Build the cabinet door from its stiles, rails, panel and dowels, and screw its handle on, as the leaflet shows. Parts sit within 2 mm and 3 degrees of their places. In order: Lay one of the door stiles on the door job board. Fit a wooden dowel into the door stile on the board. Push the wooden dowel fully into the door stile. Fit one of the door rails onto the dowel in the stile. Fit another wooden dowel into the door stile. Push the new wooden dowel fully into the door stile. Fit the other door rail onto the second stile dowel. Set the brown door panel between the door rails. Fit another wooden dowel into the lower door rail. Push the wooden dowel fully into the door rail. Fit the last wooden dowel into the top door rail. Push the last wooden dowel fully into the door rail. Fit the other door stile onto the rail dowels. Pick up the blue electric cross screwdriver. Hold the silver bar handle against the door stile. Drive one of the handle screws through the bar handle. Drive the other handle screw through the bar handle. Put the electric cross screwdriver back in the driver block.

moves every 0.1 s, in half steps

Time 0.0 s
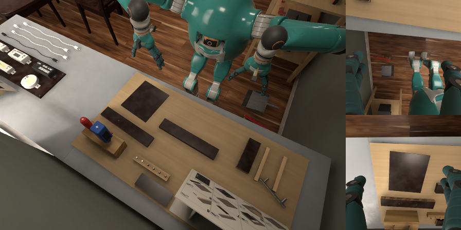C562 R470656404500600500589500455126t500425646i512574647m488574647e440610471 L578657370501600500411500545126t500575645i512426647m488426647e649613385

hold
R500492500e496506495 L500492500e499510492
R501476502e492510491 L501476502e496518480
R503460501498500501500e493502488 L501462502498500501500e492516475
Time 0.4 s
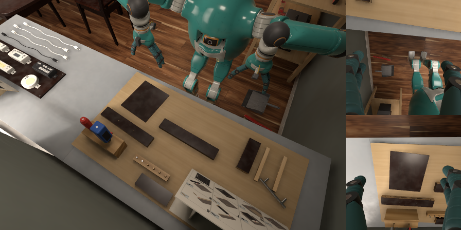C562 R470652405500600500589500455126t500425646i512574647m488574647e439611470 L578653370500600500411500545126t500575645i512426647m488426647e648615383

R500454500e494494487 L500454500e488510477
R500460500e497492488 L500458500e485506480
R499476498502500499500e499500487 L499474498502500499500e483514481
R499496498e498516486 L499496498504500498500e481530480
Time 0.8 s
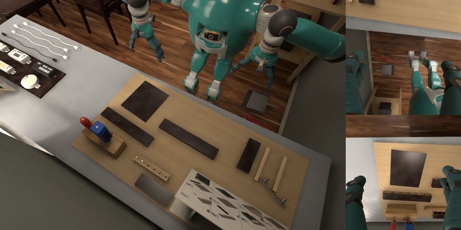C562 R470644405500600499589500455126t500425646i512574647m488574647e439610468 L578645370500600499410500545126t500575645i512426647m488426647e645617379

R499506498502500499500e498518490 Le486526487
hold
hold
hold
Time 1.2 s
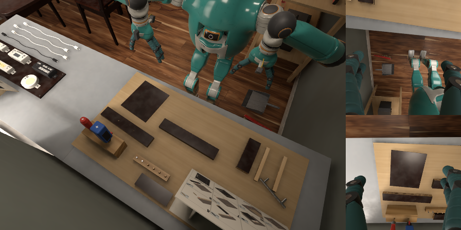C562 R470645404500600500589500455126t500425646i512574647m488574647e438612466 L578646370501600500411500545126t500575645i512426647m488426647e643621377

R494486485e508486494 L473488509t500496500i500504500m500504500e475490491
R484474468e518472486 L441474519t500488500i500512500m500512500e442472486
R477464456e530462478 L413462526t500488500i500512500m500512500e425446487
R473460448e536458473 L397454533t500490500i500511500m500511500e412426498
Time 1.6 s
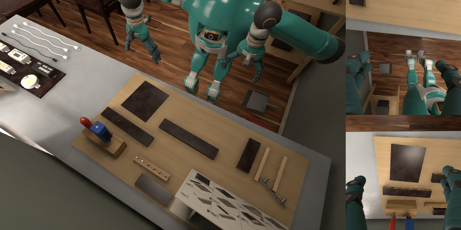C562 R466640398500600500589500455126t500425646i512574647m488574647e442607463 L566641373501600500410501545112t500565646i512436647m488436647e633615375

R478460453e538460473 L390452538t500493500i500511500m500511500e409416511
R482468462e534468477 L388462539t500494500i500511500m500511500e409416522
R486478473e524478485 L389484541t500494500i500511500m500511500e411432525
R491486484e516484491 L390510543t500494500i500511500m500511500e408462518
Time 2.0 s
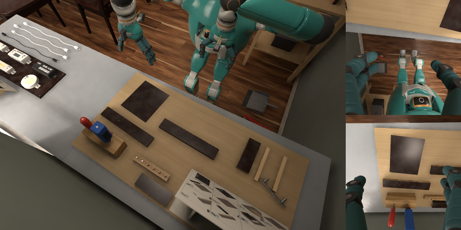C562 R462633389501600500589500455126t500425646i512574647m488574647e450600458 L539634383501600500410501545089t500556646i512450647m488450647e612597379

R497494493 L403548544t500493500i500509500m500509500e415498506
L418576542t500492500i500504500m500504500
L432594540t500491500i500503500m500503500
L442600538t500501500i500501500m500501500
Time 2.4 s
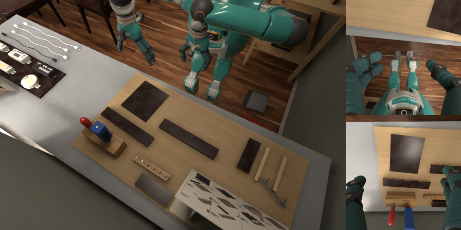C562 R462632389500600500589500455126t500425646i512574647m488574647e451599457 L523648391501600500411501545075t500548646i512456647m488456647e595600379

L446606536t500495499i500508499m500508499
L446606536t500499500i500501500m500501500
L443604535t500496500
L437600536t500493500i500503500m500503500
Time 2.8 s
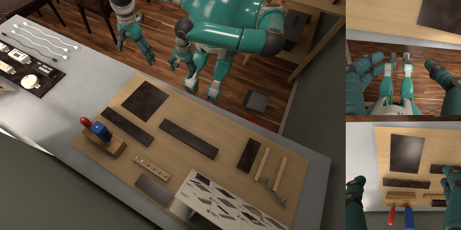C562 R462632389500600500589500455126t500425646i512574647m488574647e450599457 L509674400501600501411501545069t500545646i512459647m488459647e582611379

L424588530t500497500i500499500m500499500
L409574526
L394550517
L387526510
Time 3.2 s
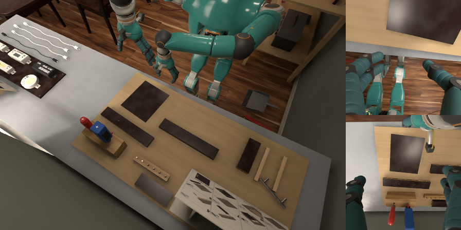C562 R462632389500600500589500455126t500425646i512574647m488574647e451599457 L488689405501600501411501545066t500542646i512459647m488459647e563622387

L399506502498500501500
L417496499
R500500500 L443494498
L467496499
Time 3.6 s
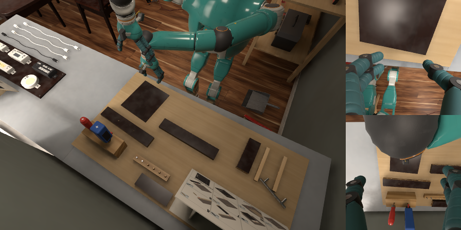C562 R462632389500600500589500455126t500425646i512574647m488574647e450599457 L472689405501600500411501545066t500542646i512459647m488459647e546626402

L484496498
hold
hold
hold
B501501501
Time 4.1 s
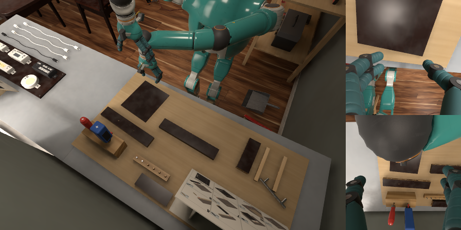C562 R462633389500600500589500455126t500425646i512574647m488574647e450599457 L471689405501600500411501545066t500542646i512459647m488459647e545627404

B504505502
B508510505
B513515507
B517520510
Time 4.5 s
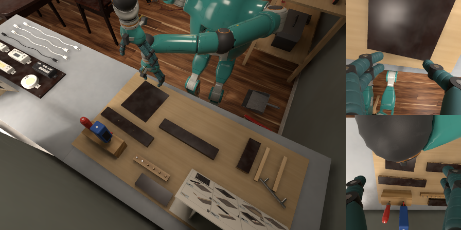C562 R466632381500600500590500457126t500425646i512574647m488574647e453599451 L475688398501600500410501543066t500542646i512459647m488459647e548627399

B520525512
B523528514
B526531515
B528534516
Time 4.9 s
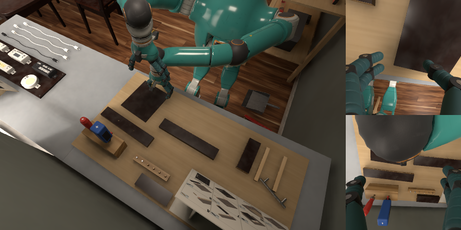C562 R478632361500600500592500461126t500425646i512574647m488574647e461599432 L486688378501600500408501539066t500542646i512459647m488459647e559627384

B529535517
B530536518
B530537518
B529536517
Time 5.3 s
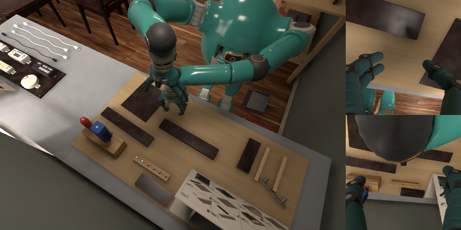C562 R494633338500600500594500466126t500425646i512574647m488574647e474599407 L501689355501600500406501534066t500542646i512459647m488459647e573627365

B528535516
B527533516
B524529515
B521526513
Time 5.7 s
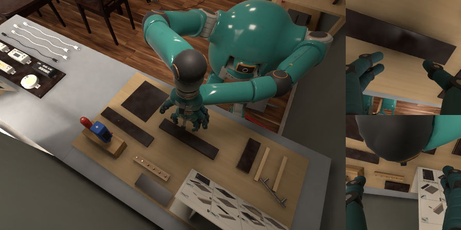C562 R510633317500600500596500470126t500425646i512574647m488574647e486599386 L516689335501600500405500530066t500542646i512459647m488459647e587627348

B518522510
B515518508
B511513507
B507507504
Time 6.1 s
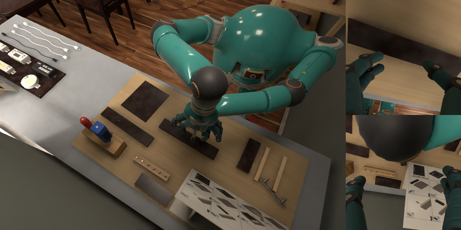C562 R518633308500600500596500473126t500425646i512574647m488574647e493599374 L523689325501600500404500527066t500542646i512459647m488459647e596627339

hold
hold
hold
hold
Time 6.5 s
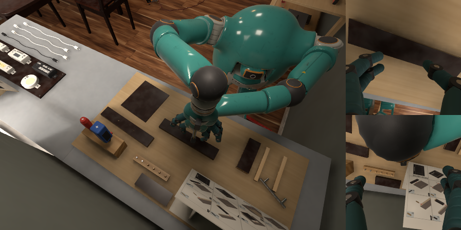C562 R517632308500600500596500473126t500425646i512574647m488574647e493599373 L523688326501600500404501528066t500542646i512459647m488459647e596627338

hold
hold
hold
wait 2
L500500500500520500500
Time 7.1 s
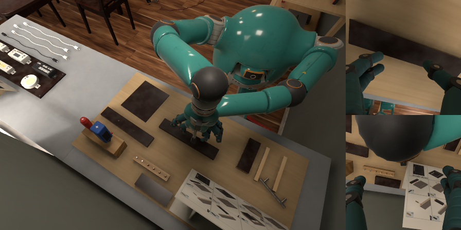C562 R517632308500600500596500473126t500425646i512574647m488574647e494599373 L523688325501600500404501527066t500542646i512459647m488459647e596627338

L502500498500542500500
L502500498500558500500
L503500497500570500500
L503500497500576500500
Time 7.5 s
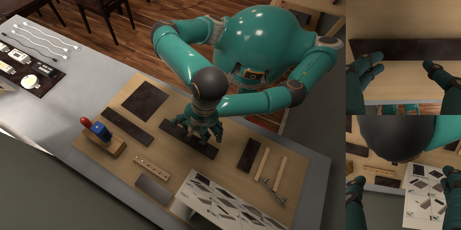C562 R517633308500600500596500473126t500425646i512574647m488574647e494599373 L524688325501600500423501564066t500542646i512459647m488459647e597627338

L503500497500576500500
L502500498500576500500
L502502498500576500500
L502502498500576500500
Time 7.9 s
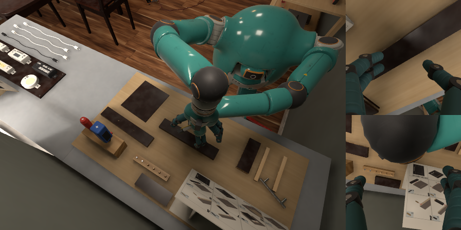C562 R517632308500600500596500473126t500425646i512574647m488574647e494599373 L524688324500600500471500596066t500542646i512459647m488459647e597628337

L503500497500578500500
L503500497500578500500
L502502498500574500500
L500502498500564500500
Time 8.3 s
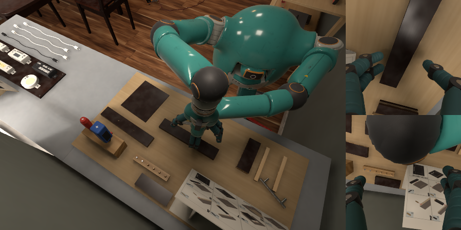C562 R517632308500600500596500473126t500425646i512574647m488574647e494599373 L525689324500600500528500596066t500542646i512459647m488459647e598629336

L500504498500552500500
L502510500500532500500
L502514500500514500500
L502510498
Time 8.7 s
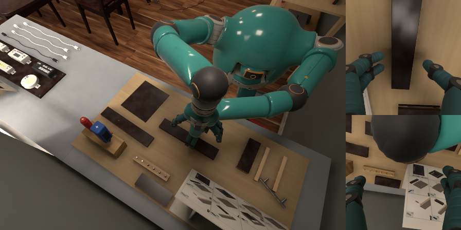C562 R517632308500600500596500473126t500425646i512574647m488574647e494599373 L525691324500600500552500585066t500542646i512459647m488459647e598630336

hold
hold
hold
L500524500
L500548500502502500500
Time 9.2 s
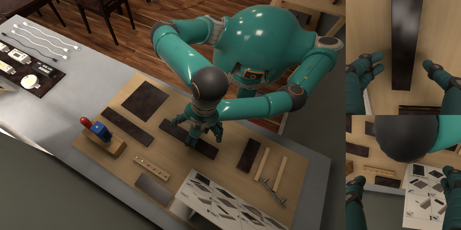C562 R517632308500600500596500473126t500425646i512574647m488574647e494599373 L525693323500600500552500585067t500542646i512459647m488459647e598631336

L500556500
L500550500500502502500
L500540500
L500528500
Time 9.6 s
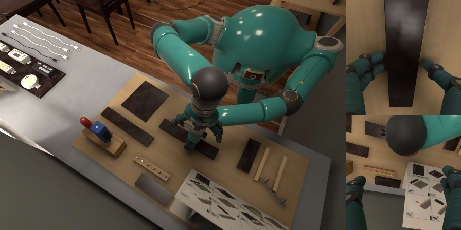C562 R517633308500600500596500473126t500425646i512574647m488574647e494599373 L525703324500600501554500584067t500542646i512459647m488459647e598638335

L500514500
hold
L500504500i500499500m500499500
hold
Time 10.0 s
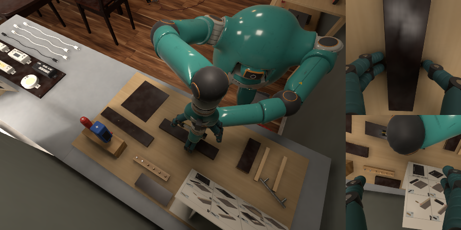C562 R518632308500600500596500473126t500425646i512574647m488574647e494599373 L525705323499600500554500584066t500542646i512459647m488459646e598638335

Lt500501500
Lt500496500i500504500m500504500
Lt500495500i500505500m500505500
hold
Lt500495500i500505500m500505500
Lt500495500i500505500m500505500
Lt500495500i500505500m500505500
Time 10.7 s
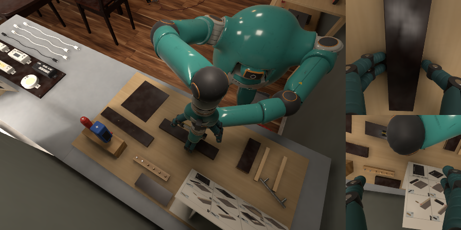C562 R517633308500600500596500473126t500425646i512574647m488574647e494599373 L525705323499600500554500584061t500540646i512462647m488461646e598638335

Lt500495500i500505500m500505500
Lt500495499i500505500m500505500
Lt500495499i500505500m500505500
Lt500494500i500505500m500501500
Lt500501500i500505500
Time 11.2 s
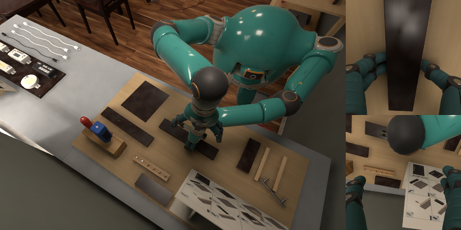C562 R517632308500600500596500473126t500425646i512574647m488574647e494599373 L525705323499600500554501584053t500535646i512465647m488464647e598638335

Lt500494499i500505499m500505499
Lt500481495i500516496m500515497
Lt500469489i500525493m500524494
Lt500467488i500527493m500525494
Lt500467487i500528492m500526493
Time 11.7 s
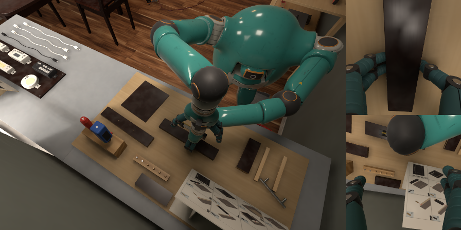C562 R517632308500600500596500473126t500425646i512574647m488574647e494599373 L525705323499600500554501584048t500532645i512467646m488467646e598638335

Lt500468488
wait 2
Rt500508500i500492500m500492500 L507474505
Rt500512500i500488500m500488500 L518442508
Rt500511500i500489500m500489500 L543420517
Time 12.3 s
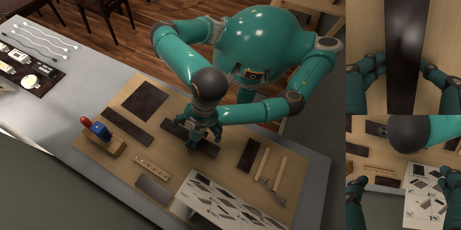C562 R517633308500600500596500473117t500432646i512566647m488566647e494599373 L526700324499600500554500584048t500532645i512467646m488467646e601635333

Rt500509499i500490499m500490499 L563418527502498502500
Rt500507500i500489500m500489500 L558438522507488511500
Rt500506500i500489500m500489500 L540462514511478522500
Rt500506500i500488500m500488500 L528478508514474526500
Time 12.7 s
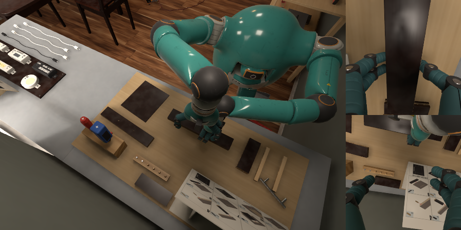C562 R518632308500600500596500473097t500441646i512555647m488555647e494599373 L537687329493600502549501587048t500532645i512467646m488467646e618627323

Rt500507500i500489500m500489500 L526478508516472525500
Rt500507500i500489500m500489500 L526478508518472527500
Rt500508500i500488500m500488500 L526478508520474526500
Rt500508500i500488500m500488500 L526478508520474524500e574512482
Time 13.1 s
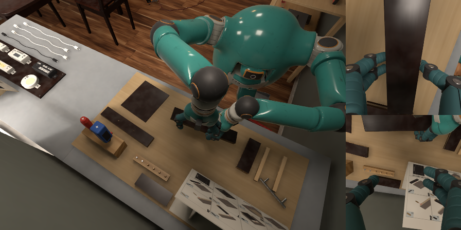C562 R517632308500600500596500473076t500449646i512542647m488542647e494599373 L542682331472595511529498596048t500532645i512467646m488467646e635630317

Rt500509500i500488500m500488500 L526478507521474522500e575508487
Rt500509500i500489500m500489500 L526476507523474521500
Rt500509500i500495500m500495500 L522472507526472523500
Rt500512500i500495500m500495500 L522476505528474523500
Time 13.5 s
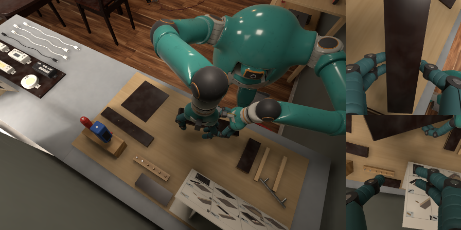C562 R517633308500600500596500473050t500461646i512528647m488528647e493599373 L548676333451585519508483598048t500532645i512467646m488467646e651633314

Rt500512500 L516472500527476521500
Rt500503499i500496499m500496499 L510470498529476520500
Rt500512496i500489497m500489497 L501470496531476520500
Rt500504499i500497499m500497499 L492474492533476519500
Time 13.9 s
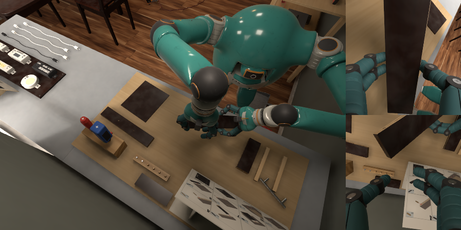C562 R517633308500600500596500473035t500471645i512523646m488523646e493599373 L550670333435571525494462592048t500532645i512467646m488467646e662638315

Rt500514497i500492498m500492498 L483480487535478519500
Rt500499502i500505502m500505502 L475488489535480519500
R500504502 L472496494537480518500
R507522515500502500500 L471506500539480518500
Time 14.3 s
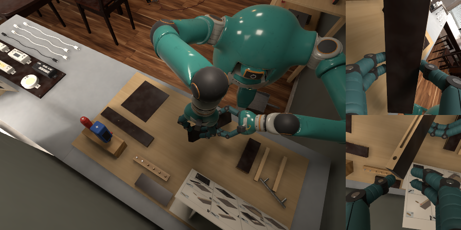C562 R518633308500600500596500473028t500477645i512522646m488522646e493599373 L545666331421553531487437576048t500532645i512467646m488467646e664646315

R514542528500504500500i500503500m500503500 L472514504538482516500
R521562538500506500500 L477522509540484516500
R527576547500506500500 L481526515542486515500
R528582551500508500500 L485528516542488515500
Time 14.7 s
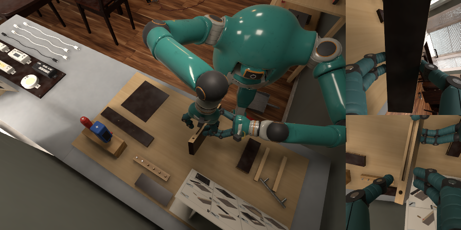C562 R522646316500600500595500469033t500474646i512525646m488525646e486603378 L539670333412533534487415551048t500532645i512467646m488467646e664660318

R527580549500508500500 L485528516544490515500e499576523
R522572542502506500500 L485530516544492515500e496582529
R517558531502504498500 L487530515544494515500e492586537
R510540516 L488524513540496514500e490578539
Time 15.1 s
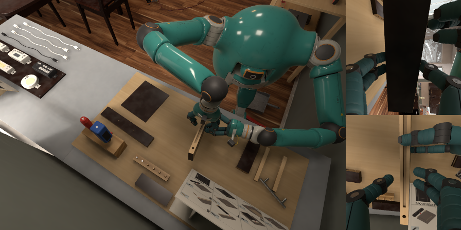C562 R527661325500600500593500464033t500474646i512525646m488525646e480608382 L536676336407511536495402518048t500532645i512467646m488467646e663678324

R504528507 L490522510531498510500e490564537
R500514502 L493512508522498505500
R500504500500500500500 L497508507513500503500
L499504504
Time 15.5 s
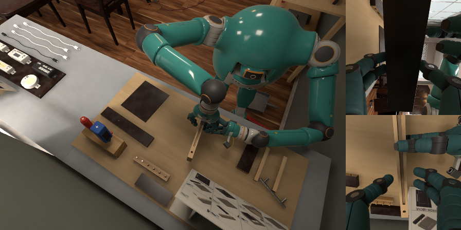C562 R528665326500600500593500464033t500474646i512525646m488525646e479609382 L534679338406501535500400501048t500532645i512467646m488467646e662688330

L498502502500500502500
hold
L500498500500500500500
hold
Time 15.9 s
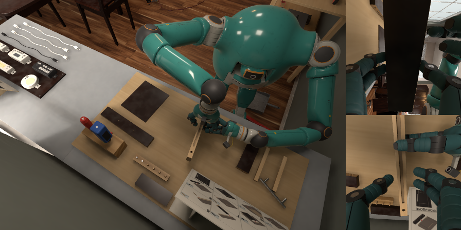C562 R528665326500600500593500464033t500474646i512525646m488525646e479609382 L534679338407499536501400499048t500532645i512467646m488467646e661688331

R500502498
R495516497
R493532495498502502500 L500500500
R493538495
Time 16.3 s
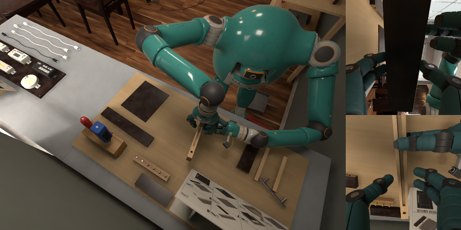C562 R527669325499600500593500464033t500474646i512525646m488525646e479611382 L534679338407499536500400500048t500532645i512467646m488467646e661688331

R495536495498500500500
R497526497
R500516500
hold
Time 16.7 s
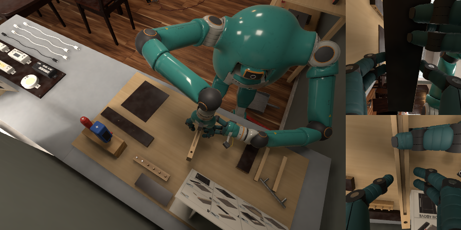C562 R526674324499600499593500464033t500474646i512525646m488525646e478613381 L534679338407499536500400500048t500532645i512467646m488467646e661688331

R500502500
hold
hold
Rt500505500i500496500m500496500
Ri500495500m500495500
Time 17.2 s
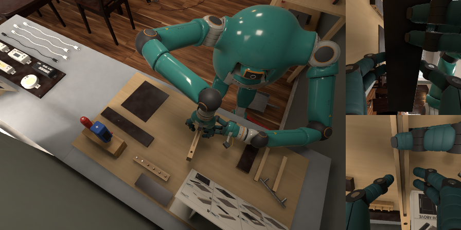C562 R526675324499600499593500464030t500476646i512523646m488523646e478614381 L534679338407499536500400500048t500532645i512467646m488467646e661688331

Rt500505500
Rt500505500i500495500m500495500
Rt500505500i500495500m500495500
Rt500505500i500495500m500495500
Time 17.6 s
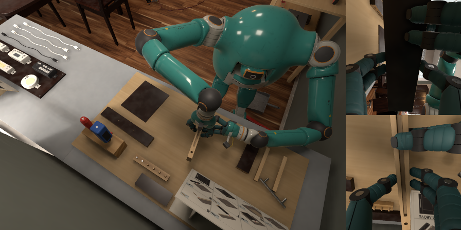C562 R526675324499600499593500464018t500482646i512518646m488518647e478614381 L534679338407499536500400500048t500532645i512467646m488467646e661688331

Rt500505500i500495500m500495500
Rt500501500i500495500m500498500
Rt500512495i500492497m500492497
Rt500524488i500483493m500483493
Rt500532481i500476488m500476488
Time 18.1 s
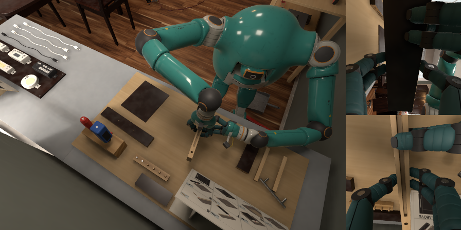C562 R526675324499600499593500464014t500484645i512515647m488515646e478614381 L534679338407499536500400500048t500532645i512467646m488467646e661688331

hold
Rt500531482i500476488m500475488
hold
R500500500m500476489
Lt500476493i500522495m500520496
Lt500491498i500508499m500507499
Lt500501500i500499500m500499500
Lt500502500i500498500m500498500
Lt500503500i500497500m500497500
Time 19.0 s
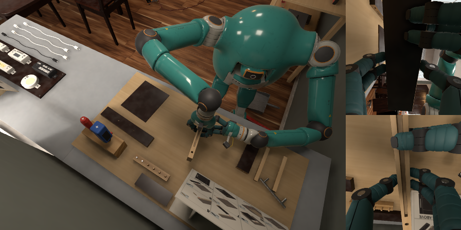C562 R526675324499600499593500464013t500485645i512515646m488515646e478614381 L534679338407499536501400500053t500534645i512464647m488464646e661688331

Lt500504500i500497500m500497500
Lt500509500i500493500m500493500
hold
Lt500505501i500496500m500496500
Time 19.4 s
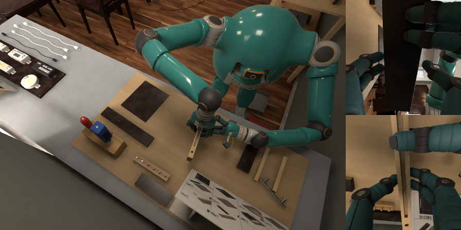C562 R526675324499600499593500464013t500485645i512515646m488515646e478614381 L534679338407499536501400500066t500542645i512458647m488458646e661688331

Li500499500m500499500
hold
hold
R493514506 L530502487
R488534509 L561500468
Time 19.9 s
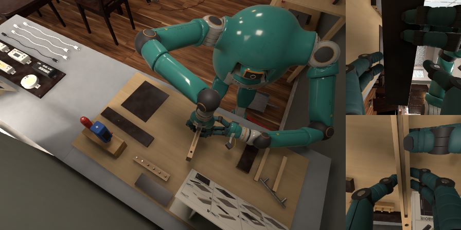C562 R525676325499600499593500464013t500485645i512515646m488515646e478614382 L536679337407499536500400500068t500543646i512458647m488458646e663689331

R499558506502500500500 L574500438
R515574503e503524485 L573500414
R516574500e504526483 L561500413
R510558500502498498500e503522485 L541498425
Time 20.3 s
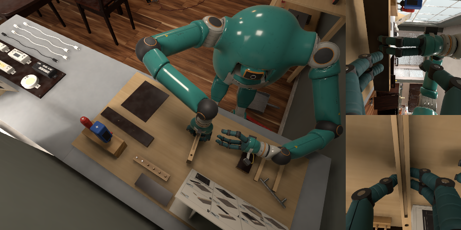C562 R527691326499600500593501464013t500485645i512515646m488515646e478620379 L552679321407500536500400500068t500543646i512458647m488458646e673688333

R504538501 L525498447
R500524500500500500500 L513498468
L507500484
R500502500 L501500496
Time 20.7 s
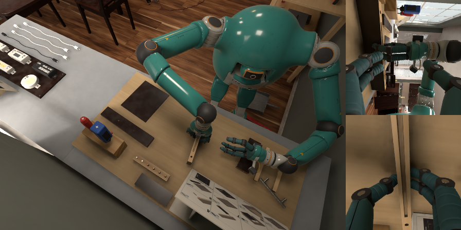C562 R527697326500600500593500464013t500485645i512515646m488515646e478622378 L555679313407500536500400500068t500543646i512458647m488458646e673687332

hold
hold
hold
hold
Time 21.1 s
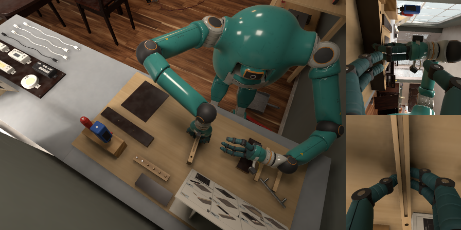C562 R527697326500600500593500464013t500485645i512515646m488515646e478622378 L555679313407500536500400500068t500543646i512458647m488458646e672687332

R500500500
R500502500
R500504500
R500506500
R500508500
R500500500
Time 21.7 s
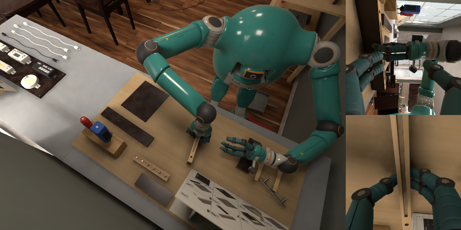C562 R527697326500600500593500464013t500485645i512515646m488515646e478622378 L555679313407500536500400500068t500543646i512458647m488458646e672687332

hold
Rt500530483i500475488
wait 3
Rt500522489i500482492m500482493
Rt500507497i500494498m500495498
Rt500499500i500501500m500501500
Rt500498500i500502500m500502500
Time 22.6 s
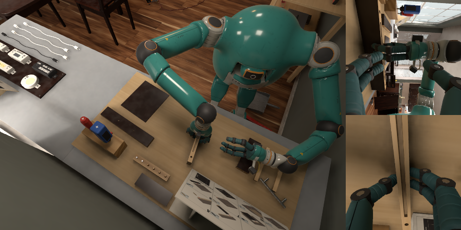C562 R527697326500600500593500464016t500483645i512516647m488516646e478622378 L555679313407500536500400500068t500543646i512458647m488458646e672687332

Rt500497500i500503500m500503500
Rt500496500i500504500m500504500
Rt500492500i500507500m500507500
Rt500494500m500505500
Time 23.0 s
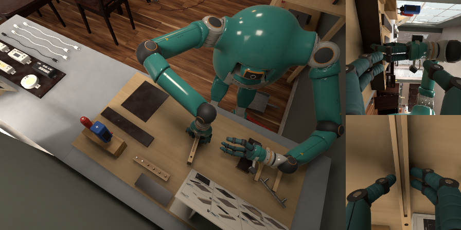C562 R527698326500600500593500464027t500477645i512521647m488522646e478622378 L555679313407500536500400500068t500543646i512458647m488458646e672687332

hold
hold
Rm500501500
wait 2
R497470497t500505500i500495500m500496500
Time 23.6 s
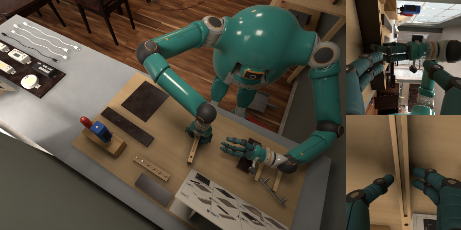C562 R527697326500600500593500464032t500475645i512524647m488524646e478622378 L555679313407500536500400500068t500543646i512458647m488458646e672687332

R491438488500494500500
R477430470500472500500i500495500m500496500
R463436451500448500500t500505500i500495500m500496500
R454446439500438500500i500496500m500496500
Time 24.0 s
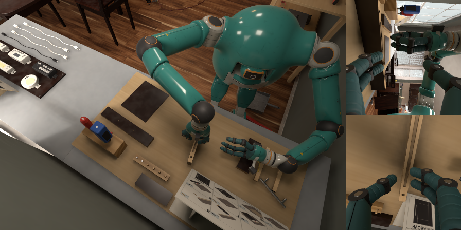C562 R521682318500600500600500490020t500481645i512518647m488519646e479618379 L555679313407500536500400500068t500543646i512458647m488458646e672687332

R450456433500436500500i500498500m500498500
R447472428500436500500t500511496i500491497m500491497
R447486426500434500500t500503499i500497499m500498499
R447506426498434502500t500509497i500493498m500493498
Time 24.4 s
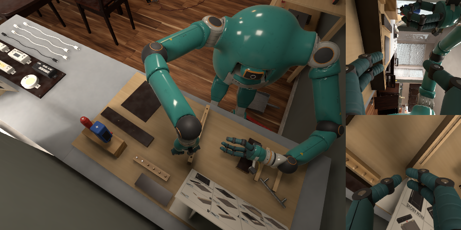C562 R509677302501600501592499538007t500488643i512512645m488513645e484620372 L555679313407500536500400500068t500543646i512458647m488458646e672687332

R445524426498436502500t500495502i500503502m500502502
R448540430498436500500
R450546433498436500500
R459544444498444502500
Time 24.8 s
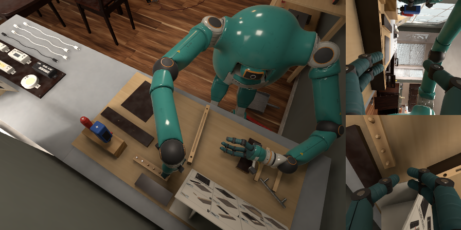C562 R498685287501600501565499576013t500484645i512515647m488515647e493627362 L555679313407500536500400500068t500543646i512458647m488458646e672687332

R470540457498456502500i500501500
R480532474498474502500
R489526488498490500500
R495514495
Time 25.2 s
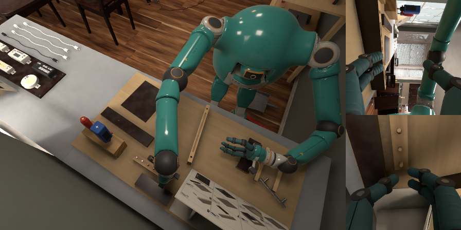C562 R495691283501600501552499586014t500484645i512515647m488515647e502633356 L555679313407500536500400500068t500543646i512458647m488458646e672687332

hold
hold
hold
R494512501
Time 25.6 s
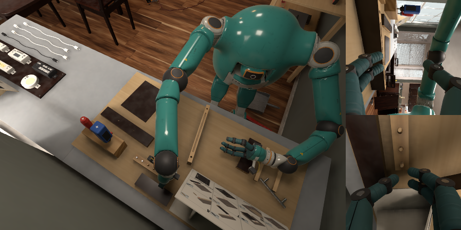C562 R494692282500600500552500586014t500484645i512515647m488515647e502633356 L555679313407500536500400500068t500543646i512458647m488458646e672687332

R490524502500500502500
R488528503
R492524502
R497518503
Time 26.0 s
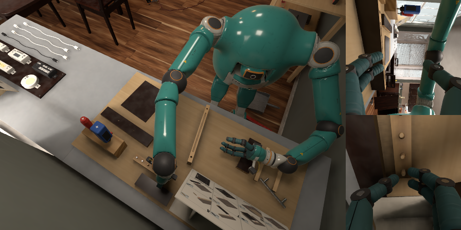C562 R492698283500600501552500586014t500484645i512515647m488515647e501636356 L555679313407500536500400500068t500543646i512458647m488458646e672687332

R500510500498500500500
R500504500
R500502500
hold
hold
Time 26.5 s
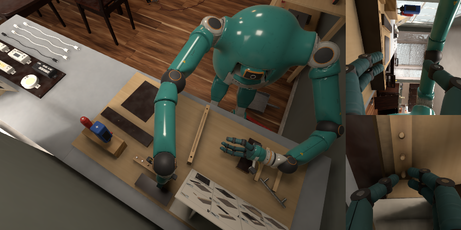C562 R492699283499600500552501586014t500484645i512515647m488515647e500636357 L555679313407500536500400500068t500543646i512458647m488458646e672687332

Rt500504500i500495500m500496500
Rm500495500
Rt500504500i500494500m500495500
Rt500504500i500494500m500495500
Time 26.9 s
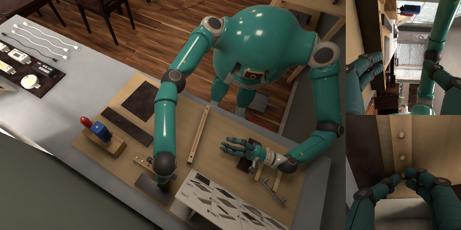C562 R492699283499600500552501586006t500488645i512510647m488511647e500636357 L555679313407500536500400500068t500543646i512458647m488458646e672687332

Rt500504500i500494500m500495500
Rt500504501i500495500m500495500
Rt500501499i500498498m500499499
Rt500504497i500496497m500498498
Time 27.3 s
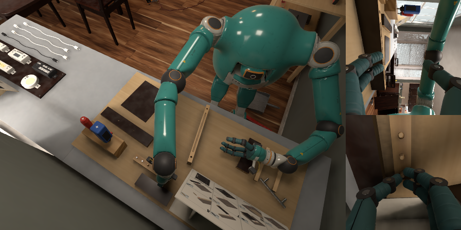C562 R492699283499600500552501586001t500489646i512508647m488506646e500636357 L555679313407500536500400500068t500543646i512458647m488458646e672687332

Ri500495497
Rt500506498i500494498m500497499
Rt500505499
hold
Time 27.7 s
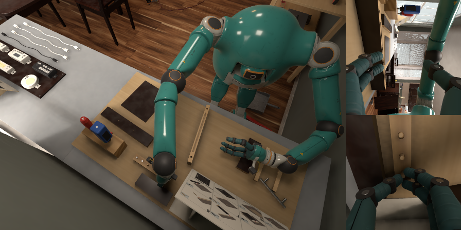C562 R492699283499600500552501586000t500491645i512508647m488504645e500636357 L555679313407500536500400500068t500543646i512458647m488458646e672687332

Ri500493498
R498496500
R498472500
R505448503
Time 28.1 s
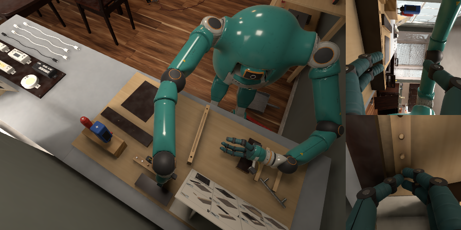C562 R492696283499600500552500586000t500492645i512507647m488503645e500635357 L555679313407500536500400500068t500543646i512458647m488458646e672687332

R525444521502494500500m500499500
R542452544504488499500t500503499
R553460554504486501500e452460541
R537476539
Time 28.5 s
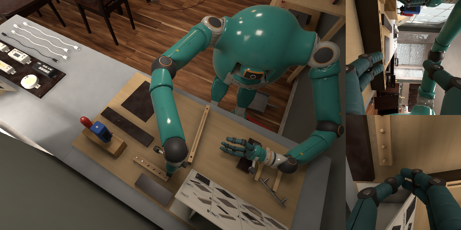C562 R501685292499600501545499589000t500494644i512503646m488504645e492627363 L555679313407500536500400500068t500543646i512458647m488458646e672687332

hold
Ri500497499m500498500
R500500498500500500500
R487506488498502500500t500501499i500500499m500500499
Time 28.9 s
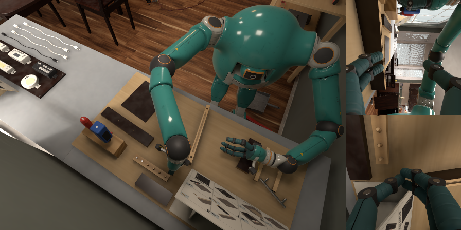C562 R502684292498600501545499589000t500494644i512503646m488504646e491626364 L555679313407500536500400500068t500543646i512458647m488458646e672687332

R471514472498508498500t500496500i500506500m500506500
R460524460500510498500t500491501i500511501m500511501
R459528456498510498500t500490501i500511501m500511501
R471530470498508498500t500493501
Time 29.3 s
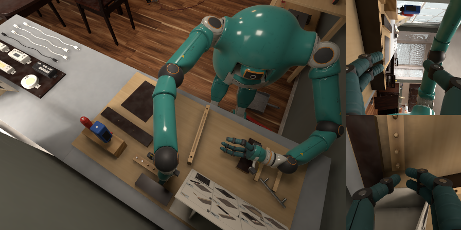C562 R493690284500600501551499586011t500485645i512513646m488513646e498630359 L555679313407500536500400500068t500543646i512458647m488458646e672687332

R485526487
R493514495
R498504498
hold
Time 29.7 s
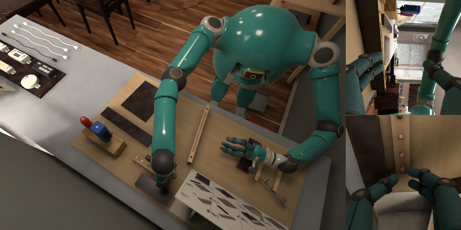C562 R492693283501600500552500585015t500484645i512515646m488515646e501633357 L555679313407500536500400500068t500543646i512458647m488458646e672687332

hold
R500512498
R500522498500502502500
R500526500
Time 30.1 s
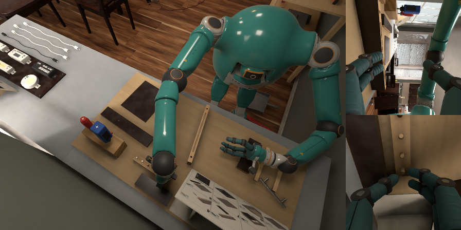C562 R492696283500600500553500585015t500484645i512515646m488515646e501634356 L555679313407500536500400500068t500543646i512458647m488458646e672687332

R500522500
R500518498
R500510498
R500504500
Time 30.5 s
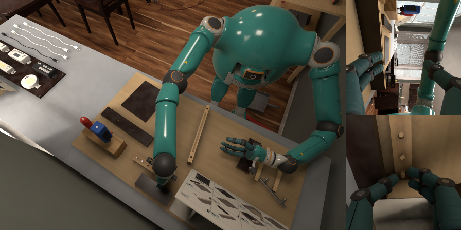C562 R492699283500600500553500585015t500484645i512515646m488515646e502636356 L555679313407500536500400500068t500543646i512458647m488458646e672687332

hold
hold
Rt500504500i500496500m500497500
R498502500t500505500m500496500
Rt500505500i500496500
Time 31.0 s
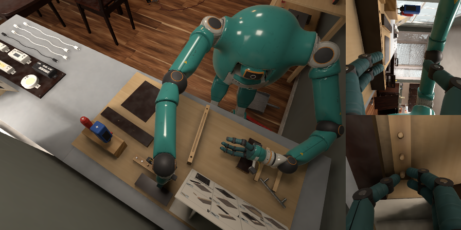C562 R492699283500600500553500585010t500486646i512513646m488514646e502636356 L555679313407500536500400500068t500543646i512458647m488458646e672687332

Rt500501500i500495500m500496500
Rm500496500
Rt500500499i500496500m500496500
Ri500495500m500496500
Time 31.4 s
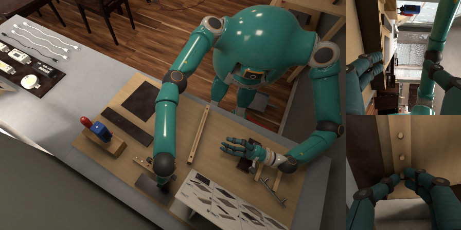C562 R492699283500600500553500585006t500486646i512509646m488509646e502636356 L555679313407500536500400500068t500543646i512458647m488458646e672687332

Rm500496500
Rm500496500
Rt500504499i500499499m500499499
Rt500506498i500498499m500499499
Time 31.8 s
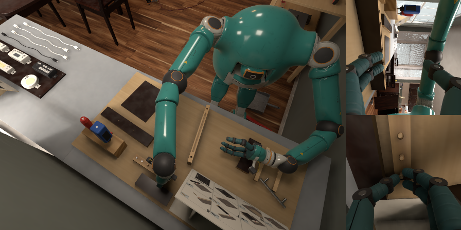C562 R492699283500600500553500585003t500486645i512506646m488505646e502636356 L555679313407500536500400500068t500543646i512458647m488458646e672687332

hold
hold
hold
R500472502i500497498
R505446505
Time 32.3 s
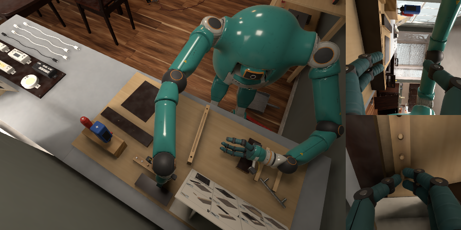C562 R492695283499600500553500585000t500489645i512507646m488505645e501635356 L555679313407500536500400500068t500543646i512458647m488458646e672687332

R523442520500494500500t500502500i500497499
R544456540502488500500t500501500
R555462553504486499500
R566466565506484499500
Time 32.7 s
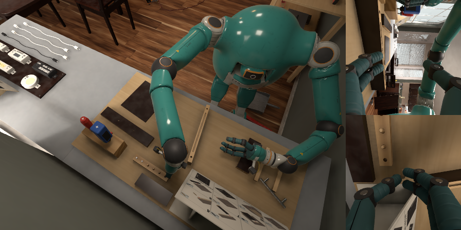C562 R500686290499600501547499589000t500489645i512507647m488505645e492627363 L555679313407500536500400500068t500543646i512458647m488458646e672687332

R566470567506482499500t500502499i500496498
R558480557504484499500t500503499m500499500
R544496541504490499500i500495498
R523510521i500496499
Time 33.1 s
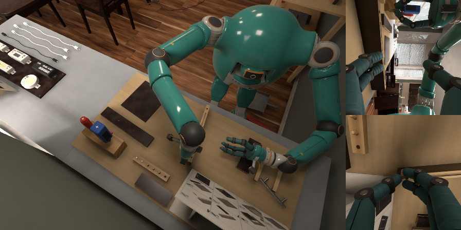C562 R513682303499600504536497593000t500489645i512507646m488505645e486623369 L555679313407500536500400500068t500543646i512458647m488458646e672687332

R508514507t500501500i500497499m500501500
R502508502m500501500
hold
Rt500502499i500496498
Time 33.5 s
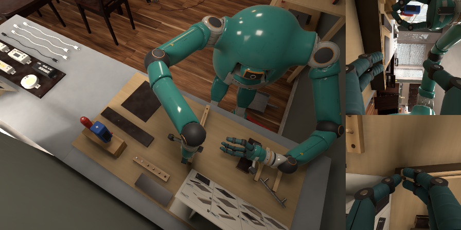C562 R514684304499600505536496593001t500488645i512507647m488505645e486624369 L555679313407500536500400500068t500543646i512458647m488458646e672687332

hold
R506502499498498498500
R521506495493498497500
R529506494493498497500
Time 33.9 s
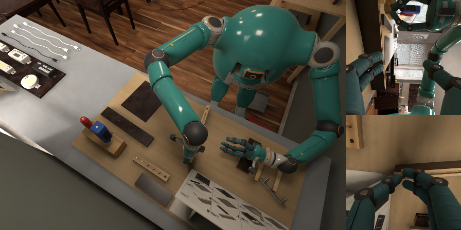C562 R517684303500600502535498594000t500489645i512507646m488505645e485624369 L555679313407500536500400500068t500543646i512458647m488458646e672687332

R526506496493496497500
R516506498
R506504499
R502502500
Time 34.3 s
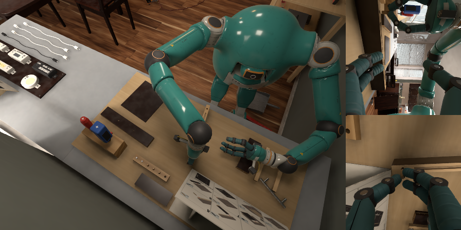C562 R520685302501600499534500594000t500489645i512507646m488505645e486625369 L555679313407500536500400500068t500543646i512458647m488458646e672687332

R500502500
hold
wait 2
R498502500
R498506500
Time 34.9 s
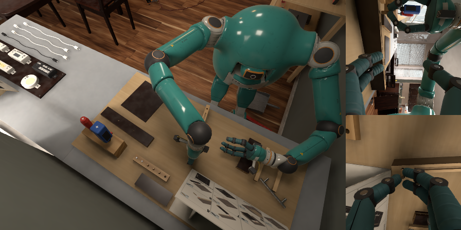C562 R519686302501600499534500594000t500489645i512507646m488505645e486625369 L555679313407500536500400500068t500543646i512458647m488458646e672687332

R500506500
R500504500
R500504500
hold
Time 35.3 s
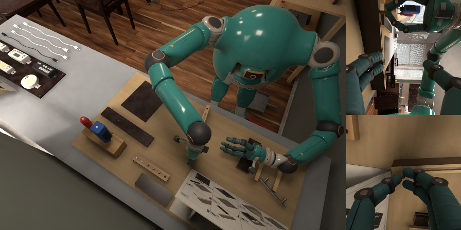C562 R519687302501600499534500594000t500489645i512507646m488505645e486626369 L555679313407500536500400500068t500543646i512458647m488458646e672687332

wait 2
R500502500
R500504500
R500506500
hold
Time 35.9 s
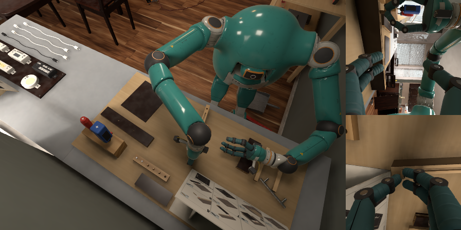C562 R519687302501600499534500594000t500489645i512506646m488505645e486626369 L555679313407500536500400500068t500543646i512458647m488458646e672687332

hold
R500502500
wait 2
R500502500i500498500
Rt500501500i500499500
R500502500t500499500i500501500m500501500
Rt500498500i500502500m500503500
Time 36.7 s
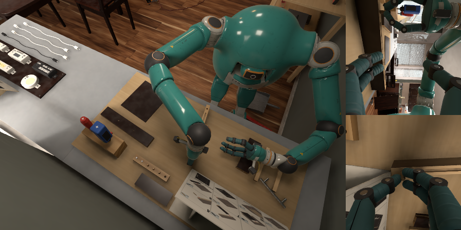C562 R519688302501600499534500594000t500488645i512506646m488505645e486626369 L555679313407500536500400500068t500543646i512458647m488458646e672687332

Rt500496500i500504500m500504500
R500498500t500495500i500505500m500505500
R500488500t500497500i500505500m500505500
R500478502t500499500i500505500m500505501
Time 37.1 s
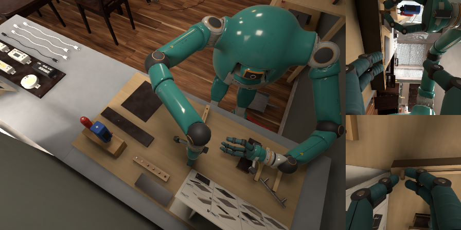C562 R519688302501600499534500594009t500484645i512510646m488510645e486626369 L555679313407500536500400500068t500543646i512458647m488458646e672687332

R502476510500500502500i500504500m500505501e497482507
R502480518i500503500e494482510
R502488520e490488512
R502498520
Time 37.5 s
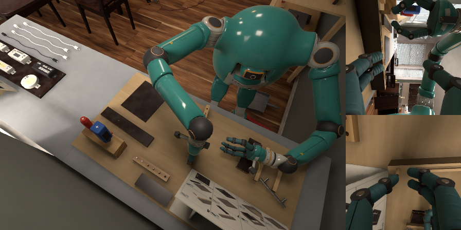C562 R520683306500600499534501594014t500484645i512515646m488515646e484623371 L555679313407500536500400500068t500543646i512458647m488458646e673687331

R501510512
R501514504
R500516500
R500522500
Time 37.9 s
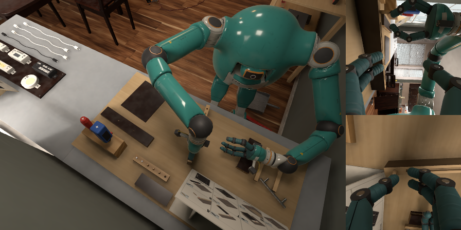C562 R520685307500600499534501594014t500484645i512515646m488515646e483623372 L555679313407500536500400500068t500543646i512458647m488458646e672687332

R500528502t500499501
R500532502
R501534504t500497502
R501534504
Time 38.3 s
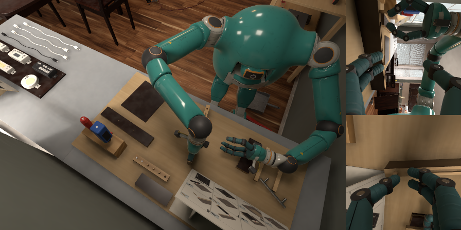C562 R520686307500600497534502594012t500486644i512515646m488515646e483624372 L555679313407500536500400500068t500543646i512458647m488458646e672687332

R501532504t500496503
Rt500495503
Rt500494504
Rt500493504
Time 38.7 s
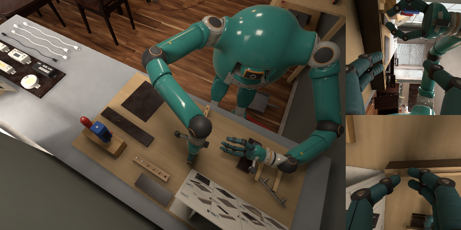C562 R520687306500600497534503594011t500487644i512515646m488515646e483624372 L555679313407500536500400500068t500543646i512458647m488458646e672687332

R501530506t500492504
R501534506t500492504
R501536506t500491505
R501536504t500491505
R501538504t500490505
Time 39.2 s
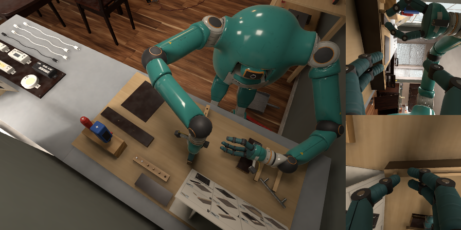C562 R520687306500600496534504594012t500486644i512515646m488515646e483625372 L555679313407500536500400500068t500543646i512458647m488458646e672687332

hold
Rt500489505
Rt500488505
hold
R499530506t500487505 L497500495502500498500
R499498504t500486505 L487500478510500488500
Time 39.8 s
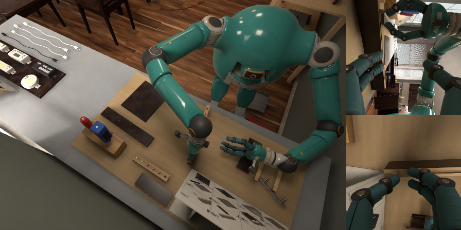C562 R520687307500600497534503594013t500485645i512515646m488515646e483625372 L555679313407500536500400500068t500543646i512458647m488458646e672687331

R500464502t500487505 L477498460519498473500
R500452498504500499500t500491503 L469496445526496461500
R500460502t500506498 L468494437530494452500
R500480502t500510496 L475496432532490450500
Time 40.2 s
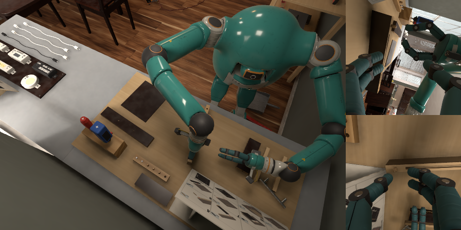C562 R520680307500600499534501594025t500473649i512515646m488515646e484621372 L550679304408515535478404484068t500543646i512458647m488458646e665672322

L490496426531486448500
Rt500505498 L513498430531482448500
L533496435532478450500
L549498446530476450500
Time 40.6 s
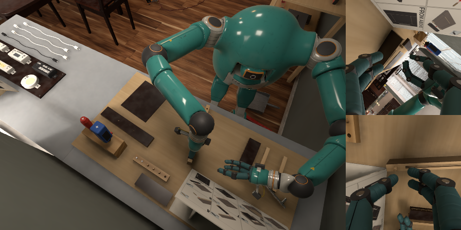C562 R520679307500600500534500594015t500483646i512515646m488515646e484621372 L551679286416545532445430455068t500543646i512458647m488458646e658654316

L559496454528474451500
L565498459526472451500
L566498465524468452500
L566498467521466454500
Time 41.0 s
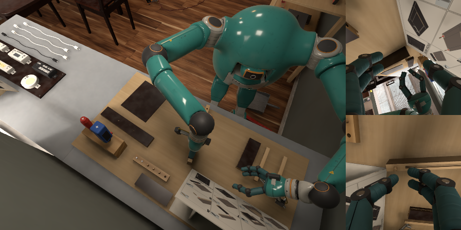C562 R520679307500600500534500594015t500483646i512515646m488515646e484621372 L566679277431568526438463431068t500543646i512458647m488458646e659641314

L566498467519464455500
L567500471519460455500
L569500477515458456500
L571502486511458457500
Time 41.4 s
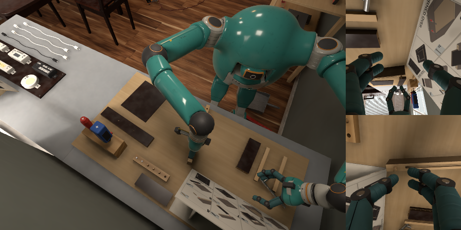C562 R520679307500600500534500594015t500483646i512515646m488515646e484621372 L581679270451585518454493411068t500543646i512458647m488458646e660631315

L573502496509456457500
L569506515507454459500e536456513
L563508533503452460500e540452516
L554510548500450461500
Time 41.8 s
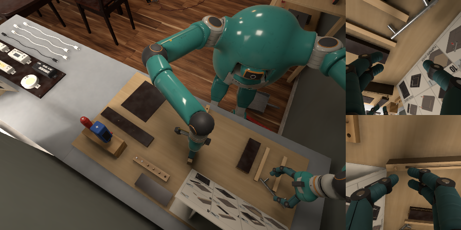C562 R520679307500600500534500594015t500483646i512515646m488515646e484621372 L597680273474596509488506401068t500543646i512458647m488458646e668621317

L544510558498450464500
L533510554497458470500
L524508544497466476500
L515506531497476484500
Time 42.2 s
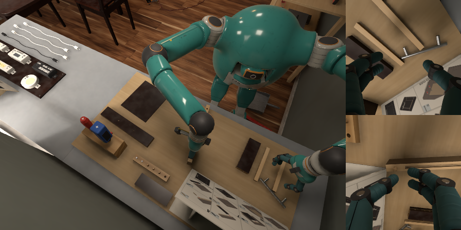C562 R520679307500600500534500594015t500483646i512515646m488515646e484621372 L606682284495600501521502402068t500543646i512458647m488458646e673614320

L509502521498486490500
L506502509501492494500
hold
hold
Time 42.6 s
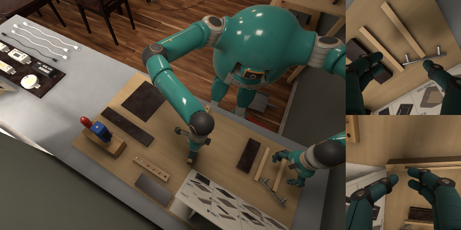C562 R520679307500600500534500594015t500483646i512515646m488515646e484621372 L607682287500600500528500404068t500543646i512458647m488458646e673613321

L498500500
hold
hold
B500498496
B500493485
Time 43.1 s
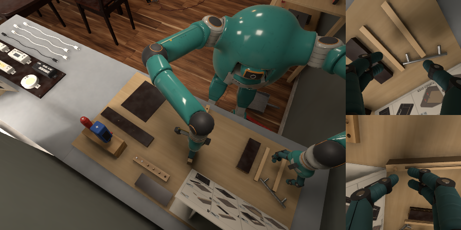C562 R519679308500600500535500594015t500483646i512515646m488515646e483621372 L607682287500600500528500404068t500543646i512458647m488458646e672613320

B499486469
B499479453
B498474442
B498470435
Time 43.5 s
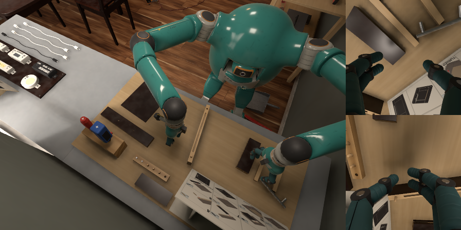C562 R496679322500600500547500589015t500483646i512515646m488515646e469621391 L580682290500600500515500401068t500543646i512458647m488458646e649613315

B498469432
B498470433
B498473439
B498478450
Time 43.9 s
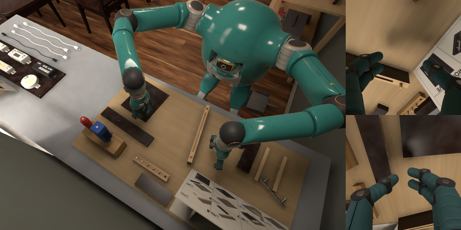C562 R463679351500600500563500577015t500483646i512515646m488515646e451621424 L539682303501600500494500400068t500543646i512458647m488458646e612613313

B499484463
B500490478
B500496490
B502495488
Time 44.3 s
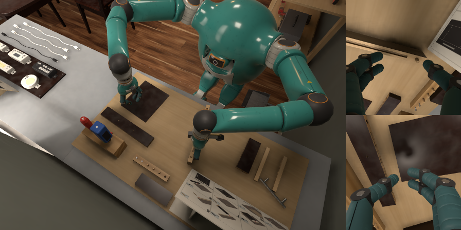C562 R453679364500600499569500572015t500483646i512515646m488515646e446621438 L524682310501600500487500401068t500543646i512458647m488458646e598613315

B504490474
B507482457
B509476444
B509473436
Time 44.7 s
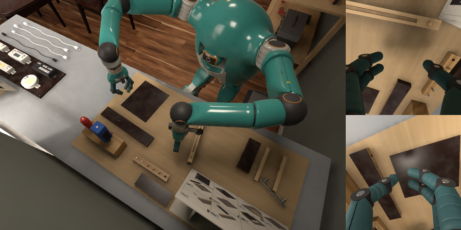C562 R438679382500600500577500563015t500483646i512515646m488515646e439621456 L502682320500600500475500403068t500543646i512458647m488458646e576613316

B509472432
B510472432
B509474437
B508477446
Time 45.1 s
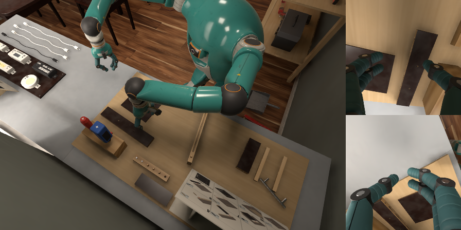C562 R416679417500600500589500546015t500483646i512515646m488515646e433621489 L466682343501600500456500410068t500543646i512458647m488458646e538613324

B506482457
B504489472
B502496488
hold
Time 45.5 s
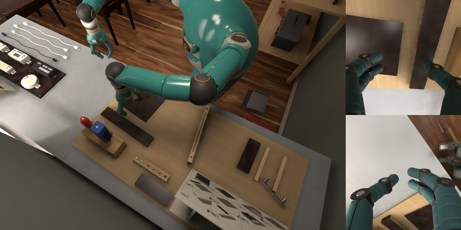C562 R408679435500600499593500538015t500483646i512515646m488515646e432621505 L452682357501600500448500415068t500543646i512458647m488458646e521613331

hold
hold
hold
hold
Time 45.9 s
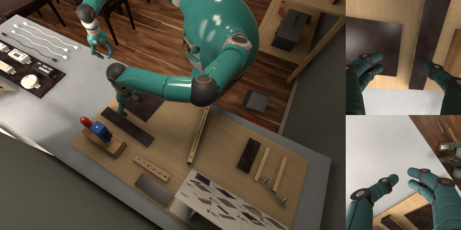C562 R409679434500600500592500538015t500483646i512515646m488515646e432621504 L453682356500600500448500415068t500543646i512458647m488458646e522613330

hold
hold
L509502468
L520504433
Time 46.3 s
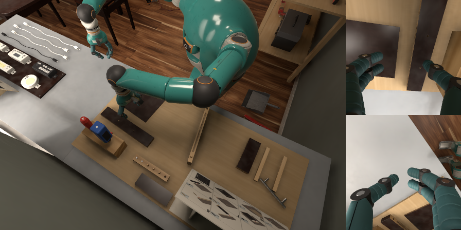C562 R409679434500600500592500538015t500483646i512515646m488515646e432621504 L454683351500600500448500415068t500543646i512458647m488458646e523613329

L530508404
L534508385
L537508376
L538508377
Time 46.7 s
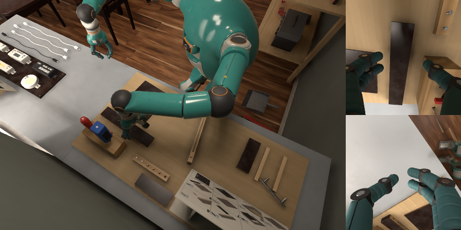C562 R409679434500600500592500538015t500483646i512515646m488515646e432621504 L461684326500600500448501415068t500543646i512458647m488458646e534616323

L537508379e537508484
L536508378e528510488
L536510378e518510492
L536510378e507514495
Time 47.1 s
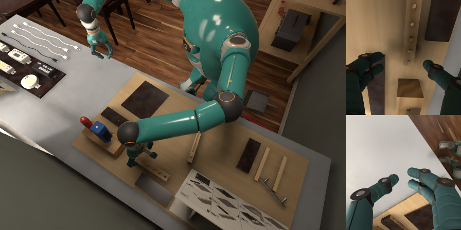C562 R409679434500600500592500538015t500483646i512515646m488515646e432621504 L469686299500600501448501415068t500543646i512458647m488458646e540619320

L535508379499500502500
L535512382
L530510400
L524512419
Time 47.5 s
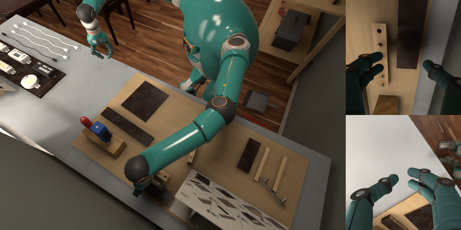C562 R409679434500600500592500538015t500483646i512515646m488515646e432621504 L476689275500600501448501415068t500543646i512458647m488458646e537624320

L514512448
L506514473
L503510490
hold
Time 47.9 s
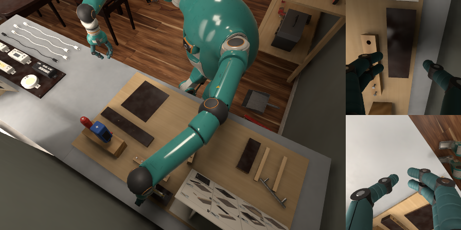C562 R409679434500600500592500538015t500483646i512515646m488515646e432621504 L478691270500600500448500415068t500543646i512458647m488458646e532628321

hold
hold
L503516499
L505532499
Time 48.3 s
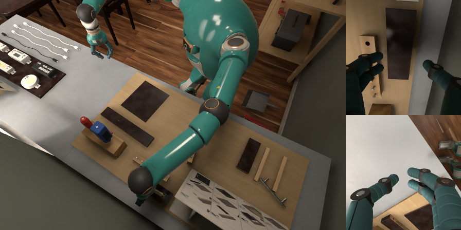C562 R409679434500600500592500538015t500483646i512515646m488515646e432621504 L478693270500600500448500415068t500543646i512458647m488458646e533629321

L507538500
L507534500499502502500
L507532500
L504528498
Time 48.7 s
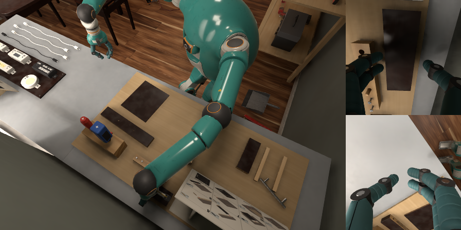C562 R409679434500600500592500538015t500483646i512515646m488515646e432621504 L480701269499600500447500415068t500543646i512458647m488458646e535632319

L500522500
L500516500
L500514500
L500512500
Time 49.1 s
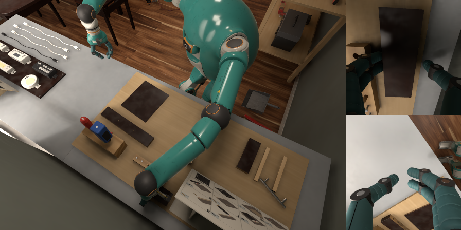C562 R409679434500600500592500538015t500483646i512515646m488515646e432621504 L480704269499600500447500415068t500543646i512458647m488458646e535634319

L500508500
hold
hold
L500502500498500499500t500495500i500505500m500505500
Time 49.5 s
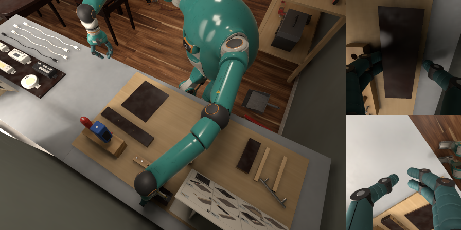C562 R409679434500600500592500538015t500483646i512515646m488515646e432621504 L480705269500600500447500415067t500543646i512458647m488458646e534634319

hold
Lt500495500i500505500m500505500
Lt500495500i500505500m500505500
Lt500495500i500505500m500505500
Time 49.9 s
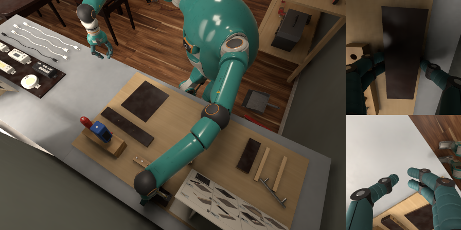C562 R409679434500600500592500538015t500483646i512515646m488515646e432621504 L480705270500600499447499415056t500536646i512463647m488463646e535634319

Lt500495500i500505500m500505500
Lt500495500i500505500m500505500
L500500500t500494499
Lt500481494i500514497m500513497
Lt500469489i500523494m500523494
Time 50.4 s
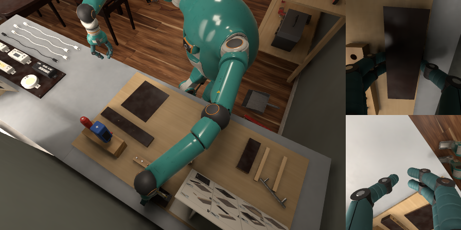C562 R409679434500600500592500538015t500483646i512515646m488515646e432621504 L480705269500600499447499415050t500533645i512466647m488466647e535634319

Lt500467487i500526492m500526493
Lt500467487i500528492m500528492
hold
Lt500468488
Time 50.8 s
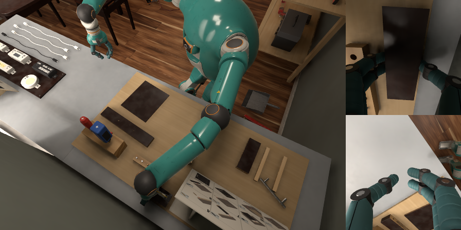C562 R409679434500600500592500538015t500483646i512515646m488515646e432621504 L480705269500600499447499415048t500531645i512466647m488466646e535634319

hold
hold
hold
hold
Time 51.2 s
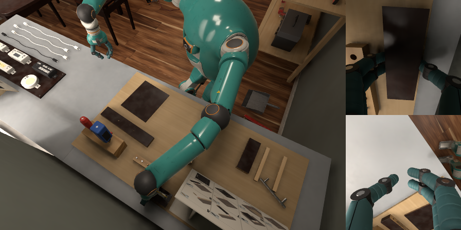C562 R409679434500600500592500538015t500483646i512515646m488515646e432621504 L480705269500600499447499415048t500531645i512466647m488466646e535634319

hold
hold
hold
R499472486500504500500 L497470505
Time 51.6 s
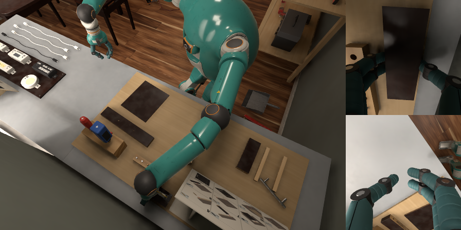C562 R409678434500600500593500538015t500483646i512515646m488515646e432621504 L480705270500600499447499415048t500531645i512466647m488466646e535634319

R499442469500506500500 L494438515
R498416455500508500500 L486416533
R498402448500512500500 L476408553
R496394442500512500500 L468404567
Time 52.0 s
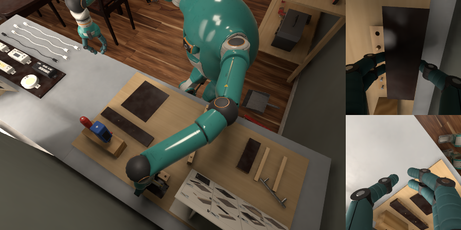C562 R408659423500600500595500531015t500483646i512515646m488515646e434614494 L476686278500600499447499415048t500531645i512466647m488466646e538624319

R497398445502512501500 L469408574
R497412452502510501500 L469414579e505452512
R500430461500508500500 L473420584503500499500e499454513
R499452474 L479434596
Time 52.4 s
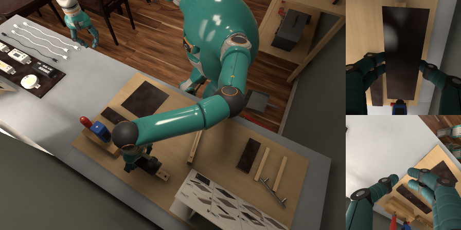C562 R408641414501600500597499524015t500483646i512515646m488515646e440606477 L469668296500600499447499415048t500531645i512466647m488466646e540614321

R497472485499504502500 L488450606
R498486492 L498474612
L500496616
L485510614
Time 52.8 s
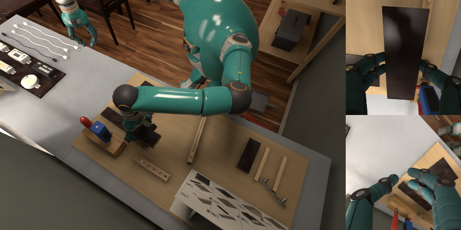C562 R407638412500600500597500523015t500483646i512515646m488515646e442604473 L469663318500600499447499415048t500531645i512466647m488466646e543609322

L462518610e462492515
L442522601e437490526
L428520593
L421520589
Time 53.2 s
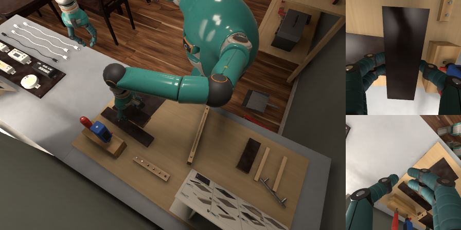C562 R407638412500600500597500523015t500483646i512515646m488515646e442604473 L455668343500600499447500415048t500531645i512466647m488466646e531608327

L419520585
L417520584
L418520582
L430518570
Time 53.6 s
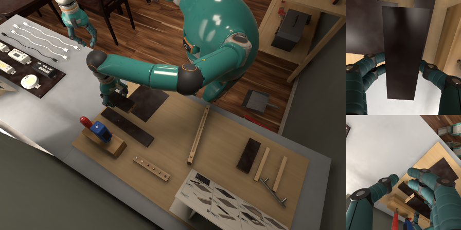C562 R407638412500600500597500523015t500483646i512515646m488515646e442604473 L437672361500600500447500415048t500531645i512466647m488466646e511611339

L445514556
L462508538
L478504522
L490500510
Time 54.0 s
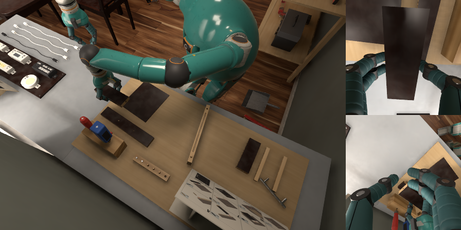C562 R407638412500600500597500523015t500483646i512515646m488515646e442604473 L430674369500600500447500415048t500531645i512466647m488466646e502613348

hold
hold
hold
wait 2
B500500505
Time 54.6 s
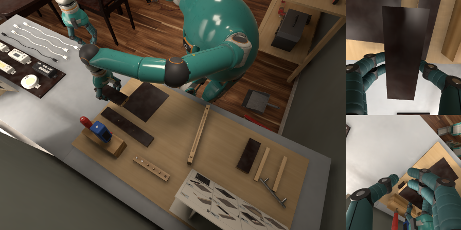C562 R407638412500600500597500523015t500483646i512515646m488515646e442604473 L430674369500600500447500415048t500531645i512466647m488466646e502613348

B500501514
L501500498 B500502524
B500502533
B500503542
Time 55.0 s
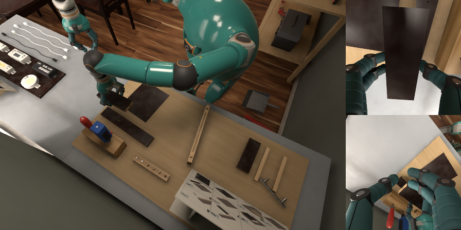C562 R411638402500600500596500529015t500483646i512515646m488515646e442604465 L436674360500600500453500412048t500531645i512466647m488466646e509613344

B499503550
B499504558
B500504564
B500504569
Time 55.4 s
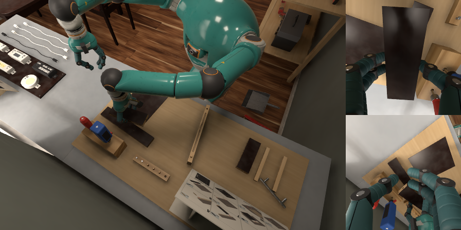C562 R424638376500600500589500545015t500483646i512515646m488515646e443604444 L456674339500600500469500405048t500531645i512466647m488466646e531613337

B499505574
B499505577
B500505578
B500505579
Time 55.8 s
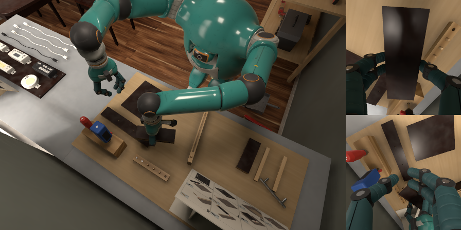C562 R447638346500600500576500565015t500483646i512515646m488515646e451604416 L487674317500600500492500400048t500531645i512466647m488466646e560613332

B499505579
B499505577
B499505574
B500504569
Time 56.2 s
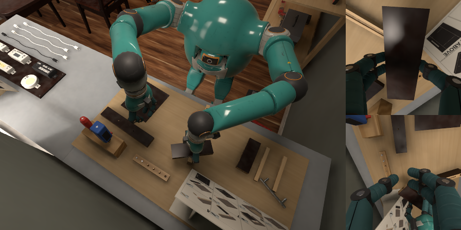C562 R474638324500600500561500579015t500483646i512515646m488515646e465604390 L519674304500600500513500401048t500531645i512466647m488466646e591613335

B500504564
B500504558
B500503551
B500503542
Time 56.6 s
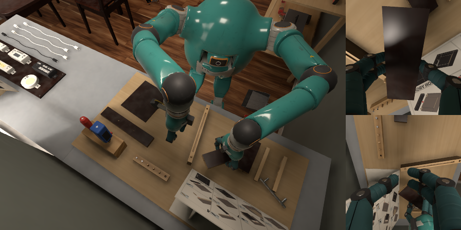C562 R502638309500600500545500589015t500483646i512515646m488515646e479604373 L550674298500600500531500405048t500531645i512466647m488466646e614613342

B499502533
B499501524
R498500502 B500501515
hold
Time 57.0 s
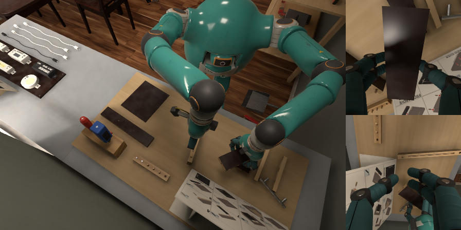C562 R517638304500600500536500593015t500483646i512515646m488515646e486604367 L566674298500600500541500409048t500531645i512466647m488466646e623613346

hold
hold
hold
hold
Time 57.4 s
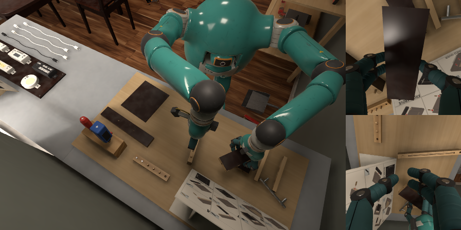C562 R517638304500600500536500593015t500483646i512515646m488515646e486604367 L566674298500600500541500409048t500531645i512466647m488466646e623613346

hold
Lt500469489i500528491
hold
hold
L492498501503488508500
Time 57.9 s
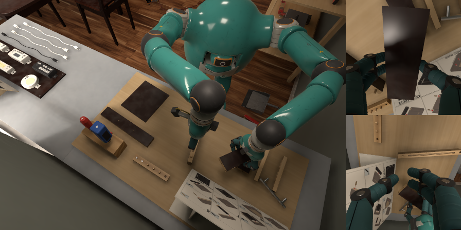C562 R517638304500600500536500593015t500483646i512515646m488515646e486604367 L566674298500600500541500409048t500531645i512467646m488466646e623613346

L484496501507472518500
L478494502514460523500
L474494502518454527500
L470494504520452529500
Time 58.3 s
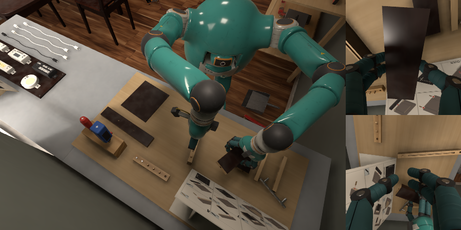C562 R517638304500600500536500593015t500483646i512515646m488515646e486604367 L561673298486599505560513421048t500531645i512467646m488466646e625616345

L470492502522452528500
L470492502526452526500
L470494502530454526500
L470496504534456524500
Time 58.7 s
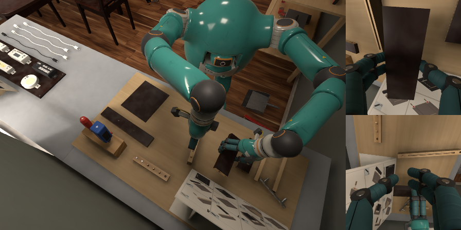C562 R517638304500600500536500593015t500483646i512515646m488515646e486604367 L553672299460591515580542456048t500532645i512467646m488467646e628620345

L472494504536456523500
L470494502538458523500
L470494502540460521500
L470494504542464521500
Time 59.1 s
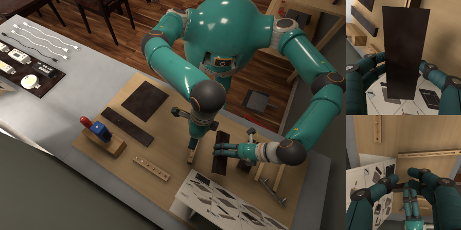C562 R517638304500600500536500593015t500483646i512515646m488515646e486604367 L546670300440577522578562498048t500532645i512467646m488467646e630626344

L470496504544464521500
L470496502546466519500
L470496502548470519500
L468496502549472518500
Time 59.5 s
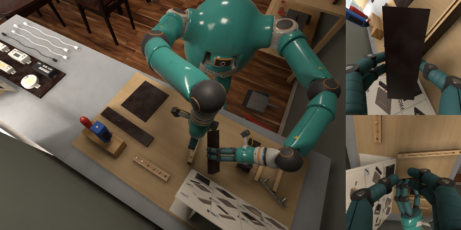C562 R517638304500600500536500593015t500483646i512515646m488515646e486604367 L539669301423558528564566540048t500532645i512467646m488467646e630633343

L470498504553474516500
L468496504553478516500
L470498504553480516500
L468498504555484516500
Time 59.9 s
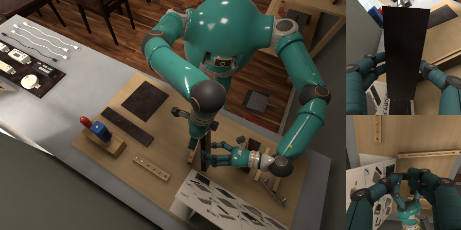C562 R517638304500600500536500593015t500483646i512515646m488515646e486604367 L532667302412535532547548574048t500532645i512467646m488467646e628641343

L468498502557486516500
L466500505557490514500
L468500504557492514500
L472502504549496512500
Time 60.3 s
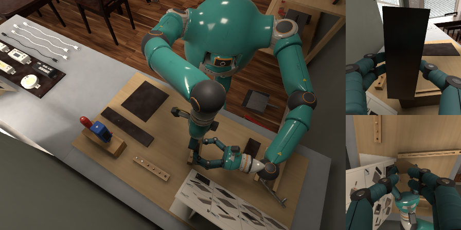C562 R517638304500600500536500593015t500483646i512515646m488515646e486604367 L524667303407510535536515592048t500532645i512467646m488467646e621650343

L478504504537498509500
L482510503521500506500
L488516501
L494510500
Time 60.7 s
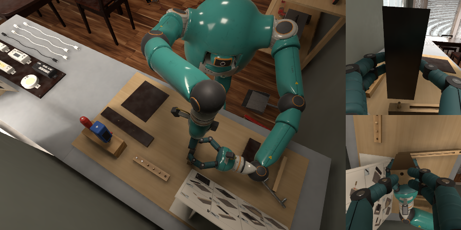C562 R517638304500600500536500593015t500483646i512515646m488515646e486604367 L520669304406499535535500594048t500532645i512467646m488467646e616655344

hold
hold
L500500500
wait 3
R500502500
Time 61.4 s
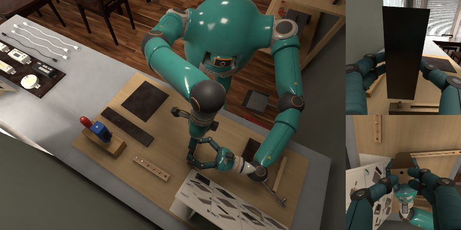C562 R517638304500600500536500593015t500483646i512515646m488515646e486604367 L520669304406500535535500594048t500532645i512467646m488467646e616656344

R504508498
R508514493500498500500
R506514496
R502510498
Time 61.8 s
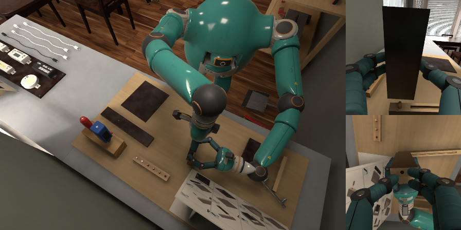C562 R518641303500600500535500594015t500483646i512515646m488515646e487605366 L520669304406500535535500594048t500532645i512467646m488467646e616655344

R500504500
hold
hold
hold
L506506500502496496500m500528491
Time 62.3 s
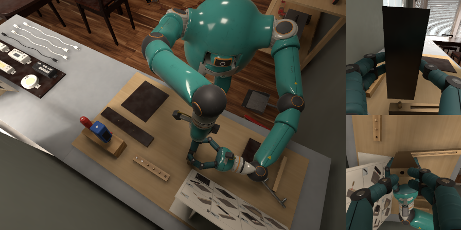C562 R518641303500600500535500594015t500483646i512515646m488515646e486605366 L520669304406500535535500594048t500532645i512467646m488467646e616655344

L510510499502494494500
L510508499
L504506500
L500506500
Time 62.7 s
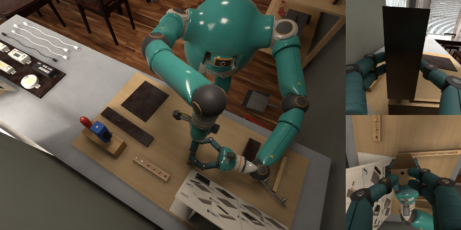C562 R518641303500600500535500594015t500483646i512515646m488515646e486605366 L522671303405502532532499595048t500532645i512467646m488467646e619656344

L500506500
L500506500
L500508500
L500508500
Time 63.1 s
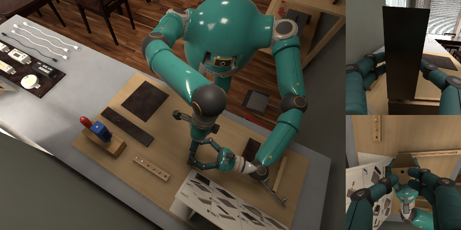C562 R518641303500600500535500594015t500483646i512515646m488515646e486605366 L522673303405502533533499595048t500532645i512467646m488467646e619656344

L500508500
hold
hold
hold
R502524498
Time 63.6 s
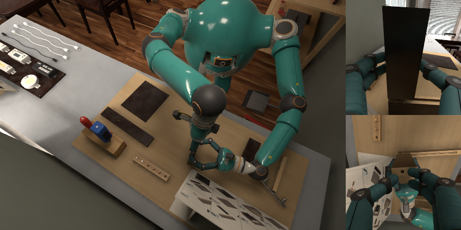C562 R518641303500600500535500594015t500483646i512515646m488515646e486605366 L522673303405502533533499595048t500532645i512467646m488467646e618657344

R502544498502498500500
R500540496
R500524498500500500500 L500504500
R500516500 L500506500
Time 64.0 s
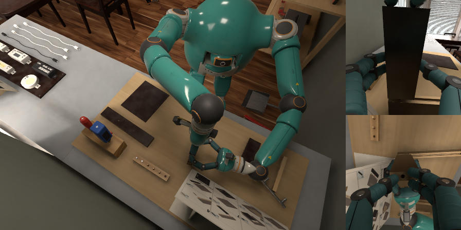C562 R518648302500600500534500594014t500484645i512515646m488515646e484609365 L522673303405502533533499595048t500532645i512467646m488467646e618657344

R500520500 L500508500
R500526500 L500508500
R500530500i500501501 L500510500
R500532500t500499501m500501501 L500510500
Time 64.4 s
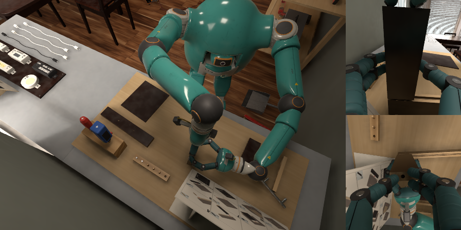C562 R519650303500600499534501594014t500484645i512515646m488515646e483609365 L522675303405502532532499595048t500532645i512467646m488467646e618658345

R500536498 L500508500
R500534498 L500506500
hold
hold
Ri500502501 L500502496
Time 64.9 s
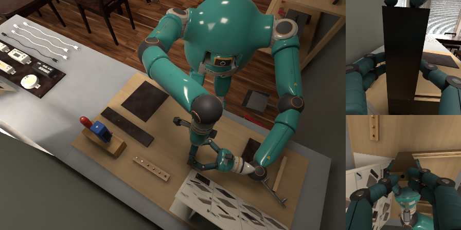C562 R519651303500600499534501594014t500483645i512515646m488515646e483610365 L522676303405502532532499595048t500532645i512467646m488467646e617658345

Ri500502502
Rt500499502i500503502m500502502 L500502498
hold
L500502496
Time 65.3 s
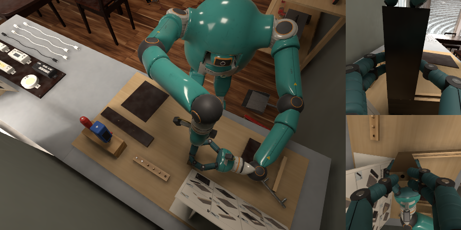C562 R519651303500600499534501594014t500484645i512514646m488515646e483610365 L522676303405502532532499595048t500532645i512467646m488467646e617658345

Rm500503502
Ri500504502
hold
R500530498t500497501i500506502m500505502 Lt500478494i500520495m500520494
R500520498 Lt500493499i500506499m500506499
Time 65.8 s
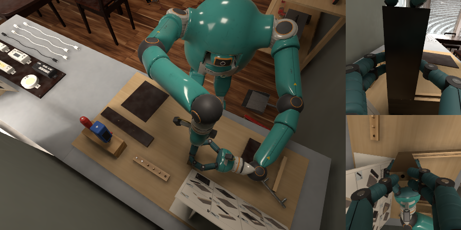C562 R519651303500600499534501594014t500484646i512515646m488515646e483610365 L522676303405502533533499595048t500532645i512467646m488467646e617658345

R500510500i500507502m500506502 Lt500501500i500499500m500499500
R500500500t500496501 Lt500502500i500498500m500498500
R500492500m500507501 Lt500502500i500497500m500497500
R500492500t500498500i500504501 Lt500504500i500495500m500495500
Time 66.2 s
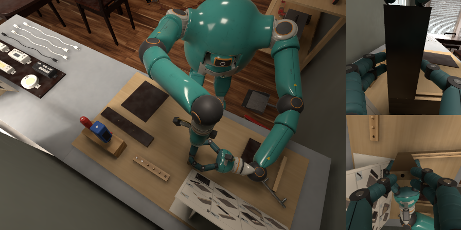C562 R518650302500600500534500594023t500480646i512521648m488520648e484610365 L522676303406502533533499595054t500536645i512464646m488464646e617658345

Rt500501499i500499499m500499499 Lt500508500i500493500m500493500
Ri500497499m500497499 Lt500509500
R500500500m500496499 Lt500505500
R498496498i500498499m500498499 L506502500
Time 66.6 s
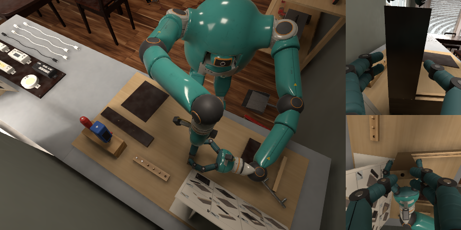C562 R518649302500600500534500594020t500481645i512519647m488518647e484609365 L522676303405502533533499595068t500544645i512459646m488459646e617658345

R483480491500502500500t500506498i500495498m500495498 L534502493
R462472481500504500500t500501500i500498499m500499500 L561504489496500496500t500499500
R436492469500506500500t500506498i500494498m500495499 L566504491475500488500
R419524460500508500500t500511496i500490497m500491497 L560506498452504481500
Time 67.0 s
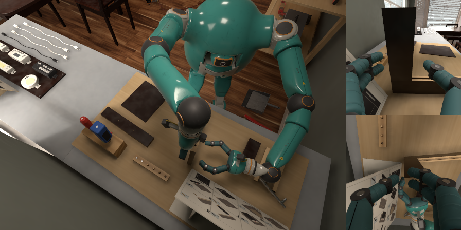C562 R508647297500600501538499593012t500486644i512514645m488514646e486608365 L534677301406512532533509594068t500543645i512458646m488458646e626656344

R421562462500510500500t500499500i500501500m500501500 L554504500444508476500
R436588469500512500500t500495502i500503501m500503501 L550506502442512474500
R448600474500512502500t500493503i500505502 L550508504442516474500
R456606477498510502500 L551508506444520474500
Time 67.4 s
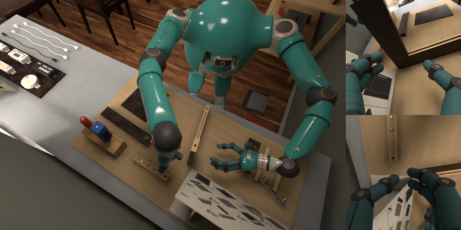C562 R494666291500600501545499589014t500484645i512515646m488515646e483618363 L546679302414542529547541578068t500543645i512458646m488458646e638645345

R460608481498510500500i500501501 L551506506448524474500
R463604483500510500500 L551508506450526474500
R469590484500508500500 L549510508450530474500
R479572488498506500500 L549510508452532471500
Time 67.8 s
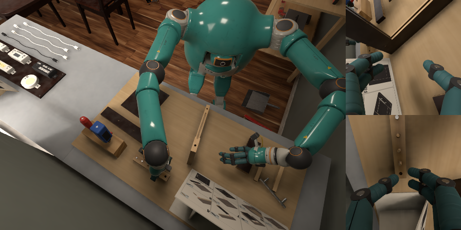C562 R487687287500600501551499586015t500484645i512516647m488515646e481630361 L557682303431568524570554546068t500543645i512458646m488458646e644634346

R487548493498504500500 L549508510456534469500
R494528496 L549508510460538469500
R498514500 L549510508462540469500
L549512508464542469500
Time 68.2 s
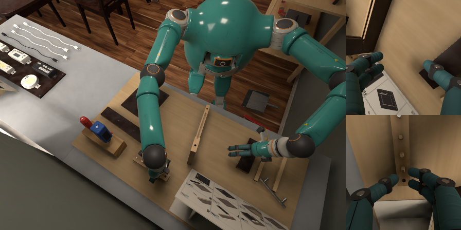C562 R485693287500600500552500585015t500484645i512516647m488515646e481634361 L569684305455588515589544506068t500543645i512458646m488458646e647625348

L549512508467544466500
L547512509471544464500
L547514509475546464500
L545514509479546465500
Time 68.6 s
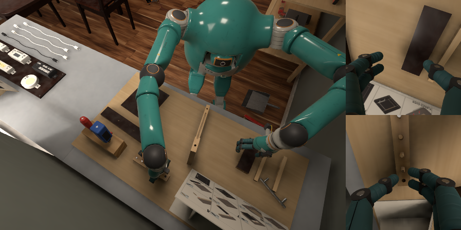C562 R485693287500600500552500585015t500484645i512516647m488515646e481634361 L580687307484598506593517467068t500543645i512458646m488458646e647620350

L539512507484540469500
L531512506488530475500
L518514505493518484500
L512516503498508494500
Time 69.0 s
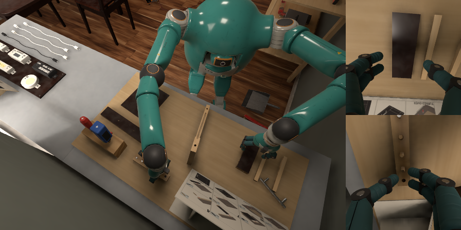C562 R485692287500600500552500585015t500484645i512516647m488515646e481634361 L586690308500600500586500448068t500543645i512458646m488458646e646617350

L506510502500502498500
hold
hold
R502512498
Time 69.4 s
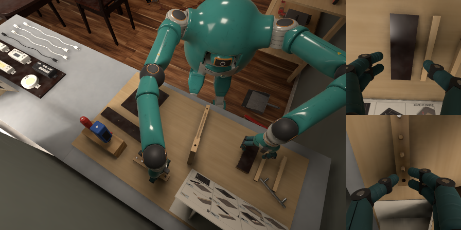C562 R485693287500600500552500585015t500484645i512516647m488515646e481634361 L587691308500600500585500448068t500543645i512458646m488458646e647618350

R502522498500498500500
R502526500
R500524500
R500518500
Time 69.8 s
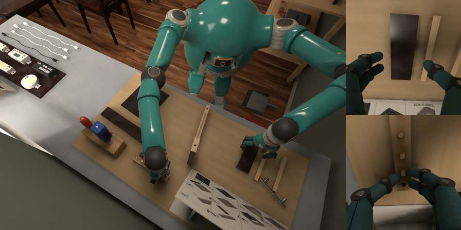C562 R486698287500600500552500586015t500484645i512516647m488515646e481636361 L587691308500600500585500448068t500543645i512458646m488458646e647618350

R500510500
R500504500
R500502500
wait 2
Rt500505500i500495500m500496500
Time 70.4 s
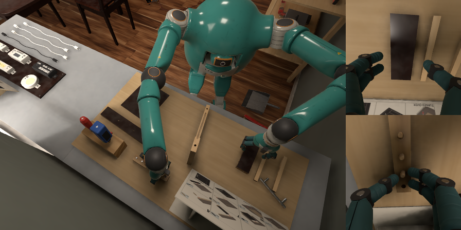C562 R486699287500600500552500586015t500484645i512515647m488515646e482637361 L587691308500600500585500448068t500543645i512458646m488458646e647618350

hold
Rt500505500i500495500
Rt500505500i500495500m500496500
Rt500505500i500495500m500496500
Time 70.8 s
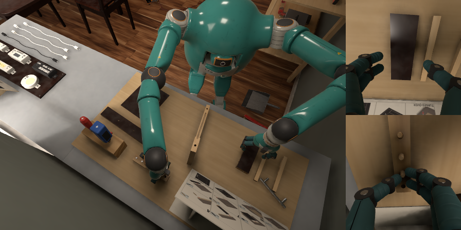C562 R486699287500600500552500586005t500489645i512510647m488511646e482637361 L587691308500600500585500448068t500543645i512458646m488458646e647618350

Rt500505500i500495500m500496500
Rt500499500i500500499m500496501
Ri500500499m500496500
Rt500503499i500497499m500500499
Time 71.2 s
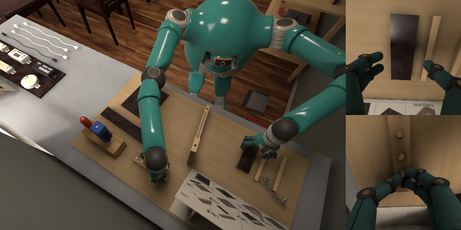C562 R486699287500600500552500586001t500490646i512510647m488507647e482637361 L587691308500600500585500448068t500543645i512458646m488458646e647618350

Rt500507498i500494499m500499499
Rt500508497i500493498m500499498
Rm500498499
Rt500505498
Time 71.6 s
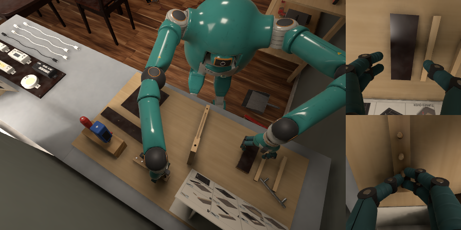C562 R486699287500600500552500586000t500493645i512509647m488505645e482637361 L587691308500600500585500448068t500543645i512458646m488458646e647618350

hold
hold
R502470502 L498502498
R505444508
R516450523500498500500
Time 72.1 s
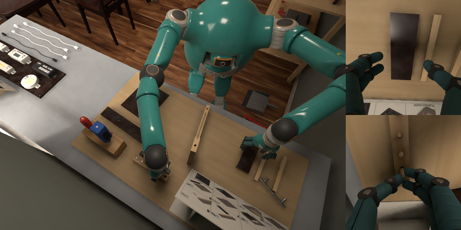C562 R486693287500600500551500586000t500492645i512509647m488505645e480633361 L587691307500600500585500448068t500543645i512458646m488458646e646618350

R527476542500496500500 L500500500
R534486550
R536486555502496498500
R548486573502494498500
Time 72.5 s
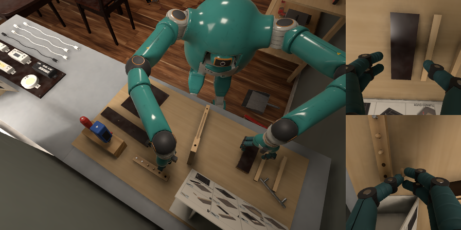C562 R493688297500600500549500587000t500492645i512509647m488505645e467629367 L587691307500600500585500448068t500543645i512458646m488458646e646618350

R561486590500494500500
R568486601500494500500
R570486605502492500500e470478524
R570486603504492498500e481478517
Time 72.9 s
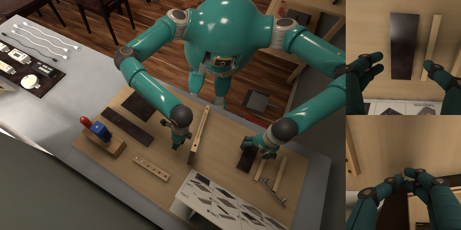C562 R507685319499600499545501589000t500492645i512509647m488505645e457624373 L587691307500600500585500448068t500543645i512458646m488458646e646618350

R570486603502492498500e493476511
R570488605502492500500
R570486605502492500500
R570488605502494500500
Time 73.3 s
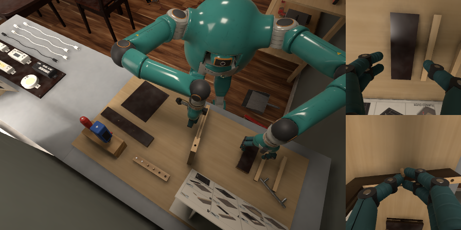C562 R523682341500600499540501592000t500492645i512509647m488505645e457619375 L587691307500600500585500448068t500543645i512458646m488458646e646618350

R570488601502494500500
R561494588502494500500i500492497
R547500571502494498500
R529510544
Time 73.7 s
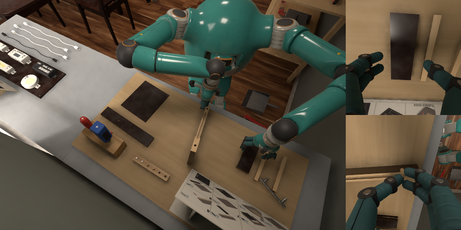C562 R536680361500600499536501593000t500492645i512509647m488505645e463617372 L587691307500600500585500448068t500543645i512458646m488458646e646618350

R514518521
Re504500496
R500504500
hold
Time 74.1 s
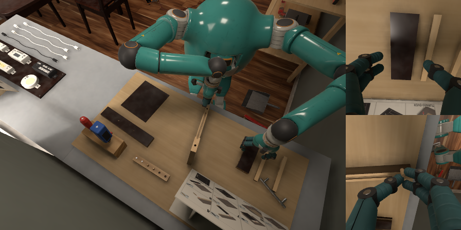C562 R538683363500600500535500594000t500492645i512509647m488505645e464617371 L587691307500600500585500448068t500543645i512458646m488458646e646618350

hold
R511504491510498499500
R523508482518498499500
R523510484516498499500
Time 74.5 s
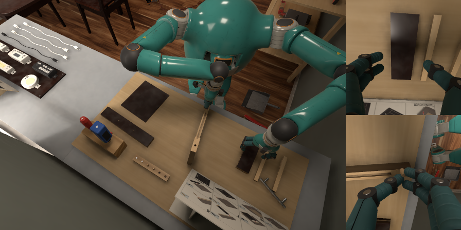C562 R540684362501600507535493594000t500492645i512509647m488505645e467619369 L587691308500600500585500448068t500543645i512458646m488458646e646618350

R515510489512498499500
hold
R502504498
hold
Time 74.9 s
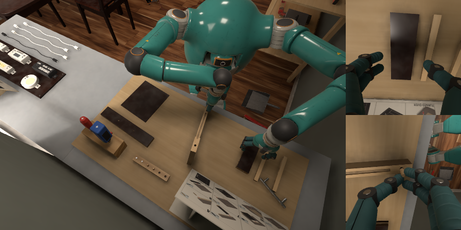C562 R542685360501599512534488593000t500492645i512509647m488505645e469621367 L587691307500600500585500448068t500543645i512458646m488458646e646618350

hold
hold
R498502500
R498504500500502498500
R500506500
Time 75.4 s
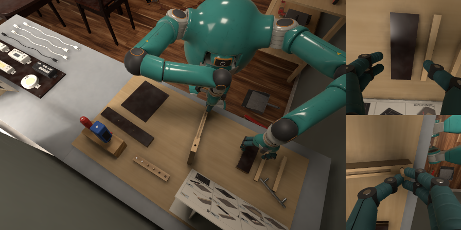C562 R542686360502599512534488593000t500492645i512509647m488505645e468622367 L587691307500600500585500448068t500543645i512458646m488458646e646618350

R500506500500500500500
hold
R500502500
R500502500
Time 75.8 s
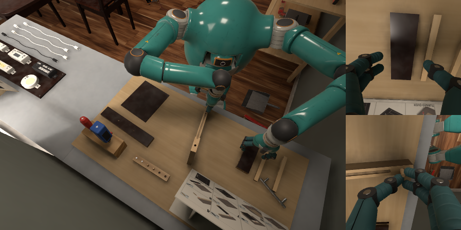C562 R542687360502599512534488593000t500492645i512509647m488505645e468622367 L587691307500600500585500448068t500543645i512458646m488458646e646618350

hold
hold
hold
R500502500
R500504500
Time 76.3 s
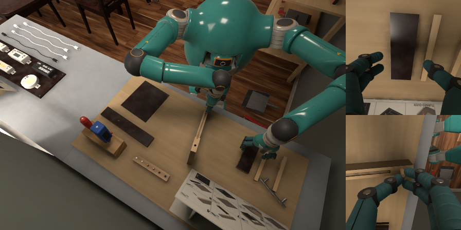C562 R542687360502599512534488593000t500492645i512509647m488505645e468622367 L587691307500600500585500448068t500543645i512458646m488458646e646618350

R500504500
R500504500
hold
hold
hold
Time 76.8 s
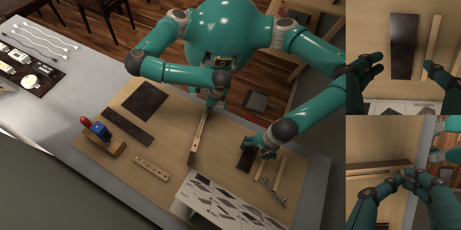C562 R542687360502599512534488593000t500493645i512509647m488505645e469623367 L587691307500600500585500448068t500543645i512458646m488458646e646618350

R500504500t500502499i500496498
Rt500499500i500499500
R500504500t500498500i500502500m500502500
Rt500497500i500503500m500503500
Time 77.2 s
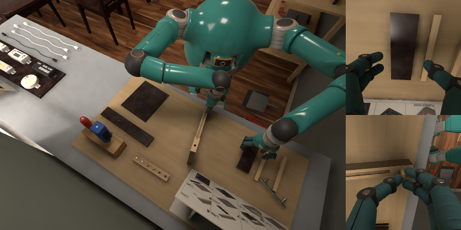C562 R542688360502599512534488593000t500491646i512511648m488505645e469623367 L587691307500600500585500448068t500543645i512458646m488458646e646618350

Rt500496500i500504500m500505500
R500498500t500493500i500506500m500508501
R500488500i500504499
R500478502498500500500m500505501
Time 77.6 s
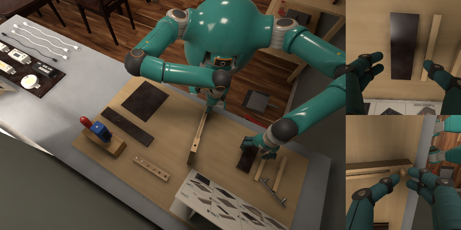C562 R542687360502599512534488593012t500485646i512515647m488512645e469622367 L587691307500600500585500448068t500543645i512458646m488458646e646618350

R501476510486500503500m500503501
R502480522476500504500m500502501
R500492526482500503500
R500502524
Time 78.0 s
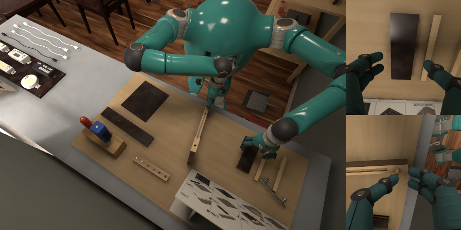C562 R542683364500600500534500594015t500484646i512516646m488515646e469618368 L587691308500600500585500448068t500543645i512458646m488458646e646618350

R501510514
R502514504
R500522500
R500528502
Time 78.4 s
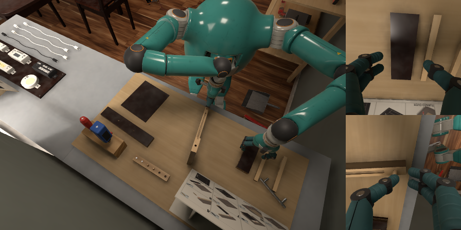C562 R542685365500600499535501594014t500485645i512516646m488515647e469618368 L587691308500600500585500448068t500543645i512458646m488458646e646618350

R500534502
R500538504e500514496
R500540504t500497502
R500540506t500496503
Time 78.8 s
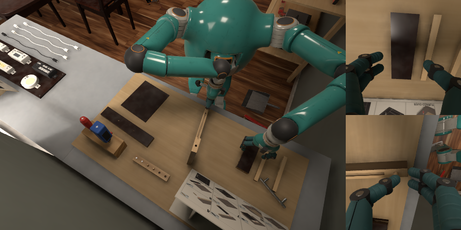C562 R542688365499600497535503594012t500487642i512516646m488515647e469619368 L587691308500600500585500448068t500543645i512458646m488458646e646617350

Rt500495504
Rt500494505
Rt500493506
hold
R501530508t500492507
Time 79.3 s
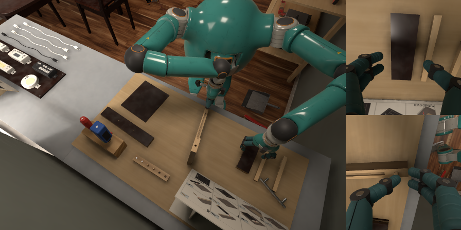C562 R542688365499600496535504594012t500487643i512516646m488515647e470619368 L587691308500600500585500448068t500543645i512458646m488458646e646617350

R501506508t500491507 L502500498500500502500
R496472506t500491506
R484430501t500493504
R472392502t500501499
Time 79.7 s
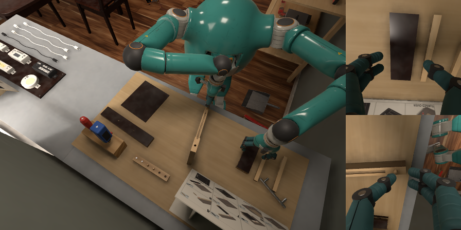C562 R541680366499600499534501594020t500478649i512516646m488515647e468615370 L587691307499600500585501448068t500543645i512458646m488458646e647618350

R462382505t500504496
R458386505t500505496
R456388503
R454392503
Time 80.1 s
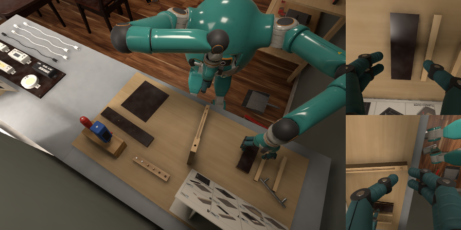C562 R532654367500600500534500594016t500483646i512516646m488515647e459604379 L587691307499600500585500448068t500543645i512458646m488458646e647617350

R458406505e477464542
R468426504e486470533
R478450502
R488468499
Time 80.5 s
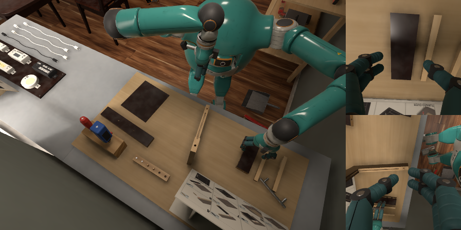C562 R524637368500600500534500594015t500483646i512516646m488515647e455598386 L587691308499600500585500448068t500543645i512458646m488458646e647618350

R494488498
hold
R500502500
hold
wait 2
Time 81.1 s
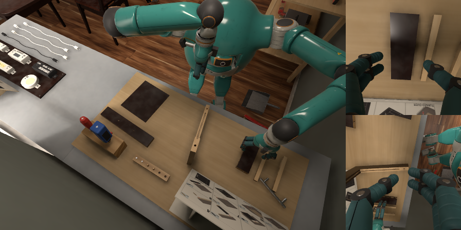C562 R524636368500600500534500594015t500483646i512516646m488515647e455597387 L587691307499600500585500448068t500543645i512458646m488458646e647618350

L500524500502502500500
L498548502
L498554502
L498550502e494514494
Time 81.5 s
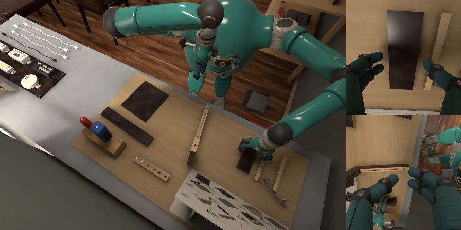C562 R524636368500600500534500594015t500483646i512516646m488515647e455597387 L587700308500600501585501447068t500543645i512458646m488458646e646622349

L498540500e494508496
L498528500e496512496
L500516500
hold
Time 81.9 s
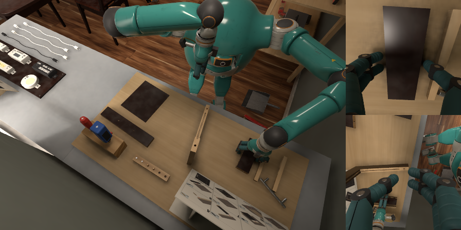C562 R524636368500600500534500594015t500483646i512516646m488515647e455597387 L586705308500600501585501447068t500543645i512458646m488458646e645624348

hold
Lt500496500i500504500m500504500
Lt500495500i500505500m500505500
hold
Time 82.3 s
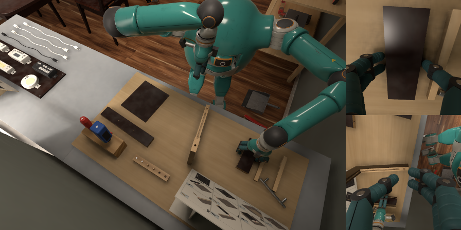C562 R524636368500600500534500594015t500483646i512516646m488515647e455597387 L586705308500600501585501447062t500540645i512461646m488461646e645624348

Lt500495500i500505500m500505500
Lt500495500i500505500m500505500
Lt500495500i500505500m500505500
L500500500500502500500t500495500i500505500m500505500
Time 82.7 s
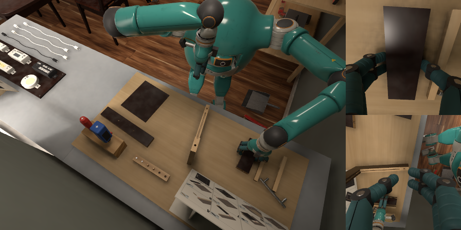C562 R524636368500600500534500594015t500483646i512516646m488515647e455597387 L586705308500600501585501447053t500536645i512466646m488466646e645624348

Lt500495500i500505500m500505500
Lt500494499
Lt500481495i500513497m500513497
Lt500469490i500522494m500522494
Lt500466488i500526493m500525493
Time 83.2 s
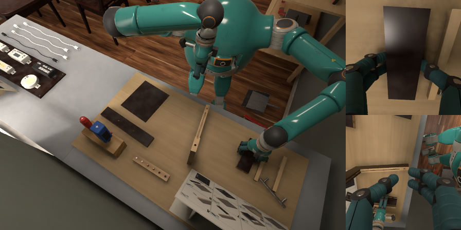C562 R524636368500600500534500594015t500483646i512516646m488515647e455597387 L586705308500600501584501447049t500534645i512468646m488468646e645624348

Lt500466487i500527492m500527492
hold
Lt500467488
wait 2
L494472506500498500500
L489446513502492504500
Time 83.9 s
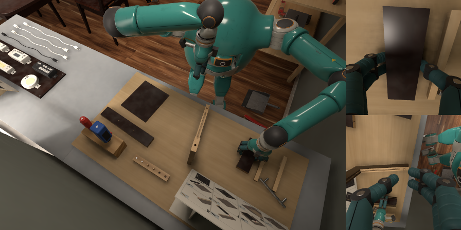C562 R524636368500600500534500594015t500483646i512516646m488515647e455597387 L586703308500600501585501447048t500533645i512468646m488468646e645623348

L482444523507478518500
L476458532514464529500
L473466536518458533500
L469468538522458532500
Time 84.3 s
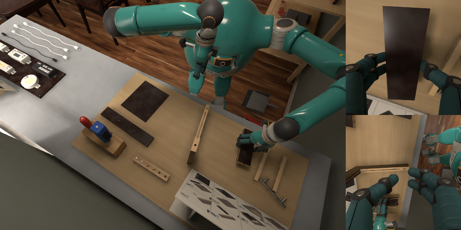C562 R524636368500600500534500594015t500483646i512516646m488515647e455597387 L580693315481598507593521470048t500533645i512468646m488468646e652621351

L467470541526460532500
L469474540528462532500
L469474538530462530500
L467476541534462528500
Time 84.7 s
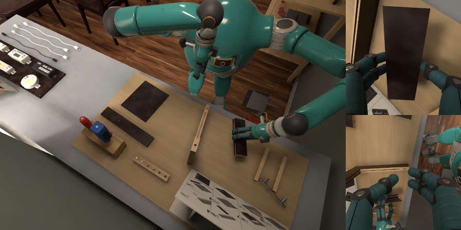C562 R524636368500600500534500594015t500483646i512516646m488515647e455597387 L573687324455588517589545505048t500533645i512468646m488468646e660623355

L467476541536464527500
L467476541538468527500
L467478541540470527500
L467478541542470525500
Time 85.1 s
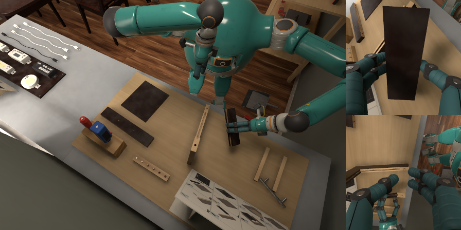C562 R524636368500600500534500594015t500483646i512516646m488515647e455597387 L564681334433570526573555541048t500533645i512468646m488468646e665626358

L467478541544472525500
L465476541546476525500
L467478541548480523500
L467478543548482523500
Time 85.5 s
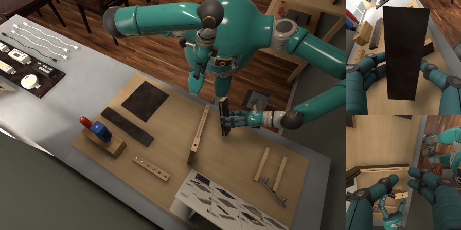C562 R524636368500600500534500594015t500483646i512516646m488515647e455597387 L557675343417547532553545572048t500533645i512468646m488468646e669632360

L465478543550484522500
L465478543552486522500e502532500
L463480543552490522500e494534494
R504500498 L463484541552492522500e492548495
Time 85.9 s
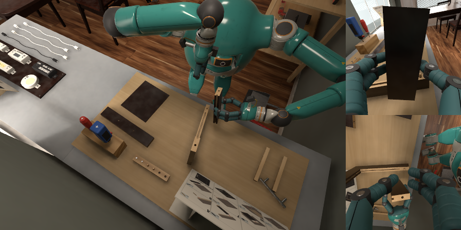C562 R524636368500600500534500594015t500483646i512516646m488515647e455597387 L548670352408519535539521590048t500533645i512468646m488468646e669640359

R531504490 L468486534546494519500e492554497
R559510480 L476490530535498513500
R572516473 L484504521519500509500
R570518475500502498500 L491512513506500504500
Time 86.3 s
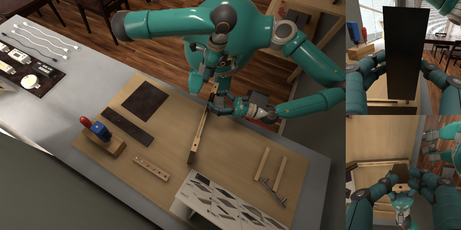C562 R532637364499600500534500594015t500483646i512516646m488515647e465597380 L543667358406501535535500594048t500533645i512468646m488468646e667650359

R547522484 L494510506
R520520493 L498504502
R506512498
hold
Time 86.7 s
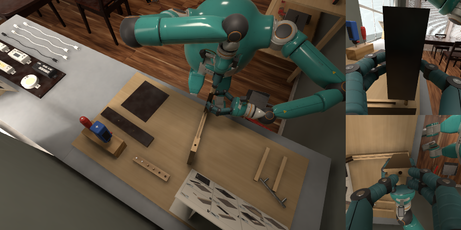C562 R541642361500600500535500594015t500483646i512516646m488515647e470598376 L542669360406500535535500594048t500533645i512468646m488468646e667651359

hold
hold
L504504506500498500500
L507506512500496500500
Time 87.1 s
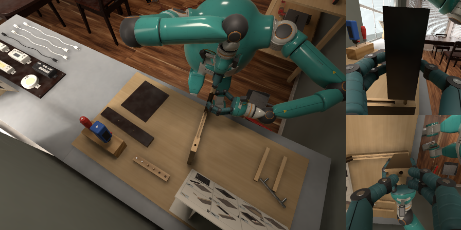C562 R541642361500600500535500594015t500483646i512516646m488515647e470598376 L543670360406500534534499594048t500533645i512468646m488468646e667651359

L505506510
L500504504
L500504500
L500506500
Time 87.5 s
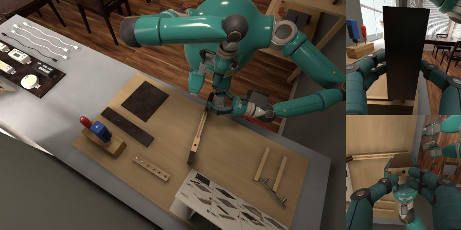C562 R541642361500600500535500594015t500483646i512516646m488515647e470598376 L543671361406500533533500594048t500533645i512468646m488468646e668652360

L500508500
L500508500
L500508500
L500508500
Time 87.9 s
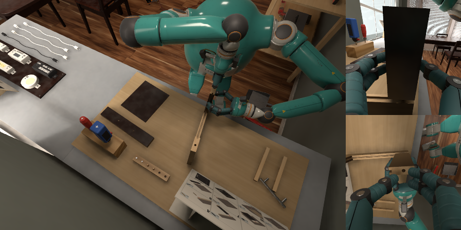C562 R541642361500600500535500594015t500483646i512516646m488515647e470598376 L543672361406500533533499594048t500533645i512468646m488468646e668653360

hold
hold
hold
R498522500500498500500
R498542502500496500500
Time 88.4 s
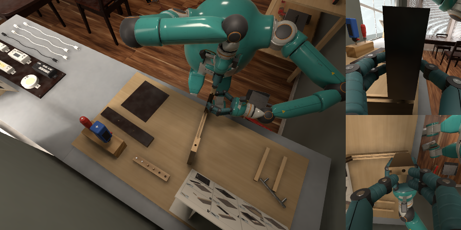C562 R541643361500600500535500594015t500483646i512516646m488515647e469599376 L543673361406500533533499594048t500533645i512468646m488468646e668653360

R498538502
R500524500 L500504500
R500518500 L500506500
R500522500 L500506500
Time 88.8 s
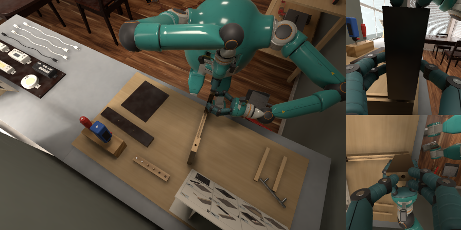C562 R541649362501600500534500594015t500483645i512516646m488515646e468601375 L543673361406500533533499594048t500533645i512468646m488468646e668654360

R500526500i500499500m500501500 L500508500
R500530500 L500508500
R500534500i500499501 L500508500
R498536500t500502500i500499500m500499500 L500506500
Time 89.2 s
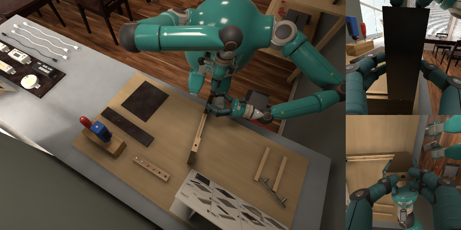C562 R541651362501600499534501594015t500483645i512516646m488515646e468602375 L543675361406500533533500594048t500533645i512468646m488468646e668655360

Rt500507498i500496499m500495499
Rt500512496i500492498m500491498
R500532498t500517493i500488496m500488496
Rt500513495
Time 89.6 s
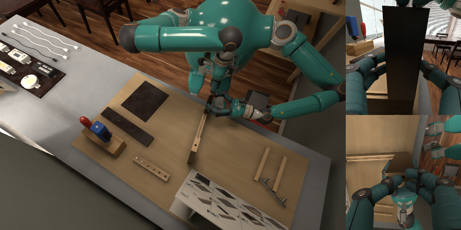C562 R541652362501600499533500594000t500493641i512509642m488507643e468603374 L543675361406500533533499594048t500533645i512468646m488468646e667655360

R498526496502500502500t500505499i500496500m500497500 L500500498
hold
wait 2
Rm500498501
hold
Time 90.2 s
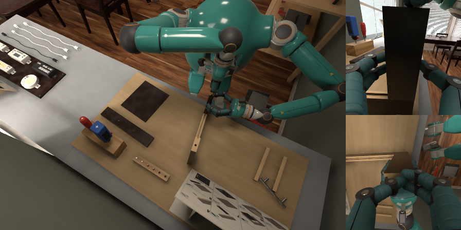C562 R541652362501600500533500594000t500497639i512505641m488505641e468603374 L543675361406500533533499594048t500533645i512468646m488468646e667655360

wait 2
R498522496 Lt500469489m500526492
R496512496t500499501i500501502m500500502 Lt500485496i500513497m500513497
R496500496t500493504i500506504m500505504 Lt500501500i500500501m500500501
R498490496t500487505i500511504m500510504 Lt500502500i500498500m500498500
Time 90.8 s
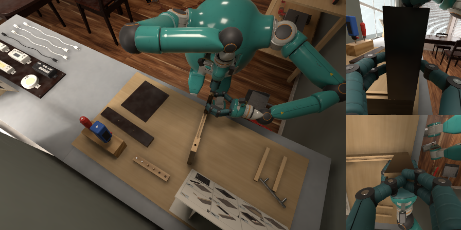C562 R541652362500600500533500594000t500495641i512506643m488506643e468603374 L543675361406500533533499594050t500534645i512467646m488467646e667655360

R500484498t500487505i500511504m500511504 Lt500502500i500497500m500497500
R500486502m500509502 Lt500502500i500496500m500496500
R500494502 L500502498t500507500i500493500m500492500
Lt500507500
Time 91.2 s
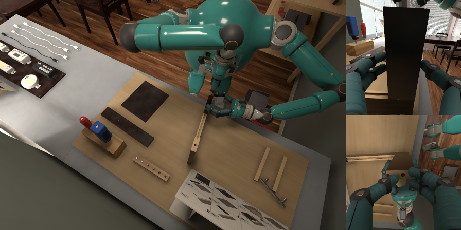C562 R540649362500600500533500594017t500483646i512516646m488516646e469601375 L543675361406500533533500594058t500538645i512463647m488463647e667655360

hold
Lm500498500
R500486500 L514500493t500507500i500492500m500493500
R500458500 L536498477t500515500i500484500m500485500
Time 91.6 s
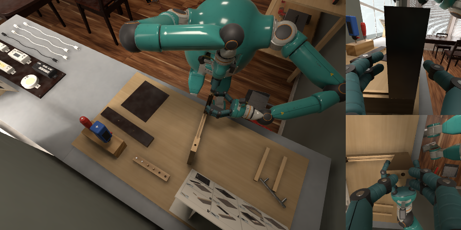C562 R540648362500600500533500594018t500482646i512517647m488517646e469601375 L544675360406500533533500594069t500544645i512458647m488457647e668655360

R502438498 L540494467488500495500t500521501i500477500m500478500
R502432500 L520490466465502487500t500527500i500475500m500475500
R498444500 L498486468448504480500t500517500i500484500m500484500
R498462500 L488486471442508478500t500509500i500489499m500489499
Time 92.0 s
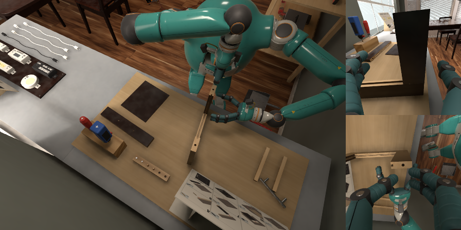C562 R541634362500600500533500594018t500482646i512517647m488517646e471595377 L549674353407516533535518592124t500572646i512430647m488430647e670643360

R500480500 L486486473440512476500t500504499
R500492500 L486486473442516474500t500502500e462404481
L484486475444520474500e454408481
L482486475444522474500e451420486
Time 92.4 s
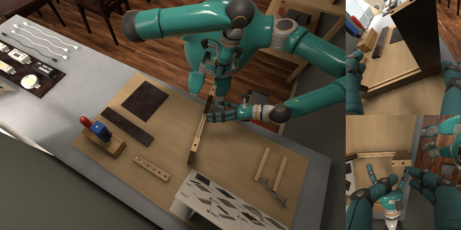C562 R541632362500600500533500594018t500482646i512517647m488517646e472594377 L546672347416546530552548571126t500575646i512425646m488426646e662624356

L482488477446526474500e445424488
L482484475450530474500
L480488477452532473500
L478488478454534471500
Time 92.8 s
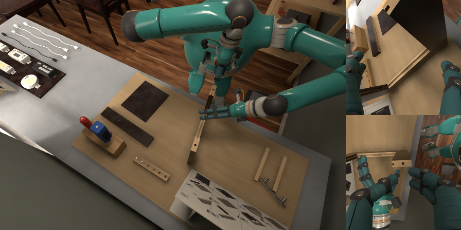C562 R540632362500600500533500594018t500482646i512517647m488517646e471594377 L542670342434571524574557536126t500575646i512425646m488426646e649610353

L478488480458538471500
L480488479460540469500
L480488477462542469500
L478488478466544468500
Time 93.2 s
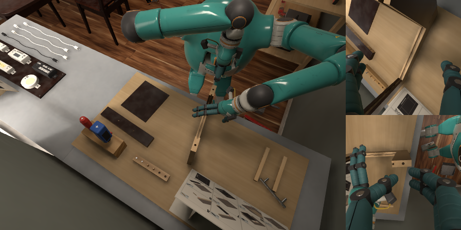C562 R540632362500600500533500594018t500482646i512517647m488517646e471594377 L539667336459590515590543494126t500575646i512425646m488426646e632600352

L478490480471546466500
L478490480473548466500
L479492482478544468500
L483494483484536471500e428504505
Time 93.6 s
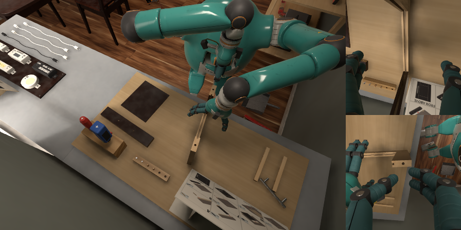C562 R540632362500600500533500594018t500482646i512517647m488517646e471594377 L535665331487599506588515455126t500575646i512425646m488426646e612597353

L489496487488528479500e446506504
L493498492493518486500
L496498496495508492500
hold
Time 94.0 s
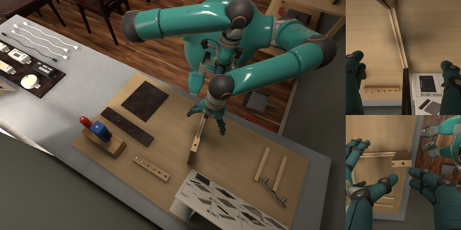C562 R540632362500600500533500594018t500482646i512517647m488517646e472594377 L533665329499600501581501442126t500575646i512425646m488426646e604597354

L500500500500500500500
L500500500
hold
B499499500
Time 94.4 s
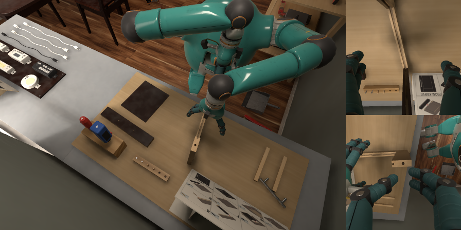C562 R540632362500600500533500594018t500482646i512517647m488517646e471594377 L533665329499600500581501442126t500575646i512425646m488426646e603597354

B498496500
B496492500
B493488500
B491484500
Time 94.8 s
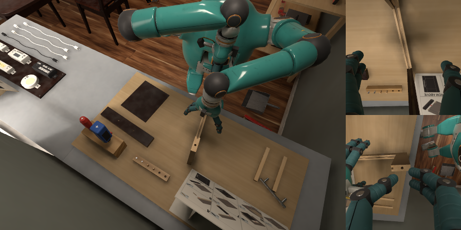C562 R537632364500600500533500594018t500482646i512517647m488517646e469594380 L530665332499600501581501442126t500575646i512425646m488426646e601597356

B489480500
B487477500
B485474500
B484471501
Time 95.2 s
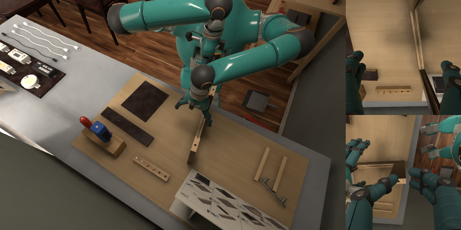C562 R527632372500600500533500594018t500482646i512517647m488517646e460594386 L520665339499600501581501442126t500575646i512425646m488426646e591597363

B482469501
B481467500
B480465500
B480463500
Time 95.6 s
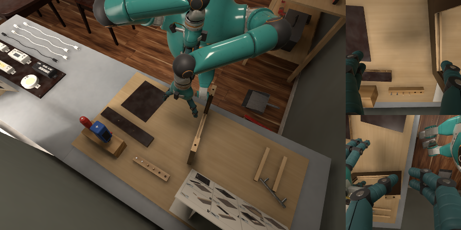C562 R514632382500600500533500594018t500482646i512517647m488517646e446594396 L506665350499600501581501442126t500575646i512425646m488426646e578597373

B479462500
B479463500
B479463501
B479463501
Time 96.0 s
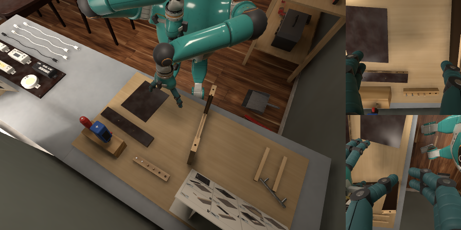C562 R500632392500600500533500594018t500482646i512517647m488517646e431594408 L493665360499600500582501442126t500575646i512425646m488426646e563597385

B480464500
B481466500
B482468500
B483470500
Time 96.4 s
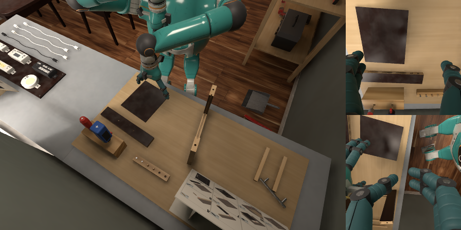C562 R485632404500600500533500594018t500482646i512517647m488517646e417594418 L477665371499600500582501442126t500575646i512425646m488426646e549597395

B484473500
B486476500
B488479500
B490482500
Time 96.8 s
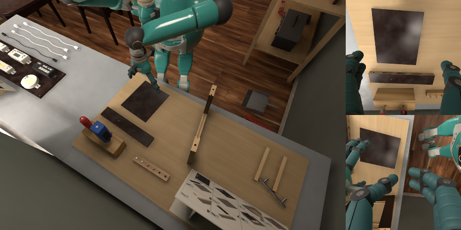C562 R475632411500600500533500594018t500482646i512517647m488517646e407594426 L468665379499600500582501442126t500575646i512425646m488426646e539597403

B493486501
B495490500
B497494500
hold
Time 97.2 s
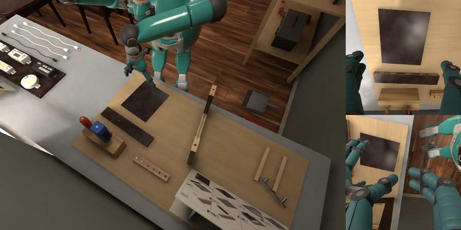C562 R471632414500600500533500594018t500482646i512517647m488517646e403594429 L464665381499600500582501442126t500575646i512425646m488426646e535597406

hold
L500528498
L498560500
L496588500
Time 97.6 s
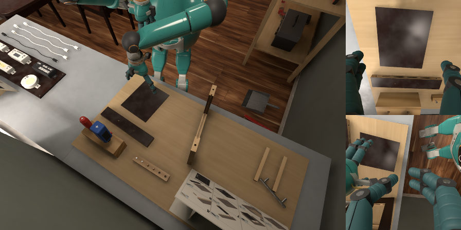C562 R472632413500600500533500594018t500482646i512517647m488517646e403594429 L464673381499600501582501442126t500575646i512425646m488426646e534600405

L496600498
L498594498
L498574500
L498550500
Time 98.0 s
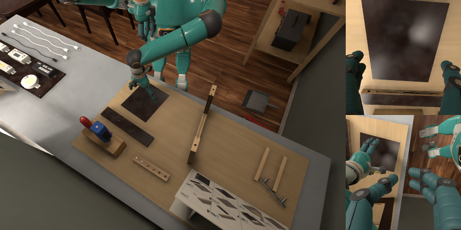C562 R472632413500600500533500594018t500482646i512517647m488517646e403594429 L464692381499600501582501442126t500575646i512425646m488426646e532609401

L498530500
L500514500
hold
hold
L500500500
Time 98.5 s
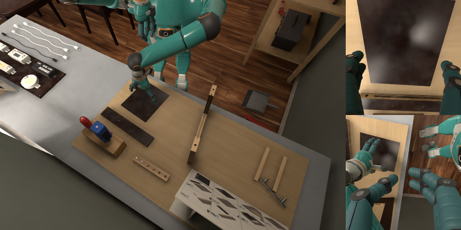C562 R472632413500600500533500594018t500482646i512517647m488517646e403594429 L464695381499600501582501442126t500575646i512425646m488426646e532611401

hold
Lt500505497i500496498m500496498
Lt500514492i500486493m500486493
Lt500522485i500477487m500477487
Lt500522482i500477484m500476484
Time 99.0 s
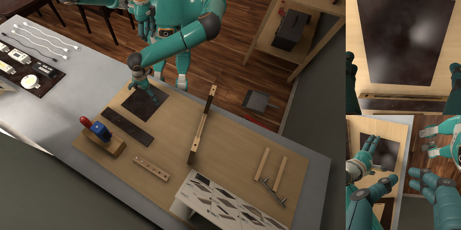C562 R472632413500600500533500594018t500482646i512517647m488517646e403594429 L464695381499600501582501442126t500587639i512413641m488414641e532611401

Li500484488
hold
hold
Lt500502499
Lt500498502i500504502m500504502
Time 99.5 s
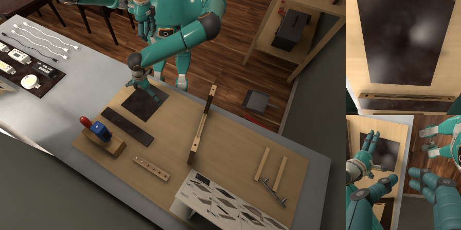C562 R472632413500600500533500594018t500482646i512517647m488517646e403594429 L463695381499600501582501442126t500601626i512398629m488398629e532611401

L500502500t500495504i500504503m500504503
L498504500500498500500t500497503i500503502
L498504500t500493505i500505503m500506504
L500502500t500501500i500501500m500501500
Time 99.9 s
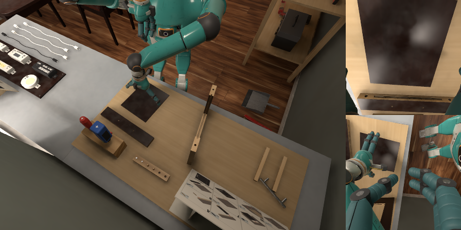C562 R472632413500600500533500594018t500482646i512517647m488517646e403594429 L463695381499600501582501443126t500596631i512404633m488404633e531612401

Li500499499m500499499
hold
L500504500
L500522504500502500500
L500542506500504500500
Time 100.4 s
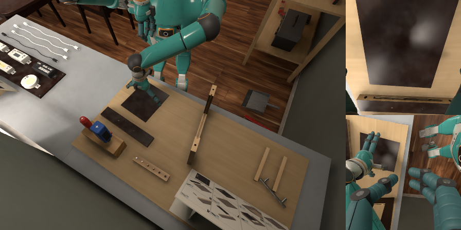C562 R472632414500600500533500594018t500482646i512517647m488517646e403594429 L463697381499600501582501442126t500598629i512402631m488402632e531613400

L502550504500504500500
L502548504
L500538502
L500528500
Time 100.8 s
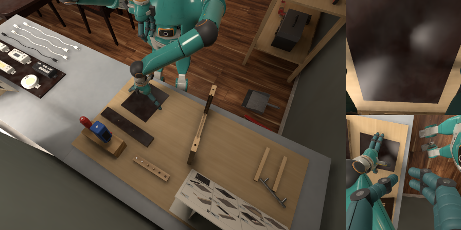C562 R472632413500600500533500594018t500482646i512517647m488517646e403594429 L464708382499600501581501441126t500598629i512402631m488402631e530618399

L500514500
L500504500
hold
hold
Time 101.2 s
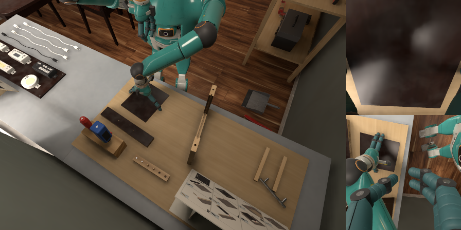C562 R472632413500600500533500594018t500482646i512517647m488517646e403594429 L464709382499600501581501441126t500598629i512402631m488402631e530619399

Lt500495505i500505503m500505503
Lt500495504i500506503m500506503
hold
Lt500494504
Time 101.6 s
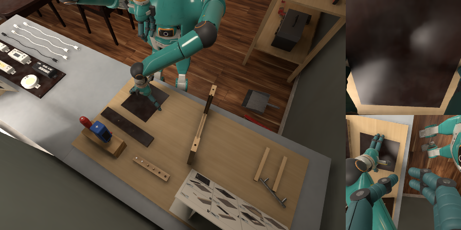C562 R472632414500600500533500594018t500482646i512517647m488517646e403594429 L464709382499600501581501441126t500596632i512407634m488407634e530619399

Lt500493505i500502502m500502502
Lt500494504
Lt500497502i500501501m500501501
Lt500497502
Lt500495503i500502501m500502501
L500504500500502500500
L498504496500506500500
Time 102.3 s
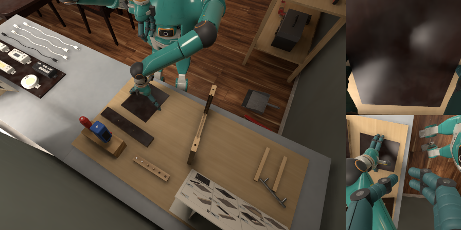C562 R472632414500600500533500594018t500482646i512517647m488517646e403594429 L464709382499600500580501441126t500593633i512408635m488408635e530619399

L498504494500514500500m500502501
L498504494502530500500i500503502
L500506498502546500500m500503502
L500506500500554500500m500502501
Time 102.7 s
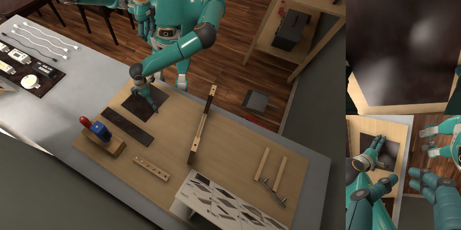C562 R472632414500600500533500594018t500482646i512517647m488517646e403594429 L463709381500600501567501426126t500593633i512406634m488408635e529620399

L500506500500556500500
L500506500500556500500i500506504
L502504500500556500500
L502504502500556500500
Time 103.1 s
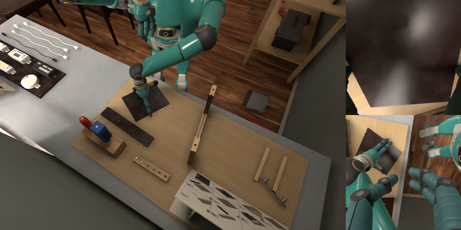C562 R472632414500600500533500594018t500482646i512517647m488517646e403594429 L463709381500600501533501406126t500593633i512406633m488408635e530622398

L502506500500556500500
L502506500500556498500
L500504500500556498500
L500506500500556500500t500496503i500507504e500502500
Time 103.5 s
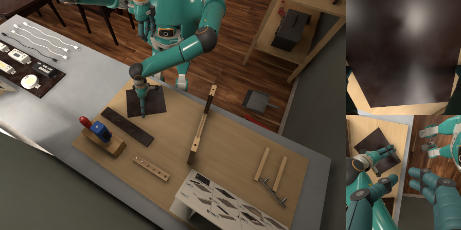C562 R472632414500600500533500594018t500482646i512517647m488517646e403594429 L463709381500600501499501400126t500593633i512405633m488408635e531624398

L502506500500556500500
L502504502500556500500
L500506500500554500500
L500506500500548500500t500496503i500506504m500500501
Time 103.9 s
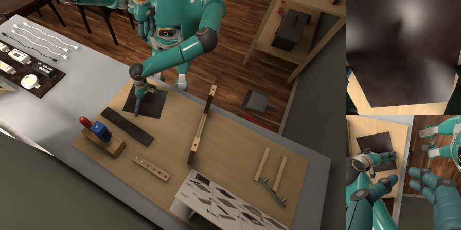C562 R472632414500600500533500594018t500482646i512517647m488517646e403594429 L463709381500600501456501410126t500594633i512406634m488408635e531625398

L500504500500538500500t500497502i500505503m500499500
L502506500500528498500i500504503
L502506500500518498500
L500506502500512500500t500496503i500506504m500501501
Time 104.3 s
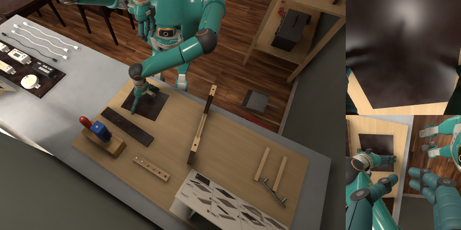C562 R472632414500600500533500594018t500482646i512517647m488517646e403594429 L463709381501600501439501421126t500594633i512405633m488407635e531626397

Li500508505
hold
hold
L500500500500500500500m500501500
hold
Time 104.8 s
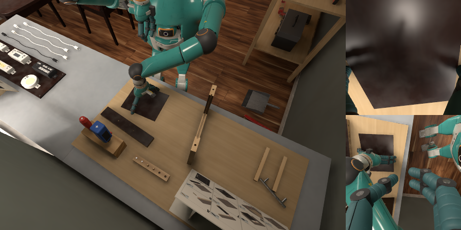C562 R472632414500600500533500594018t500482646i512517647m488517646e403594429 L463709381501600501439501421126t500594633i512405633m488408635e531626397

Lm500502501
hold
L500500500500500500500
hold
Lt500493504i500504502m500503501
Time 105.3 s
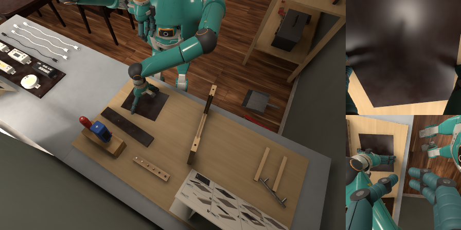C562 R472632414500600500533500594018t500482646i512517647m488517646e403594429 L463708381501600501439502421126t500592634i512407634m488409636e531625398

Li500504502
hold
L500506502500502500500t500498502i500502501m500501501
L502510502500504500500t500501499i500499500m500499500
L502510504t500502498i500498499m500498499
Lt500503497i500496498m500497498
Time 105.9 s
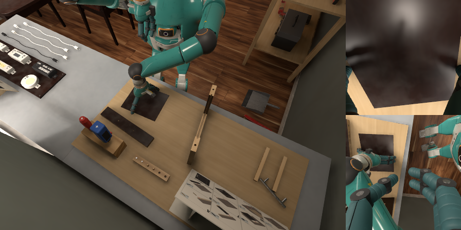C562 R472632414500600500533500594018t500482646i512517647m488517646e403594429 L463708381501600501438502422126t500594633i512406634m488408635e531626398

Lt500503497i500496498m500496497
Lt500505495i500494496m500493496
L500502500500502500500m500494497
Lt500502498i500499500
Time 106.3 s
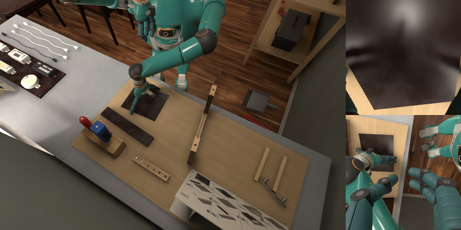C562 R472632413500600500533500594018t500482646i512517647m488517646e403594429 L463709381501600501437502422126t500599628i512400630m488402631e531626397

L500498500i500501500
L500494500t500499501
L500486500
L500478500m500501500
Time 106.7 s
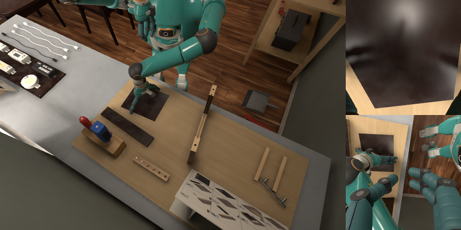C562 R472632413500600500533500594018t500482646i512517647m488517646e403594429 L463708381501600501437502422126t500599628i512403632m488400631e531625398

L500466500
L500452500
L500452500
L500462500
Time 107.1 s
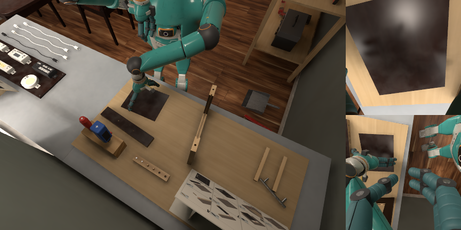C562 R472632413500600500533500594018t500482646i512517647m488517646e403594429 L463700381501600501437501422126t500599628i512404632m488403632e532620398

L500476500
L500490500
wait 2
Lt500499501i500499499m500499500
Lt500493506i500504504m500505504
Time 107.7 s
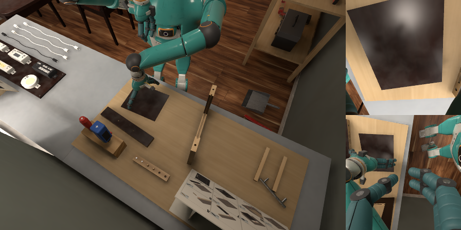C562 R472632413500600500533500594018t500482646i512517647m488517646e403594429 L463696381501600501437501422126t500599628i512404632m488403632e533619398

Lt500485512i500513509m500515510
Lt500479515i500520513m500521513
Lt500482512i500519511m500519511
hold
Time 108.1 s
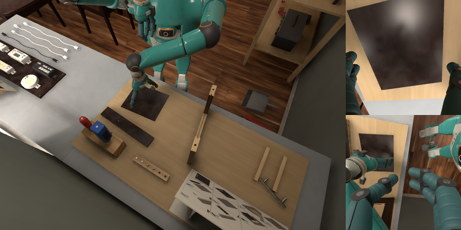C562 R472632413500600500533500594018t500482646i512517647m488517646e403594429 L463696381501600501437501422126t500580642i512420643m488420643e533619398

hold
hold
hold
L498498498500516500500t500491500i500509500m500510500
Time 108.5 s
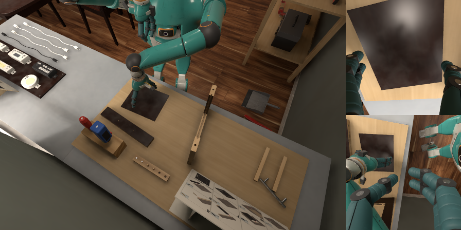C562 R472632413500600500533500594018t500482646i512517647m488517646e403594429 L463696381501600501437501422126t500575645i512426646m488426646e533619398

L496496494502534500500t500488500i500513500m500513500
L495496490504548500500t500489500i500512500m500512500
L495496490504556500500t500491500i500512500m500512500
L493496490504560500500t500493500i500512500m500512500
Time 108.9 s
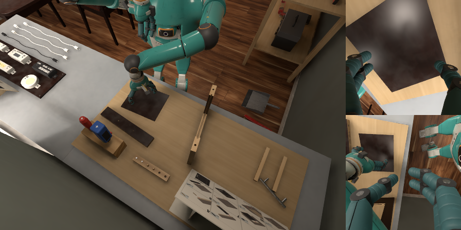C562 R472632413500600500533500594018t500482646i512517647m488517646e403594429 L462695379502600503415503448105t500562646i512440647m488440647e531621398

L493496490504562502500t500494500i500512500m500512500
L493494490506562502500t500494500i500512500m500512500
L495494490506562502500t500493500i500512500m500512500
L493496490504562502500t500493500i500512500m500512500
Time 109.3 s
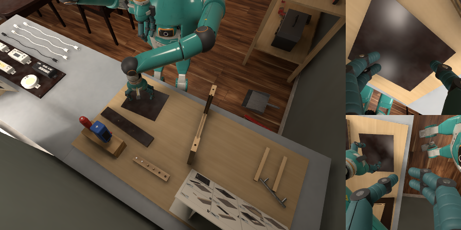C562 R472632413500600500533500594018t500482646i512517647m488517646e403594429 L461693377503600506400503492082t500554646i512455647m488455647e529624398

L493496490504562502500t500492500i500512500m500512500
L493494490506562504500t500491500i500512500m500511500
L495494490506562504500t500490500i500505500m500505500
L495496488504560504500t500491500i500505500m500505500
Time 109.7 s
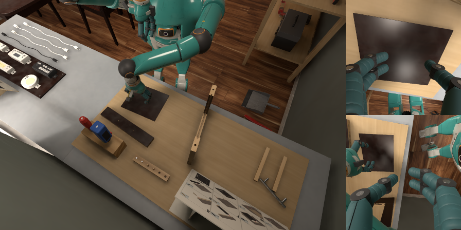C562 R472632413500600500533500594018t500482646i512517647m488517646e403594429 L460692375504600509408500538059t500544646i512467647m488467647e526627399

L493496488504560504500t500489500
L493496490506562504500t500500499i500501500m500501500
L493494490506562506500t500492498i500508498m500508498
L493494490506562506500t500496500i500501500m500501500
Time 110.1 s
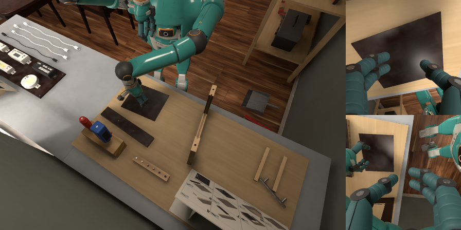C562 R472632413500600500533500594018t500482646i512517647m488517646e403594429 L458691373505599511435495576050t500537645i512470646m488470646e521629400

L493494488506562506500
L493496490506562506500t500497500i500501500m500501500
L493496490507560508500t500498500i500498500m500498500
L493496490509560507500
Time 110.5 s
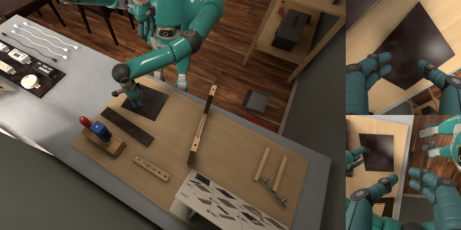C562 R472632413500600500533500594018t500482646i512517647m488517646e403594429 L457690371507599514471489595043t500532645i512472646m488472646e516630402

L495496488509562507500
L493496488507562508500
L493496490507560508500
L493498492507552508500
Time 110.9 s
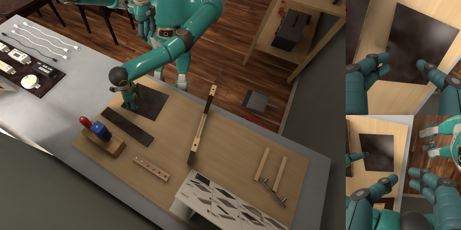C562 R472632413500600500533500594018t500482646i512517647m488517646e403594429 L455689368508598517522482596044t500531645i512470646m488470646e508632406

L495500492504540506500
L495504492502524504500
L498508494500510502500e449514538
L500508498e464512527
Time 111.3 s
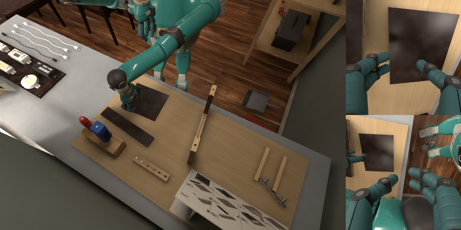C562 R472632413500600500533500594018t500482646i512517647m488517646e403594429 L454690367508598518541481589044t500531645i512470646m488470646e498634413

Le487506509
L500500500500500500500
hold
L500500500
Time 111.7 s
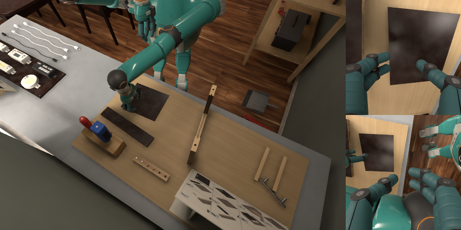C562 R472632413500600500533500594018t500482646i512517647m488517646e403594429 L454690367508598518541480589044t500531645i512470646m488470646e497635414

hold
R494500500
R468500498
R435500494
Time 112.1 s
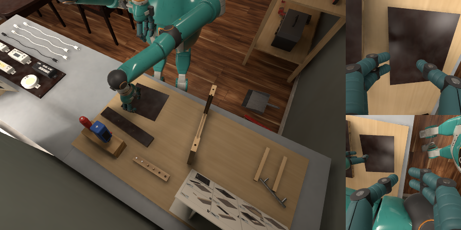C562 R470632413500600500533500594018t500482646i512517647m488517646e400595430 L455690367508598518541480589044t500531645i512470646m488470646e497634414

R403500491e423506547
R383498488e412506564
R375498489e414518564
R375500489e424526561
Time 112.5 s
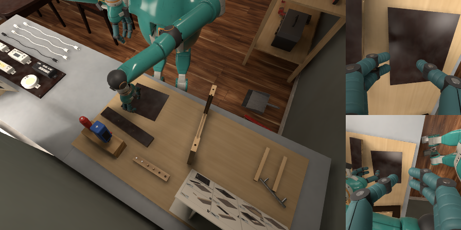C562 R445632411500600500533500594018t500482646i512517647m488517646e382598442 L454690367508598518541480589044t500531645i512470646m488470646e498634414

R377500487
R377500487
R375500489
R379502490
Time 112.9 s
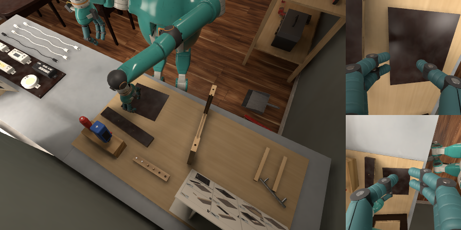C562 R417632409501600500533500594018t500482646i512517647m488517646e369604455 L454690367508598518541480589044t500531645i512470646m488470646e498634413

R397506491
R419510492
R451514493
R480518497
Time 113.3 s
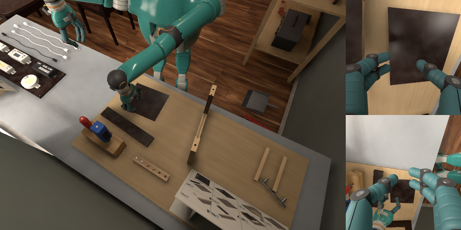C562 R399634407500600501533499594018t500482646i512517647m488517646e363608463 L454690367508598518541480589044t500531645i512470646m488470646e498634413

R494512498
hold
hold
hold
B504498500
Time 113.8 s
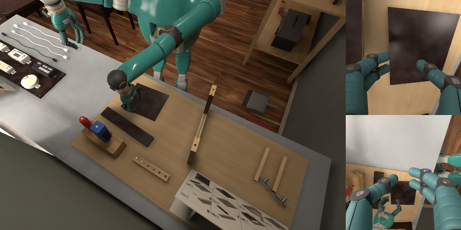C562 R398636407500600500533500594018t500482646i512517647m488517646e363608464 L454690367508598518541480589044t500531645i512470646m488470646e498634413

B514493502
B524487503
R495506492 B527486503
B519491502
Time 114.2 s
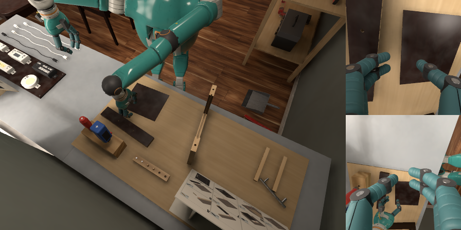C562 R393636398500600500533500595018t500482646i512517647m488517646e358608455 L450691358508598518541480589044t500531645i512470646m488470646e493634406

hold
R509492511498500500500
hold
hold
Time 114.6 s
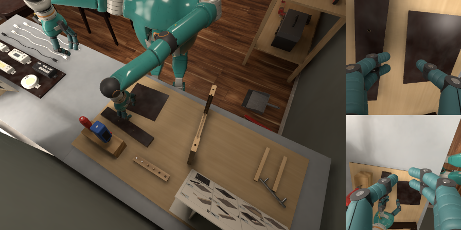C562 R393635398500600500532500595018t500482646i512517647m488517646e357608454 L450690358508598518541480589044t500531645i512470646m488470646e492634404

hold
hold
hold
hold
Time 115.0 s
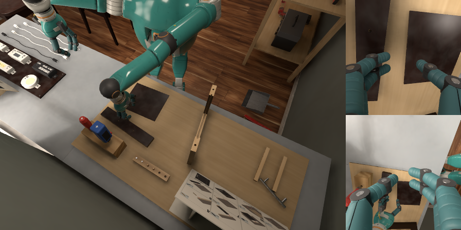C562 R393635397500600500532500595018t500482646i512517647m488517646e357608454 L449690357508598518541480589044t500531645i512470646m488470646e492634404

hold
L504498502e538482470
L513496511e579468445
L519494519
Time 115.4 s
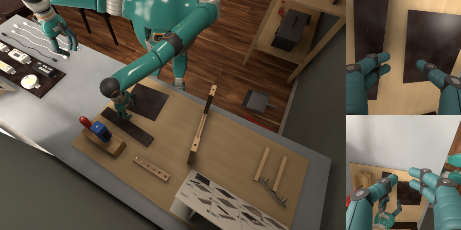C562 R393636397500600500532500595018t500482646i512517647m488517646e357608454 L450690358509598518540480589044t500531645i512470646m488470646e500631398

L517494521
L515494519500502500500
L515494517
L515498515
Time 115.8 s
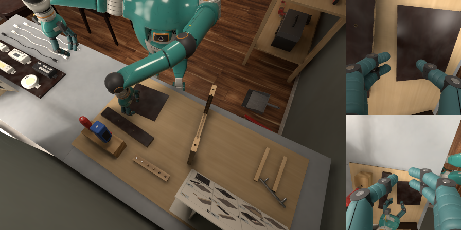C562 R393636397500600500532500595018t500482646i512517647m488517646e357609454 L454689362509598517541481589044t500531645i512470646m488470646e512626393

L513506515
L511512511
L504508506
hold
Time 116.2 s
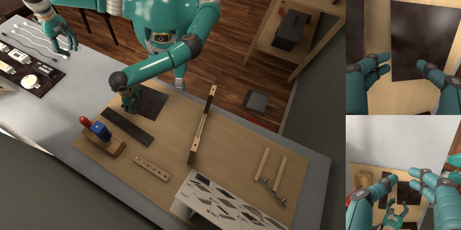C562 R393636397500600500532500595018t500482646i512517647m488517646e357609454 L456690365508598518541480589044t500531645i512470646m488470646e516626391

hold
L500522500
L500544500
L500552502502502500500
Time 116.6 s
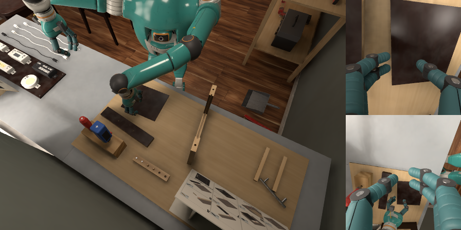C562 R393636397500600500532500595018t500482646i512517647m488517646e357609454 L456695365508598518541480589044t500531645i512470646m488470646e516629391

L500546500
L500536500
L500526500
L500514500
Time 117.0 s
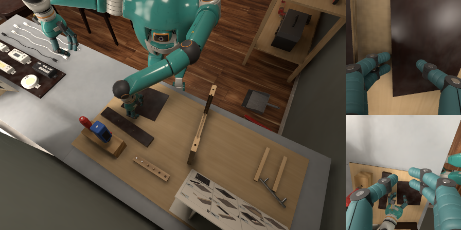C562 R393636397500600500532500595018t500482646i512517647m488517646e357608454 L456703365509598519542479588044t500531645i512470646m488470646e515633391

hold
hold
L507500512
L514500527
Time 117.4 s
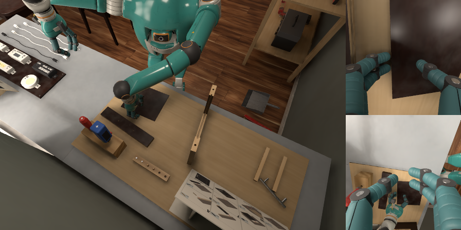C562 R393636397500600500532500595018t500482646i512517647m488517646e357608454 L457704366508598519542480588044t500531645i512470646m488470646e517633390

L518500539
L521500545i500501500
L523500549
L523500551
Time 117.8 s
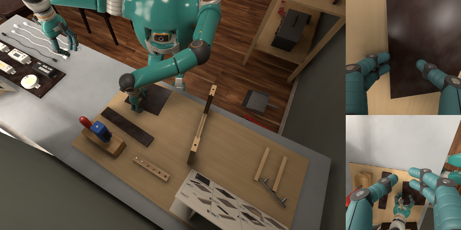C562 R393636397500600500532500595018t500482646i512517647m488517646e357609454 L461704376508598518542480588044t500531645i512469646m488469646e526630388

L525500551m500501501
L523500549
L521500543i500501501
L516502533m500502500
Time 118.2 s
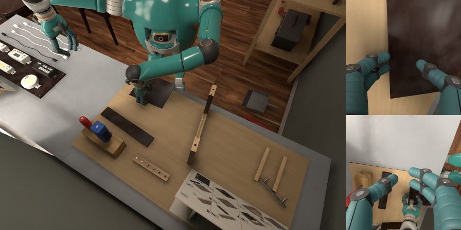C562 R393636397500600500532500595018t500482646i512517647m488517646e357609454 L466703386508598518542480588044t500531645i512470647m488469647e533628387

L511502523e508492500
L507502514
L502502506i500501500m500502500
hold
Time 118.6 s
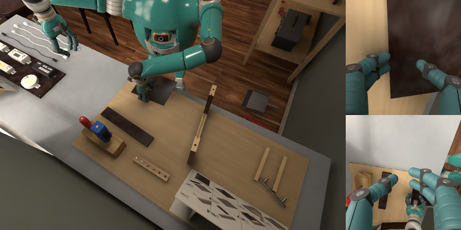C562 R393636397500600500532500595018t500482646i512517647m488517646e357609454 L468704389508598518542480589044t500531645i512470647m488470647e535627387

hold
Li500501499
Lm500502499
L500490500t500497499i500503499m500504499
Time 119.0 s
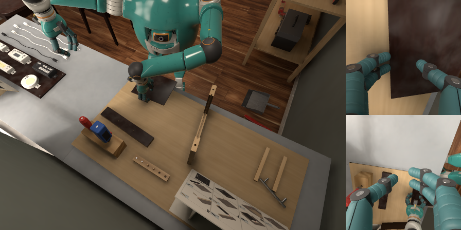C562 R393636397500600500532500595018t500482646i512517647m488517646e357609454 L468704389508598519542480588043t500531645i512471647m488470647e535627387

L498468496t500494499i500505499m500505499
L496458492
L498470494t500494499i500505499m500504499
L500486496i500502500m500503500
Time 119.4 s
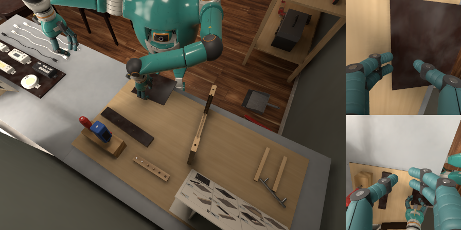C562 R393636397500600500532500595018t500482646i512517647m488517646e357608454 L468697389508598519542480588033t500525644i512475646m488475646e535624387

L500494498t500502501i500499501m500499501
hold
hold
hold
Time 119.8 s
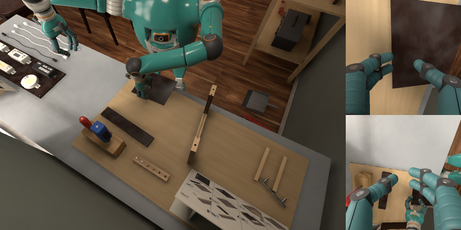C562 R393636397500600500532500595018t500482646i512517647m488517646e357608454 L467696388508598519542480588035t500527645i512475646m488475647e535623387

B498502500
B496507500
B494512500
B491516500
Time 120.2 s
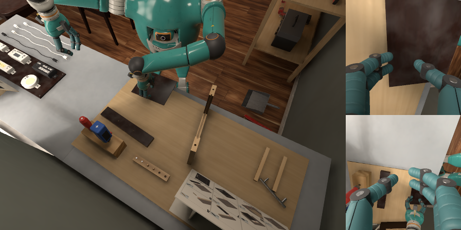C562 R397636399500600500532500595018t500482646i512517647m488517646e360609455 L471696390508598519542479588035t500527645i512475646m488475647e538623388

B489520500
B487524500
B485527500
B483530500
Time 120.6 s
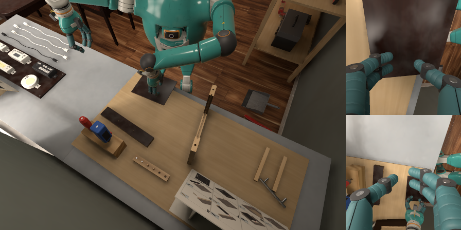C562 R408636403500600500532500595018t500482646i512517647m488517646e370609459 L483696394508598519542479588035t500527645i512475646m488475647e549623393

B481533500
B480535500
B480536500
B480536500
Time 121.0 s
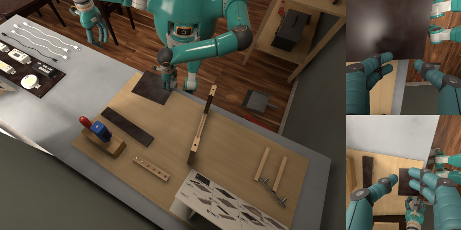C562 R425636410500600500532500595018t500482646i512517647m488517646e387608466 L499696401508598519542480588035t500527645i512475646m488475647e565623399

B480537500
B480536500
B480535500
B481534500
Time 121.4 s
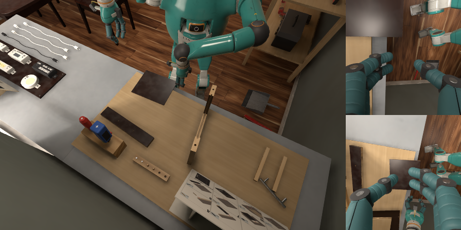C562 R440635416500600500532500595018t500482646i512517647m488517646e404608473 L514696407508598519542480588035t500527645i512475646m488475647e582623406

B482531500
B484528500
B486525500
B488522500
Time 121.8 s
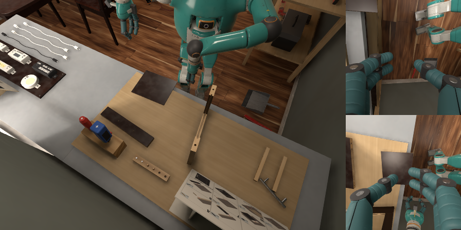C562 R455635423500600500532500595018t500482646i512517647m488517646e417608478 L529696414508598519542480588035t500527645i512475646m488475647e595623412

B490518500
B492513500
B495509500
hold
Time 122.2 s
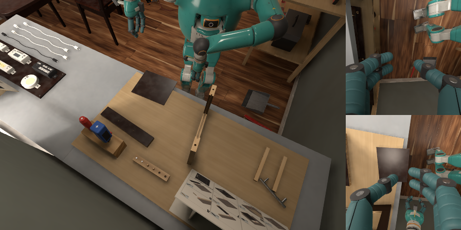C562 R460635425500600500532500595018t500482646i512517647m488517646e424608481 L535696416508598519542480588035t500527645i512475646m488475647e602623415

L498500498
hold
hold
hold
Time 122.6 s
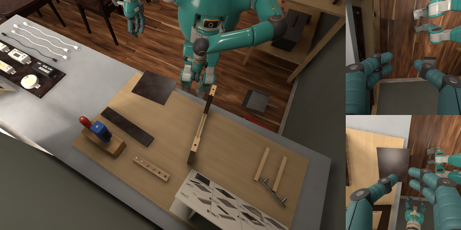C562 R460636425500600500532500595018t500482646i512517647m488517646e424608481 L534696416508598519542479588035t500527645i512475646m488475647e602623415

hold
hold
hold
L490500505492484500500
L483500509484466501500
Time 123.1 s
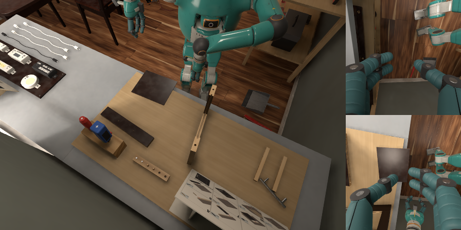C562 R460636425500600500532500595018t500482646i512517647m488517646e424609481 L534696416507598517538482591035t500527645i512475647m488475647e602623415

L475500514478452503500
L469500516476442505500
L465498518477438509500
L465500518477438511500
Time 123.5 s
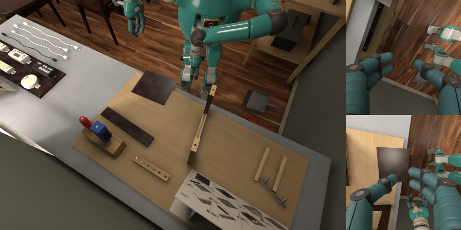C562 R460636425500600500532500595018t500482646i512517647m488517646e424608481 L527696419500600501498499600035t500527645i512475647m488475647e599617416

L467500516477438513500e471468514
L467500516479436517500e471466516
L467500518481436521500e471476514
L467502518481438523500e467482514
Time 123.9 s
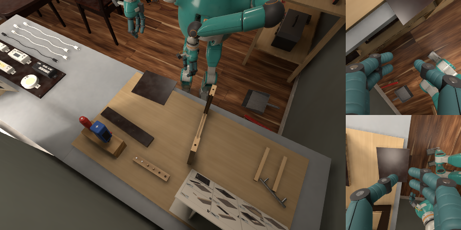C562 R460636425500600500532500595018t500482646i512517647m488517646e424609481 L520696422491598483452511587035t500527645i512475647m488475647e593611419

L467498516482440527500
L467502518484440529500
L467502518486440531500
L467502516488440535500
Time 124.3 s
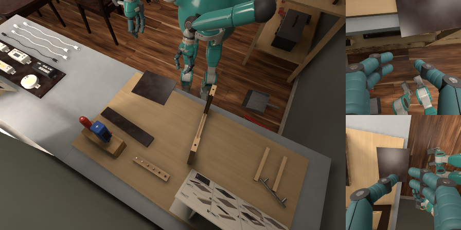C562 R460636425500600500532500595018t500482646i512517647m488517646e424608481 L512696426483592464417506556035t500527645i512475647m488475647e584609423

L467500516488442539500
L467502518488444541500
L467504518491446543500
L467504516491448545500
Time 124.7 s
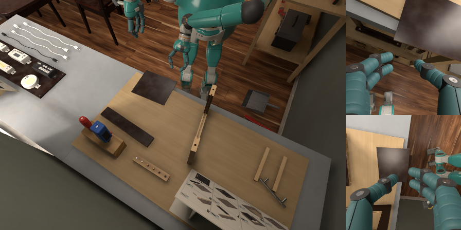C562 R460636425500600500532500595018t500482646i512517647m488517646e424608481 L504696429475582448403482517035t500527645i512475647m488475647e575613425

L467504516493452547500
L467504516493452549500
L467506516493454551500
L467508518495458554500e459546519
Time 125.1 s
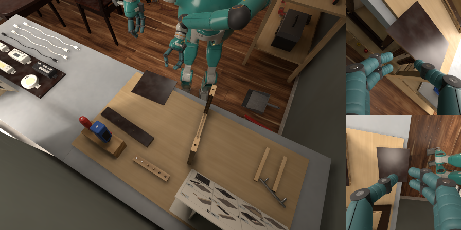C562 R460636425500600500532500595018t500482646i512517647m488517646e424608481 L497697432469569434416448485035t500527645i512475647m488475647e566623428

L469512516495460556500
L471516514495462556500
L479524511498466558500e460538531
L486530505498468558500e456512539
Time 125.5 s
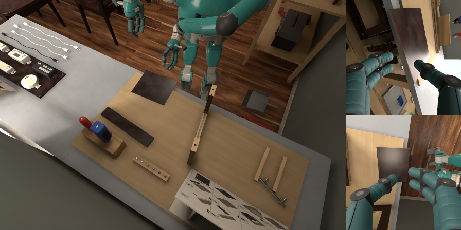C562 R460636425500600500532500595018t500482646i512517647m488517646e424608481 L491700435465554424447421469035t500527645i512475647m488474647e557633434

L490530497499476550500e462504536
L493528490500484540500e477512523
L493520482499490522500
L493514480
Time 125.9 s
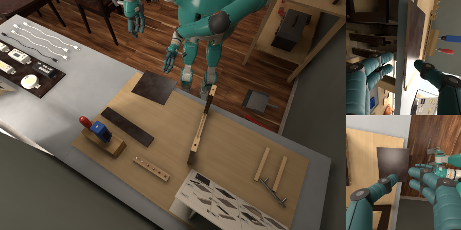C562 R460635425500600500532500595018t500482646i512517647m488517646e424608481 L488706433461540417483408464035t500527645i512475647m488474647e551636439

L495508488
hold
hold
hold
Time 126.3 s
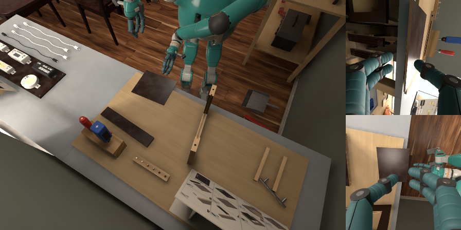C562 R460636425500600500532500595018t500482646i512517647m488517646e424608481 L488707432462540417483409463035t500527645i512475647m488474647e552636439

L491504485502502500500
L482508469
L480508465
L482506467500502500500
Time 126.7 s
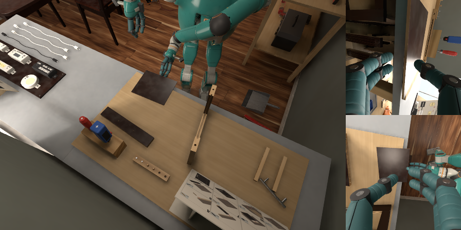C562 R460636425500600500532500595018t500482646i512517647m488517646e424608481 L484708426461541418482409463035t500527645i512475647m488474647e553637438

L488504473
L493500480
L495498490
hold
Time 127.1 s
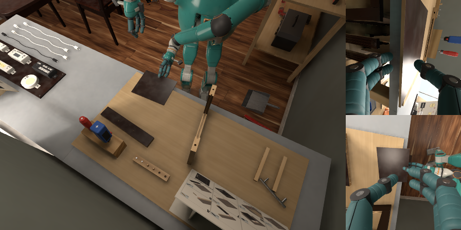C562 R460636425500600500532500595018t500482646i512517647m488517646e424608481 L483708422460541418482409463035t500527645i512475647m488474647e554637437

hold
Lt500496500i500504500m500505500
Lt500495500i500505500
Lm500505500
Lt500495500i500505500m500505500
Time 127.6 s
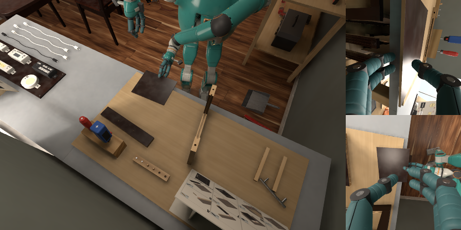C562 R460636425500600500532500595018t500482646i512517647m488517646e424608481 L483708422460541418482409463026t500522645i512479646m488479647e554637437

Lt500496500i500505500m500505500
Lt500496500i500505500m500505500
Lt500496500i500505500m500505500
Lt500496500i500505500m500505500
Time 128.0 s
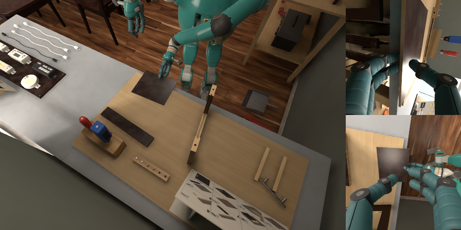C562 R460636425500600500532500595018t500482646i512517647m488517646e424608481 L483708422460541418482409463015t500517645i512485647m488485647e554637437

Lt500496500i500505500m500506500
Lt500496500i500505500m500506500
Lt500496500i500505500m500506500
Lt500496500i500505500m500506500
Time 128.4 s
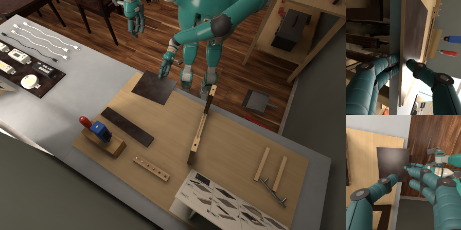C562 R460636425500600500532500595018t500482646i512517647m488517646e424608481 L483708422460541418482409463005t500513645i512490647m488491647e554637437

Lt500498500i500505500m500505500
Lt500501500i500505500m500501499
Lt500488495i500508496m500510495
Lt500477487i500516491m500518490
Lt500469480i500522486m500524486
Lt500471482m500524486
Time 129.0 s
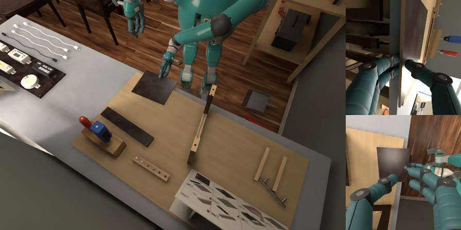C562 R460636425500600500532500595018t500482646i512517647m488517646e424608481 L483708422460541418482409463000t500510644i512493646m488493646e554637437

Li500522487
Lm500525486
hold
Rt500501500 L500496500
Rt500504498i500497499m500498499 L500468500
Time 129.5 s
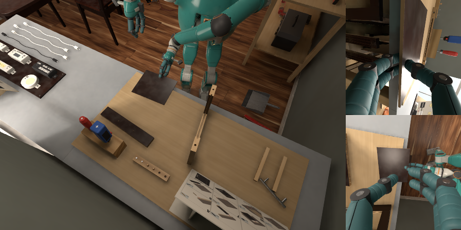C562 R460636425500600500532500595017t500483646i512517647m488517646e424608481 L483707422460541418482409463000t500510644i512493646m488494646e554637437

Rt500501500i500499500m500498500 L500434500502500502500e508448494
L506410496506498504500
L512400493510496505500
L517410489519494511500
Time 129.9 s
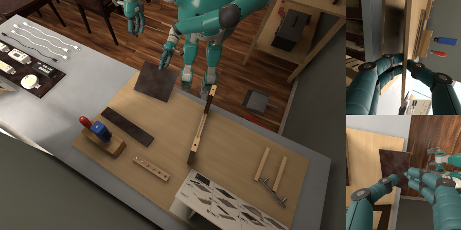C562 R460635425500600500532500595015t500483646i512516647m488516646e424608481 L484688421460545420486411457000t500511644i512495645m488495645e559624433

L519430489529492514500i500520490m500522488e554456469
L521438487531488516500e558464468
L523440487531486516500e558472470
Re500498502 L525442484531486514500e559476474
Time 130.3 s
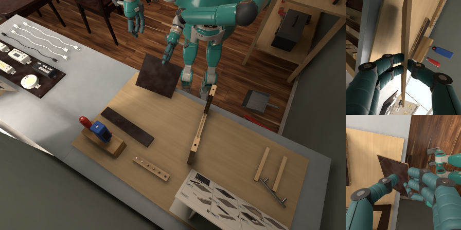C562 R460635425500600500532500595015t500483646i512516647m488515646e424608481 L489674419461559429501423436000t500511645i512495645m488495645e572616426

L525442482531486514500e555480479
L527442484533484514500e557480480
L529442484531484512500
L529444482531482512500
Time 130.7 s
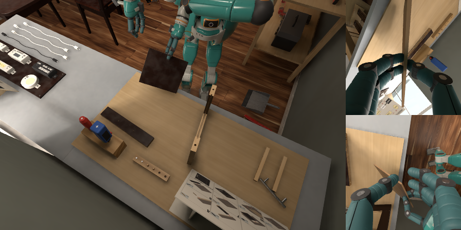C562 R460636425500600500532500595015t500483646i512516647m488515646e424608482 L496662415463571440516441421000t500511645i512495645m488495645e584611422

R504500500500500498500 L529446482531480510500
R520496495495500490500 L529444482531480510500
R537490490493502478500 L529444484531480508500
R555486485490502469500 L529444482531480508500
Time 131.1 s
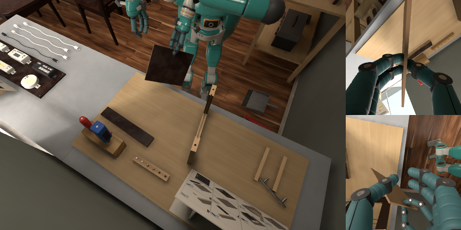C562 R466634423511599496533500594015t500483646i512516647m488515646e424608482 L502650412466582453533463413000t500511645i512495645m488495645e593609420

R569484480486502461500 L529444482530480506500
R575484479485502459500 L529444482528478504500
R575484481485502459500 L529442482528476504500
R575484479485500457500 L527444484528476504500
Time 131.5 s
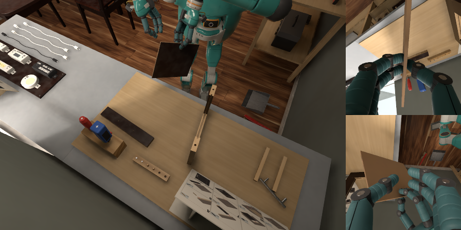C562 R481631419537592486534500594015t500483646i512516647m488515646e423609482 L508639408469589465547482413000t500511645i512495645m488495645e597606420

R571484480485500457500 L529444482528476502500
R561488482488502465500 L529444482528476500500
R549490487490502471500 L529444484528476498500
R535492490493500478500 L527446484528474498500
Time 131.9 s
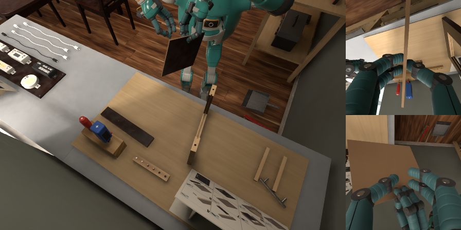C562 R497628414561576477535500594015t500483646i512516647m488515646e422612483 L515626404475595482564503423000t500511644i512495645m488495645e598601422

R520494495495500488500 L527446482528474498500
R510498497498500494500 L527444484526474496500
L527444486526474494500e476460530
L525444486526474492500e462456536
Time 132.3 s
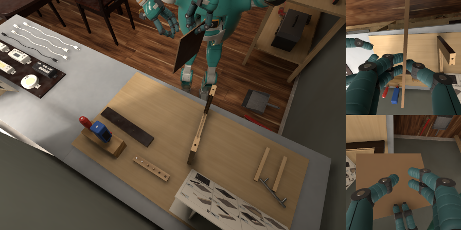C562 R499627413564573476535500594015t500483646i512516647m488515646e422612483 L521614401480598498579515440000t500511644i512495645m488495646e593595427

L523444489524474493500e450464537
L512456501522478493500e446472537
L501472512518482493500e450472541
L493484514510488495500e464478534
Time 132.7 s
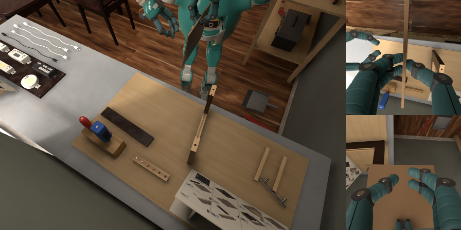C562 R498627413564573476535500594015t500483646i512516647m488515646e422612484 L523605402485598510588518455000t500510644i512495645m488495646e582588435

L493492510504492498500e479488521
L496498504e491496509
Le496498502
L500500500
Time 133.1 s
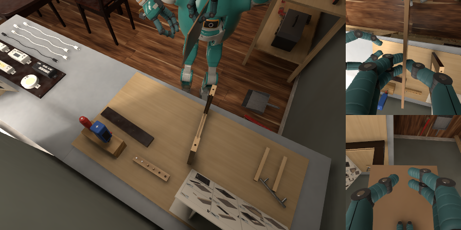C562 R499627413564573476535500594015t500483646i512516647m488515646e422613483 L522605403485598511589518458000t500510644i512495645m488495646e580586438

hold
hold
B506501500
B517504500
L502502494502500500500t500471481 B529508501
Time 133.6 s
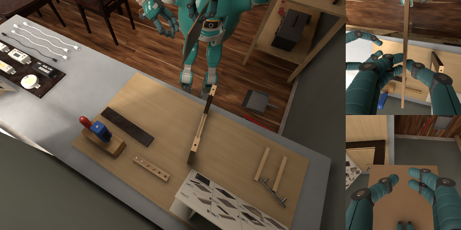C562 R499626412564573476535500594015t500483646i512516647m488515646e422613480 L522604401485598510589518458000t500510644i512495645m488495646e580586435

B540510501
B549512501
B555514501
B559515501
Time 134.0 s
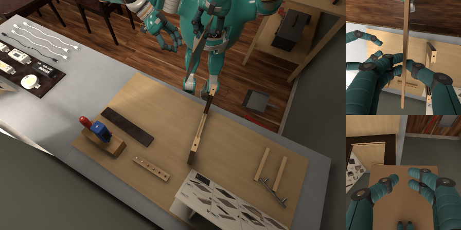C562 R501627393564573476535500594015t500483646i512516647m488515646e425613459 L525605383485598511589518458000t500510644i512494645m488495646e583586414

B561516501
B561516501
B558515501
R500500502 B552513501
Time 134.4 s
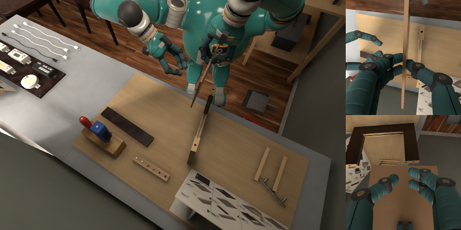C562 R506627361564573477535500594015t500483646i512516647m488515646e429613431 L530605351485598511589518458000t500510644i512494645m488495646e587586387

B545511501
B535509501
B524506500
B513503500
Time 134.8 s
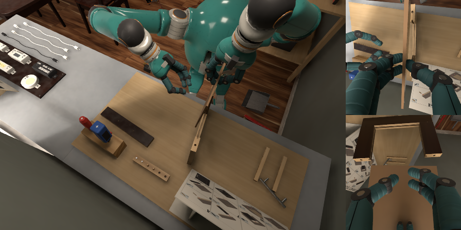C562 R509627344564573477534500594015t500483646i512516647m488515646e431613414 L532605334485598512589519459000t500510644i512494645m488495646e589586370

hold
hold
hold
hold
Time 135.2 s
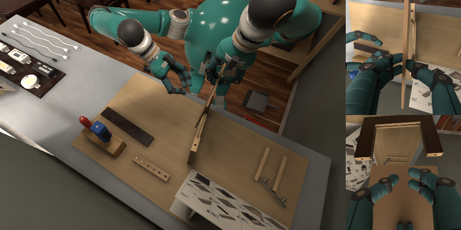C562 R508627344564573477534500594015t500483646i512516647m488515646e431613413 L532605334485598511589518459000t500510644i512494645m488495646e589586369

hold
hold
hold
hold
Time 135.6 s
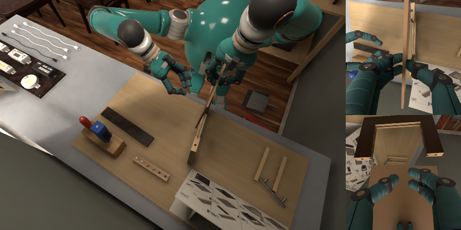C562 R509627344564573477534500594015t500483646i512516647m488515646e431613413 L532605334485598511589518459000t500510644i512494645m488495646e589586369

R502500494 L500508498
R501500490 L502518496498498500500
R502500494 L502518498m500521489
L500510500
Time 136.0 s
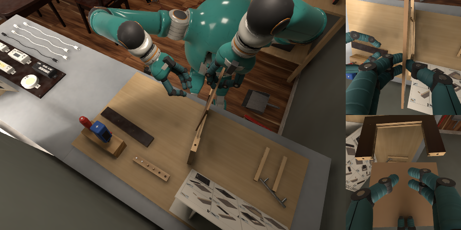C562 R509627343564573477534500594015t500483646i512516647m488515646e432613412 L533608333485598510590518459000t500510644i512494645m488495646e593587367

hold
R500500500
L500500500
hold
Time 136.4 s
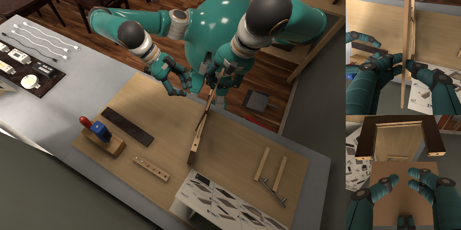C562 R509627343564573477534500594015t500483646i512516647m488515646e432613412 L532609333485598510589518459000t500510644i512494645m488495646e594587367

hold
L496504498500496496500
L492510494500494492500
L490512493497494490500
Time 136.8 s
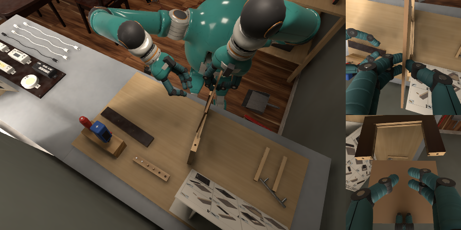C562 R509627343564573477534500594015t500483646i512516647m488515646e432613412 L531610332488599510591514462000t500510644i512494645m488495646e590588368

L492510492498492492500
L494508496498494494500
L496504498
L498502498500498498500
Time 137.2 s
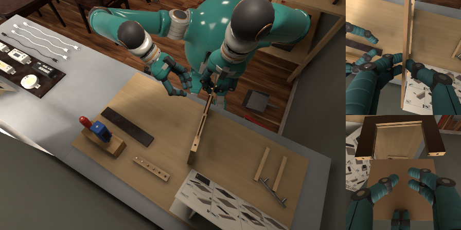C562 R509627343564573477534500594015t500483646i512516647m488515646e432613412 L530612331492599508593511465000t500510644i512494645m488495646e585589369

hold
hold
hold
L500502502
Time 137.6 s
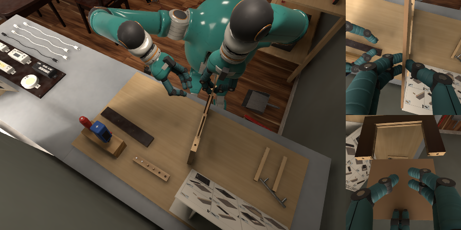C562 R509627343564573477534500594015t500483646i512516647m488515646e432613412 L530612331492599508593510465000t500510644i512494645m488495646e584589370

L500506504
L500510502
L498512498
L498510496
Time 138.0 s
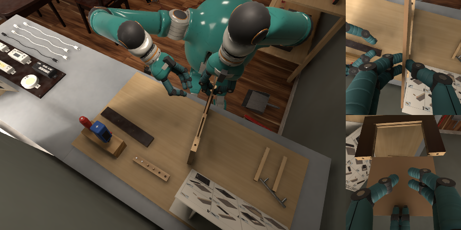C562 R509627343564573477534500594015t500483646i512516647m488515646e432613412 L530614332492599508593510465000t500510644i512494645m488495646e587589368

L500506496
hold
L502502498
hold
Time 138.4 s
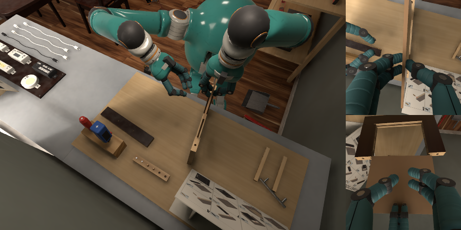C562 R509627343564573477534500594015t500483646i512516647m488515646e432613412 L530615331492599508593510465000t500510644i512494645m488495646e587590367

L500500496
L498500496
L498500496498500500500
L498500496
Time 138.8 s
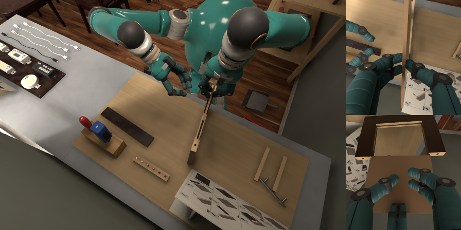C562 R509627343564573477534500594015t500483646i512516647m488515646e432613412 L530615330492599507593510465000t500510644i512494645m488495646e587590368

hold
hold
hold
hold
L502500502500500502500
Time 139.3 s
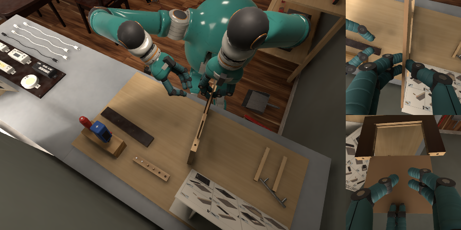C562 R509627343564573477534500594015t500483646i512516647m488515646e432613412 L529615330492599507593510465000t500510644i512494645m488495646e586590368

L502502504498500502500
hold
L500500502
hold
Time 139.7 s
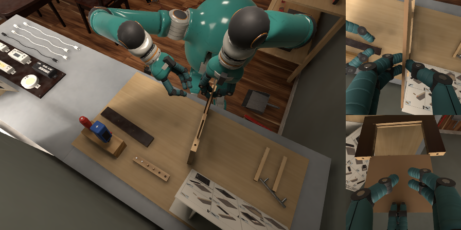C562 R509627343564573477534500594015t500483646i512516647m488515646e432613412 L530616330491599506593511465000t500510644i512494645m488495646e589590367

L500500502498500502500
L502500502
hold
L500502502
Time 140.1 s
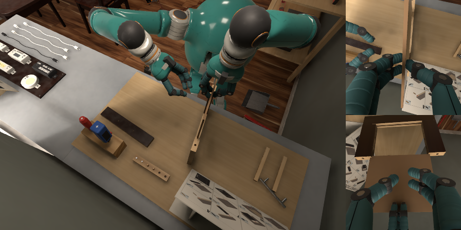C562 R509627343564573477534500594015t500483646i512516647m488515646e432613412 L530616331490599506593511465000t500510644i512494645m488495646e591589366

L500502504498500500500
hold
L502500502498500500500
hold
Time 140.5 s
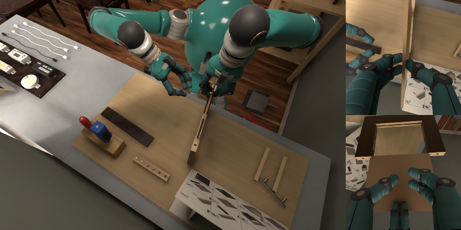C562 R509627343564573477534500594015t500483646i512516647m488515646e432613412 L530616331490599504593511465000t500510644i512494645m488495646e593589365

hold
hold
L500508502498500500500
L500522506
L502534504498500502500
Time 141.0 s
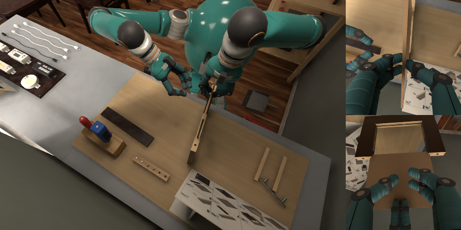C562 R509627343564573477534500594015t500483646i512516647m488515646e432613412 L530619332490599503593510465000t500510644i512494645m488495646e596589364

L500546500
L500562498
L500574498
L502578498
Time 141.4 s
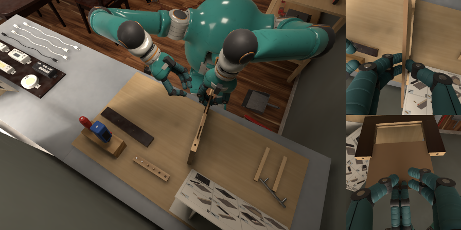C562 R509627343564573477534500594015t500483646i512516647m488515646e432613412 L530632332490599503593511464000t500510644i512494645m488495646e602594359

L502578498
L500574498
L500564498
L502550498
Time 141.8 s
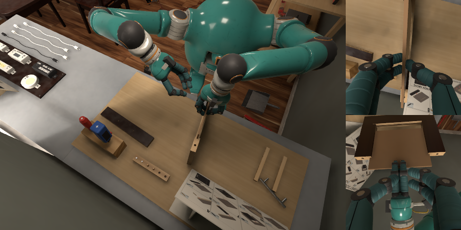C562 R509627343564573477534500594015t500483646i512516647m488515646e432613412 L530648332489599503593511464000t500510644i512494645m488495646e606600354

L500536498
L500524498
L500512500
L500506500
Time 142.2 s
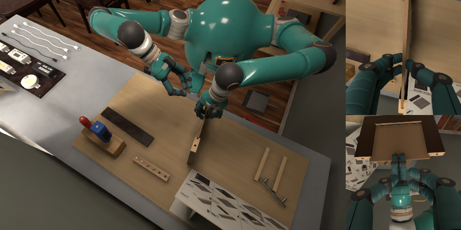C562 R509627343564573477534500594015t500483646i512516647m488515646e432613412 L531654332489599503593511464000t500510644i512494645m488495646e607602353

L500504500
hold
L500500500
L500500500500500498500
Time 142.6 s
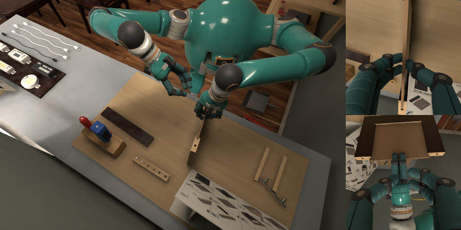C562 R509627343564573477534500594015t500483646i512516647m488515646e432613412 L530655332489599503593511464000t500510644i512494645m488495646e608603353

hold
L500500500
L498502500
hold
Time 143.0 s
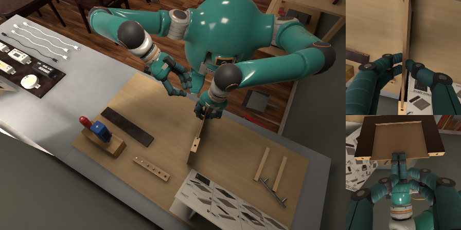C562 R509627343564573477534500594015t500483646i512516647m488515646e432613412 L530655332490599503593510464000t500510644i512494645m488495646e607603353

L500504500
L502504498
L502504498
L500502500
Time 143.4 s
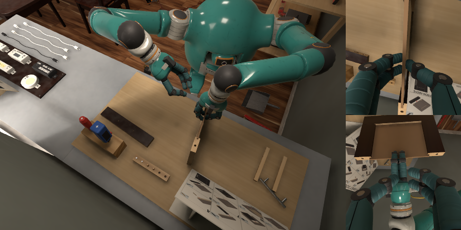C562 R509627343564573477534500594015t500483646i512516647m488515646e432613412 L530656332490599503593510464000t500510644i512494645m488495646e607603353

L500502500
hold
hold
Lt500477487i500516492m500516492
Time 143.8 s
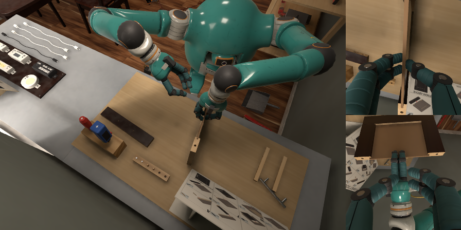C562 R509627343564573477534500594015t500483646i512516647m488515646e432613412 L530657332490599503593510464000t500510644i512494645m488495646e607603353

Lt500492497i500506498m500506498
Lt500501500i500499500m500499500
Lt500502500i500498500m500498500
Lt500503500i500497500m500497500
Lt500503500i500496500m500496500
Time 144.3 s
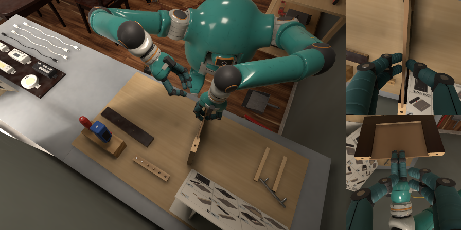C562 R509627343564573477534500594015t500483646i512516647m488515646e432613412 L530656331490599503593510464005t500514645i512491646m488492646e607603353

Lt500506500i500492500m500492500
Lt500504500
Lt500502500m500494500
Li500498501
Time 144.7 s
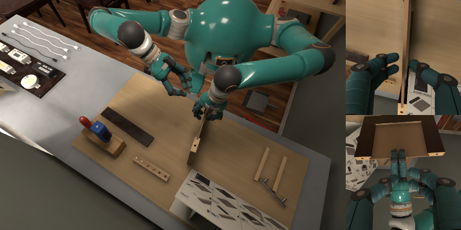C562 R509627343564573477534500594015t500483646i512516647m488515646e432613412 L530657331490599503593510464016t500518645i512484646m488485646e607603353

Li500499501
hold
hold
R491520482502500506500 L508476500
R482542465507502514500 L520452501500498500500
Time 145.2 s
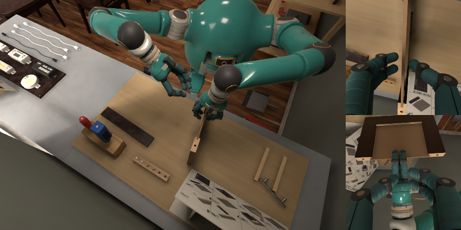C562 R508629341563574477534500594015t500483646i512516647m488515646e432613411 L531655332490599503593510464017t500518645i512484647m488484646e608602353

R477560447509504520500 L548444499500490498500
R473570437511506523500 L578450500500484494500
R470576433513506525500 L594456499500482492500
R468578434511506525500 L596462499499480490500
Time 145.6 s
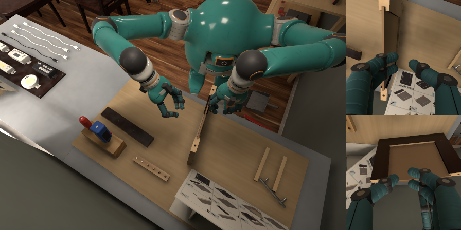C562 R502643329549585482538497593015t500483646i512516647m488515646e437616399 L546643331493600501596507474017t500518645i512484647m488483646e620596355

R468578434511506525500 L596466501497480490500
R469576436511506525500 L592468501498482492500
R470576433509506526500 L582472500500484492500
R470576433509506526500e547514445 L566478499500486494500
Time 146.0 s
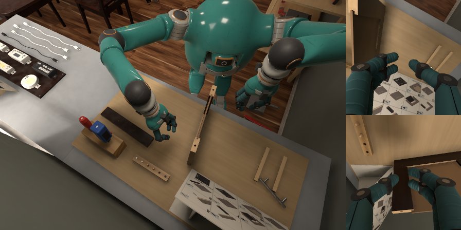C562 R494661314532594489542497591015t500483646i512516647m488515646e445620386 L566636331499600499599501488017t500518645i512484647m488483646e635592359

R468578434509506526500e553514443 L544486500500490496500e529488514
R468576434509506526500 L526492501500494496500
R469576436507508526500 L510496499
R471576437507508526500 L502500500
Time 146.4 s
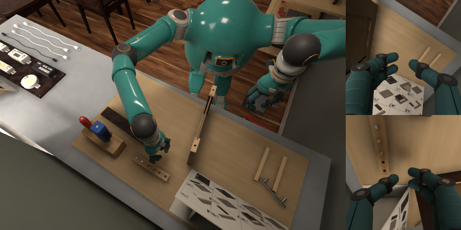C562 R487678300513599496547498588015t500483646i512516647m488515646e458624373 L573634331502600499600498493017t500518645i512484647m488483646e639591361

R477568445507506524500
R482556459505504518500 L500500500
R489540475501502510500
R493526488
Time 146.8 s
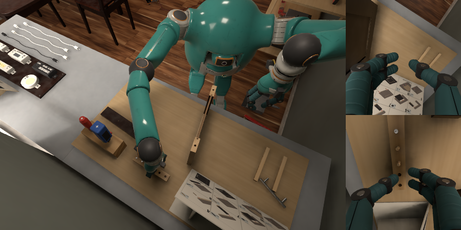C562 R482691291500600500550500587015t500483646i512516647m488515646e472631364 L573634331502600499600498493017t500518645i512484647m488483646e639591361

R498512496
hold
hold
hold
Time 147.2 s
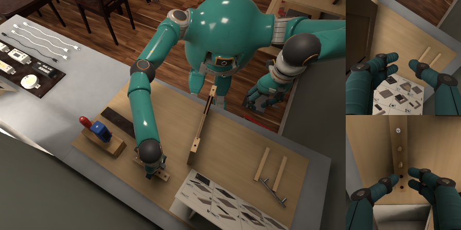C562 R482692290500600500550500587015t500483646i512516647m488515646e472632364 L573634331502600499600498493017t500518645i512484647m488483646e639591361

R494512498500502500500
R488522499502502500500
R488526499
R492524498
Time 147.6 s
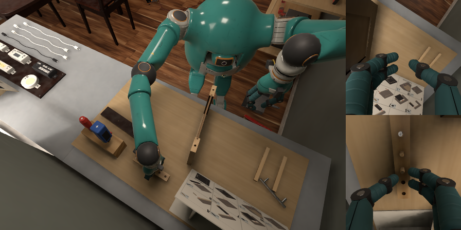C562 R480697290500600500551500586015t500483646i512516647m488515646e473634364 L573634331502600499600498493017t500518645i512484647m488483646e639591361

R496518500
R498512502
hold
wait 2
Rt500505500i500496500m500496500
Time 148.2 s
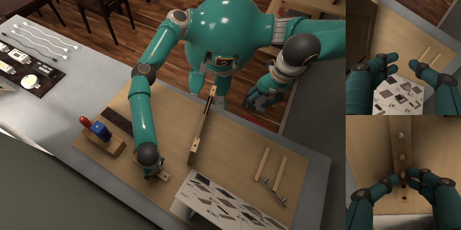C562 R479699290500600500551500586015t500483646i512516646m488515646e472635364 L573634331502600499600498493017t500518645i512484647m488483646e639591361

Ri500495500
Rt500505500m500495500
Rt500500499i500495500m500495500
Rt500499500i500495500m500495500
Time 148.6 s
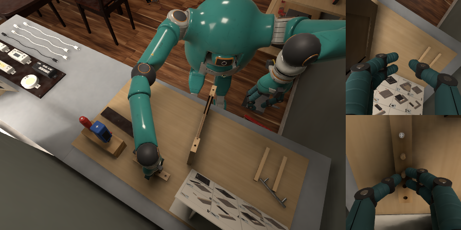C562 R479699290500600500551500586006t500488646i512511647m488511647e472635364 L573634331502600499600498493017t500518645i512484647m488483646e639591361

Ri500495500m500495500
Ri500495500m500495500
Rt500504499i500498499m500498499
Rt500507497i500497498m500498498
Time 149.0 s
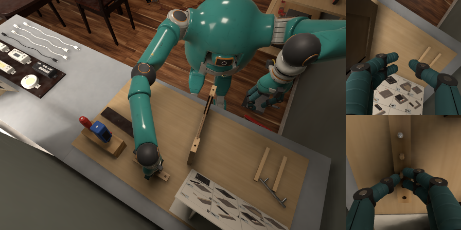C562 R479699290500600500551500586003t500486646i512507647m488505646e472635364 L573634331502600499600498493017t500518645i512484647m488483646e639591361

hold
Ri500495498m500498499
Rt500504499
Rt500503500i500494498
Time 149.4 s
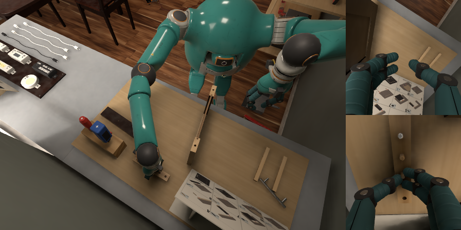C562 R479699290500600500551500586000t500490644i512508647m488504645e472635364 L573634331502600499600498493017t500518645i512484647m488483646e639591361

hold
Rt500503499
R500494500
R502468500
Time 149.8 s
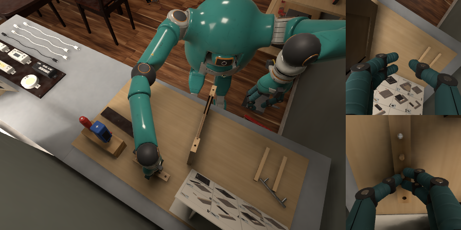C562 R479699290500600500551500586000t500490645i512508647m488503645e472635364 L573634331502600499600498493017t500518645i512484647m488483646e639591361

R506438504
R525414523502498502500
R546404542506494502500
R555402551508492500500
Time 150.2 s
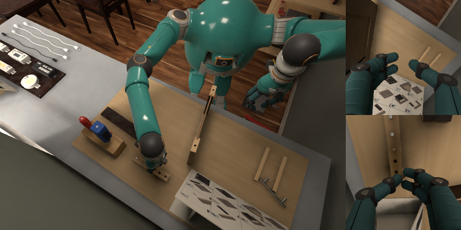C562 R483684294499600501549499587000t500490645i512508647m488503645e469626366 L573634331502600499600498493017t500518645i512484647m488483646e639591361

R559404555508490500500
R559406555508490500500
R561406555508492500500
R561406553508492500500
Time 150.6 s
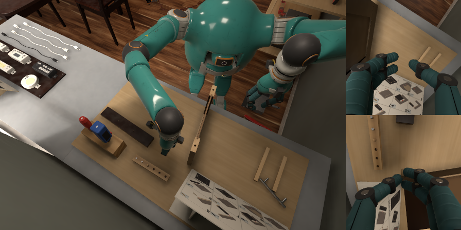C562 R498660307499600507543494590000t500490645i512508647m488503645e468615369 L573634331502600499600498493017t500518645i512484647m488483646e639591361

R562406545508492500500e534440504
R567412516508492500500e568434498
R563424487506492500500e597446487
R544458468504494500500
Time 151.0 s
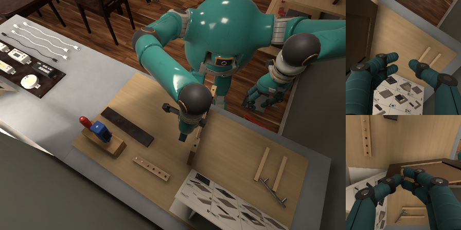C562 R512641311499599512537489592000t500490645i512508647m488503645e482602369 L573634331502600499600498493017t500518645i512484647m488483646e639591361

R520490459502496500500
R508506458502496500500
R506510466
R507518478
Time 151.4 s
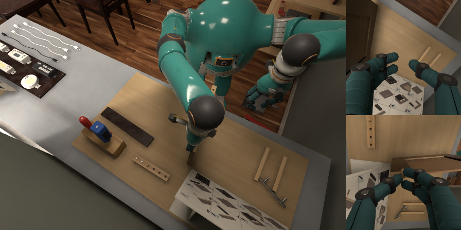C562 R515640304499599514534488593000t500490645i512508647m488503645e500605364 L573634331502600499600498493017t500518645i512484647m488483646e639591361

R501520490500500502500i500493497
R498512496
hold
hold
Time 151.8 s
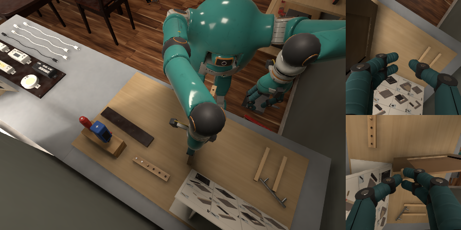C562 R515643301498599514534488593000t500490645i512507647m488503645e503607363 L573634331502600499600498493017t500518645i512484647m488483646e639591361

R510504499492500496500
R518510499484500493500
R516510503486502493500
R514508503490502495500
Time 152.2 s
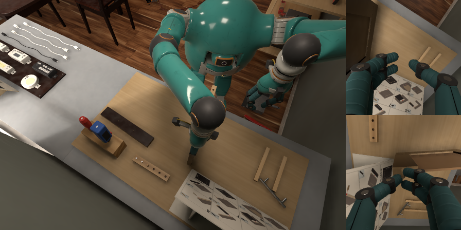C562 R518645301501600506534494594000t500490645i512507647m488503645e492605365 L573634331502600499600498493017t500518645i512484647m488483646e639591361

R508506500494500496500
R502504500
hold
hold
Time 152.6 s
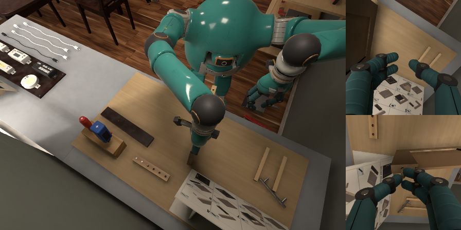C562 R520646301503600503534496594000t500490645i512507647m488503645e489605366 L573634331502600499600498493017t500518645i512484647m488483646e639591361

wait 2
R500502500
R500506500
R500506500
R500504500
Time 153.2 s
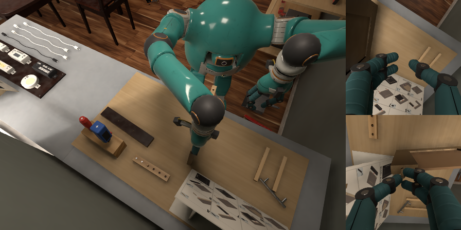C562 R520646302503600503534496594000t500490645i512507647m488503645e488605366 L573634331502600499600498493017t500518645i512484647m488483646e639591361

R500504500
hold
hold
hold
R500502500
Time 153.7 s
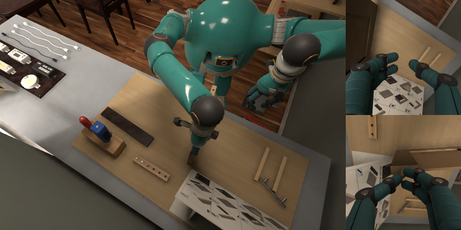C562 R520647302503600503534496594000t500490645i512507647m488503645e488605366 L573634331502600499600498493017t500518645i512484647m488483646e639591361

R500504500
R500504500
R500504500
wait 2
R500504500t500502500i500495498
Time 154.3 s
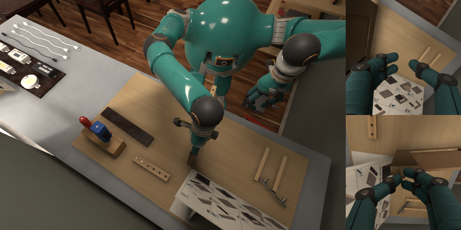C562 R520648302503600503534496594000t500490645i512507646m488503645e488606366 L573634331502600499600498493017t500518645i512484647m488483646e639591361

Rt500501500i500498499
Rt500499500i500501500m500501500
Rt500498499i500503500m500503500
R500502500t500497499i500504500m500504500
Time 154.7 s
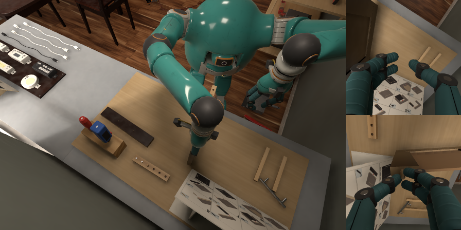C562 R520648302503600503534496594001t500488645i512508647m488504645e487606366 L573634331502600499600498493017t500518645i512484647m488483646e639591361

R500498500t500496500i500505500m500505500
R500488500t500495500i500506500m500508501
R500478502t500497500m500508501
R501476510496500502500t500499500m500506501
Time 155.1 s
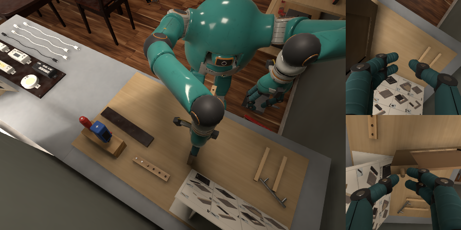C562 R519646302503600503534496594012t500484645i512514646m488511645e488605366 L573634331502600499600498493017t500518645i512484647m488483646e639591361

R501480518494500504500m500504501
R501490522496500504500
R501500520
R503508512
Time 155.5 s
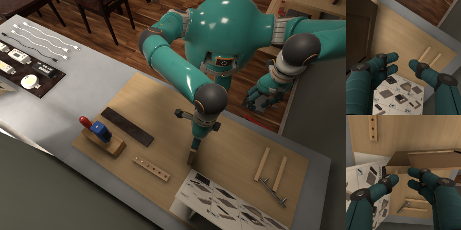C562 R520644306500600500534500594014t500484645i512515646m488515646e483602368 L573634331502600499600498493017t500518645i512484647m488483646e639591361

R500514504
R500518502
R500524500t500499501
R500530500
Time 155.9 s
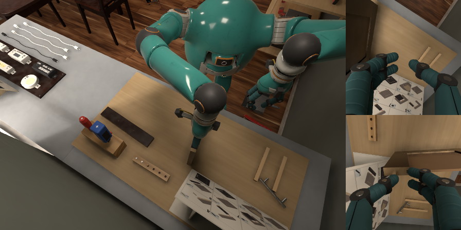C562 R520645306500600499535501594014t500484645i512515646m488515646e482603368 L573634331502600499600498493017t500518645i512484647m488483646e639591361

R500534500
R500536500
R500538502
R500536502t500498502
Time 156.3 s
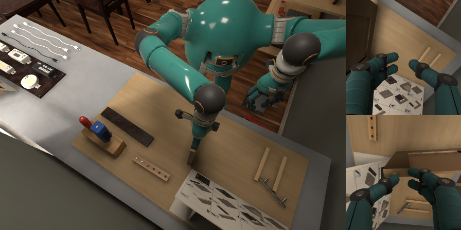C562 R520647306500600497535502594014t500485644i512515646m488515646e481603369 L573634332502600499600498493017t500518645i512484647m488483646e639591361

Rt500498503
hold
Rt500497503
R498528502t500497503
R496500500
R488472497t500497503
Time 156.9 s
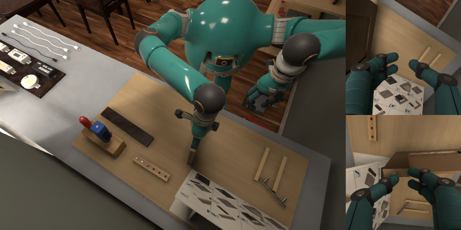C562 R520647306500600498534502594014t500484646i512515646m488515646e481603368 L573634332502600499600498493017t500518645i512484647m488483646e639591361

R451454487504502500500t500497502
R413458479502506500500t500501499
R392500474500508500500
R394542472500508500500
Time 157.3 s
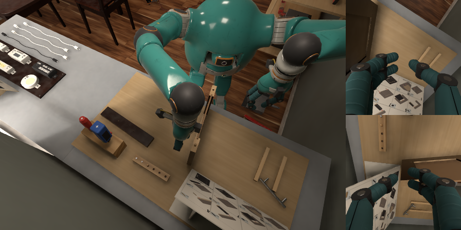C562 R504641302500600500538500593016t500483646i512515646m488515646e479603369 L573634332502600499600498493017t500518645i512484647m488483646e639591361

R411578475500508500500
R429596478500510500500
R439608483500510500500
R445612485500508500500
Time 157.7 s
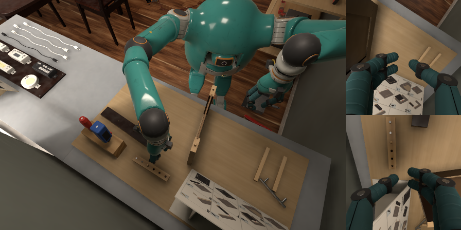C562 R486661298501600500544500590015t500483646i512515646m488515646e470613369 L573634331502600499600498493017t500518645i512484647m488483646e639591361

R447614485500508500500e476546499
R449610487498508500500e478546499
R459596490498508500500
R470578492500506500500
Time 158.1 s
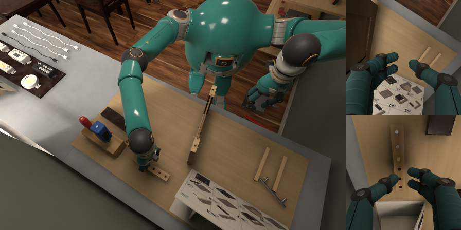C562 R475684295500600500550500587015t500483646i512515646m488515646e465624369 L573634331502600499600498493017t500518645i512484647m488483646e639591361

R482552493
R492532496
R498516500
hold
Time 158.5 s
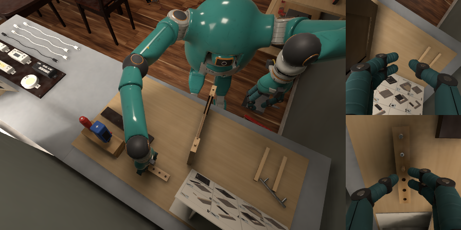C562 R473692294501600500551500586015t500483646i512515646m488515646e465628368 L573634331502600499600498493017t500518645i512484647m488483646e639591361

R500500500
hold
hold
R500510500
R500520498
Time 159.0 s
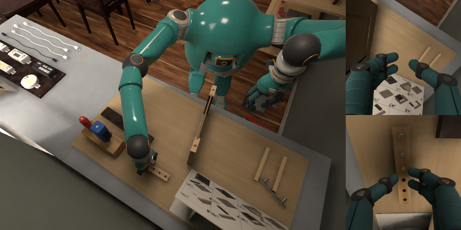C562 R473693294500600500551500586015t500483646i512515646m488515646e465629368 L573634331502600499600498493017t500518645i512484647m488483646e639591361

R500526498
R500524500
R500518500500500502500
R500510500
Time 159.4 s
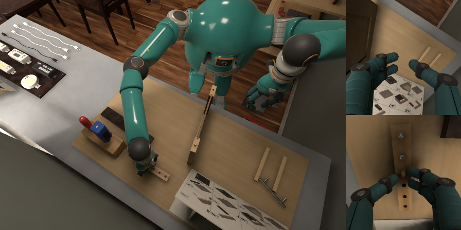C562 R473698294500600500551500586015t500483646i512515646m488515646e466631367 L573634331502600499600498493017t500518645i512484647m488483646e639591361

hold
R500502500
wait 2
Rt500505499i500496500m500497500
Rt500506499i500495500m500496500
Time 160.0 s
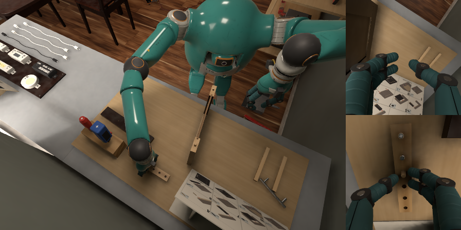C562 R473699294500600500551500586014t500484646i512515646m488515646e466631367 L573634331502600499600498493017t500518645i512484647m488483646e639591361

hold
Rt500505500i500495500m500496500
Rt500504500i500495500m500496500
Rt500504500i500495500m500496500
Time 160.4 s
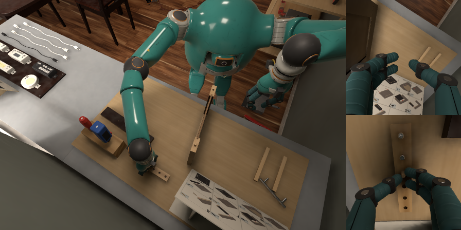C562 R473699294500600500551500586003t500490645i512510647m488510646e466631367 L573634331502600499600498493017t500518645i512484647m488483646e639591361

Rt500499500i500500499m500496500
Ri500500499m500496500
Rt500502499i500497499m500501500
Rt500507498i500494499m500499499
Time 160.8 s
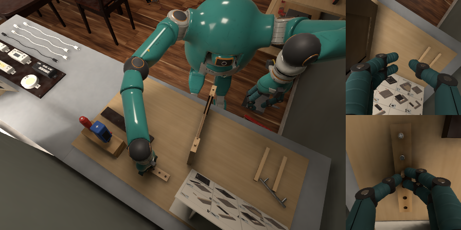C562 R473699294500600500551500586002t500489646i512510647m488506646e466631367 L573634331502600499600498493017t500518645i512484647m488483646e639591361

Rm500499499
Rt500506498i500494498
hold
Rt500504498i500493497
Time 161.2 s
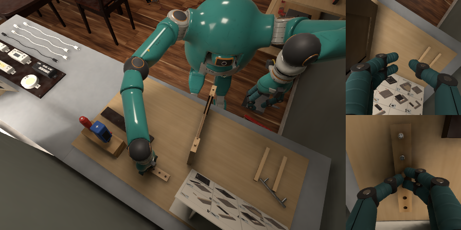C562 R473699294500600500551500586000t500492645i512509647m488506645e466631367 L573634331502600499600498493017t500518645i512484647m488483646e639591361

hold
R500496500
R502470502
R506440508
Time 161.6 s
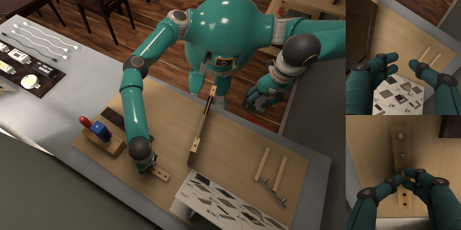C562 R473694294500600500551500586000t500492645i512509647m488505645e466630368 L573634331502600499600498493017t500518645i512484647m488483646e639591361

R530428532500498500500
R553432559500494500500
R566438575502494500500
R570440580502494500500
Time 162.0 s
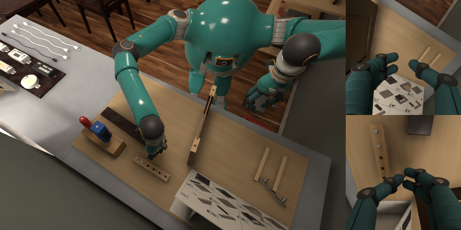C562 R485680307499600500547500588000t500492645i512509647m488505645e458619374 L573634331502600499600498493017t500518645i512484647m488483646e639591361

R572442580504494500500
R572442580504494500500e487458527
R574442582504494498500e495456522
R574442582504494498500
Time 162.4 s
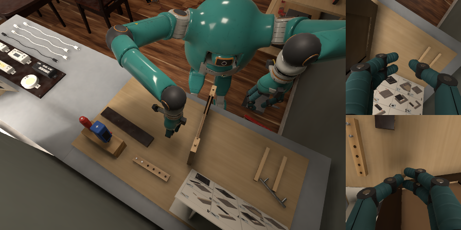C562 R499668323499600501544499590000t500492645i512509647m488505645e454610381 L573634331502600499600498493017t500518645i512484647m488483646e639591361

R574444580502494500500 L500500500
R572444580502494500500
R572442580504494500500
R572442580504494500500
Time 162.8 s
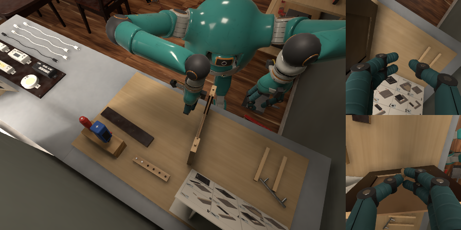C562 R517654343499600502539498592000t500492645i512509647m488505645e457602383 L573634331502600499600498493017t500518645i512484647m488483646e639591361

R574442580504494500500
R572446580504494500500e532456504
R564456571
R553468557502496498500
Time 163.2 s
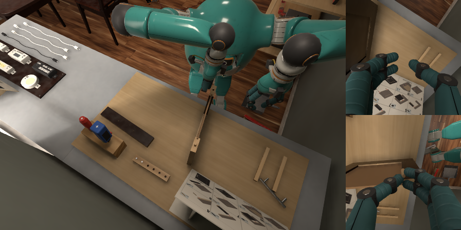C562 R532643359499600503536497593000t500492645i512509647m488505645e464593384 L573634331502600499600498493017t500518645i512484647m488483646e639591361

R534490534
R515508515
R504510506
hold
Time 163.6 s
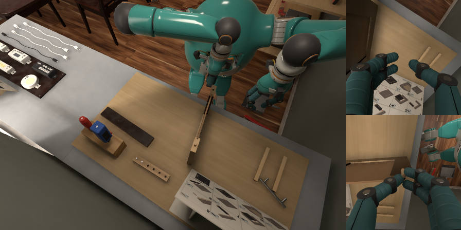C562 R536643363499600504535497594000t500492645i512509647m488505645e466591383 L573634331502600499600498493017t500518645i512484647m488483646e639591361

hold
hold
R516506493504498500500
R531510486506498500500
R531510486
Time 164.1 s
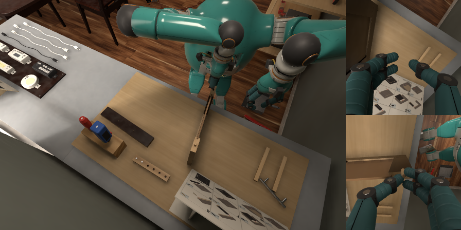C562 R539645361500600506534494594000t500492645i512509647m488505645e469592380 L573634331502600499600498493017t500518645i512484647m488483646e639591361

R522508491502500498500
hold
R502504500
hold
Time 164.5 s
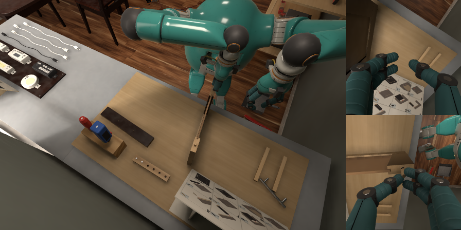C562 R542646360501600507534493594000t500492645i512509647m488505645e472593379 L573634331502600499600498493017t500518645i512484647m488483646e639591361

hold
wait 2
R498502500
R498504500502498500500
R500506500
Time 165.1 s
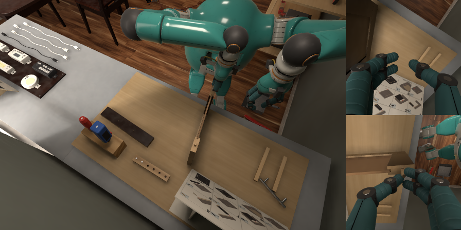C562 R542646360501600508533492594000t500492645i512509647m488505645e471593379 L573634331502600499600498493017t500518645i512484647m488483646e639591361

R500504500500500500500
R500504500
hold
hold
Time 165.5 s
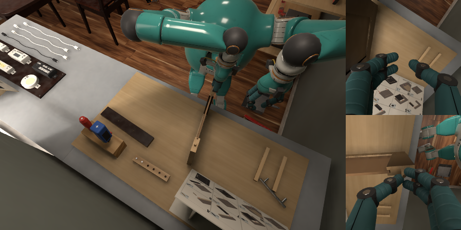C562 R542647360501600508533492594000t500492645i512509647m488505645e471593378 L573634331502600499600498493017t500518645i512484647m488483646e639591361

hold
R500502500
R500504500
R500506500
hold
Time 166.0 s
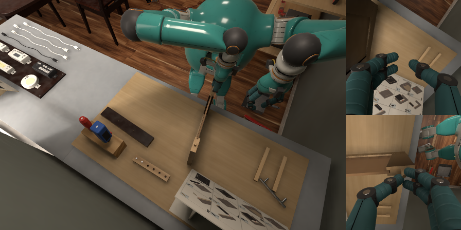C562 R542647360501600508533493594000t500492645i512509647m488505645e471594378 L573634331502600499600498493017t500518645i512484647m488483646e639591361

R500504500
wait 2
R500504500t500501500i500496499
R500506500t500501500i500499500
Rt500498500i500502500m500502500
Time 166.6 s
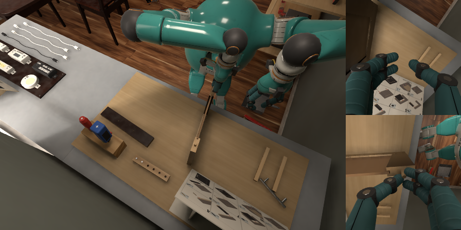C562 R542648360500600508533493594000t500492645i512510647m488505645e471594378 L573634331502600499600498493017t500518645i512484647m488483646e639591361

Rt500497500i500503500m500503500
Rt500496499i500504499m500505500
R500498500t500494500i500506500m500507501
R500488500i500504499m500507501
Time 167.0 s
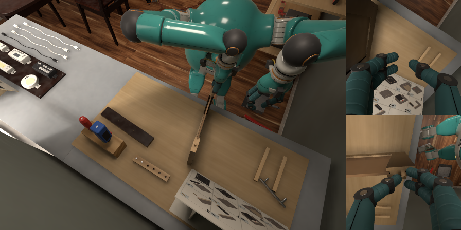C562 R542648360500600508533492594007t500488645i512514647m488510646e471594378 L573634331502600499600498493017t500518645i512484647m488483646e639591361

R500476502498500500500t500496501i500502500
R501476512492500500500
R501480522486500501500
R499490524488500501500t500499500m500501500
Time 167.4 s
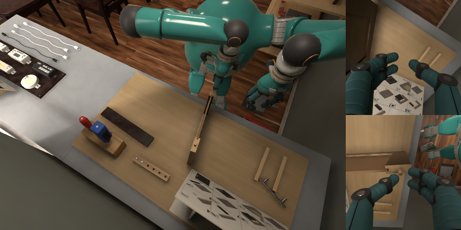C562 R542644363500600502533498594014t500484646i512516647m488515646e471591381 L573634331502600499600498493017t500518645i512484647m488483646e639591361

R499500522
R501510514
R502514506
R500520502e502502498
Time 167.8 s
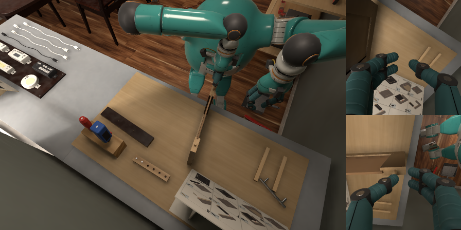C562 R542644366500600499533501594015t500483645i512516647m488515646e470590382 L573634331502600499600498493017t500518645i512484647m488483646e639591361

R500528500e500504496
R500534502
R500538502
R498540502t500499502
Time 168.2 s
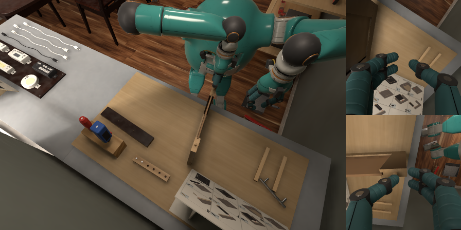C562 R542647365500600497534502594014t500485644i512516647m488515646e470590382 L573634331502600499600498493017t500518645i512484647m488483646e639590361

R498540504
R498536504t500497504
Rt500496504
Rt500495505
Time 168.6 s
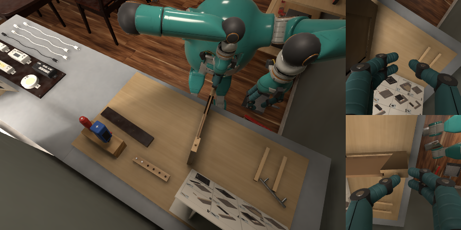C562 R542648365500600496534503594012t500487643i512516647m488515646e469590382 L573634332502600499600498493017t500518645i512484647m488483646e639590361

Rt500494505
Rt500493505
R498524506t500483505i500508500m500509500
R498496504t500471504i500517500m500517500
R480470497t500460501i500524500m500524500
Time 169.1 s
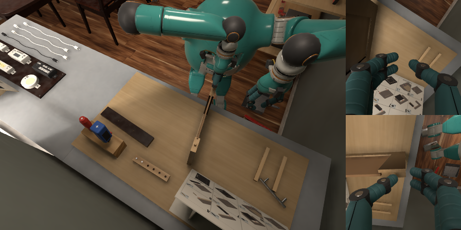C562 R542647366500600498533502594030t500475647i512522647m488522646e470590382 L573634332502600499600498493017t500518645i512484647m488483646e639591361

R445452487t500470498i500520499m500520500
R419466478t500492498
R408506461502498500500t500505499
R411540445t500508500i500502500e445536521
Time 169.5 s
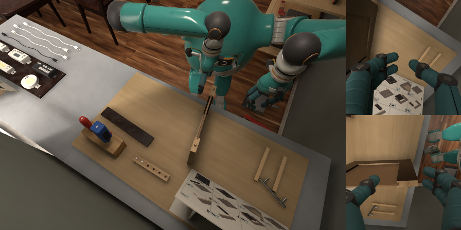C562 R526642361500600500533500595073t500452646i512541646m488541647e458594387 L573634332502600499600498493017t500518645i512484647m488483646e639590361

R422556434500498502500
R432562431
R436568431
R436570429498498500500t500501500
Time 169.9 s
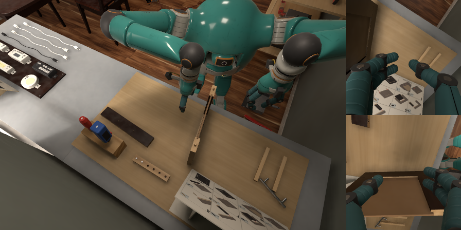C562 R512653348500600500532500595069t500456646i512542646m488542646e450602389 L573634331502600499600498493017t500518645i512484647m488483646e639591361

R438570429
R438568429
R438568429500498500500
R438568429e499532486
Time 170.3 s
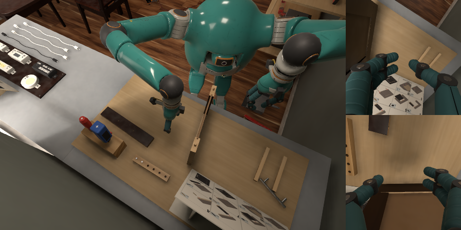C562 R496670331500600501530499595068t500457646i512542646m488542646e448612386 L573634331502600499600498493017t500518645i512484647m488483646e639591361

R440570429e507530480
R444564435498498500500
R453554444
R464540460
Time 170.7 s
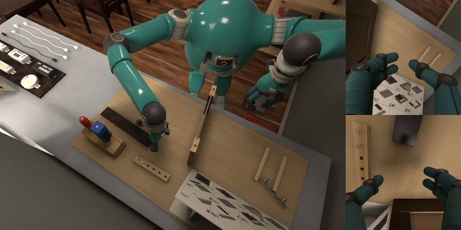C562 R484684316500600501529499596068t500457646i512542646m488542646e450619381 L573634331502600499600498493017t500518645i512484647m488483646e639590361

R477526473
R487514485
R496506494
hold
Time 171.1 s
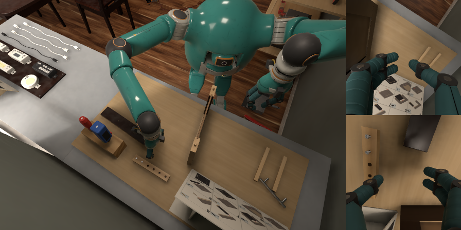C562 R480688312500600500529500596068t500457646i512542646m488542646e451621380 L573634331502600499600498493017t500518645i512484647m488483646e639591361

hold
hold
B500499496
B499497484
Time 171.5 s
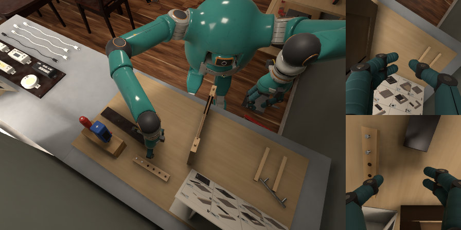C562 R480688313500600500529500596068t500457646i512542646m488542646e450621380 L573634331502600499600498493017t500518645i512484647m488483646e638591361

B498494467
B497492451
B496490442
B496489439
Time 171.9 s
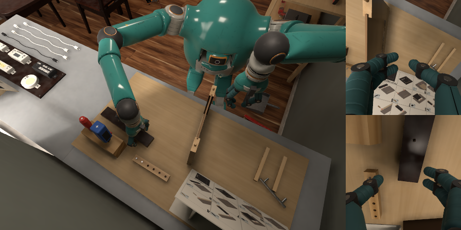C562 R458688327500600500542500591068t500457646i512542646m488542646e438621398 L553634333502600499598498479017t500518645i512484647m488483646e622591354

B496490444
B497492455
B498495471
hold
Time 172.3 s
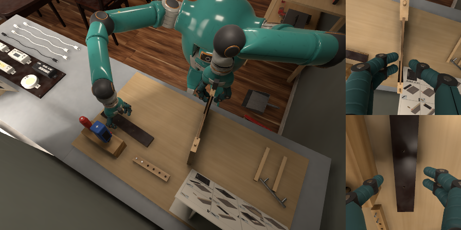C562 R438688345500600500554500584068t500457646i512542646m488542646e428621418 L532634338502600498594498466017t500518645i512484647m488483646e604591348

hold
hold
hold
hold
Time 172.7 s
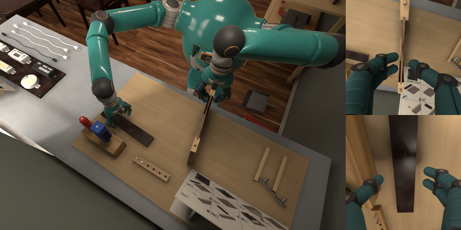C562 R439688345500600500554500584068t500457646i512542646m488542646e429621418 L533634338501600498594498466017t500518645i512484647m488483646e605591348

R498510501
R498518501
R498514501
hold
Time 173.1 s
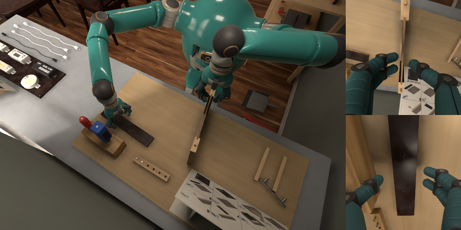C562 R438690345500600500554500584068t500457646i512542646m488542646e428622418 L533634338501600499594498466017t500518645i512484647m488483646e605591348

hold
R532496483500502500500
R562492466500504500500
R553498471
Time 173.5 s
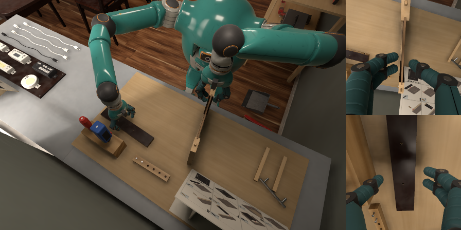C562 R445690342500600500556500583068t500457646i512542646m488542646e431622414 L533634338501600498594498466017t500518645i512484647m488483646e604591348

R526508485500502500500
R509508495
hold
hold
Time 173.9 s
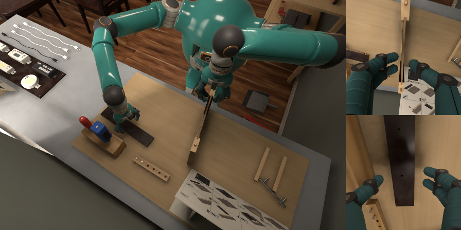C562 R448691340500600500556500583068t500457646i512542646m488542646e433623411 L533634338501600498594498466017t500518645i512484647m488483646e604591348

hold
hold
R498524501
R497546499
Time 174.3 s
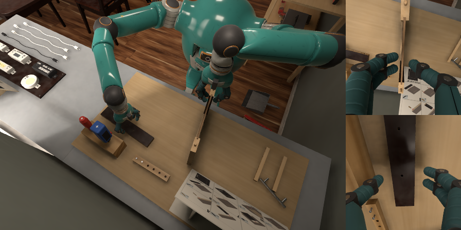C562 R448693340500600500556500583068t500457646i512542646m488542646e433624411 L533634338501600498594498466017t500518645i512484647m488483646e605590348

R499552498
R499546498
R498538501
R498528501
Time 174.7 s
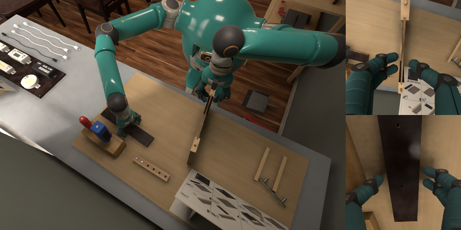C562 R448703339500600500556500583068t500457646i512542646m488542646e433629410 L533634338501600498594498466017t500518645i512484647m488483646e604591348

R500514500
hold
hold
Rt500505500i500495500m500495500
hold
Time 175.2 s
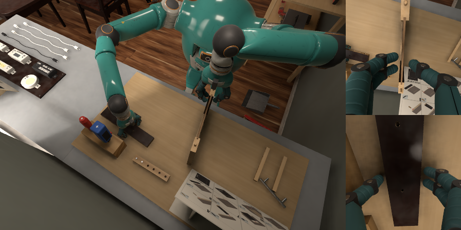C562 R448704339500600500556500583067t500458646i512542646m488541646e433629410 L533634338501600498594498466017t500518645i512484647m488483646e604591348

R500502500t500505500
R500502500t500505500i500495500m500495500
Rt500505500i500495500m500495500
Rt500505500m500495500
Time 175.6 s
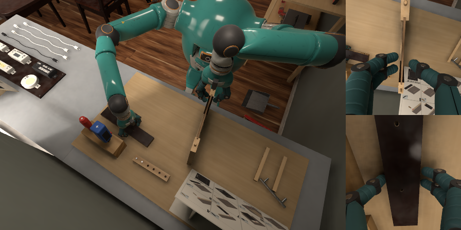C562 R448704339500600500556500583057t500463646i512538646m488537646e433629410 L533634338501600498594498466017t500518645i512484647m488483646e604591348

Rt500505500i500495500m500495500
Rt500505500i500495500m500495500
Rt500501499i500495500m500495500
Ri500495500m500501500
Rt500507498m500496499
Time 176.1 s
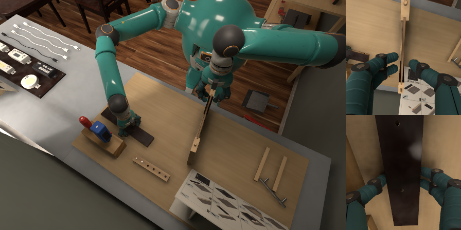C562 R448704339500600500556500583053t500464646i512534647m488534647e433629410 L533634338501600498594498466017t500518645i512484647m488483646e604591348

Rt500521495i500487497m500486497
Rt500532489i500477494m500477494
Rt500534487i500473492m500473492
Rm500472492
Ri500473492
Rt500532488
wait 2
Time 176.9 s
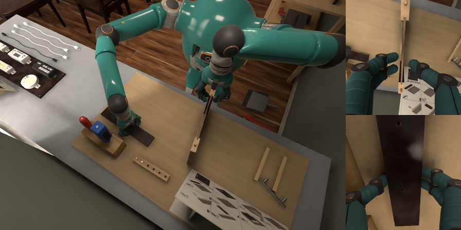C562 R448704339500600500556500583048t500468645i512533646m488533646e433629410 L533634338501600498594498466017t500518645i512484647m488483646e604591348

R503472503498498501500 L494492506500518500500t500508501i500491500m500491501
R510444509497494497500 L486484513500540500500
R517434518493484486500 L479476520500558500500m500493500
R524440526488470477500e472474548 L478474522501568497500t500503500
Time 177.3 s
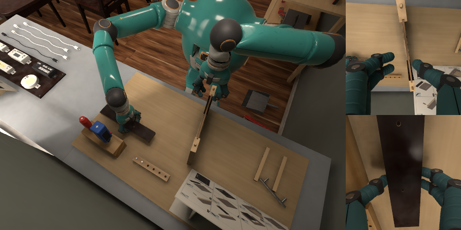C562 R450695341505600498551499586048t500468645i512533646m488533646e430625414 L530631340501600498581498442031t500525646i512476647m488476647e602590349

R527446529485464474500 L475472526501572497500
R530448532483464474500 L475472526502574499500
R533452533480466473500 L474472524500574500500
R533454533478466474500 L474474524500574500500
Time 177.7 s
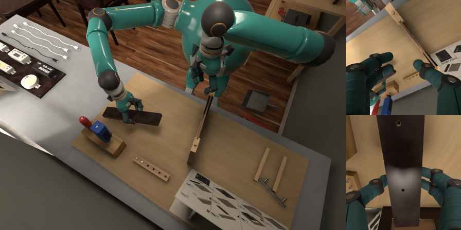C562 R458684348526596488526505596048t500468645i512533646m488533646e424623426 L525625345501600499538498408033t500526646i512475647m488475647e594590349

R533454533477468476500 L473474526502574499500e472484516
R533454533477468476500 L473474526502574499500e474478522
R533454533475468477500 L474474528500574500500
R533456535471470478500 L474478528500574500500
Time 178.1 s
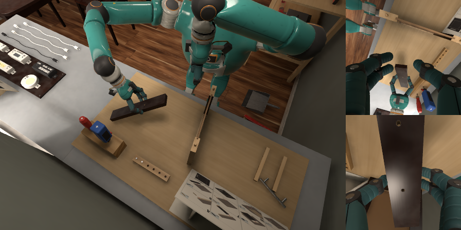C562 R466674355547586480504520598048t500468645i512533646m488533646e419623438 L519619351501600499483499401034t500526646i512475647m488475647e588587353

R534456533469470477500 L471480527500576500500e468490517
R534456533467472478500 L469482528500576500500e469486521
R533456533466474480500 L470484529500574500500e466492518
R533456535466474480500 L471486531500574500500
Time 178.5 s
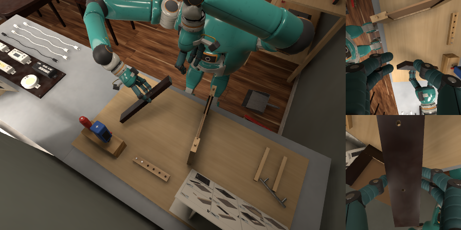C562 R474664362564571472489545589048t500468645i512533646m488533646e417623450 L512615357501600499432500426034t500526646i512475647m488475647e580585357

R533456535464476481500 L468490530500574500500e465500516
R533456533462478481500 L468494530500574500500e469492521
R534456533462480481500 L469496532500574500500e469496521
R535458534460480482500 L468500530502574499500e465504516
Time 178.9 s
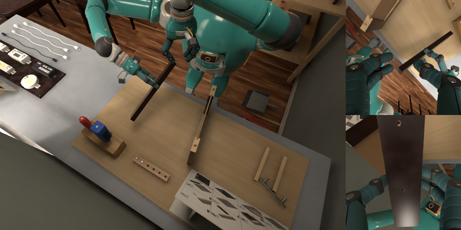C562 R482654370578552467483569570048t500468645i512533646m488533646e416623460 L505613364501600499403500474034t500526646i512475647m488475647e573585361

R535458534458482483500 L466502531502574499500
R534456533458486483500 L468504530501572502500
R533458533456488483500 L473508526501562502500
R534456533454490484500 L479506520501550502500e481502513
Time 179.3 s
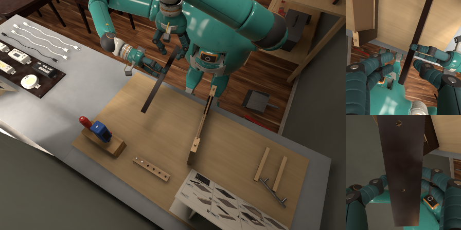C562 R490644377588530463487590542048t500468645i512533646m488533646e417621469 L498614371500600500404500526034t500526646i512475647m488475647e565587364

R534456533454492484500 L486512513500528500500e493496511
R534458533457492485500 L493518509e501498502
R531462528462494488500 L498512505e504498499
R524472521469498490500 L499506498500500500500
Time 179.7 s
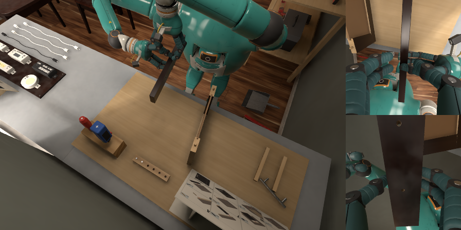C562 R497635384592509462495599512048t500468645i512533646m488533646e419618475 L496617373500600500408500538034t500526646i512475647m488475647e564586365

R516480516478498491500
R510488511485498494500
R506494504
hold
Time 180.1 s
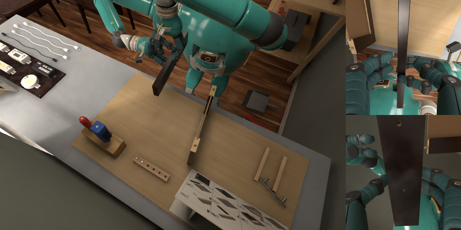C562 R500631386592500462500600500048t500468645i512533646m488533646e419617476 L496617373501600500408500539034t500526646i512475647m488475647e564586365

R500498500
hold
L500502500
L501518496
L499536490501500502500
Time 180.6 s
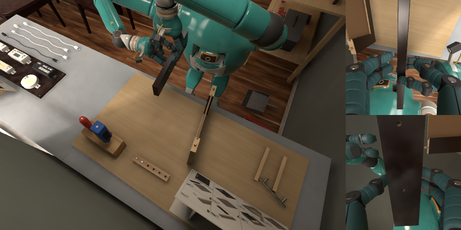C562 R500631386592500462500600500048t500468645i512533646m488533646e419617476 L496618372501600500408501539034t500526646i512475647m488475647e565587364

L498542488
L501538491
L501528497500498500500
L500518500
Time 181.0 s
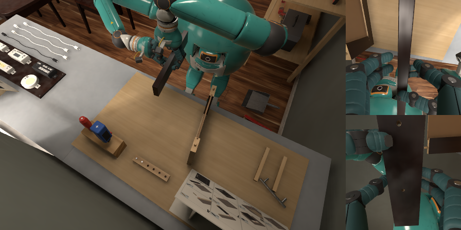C562 R500631386592500462500600500048t500468645i512533646m488533646e419617476 L496626371500600500408500538034t500526646i512475647m488475647e566591360

hold
hold
hold
L500500500t500495500i500505500m500505500
hold
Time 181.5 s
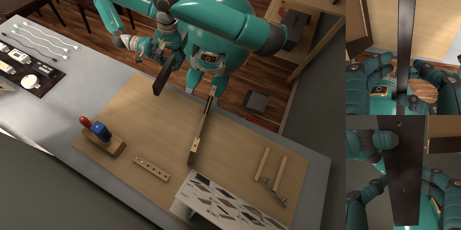C562 R500631386592500462500600500048t500468645i512533646m488533646e419617476 L496627371500600500407500538032t500525646i512475647m488476647e566591359

Lt500495500i500505500m500505500
Lt500495500i500506500m500505500
Lt500495500i500505500m500505500
Lt500495500i500506500m500505500
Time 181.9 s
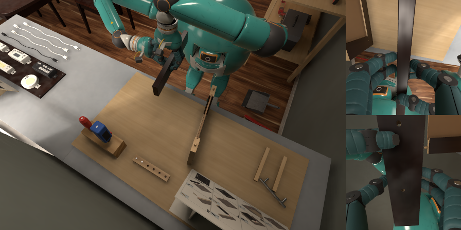C562 R500631386592500462500600500048t500468645i512533646m488533646e419617476 L496628371500600500407500538019t500518646i512482647m488482647e566591359

Lt500495500i500506500m500505500
Lt500498499i500501499m500501499
Lt500487494i500509496m500509496
Lt500476487i500518491m500518492
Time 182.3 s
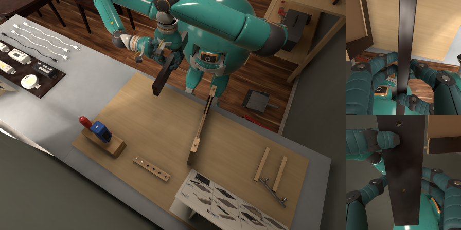C562 R500631386592500462500600500048t500468645i512533646m488533646e419617476 L496627371500600500407500538015t500516646i512484647m488484646e566591359

Lt500469482i500525488m500525489
Lm500524489
Lt500471483
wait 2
Rt500517496i500486497m500485497
Rt500501500i500499500m500499500
Rt500499500i500501500m500501500
Rt500498500i500503500m500503500
Rt500497500i500503500m500503500
Rt500491500i500507500m500507500
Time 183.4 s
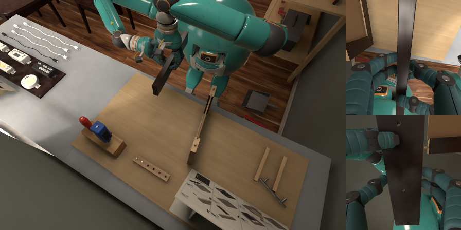C562 R500631386592501462499600500054t500465645i512537646m488537646e419617476 L496628371500600500407500538012t500514644i512485646m488485646e566591359

Ri500507500m500508500
Ri500505500m500506500
Ri500501500m500501500
hold
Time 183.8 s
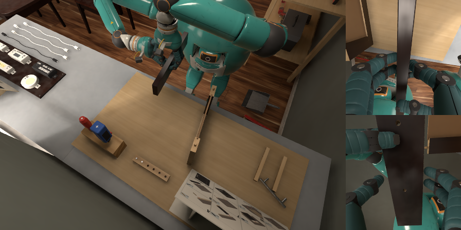C562 R500631386592500462500600500068t500457645i512542646m488543646e419617476 L496628371500600500407500538012t500514644i512485646m488485646e566591359

hold
hold
Rt500509500i500492500m500492500 L524486483
Rt500512500i500488500m500488500 L549470464
Rt500512500i500488500m500488500 L567450447
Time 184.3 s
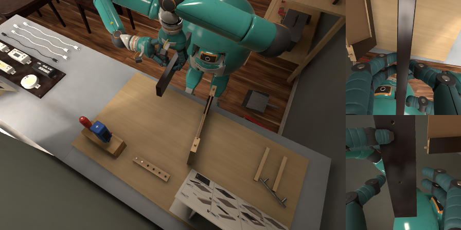C562 R500631386592500462500600500056t500464645i512536646m488537647e419617476 L501625367500600500407500538012t500514644i512485646m488485646e571590357

Rt500512500i500488500m500488500 L575434436e565472492
Rt500511500i500488500m500488500 L575428434500498500500e565462503
Rt500511500i500488500m500488500 L568432439500494500500e553472505
Rt500503500i500498500m500497500 L548452456500474500500
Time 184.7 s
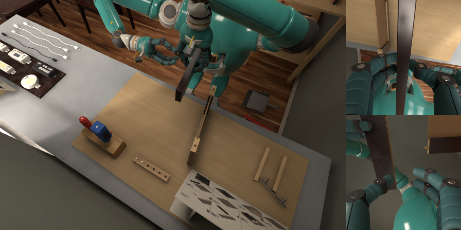C562 R500631386592500462499600500028t500477645i512522646m488523647e419617476 L517610353499600500407499536012t500514644i512485646m488485646e584584356

Rt500513496i500490497m500490497 L529474473500452500500
Rt500502500i500498500m500498500 L518482483499444498500
Rt500513496i500489497m500489497 L518482483501444497500
Rt500497502i500500501m500500501 L519484483502444499500
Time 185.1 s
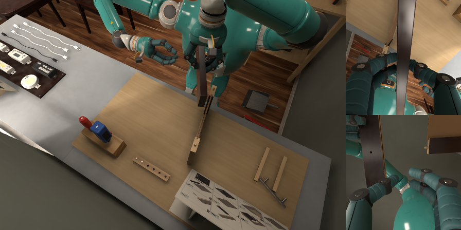C562 R500631386592500462500600500015t500485644i512516645m488517646e419617476 L522605348500600500400500497012t500514644i512485646m488485646e588582357

Rt500505499i500496499m500495499 L519486481500442500500
Rt500494503i500503502m500503502 L521490480500444500500
R496500501 L521492480500444500500
R472500505 L521498480500444500500
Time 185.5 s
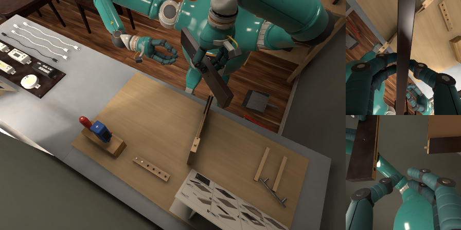C562 R500631386592500462500600500015t500484645i512516646m488515646e419617476 L527603343500600500411499455012t500514644i512485646m488485646e591580358

R448500503504500501500 L521504482502444499500
R463496479524500502500 L518510485502446499500t500472485m500525488e522496501
R491494450544500504500 L513516487500448500500e522494501
R507492440554504505500 L511520488500448500500e521498499
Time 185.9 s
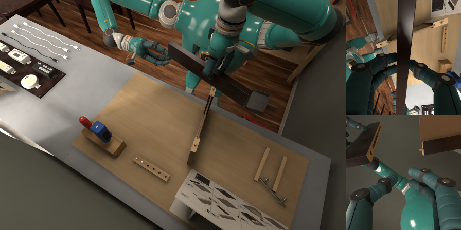C562 R493631382592509463498598517017t500482646i512516647m488516647e419618474 L531605340500600500436500423012t500514644i512485646m488485646e596579358

R514492442559508505500e488516434 L507522491501450502500
R517490445560510507500 L506524494501450502500
R521490444562512508500 L503524497500448500500
R522494442564518508500 L501526497502446499500
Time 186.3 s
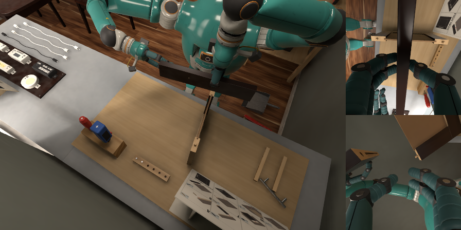C562 R496629369589529465496581558018t500482646i512516647m488517647e417621458 L532611338500600500471499404012t500514644i512485646m488485646e599580357

R522494442565522509500 L501528497503444501500
R522492442565524509500 L502528499501444502500
R523492439563528510500 L503528501500444500500
R523494439561532511500 L500528500500442500500
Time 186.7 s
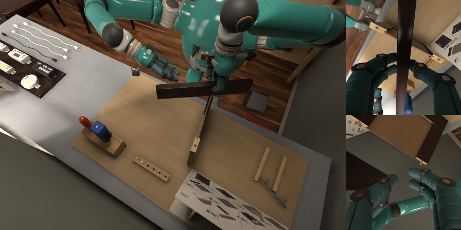C562 R501628356580551469505545589018t500482646i512516647m488517647e421614438 L532618338500600500513500401012t500514644i512485646m488485646e602580357

R524494441560534513500 L499528498501442502500
R522494446553534513500 L500528500501444502500
R520494453542532511500 L500528500502444499500
R514496466530524509500 L498528501502442499500
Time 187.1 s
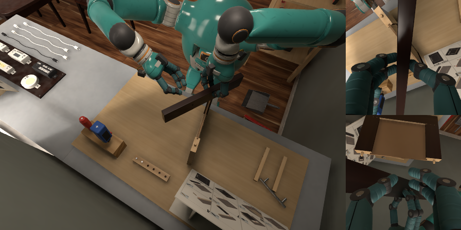C562 R505627344568569475526509596018t500482646i512516647m488517647e432605422 L532624338500600500554500416012t500514644i512485646m488485646e603580357

R507496478521516505500 L498528501500442500500
R504498488511510502500 L500528500501444502500e509510489
R502500495 L500528500501444502500e509518482
L500528500500448500500e505512490
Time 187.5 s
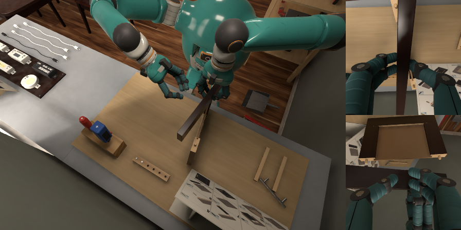C562 R506627340564573477534500594018t500482646i512516647m488517647e436602418 L532631338499600500584501446012t500514644i512485646m488485646e605582355

L500526500500458500500
L500524500500472500500
L500524500500486500500
L500520500
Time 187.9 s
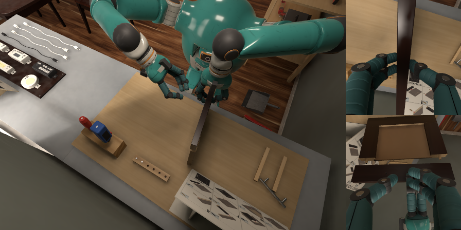C562 R506627340564573477534500594018t500482646i512516647m488517647e436602418 L532637338500600500594500467012t500514644i512485646m488485646e605583354

L500510500
hold
hold
L500494500
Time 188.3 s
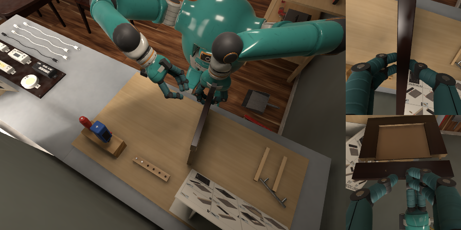C562 R506627340564573477534500594018t500482646i512516647m488517647e436602418 L532638338500600500594500467012t500514644i512485646m488485646e605583354

L501490502498500501500
L504494505496500501500
L508500506494502502500
L508502504
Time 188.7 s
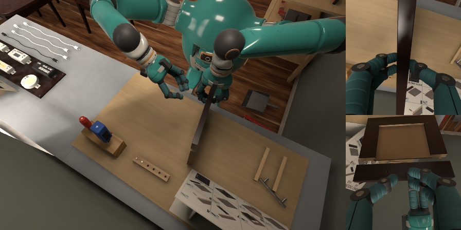C562 R506627340564573477534500594018t500482646i512516647m488517647e436602418 L533638339499600498594500466012t500514644i512485646m488485646e607583354

hold
L500500500
hold
hold
L501504502
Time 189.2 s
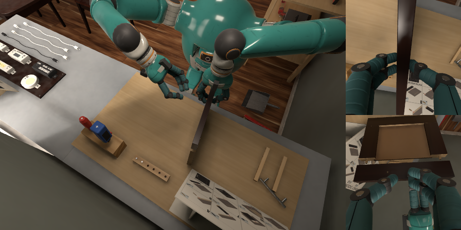C562 R506627340564573477534500594018t500482646i512516647m488517647e436602418 L533638339499600498594500466012t500514644i512485646m488485646e608583354

L501508502
L500508500
L500506500
L500508500
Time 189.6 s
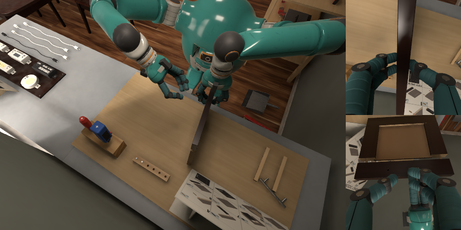C562 R506627340564573477534500594018t500482646i512516647m488517647e436602418 L533640339499600498594500466012t500514644i512485646m488485646e608583354

L500508500
L500508500
L500508500
L500506500
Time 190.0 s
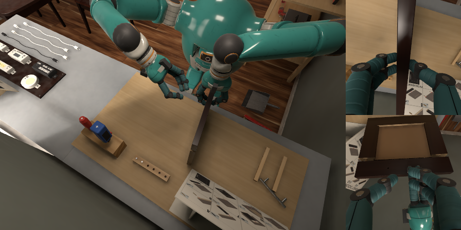C562 R506627341564573477534500594018t500482646i512516647m488517647e436602418 L533642339498600497594501466012t500514644i512485646m488485646e608584354

L500508500
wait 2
L499508498
L499510498
L499514498502500499500
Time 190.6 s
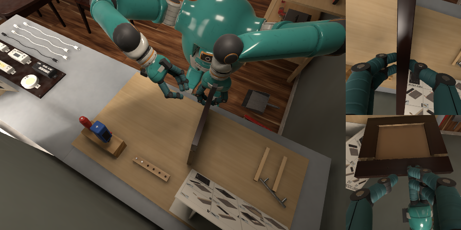C562 R506627341564573477534500594018t500482646i512516647m488517647e436602418 L533642339498600497594501466012t500514644i512485646m488485646e608584353

L499516498
hold
Lt500473486m500526487
L501516497
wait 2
L499500498500500500500
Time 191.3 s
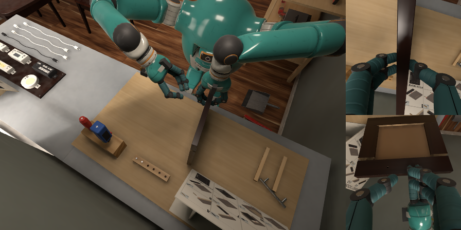C562 R506627341564573477534500594018t500482646i512516647m488517647e436602418 L533642339498600498594501466012t500514644i512485646m488485646e608584353

hold
hold
hold
L500498500
hold
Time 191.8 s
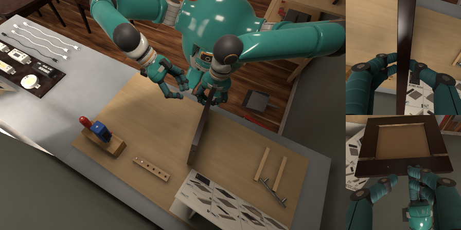C562 R506627340564573477534500594018t500482646i512516647m488517647e436602418 L533642339498600498594501466012t500515645i512485646m488485646e608584353

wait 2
Lt500474486i500523489m500524488
L500500500t500487495i500511496m500512495
Lt500501500i500500501m500500501
Lt500502500i500498500m500498500
Lt500502500i500497500m500497500
Lt500503499i500496499m500496499
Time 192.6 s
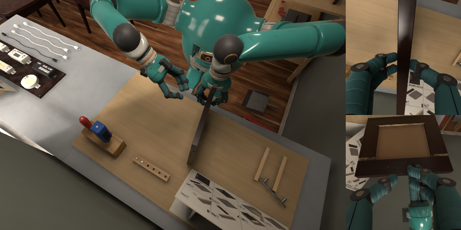C562 R506627340564573477534500594018t500482646i512516647m488517647e436602418 L533642339498600498594501466018t500518645i512483646m488483646e608584353

Lt500506500i500494500m500494500
Lt500507500
Lt500505501
Li500498500m500498500
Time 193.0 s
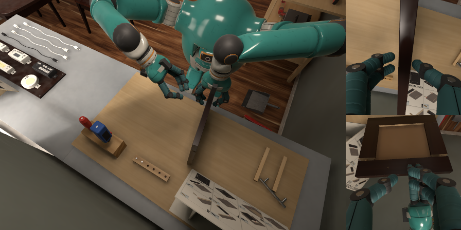C562 R506627340564573477534500594018t500482646i512516647m488517647e436602418 L533642339498600498594501466030t500525645i512477646m488477646e608584353

hold
hold
Rt500501500m500499500 L497478492t500495500i500504500m500504500
L496458482500504500500
L490460472499532498500t500495500i500504500m500504500
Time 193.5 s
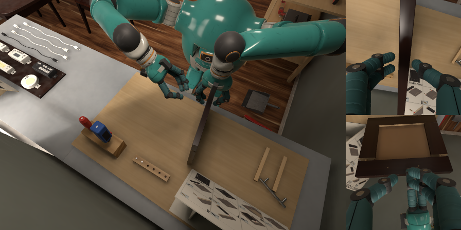C562 R506627340564573477534500594017t500483646i512516647m488516647e436602418 L533637337498600498594501465025t500522646i512479646m488479646e607583354

R503500501501500502500 L484470461499560498500t500495500i500504500m500504500
R518502509504500511500 L482480453499570498500t500497499i500502500m500502500
R539502520508500523500 L481486450499572498500t500487495i500509497m500509497
R560500532512500534500 L481490450499574498500t500497499i500502500m500502500
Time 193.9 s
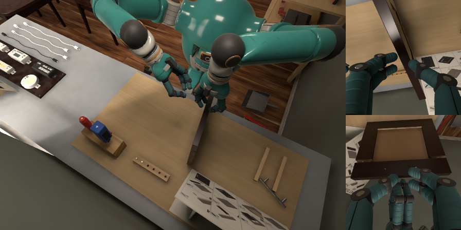C562 R510627343558579479533500594016t500483646i512516647m488516647e439598417 L529632327499600499566500425015t500516644i512483646m488483646e599587351

R568502538514502542500 L481492450499574498500t500490496i500508497m500508497
R571504541516502545500 L481494450497574499500t500506503i500498502m500498502
R571506541516500545500 L481496450497574499500
R571506541515500543500 L481496450499572498500t500507503
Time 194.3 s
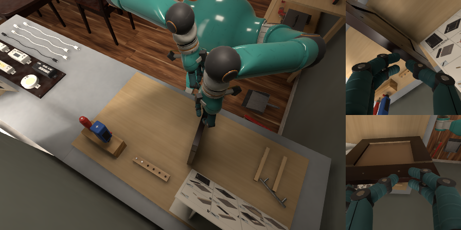C562 R525629352529595489534500594016t500483646i512516647m488516647e457585410 L524631316499600499516500401011t500514645i512486646m488486646e589592349

R571506539514500542500e604470464 L481498451500570500500
R560510534513502538500e595484467 L483498457498562501500i500499500
R547512526512502528500 L488502464497550499500
R529514517505500515500 L490508478498530501500
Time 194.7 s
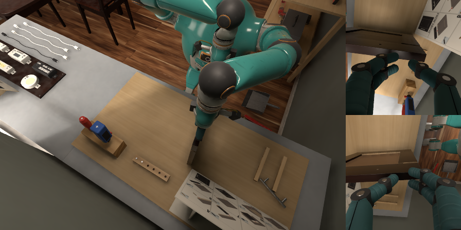C562 R537630359502600499535500594016t500483646i512516647m488516647e477580404 L521630307500600500470500405015t500517645i512484647m488484647e576597350

R513518508e511508488 L494516487
R505512502 L497510492
L499504496
R500500500502500499500
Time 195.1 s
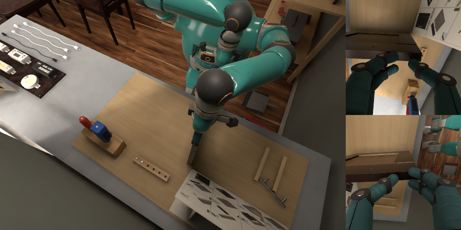C562 R539633360500600499534501594016t500483646i512516647m488516647e479581402 L520633305500600500466500406015t500517645i512484647m488484647e575598350

hold
hold
R501508502 L497508491499500498500
R503516503 L496518482
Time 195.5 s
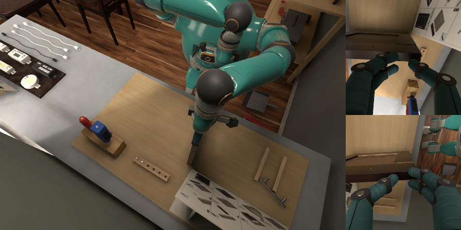C562 R539633360500600500534500594016t500483646i512516647m488516647e479582402 L520633305500600500466499406015t500517645i512484647m488484647e574599350

R503518501 L496522489
R502518499500498500500 L499518496
R502524499500498500500 L502520499
R500530500m500501500 L499528498502502499500
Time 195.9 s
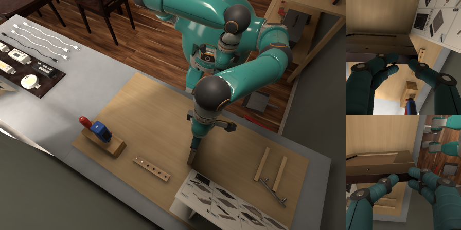C562 R540635361500600499534501594016t500483645i512516647m488515646e478582402 L520636303500600499466499406016t500517645i512484646m488484647e574600349

R500534500 L499532498
R499538498 L499534498
R501540497 L499538498
R501542497t500502500i500498500m500500501 L499538496m500499500
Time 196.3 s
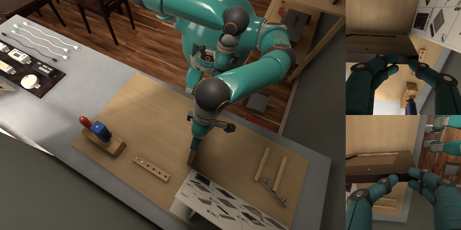C562 R540637361500600497534503594016t500483645i512516647m488515645e478583402 L520638303499600498466498406016t500518645i512485646m488485647e576601348

R499540498t500506498i500494498m500496499 L499538496t500498500i500500501m500502500
Rt500512496i500491496m500493498 Lt500493498i500503499m500505498
Rt500518493i500488495m500489497 Lt500488496i500507498m500509497
Rt500519493i500489496m500489497 Lt500484494i500510497m500511495
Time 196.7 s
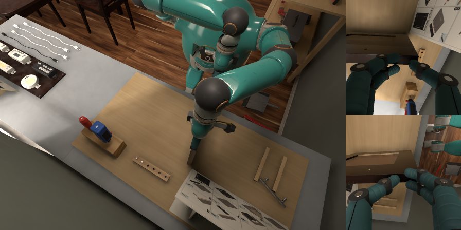C562 R539638360500600497534503594003t500489641i512509643m488509642e477583401 L520639303499600497466497406012t500517643i512487644m488488645e577601348

Rt500513495i500492497 Lt500483494i500511497m500511495
R499532498t500502501i500498500m500499502 L500534500t500489497i500506499
R499534496t500497504i500502502m500503504 L500532494t500499501i500500502m500500501
R499536496t500494505i500505502m500505505 L500534494t500504504i500496504m500496502
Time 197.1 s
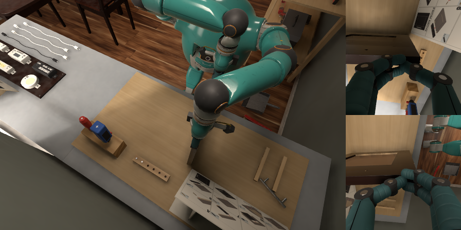C562 R540639361500600498534502594000t500497638i512505642m488504640e477583401 L520640303500600498465498406000t500503638i512496640m488495642e577602347

R499538496t500492505i500506502m500507505 L500536494t500506504i500494504m500495502
Rt500491506i500507503m500508506 Lt500508505i500493505m500494502
Rt500490507i500507503m500509506 Lt500509506i500492505m500495502
Rt500489507i500508503m500510506 Lt500510506i500491506m500495502
Rt500488507 Lt500511506i500490506m500494502
Ri500508503m500511506
R499542496 L499540492i500489506m500494502
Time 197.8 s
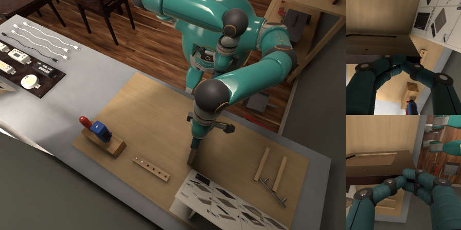C562 R540639361501600498534502594000t500497638i512507643m488504640e477583401 L520640304499600498465498406000t500504638i512496640m488491644e577602347

R499544496t500487507i500508503 L499544492t500512507
R499546496 L499546492
Ri500509504 L499548492
R498546494
Rm500512507
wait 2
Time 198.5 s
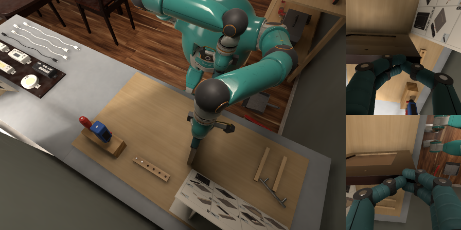C562 R540639361501600498534502594000t500496637i512506642m488504640e477583401 L520640304499600498465498406000t500504638i512496640m488491644e578602347

R498528494t500487508 L499530492i500488506m500494502
R498512494i500510504m500513507 L497512492t500513507m500493503
R499494496t500486508i500510504 L498492494t500514507i500487506m500493502
R499484498t500487506m500512505 L499480496
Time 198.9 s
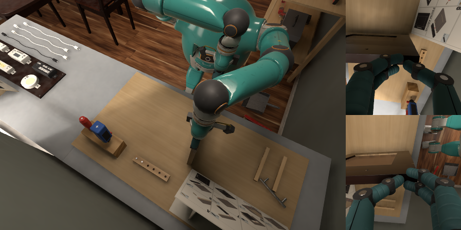C562 R540637361500600499534501594005t500490643i512514646m488510644e478583401 L520639303500600500465500406007t500511643i512489644m488485646e575602348

R499486498t500490503i500504500m500510503 L499482498t500510503i500492502
R500492500t500496501i500502500m500504501 Lt500503501i500497501
Rt500499500i500501500m500501500
hold
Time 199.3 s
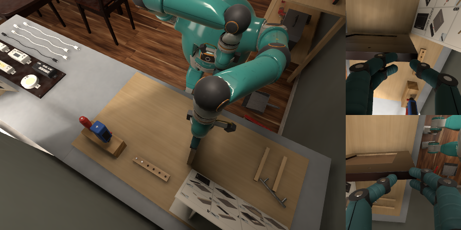C562 R540635361500600500534500594020t500481646i512518646m488518647e478582402 L520636303500600500465500406020t500519646i512482647m488483646e573601350

hold
hold
R500504500
R499506498 L499506498
hold
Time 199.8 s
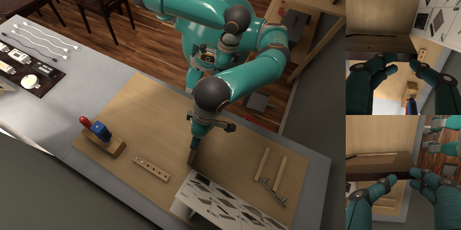C562 R540635361500600500534500594020t500481645i512518647m488518646e478583401 L520636303500600500465500406019t500519646i512482647m488483646e573601350

hold
hold
R477488501500502500500t500496500i500504500m500505500 L500488500
R449474505500504500500t500487500i500513500m500513500 L500476500
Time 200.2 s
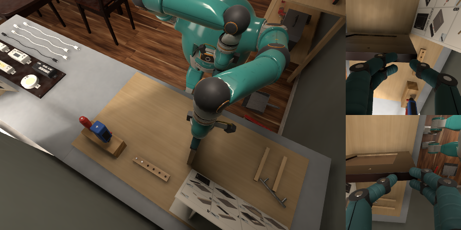C562 R538635360500600500534500594021t500480645i512518647m488518646e477582402 L520635302500600500465500406019t500519646i512482647m488483646e572601350

R412480507500506500500t500480500i500521500m500521500 L498478501
R384498508500510500500t500483500e411504543 L498488501
R372508510502512499500e405512550
R370508511502510499500e409518550 L500500500
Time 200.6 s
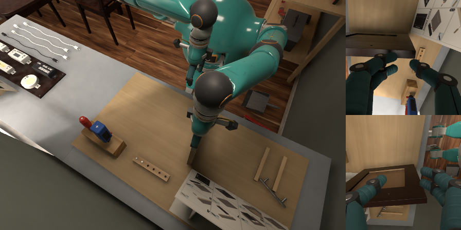C562 R518632362500600499540501592057t500462646i512536647m488536647e459583411 L519632303500600500465500406019t500519646i512482647m488483646e568600352

R372510510500510500500e416522552
R372510510500510500500e424524556
R372510510501510502500
R372510508501512502500
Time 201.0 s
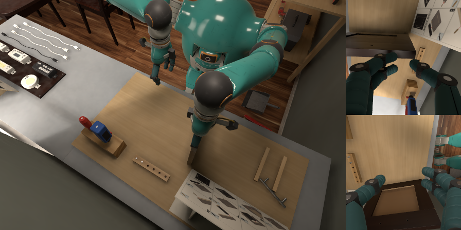C562 R486635365500600500547500588062t500460646i512539647m488539646e442589423 L519632303500600500465500406019t500519646i512482647m488483646e568600352

R374510508500512500500
R372510510501510502500
R372510510501510502500e464524548
R372510510501512502500e471520544
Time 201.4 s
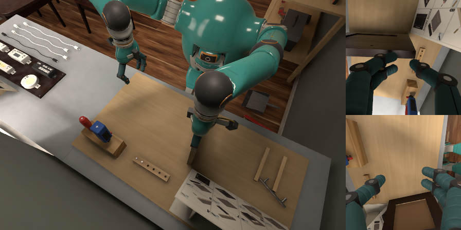C562 R458637368500600500555500584062t500460646i512539647m488539646e431595435 L519632303500600500465500406019t500519646i512482647m488483646e568600352

R374508509500512500500
R372510510500510500500
R372512510501510502500
R374510509501510502500
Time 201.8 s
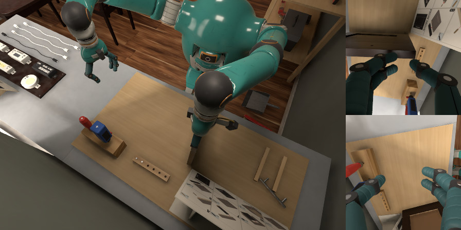C562 R430639370501600500562499579062t500460646i512539647m488539646e426600441 L519632303500600500465500406019t500519646i512482647m488483646e568600352

R374508508499510503500
R372510508499512503500e498508494
R372510510501512502500
R376508509501510502500
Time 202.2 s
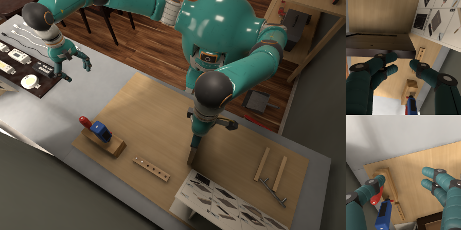C562 R402641373501600500568499573062t500460646i512539647m488539646e425603440 L519632303500600500465500406019t500519646i512482647m488483646e568600352

R394508507501508502500
R417506503499506503500
R443504501499504503500
R466502499499504503500
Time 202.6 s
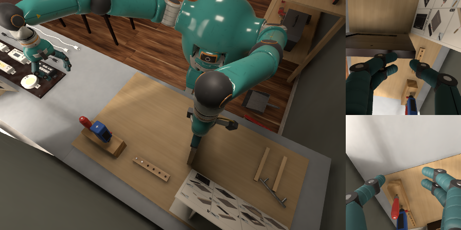C562 R382642375501600500572500570062t500460646i512539647m488539646e428606429 L519632303501600500465500406019t500519646i512482647m488483646e568600352

R485502499
hold
hold
hold
hold
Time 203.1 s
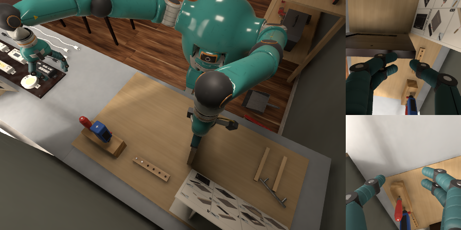C562 R380643374500600500573500569062t500460646i512539647m488539646e429606427 L519632303500600500465500406019t500519646i512482647m488483646e568600352

R499498498 L500498500
R499496498
L500498500
hold
hold
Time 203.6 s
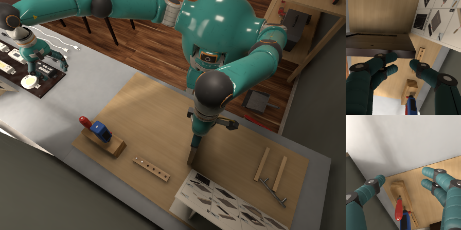C562 R380642374500600500572501569062t500460646i512539647m488539646e429606426 L520631303500600500465500406019t500519646i512482647m488483646e567600353

B501502503
B502508512
B503515525
R507498496 B505523537
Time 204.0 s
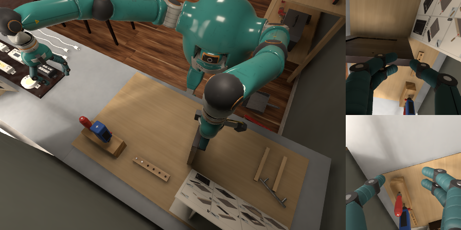C562 R383642369500600499571500571062t500460646i512539647m488539646e433606419 L524631301501600500467500405019t500519646i512482647m488483646e574600351

B506528545
B507531549
B507531550
B506529546
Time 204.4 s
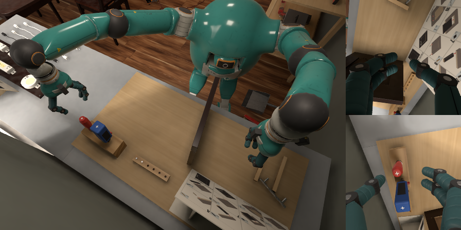C562 R413642334500600500559500581062t500460646i512539647m488539646e451606394 L563631289500600500483500401019t500519646i512482647m488483646e601600347

B505524539
B504517529
B502509516
hold
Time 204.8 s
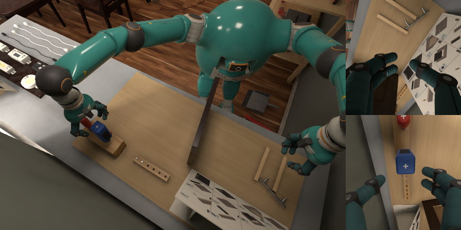C562 R432642316499600500551500586062t500460646i512539647m488539646e464606380 L586631285500600500492500400019t500519646i512482647m488483646e617600347

hold
hold
hold
hold
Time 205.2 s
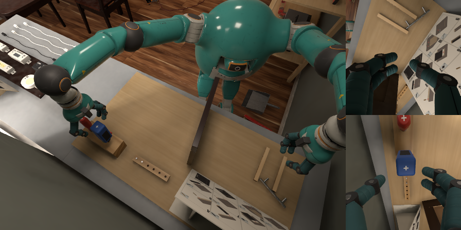C562 R431642317500600499551501586062t500460646i512539647m488539646e464606381 L584631286501600500492500400019t500519646i512482647m488483646e617600347

hold
hold
R504510498
R508518496500498500500
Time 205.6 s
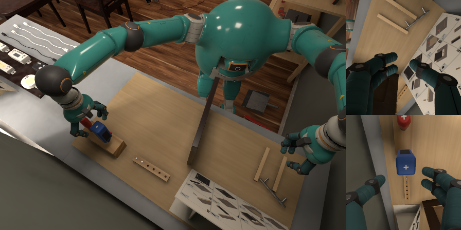C562 R432643317500600499551501586062t500460646i512539647m488539646e463607381 L584631286501600500492500400019t500519646i512482647m488483646e617600347

R506514498
hold
hold
hold
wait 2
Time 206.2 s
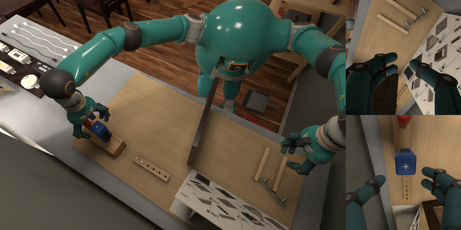C562 R432645317500600499550501586062t500460646i512539647m488539646e462607382 L585631286501600500492500400019t500519646i512482647m488483646e617600347

R498500500
hold
hold
hold
R498518502
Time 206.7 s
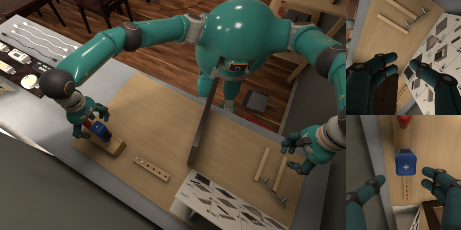C562 R432645317500600499550501586062t500460646i512539647m488539646e462607382 L585631286501600500492500400019t500519646i512482647m488483646e617600347

R494536504
R490554509502502500500
R490568509
R490576507500502498500
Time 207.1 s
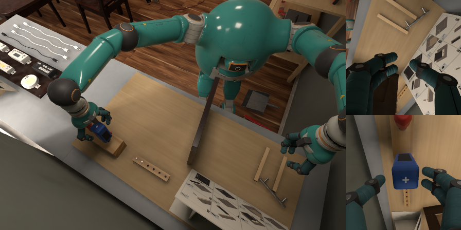C562 R431656318500600501551500586062t500460646i512539647m488539646e457611386 L585631286500600500492500400019t500519646i512482647m488483646e617600347

R492574506500502498500
R496564504
R500552502
R500534500
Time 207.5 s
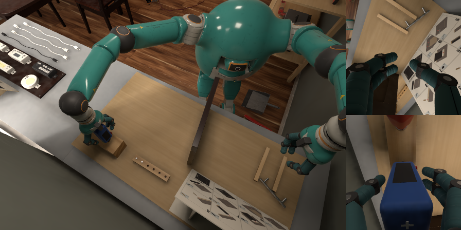C562 R430670319500600501552499586062t500460646i512539647m488539646e453616389 L585631286500600500492500400019t500519646i512482647m488483646e617600347

R500518500
R500506500
R500502500
hold
hold
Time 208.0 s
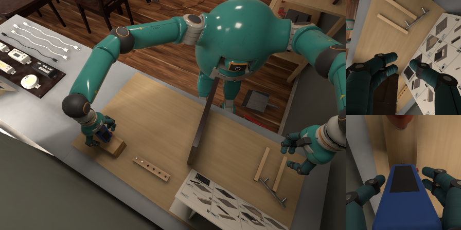C562 R430673319500600500552499585062t500460646i512539647m488539646e453617389 L585631286501600500492500400019t500519646i512482647m488483646e617600347

Rt500504500i500496500m500496500
Rt500505500i500495500m500495500
Rt500505500i500495500
Rt500505500i500495500m500495500
Rt500505500i500495500m500495500
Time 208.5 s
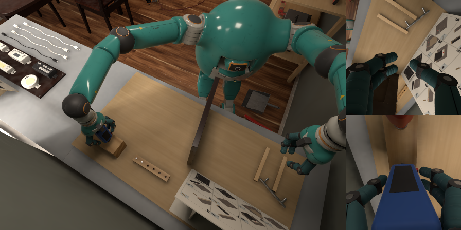C562 R430673319500600500552499585052t500465646i512534647m488534646e453617389 L585631286501600500492500400019t500519646i512482647m488483646e617600347

Rt500505500i500495500m500495500
Rt500505500i500495500m500495500
Rt500505500i500495500m500495500
Rt500505500i500495500m500495500
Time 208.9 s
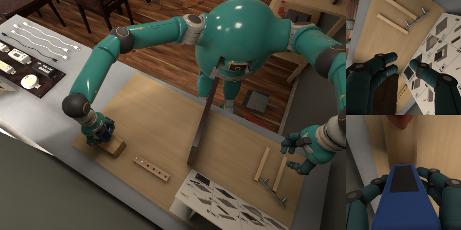C562 R430673319500600500552499585041t500471646i512529647m488529646e453617389 L585631286501600500492500400019t500519646i512482647m488483646e617600347

Rt500501500i500499500m500495500
Rt500512497i500491498m500492498
Rt500524491i500482494m500483495
Rt500534484i500474490m500475491
Rt500532485i500475491
Rt500532485i500474491m500474491
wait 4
R500498500
hold
hold
hold
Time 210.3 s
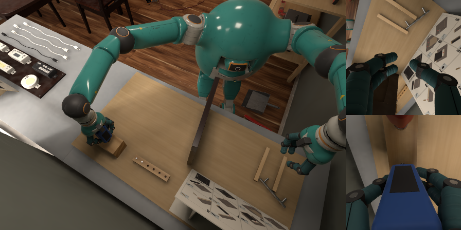C562 R430673319500600500552499586036t500474645i512527646m488526646e453617389 L584631286501600500492500400019t500519646i512482647m488483646e617600347

R502476500 L504508498500512500500t500504500i500496500m500495501
R502454500 L510518495500524500500t500513500i500487500m500486501
R502432500 L516528491500532500500t500521500i500479500m500478501
R500422500 L515532489500540500500t500526500i500474500m500474500
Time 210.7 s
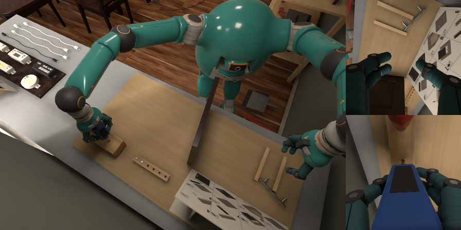C562 R430662319500600500552499586036t500474645i512527646m488526646e454615388 L587636284501600500473500404049t500534646i512468647m488468647e621601346

R500428500 L515534489500544500500t500527499i500472499m500472499
R500442500 L516534491500544500500t500526499i500472499m500472499
R500460500 L516534491500544500500t500522499i500477499m500476499
R502476500 L515532489500544500500
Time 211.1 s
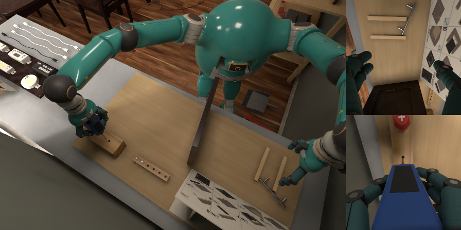C562 R430651319501600500552499586036t500474645i512527646m488526646e458611385 L590643282501600500442501419111t500564646i512436647m488436647e627604343

R500488502 L515532489500544500500t500508500
L516534491500544500500m500498500
R500498500 L516534491498542502500t500501500i500499500
L515534489500542502500
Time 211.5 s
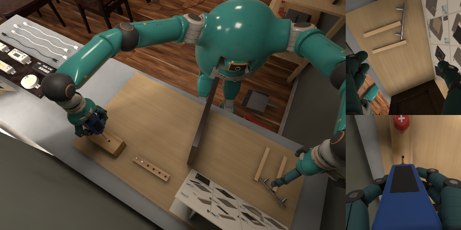C562 R430650319501600500552499586036t500474645i512527646m488526646e458610385 L593651280500600500418500442120t500569646i512432646m488432647e633608341

L517532489500544500500
L516534491500544500500
L516534491500544500500
L515534489500544500500
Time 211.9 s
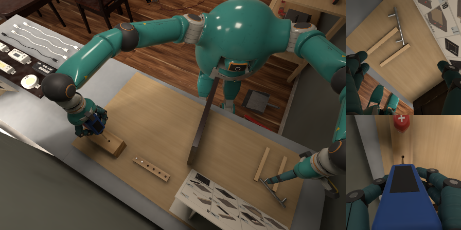C562 R430650319500600500552499586036t500474645i512527646m488526646e459610385 L597658278500600500404500473120t500569645i512432646m488432647e636612340

L515534489498542500500
L516534491498542500500
L516532491500544500500
L517534489500544500500
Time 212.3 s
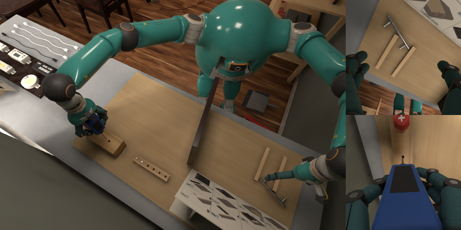C562 R430650319500600500552499586036t500474645i512527646m488526646e459610385 L600666276500600500400500506120t500569645i512432646m488432647e639616339

L515534489500544500500
L516534491500544500500
L516534491500544500500
L518534491500544500500
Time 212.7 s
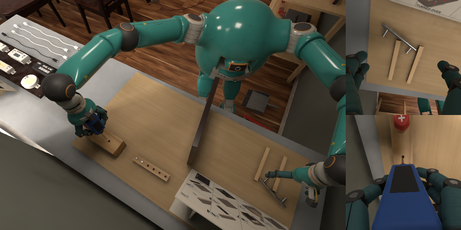C562 R430650319500600500552499586036t500474645i512527646m488526646e459610385 L604674274500600500408500539120t500569645i512432646m488432647e641621338

L515534489498542500500
L515534489498542500500
L516534491500544500500
L516534491500544500500
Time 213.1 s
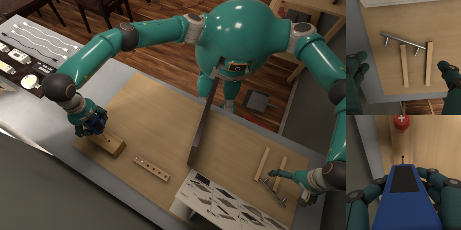C562 R430650319500600500552499586036t500474645i512527646m488526646e459610385 L607681271500600500425500567120t500569645i512432646m488432647e642625337

L514534491500544500500
L514532491500544500500
L512530491500536500500
L510524493498528500500
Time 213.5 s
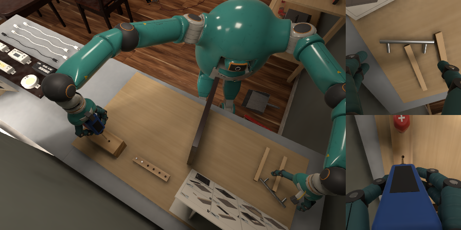C562 R430650319500600500552499586036t500474645i512527646m488526646e459610385 L610688269500600500448500586120t500569645i512432646m488432647e642629337

L506520498498516500500
L504516498
hold
L500502500
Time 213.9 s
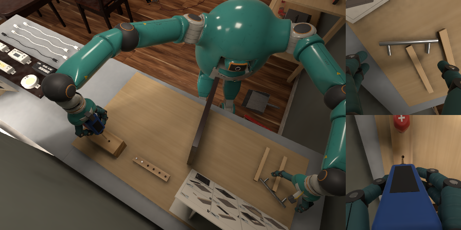C562 R430650319500600500552499586036t500474645i512527646m488526646e459610385 L610691269500600500452500588120t500569645i512432646m488432647e643631337

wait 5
L500500502
hold
hold
hold
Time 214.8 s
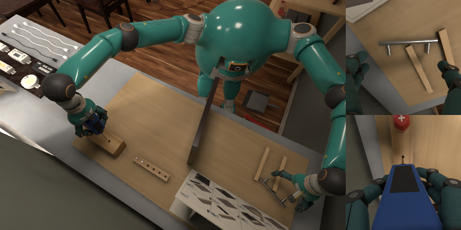C562 R430650319500600500552499586036t500474645i512527646m488526646e459610385 L610691269500600500452500588120t500569645i512432646m488432647e643631337

L492520498502502500500t500503500i500497500m500497500
L484540497
L482548497
L486544495t500501500
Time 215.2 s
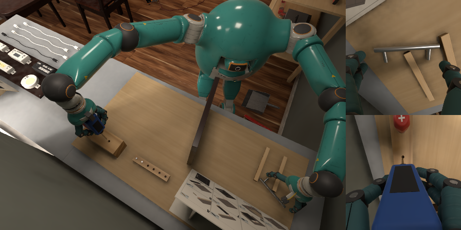C562 R430650319500600501552499586036t500474645i512527646m488526646e459610385 L608698269500600501453499588126t500572645i512429646m488429647e639635336

L490538497
L496532500
L500522500
L502514500
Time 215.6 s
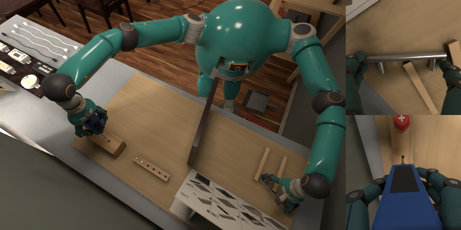C562 R430650319500600500552499586036t500474645i512527646m488526646e459610385 L606705268500600500453500588126t500572645i512429646m488429647e637639336

L500508500
Rt500532486m500473490
hold
hold
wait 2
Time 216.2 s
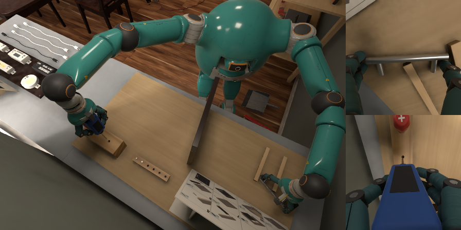C562 R430650319500600500552499586036t500474645i512527646m488526646e459610385 L606706268500600500453500588126t500572645i512429646m488429647e637640336

Lt500492500i500508500m500508500
Lt500487500i500513500m500512500
Li500513500m500512500
Lt500499500i500503500m500512500
Lt500499502i500504501m500504501
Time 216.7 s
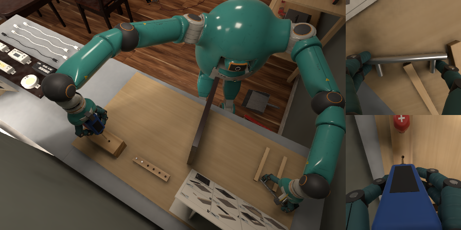C562 R430650319500600500552499586036t500474645i512527646m488526646e459610385 L606706268500600500453500588110t500565645i512438646m488437646e637639336

Lt500483504i500515503m500514503
Lt500468503i500526502m500524503
Lt500463501i500529501m500528502
Lt500465498i500528499m500529499
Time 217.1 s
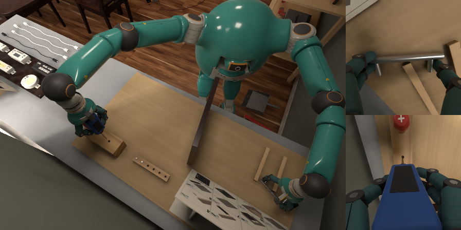C562 R430650319500600500552499586036t500474645i512527646m488526646e459610385 L606705268500600500453500588097t500559648i512448648m488442647e637639336

Lt500464497i500523499m500531499
Lt500463496i500520499m500532498
hold
Lt500466497i500517499m500532499
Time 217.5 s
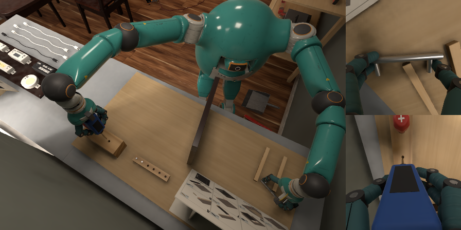C562 R430650319500600500552499586036t500474645i512527646m488526646e459610385 L606705268500600500453500588094t500557647i512451647m488441647e637639336

L504498500i500518499m500533499
L504486500t500465497i500519499m500534499
L502470500
L502458502i500514500m500532500
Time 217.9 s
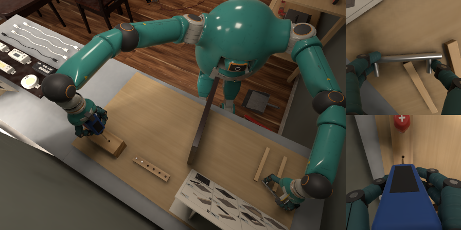C562 R430650319500600501552499586036t500474645i512527646m488526646e459610385 L606702268500600500453500588091t500556646i512455647m488441647e637638336

L502458502i500512500
L500470500
L500484500
hold
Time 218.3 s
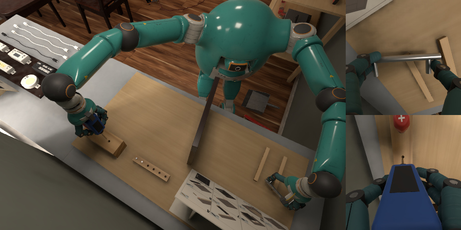C562 R430650319500600500552499586036t500474645i512527646m488526646e459610385 L606696268500600500453500588091t500555646i512455647m488440647e637634336

hold
hold
R527498486 L489484513500488498500
R556498469 L475468523498472496500
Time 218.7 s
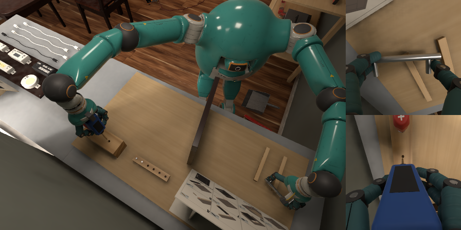C562 R432651318501600501552499585036t500474645i512527646m488526646e459610384 L605695269501600500450500586091t500555646i512455647m488440647e638633336

R584498455e525488475 L466456534498456496500e518460505
R597500448e532490468 L458454544498444496500
R605502444502498498500e544498457 L455450549496440494500
R605508444e549500453 L455450549496438494500
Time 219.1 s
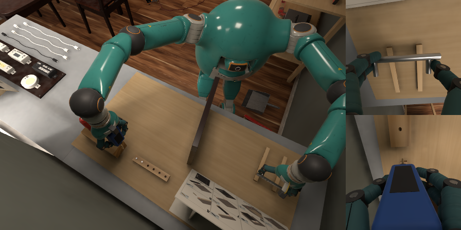C562 R452651306501600501551499586036t500474645i512527646m488526646e466609377 L597684278505600498421505561091t500555646i512455647m488440647e641624337

R603514444 L455452547496438494500
R599514446 L455450549494438494500
R585514453500500498500 L453450549492440496500
R568512464 L453452549492440496500
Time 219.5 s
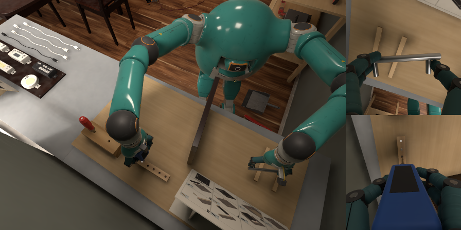C562 R473654295502600502551498586036t500474645i512527646m488526646e478610366 L587674289510599496402511519091t500555646i512455647m488440647e638616339

R547508475 L453452549492438496500
R527504484 L453450549492438496500
R514500493 L453450549490440497500
R504498500 L453452551490440497500
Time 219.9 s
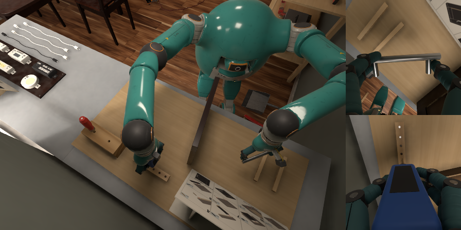C562 R480656291502600502551498586036t500474645i512527646m488526646e484612363 L576663299515599494405513472091t500555646i512455647m488440647e631608341

L455452549490440497500
L453450549488440499500
L453450549486440499500
L455452547486442497500
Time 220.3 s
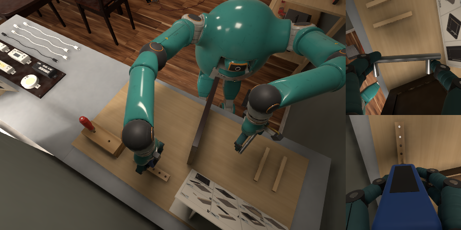C562 R480656291502600502551498586036t500474645i512527646m488526646e484611363 L566652310520598493427510432091t500555646i512455647m488440647e622601346

L460460540488448499500
L470468534490460499500
L479478523494472498500
L487486513496484500500
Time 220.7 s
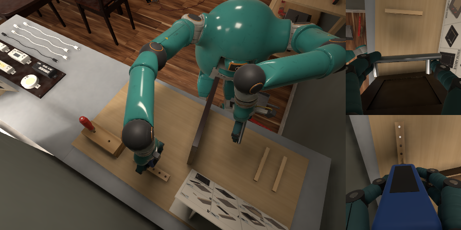C562 R480656291502600502551498586036t500474645i512527646m488526646e483611363 L559645317524597492452504412091t500555646i512455647m488440647e614596350

L494492506498492500500
hold
hold
hold
B499498500
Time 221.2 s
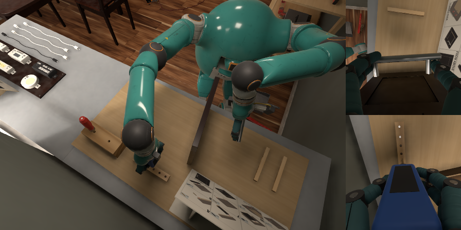C562 R480656291502600502551498586036t500474645i512527646m488526646e483611363 L558644318524597492455503411091t500555646i512455647m488440647e613596351

B497491501
B494483502
B491476502
B489473502
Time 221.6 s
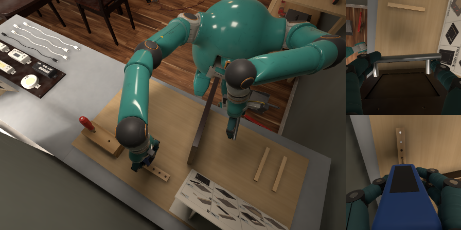C562 R475656293502600502551498586036t500474645i512527646m488526646e478611365 L553644321524597492456504410091t500555646i512455647m488440647e608596354

B490474503
B492479503
B495487502
hold
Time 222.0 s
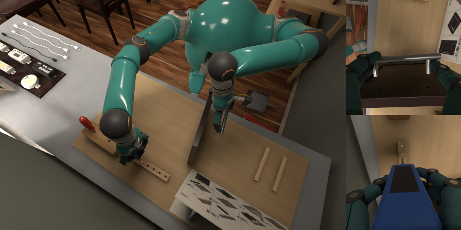C562 R466656298502600501550498587036t500474645i512527646m488526646e469611370 L544644326524597492456504410091t500555646i512455647m488440647e599596359

hold
R506510498 L496500502 B500500500
R504522498 L484502507
R498522502 L478502507498500500500
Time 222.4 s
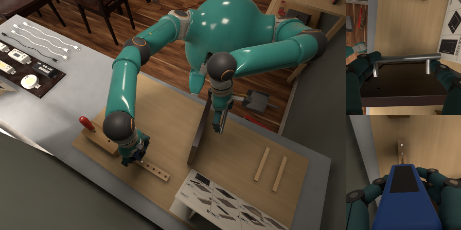C562 R468659297502600502550498587036t500474645i512527646m488526646e469613369 L543645326524597492456504410091t500555646i512455647m488440647e598596359

R500512502 L486500505
hold
hold
R500498500
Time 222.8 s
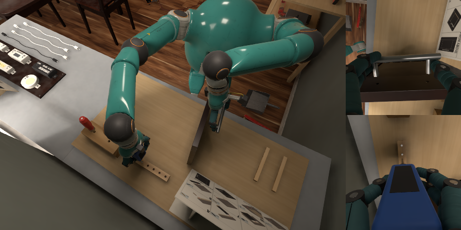C562 R468660297502600502550498587036t500474645i512527646m488526646e467613370 L542645327524597491456503410091t500555646i512455647m488440647e596596360

hold
hold
L494502506500502496500
L486504511498502494500
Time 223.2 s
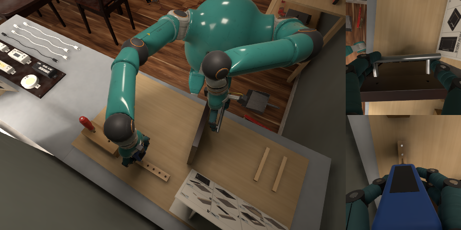C562 R468661297502600502550498587036t500474645i512527646m488526646e468613370 L541645327525596491456503410091t500555646i512455647m488440647e595596360

L482502511498502496500
L484500507
L490498504
hold
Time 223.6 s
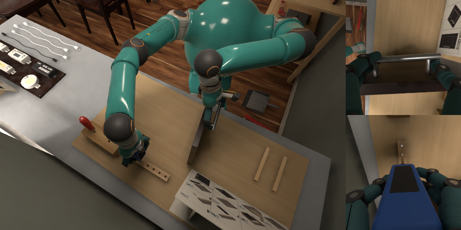C562 R467661297502600502550498587036t500474645i512527646m488526646e468613370 L538645329527596490455503411091t500555646i512455647m488440647e592597361

L498498502
hold
hold
hold
R492510504 L500500500
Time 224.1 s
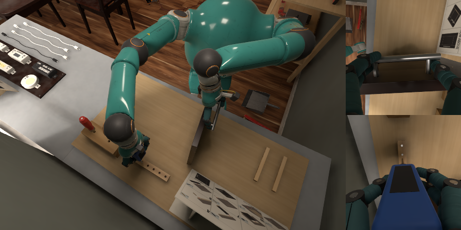C562 R467661297502600502550498587036t500474645i512527646m488526646e468613370 L538645329527596490455503411091t500555646i512455647m488440647e591597361

R484522509500500498500t500531487m500473489
R486522507
R496512502
R502506500
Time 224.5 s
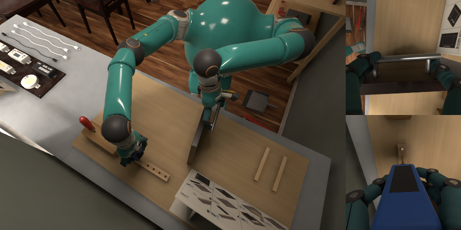C562 R465665298503600501550497586036t500474645i512526646m488526646e464615371 L537645329527596490455503411091t500555646i512455647m488440647e591597361

R502504502
R500504502
R500506500
R500506500
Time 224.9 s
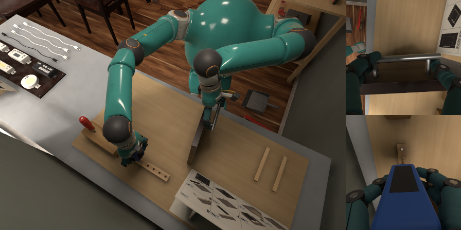C562 R465666298503600501550497587035t500474645i512526646m488526646e464615371 L537645329527596490455503411091t500555646i512455647m488440647e591597361

R500504500
hold
hold
R500506500
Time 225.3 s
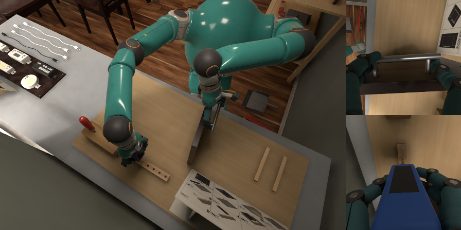C562 R465666298503600501550497587035t500474645i512526646m488526646e463615371 L538645329527596490455503411091t500555646i512455647m488440647e591597361

hold
hold
hold
hold
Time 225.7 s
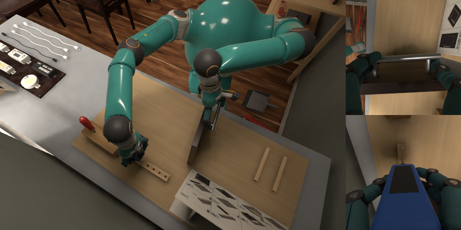C562 R466666298503600501550497587035t500474645i512526646m488526646e463615371 L538645329526596490455503411091t500555646i512455647m488440647e591597361

hold
hold
hold
hold
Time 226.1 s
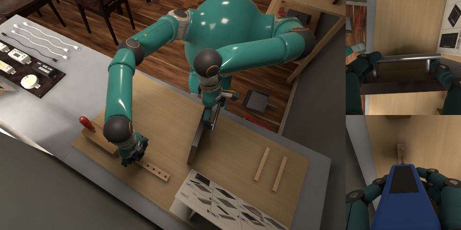C562 R466666298503600501550497587035t500474645i512526646m488526646e463615371 L538645329526596490455503411091t500555646i512455647m488440647e591597361

hold
R498500500
R498474500
R500446504500500498500
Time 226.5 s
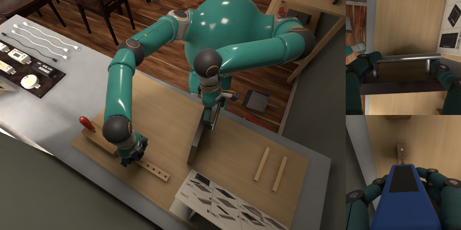C562 R465665298503600502550497586036t500474645i512526646m488526646e464615371 L537645329527596490455503411091t500555646i512455647m488440647e591597361

R507438522493498484500
R510452542489496470500 L500498502
R509468556486496463500
R513480559486494461500
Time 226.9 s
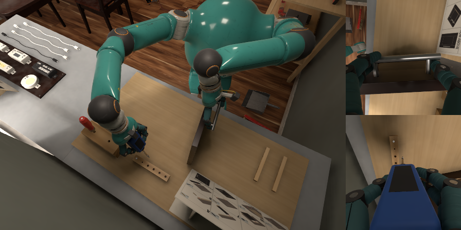C562 R467655304517598496548495588036t500474645i512526646m488526646e452611382 L538645329526596490455503411091t500555646i512455647m488440647e591597361

R515486561486494459500
R515486563484496459500
R513486563484496459500
R515488563484496459500
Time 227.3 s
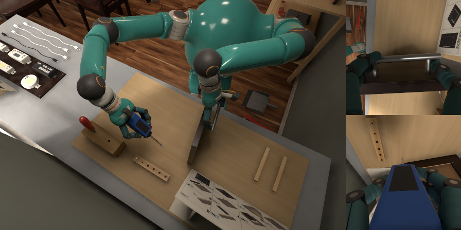C562 R471652317546588486543492590036t500474645i512526646m488526646e436615400 L537645329526596490455503411091t500555646i512455647m488440647e591597361

R515490561484496459500
R515490561482496459500
R515490561482496459500
R515490563482496459500
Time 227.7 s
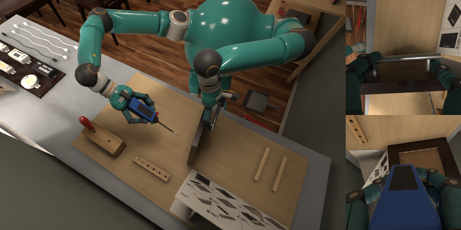C562 R475650330570568477537492592036t500474645i512526646m488526646e428618419 L537645329526596490455503411091t500555646i512455647m488440647e591597361

R515492563482496461500
R515492561482498461500
R517492559482498461500
R519492559482498461500
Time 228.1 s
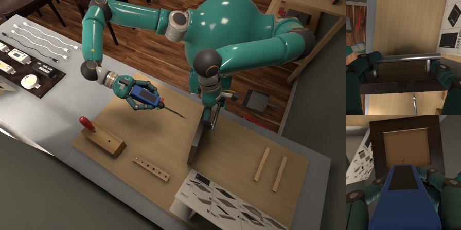C562 R480647346588537471533495594036t500474645i512526646m488526646e426617436 L537645329526596490455503411091t500555646i512455647m488440647e591597361

R521492559480498461500e500500552
R523492557482500463500
R528492547485500469500
R530494535489500478500
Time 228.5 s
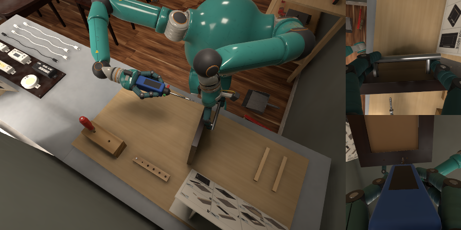C562 R486645357594507468532499595035t500474645i512526646m488526646e426617446 L537645329526596490455503411091t500555646i512455647m488440647e591597361

R529494517
R526498503
R516500497
hold
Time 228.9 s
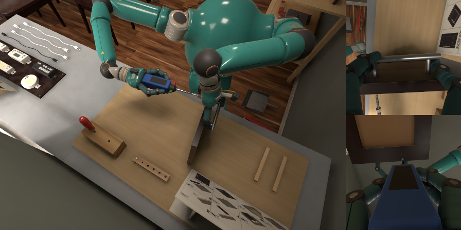C562 R491644359595502468532500595035t500474645i512526646m488526646e426617447 L537645329527596490455503411091t500555646i512455647m488440647e591597361

Lt500466498i500513499
hold
R500500500
R502506500
R504514500498502502500
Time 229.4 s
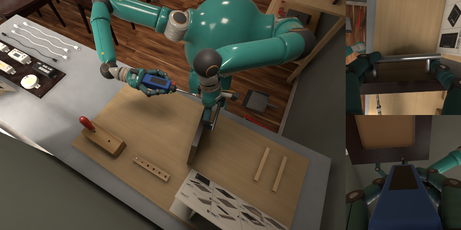C562 R491645359595502468532500595035t500474645i512526646m488526646e426617446 L537645329527596490455503411091t500555646i512455647m488439647e591597361

R504510500
R504502502
R502500500
R500500500
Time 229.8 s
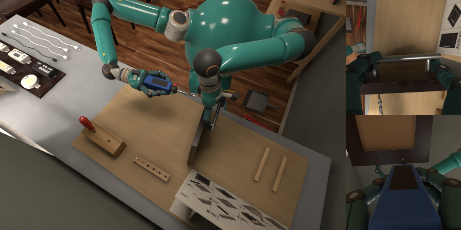C562 R492646359594503467533501594035t500474645i512526646m488526646e426617446 L537645329527596490455503411091t500555646i512455647m488439647e591597361

hold
hold
R502498500
R506498498
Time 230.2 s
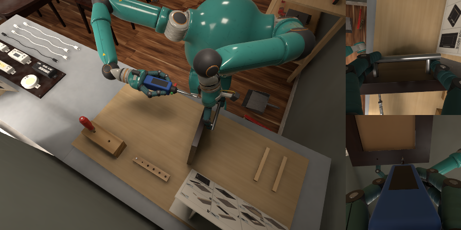C562 R492646359594503467533501594035t500474645i512526646m488526646e426617446 L537645329527596490455503411091t500555646i512455647m488439647e591597361

hold
R504500500
R504498500
R506498498
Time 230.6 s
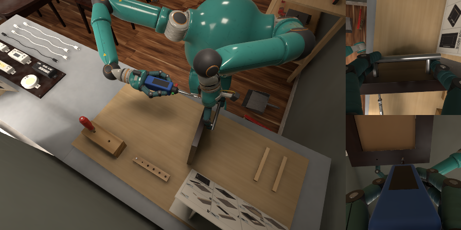C562 R493646359594503467533501594035t500474645i512526646m488526646e426617445 L537645329527596490455503411091t500555646i512455647m488439647e591597361

R506498498
R506500500
hold
R502498500
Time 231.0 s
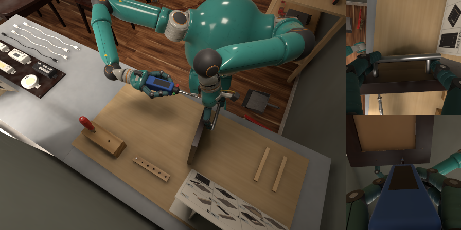C562 R494646358594503467533501594035t500474645i512526646m488526646e426617445 L537645329527596490455503411091t500555646i512455647m488439647e591597361

hold
hold
R506500498 L500500500498500496500
R510500498
R512498497 L498498502498500498500
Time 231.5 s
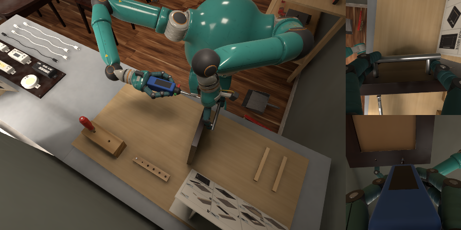C562 R495647358594503467533501594035t500474645i512526646m488526646e426617444 L537645329528595489455503411091t500555646i512455647m488439647e590597362

R512498495
R510498496
R508498498 L500500500
R506498498 L498500500
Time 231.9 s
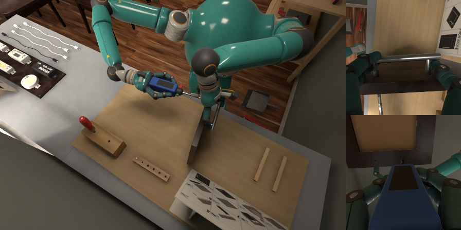C562 R497646357594503467533501594035t500474645i512526646m488526646e426617443 L537645329528595489455503411091t500555646i512455647m488439647e590597362

R506500498 L496500502
R506500500 L496500502
R506500500 L494500502
hold
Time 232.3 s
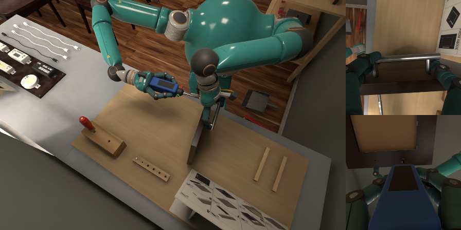C562 R498646357594503467533501594035t500474645i512526646m488526646e426617443 L537645329529595488455503411091t500555647i512455647m488439647e590597362

hold
R506498500
R508498500
Li500513498m500536499
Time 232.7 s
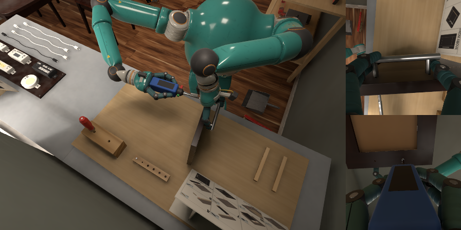C562 R498646356594503467533501594035t500474645i512526646m488526646e426617443 L537645329529595488455503411091t500555647i512455647m488439647e590597362

R508498500
R510498498 Lm500535500
hold
hold
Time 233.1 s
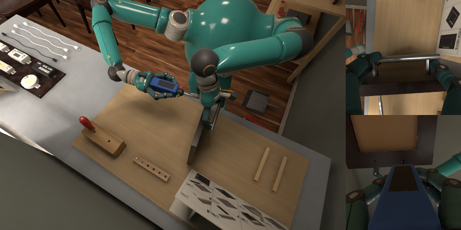C562 R498646356594503467533501594035t500474645i512526646m488526646e426617442 L537646329529595488454503411090t500554647i512456646m488439647e590597362

hold
R508500500
R510500500
hold
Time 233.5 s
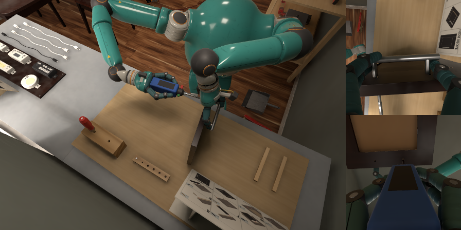C562 R498646356594503467533501594035t500474645i512526646m488526645e426617442 L537645329529595488454503411090t500554647i512456646m488438646e590597362

hold
hold
hold
L492498506
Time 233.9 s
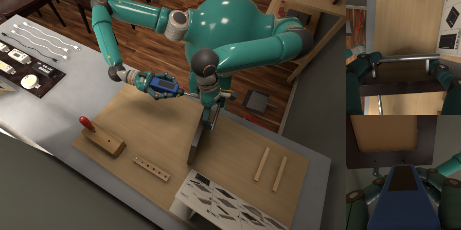C562 R498646356594503467533501594035t500474645i512526646m488526645e426617442 L537645329529595488454503411090t500554647i512456646m488438646e590597362

R510498498
hold
hold
R510500500
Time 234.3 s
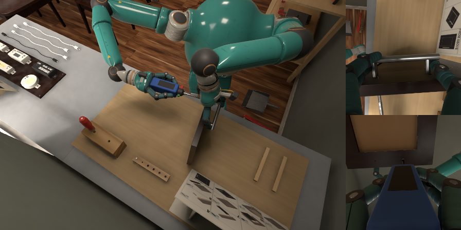C562 R498646356594503467533501594035t500474645i512526646m488526645e426617442 L537645329529595488454503411090t500554647i512456646m488438646e590597362

hold
hold
hold
hold
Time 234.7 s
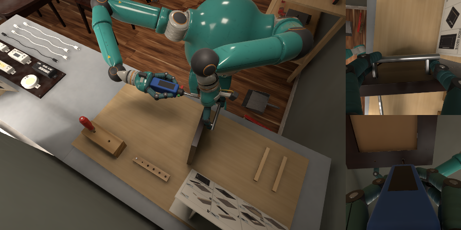C562 R498646356594503467533501594035t500474645i512526646m488526645e426617442 L537645329529595488454503411090t500554647i512456646m488438646e590597362

hold
hold
hold
hold
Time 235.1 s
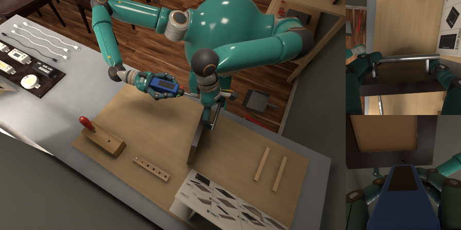C562 R498647356594503467533501594035t500474645i512526646m488526645e426617442 L537645329529595488454503411090t500554647i512456646m488438646e590597362

hold
hold
hold
hold
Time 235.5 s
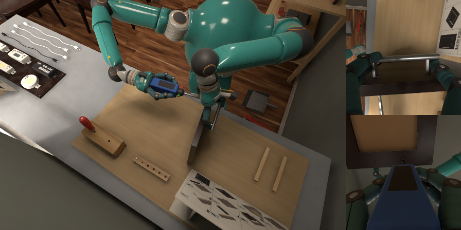C562 R498647356594503467533501594035t500474645i512526646m488526645e426617442 L537645329529595488454503411090t500554647i512456646m488438646e590597362

hold
hold
hold
hold
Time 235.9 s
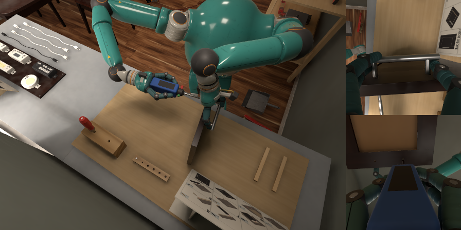C562 R498647356594503467533501594035t500474645i512526646m488526645e426617442 L537645329529595488454503411090t500554647i512456646m488438646e590597362

hold
hold
hold
hold
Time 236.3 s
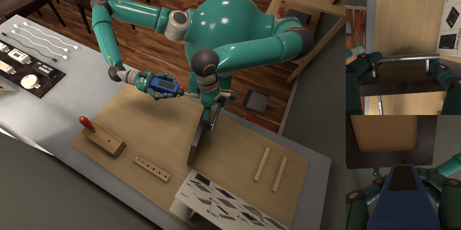C562 R498647356594503467533501594035t500474645i512526646m488526645e426617442 L537645329529595488454503411090t500554647i512456646m488438646e590597362

hold
hold
hold
Rt500532486m500474491
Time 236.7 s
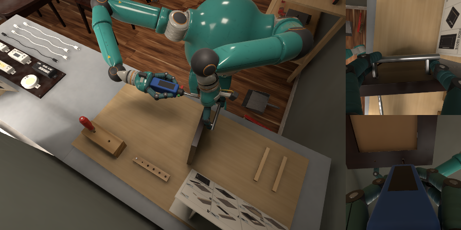C562 R498647356594503467533501594035t500474645i512526646m488526645e426617442 L537645329529595488454503411090t500554647i512456646m488438646e590597362

hold
hold
hold
hold
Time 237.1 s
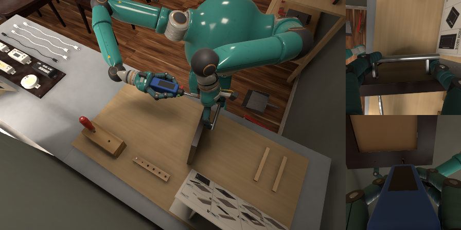C562 R498647356594503467533501594035t500474645i512526646m488526645e426617442 L537645329529595488454503411090t500554647i512456646m488438646e590597362

hold
hold
hold
L492498504500496500500
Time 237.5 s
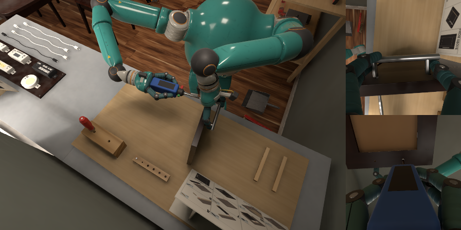C562 R498647356594503467533501594035t500474645i512526646m488526645e426617442 L537645329529595488454503411090t500554647i512456646m488438646e590597362

L492498504500494500500
hold
L490500504500494502500
L490500504500494500500
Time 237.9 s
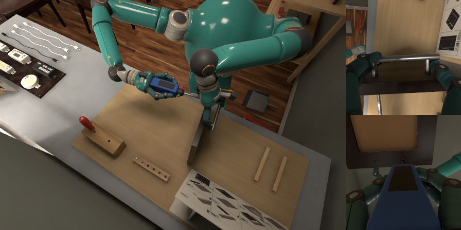C562 R498646356594503467533501594035t500474645i512526646m488526645e426617442 L538645328531594488456503410090t500554647i512456647m488438646e589597362

hold
hold
hold
hold
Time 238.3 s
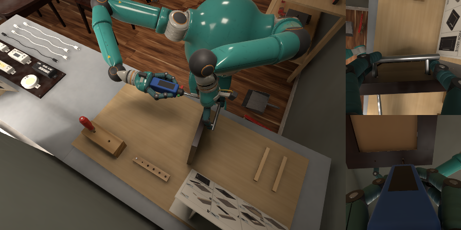C562 R498646356594503467533501594035t500474645i512526646m488526645e426617442 L538645329531594488456503410090t500554647i512456647m488438646e589597362

hold
hold
hold
hold
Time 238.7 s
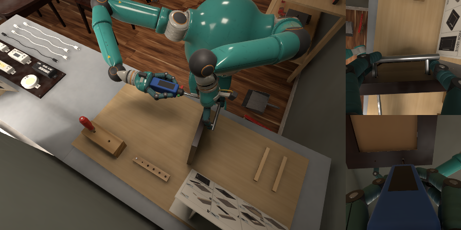C562 R498647356594503467533501594035t500474645i512526646m488526645e426617442 L537645328531594488456503410090t500554647i512456647m488438646e589597362

hold
hold
L490498504498494504500
hold
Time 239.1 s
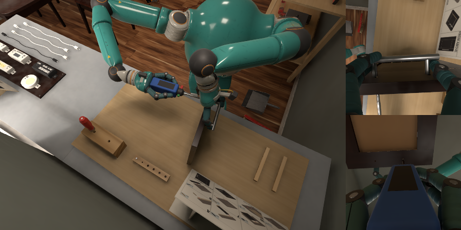C562 R498646356594503467533501594035t500474645i512526646m488526645e426617442 L537645328531594487456502410090t500554647i512456647m488438646e589597362

hold
hold
hold
R510498500
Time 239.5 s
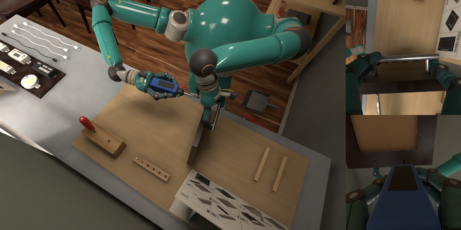C562 R498646356594503467533501594035t500474645i512526646m488526645e426617442 L537645328531594487456502410090t500554647i512456647m488438646e589597362

hold
hold
hold
hold
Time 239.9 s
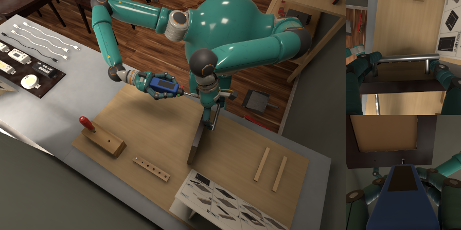C562 R498646356594503467533501594035t500474645i512526646m488526645e426617442 L537645328531594487457502410090t500554647i512456647m488438646e589597362

hold
hold
hold
L490500506498496504500
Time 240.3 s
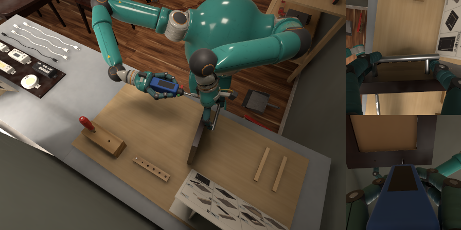C562 R498646356594503467533501594035t500474645i512526646m488526645e426617442 L537645328531594487457502410090t500554647i512456647m488438646e589597362

hold
hold
hold
hold
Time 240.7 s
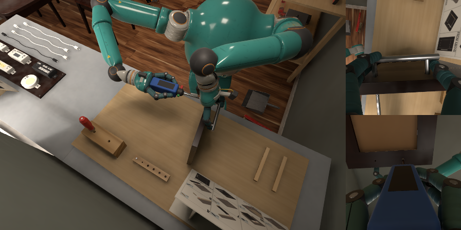C562 R498646356594503467533501594035t500474645i512526646m488526645e426617442 L537645328530594486457501410090t500554647i512456647m488438646e590596362

L490498504500496502500
hold
L490500506
hold
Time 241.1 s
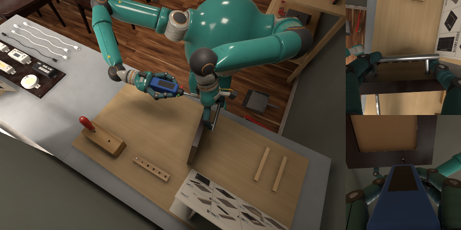C562 R498646356594503467533501594035t500474645i512526646m488526645e426617442 L537645328530594486457501410090t500554647i512456647m488438646e589596362

hold
L490500506500496504500
hold
hold
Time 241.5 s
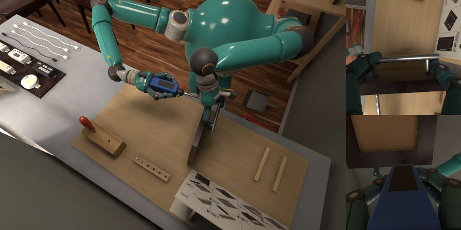C562 R498646356594503467533501594035t500474645i512526646m488526645e426617442 L537646328530594486457500410090t500554647i512456647m488438646e590596362

L490498506500496502500
hold
hold
hold
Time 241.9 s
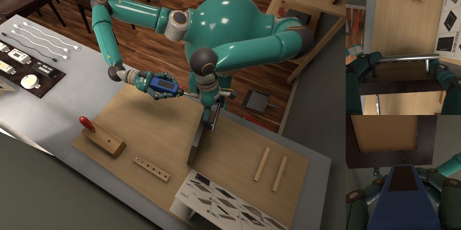C562 R498646356594503467533501594035t500474645i512526646m488526645e426617442 L537645328530594485457500410090t500554647i512456647m488438646e590596362

hold
hold
hold
hold
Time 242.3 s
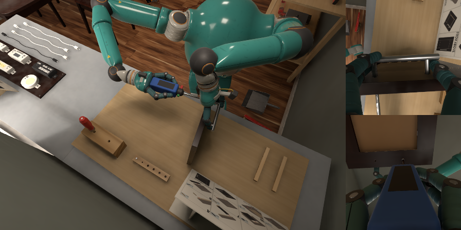C562 R498646356594503467533501594035t500474645i512526646m488526645e426617442 L537645328530594485457500410090t500554647i512456647m488438646e590596362

hold
hold
hold
hold
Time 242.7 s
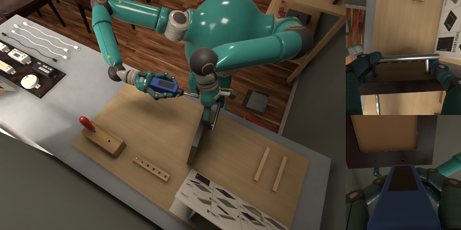C562 R498646356594503467533501594035t500474645i512526646m488526645e426617442 L537645328530594485457500410090t500554647i512456647m488438646e590596362

Rm500475492
hold
Lt500469497i500512499m500538500
hold
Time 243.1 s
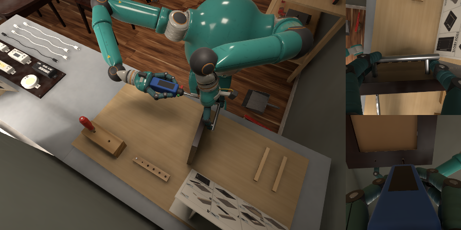C562 R498646356594503467533501594035t500474645i512526646m488526646e426617442 L537645328530594485457500410090t500554647i512456647m488438646e590596362

hold
hold
hold
hold
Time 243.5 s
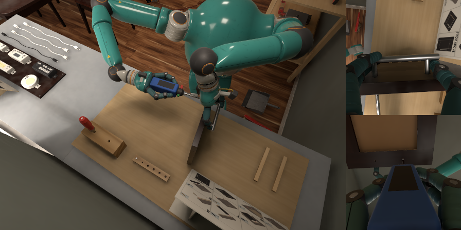C562 R498646356594503467533501594035t500474645i512526646m488526646e426617442 L537645328530594485457500410090t500554647i512456647m488438646e590596362

hold
hold
hold
hold
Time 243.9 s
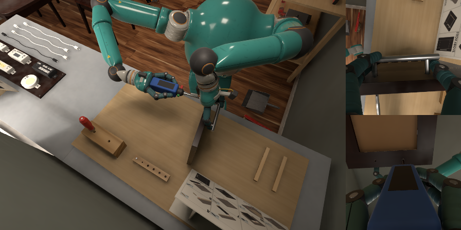C562 R498646356594503467533501594035t500474645i512526646m488526646e426617442 L537645328530594485457500410090t500554647i512456647m488438646e590596362

hold
hold
hold
L492498506502496502500
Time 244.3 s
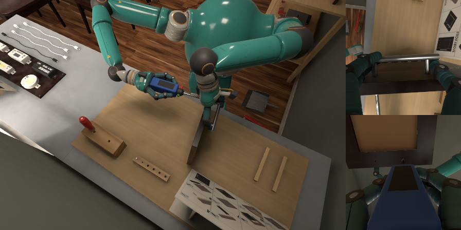C562 R498646356594503467533501594035t500474645i512526646m488526646e426617442 L537645328530594485457500410090t500554647i512456647m488438646e590596362

hold
L490498504502496502500
hold
L490498506502496502500
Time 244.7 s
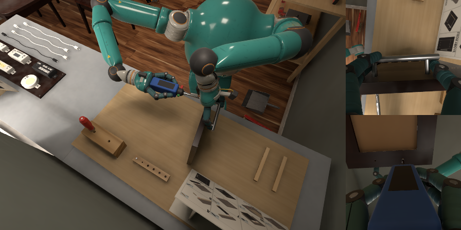C562 R498646356594503467533501594035t500474645i512526646m488526646e426617442 L537645328530594486457501410090t500554647i512456647m488438646e589596362

hold
L490498504502496502500
L490498504504496502500
hold
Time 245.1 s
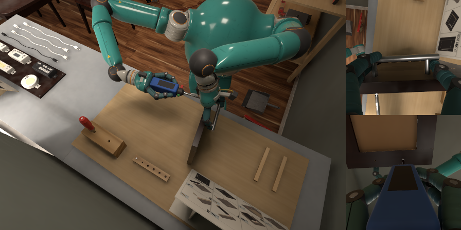C562 R498646356594503467533501594035t500474645i512526646m488526646e426617442 L537645328531594488457502410090t500554647i512456647m488438646e589597362

hold
L490498506502496502500
hold
hold
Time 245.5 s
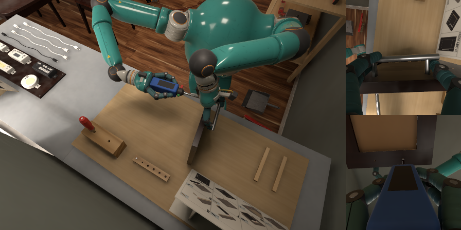C562 R498646356594503467533501594035t500474645i512526646m488526646e426617442 L537645328531594488457503410090t500554647i512456647m488438646e588597362

hold
hold
hold
hold
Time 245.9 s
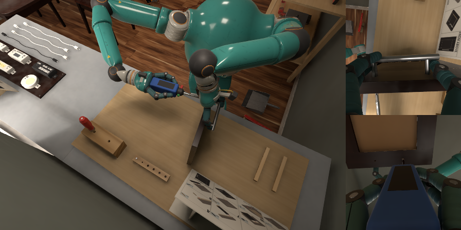C562 R498646356594503467533501594035t500474645i512526646m488526646e426617442 L537645328531594488457503410090t500554647i512456647m488438646e588597362

hold
hold
hold
hold
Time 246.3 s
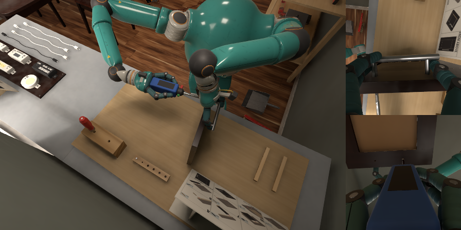C562 R498646356594503467533501594035t500474645i512526646m488526646e426617442 L537645328531594488457503410090t500554647i512456647m488438646e588597362

hold
hold
hold
hold
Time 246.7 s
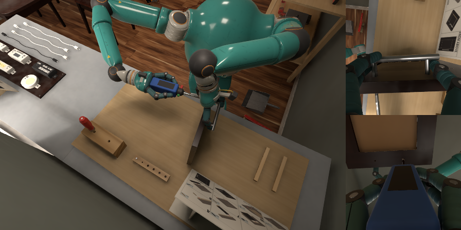C562 R498646356594503467533501594035t500474645i512526646m488526646e426617442 L537645328531594488457503410090t500554647i512456647m488438646e588597362

hold
hold
hold
hold
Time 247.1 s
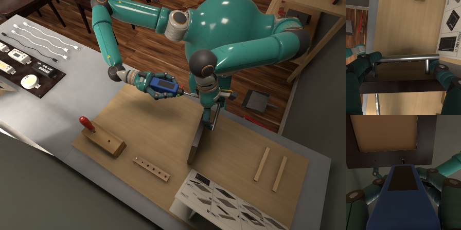C562 R498646356594503467533501594035t500474645i512526646m488526646e426617442 L537645328531594488457503410090t500554647i512456647m488438646e588597362

hold
hold
hold
hold
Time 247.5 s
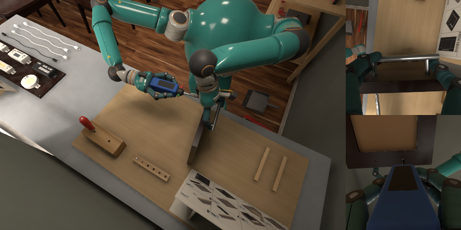C562 R498646356594503467533501594035t500474645i512526646m488526646e426617442 L537645328531594488457503410090t500554647i512456647m488438646e588597362

hold
hold
hold
hold
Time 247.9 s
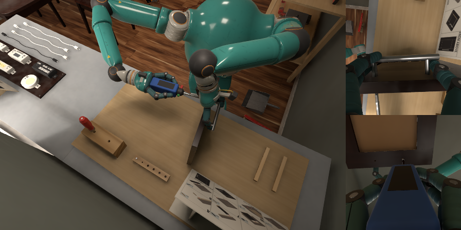C562 R498646356594503467533501594035t500474645i512526646m488526646e426617442 L537645328531594488457503410090t500554647i512456647m488438646e588597362

hold
hold
L492500506498496502500
hold
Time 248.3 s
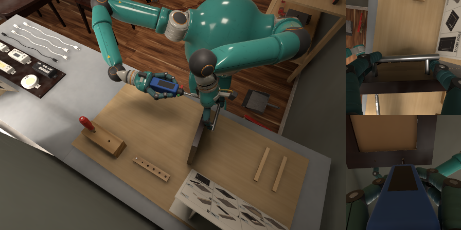C562 R498646356594503467533501594035t500474645i512526646m488526646e426617442 L537645328531594488457502410090t500554647i512456647m488438646e589597362

L492498506498496504500
hold
L490500506
hold
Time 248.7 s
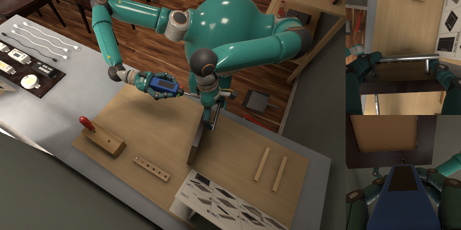C562 R498646356594503467533501594035t500474645i512526646m488526646e426617442 L537645328530594486457501410090t500554647i512456647m488438646e589597362

L490500506498498504500
hold
L492500506498496502500
hold
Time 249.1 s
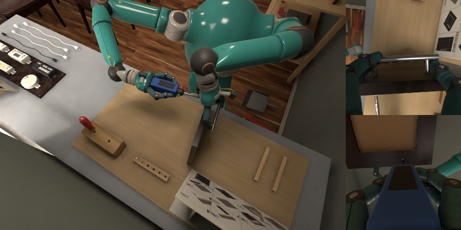C562 R498646356594503467533501594035t500474645i512526646m488526646e426617442 L537645328530594485457499410089t500554647i512457647m488438646e590596362

L490500506498496504500
R508500498
hold
hold
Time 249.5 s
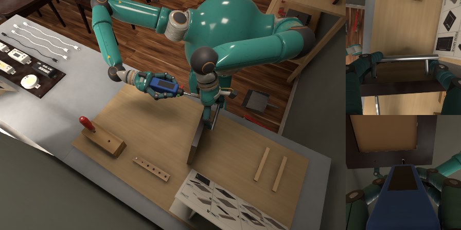C562 R498646356594503467533501594035t500474645i512526646m488526646e426617442 L537646329529594484457498410088t500553647i512458647m488437646e591596362

R510498500
hold
Li500509499m500540500
hold
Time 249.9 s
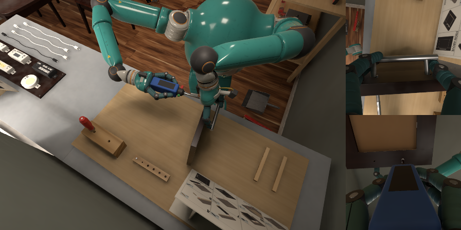C562 R499646356594503467533501594036t500474645i512526646m488526646e426617442 L537646329529595484457498410088t500553647i512458647m488437646e591596362

hold
R506500500
R508500498
hold
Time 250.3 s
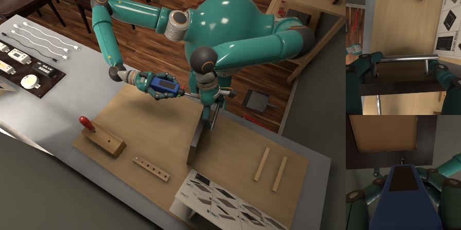C562 R499646356594503466533501594035t500474645i512526646m488526646e426617442 L537646329529594484457498410088t500553647i512458647m488437646e590596362

R508498500
R508498500
R510500500
L494500500
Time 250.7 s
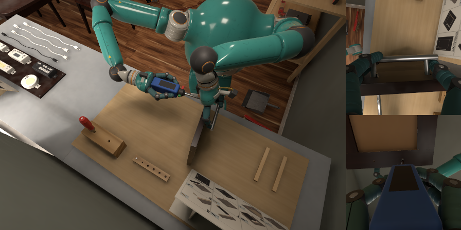C562 R499646356594503466534501594035t500474645i512526646m488526646e426617442 L537646329529594484457498410088t500553647i512458647m488437646e591596362

hold
hold
hold
R510498500
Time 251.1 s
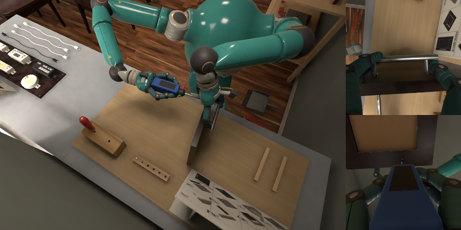C562 R499646356594503466534501594035t500474645i512526646m488526646e426617442 L537646329529594484457498410088t500553647i512458647m488437646e591596362

hold
hold
hold
hold
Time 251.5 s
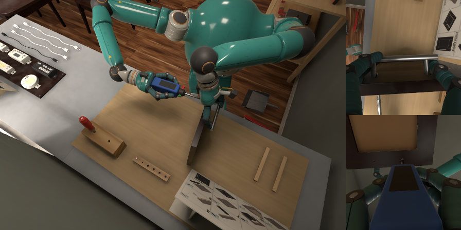C562 R499646356594503466534501594035t500474645i512526646m488526646e426617442 L537646329529594484457498410088t500553647i512458647m488437646e591596362

R510500498
hold
hold
hold
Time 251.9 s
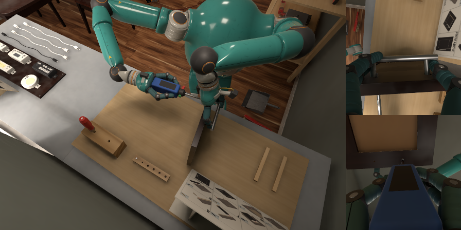C562 R499646356594503466534501594035t500474645i512526646m488526646e426617442 L537646329529594484457498410088t500553647i512458647m488437646e591596362

hold
hold
hold
hold
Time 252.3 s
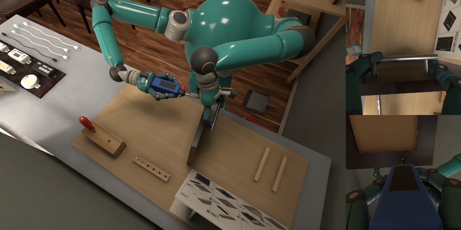C562 R499646356594503466534501594035t500474645i512526646m488526646e426617442 L537646329529594484457498410088t500553647i512458647m488437646e591596362

hold
Lm500542500
hold
hold
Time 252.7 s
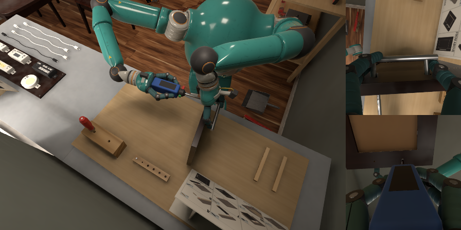C562 R499647356594503466534501594035t500474645i512526646m488526646e426617442 L537646329529594484457498410088t500553647i512458647m488437646e591596362

hold
hold
hold
hold
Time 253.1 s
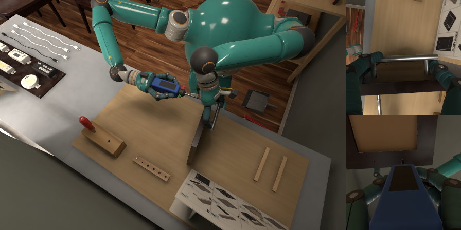C562 R499647356594503466534501594035t500474645i512526646m488526646e426617442 L537646329529594484457498410088t500552647i512458647m488437646e591596362

hold
hold
hold
hold
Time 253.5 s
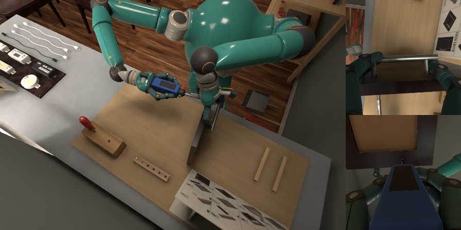C562 R499647356594503466534501594035t500474645i512526646m488526646e426617442 L537646329529594484457498410088t500553647i512458647m488437646e591596362

hold
hold
hold
hold
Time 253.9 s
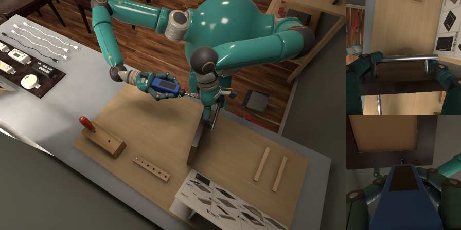C562 R499647356594503466534501594035t500474645i512526646m488526646e426617442 L537646329529594484457498410088t500553647i512458647m488437646e591596362

hold
hold
hold
hold
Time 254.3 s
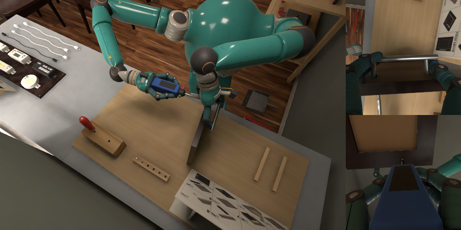C562 R499647356594503466534501594035t500474645i512526646m488526646e426617442 L537646329529594484457498410088t500553647i512458647m488437646e591596362

hold
hold
hold
hold
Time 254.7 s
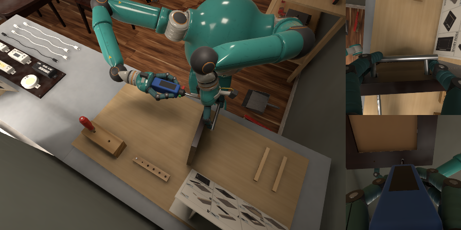C562 R499647356594503466534501594035t500474645i512526646m488526646e426617442 L537646329529594484457498410088t500552647i512458647m488437646e591596362

hold
L490498502500496502500
L490498502502496502500
hold
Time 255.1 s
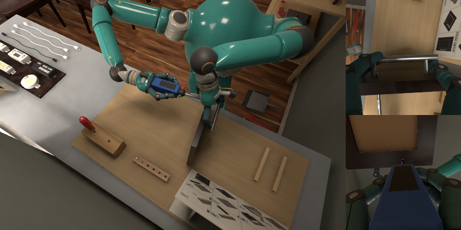C562 R499647356594503466534501594035t500474645i512526646m488526646e426617442 L537646329530594485457499410088t500552647i512458647m488437646e590596362

L492498502502496502500
L492498502504496502500
hold
L490498502504496502500
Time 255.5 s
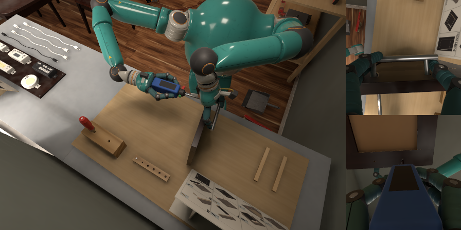C562 R499647356594503466534501594035t500474645i512526646m488526646e426617441 L537645329530594486457500410088t500552647i512458647m488437646e590596362

L490498502504496500500
hold
L492498502504496502500
L492496502504496502500
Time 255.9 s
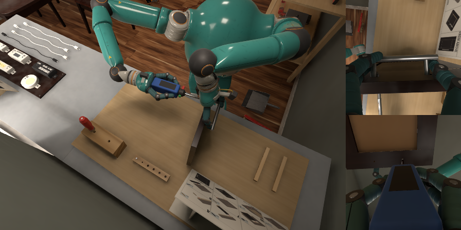C562 R499647356594503466534501594035t500474645i512526646m488526646e426617442 L537645329531594488457503410088t500553647i512458647m488437646e589597362

L492496502504496502500
L490496504504496502500
hold
L492498502502496502500
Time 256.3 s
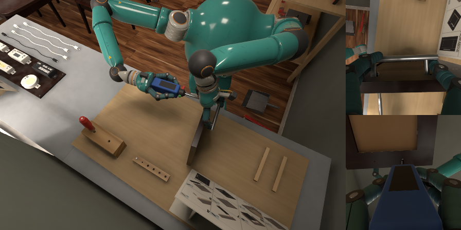C562 R499647356594503466534501594035t500474645i512526646m488526646e426617442 L537645329532594490457505410088t500553647i512458647m488437646e588598363

hold
Lt500471497i500510498m500543499
hold
hold
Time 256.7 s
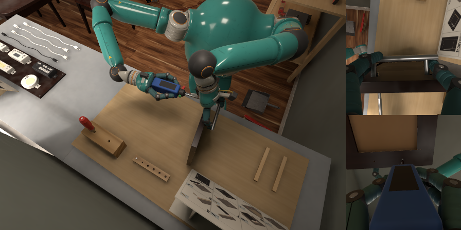C562 R499647356594503466534501594035t500474645i512526646m488526646e426617441 L537645328532594490457505410088t500553647i512458647m488437646e588598363

R510498500
hold
hold
L490496504
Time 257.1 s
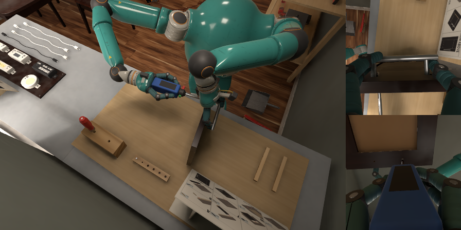C562 R500646356594503466534501594035t500474645i512526646m488526646e426617441 L537645328532594490457505410088t500553647i512458647m488437646e588598363

hold
hold
hold
hold
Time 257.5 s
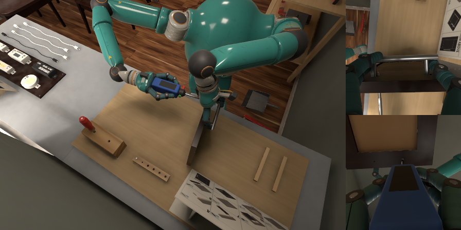C562 R500646356594503466534501594035t500474645i512526646m488526646e426617442 L537645328532594490457505410088t500553647i512458647m488437646e587598363

hold
hold
hold
hold
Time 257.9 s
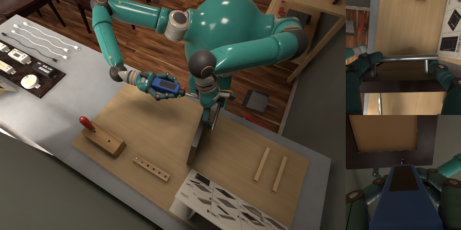C562 R500646356594503466534501594035t500474645i512526646m488526646e426617442 L537645328532594490457505410088t500553647i512458647m488437646e587598363

hold
hold
hold
hold
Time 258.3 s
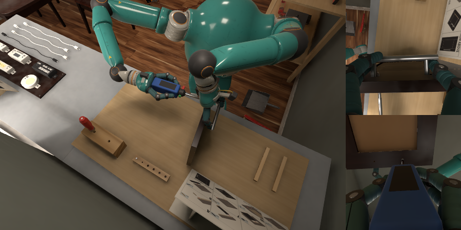C562 R500646356594503466534501594035t500474645i512526646m488526646e426617442 L537645328532594490457505410088t500553647i512458647m488437646e587598363

hold
hold
hold
hold
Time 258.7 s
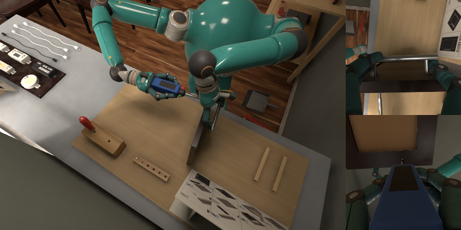C562 R500646356594503466534501594035t500474645i512526646m488526646e426617442 L537645328532594490457505410088t500553647i512458647m488437646e587598363

hold
hold
hold
L492498504
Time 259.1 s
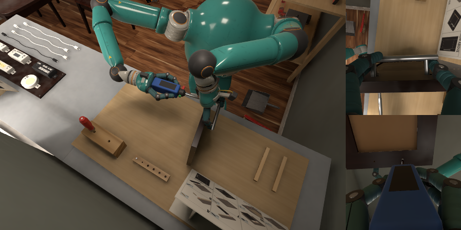C562 R500646356594503466534501594035t500474645i512526646m488526646e426617442 L537645328532594490457505410088t500553647i512458647m488437646e587598363

R508500502
R504500502 L494498502500498502500
R502498502 L496498502500500500500
R498498502 L500498500
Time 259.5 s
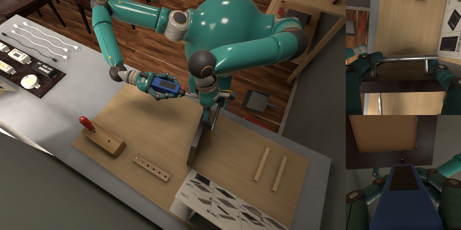C562 R499646356594503466534501594035t500474645i512526646m488526646e426617442 L537645328532594490457505410088t500553647i512458647m488437646e587598363

R490498506
R484500509t500532485i500473490m500475492
R488500507
hold
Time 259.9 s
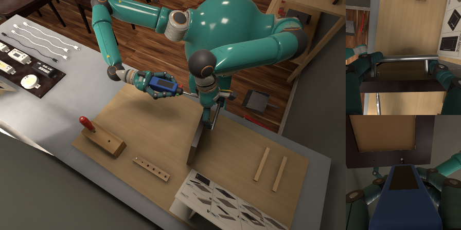C562 R497646357594503467533501594036t500474645i512526646m488526646e426617443 L537645329532594490457505410088t500553647i512458647m488437646e587598363

L500500500
Lm500544500
hold
hold
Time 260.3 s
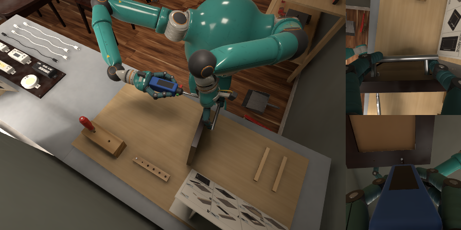C562 R497646357594503467533501594036t500474645i512526646m488526646e426617443 L537645329532594490457505410088t500553647i512458647m488437646e587598363

hold
hold
hold
L528500491500500502500
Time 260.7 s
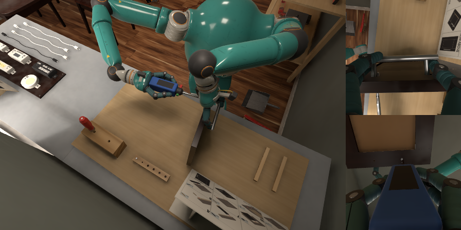C562 R497646357594503467533501594036t500474645i512526646m488526646e426617443 L538645328532594490457505410088t500553647i512458647m488437646e587598363

L557504483502500506500
L571532479505500512500
L567564483507502516500
L551590488507502518500
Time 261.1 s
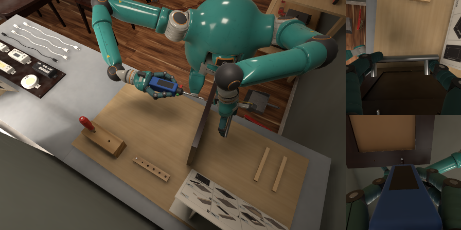C562 R497646357594503467533501594036t500474645i512526646m488526646e426617443 L552655324522597493455504411088t500553647i512458647m488437646e606599355

L534604490505500518500
L526610493505500516500
L524610493507502516500e555552479
L522610493507502518500e551556482
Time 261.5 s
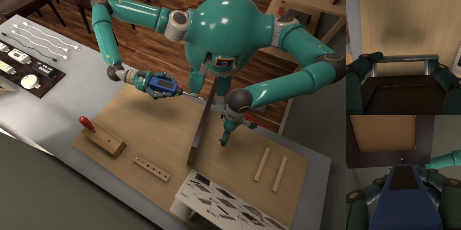C562 R497647357594503467533501594036t500474645i512526646m488526646e426617443 L557680323510600497454502411088t500553647i512458647m488437646e621610349

R500498500 L520608495505500518500e545556484
L516594495505500514500
L512576497504500510500
L506550498
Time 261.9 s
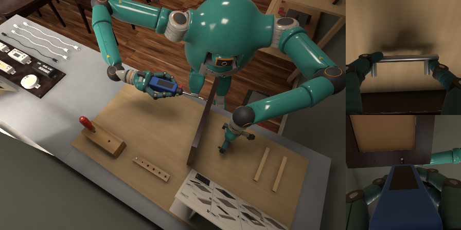C562 R497646357594503467533501594036t500474645i512526646m488526646e426617443 L560699323500600501454501411088t500553647i512458647m488437646e628621347

L502530500
L500514500
hold
hold
hold
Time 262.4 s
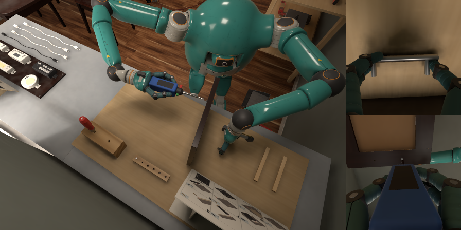C562 R497646357594503467533501594036t500474645i512526646m488526646e426617443 L560702323500600501454501411088t500553647i512458647m488437646e628624346

L500498500498502500500
L500502500
L502504500498500500500
L502506502
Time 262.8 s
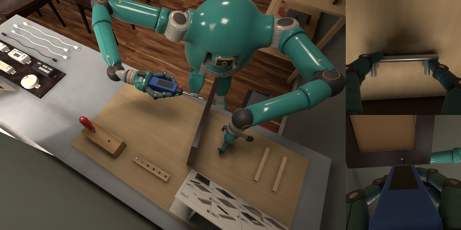C562 R497646357594503467533501594036t500474645i512526646m488526646e426617443 L561703322500600499454499411088t500553647i512458647m488437646e629624346

L500504500
L500506500
L500506500
L500506500
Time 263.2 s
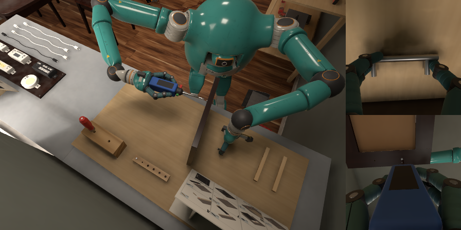C562 R497646357594503467533501594036t500474645i512526646m488526646e426617443 L561704322500600499454499411088t500553647i512458647m488437646e629625346

L500500500
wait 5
Lt500477500i500507499m500533502
Lt500492501i500502500m500511502
Lt500501500i500499500m500499500
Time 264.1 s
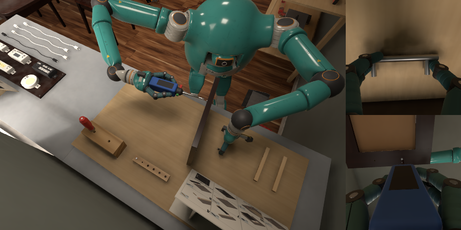C562 R497646357594503467533501594036t500474645i512526646m488526646e426617443 L561704322500600499454500411089t500554647i512458647m488437646e629625346

Lt500502500i500497500m500498500
Lt500503500i500496500m500496500
Lt500504500i500494500m500496500
Lt500513499i500476500m500492501
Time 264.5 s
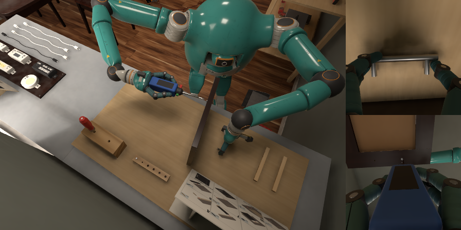C562 R497646357594503467533501594036t500474645i512526646m488526646e426617443 L561704322500600499454499411095t500557647i512456647m488433646e629625346

Lt500515498i500472499m500490500
Lt500516497i500480499
Lt500506499i500492499m500498500
Lt500500501m500502500
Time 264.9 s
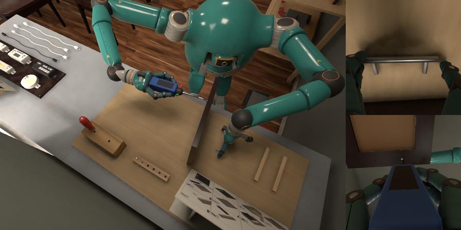C562 R497646357594503467533501594036t500474645i512526646m488526646e426617443 L561704322500600499454499411126t500573645i512431647m488423646e629625346

Lt500497501
Lm500503500
Lm500504500
Lm500505500
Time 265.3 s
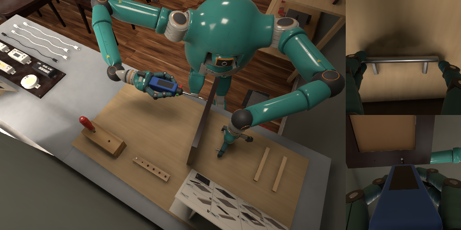C562 R497646357594503467533501594036t500474645i512526646m488526646e426617443 L561704322500600499454499411124t500570646i512431647m488428647e629625346

hold
hold
L500498506500504500500
L501498514500508500500
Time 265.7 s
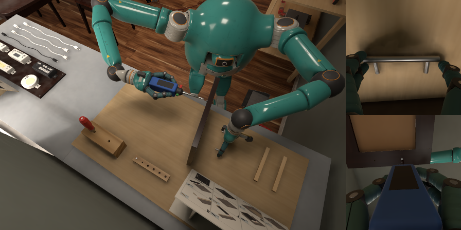C562 R497646357594503467533501594036t500474645i512526646m488526646e426617443 L561704323500600499452499412122t500570646i512431647m488431647e629625346

L501502514500508500500
L501506512500506500500
L500508508
L500510504
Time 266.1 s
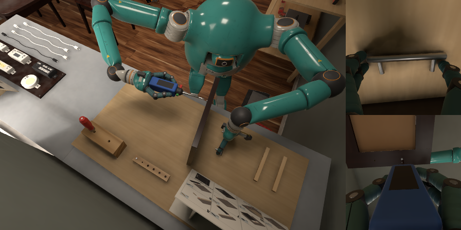C562 R497646357594503467533501594036t500474645i512526646m488526646e426617443 L561705326500600499449499414122t500570646i512431647m488431647e629625346

L500508502
L500506500
hold
Li500501500
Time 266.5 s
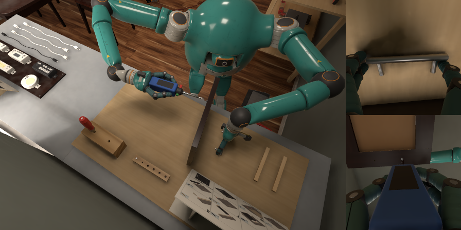C562 R497646357594503467533501594036t500474645i512526646m488526646e426617443 L561706326500600500449500414122t500570646i512430646m488431646e629625346

hold
hold
Lt500499500i500503500m500503500
Lt500490500i500511500m500511500
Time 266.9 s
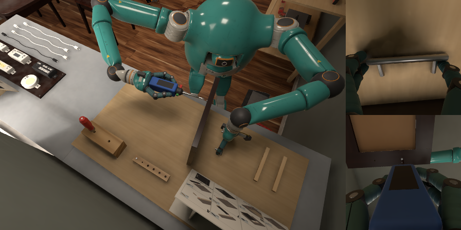C562 R497646357594503467533501594036t500474645i512526646m488526646e426617443 L561706326500600500449500414121t500570646i512431646m488431646e629625346

Lt500488500i500513500m500513500
Lt500492500i500514501m500514501
Lt500495502i500506502m500506502
Lt500481504i500516504m500516504
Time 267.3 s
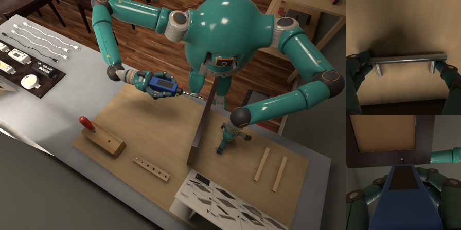C562 R497646357594503467533501594036t500474645i512526646m488526646e426617443 L561706326500600500449500414109t500564646i512438646m488438646e629625346

L500502498t500466502i500527503m500527503
Lt500464501i500529502m500529502
Lt500466498i500529500m500530500
Lt500466497i500526499m500531499
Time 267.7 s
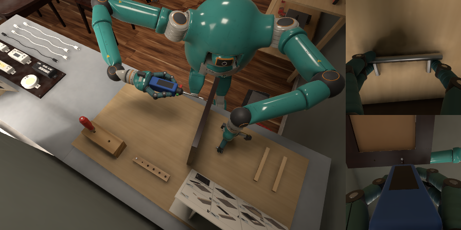C562 R497646357594503467533501594036t500474645i512526646m488526646e426617443 L561705326500600500449500414097t500557648i512446648m488441647e629625346

Lt500466496m500533499
Li500522499
L500496500i500521500m500535499
L500482500
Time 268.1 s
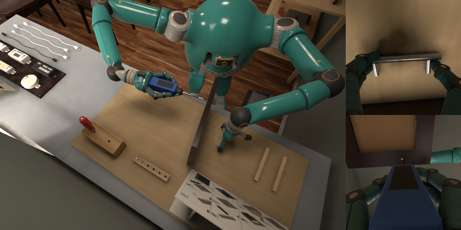C562 R497647357594503467533501594036t500474645i512526646m488526646e426617443 L561704326500600500449500414091t500555647i512454648m488439647e629625346

L500466500i500515500m500533499
L500456500t500467497i500510500m500534499
L500464500
L500476500m500533500
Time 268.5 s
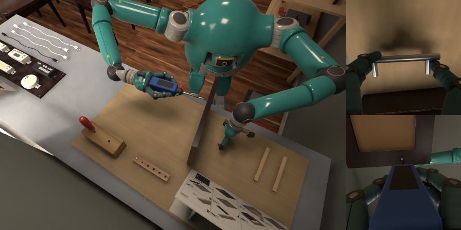C562 R497646357594503467533501594036t500474645i512526646m488526646e426617443 L561697326500600499449499414090t500554647i512455648m488438647e630621347

L500488500
hold
hold
L492470500500500496500
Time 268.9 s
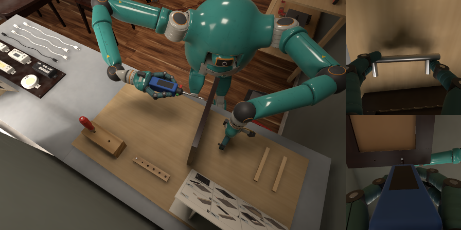C562 R497646357594503467533501594036t500474645i512526646m488526646e426617443 L561695326500600499449500414090t500554647i512455648m488438647e630621347

L482440501498498492500
L472414503496496490500
L468398501495496486500
L464390502493496484500e435436521
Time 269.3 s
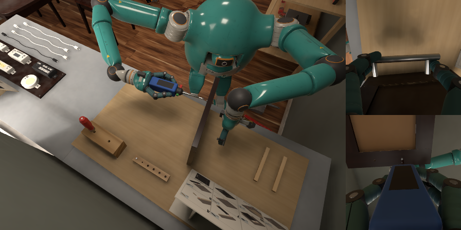C562 R497646357594503467533501594036t500474645i512526646m488526646e426617443 L555675325509600496451501413090t500554647i512455648m488438647e622612349

L462392502493496484500
L462392502493494484500
L462396504493494484500
L464412506493496486500
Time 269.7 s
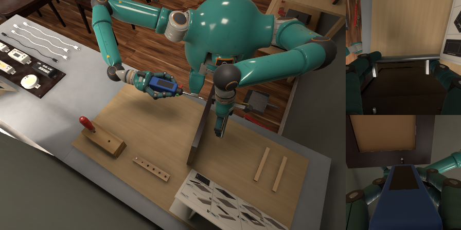C562 R497646357594503467533501594036t500474645i512526646m488526646e426617443 L546652326521597491455502411090t500554647i512455648m488438647e606600355

L466434506496498490500
L472460505
L478484507
L488496505
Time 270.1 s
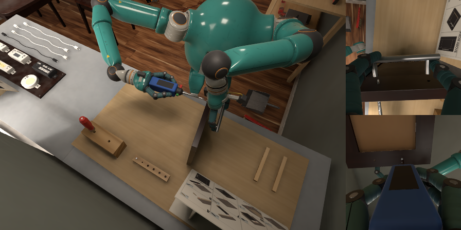C562 R497646357594503467533501594036t500474645i512526646m488526646e426617443 L541645327524597490456502410090t500554647i512455648m488438647e596597360

hold
hold
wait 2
L498500498
L494502496
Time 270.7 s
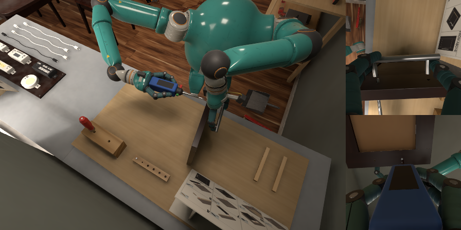C562 R497646357594503467533501594036t500474645i512526646m488526646e426617443 L541645327524597490456502410090t500554647i512455648m488438647e595597360

L492502498
L494500502
L494498504
L494498502
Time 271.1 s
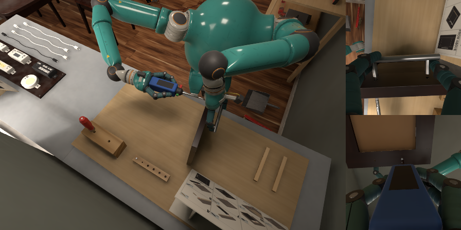C562 R497646357594503467533501594036t500474645i512526646m488526646e426617443 L539645327524597490456502410090t500554647i512455648m488438647e594597360

L494500502
L496500502
L496498502
L496498502i500510499m500535500
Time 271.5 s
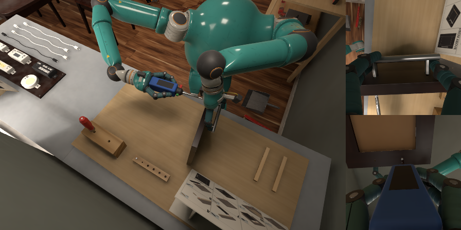C562 R497646357594503467533501594036t500474645i512526646m488526646e426617443 L538645327524597490456502410090t500554647i512455648m488438647e593597360

hold
hold
hold
R500500498 L498500502
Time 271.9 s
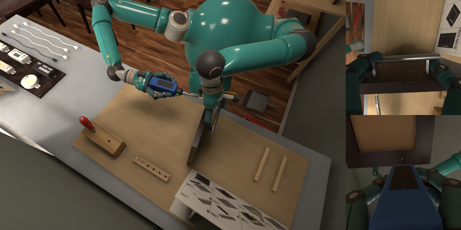C562 R497646357594503467533501594035t500474645i512526646m488526646e426617443 L538645327524597490456502410090t500554647i512455647m488438647e592597361

hold
R502500498
R504500498
R506500498 L498498502
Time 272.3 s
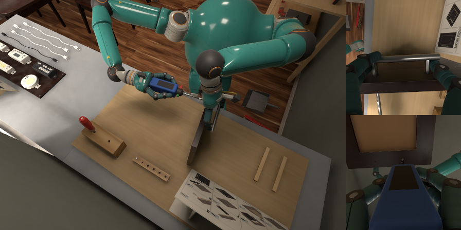C562 R497647356594503467533501594036t500474645i512526646m488526646e426617442 L537645327524597490456502410090t500554647i512455647m488438647e592597361

R506500498 L496498502
R506498498 L496500502
R506498500 L496500502m500537499
hold
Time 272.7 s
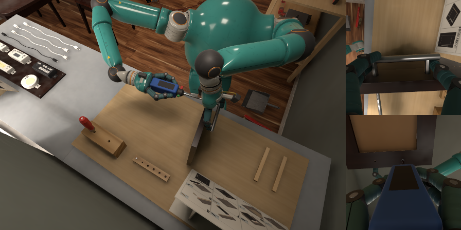C562 R498647356594503467533501594035t500474645i512527646m488526646e426617442 L537645327524596490455502411090t500554647i512455647m488438647e592597361

Lm500540499
hold
Lm500538499
hold
R506498498
R508498498
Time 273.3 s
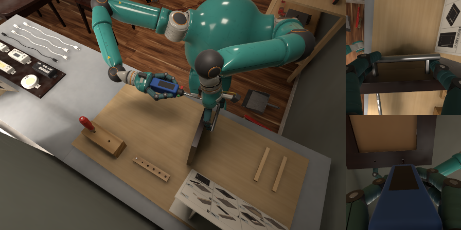C562 R498647356594503467533501594035t500474645i512527646m488526646e426617442 L537645327525596490455502411090t500554647i512455647m488438647e592597361

R510498498 L494500504500498500500
Lm500540499
hold
L494498504
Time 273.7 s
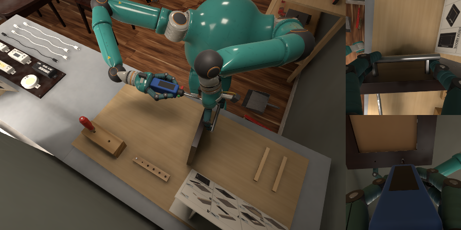C562 R498647356594503467533501594035t500474645i512527646m488526646e426617442 L537645327525596490455502411090t500554647i512455647m488438647e591598361

R510498500
hold
hold
R510498498
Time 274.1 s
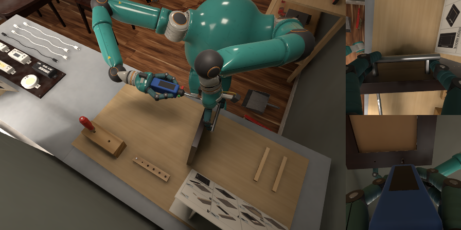C562 R499647356594503467533501594035t500474645i512527646m488526646e426617442 L537645327525596490455502411090t500554647i512455647m488438647e591597361

hold
hold
hold
hold
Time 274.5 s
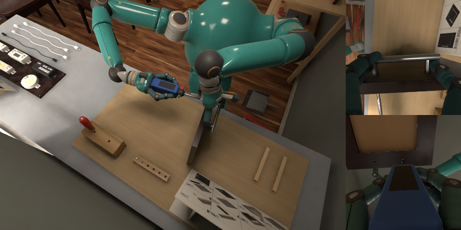C562 R499647356594503467533501594035t500474645i512527646m488526646e426617441 L537645327525596490455502411090t500554647i512455647m488438647e592597361

hold
hold
R510498498
hold
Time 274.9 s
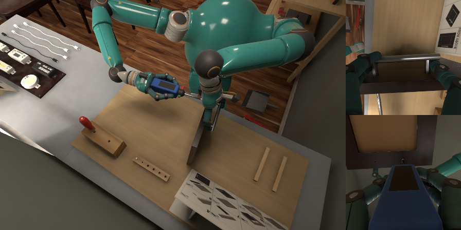C562 R499647356594503467533501594035t500474645i512527646m488526646e426617441 L537645327525596490455502411090t500554647i512455647m488438647e592597361

hold
hold
hold
R510498500
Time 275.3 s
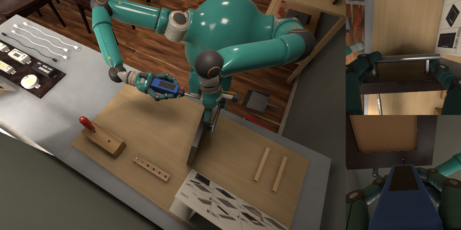C562 R499647356594503467533501594035t500474645i512527646m488526646e426617441 L537645327525596490455502411090t500554647i512455647m488438647e592597361

hold
hold
hold
hold
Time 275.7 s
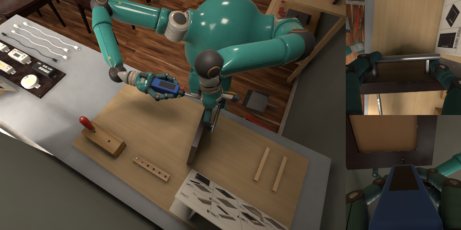C562 R499647356594503467533501594035t500474645i512527646m488526646e426617441 L537645327525596490455502411090t500554647i512455647m488438647e592597361

hold
hold
R510498498
hold
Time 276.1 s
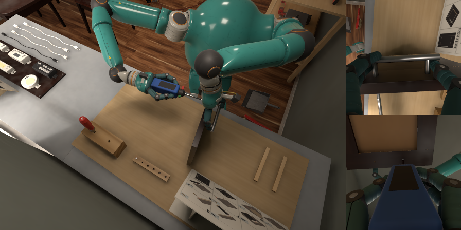C562 R499647356594503467533501594035t500474645i512527646m488526646e426617441 L537645327525596490455502411090t500554647i512455647m488438647e592597361

Rt500531486i500472489
R510498500
hold
hold
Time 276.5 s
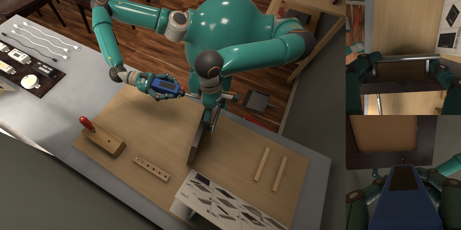C562 R499647356594503467533501594035t500474645i512526646m488526646e426617441 L537645327525596490455502411090t500554647i512455647m488438647e592597361

hold
hold
hold
hold
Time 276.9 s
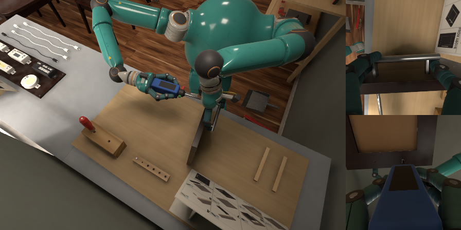C562 R499647356594503467533501594035t500474645i512526646m488526646e426617441 L537645327525596490455502411090t500554647i512455647m488438647e592597361

hold
R510498498
hold
hold
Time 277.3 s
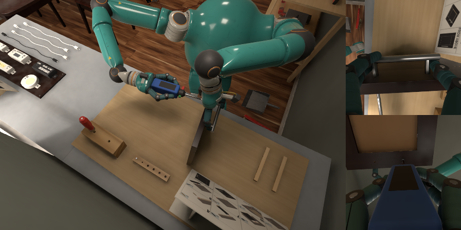C562 R499647355594503467533501594035t500474645i512526646m488526646e426618441 L537645327525596490455502411090t500554647i512455647m488438647e592597361

hold
hold
hold
hold
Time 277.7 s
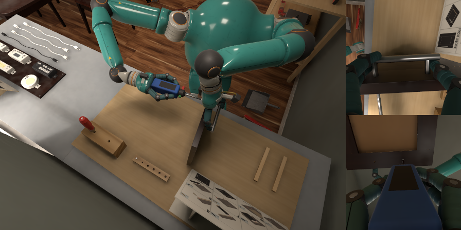C562 R499647355594503467533501594035t500474645i512526646m488526646e426618441 L537645327525596490455502411090t500554647i512455647m488438647e592597361

hold
R510498500 Lm500541498
hold
hold
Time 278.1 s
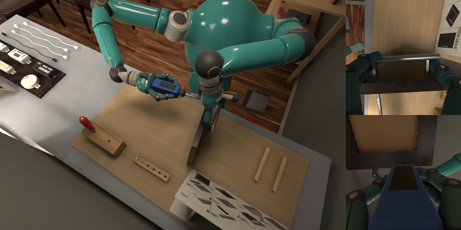C562 R500647355594503467533501594035t500474645i512526646m488526646e426618441 L537645327525596490455502411090t500554647i512455647m488439647e592597361

hold
hold
hold
hold
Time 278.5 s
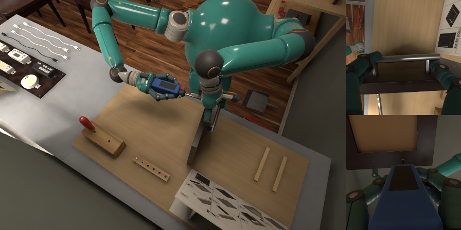C562 R500647355594503467533501594035t500474645i512526646m488526646e426618441 L537645327525596490455502411090t500554647i512455647m488439647e592597361

R510498498
hold
hold
Li500509499m500537499
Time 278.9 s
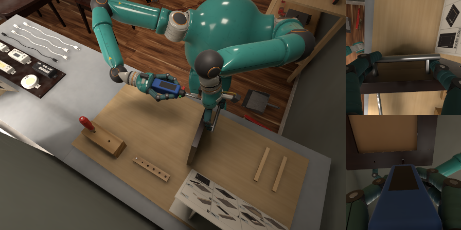C562 R500647355594503467533501594035t500474645i512526646m488526646e426618441 L537645327525596490455502411090t500554647i512455647m488439647e592597361

Lm500538499
hold
R510498500
hold
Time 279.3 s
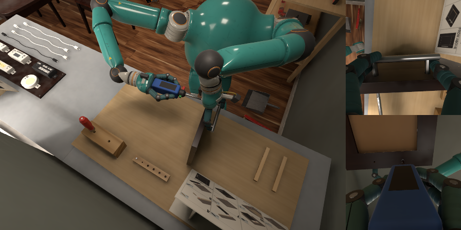C562 R500647355594503467533501594035t500474645i512526646m488526646e426618441 L537645327525596490455502411090t500554647i512455647m488438647e592597361

hold
hold
hold
hold
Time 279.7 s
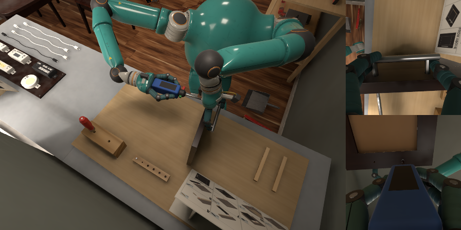C562 R500647355594503467533501594035t500474645i512526646m488526646e426618441 L537645327525596490455502411090t500554647i512455647m488438647e592597361

hold
hold
R510498498
Lm500537499
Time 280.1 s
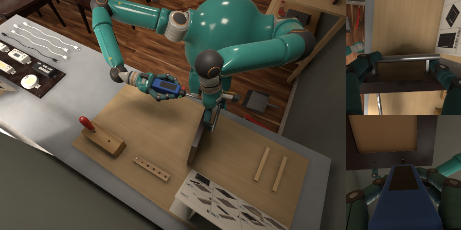C562 R500647355594503467533501594035t500474645i512526646m488526646e426618441 L537645327525596490455502411090t500554647i512455647m488438647e592597361

hold
hold
hold
hold
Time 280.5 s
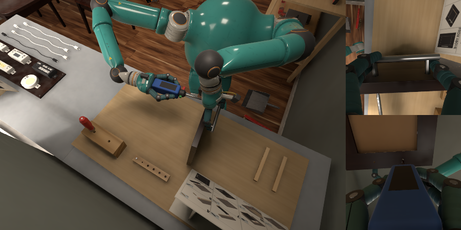C562 R500647355594503467533501594035t500474645i512526646m488526646e426618441 L537645327525596489454502411090t500554647i512456647m488438647e592597361

hold
hold
hold
hold
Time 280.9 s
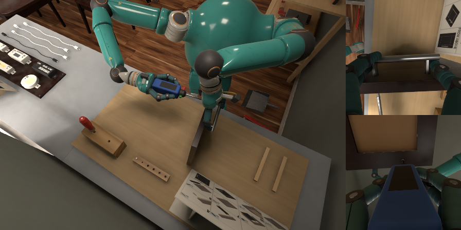C562 R500647355594503467533501594035t500474645i512526646m488526646e426618440 L537645327525596489455502411090t500554647i512456647m488438647e592597361

hold
R510498500
hold
hold
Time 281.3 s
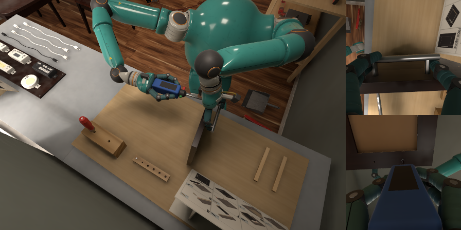C562 R500647355594503467533502594035t500474645i512526646m488526646e426618441 L538645327525596489455502411090t500554647i512455647m488438647e592597361

R508498500 L494498504500498502500
R504498500 L496500502
R502498500 L498500502500498500500
R498498502 L500500500500500500500
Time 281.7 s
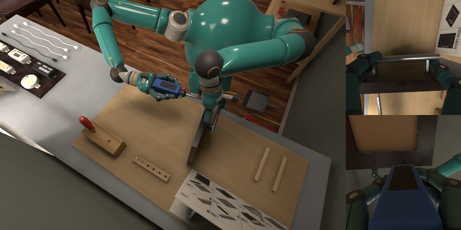C562 R500647355594503467533501594035t500474645i512526646m488526646e426618441 L538645327526596489454502411090t500554647i512455647m488438647e592597361

R490498504
R482498507
R486498507
hold
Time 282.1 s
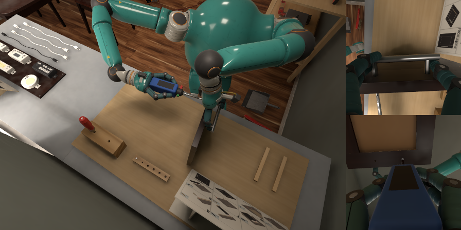C562 R497647357594503467533501594035t500474645i512526646m488526646e426617442 L537645327525596489455502411090t500554647i512455647m488438646e592597361

hold
hold
hold
R478500499502500506500
R458500494507500514500
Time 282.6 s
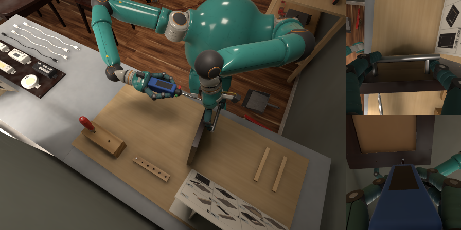C562 R496647356594504467533501594035t500474645i512526646m488526646e426617443 L538645327525596489455502411090t500554647i512455647m488438646e592597361

R455502474513500525500
R462504456518500535500
R467504443520500539500
R469502441520502541500
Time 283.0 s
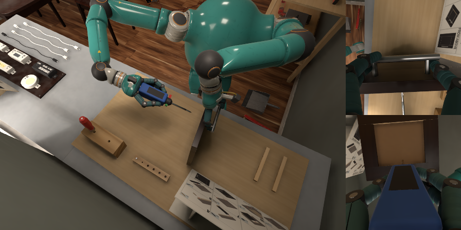C562 R487649348590531470533497594035t500474645i512526646m488526646e426617438 L538645327525596490455502411090t500554647i512455647m488438646e592598361

R469502441520502541500
R469502441520504541500
R471504441520504541500
R471504441518504541500
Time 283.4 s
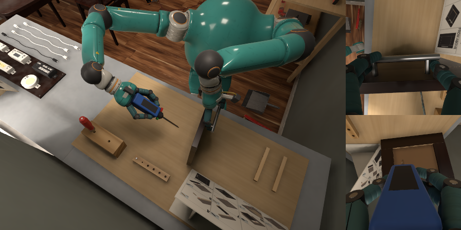C562 R478651334573564476536493593035t500474645i512526646m488526646e427618423 L538645327525596489455502411090t500554647i512455647m488438646e592597361

R471506441518506541500
R471506441518506541500e530490415
R473506441518504541500e540482412
R473506441518504543500
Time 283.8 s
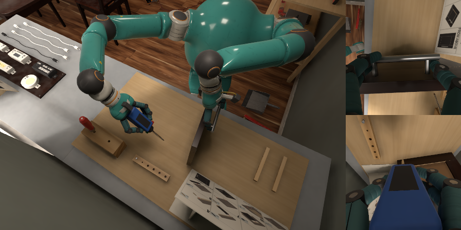C562 R472652322552584483541493591035t500474645i512526646m488526646e433617405 L537645327525596489455502411090t500554647i512455647m488438646e592597361

R473508443518504543500
R473508443518504543500
R473512443516506543500
R475514443514506543500
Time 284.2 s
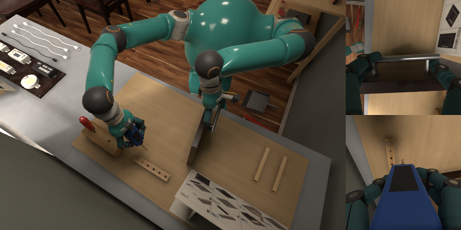C562 R464655308519598495548495588035t500474645i512526646m488526646e447613386 L538645327525596489455502411090t500554647i512455647m488438646e592597361

R478514451512504538500
R482516463509502528500
R487522479505500516500
R494522490
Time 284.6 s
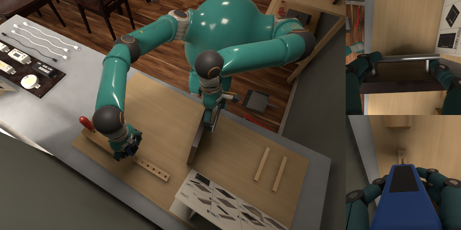C562 R460660301501600501550498587035t500474645i512526646m488526646e460614374 L538645327525596490455502411090t500554647i512455647m488438646e592597361

R498514498
R500504500500500500500
hold
hold
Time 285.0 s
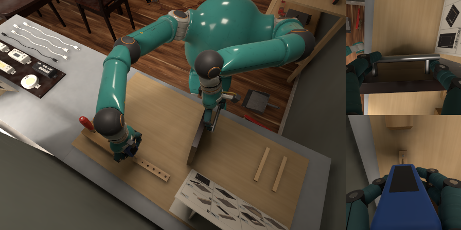C562 R460661301501600501550498587035t500474645i512526646m488526646e460615374 L538645327525596489455502411090t500554647i512455647m488438646e592597361

R496508504
R492518506
R494518506502502500500
R498512502
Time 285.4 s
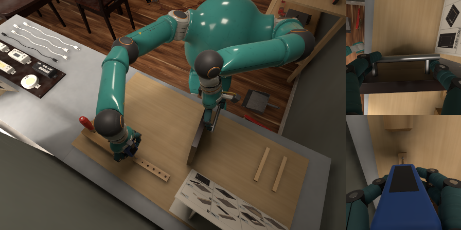C562 R459665302501600502551498586035t500474645i512526646m488526646e458616375 L537645327525596490455502411090t500554647i512455647m488438646e592598361

R500508500
R500506500
R500504502
R500504502
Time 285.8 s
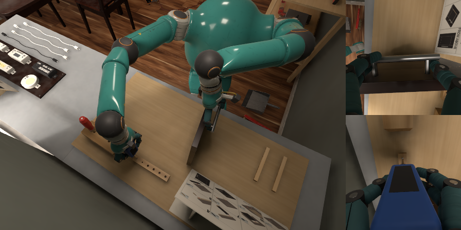C562 R459666302501600502551498586035t500474645i512526646m488526646e458617375 L538645327525596489454502411090t500554647i512455647m488438646e592597361

R500506500
R500508500
hold
hold
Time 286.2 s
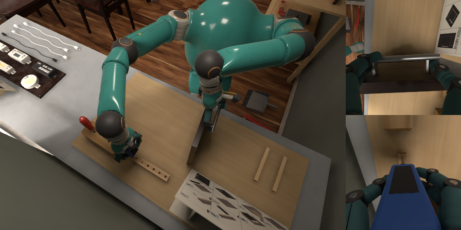C562 R459667302501600502551498586035t500474645i512526646m488526646e458617375 L538645327525596489455502411090t500554647i512455647m488438646e592598361

R500506500
hold
hold
hold
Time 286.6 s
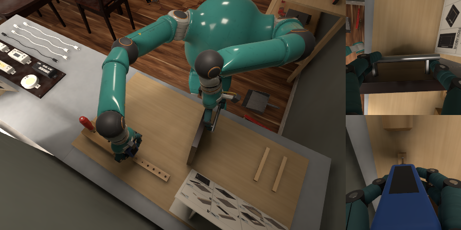C562 R459667302501600502551498586035t500474645i512526646m488526646e458617375 L538645327525596489455502411090t500554647i512455647m488438646e592598361

hold
hold
hold
R498472500
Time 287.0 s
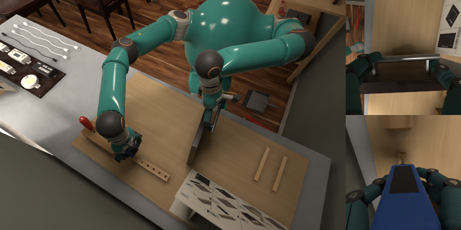C562 R459666302501600502551497586035t500474645i512526646m488526646e458617375 L538645327525596489455502411090t500554647i512455647m488438646e592598361

R500442502498498496500
R507436514493496480500
R509456528488496466500
R508472536484496459500
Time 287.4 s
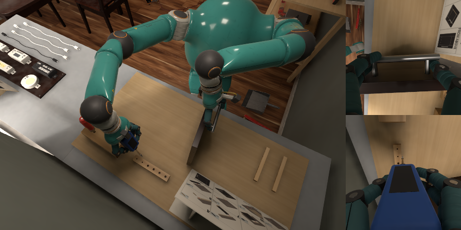C562 R461655306519598496548495588035t500474645i512526646m488526646e454614379 L538645327525596489455502411090t500554647i512455647m488438646e592597361

R510480540484494455500
R514482541482494455500
R516484541482494455500
R514486541482494455500e449514570
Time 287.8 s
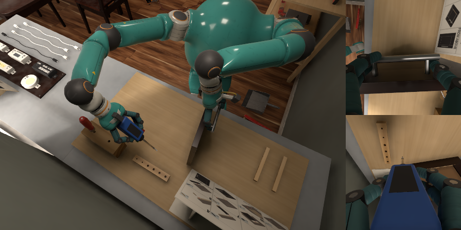C562 R465652314550585485541492591035t500474645i512526646m488526646e439618394 L538645327525596489455502411090t500554647i512455647m488438646e592597361

R514488541482496455500
R514488541480496455500
R514488541480496455500
R516488541480496455500
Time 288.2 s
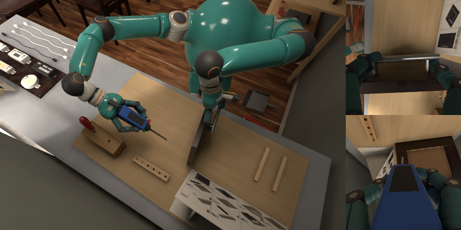C562 R469649323575561475536493593035t500474645i512526646m488526646e430621409 L538645327525596489455502411090t500554647i512455647m488438646e592598361

R516490539478496457500
R518490539478498457500
R518490539480498457500
R520490539480498457500
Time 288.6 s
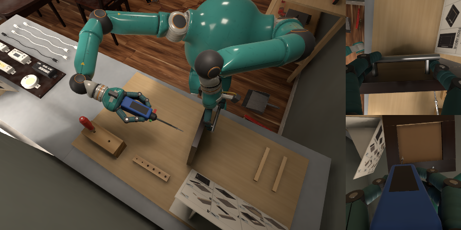C562 R473646332591529469533497594035t500474645i512526646m488526646e426622422 L538645327525596489455502411090t500554647i512455647m488438646e592598361

R522490535480500459500
R525490529482500467500
R527492523487500475500
R529494511493500486500
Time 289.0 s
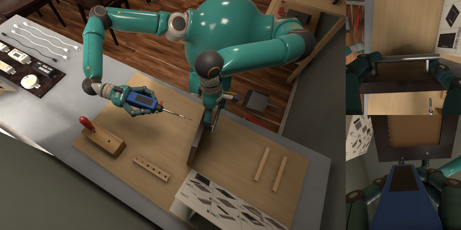C562 R479644337594504467533501594035t500474645i512526646m488526646e425622428 L538645327525596489455502411090t500554647i512455647m488438646e592598361

R526496499
R516498497
hold
R500498500
hold
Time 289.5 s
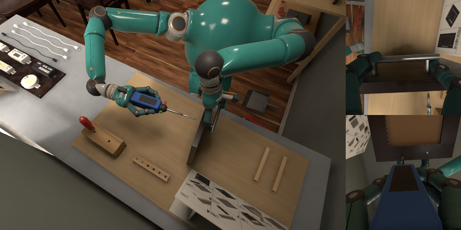C562 R482643337594503467533501594035t500474645i512526646m488526646e425622428 L538645327525596489454502411090t500554647i512455647m488438646e592598361

R502500500
R506512498498500498500
R510520494
R510514494500500498500
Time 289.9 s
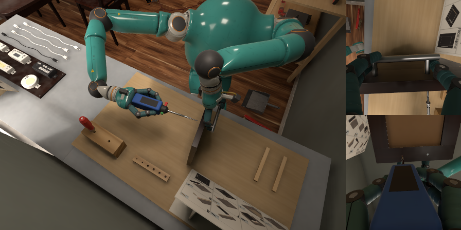C562 R483646336594502467533502594035t500474645i512526646m488526646e425624426 L538645327525596489455502411090t500554647i512455647m488438646e592598361

R506504498
hold
R502500500
hold
hold
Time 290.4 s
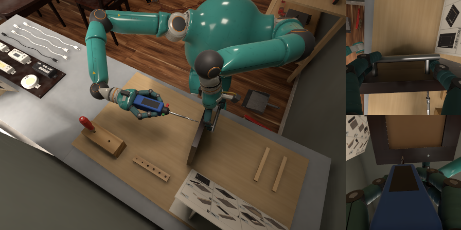C562 R484646336594502467533501594035t500474645i512526646m488526646e425624426 L538645327525596489455502411090t500554647i512455647m488438646e592598361

R502498500
R506498500
hold
R504498500
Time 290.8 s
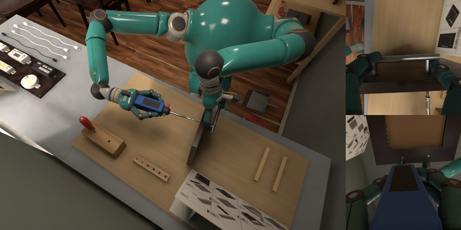C562 R485646335594502467533501594035t500474645i512526646m488526646e425624425 L538645327525596489455502411090t500554647i512455647m488438646e592598361

R504498500
R506498500
R506498498
R504498498
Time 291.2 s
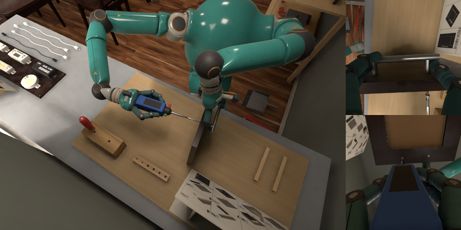C562 R486646335594502467533501594035t500474645i512526646m488526646e425624425 L538645327525596489455502411090t500554647i512455647m488438646e592598361

hold
R502498500
hold
hold
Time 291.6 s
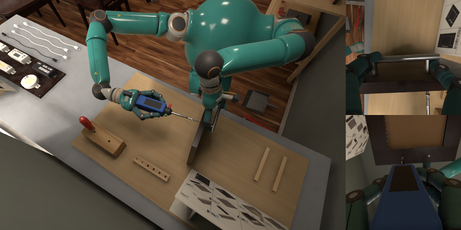C562 R486646335594502467533501594035t500474645i512526646m488526646e425624425 L538645327525596489454502411090t500554647i512455647m488438646e592598361

R504500498
R510500498t500531487i500473490m500474491 L500500500
R512498497
R512498497
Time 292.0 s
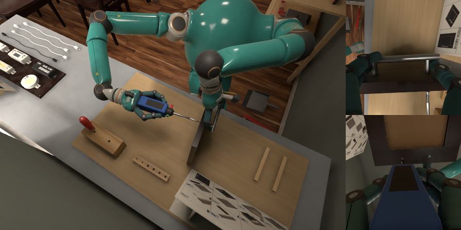C562 R488646334594502467533501594035t500474645i512526646m488526646e425625424 L538645327525596489455502411090t500554647i512455647m488438646e592598361

R510498496
R508498496
R508498498 L498500500
R508500500 L496500502
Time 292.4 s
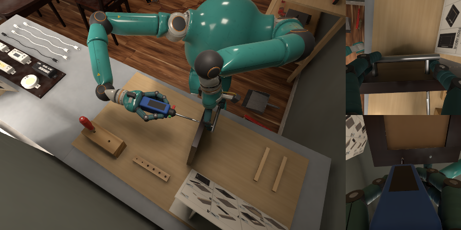C562 R490646334594502467533501594035t500474645i512526646m488526646e425625423 L537645327525596490455502411090t500554647i512455647m488438646e591598361

R506500500 L494500502500500500500
R506500498
hold
L494500502
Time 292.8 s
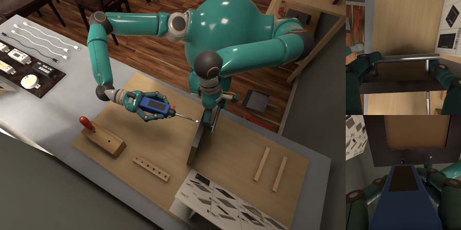C562 R490646333594502467533501594035t500474645i512526646m488526646e425625423 L537645327526596489455502411090t500554647i512455647m488438646e591598361

R506498500
hold
hold
R508498500
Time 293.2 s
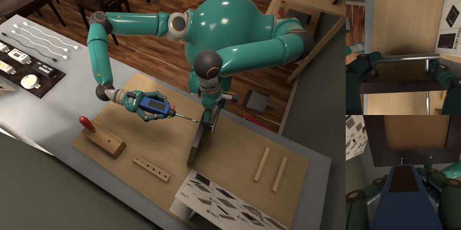C562 R490646333594502467533501594035t500474645i512526646m488526646e425625423 L537645327526596489455502411090t500554647i512455647m488438646e591598361

hold
R510498498
hold
hold
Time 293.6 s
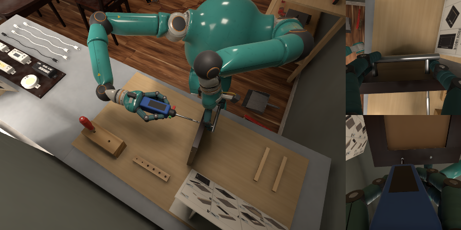C562 R490646333594502467533501594035t500474645i512526646m488526646e425625423 L537645327526596490455502411090t500554647i512455647m488438646e591598361

hold
R510498500
Lt500468498i500509499m500539500
R510498498
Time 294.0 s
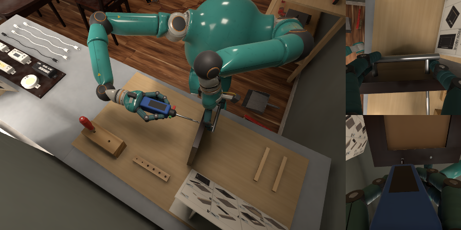C562 R490646333594502467533501594035t500474645i512526646m488526646e425625423 L538645327526596490455502411090t500553647i512455647m488438646e591598361

hold
hold
R512498499
hold
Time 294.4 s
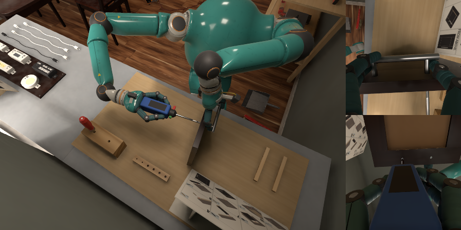C562 R491646333594502467533501594035t500474645i512526646m488526646e425625423 L538645327526596489455502411090t500553647i512455647m488437646e591598361

R510498500
hold
hold
hold
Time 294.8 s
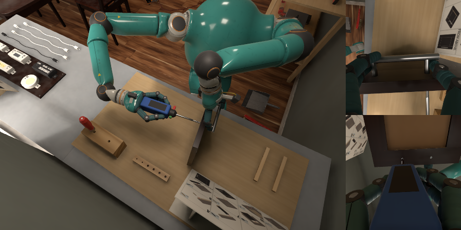C562 R491646333594502467533501594035t500474645i512526646m488526646e425625423 L538645327526596490455502410090t500553647i512455647m488437646e591598361

hold
hold
R510498498
hold
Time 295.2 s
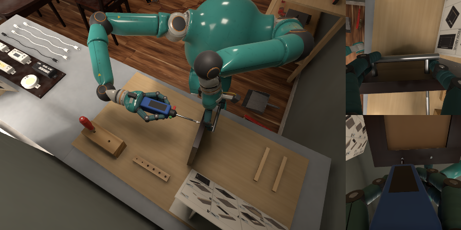C562 R491646333594502467533501594035t500474645i512526646m488526646e425625423 L538645327526596489455502410090t500553647i512455647m488437646e591598361

hold
R510498500
hold
R512498499
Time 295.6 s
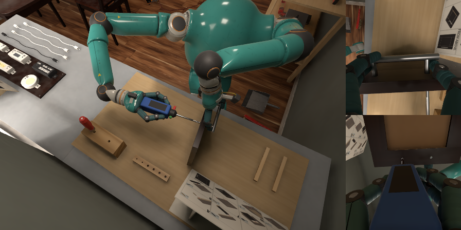C562 R491646333594502467533501594035t500474645i512526646m488526646e425625423 L538645327526596489455502410090t500553647i512455647m488437646e591598361

hold
hold
hold
hold
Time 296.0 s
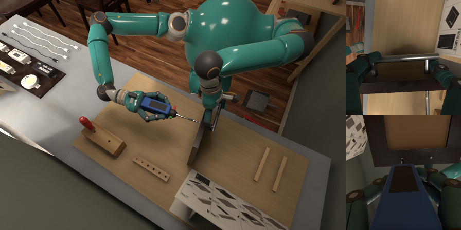C562 R491646333594502467533501594035t500474645i512526646m488526646e425625423 L538645327526596489455502410090t500553647i512455647m488437646e591598361

hold
hold
hold
hold
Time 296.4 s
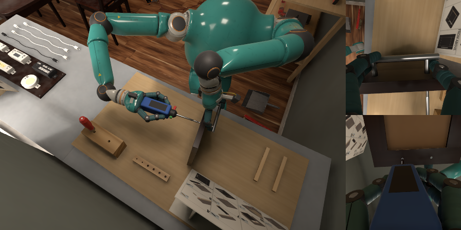C562 R491646333594502467533501594035t500474645i512526646m488526646e425625423 L538645327526596489455502410090t500553647i512455647m488437646e591598361

hold
hold
hold
hold
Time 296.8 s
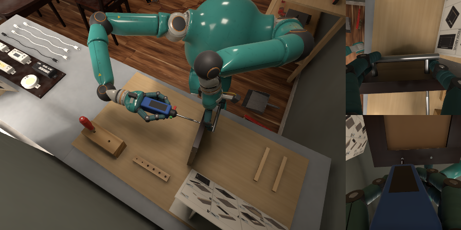C562 R491646333594502467533501594035t500474645i512526646m488526646e425625423 L538645327526596489455502410090t500553647i512455647m488437646e591598361

R510498498
hold
hold
R510498500
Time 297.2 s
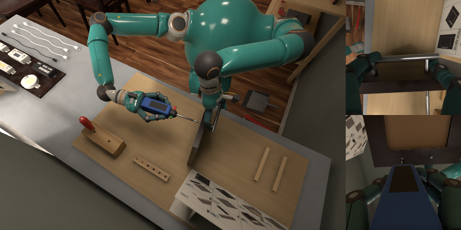C562 R491646333594502467533501594035t500474645i512526646m488526646e425625423 L538645327526596489455502410090t500553647i512455647m488437646e591598361

hold
hold
hold
R510498500
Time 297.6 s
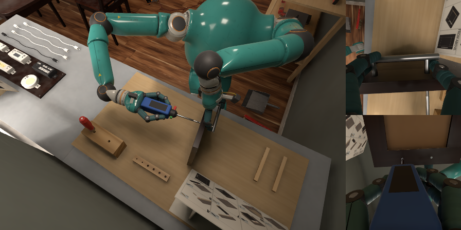C562 R491646333594502467533501594035t500474645i512526646m488526646e425625423 L538645327526596489455502410090t500553647i512455647m488437646e591598361

hold
hold
hold
R510498500
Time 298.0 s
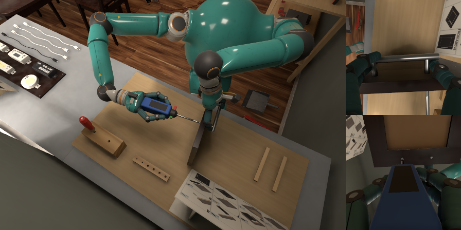C562 R491646333594502467533501594035t500474645i512526646m488526646e425625423 L538645327526596489455502410090t500553647i512455647m488437646e591598361

hold
hold
hold
R510498498
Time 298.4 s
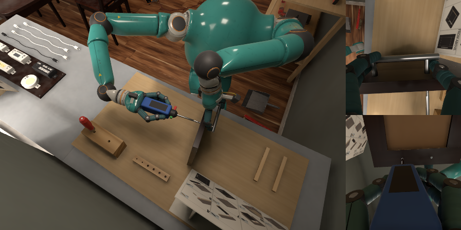C562 R491646333594502467533501594035t500474645i512526646m488526646e425625423 L538645327526596489455502410090t500553647i512455647m488437646e591598361

hold
R510498500
hold
hold
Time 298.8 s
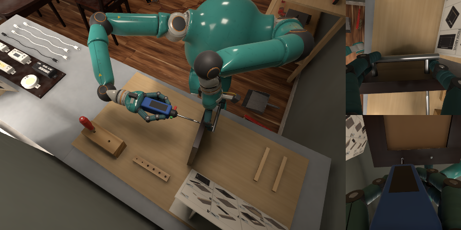C562 R491646333594502467533501594035t500474645i512526646m488526646e425625423 L538645327526596489456502410090t500553647i512455647m488437646e591598361

hold
hold
R510498500
hold
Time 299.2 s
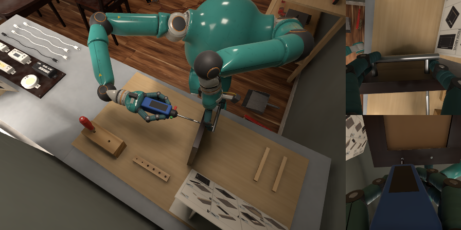C562 R492646333594502467533501594035t500474645i512526646m488526646e425625423 L538645327526596489456502410090t500553647i512455647m488437646e591598361

hold
hold
R510498498
hold
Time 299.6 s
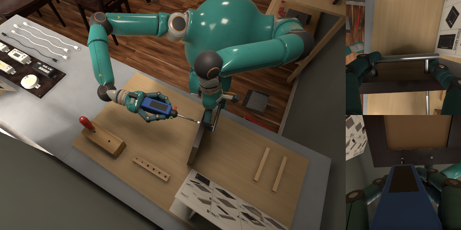C562 R492646333594502467533501594035t500474645i512526646m488526646e425625423 L538645327526596489456502410090t500553647i512455647m488437646e591598361

R510498500
Li500510499m500541500
hold
hold
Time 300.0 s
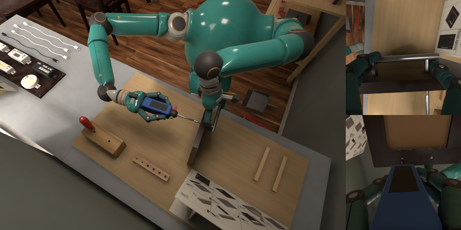C562 R492646333594502467533501594035t500474645i512526646m488526646e425625423 L538645327526596489456502410090t500553647i512455647m488437646e591598361

hold
hold
hold
R510498498
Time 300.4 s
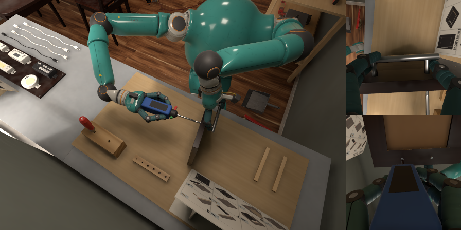C562 R492646333594502467533501594035t500474645i512526646m488526646e425625423 L538645327526596489456502410090t500553647i512455647m488437646e591598361

hold
R510498500
hold
hold
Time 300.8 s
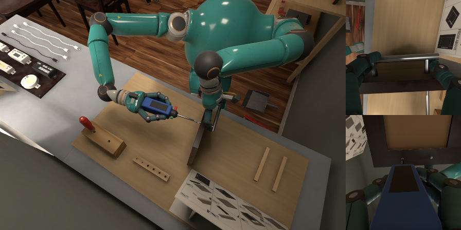C562 R492646333594502467533501594035t500474645i512526646m488526646e425626423 L538645327526596490456502410090t500553647i512455647m488437646e591598361

hold
hold
hold
hold
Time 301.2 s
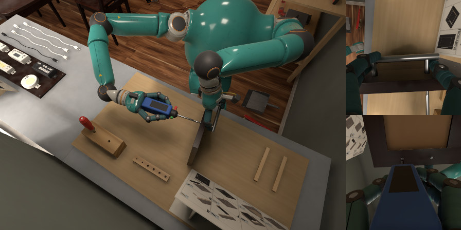C562 R492646333594502467533501594035t500474645i512526646m488526646e425626423 L538645327526596490455502410090t500553647i512455647m488437646e591598361

R510498500
hold
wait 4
R508498500 L494500504
R506498500 L496500502500502500500
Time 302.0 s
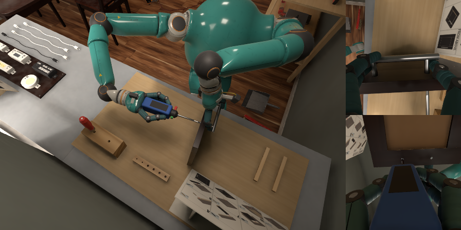C562 R492646333594502467533502594035t500474645i512526646m488526646e425625423 L538645327526596489455502411090t500553647i512455647m488437646e591598361

R502498502 L498500500
R498498502 L500500500500500500500
R498498502
R498498502
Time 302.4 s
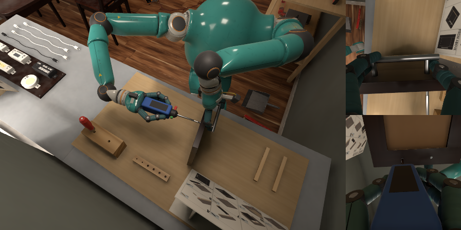C562 R492646333594502467533501594035t500474645i512526646m488526646e425625423 L538645327526596490456502410090t500553647i512455647m488437646e591598361

hold
R498500502
hold
hold
R496498502 L498500500
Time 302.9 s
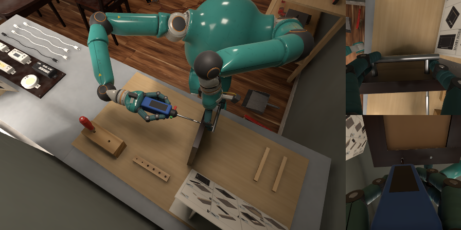C562 R491646333594502467533501594035t500474645i512526646m488526646e425625423 L538645327526596490456502410090t500553647i512455647m488437646e591598361

R492498504 L492498502498502498500
R486500507 L484498507498502494500
R478500507 L476498509498500492500
R472502509 L470496511496500490500
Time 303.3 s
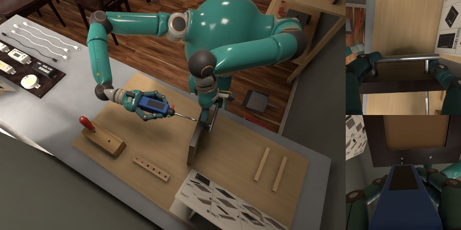C562 R488646334594502467533501594035t500474645i512526646m488526646e425625424 L535645328530595488456503410090t500553647i512455647m488437646e586598363

R468502511 L469498513496500490500
R468504511 L467500514496500490500
R470504511 L467500514496500490500
R476504509 L472502511496500492500
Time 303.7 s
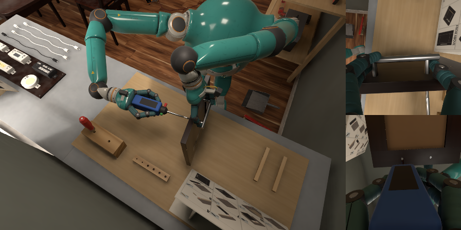C562 R481647337594502467533501594035t500474645i512526646m488526646e425624427 L528644330537592486456504410090t500554647i512455646m488438647e573602370

R480504507 L478502509496500494500
R488502505 L486502505498500496500
R494500502 L492502502
R498500502 L496502502
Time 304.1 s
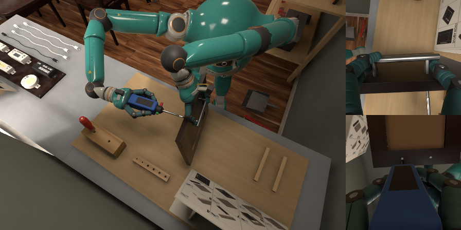C562 R478648338594502467533501594035t500474645i512526646m488526646e425624427 L524645332540590484456504410090t500554647i512455646m488438647e566605374

hold
hold
hold
L500498500500500500500
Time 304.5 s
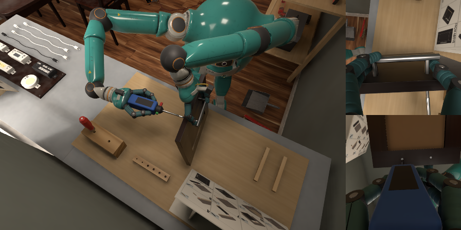C562 R478648338594502467533501594035t500474645i512526646m488526646e425624427 L524645332541590484456504410090t500554647i512455646m488438647e566605374

hold
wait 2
L500500500t500481500i500505500m500525502
R500498500 Lt500497500i500501500m500504501
Lt500501500i500499500m500499500
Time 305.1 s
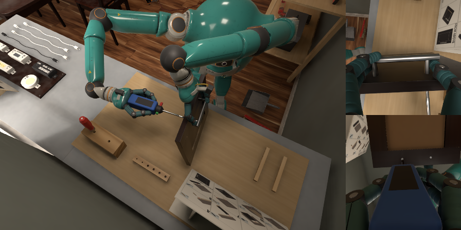C562 R478648338594502467533501594035t500474645i512526646m488526646e425624427 L524645332541590484456504410091t500555647i512455646m488438647e566605374

Lt500502500i500497500m500497500
Lt500503500i500496500m500496500
Lt500506500i500490500m500493500
L502500502t500515499i500473499m500490500
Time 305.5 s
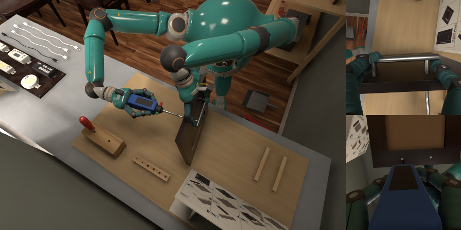C562 R478648338594502467533501594035t500474645i512526646m488526646e425624427 L524644332540590484456504410097t500558647i512453646m488434647e566605375

Lt500516498i500471498m500489499
Lt500508499i500476497m500491499
Lt500501499i500495499m500498500
Lt500498500i500505501m500502501
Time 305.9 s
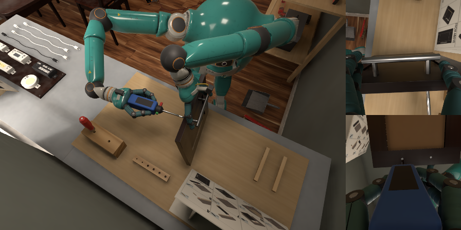C562 R478648338594502467533501594035t500474645i512526646m488526646e425624427 L524645332540590484456504410126t500571646i512424645m488422646e566605374

Li500508502m500506501
Lm500506500
Lm500506500
Lm500505500
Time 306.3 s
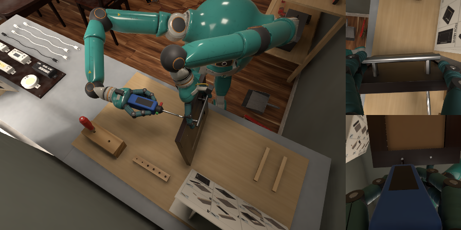C562 R478648338594502467533501594035t500474645i512526646m488526646e425624427 L524645332540590484456504410122t500570646i512431646m488429647e566605374

L498492500t500495500i500507500m500506500
L496476500t500489500i500512500m500512500
L492466502504508506500i500512500m500512500e485484529
L494472502513522517500t500492500i500512500m500511500e528456499
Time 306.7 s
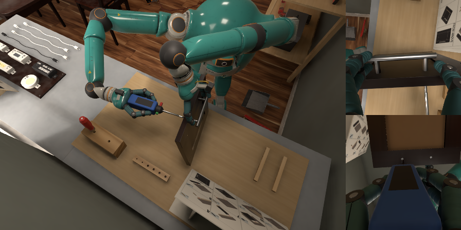C562 R478648338594502467533501594035t500474645i512526646m488526646e425624427 L523640332539591485454505411102t500561646i512442647m488440647e563604378

L502482498521532525500t500495500i500512500m500512500e565448471
L508488498523536527500t500495500i500512500m500512500
L508488500519536529500t500494500i500512500m500512500
Rm500474490 L506492500517536529500t500493500i500512500m500512500
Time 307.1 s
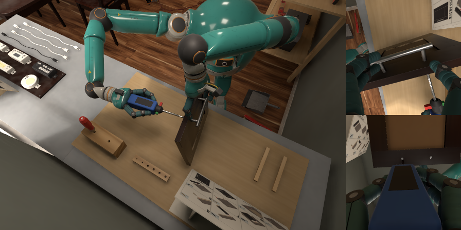C562 R478648338594502467533501594035t500474645i512526646m488526646e425624427 L524638332517598493432506427082t500554646i512455647m488454647e579594371

L510492498515536529500t500492500i500512500m500512500
L512494497513536531500t500491500i500511500m500512500
L514496495512536534500t500491500i500505500m500505500
L514498495509536532500t500491500i500504500m500505500
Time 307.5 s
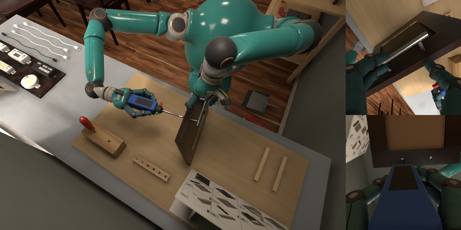C562 R478648338594502467533501594035t500474645i512526646m488526646e425624427 L525636332492600501414494449060t500544646i512468647m488466647e596592362

L512500495507536532500t500490500m500504500
L512502495506536534500t500496500m500502500
L514502495502536536500t500489498i500510498m500510498
L514504497500534536500t500495500i500501500m500501500
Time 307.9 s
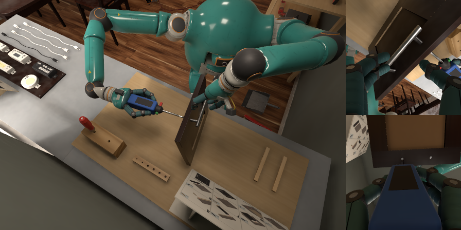C562 R478648338594502467533501594035t500474645i512526646m488526646e425624427 L527637331469594511408473474048t500535646i512471646m488470647e612597356

L514504497498534536500t500489498i500507499m500508499
L512504495498532536500t500500501i500496501m500497501
L512506495496532536500t500501500
L512506495492530538500
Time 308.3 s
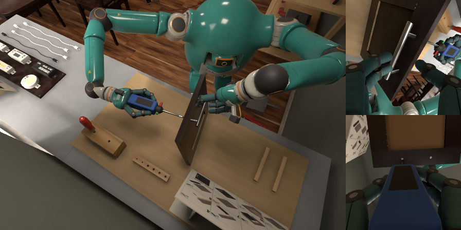C562 R478648338594502467533501594035t500474645i512526646m488526646e425624427 L529637331448583519415447497040t500530645i512472647m488472647e625607351

L512506495490528541500m500498500
L512506497490528541500
L514508497490524535500
L520512495493516524500
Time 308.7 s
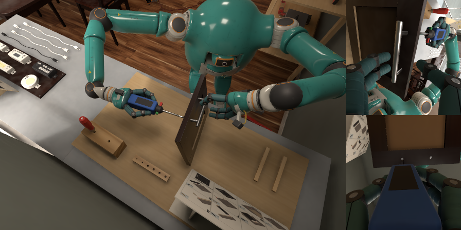C562 R478648338594502467533501594035t500474645i512526646m488526646e425624427 L531638330432569525433427516043t500531645i512470647m488470647e636619348

L520516495497510514500
L508516500498504506500
L498514504
hold
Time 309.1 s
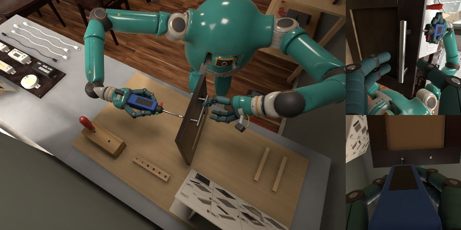C562 R478648338594502467533501594035t500474645i512526646m488526646e425624427 L533641330427563527441422522044t500531645i512470647m488470647e640624348

L500502500500500500500
hold
L500500500
L494504502
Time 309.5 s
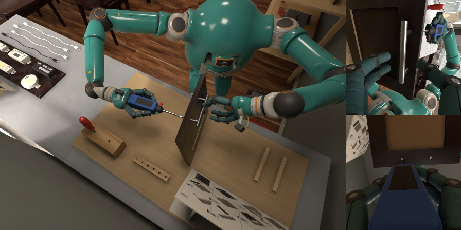C562 R478648338594502467533501594035t500474645i512526646m488526646e425624427 L533642330427563527442422522044t500531645i512470647m488470647e640624348

L484514507
L476524511
L474526511e488504497
L478520511e492502498
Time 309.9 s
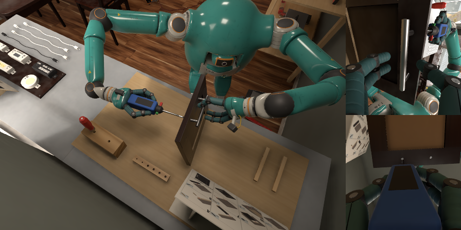C562 R478648338594502467533501594035t500474645i512526646m488526646e425624427 L529646332427563527441422522044t500531645i512470647m488470647e637625347

L482514509e488502497
L486512505
L494506502502500502500
hold
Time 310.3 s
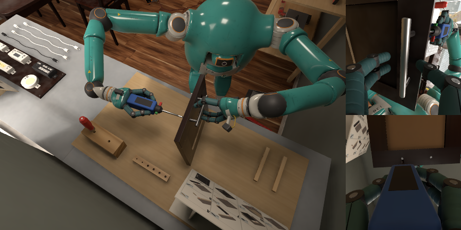C562 R478648338594502467533501594035t500474645i512526646m488526646e425624428 L526648333426562527442421522043t500530645i512470647m488470647e636626347

Lt500501501
hold
Lt500499501i500503500m500503500
Lt500496500i500505500m500505500
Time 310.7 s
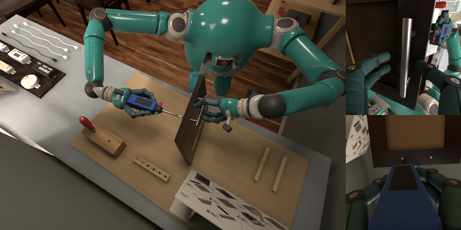C562 R478648338594502467533501594035t500474645i512526646m488526646e425624427 L526648333426561528442421521042t500530645i512471647m488471647e636626347

Lt500495500i500505500m500505500
Lt500495500i500505500m500505500
Lt500496500i500505500m500505500
Lt500496500i500505500m500505500
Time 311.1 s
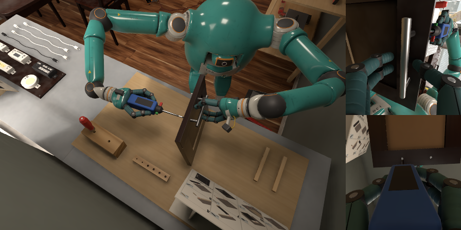C562 R478648338594502467533501594035t500474645i512526646m488526646e425624427 L526648333426562528442421521030t500524645i512477647m488477647e636626347

Lt500496500i500505500m500505500
Lt500496500i500505500m500505500
Lt500496500i500505500m500505500
Lt500496500i500505500m500505500
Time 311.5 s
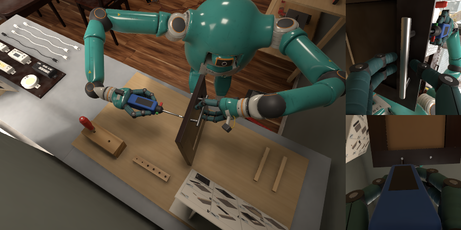C562 R478648338594502467533501594035t500474645i512526646m488526646e425624427 L526648333426562528442421521020t500519645i512482647m488482647e636626347

Lt500496500i500505500m500505500
Lt500496500i500505500m500505500
Lt500496500i500505500m500505500
L500500500t500496500i500506500m500505500
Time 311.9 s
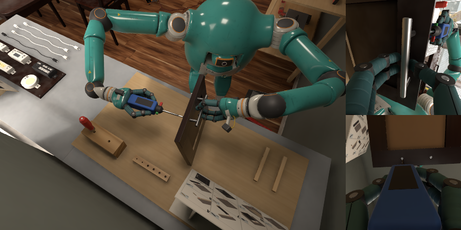C562 R478648338594502467533501594035t500474645i512526646m488526646e425624427 L526648333426562528442421521009t500514645i512488647m488488647e636626347

Lt500496500i500506500m500505500
Lt500496500i500506500m500505500
Lt500499500i500502500m500503500
Lt500494498i500504498m500504498
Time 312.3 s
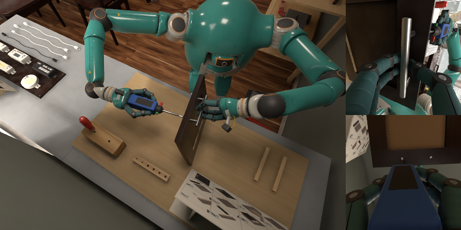C562 R478648338594502467533501594035t500474645i512526646m488526646e425624427 L526648333426562528442421521001t500512646i512494647m488493647e636626347

Lt500484491i500512493m500512493
Lt500474483i500520488m500519488
Lt500475484i500520488m500520489
hold
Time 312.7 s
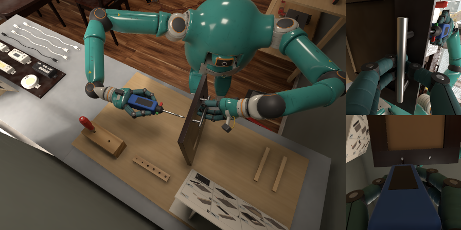C562 R478648338594502467533501594035t500474645i512526646m488526646e425624427 L526649333426562528442421521000t500502640i512499643m488499643e636626347

hold
Lt500503502i500499501m500498501
Lt500493497i500508497m500507497
Lt500482489i500516491m500515491
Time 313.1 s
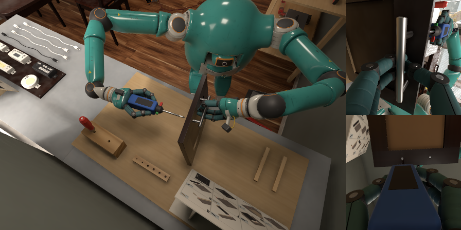C562 R478648338594502467533501594035t500474645i512526646m488526646e425624427 L526648333426562528442421521000t500503642i512498644m488498644e636626347

Lt500479486i500519489m500518490
R490498504 Lt500479486i500519489m500518490
R464498512500500502500 Lm500518490
R447498512504500510500
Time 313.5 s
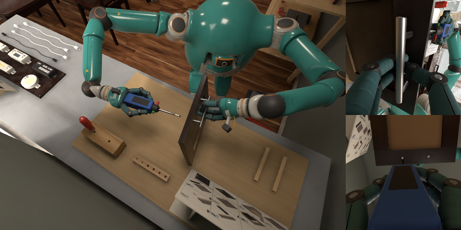C562 R473648340594503467533501594035t500474645i512526646m488526646e425623428 L526648333426562528442421521000t500500641i512500644m488500643e636626347

R448498500511500524500
R457494486518500535500
R461494478522500541500
R461494476520500541500
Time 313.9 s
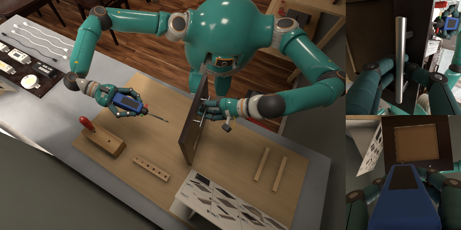C562 R463648337590532470533497594035t500474645i512526646m488526646e425622427 L526648333426562528442421521000t500500641i512500644m488500644e636626347

R461494476520502541500
R461494476520504541500
R463494476520504541500
R463494476520504541500
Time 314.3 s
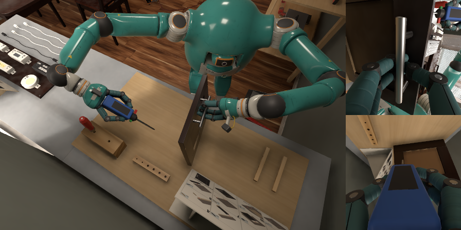C562 R454648331574562475537493593035t500474645i512526646m488526646e427623419 L526648333426562528442421521000t500500641i512500644m488500644e636626347

R463496474520504541500
R465496474518504543500
R465498474518504543500
R465498476518504541500
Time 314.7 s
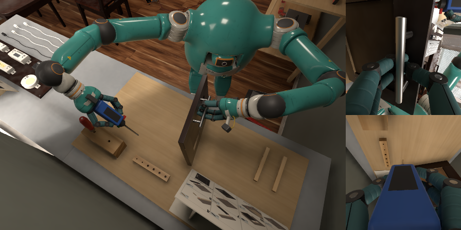C562 R444648326550585484542493590035t500474645i512526646m488526646e432621406 L526648333426562528442421521000t500500641i512500644m488500644e636626347

R465498476518504541500
R465498474516504543500
R467500473516504543500
R469502475516504541500
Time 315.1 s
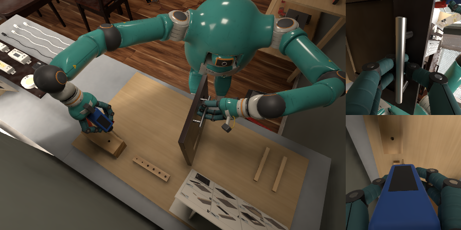C562 R436648320521598494548495588035t500474645i512526646m488526646e440617393 L526648333426562528442421521000t500500641i512500644m488500644e636626347

R473502479514504535500
R479504485509502528500
R486510491505500516500
R492510494
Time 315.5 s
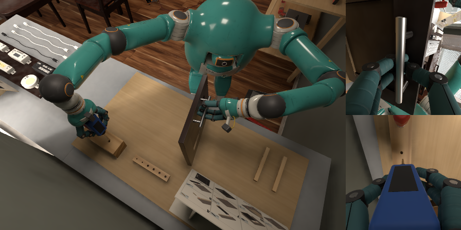C562 R431650318505600500550498586035t500474645i512526646m488526646e446615386 L526648333426562528442421521000t500500641i512500644m488500644e636626347

R496506498500500502500
hold
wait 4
R502498500
hold
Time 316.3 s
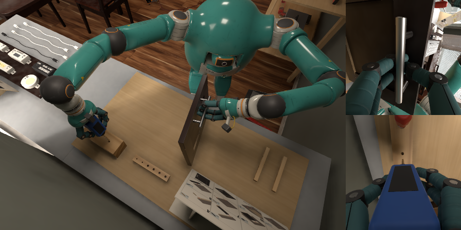C562 R431651317504600500550498586035t500474645i512526646m488526646e446616386 L526648333426562528442421521000t500500641i512500644m488500644e636626347

hold
hold
L492498504498500498500
L480500509498500496500
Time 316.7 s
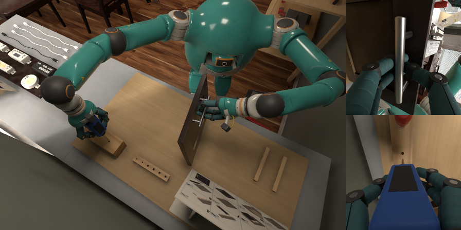C562 R431651317504600500550498586035t500474645i512526646m488526646e446616386 L525648334427563527441422522000t500500641i512500644m488500644e635626347

R500498502 L467502514498500494500
L455504518498500492500
L439510523496500490500
L427516527496500490500
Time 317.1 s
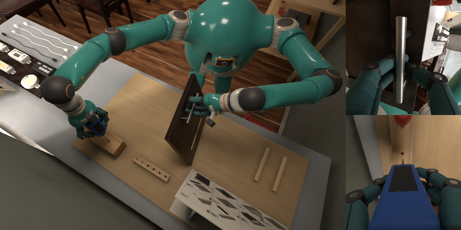C562 R431651317504600500550498586035t500474645i512526646m488526646e446616386 L515650337430567526438426524000t500500641i512500644m488500643e625623346

L423524529495500488500
L423532529495498488500
L425538529495498488500
L429544527495500488500
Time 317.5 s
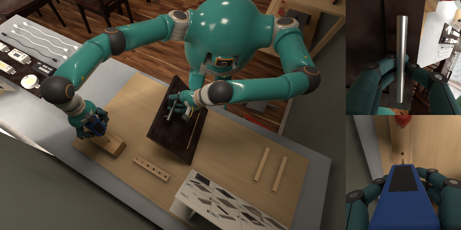C562 R431651318504600500550498586035t500474645i512526646m488526646e446616386 L496658344438574524430433526000t500501641i512500644m488500643e608621347

L433550525493500486500e419496520
L437556525493498486500e423498524
L441562523495498488500
L447566520495500488500
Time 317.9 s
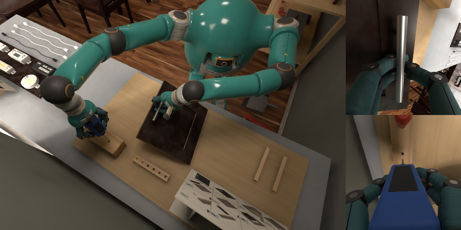C562 R431651318504600500550498586035t500474645i512526646m488526646e446616386 L484670349444580521425440528000t500501641i512500644m488500644e590623352

L455568516495500488500
L461568514495498488500
L468566511494498490500
L474560509496500492500
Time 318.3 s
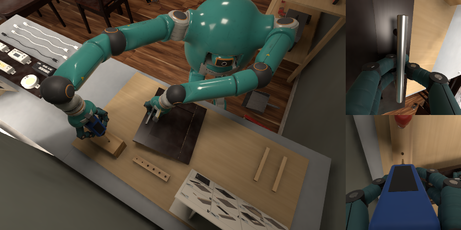C562 R431651317504600500550498586035t500474645i512526646m488526646e446616386 L474687353452586518419449530000t500501641i512500644m488500644e576629358

L482550507496500492500
L488542505496500494500
L492532502498500496500
L494524502500500496500
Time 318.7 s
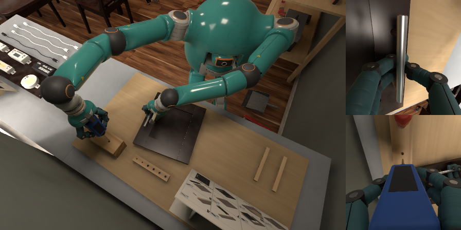C562 R431651317504600500550498586035t500474645i512526646m488526646e446616386 L471697354456588517417453531000t500501641i512500644m488500644e569635363

L498516500498500496500
L498510500
hold
hold
L502496500
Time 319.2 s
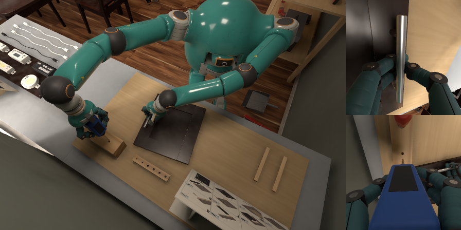C562 R431651317504600500550498586035t500474645i512526646m488526646e446616386 L471699354457589516417454532000t500501641i512500644m488500644e567637365

hold
Lt500487492i500511494m500511494
Lt500500501i500500499m500499500
Lt500511503i500490502m500490502
Lt500520504i500482502m500482502
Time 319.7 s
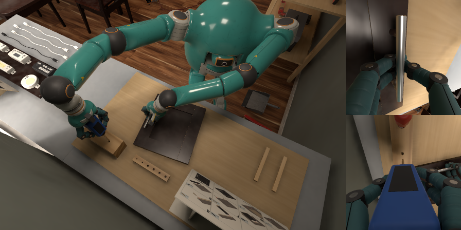C562 R431651317504600500550498586035t500474645i512526646m488526646e446616386 L471699354457589516417454532000t500503642i512496645m488496645e567637365

Lt500522504i500480502m500480502
Lt500516502
hold
hold
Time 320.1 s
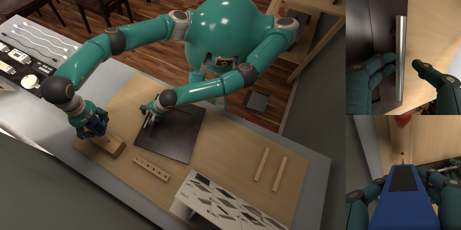C562 R431651318504600500550498586035t500474645i512526646m488526646e446616386 L471698354457589516417454532028t500524646i512478647m488479646e567636365

Li500497500m500497500
Li500497500m500497500
Lm500496500
Li500497501
Li500496501m500496501
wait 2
R494510504502500504500 L508486498
R488520509502500508500 L516468495i500496501
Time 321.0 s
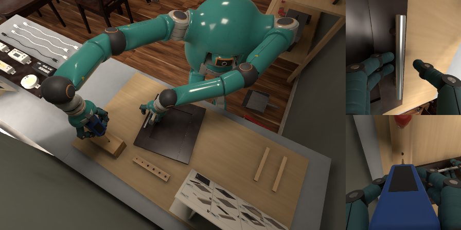C562 R430652318503600501550498586035t500474645i512526646m488526646e446616386 L471697354458589516417455532033t500525646i512475647m488475647e568636364

R490520506 L520460493i500499500m500499500
R496514504 L520462493i500501500m500501500
R500512500 L516466495i500502500m500502500
R502510500 L512472495
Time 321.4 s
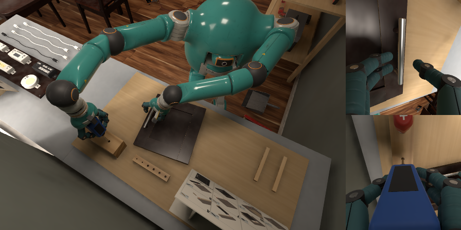C562 R429656319501600501550499586035t500474645i512526646m488526646e443618388 L475689352457589516417454532033t500525646i512475647m488475647e573630361

R502510500 L508482498
R500510500 L506488498
hold
hold
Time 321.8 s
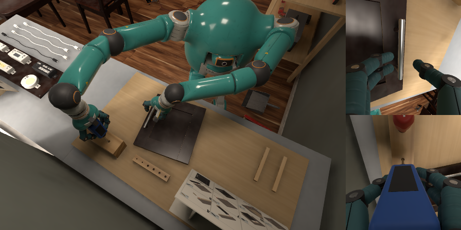C562 R429659319501600501550499586035t500474645i512526646m488526646e443619388 L477686352457589516417454532032t500525646i512476647m488476647e574628360

hold
R500512502
R500528502
R500538500
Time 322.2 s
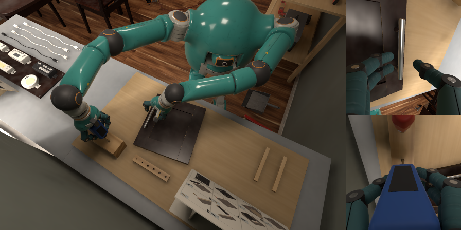C562 R429662319501600501550499586035t500474645i512526646m488526646e442620389 L477686352457589516417454532032t500525646i512476647m488476647e574628360

R500540500e492508504
R502536500
R502530500
R500520500
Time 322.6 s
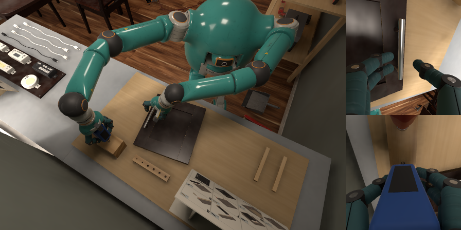C562 R429670319501600501550499587035t500474645i512526646m488526646e440623390 L477686352457589516417454532032t500525646i512476647m488476647e574628360

R500512500
R500506500
hold
R500500502
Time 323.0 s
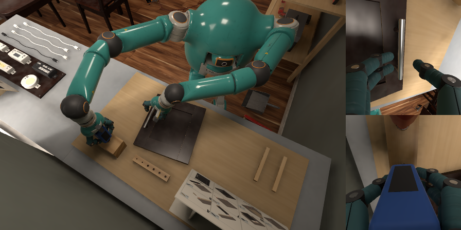C562 R429672319501600501550499586035t500474645i512526646m488526646e440624391 L477686352457589516417454532032t500525646i512476647m488476647e574628360

hold
R500498500
hold
R500500500t500524491i500480494m500480494
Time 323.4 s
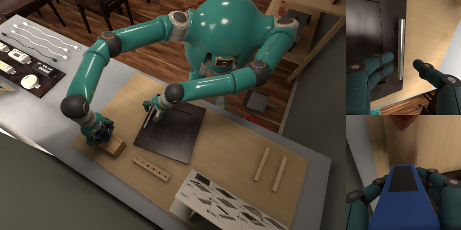C562 R429673319501600501550499586035t500474645i512526646m488526646e440624391 L477686352457589516417454532032t500525646i512476647m488476647e574628360

Rt500509498i500493499m500493499
Rt500499500i500501500m500501500
Rt500498500i500502500m500502500
Rt500497500i500503500m500503500
Rt500497500i500504500m500504500
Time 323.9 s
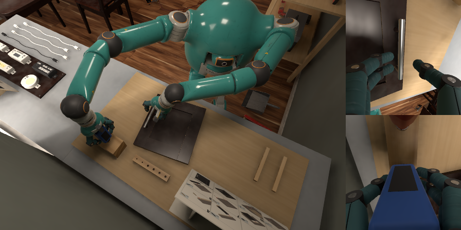C562 R429672319501600501550499586041t500470645i512529647m488529646e440624391 L477686352457589516417454532032t500525646i512476647m488476647e574628360

Rt500488500i500510500m500511500
Rt500490500m500509500
Rm500507500
hold
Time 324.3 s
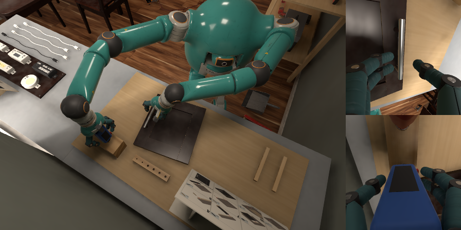C562 R429673319501600501550499586060t500461645i512537647m488538646e440624391 L477686352457589516417454532032t500525646i512476647m488476647e574629360

hold
hold
R500482500 L500492500
R500464500 L500486500
R502454500 L500478500
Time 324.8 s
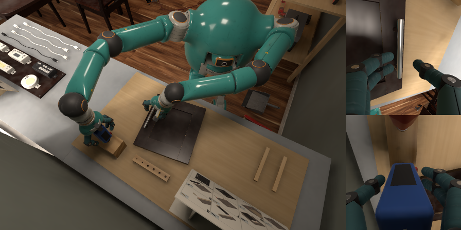C562 R429669319501600501550499586062t500460645i512538646m488539646e440622390 L477685352457589516417455532032t500525646i512476647m488476647e574628360

R504450498 L500476500
R516452491 L500474500
R531458483 L502474500
R553470470 L502478500
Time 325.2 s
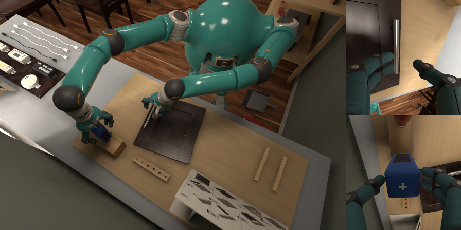C562 R433659317501600501550499586062t500460645i512538646m488539646e444618387 L477679352457589516417455532032t500525646i512476647m488476647e574625360

R568482465 L500482500
R573492477 L500488500
R568494495 L500492502
R553496516
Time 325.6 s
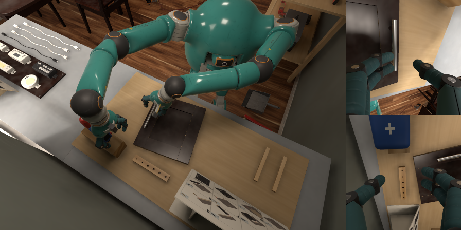C562 R448656312501600501550499587062t500460645i512538646m488539646e448617383 L477676352457589516417454532032t500525646i512476647m488476647e574623361

R537498526
R519502519
R506502508
hold
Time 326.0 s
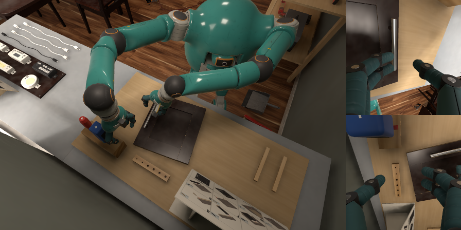C562 R453656316500600501550499586062t500460645i512538646m488539646e445617386 L477676352457589516417454532032t500525646i512476647m488476647e574623361

hold
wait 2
R500500498
R498500498
R498498498
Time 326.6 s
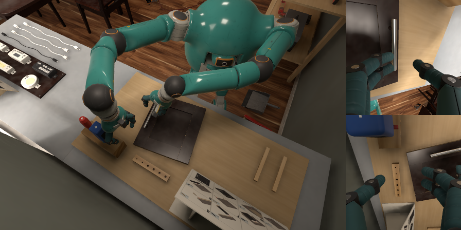C562 R453656315501600501550499586062t500460645i512538646m488539646e446617386 L477676352457589516417454532032t500525646i512476647m488476647e574623361

hold
hold
hold
hold
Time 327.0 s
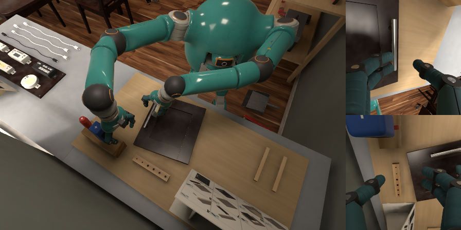C562 R453656315501600501550499586062t500460645i512538646m488539646e446617386 L477676352457589516417454532032t500525646i512476647m488476647e574623361

hold
hold
hold
hold
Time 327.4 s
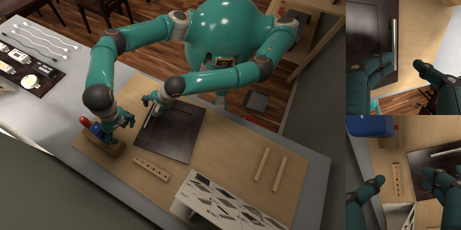C562 R453656315501600501550499586062t500460645i512538646m488539646e446617386 L477676352457589516417455532032t500525646i512476647m488476647e574623361

done
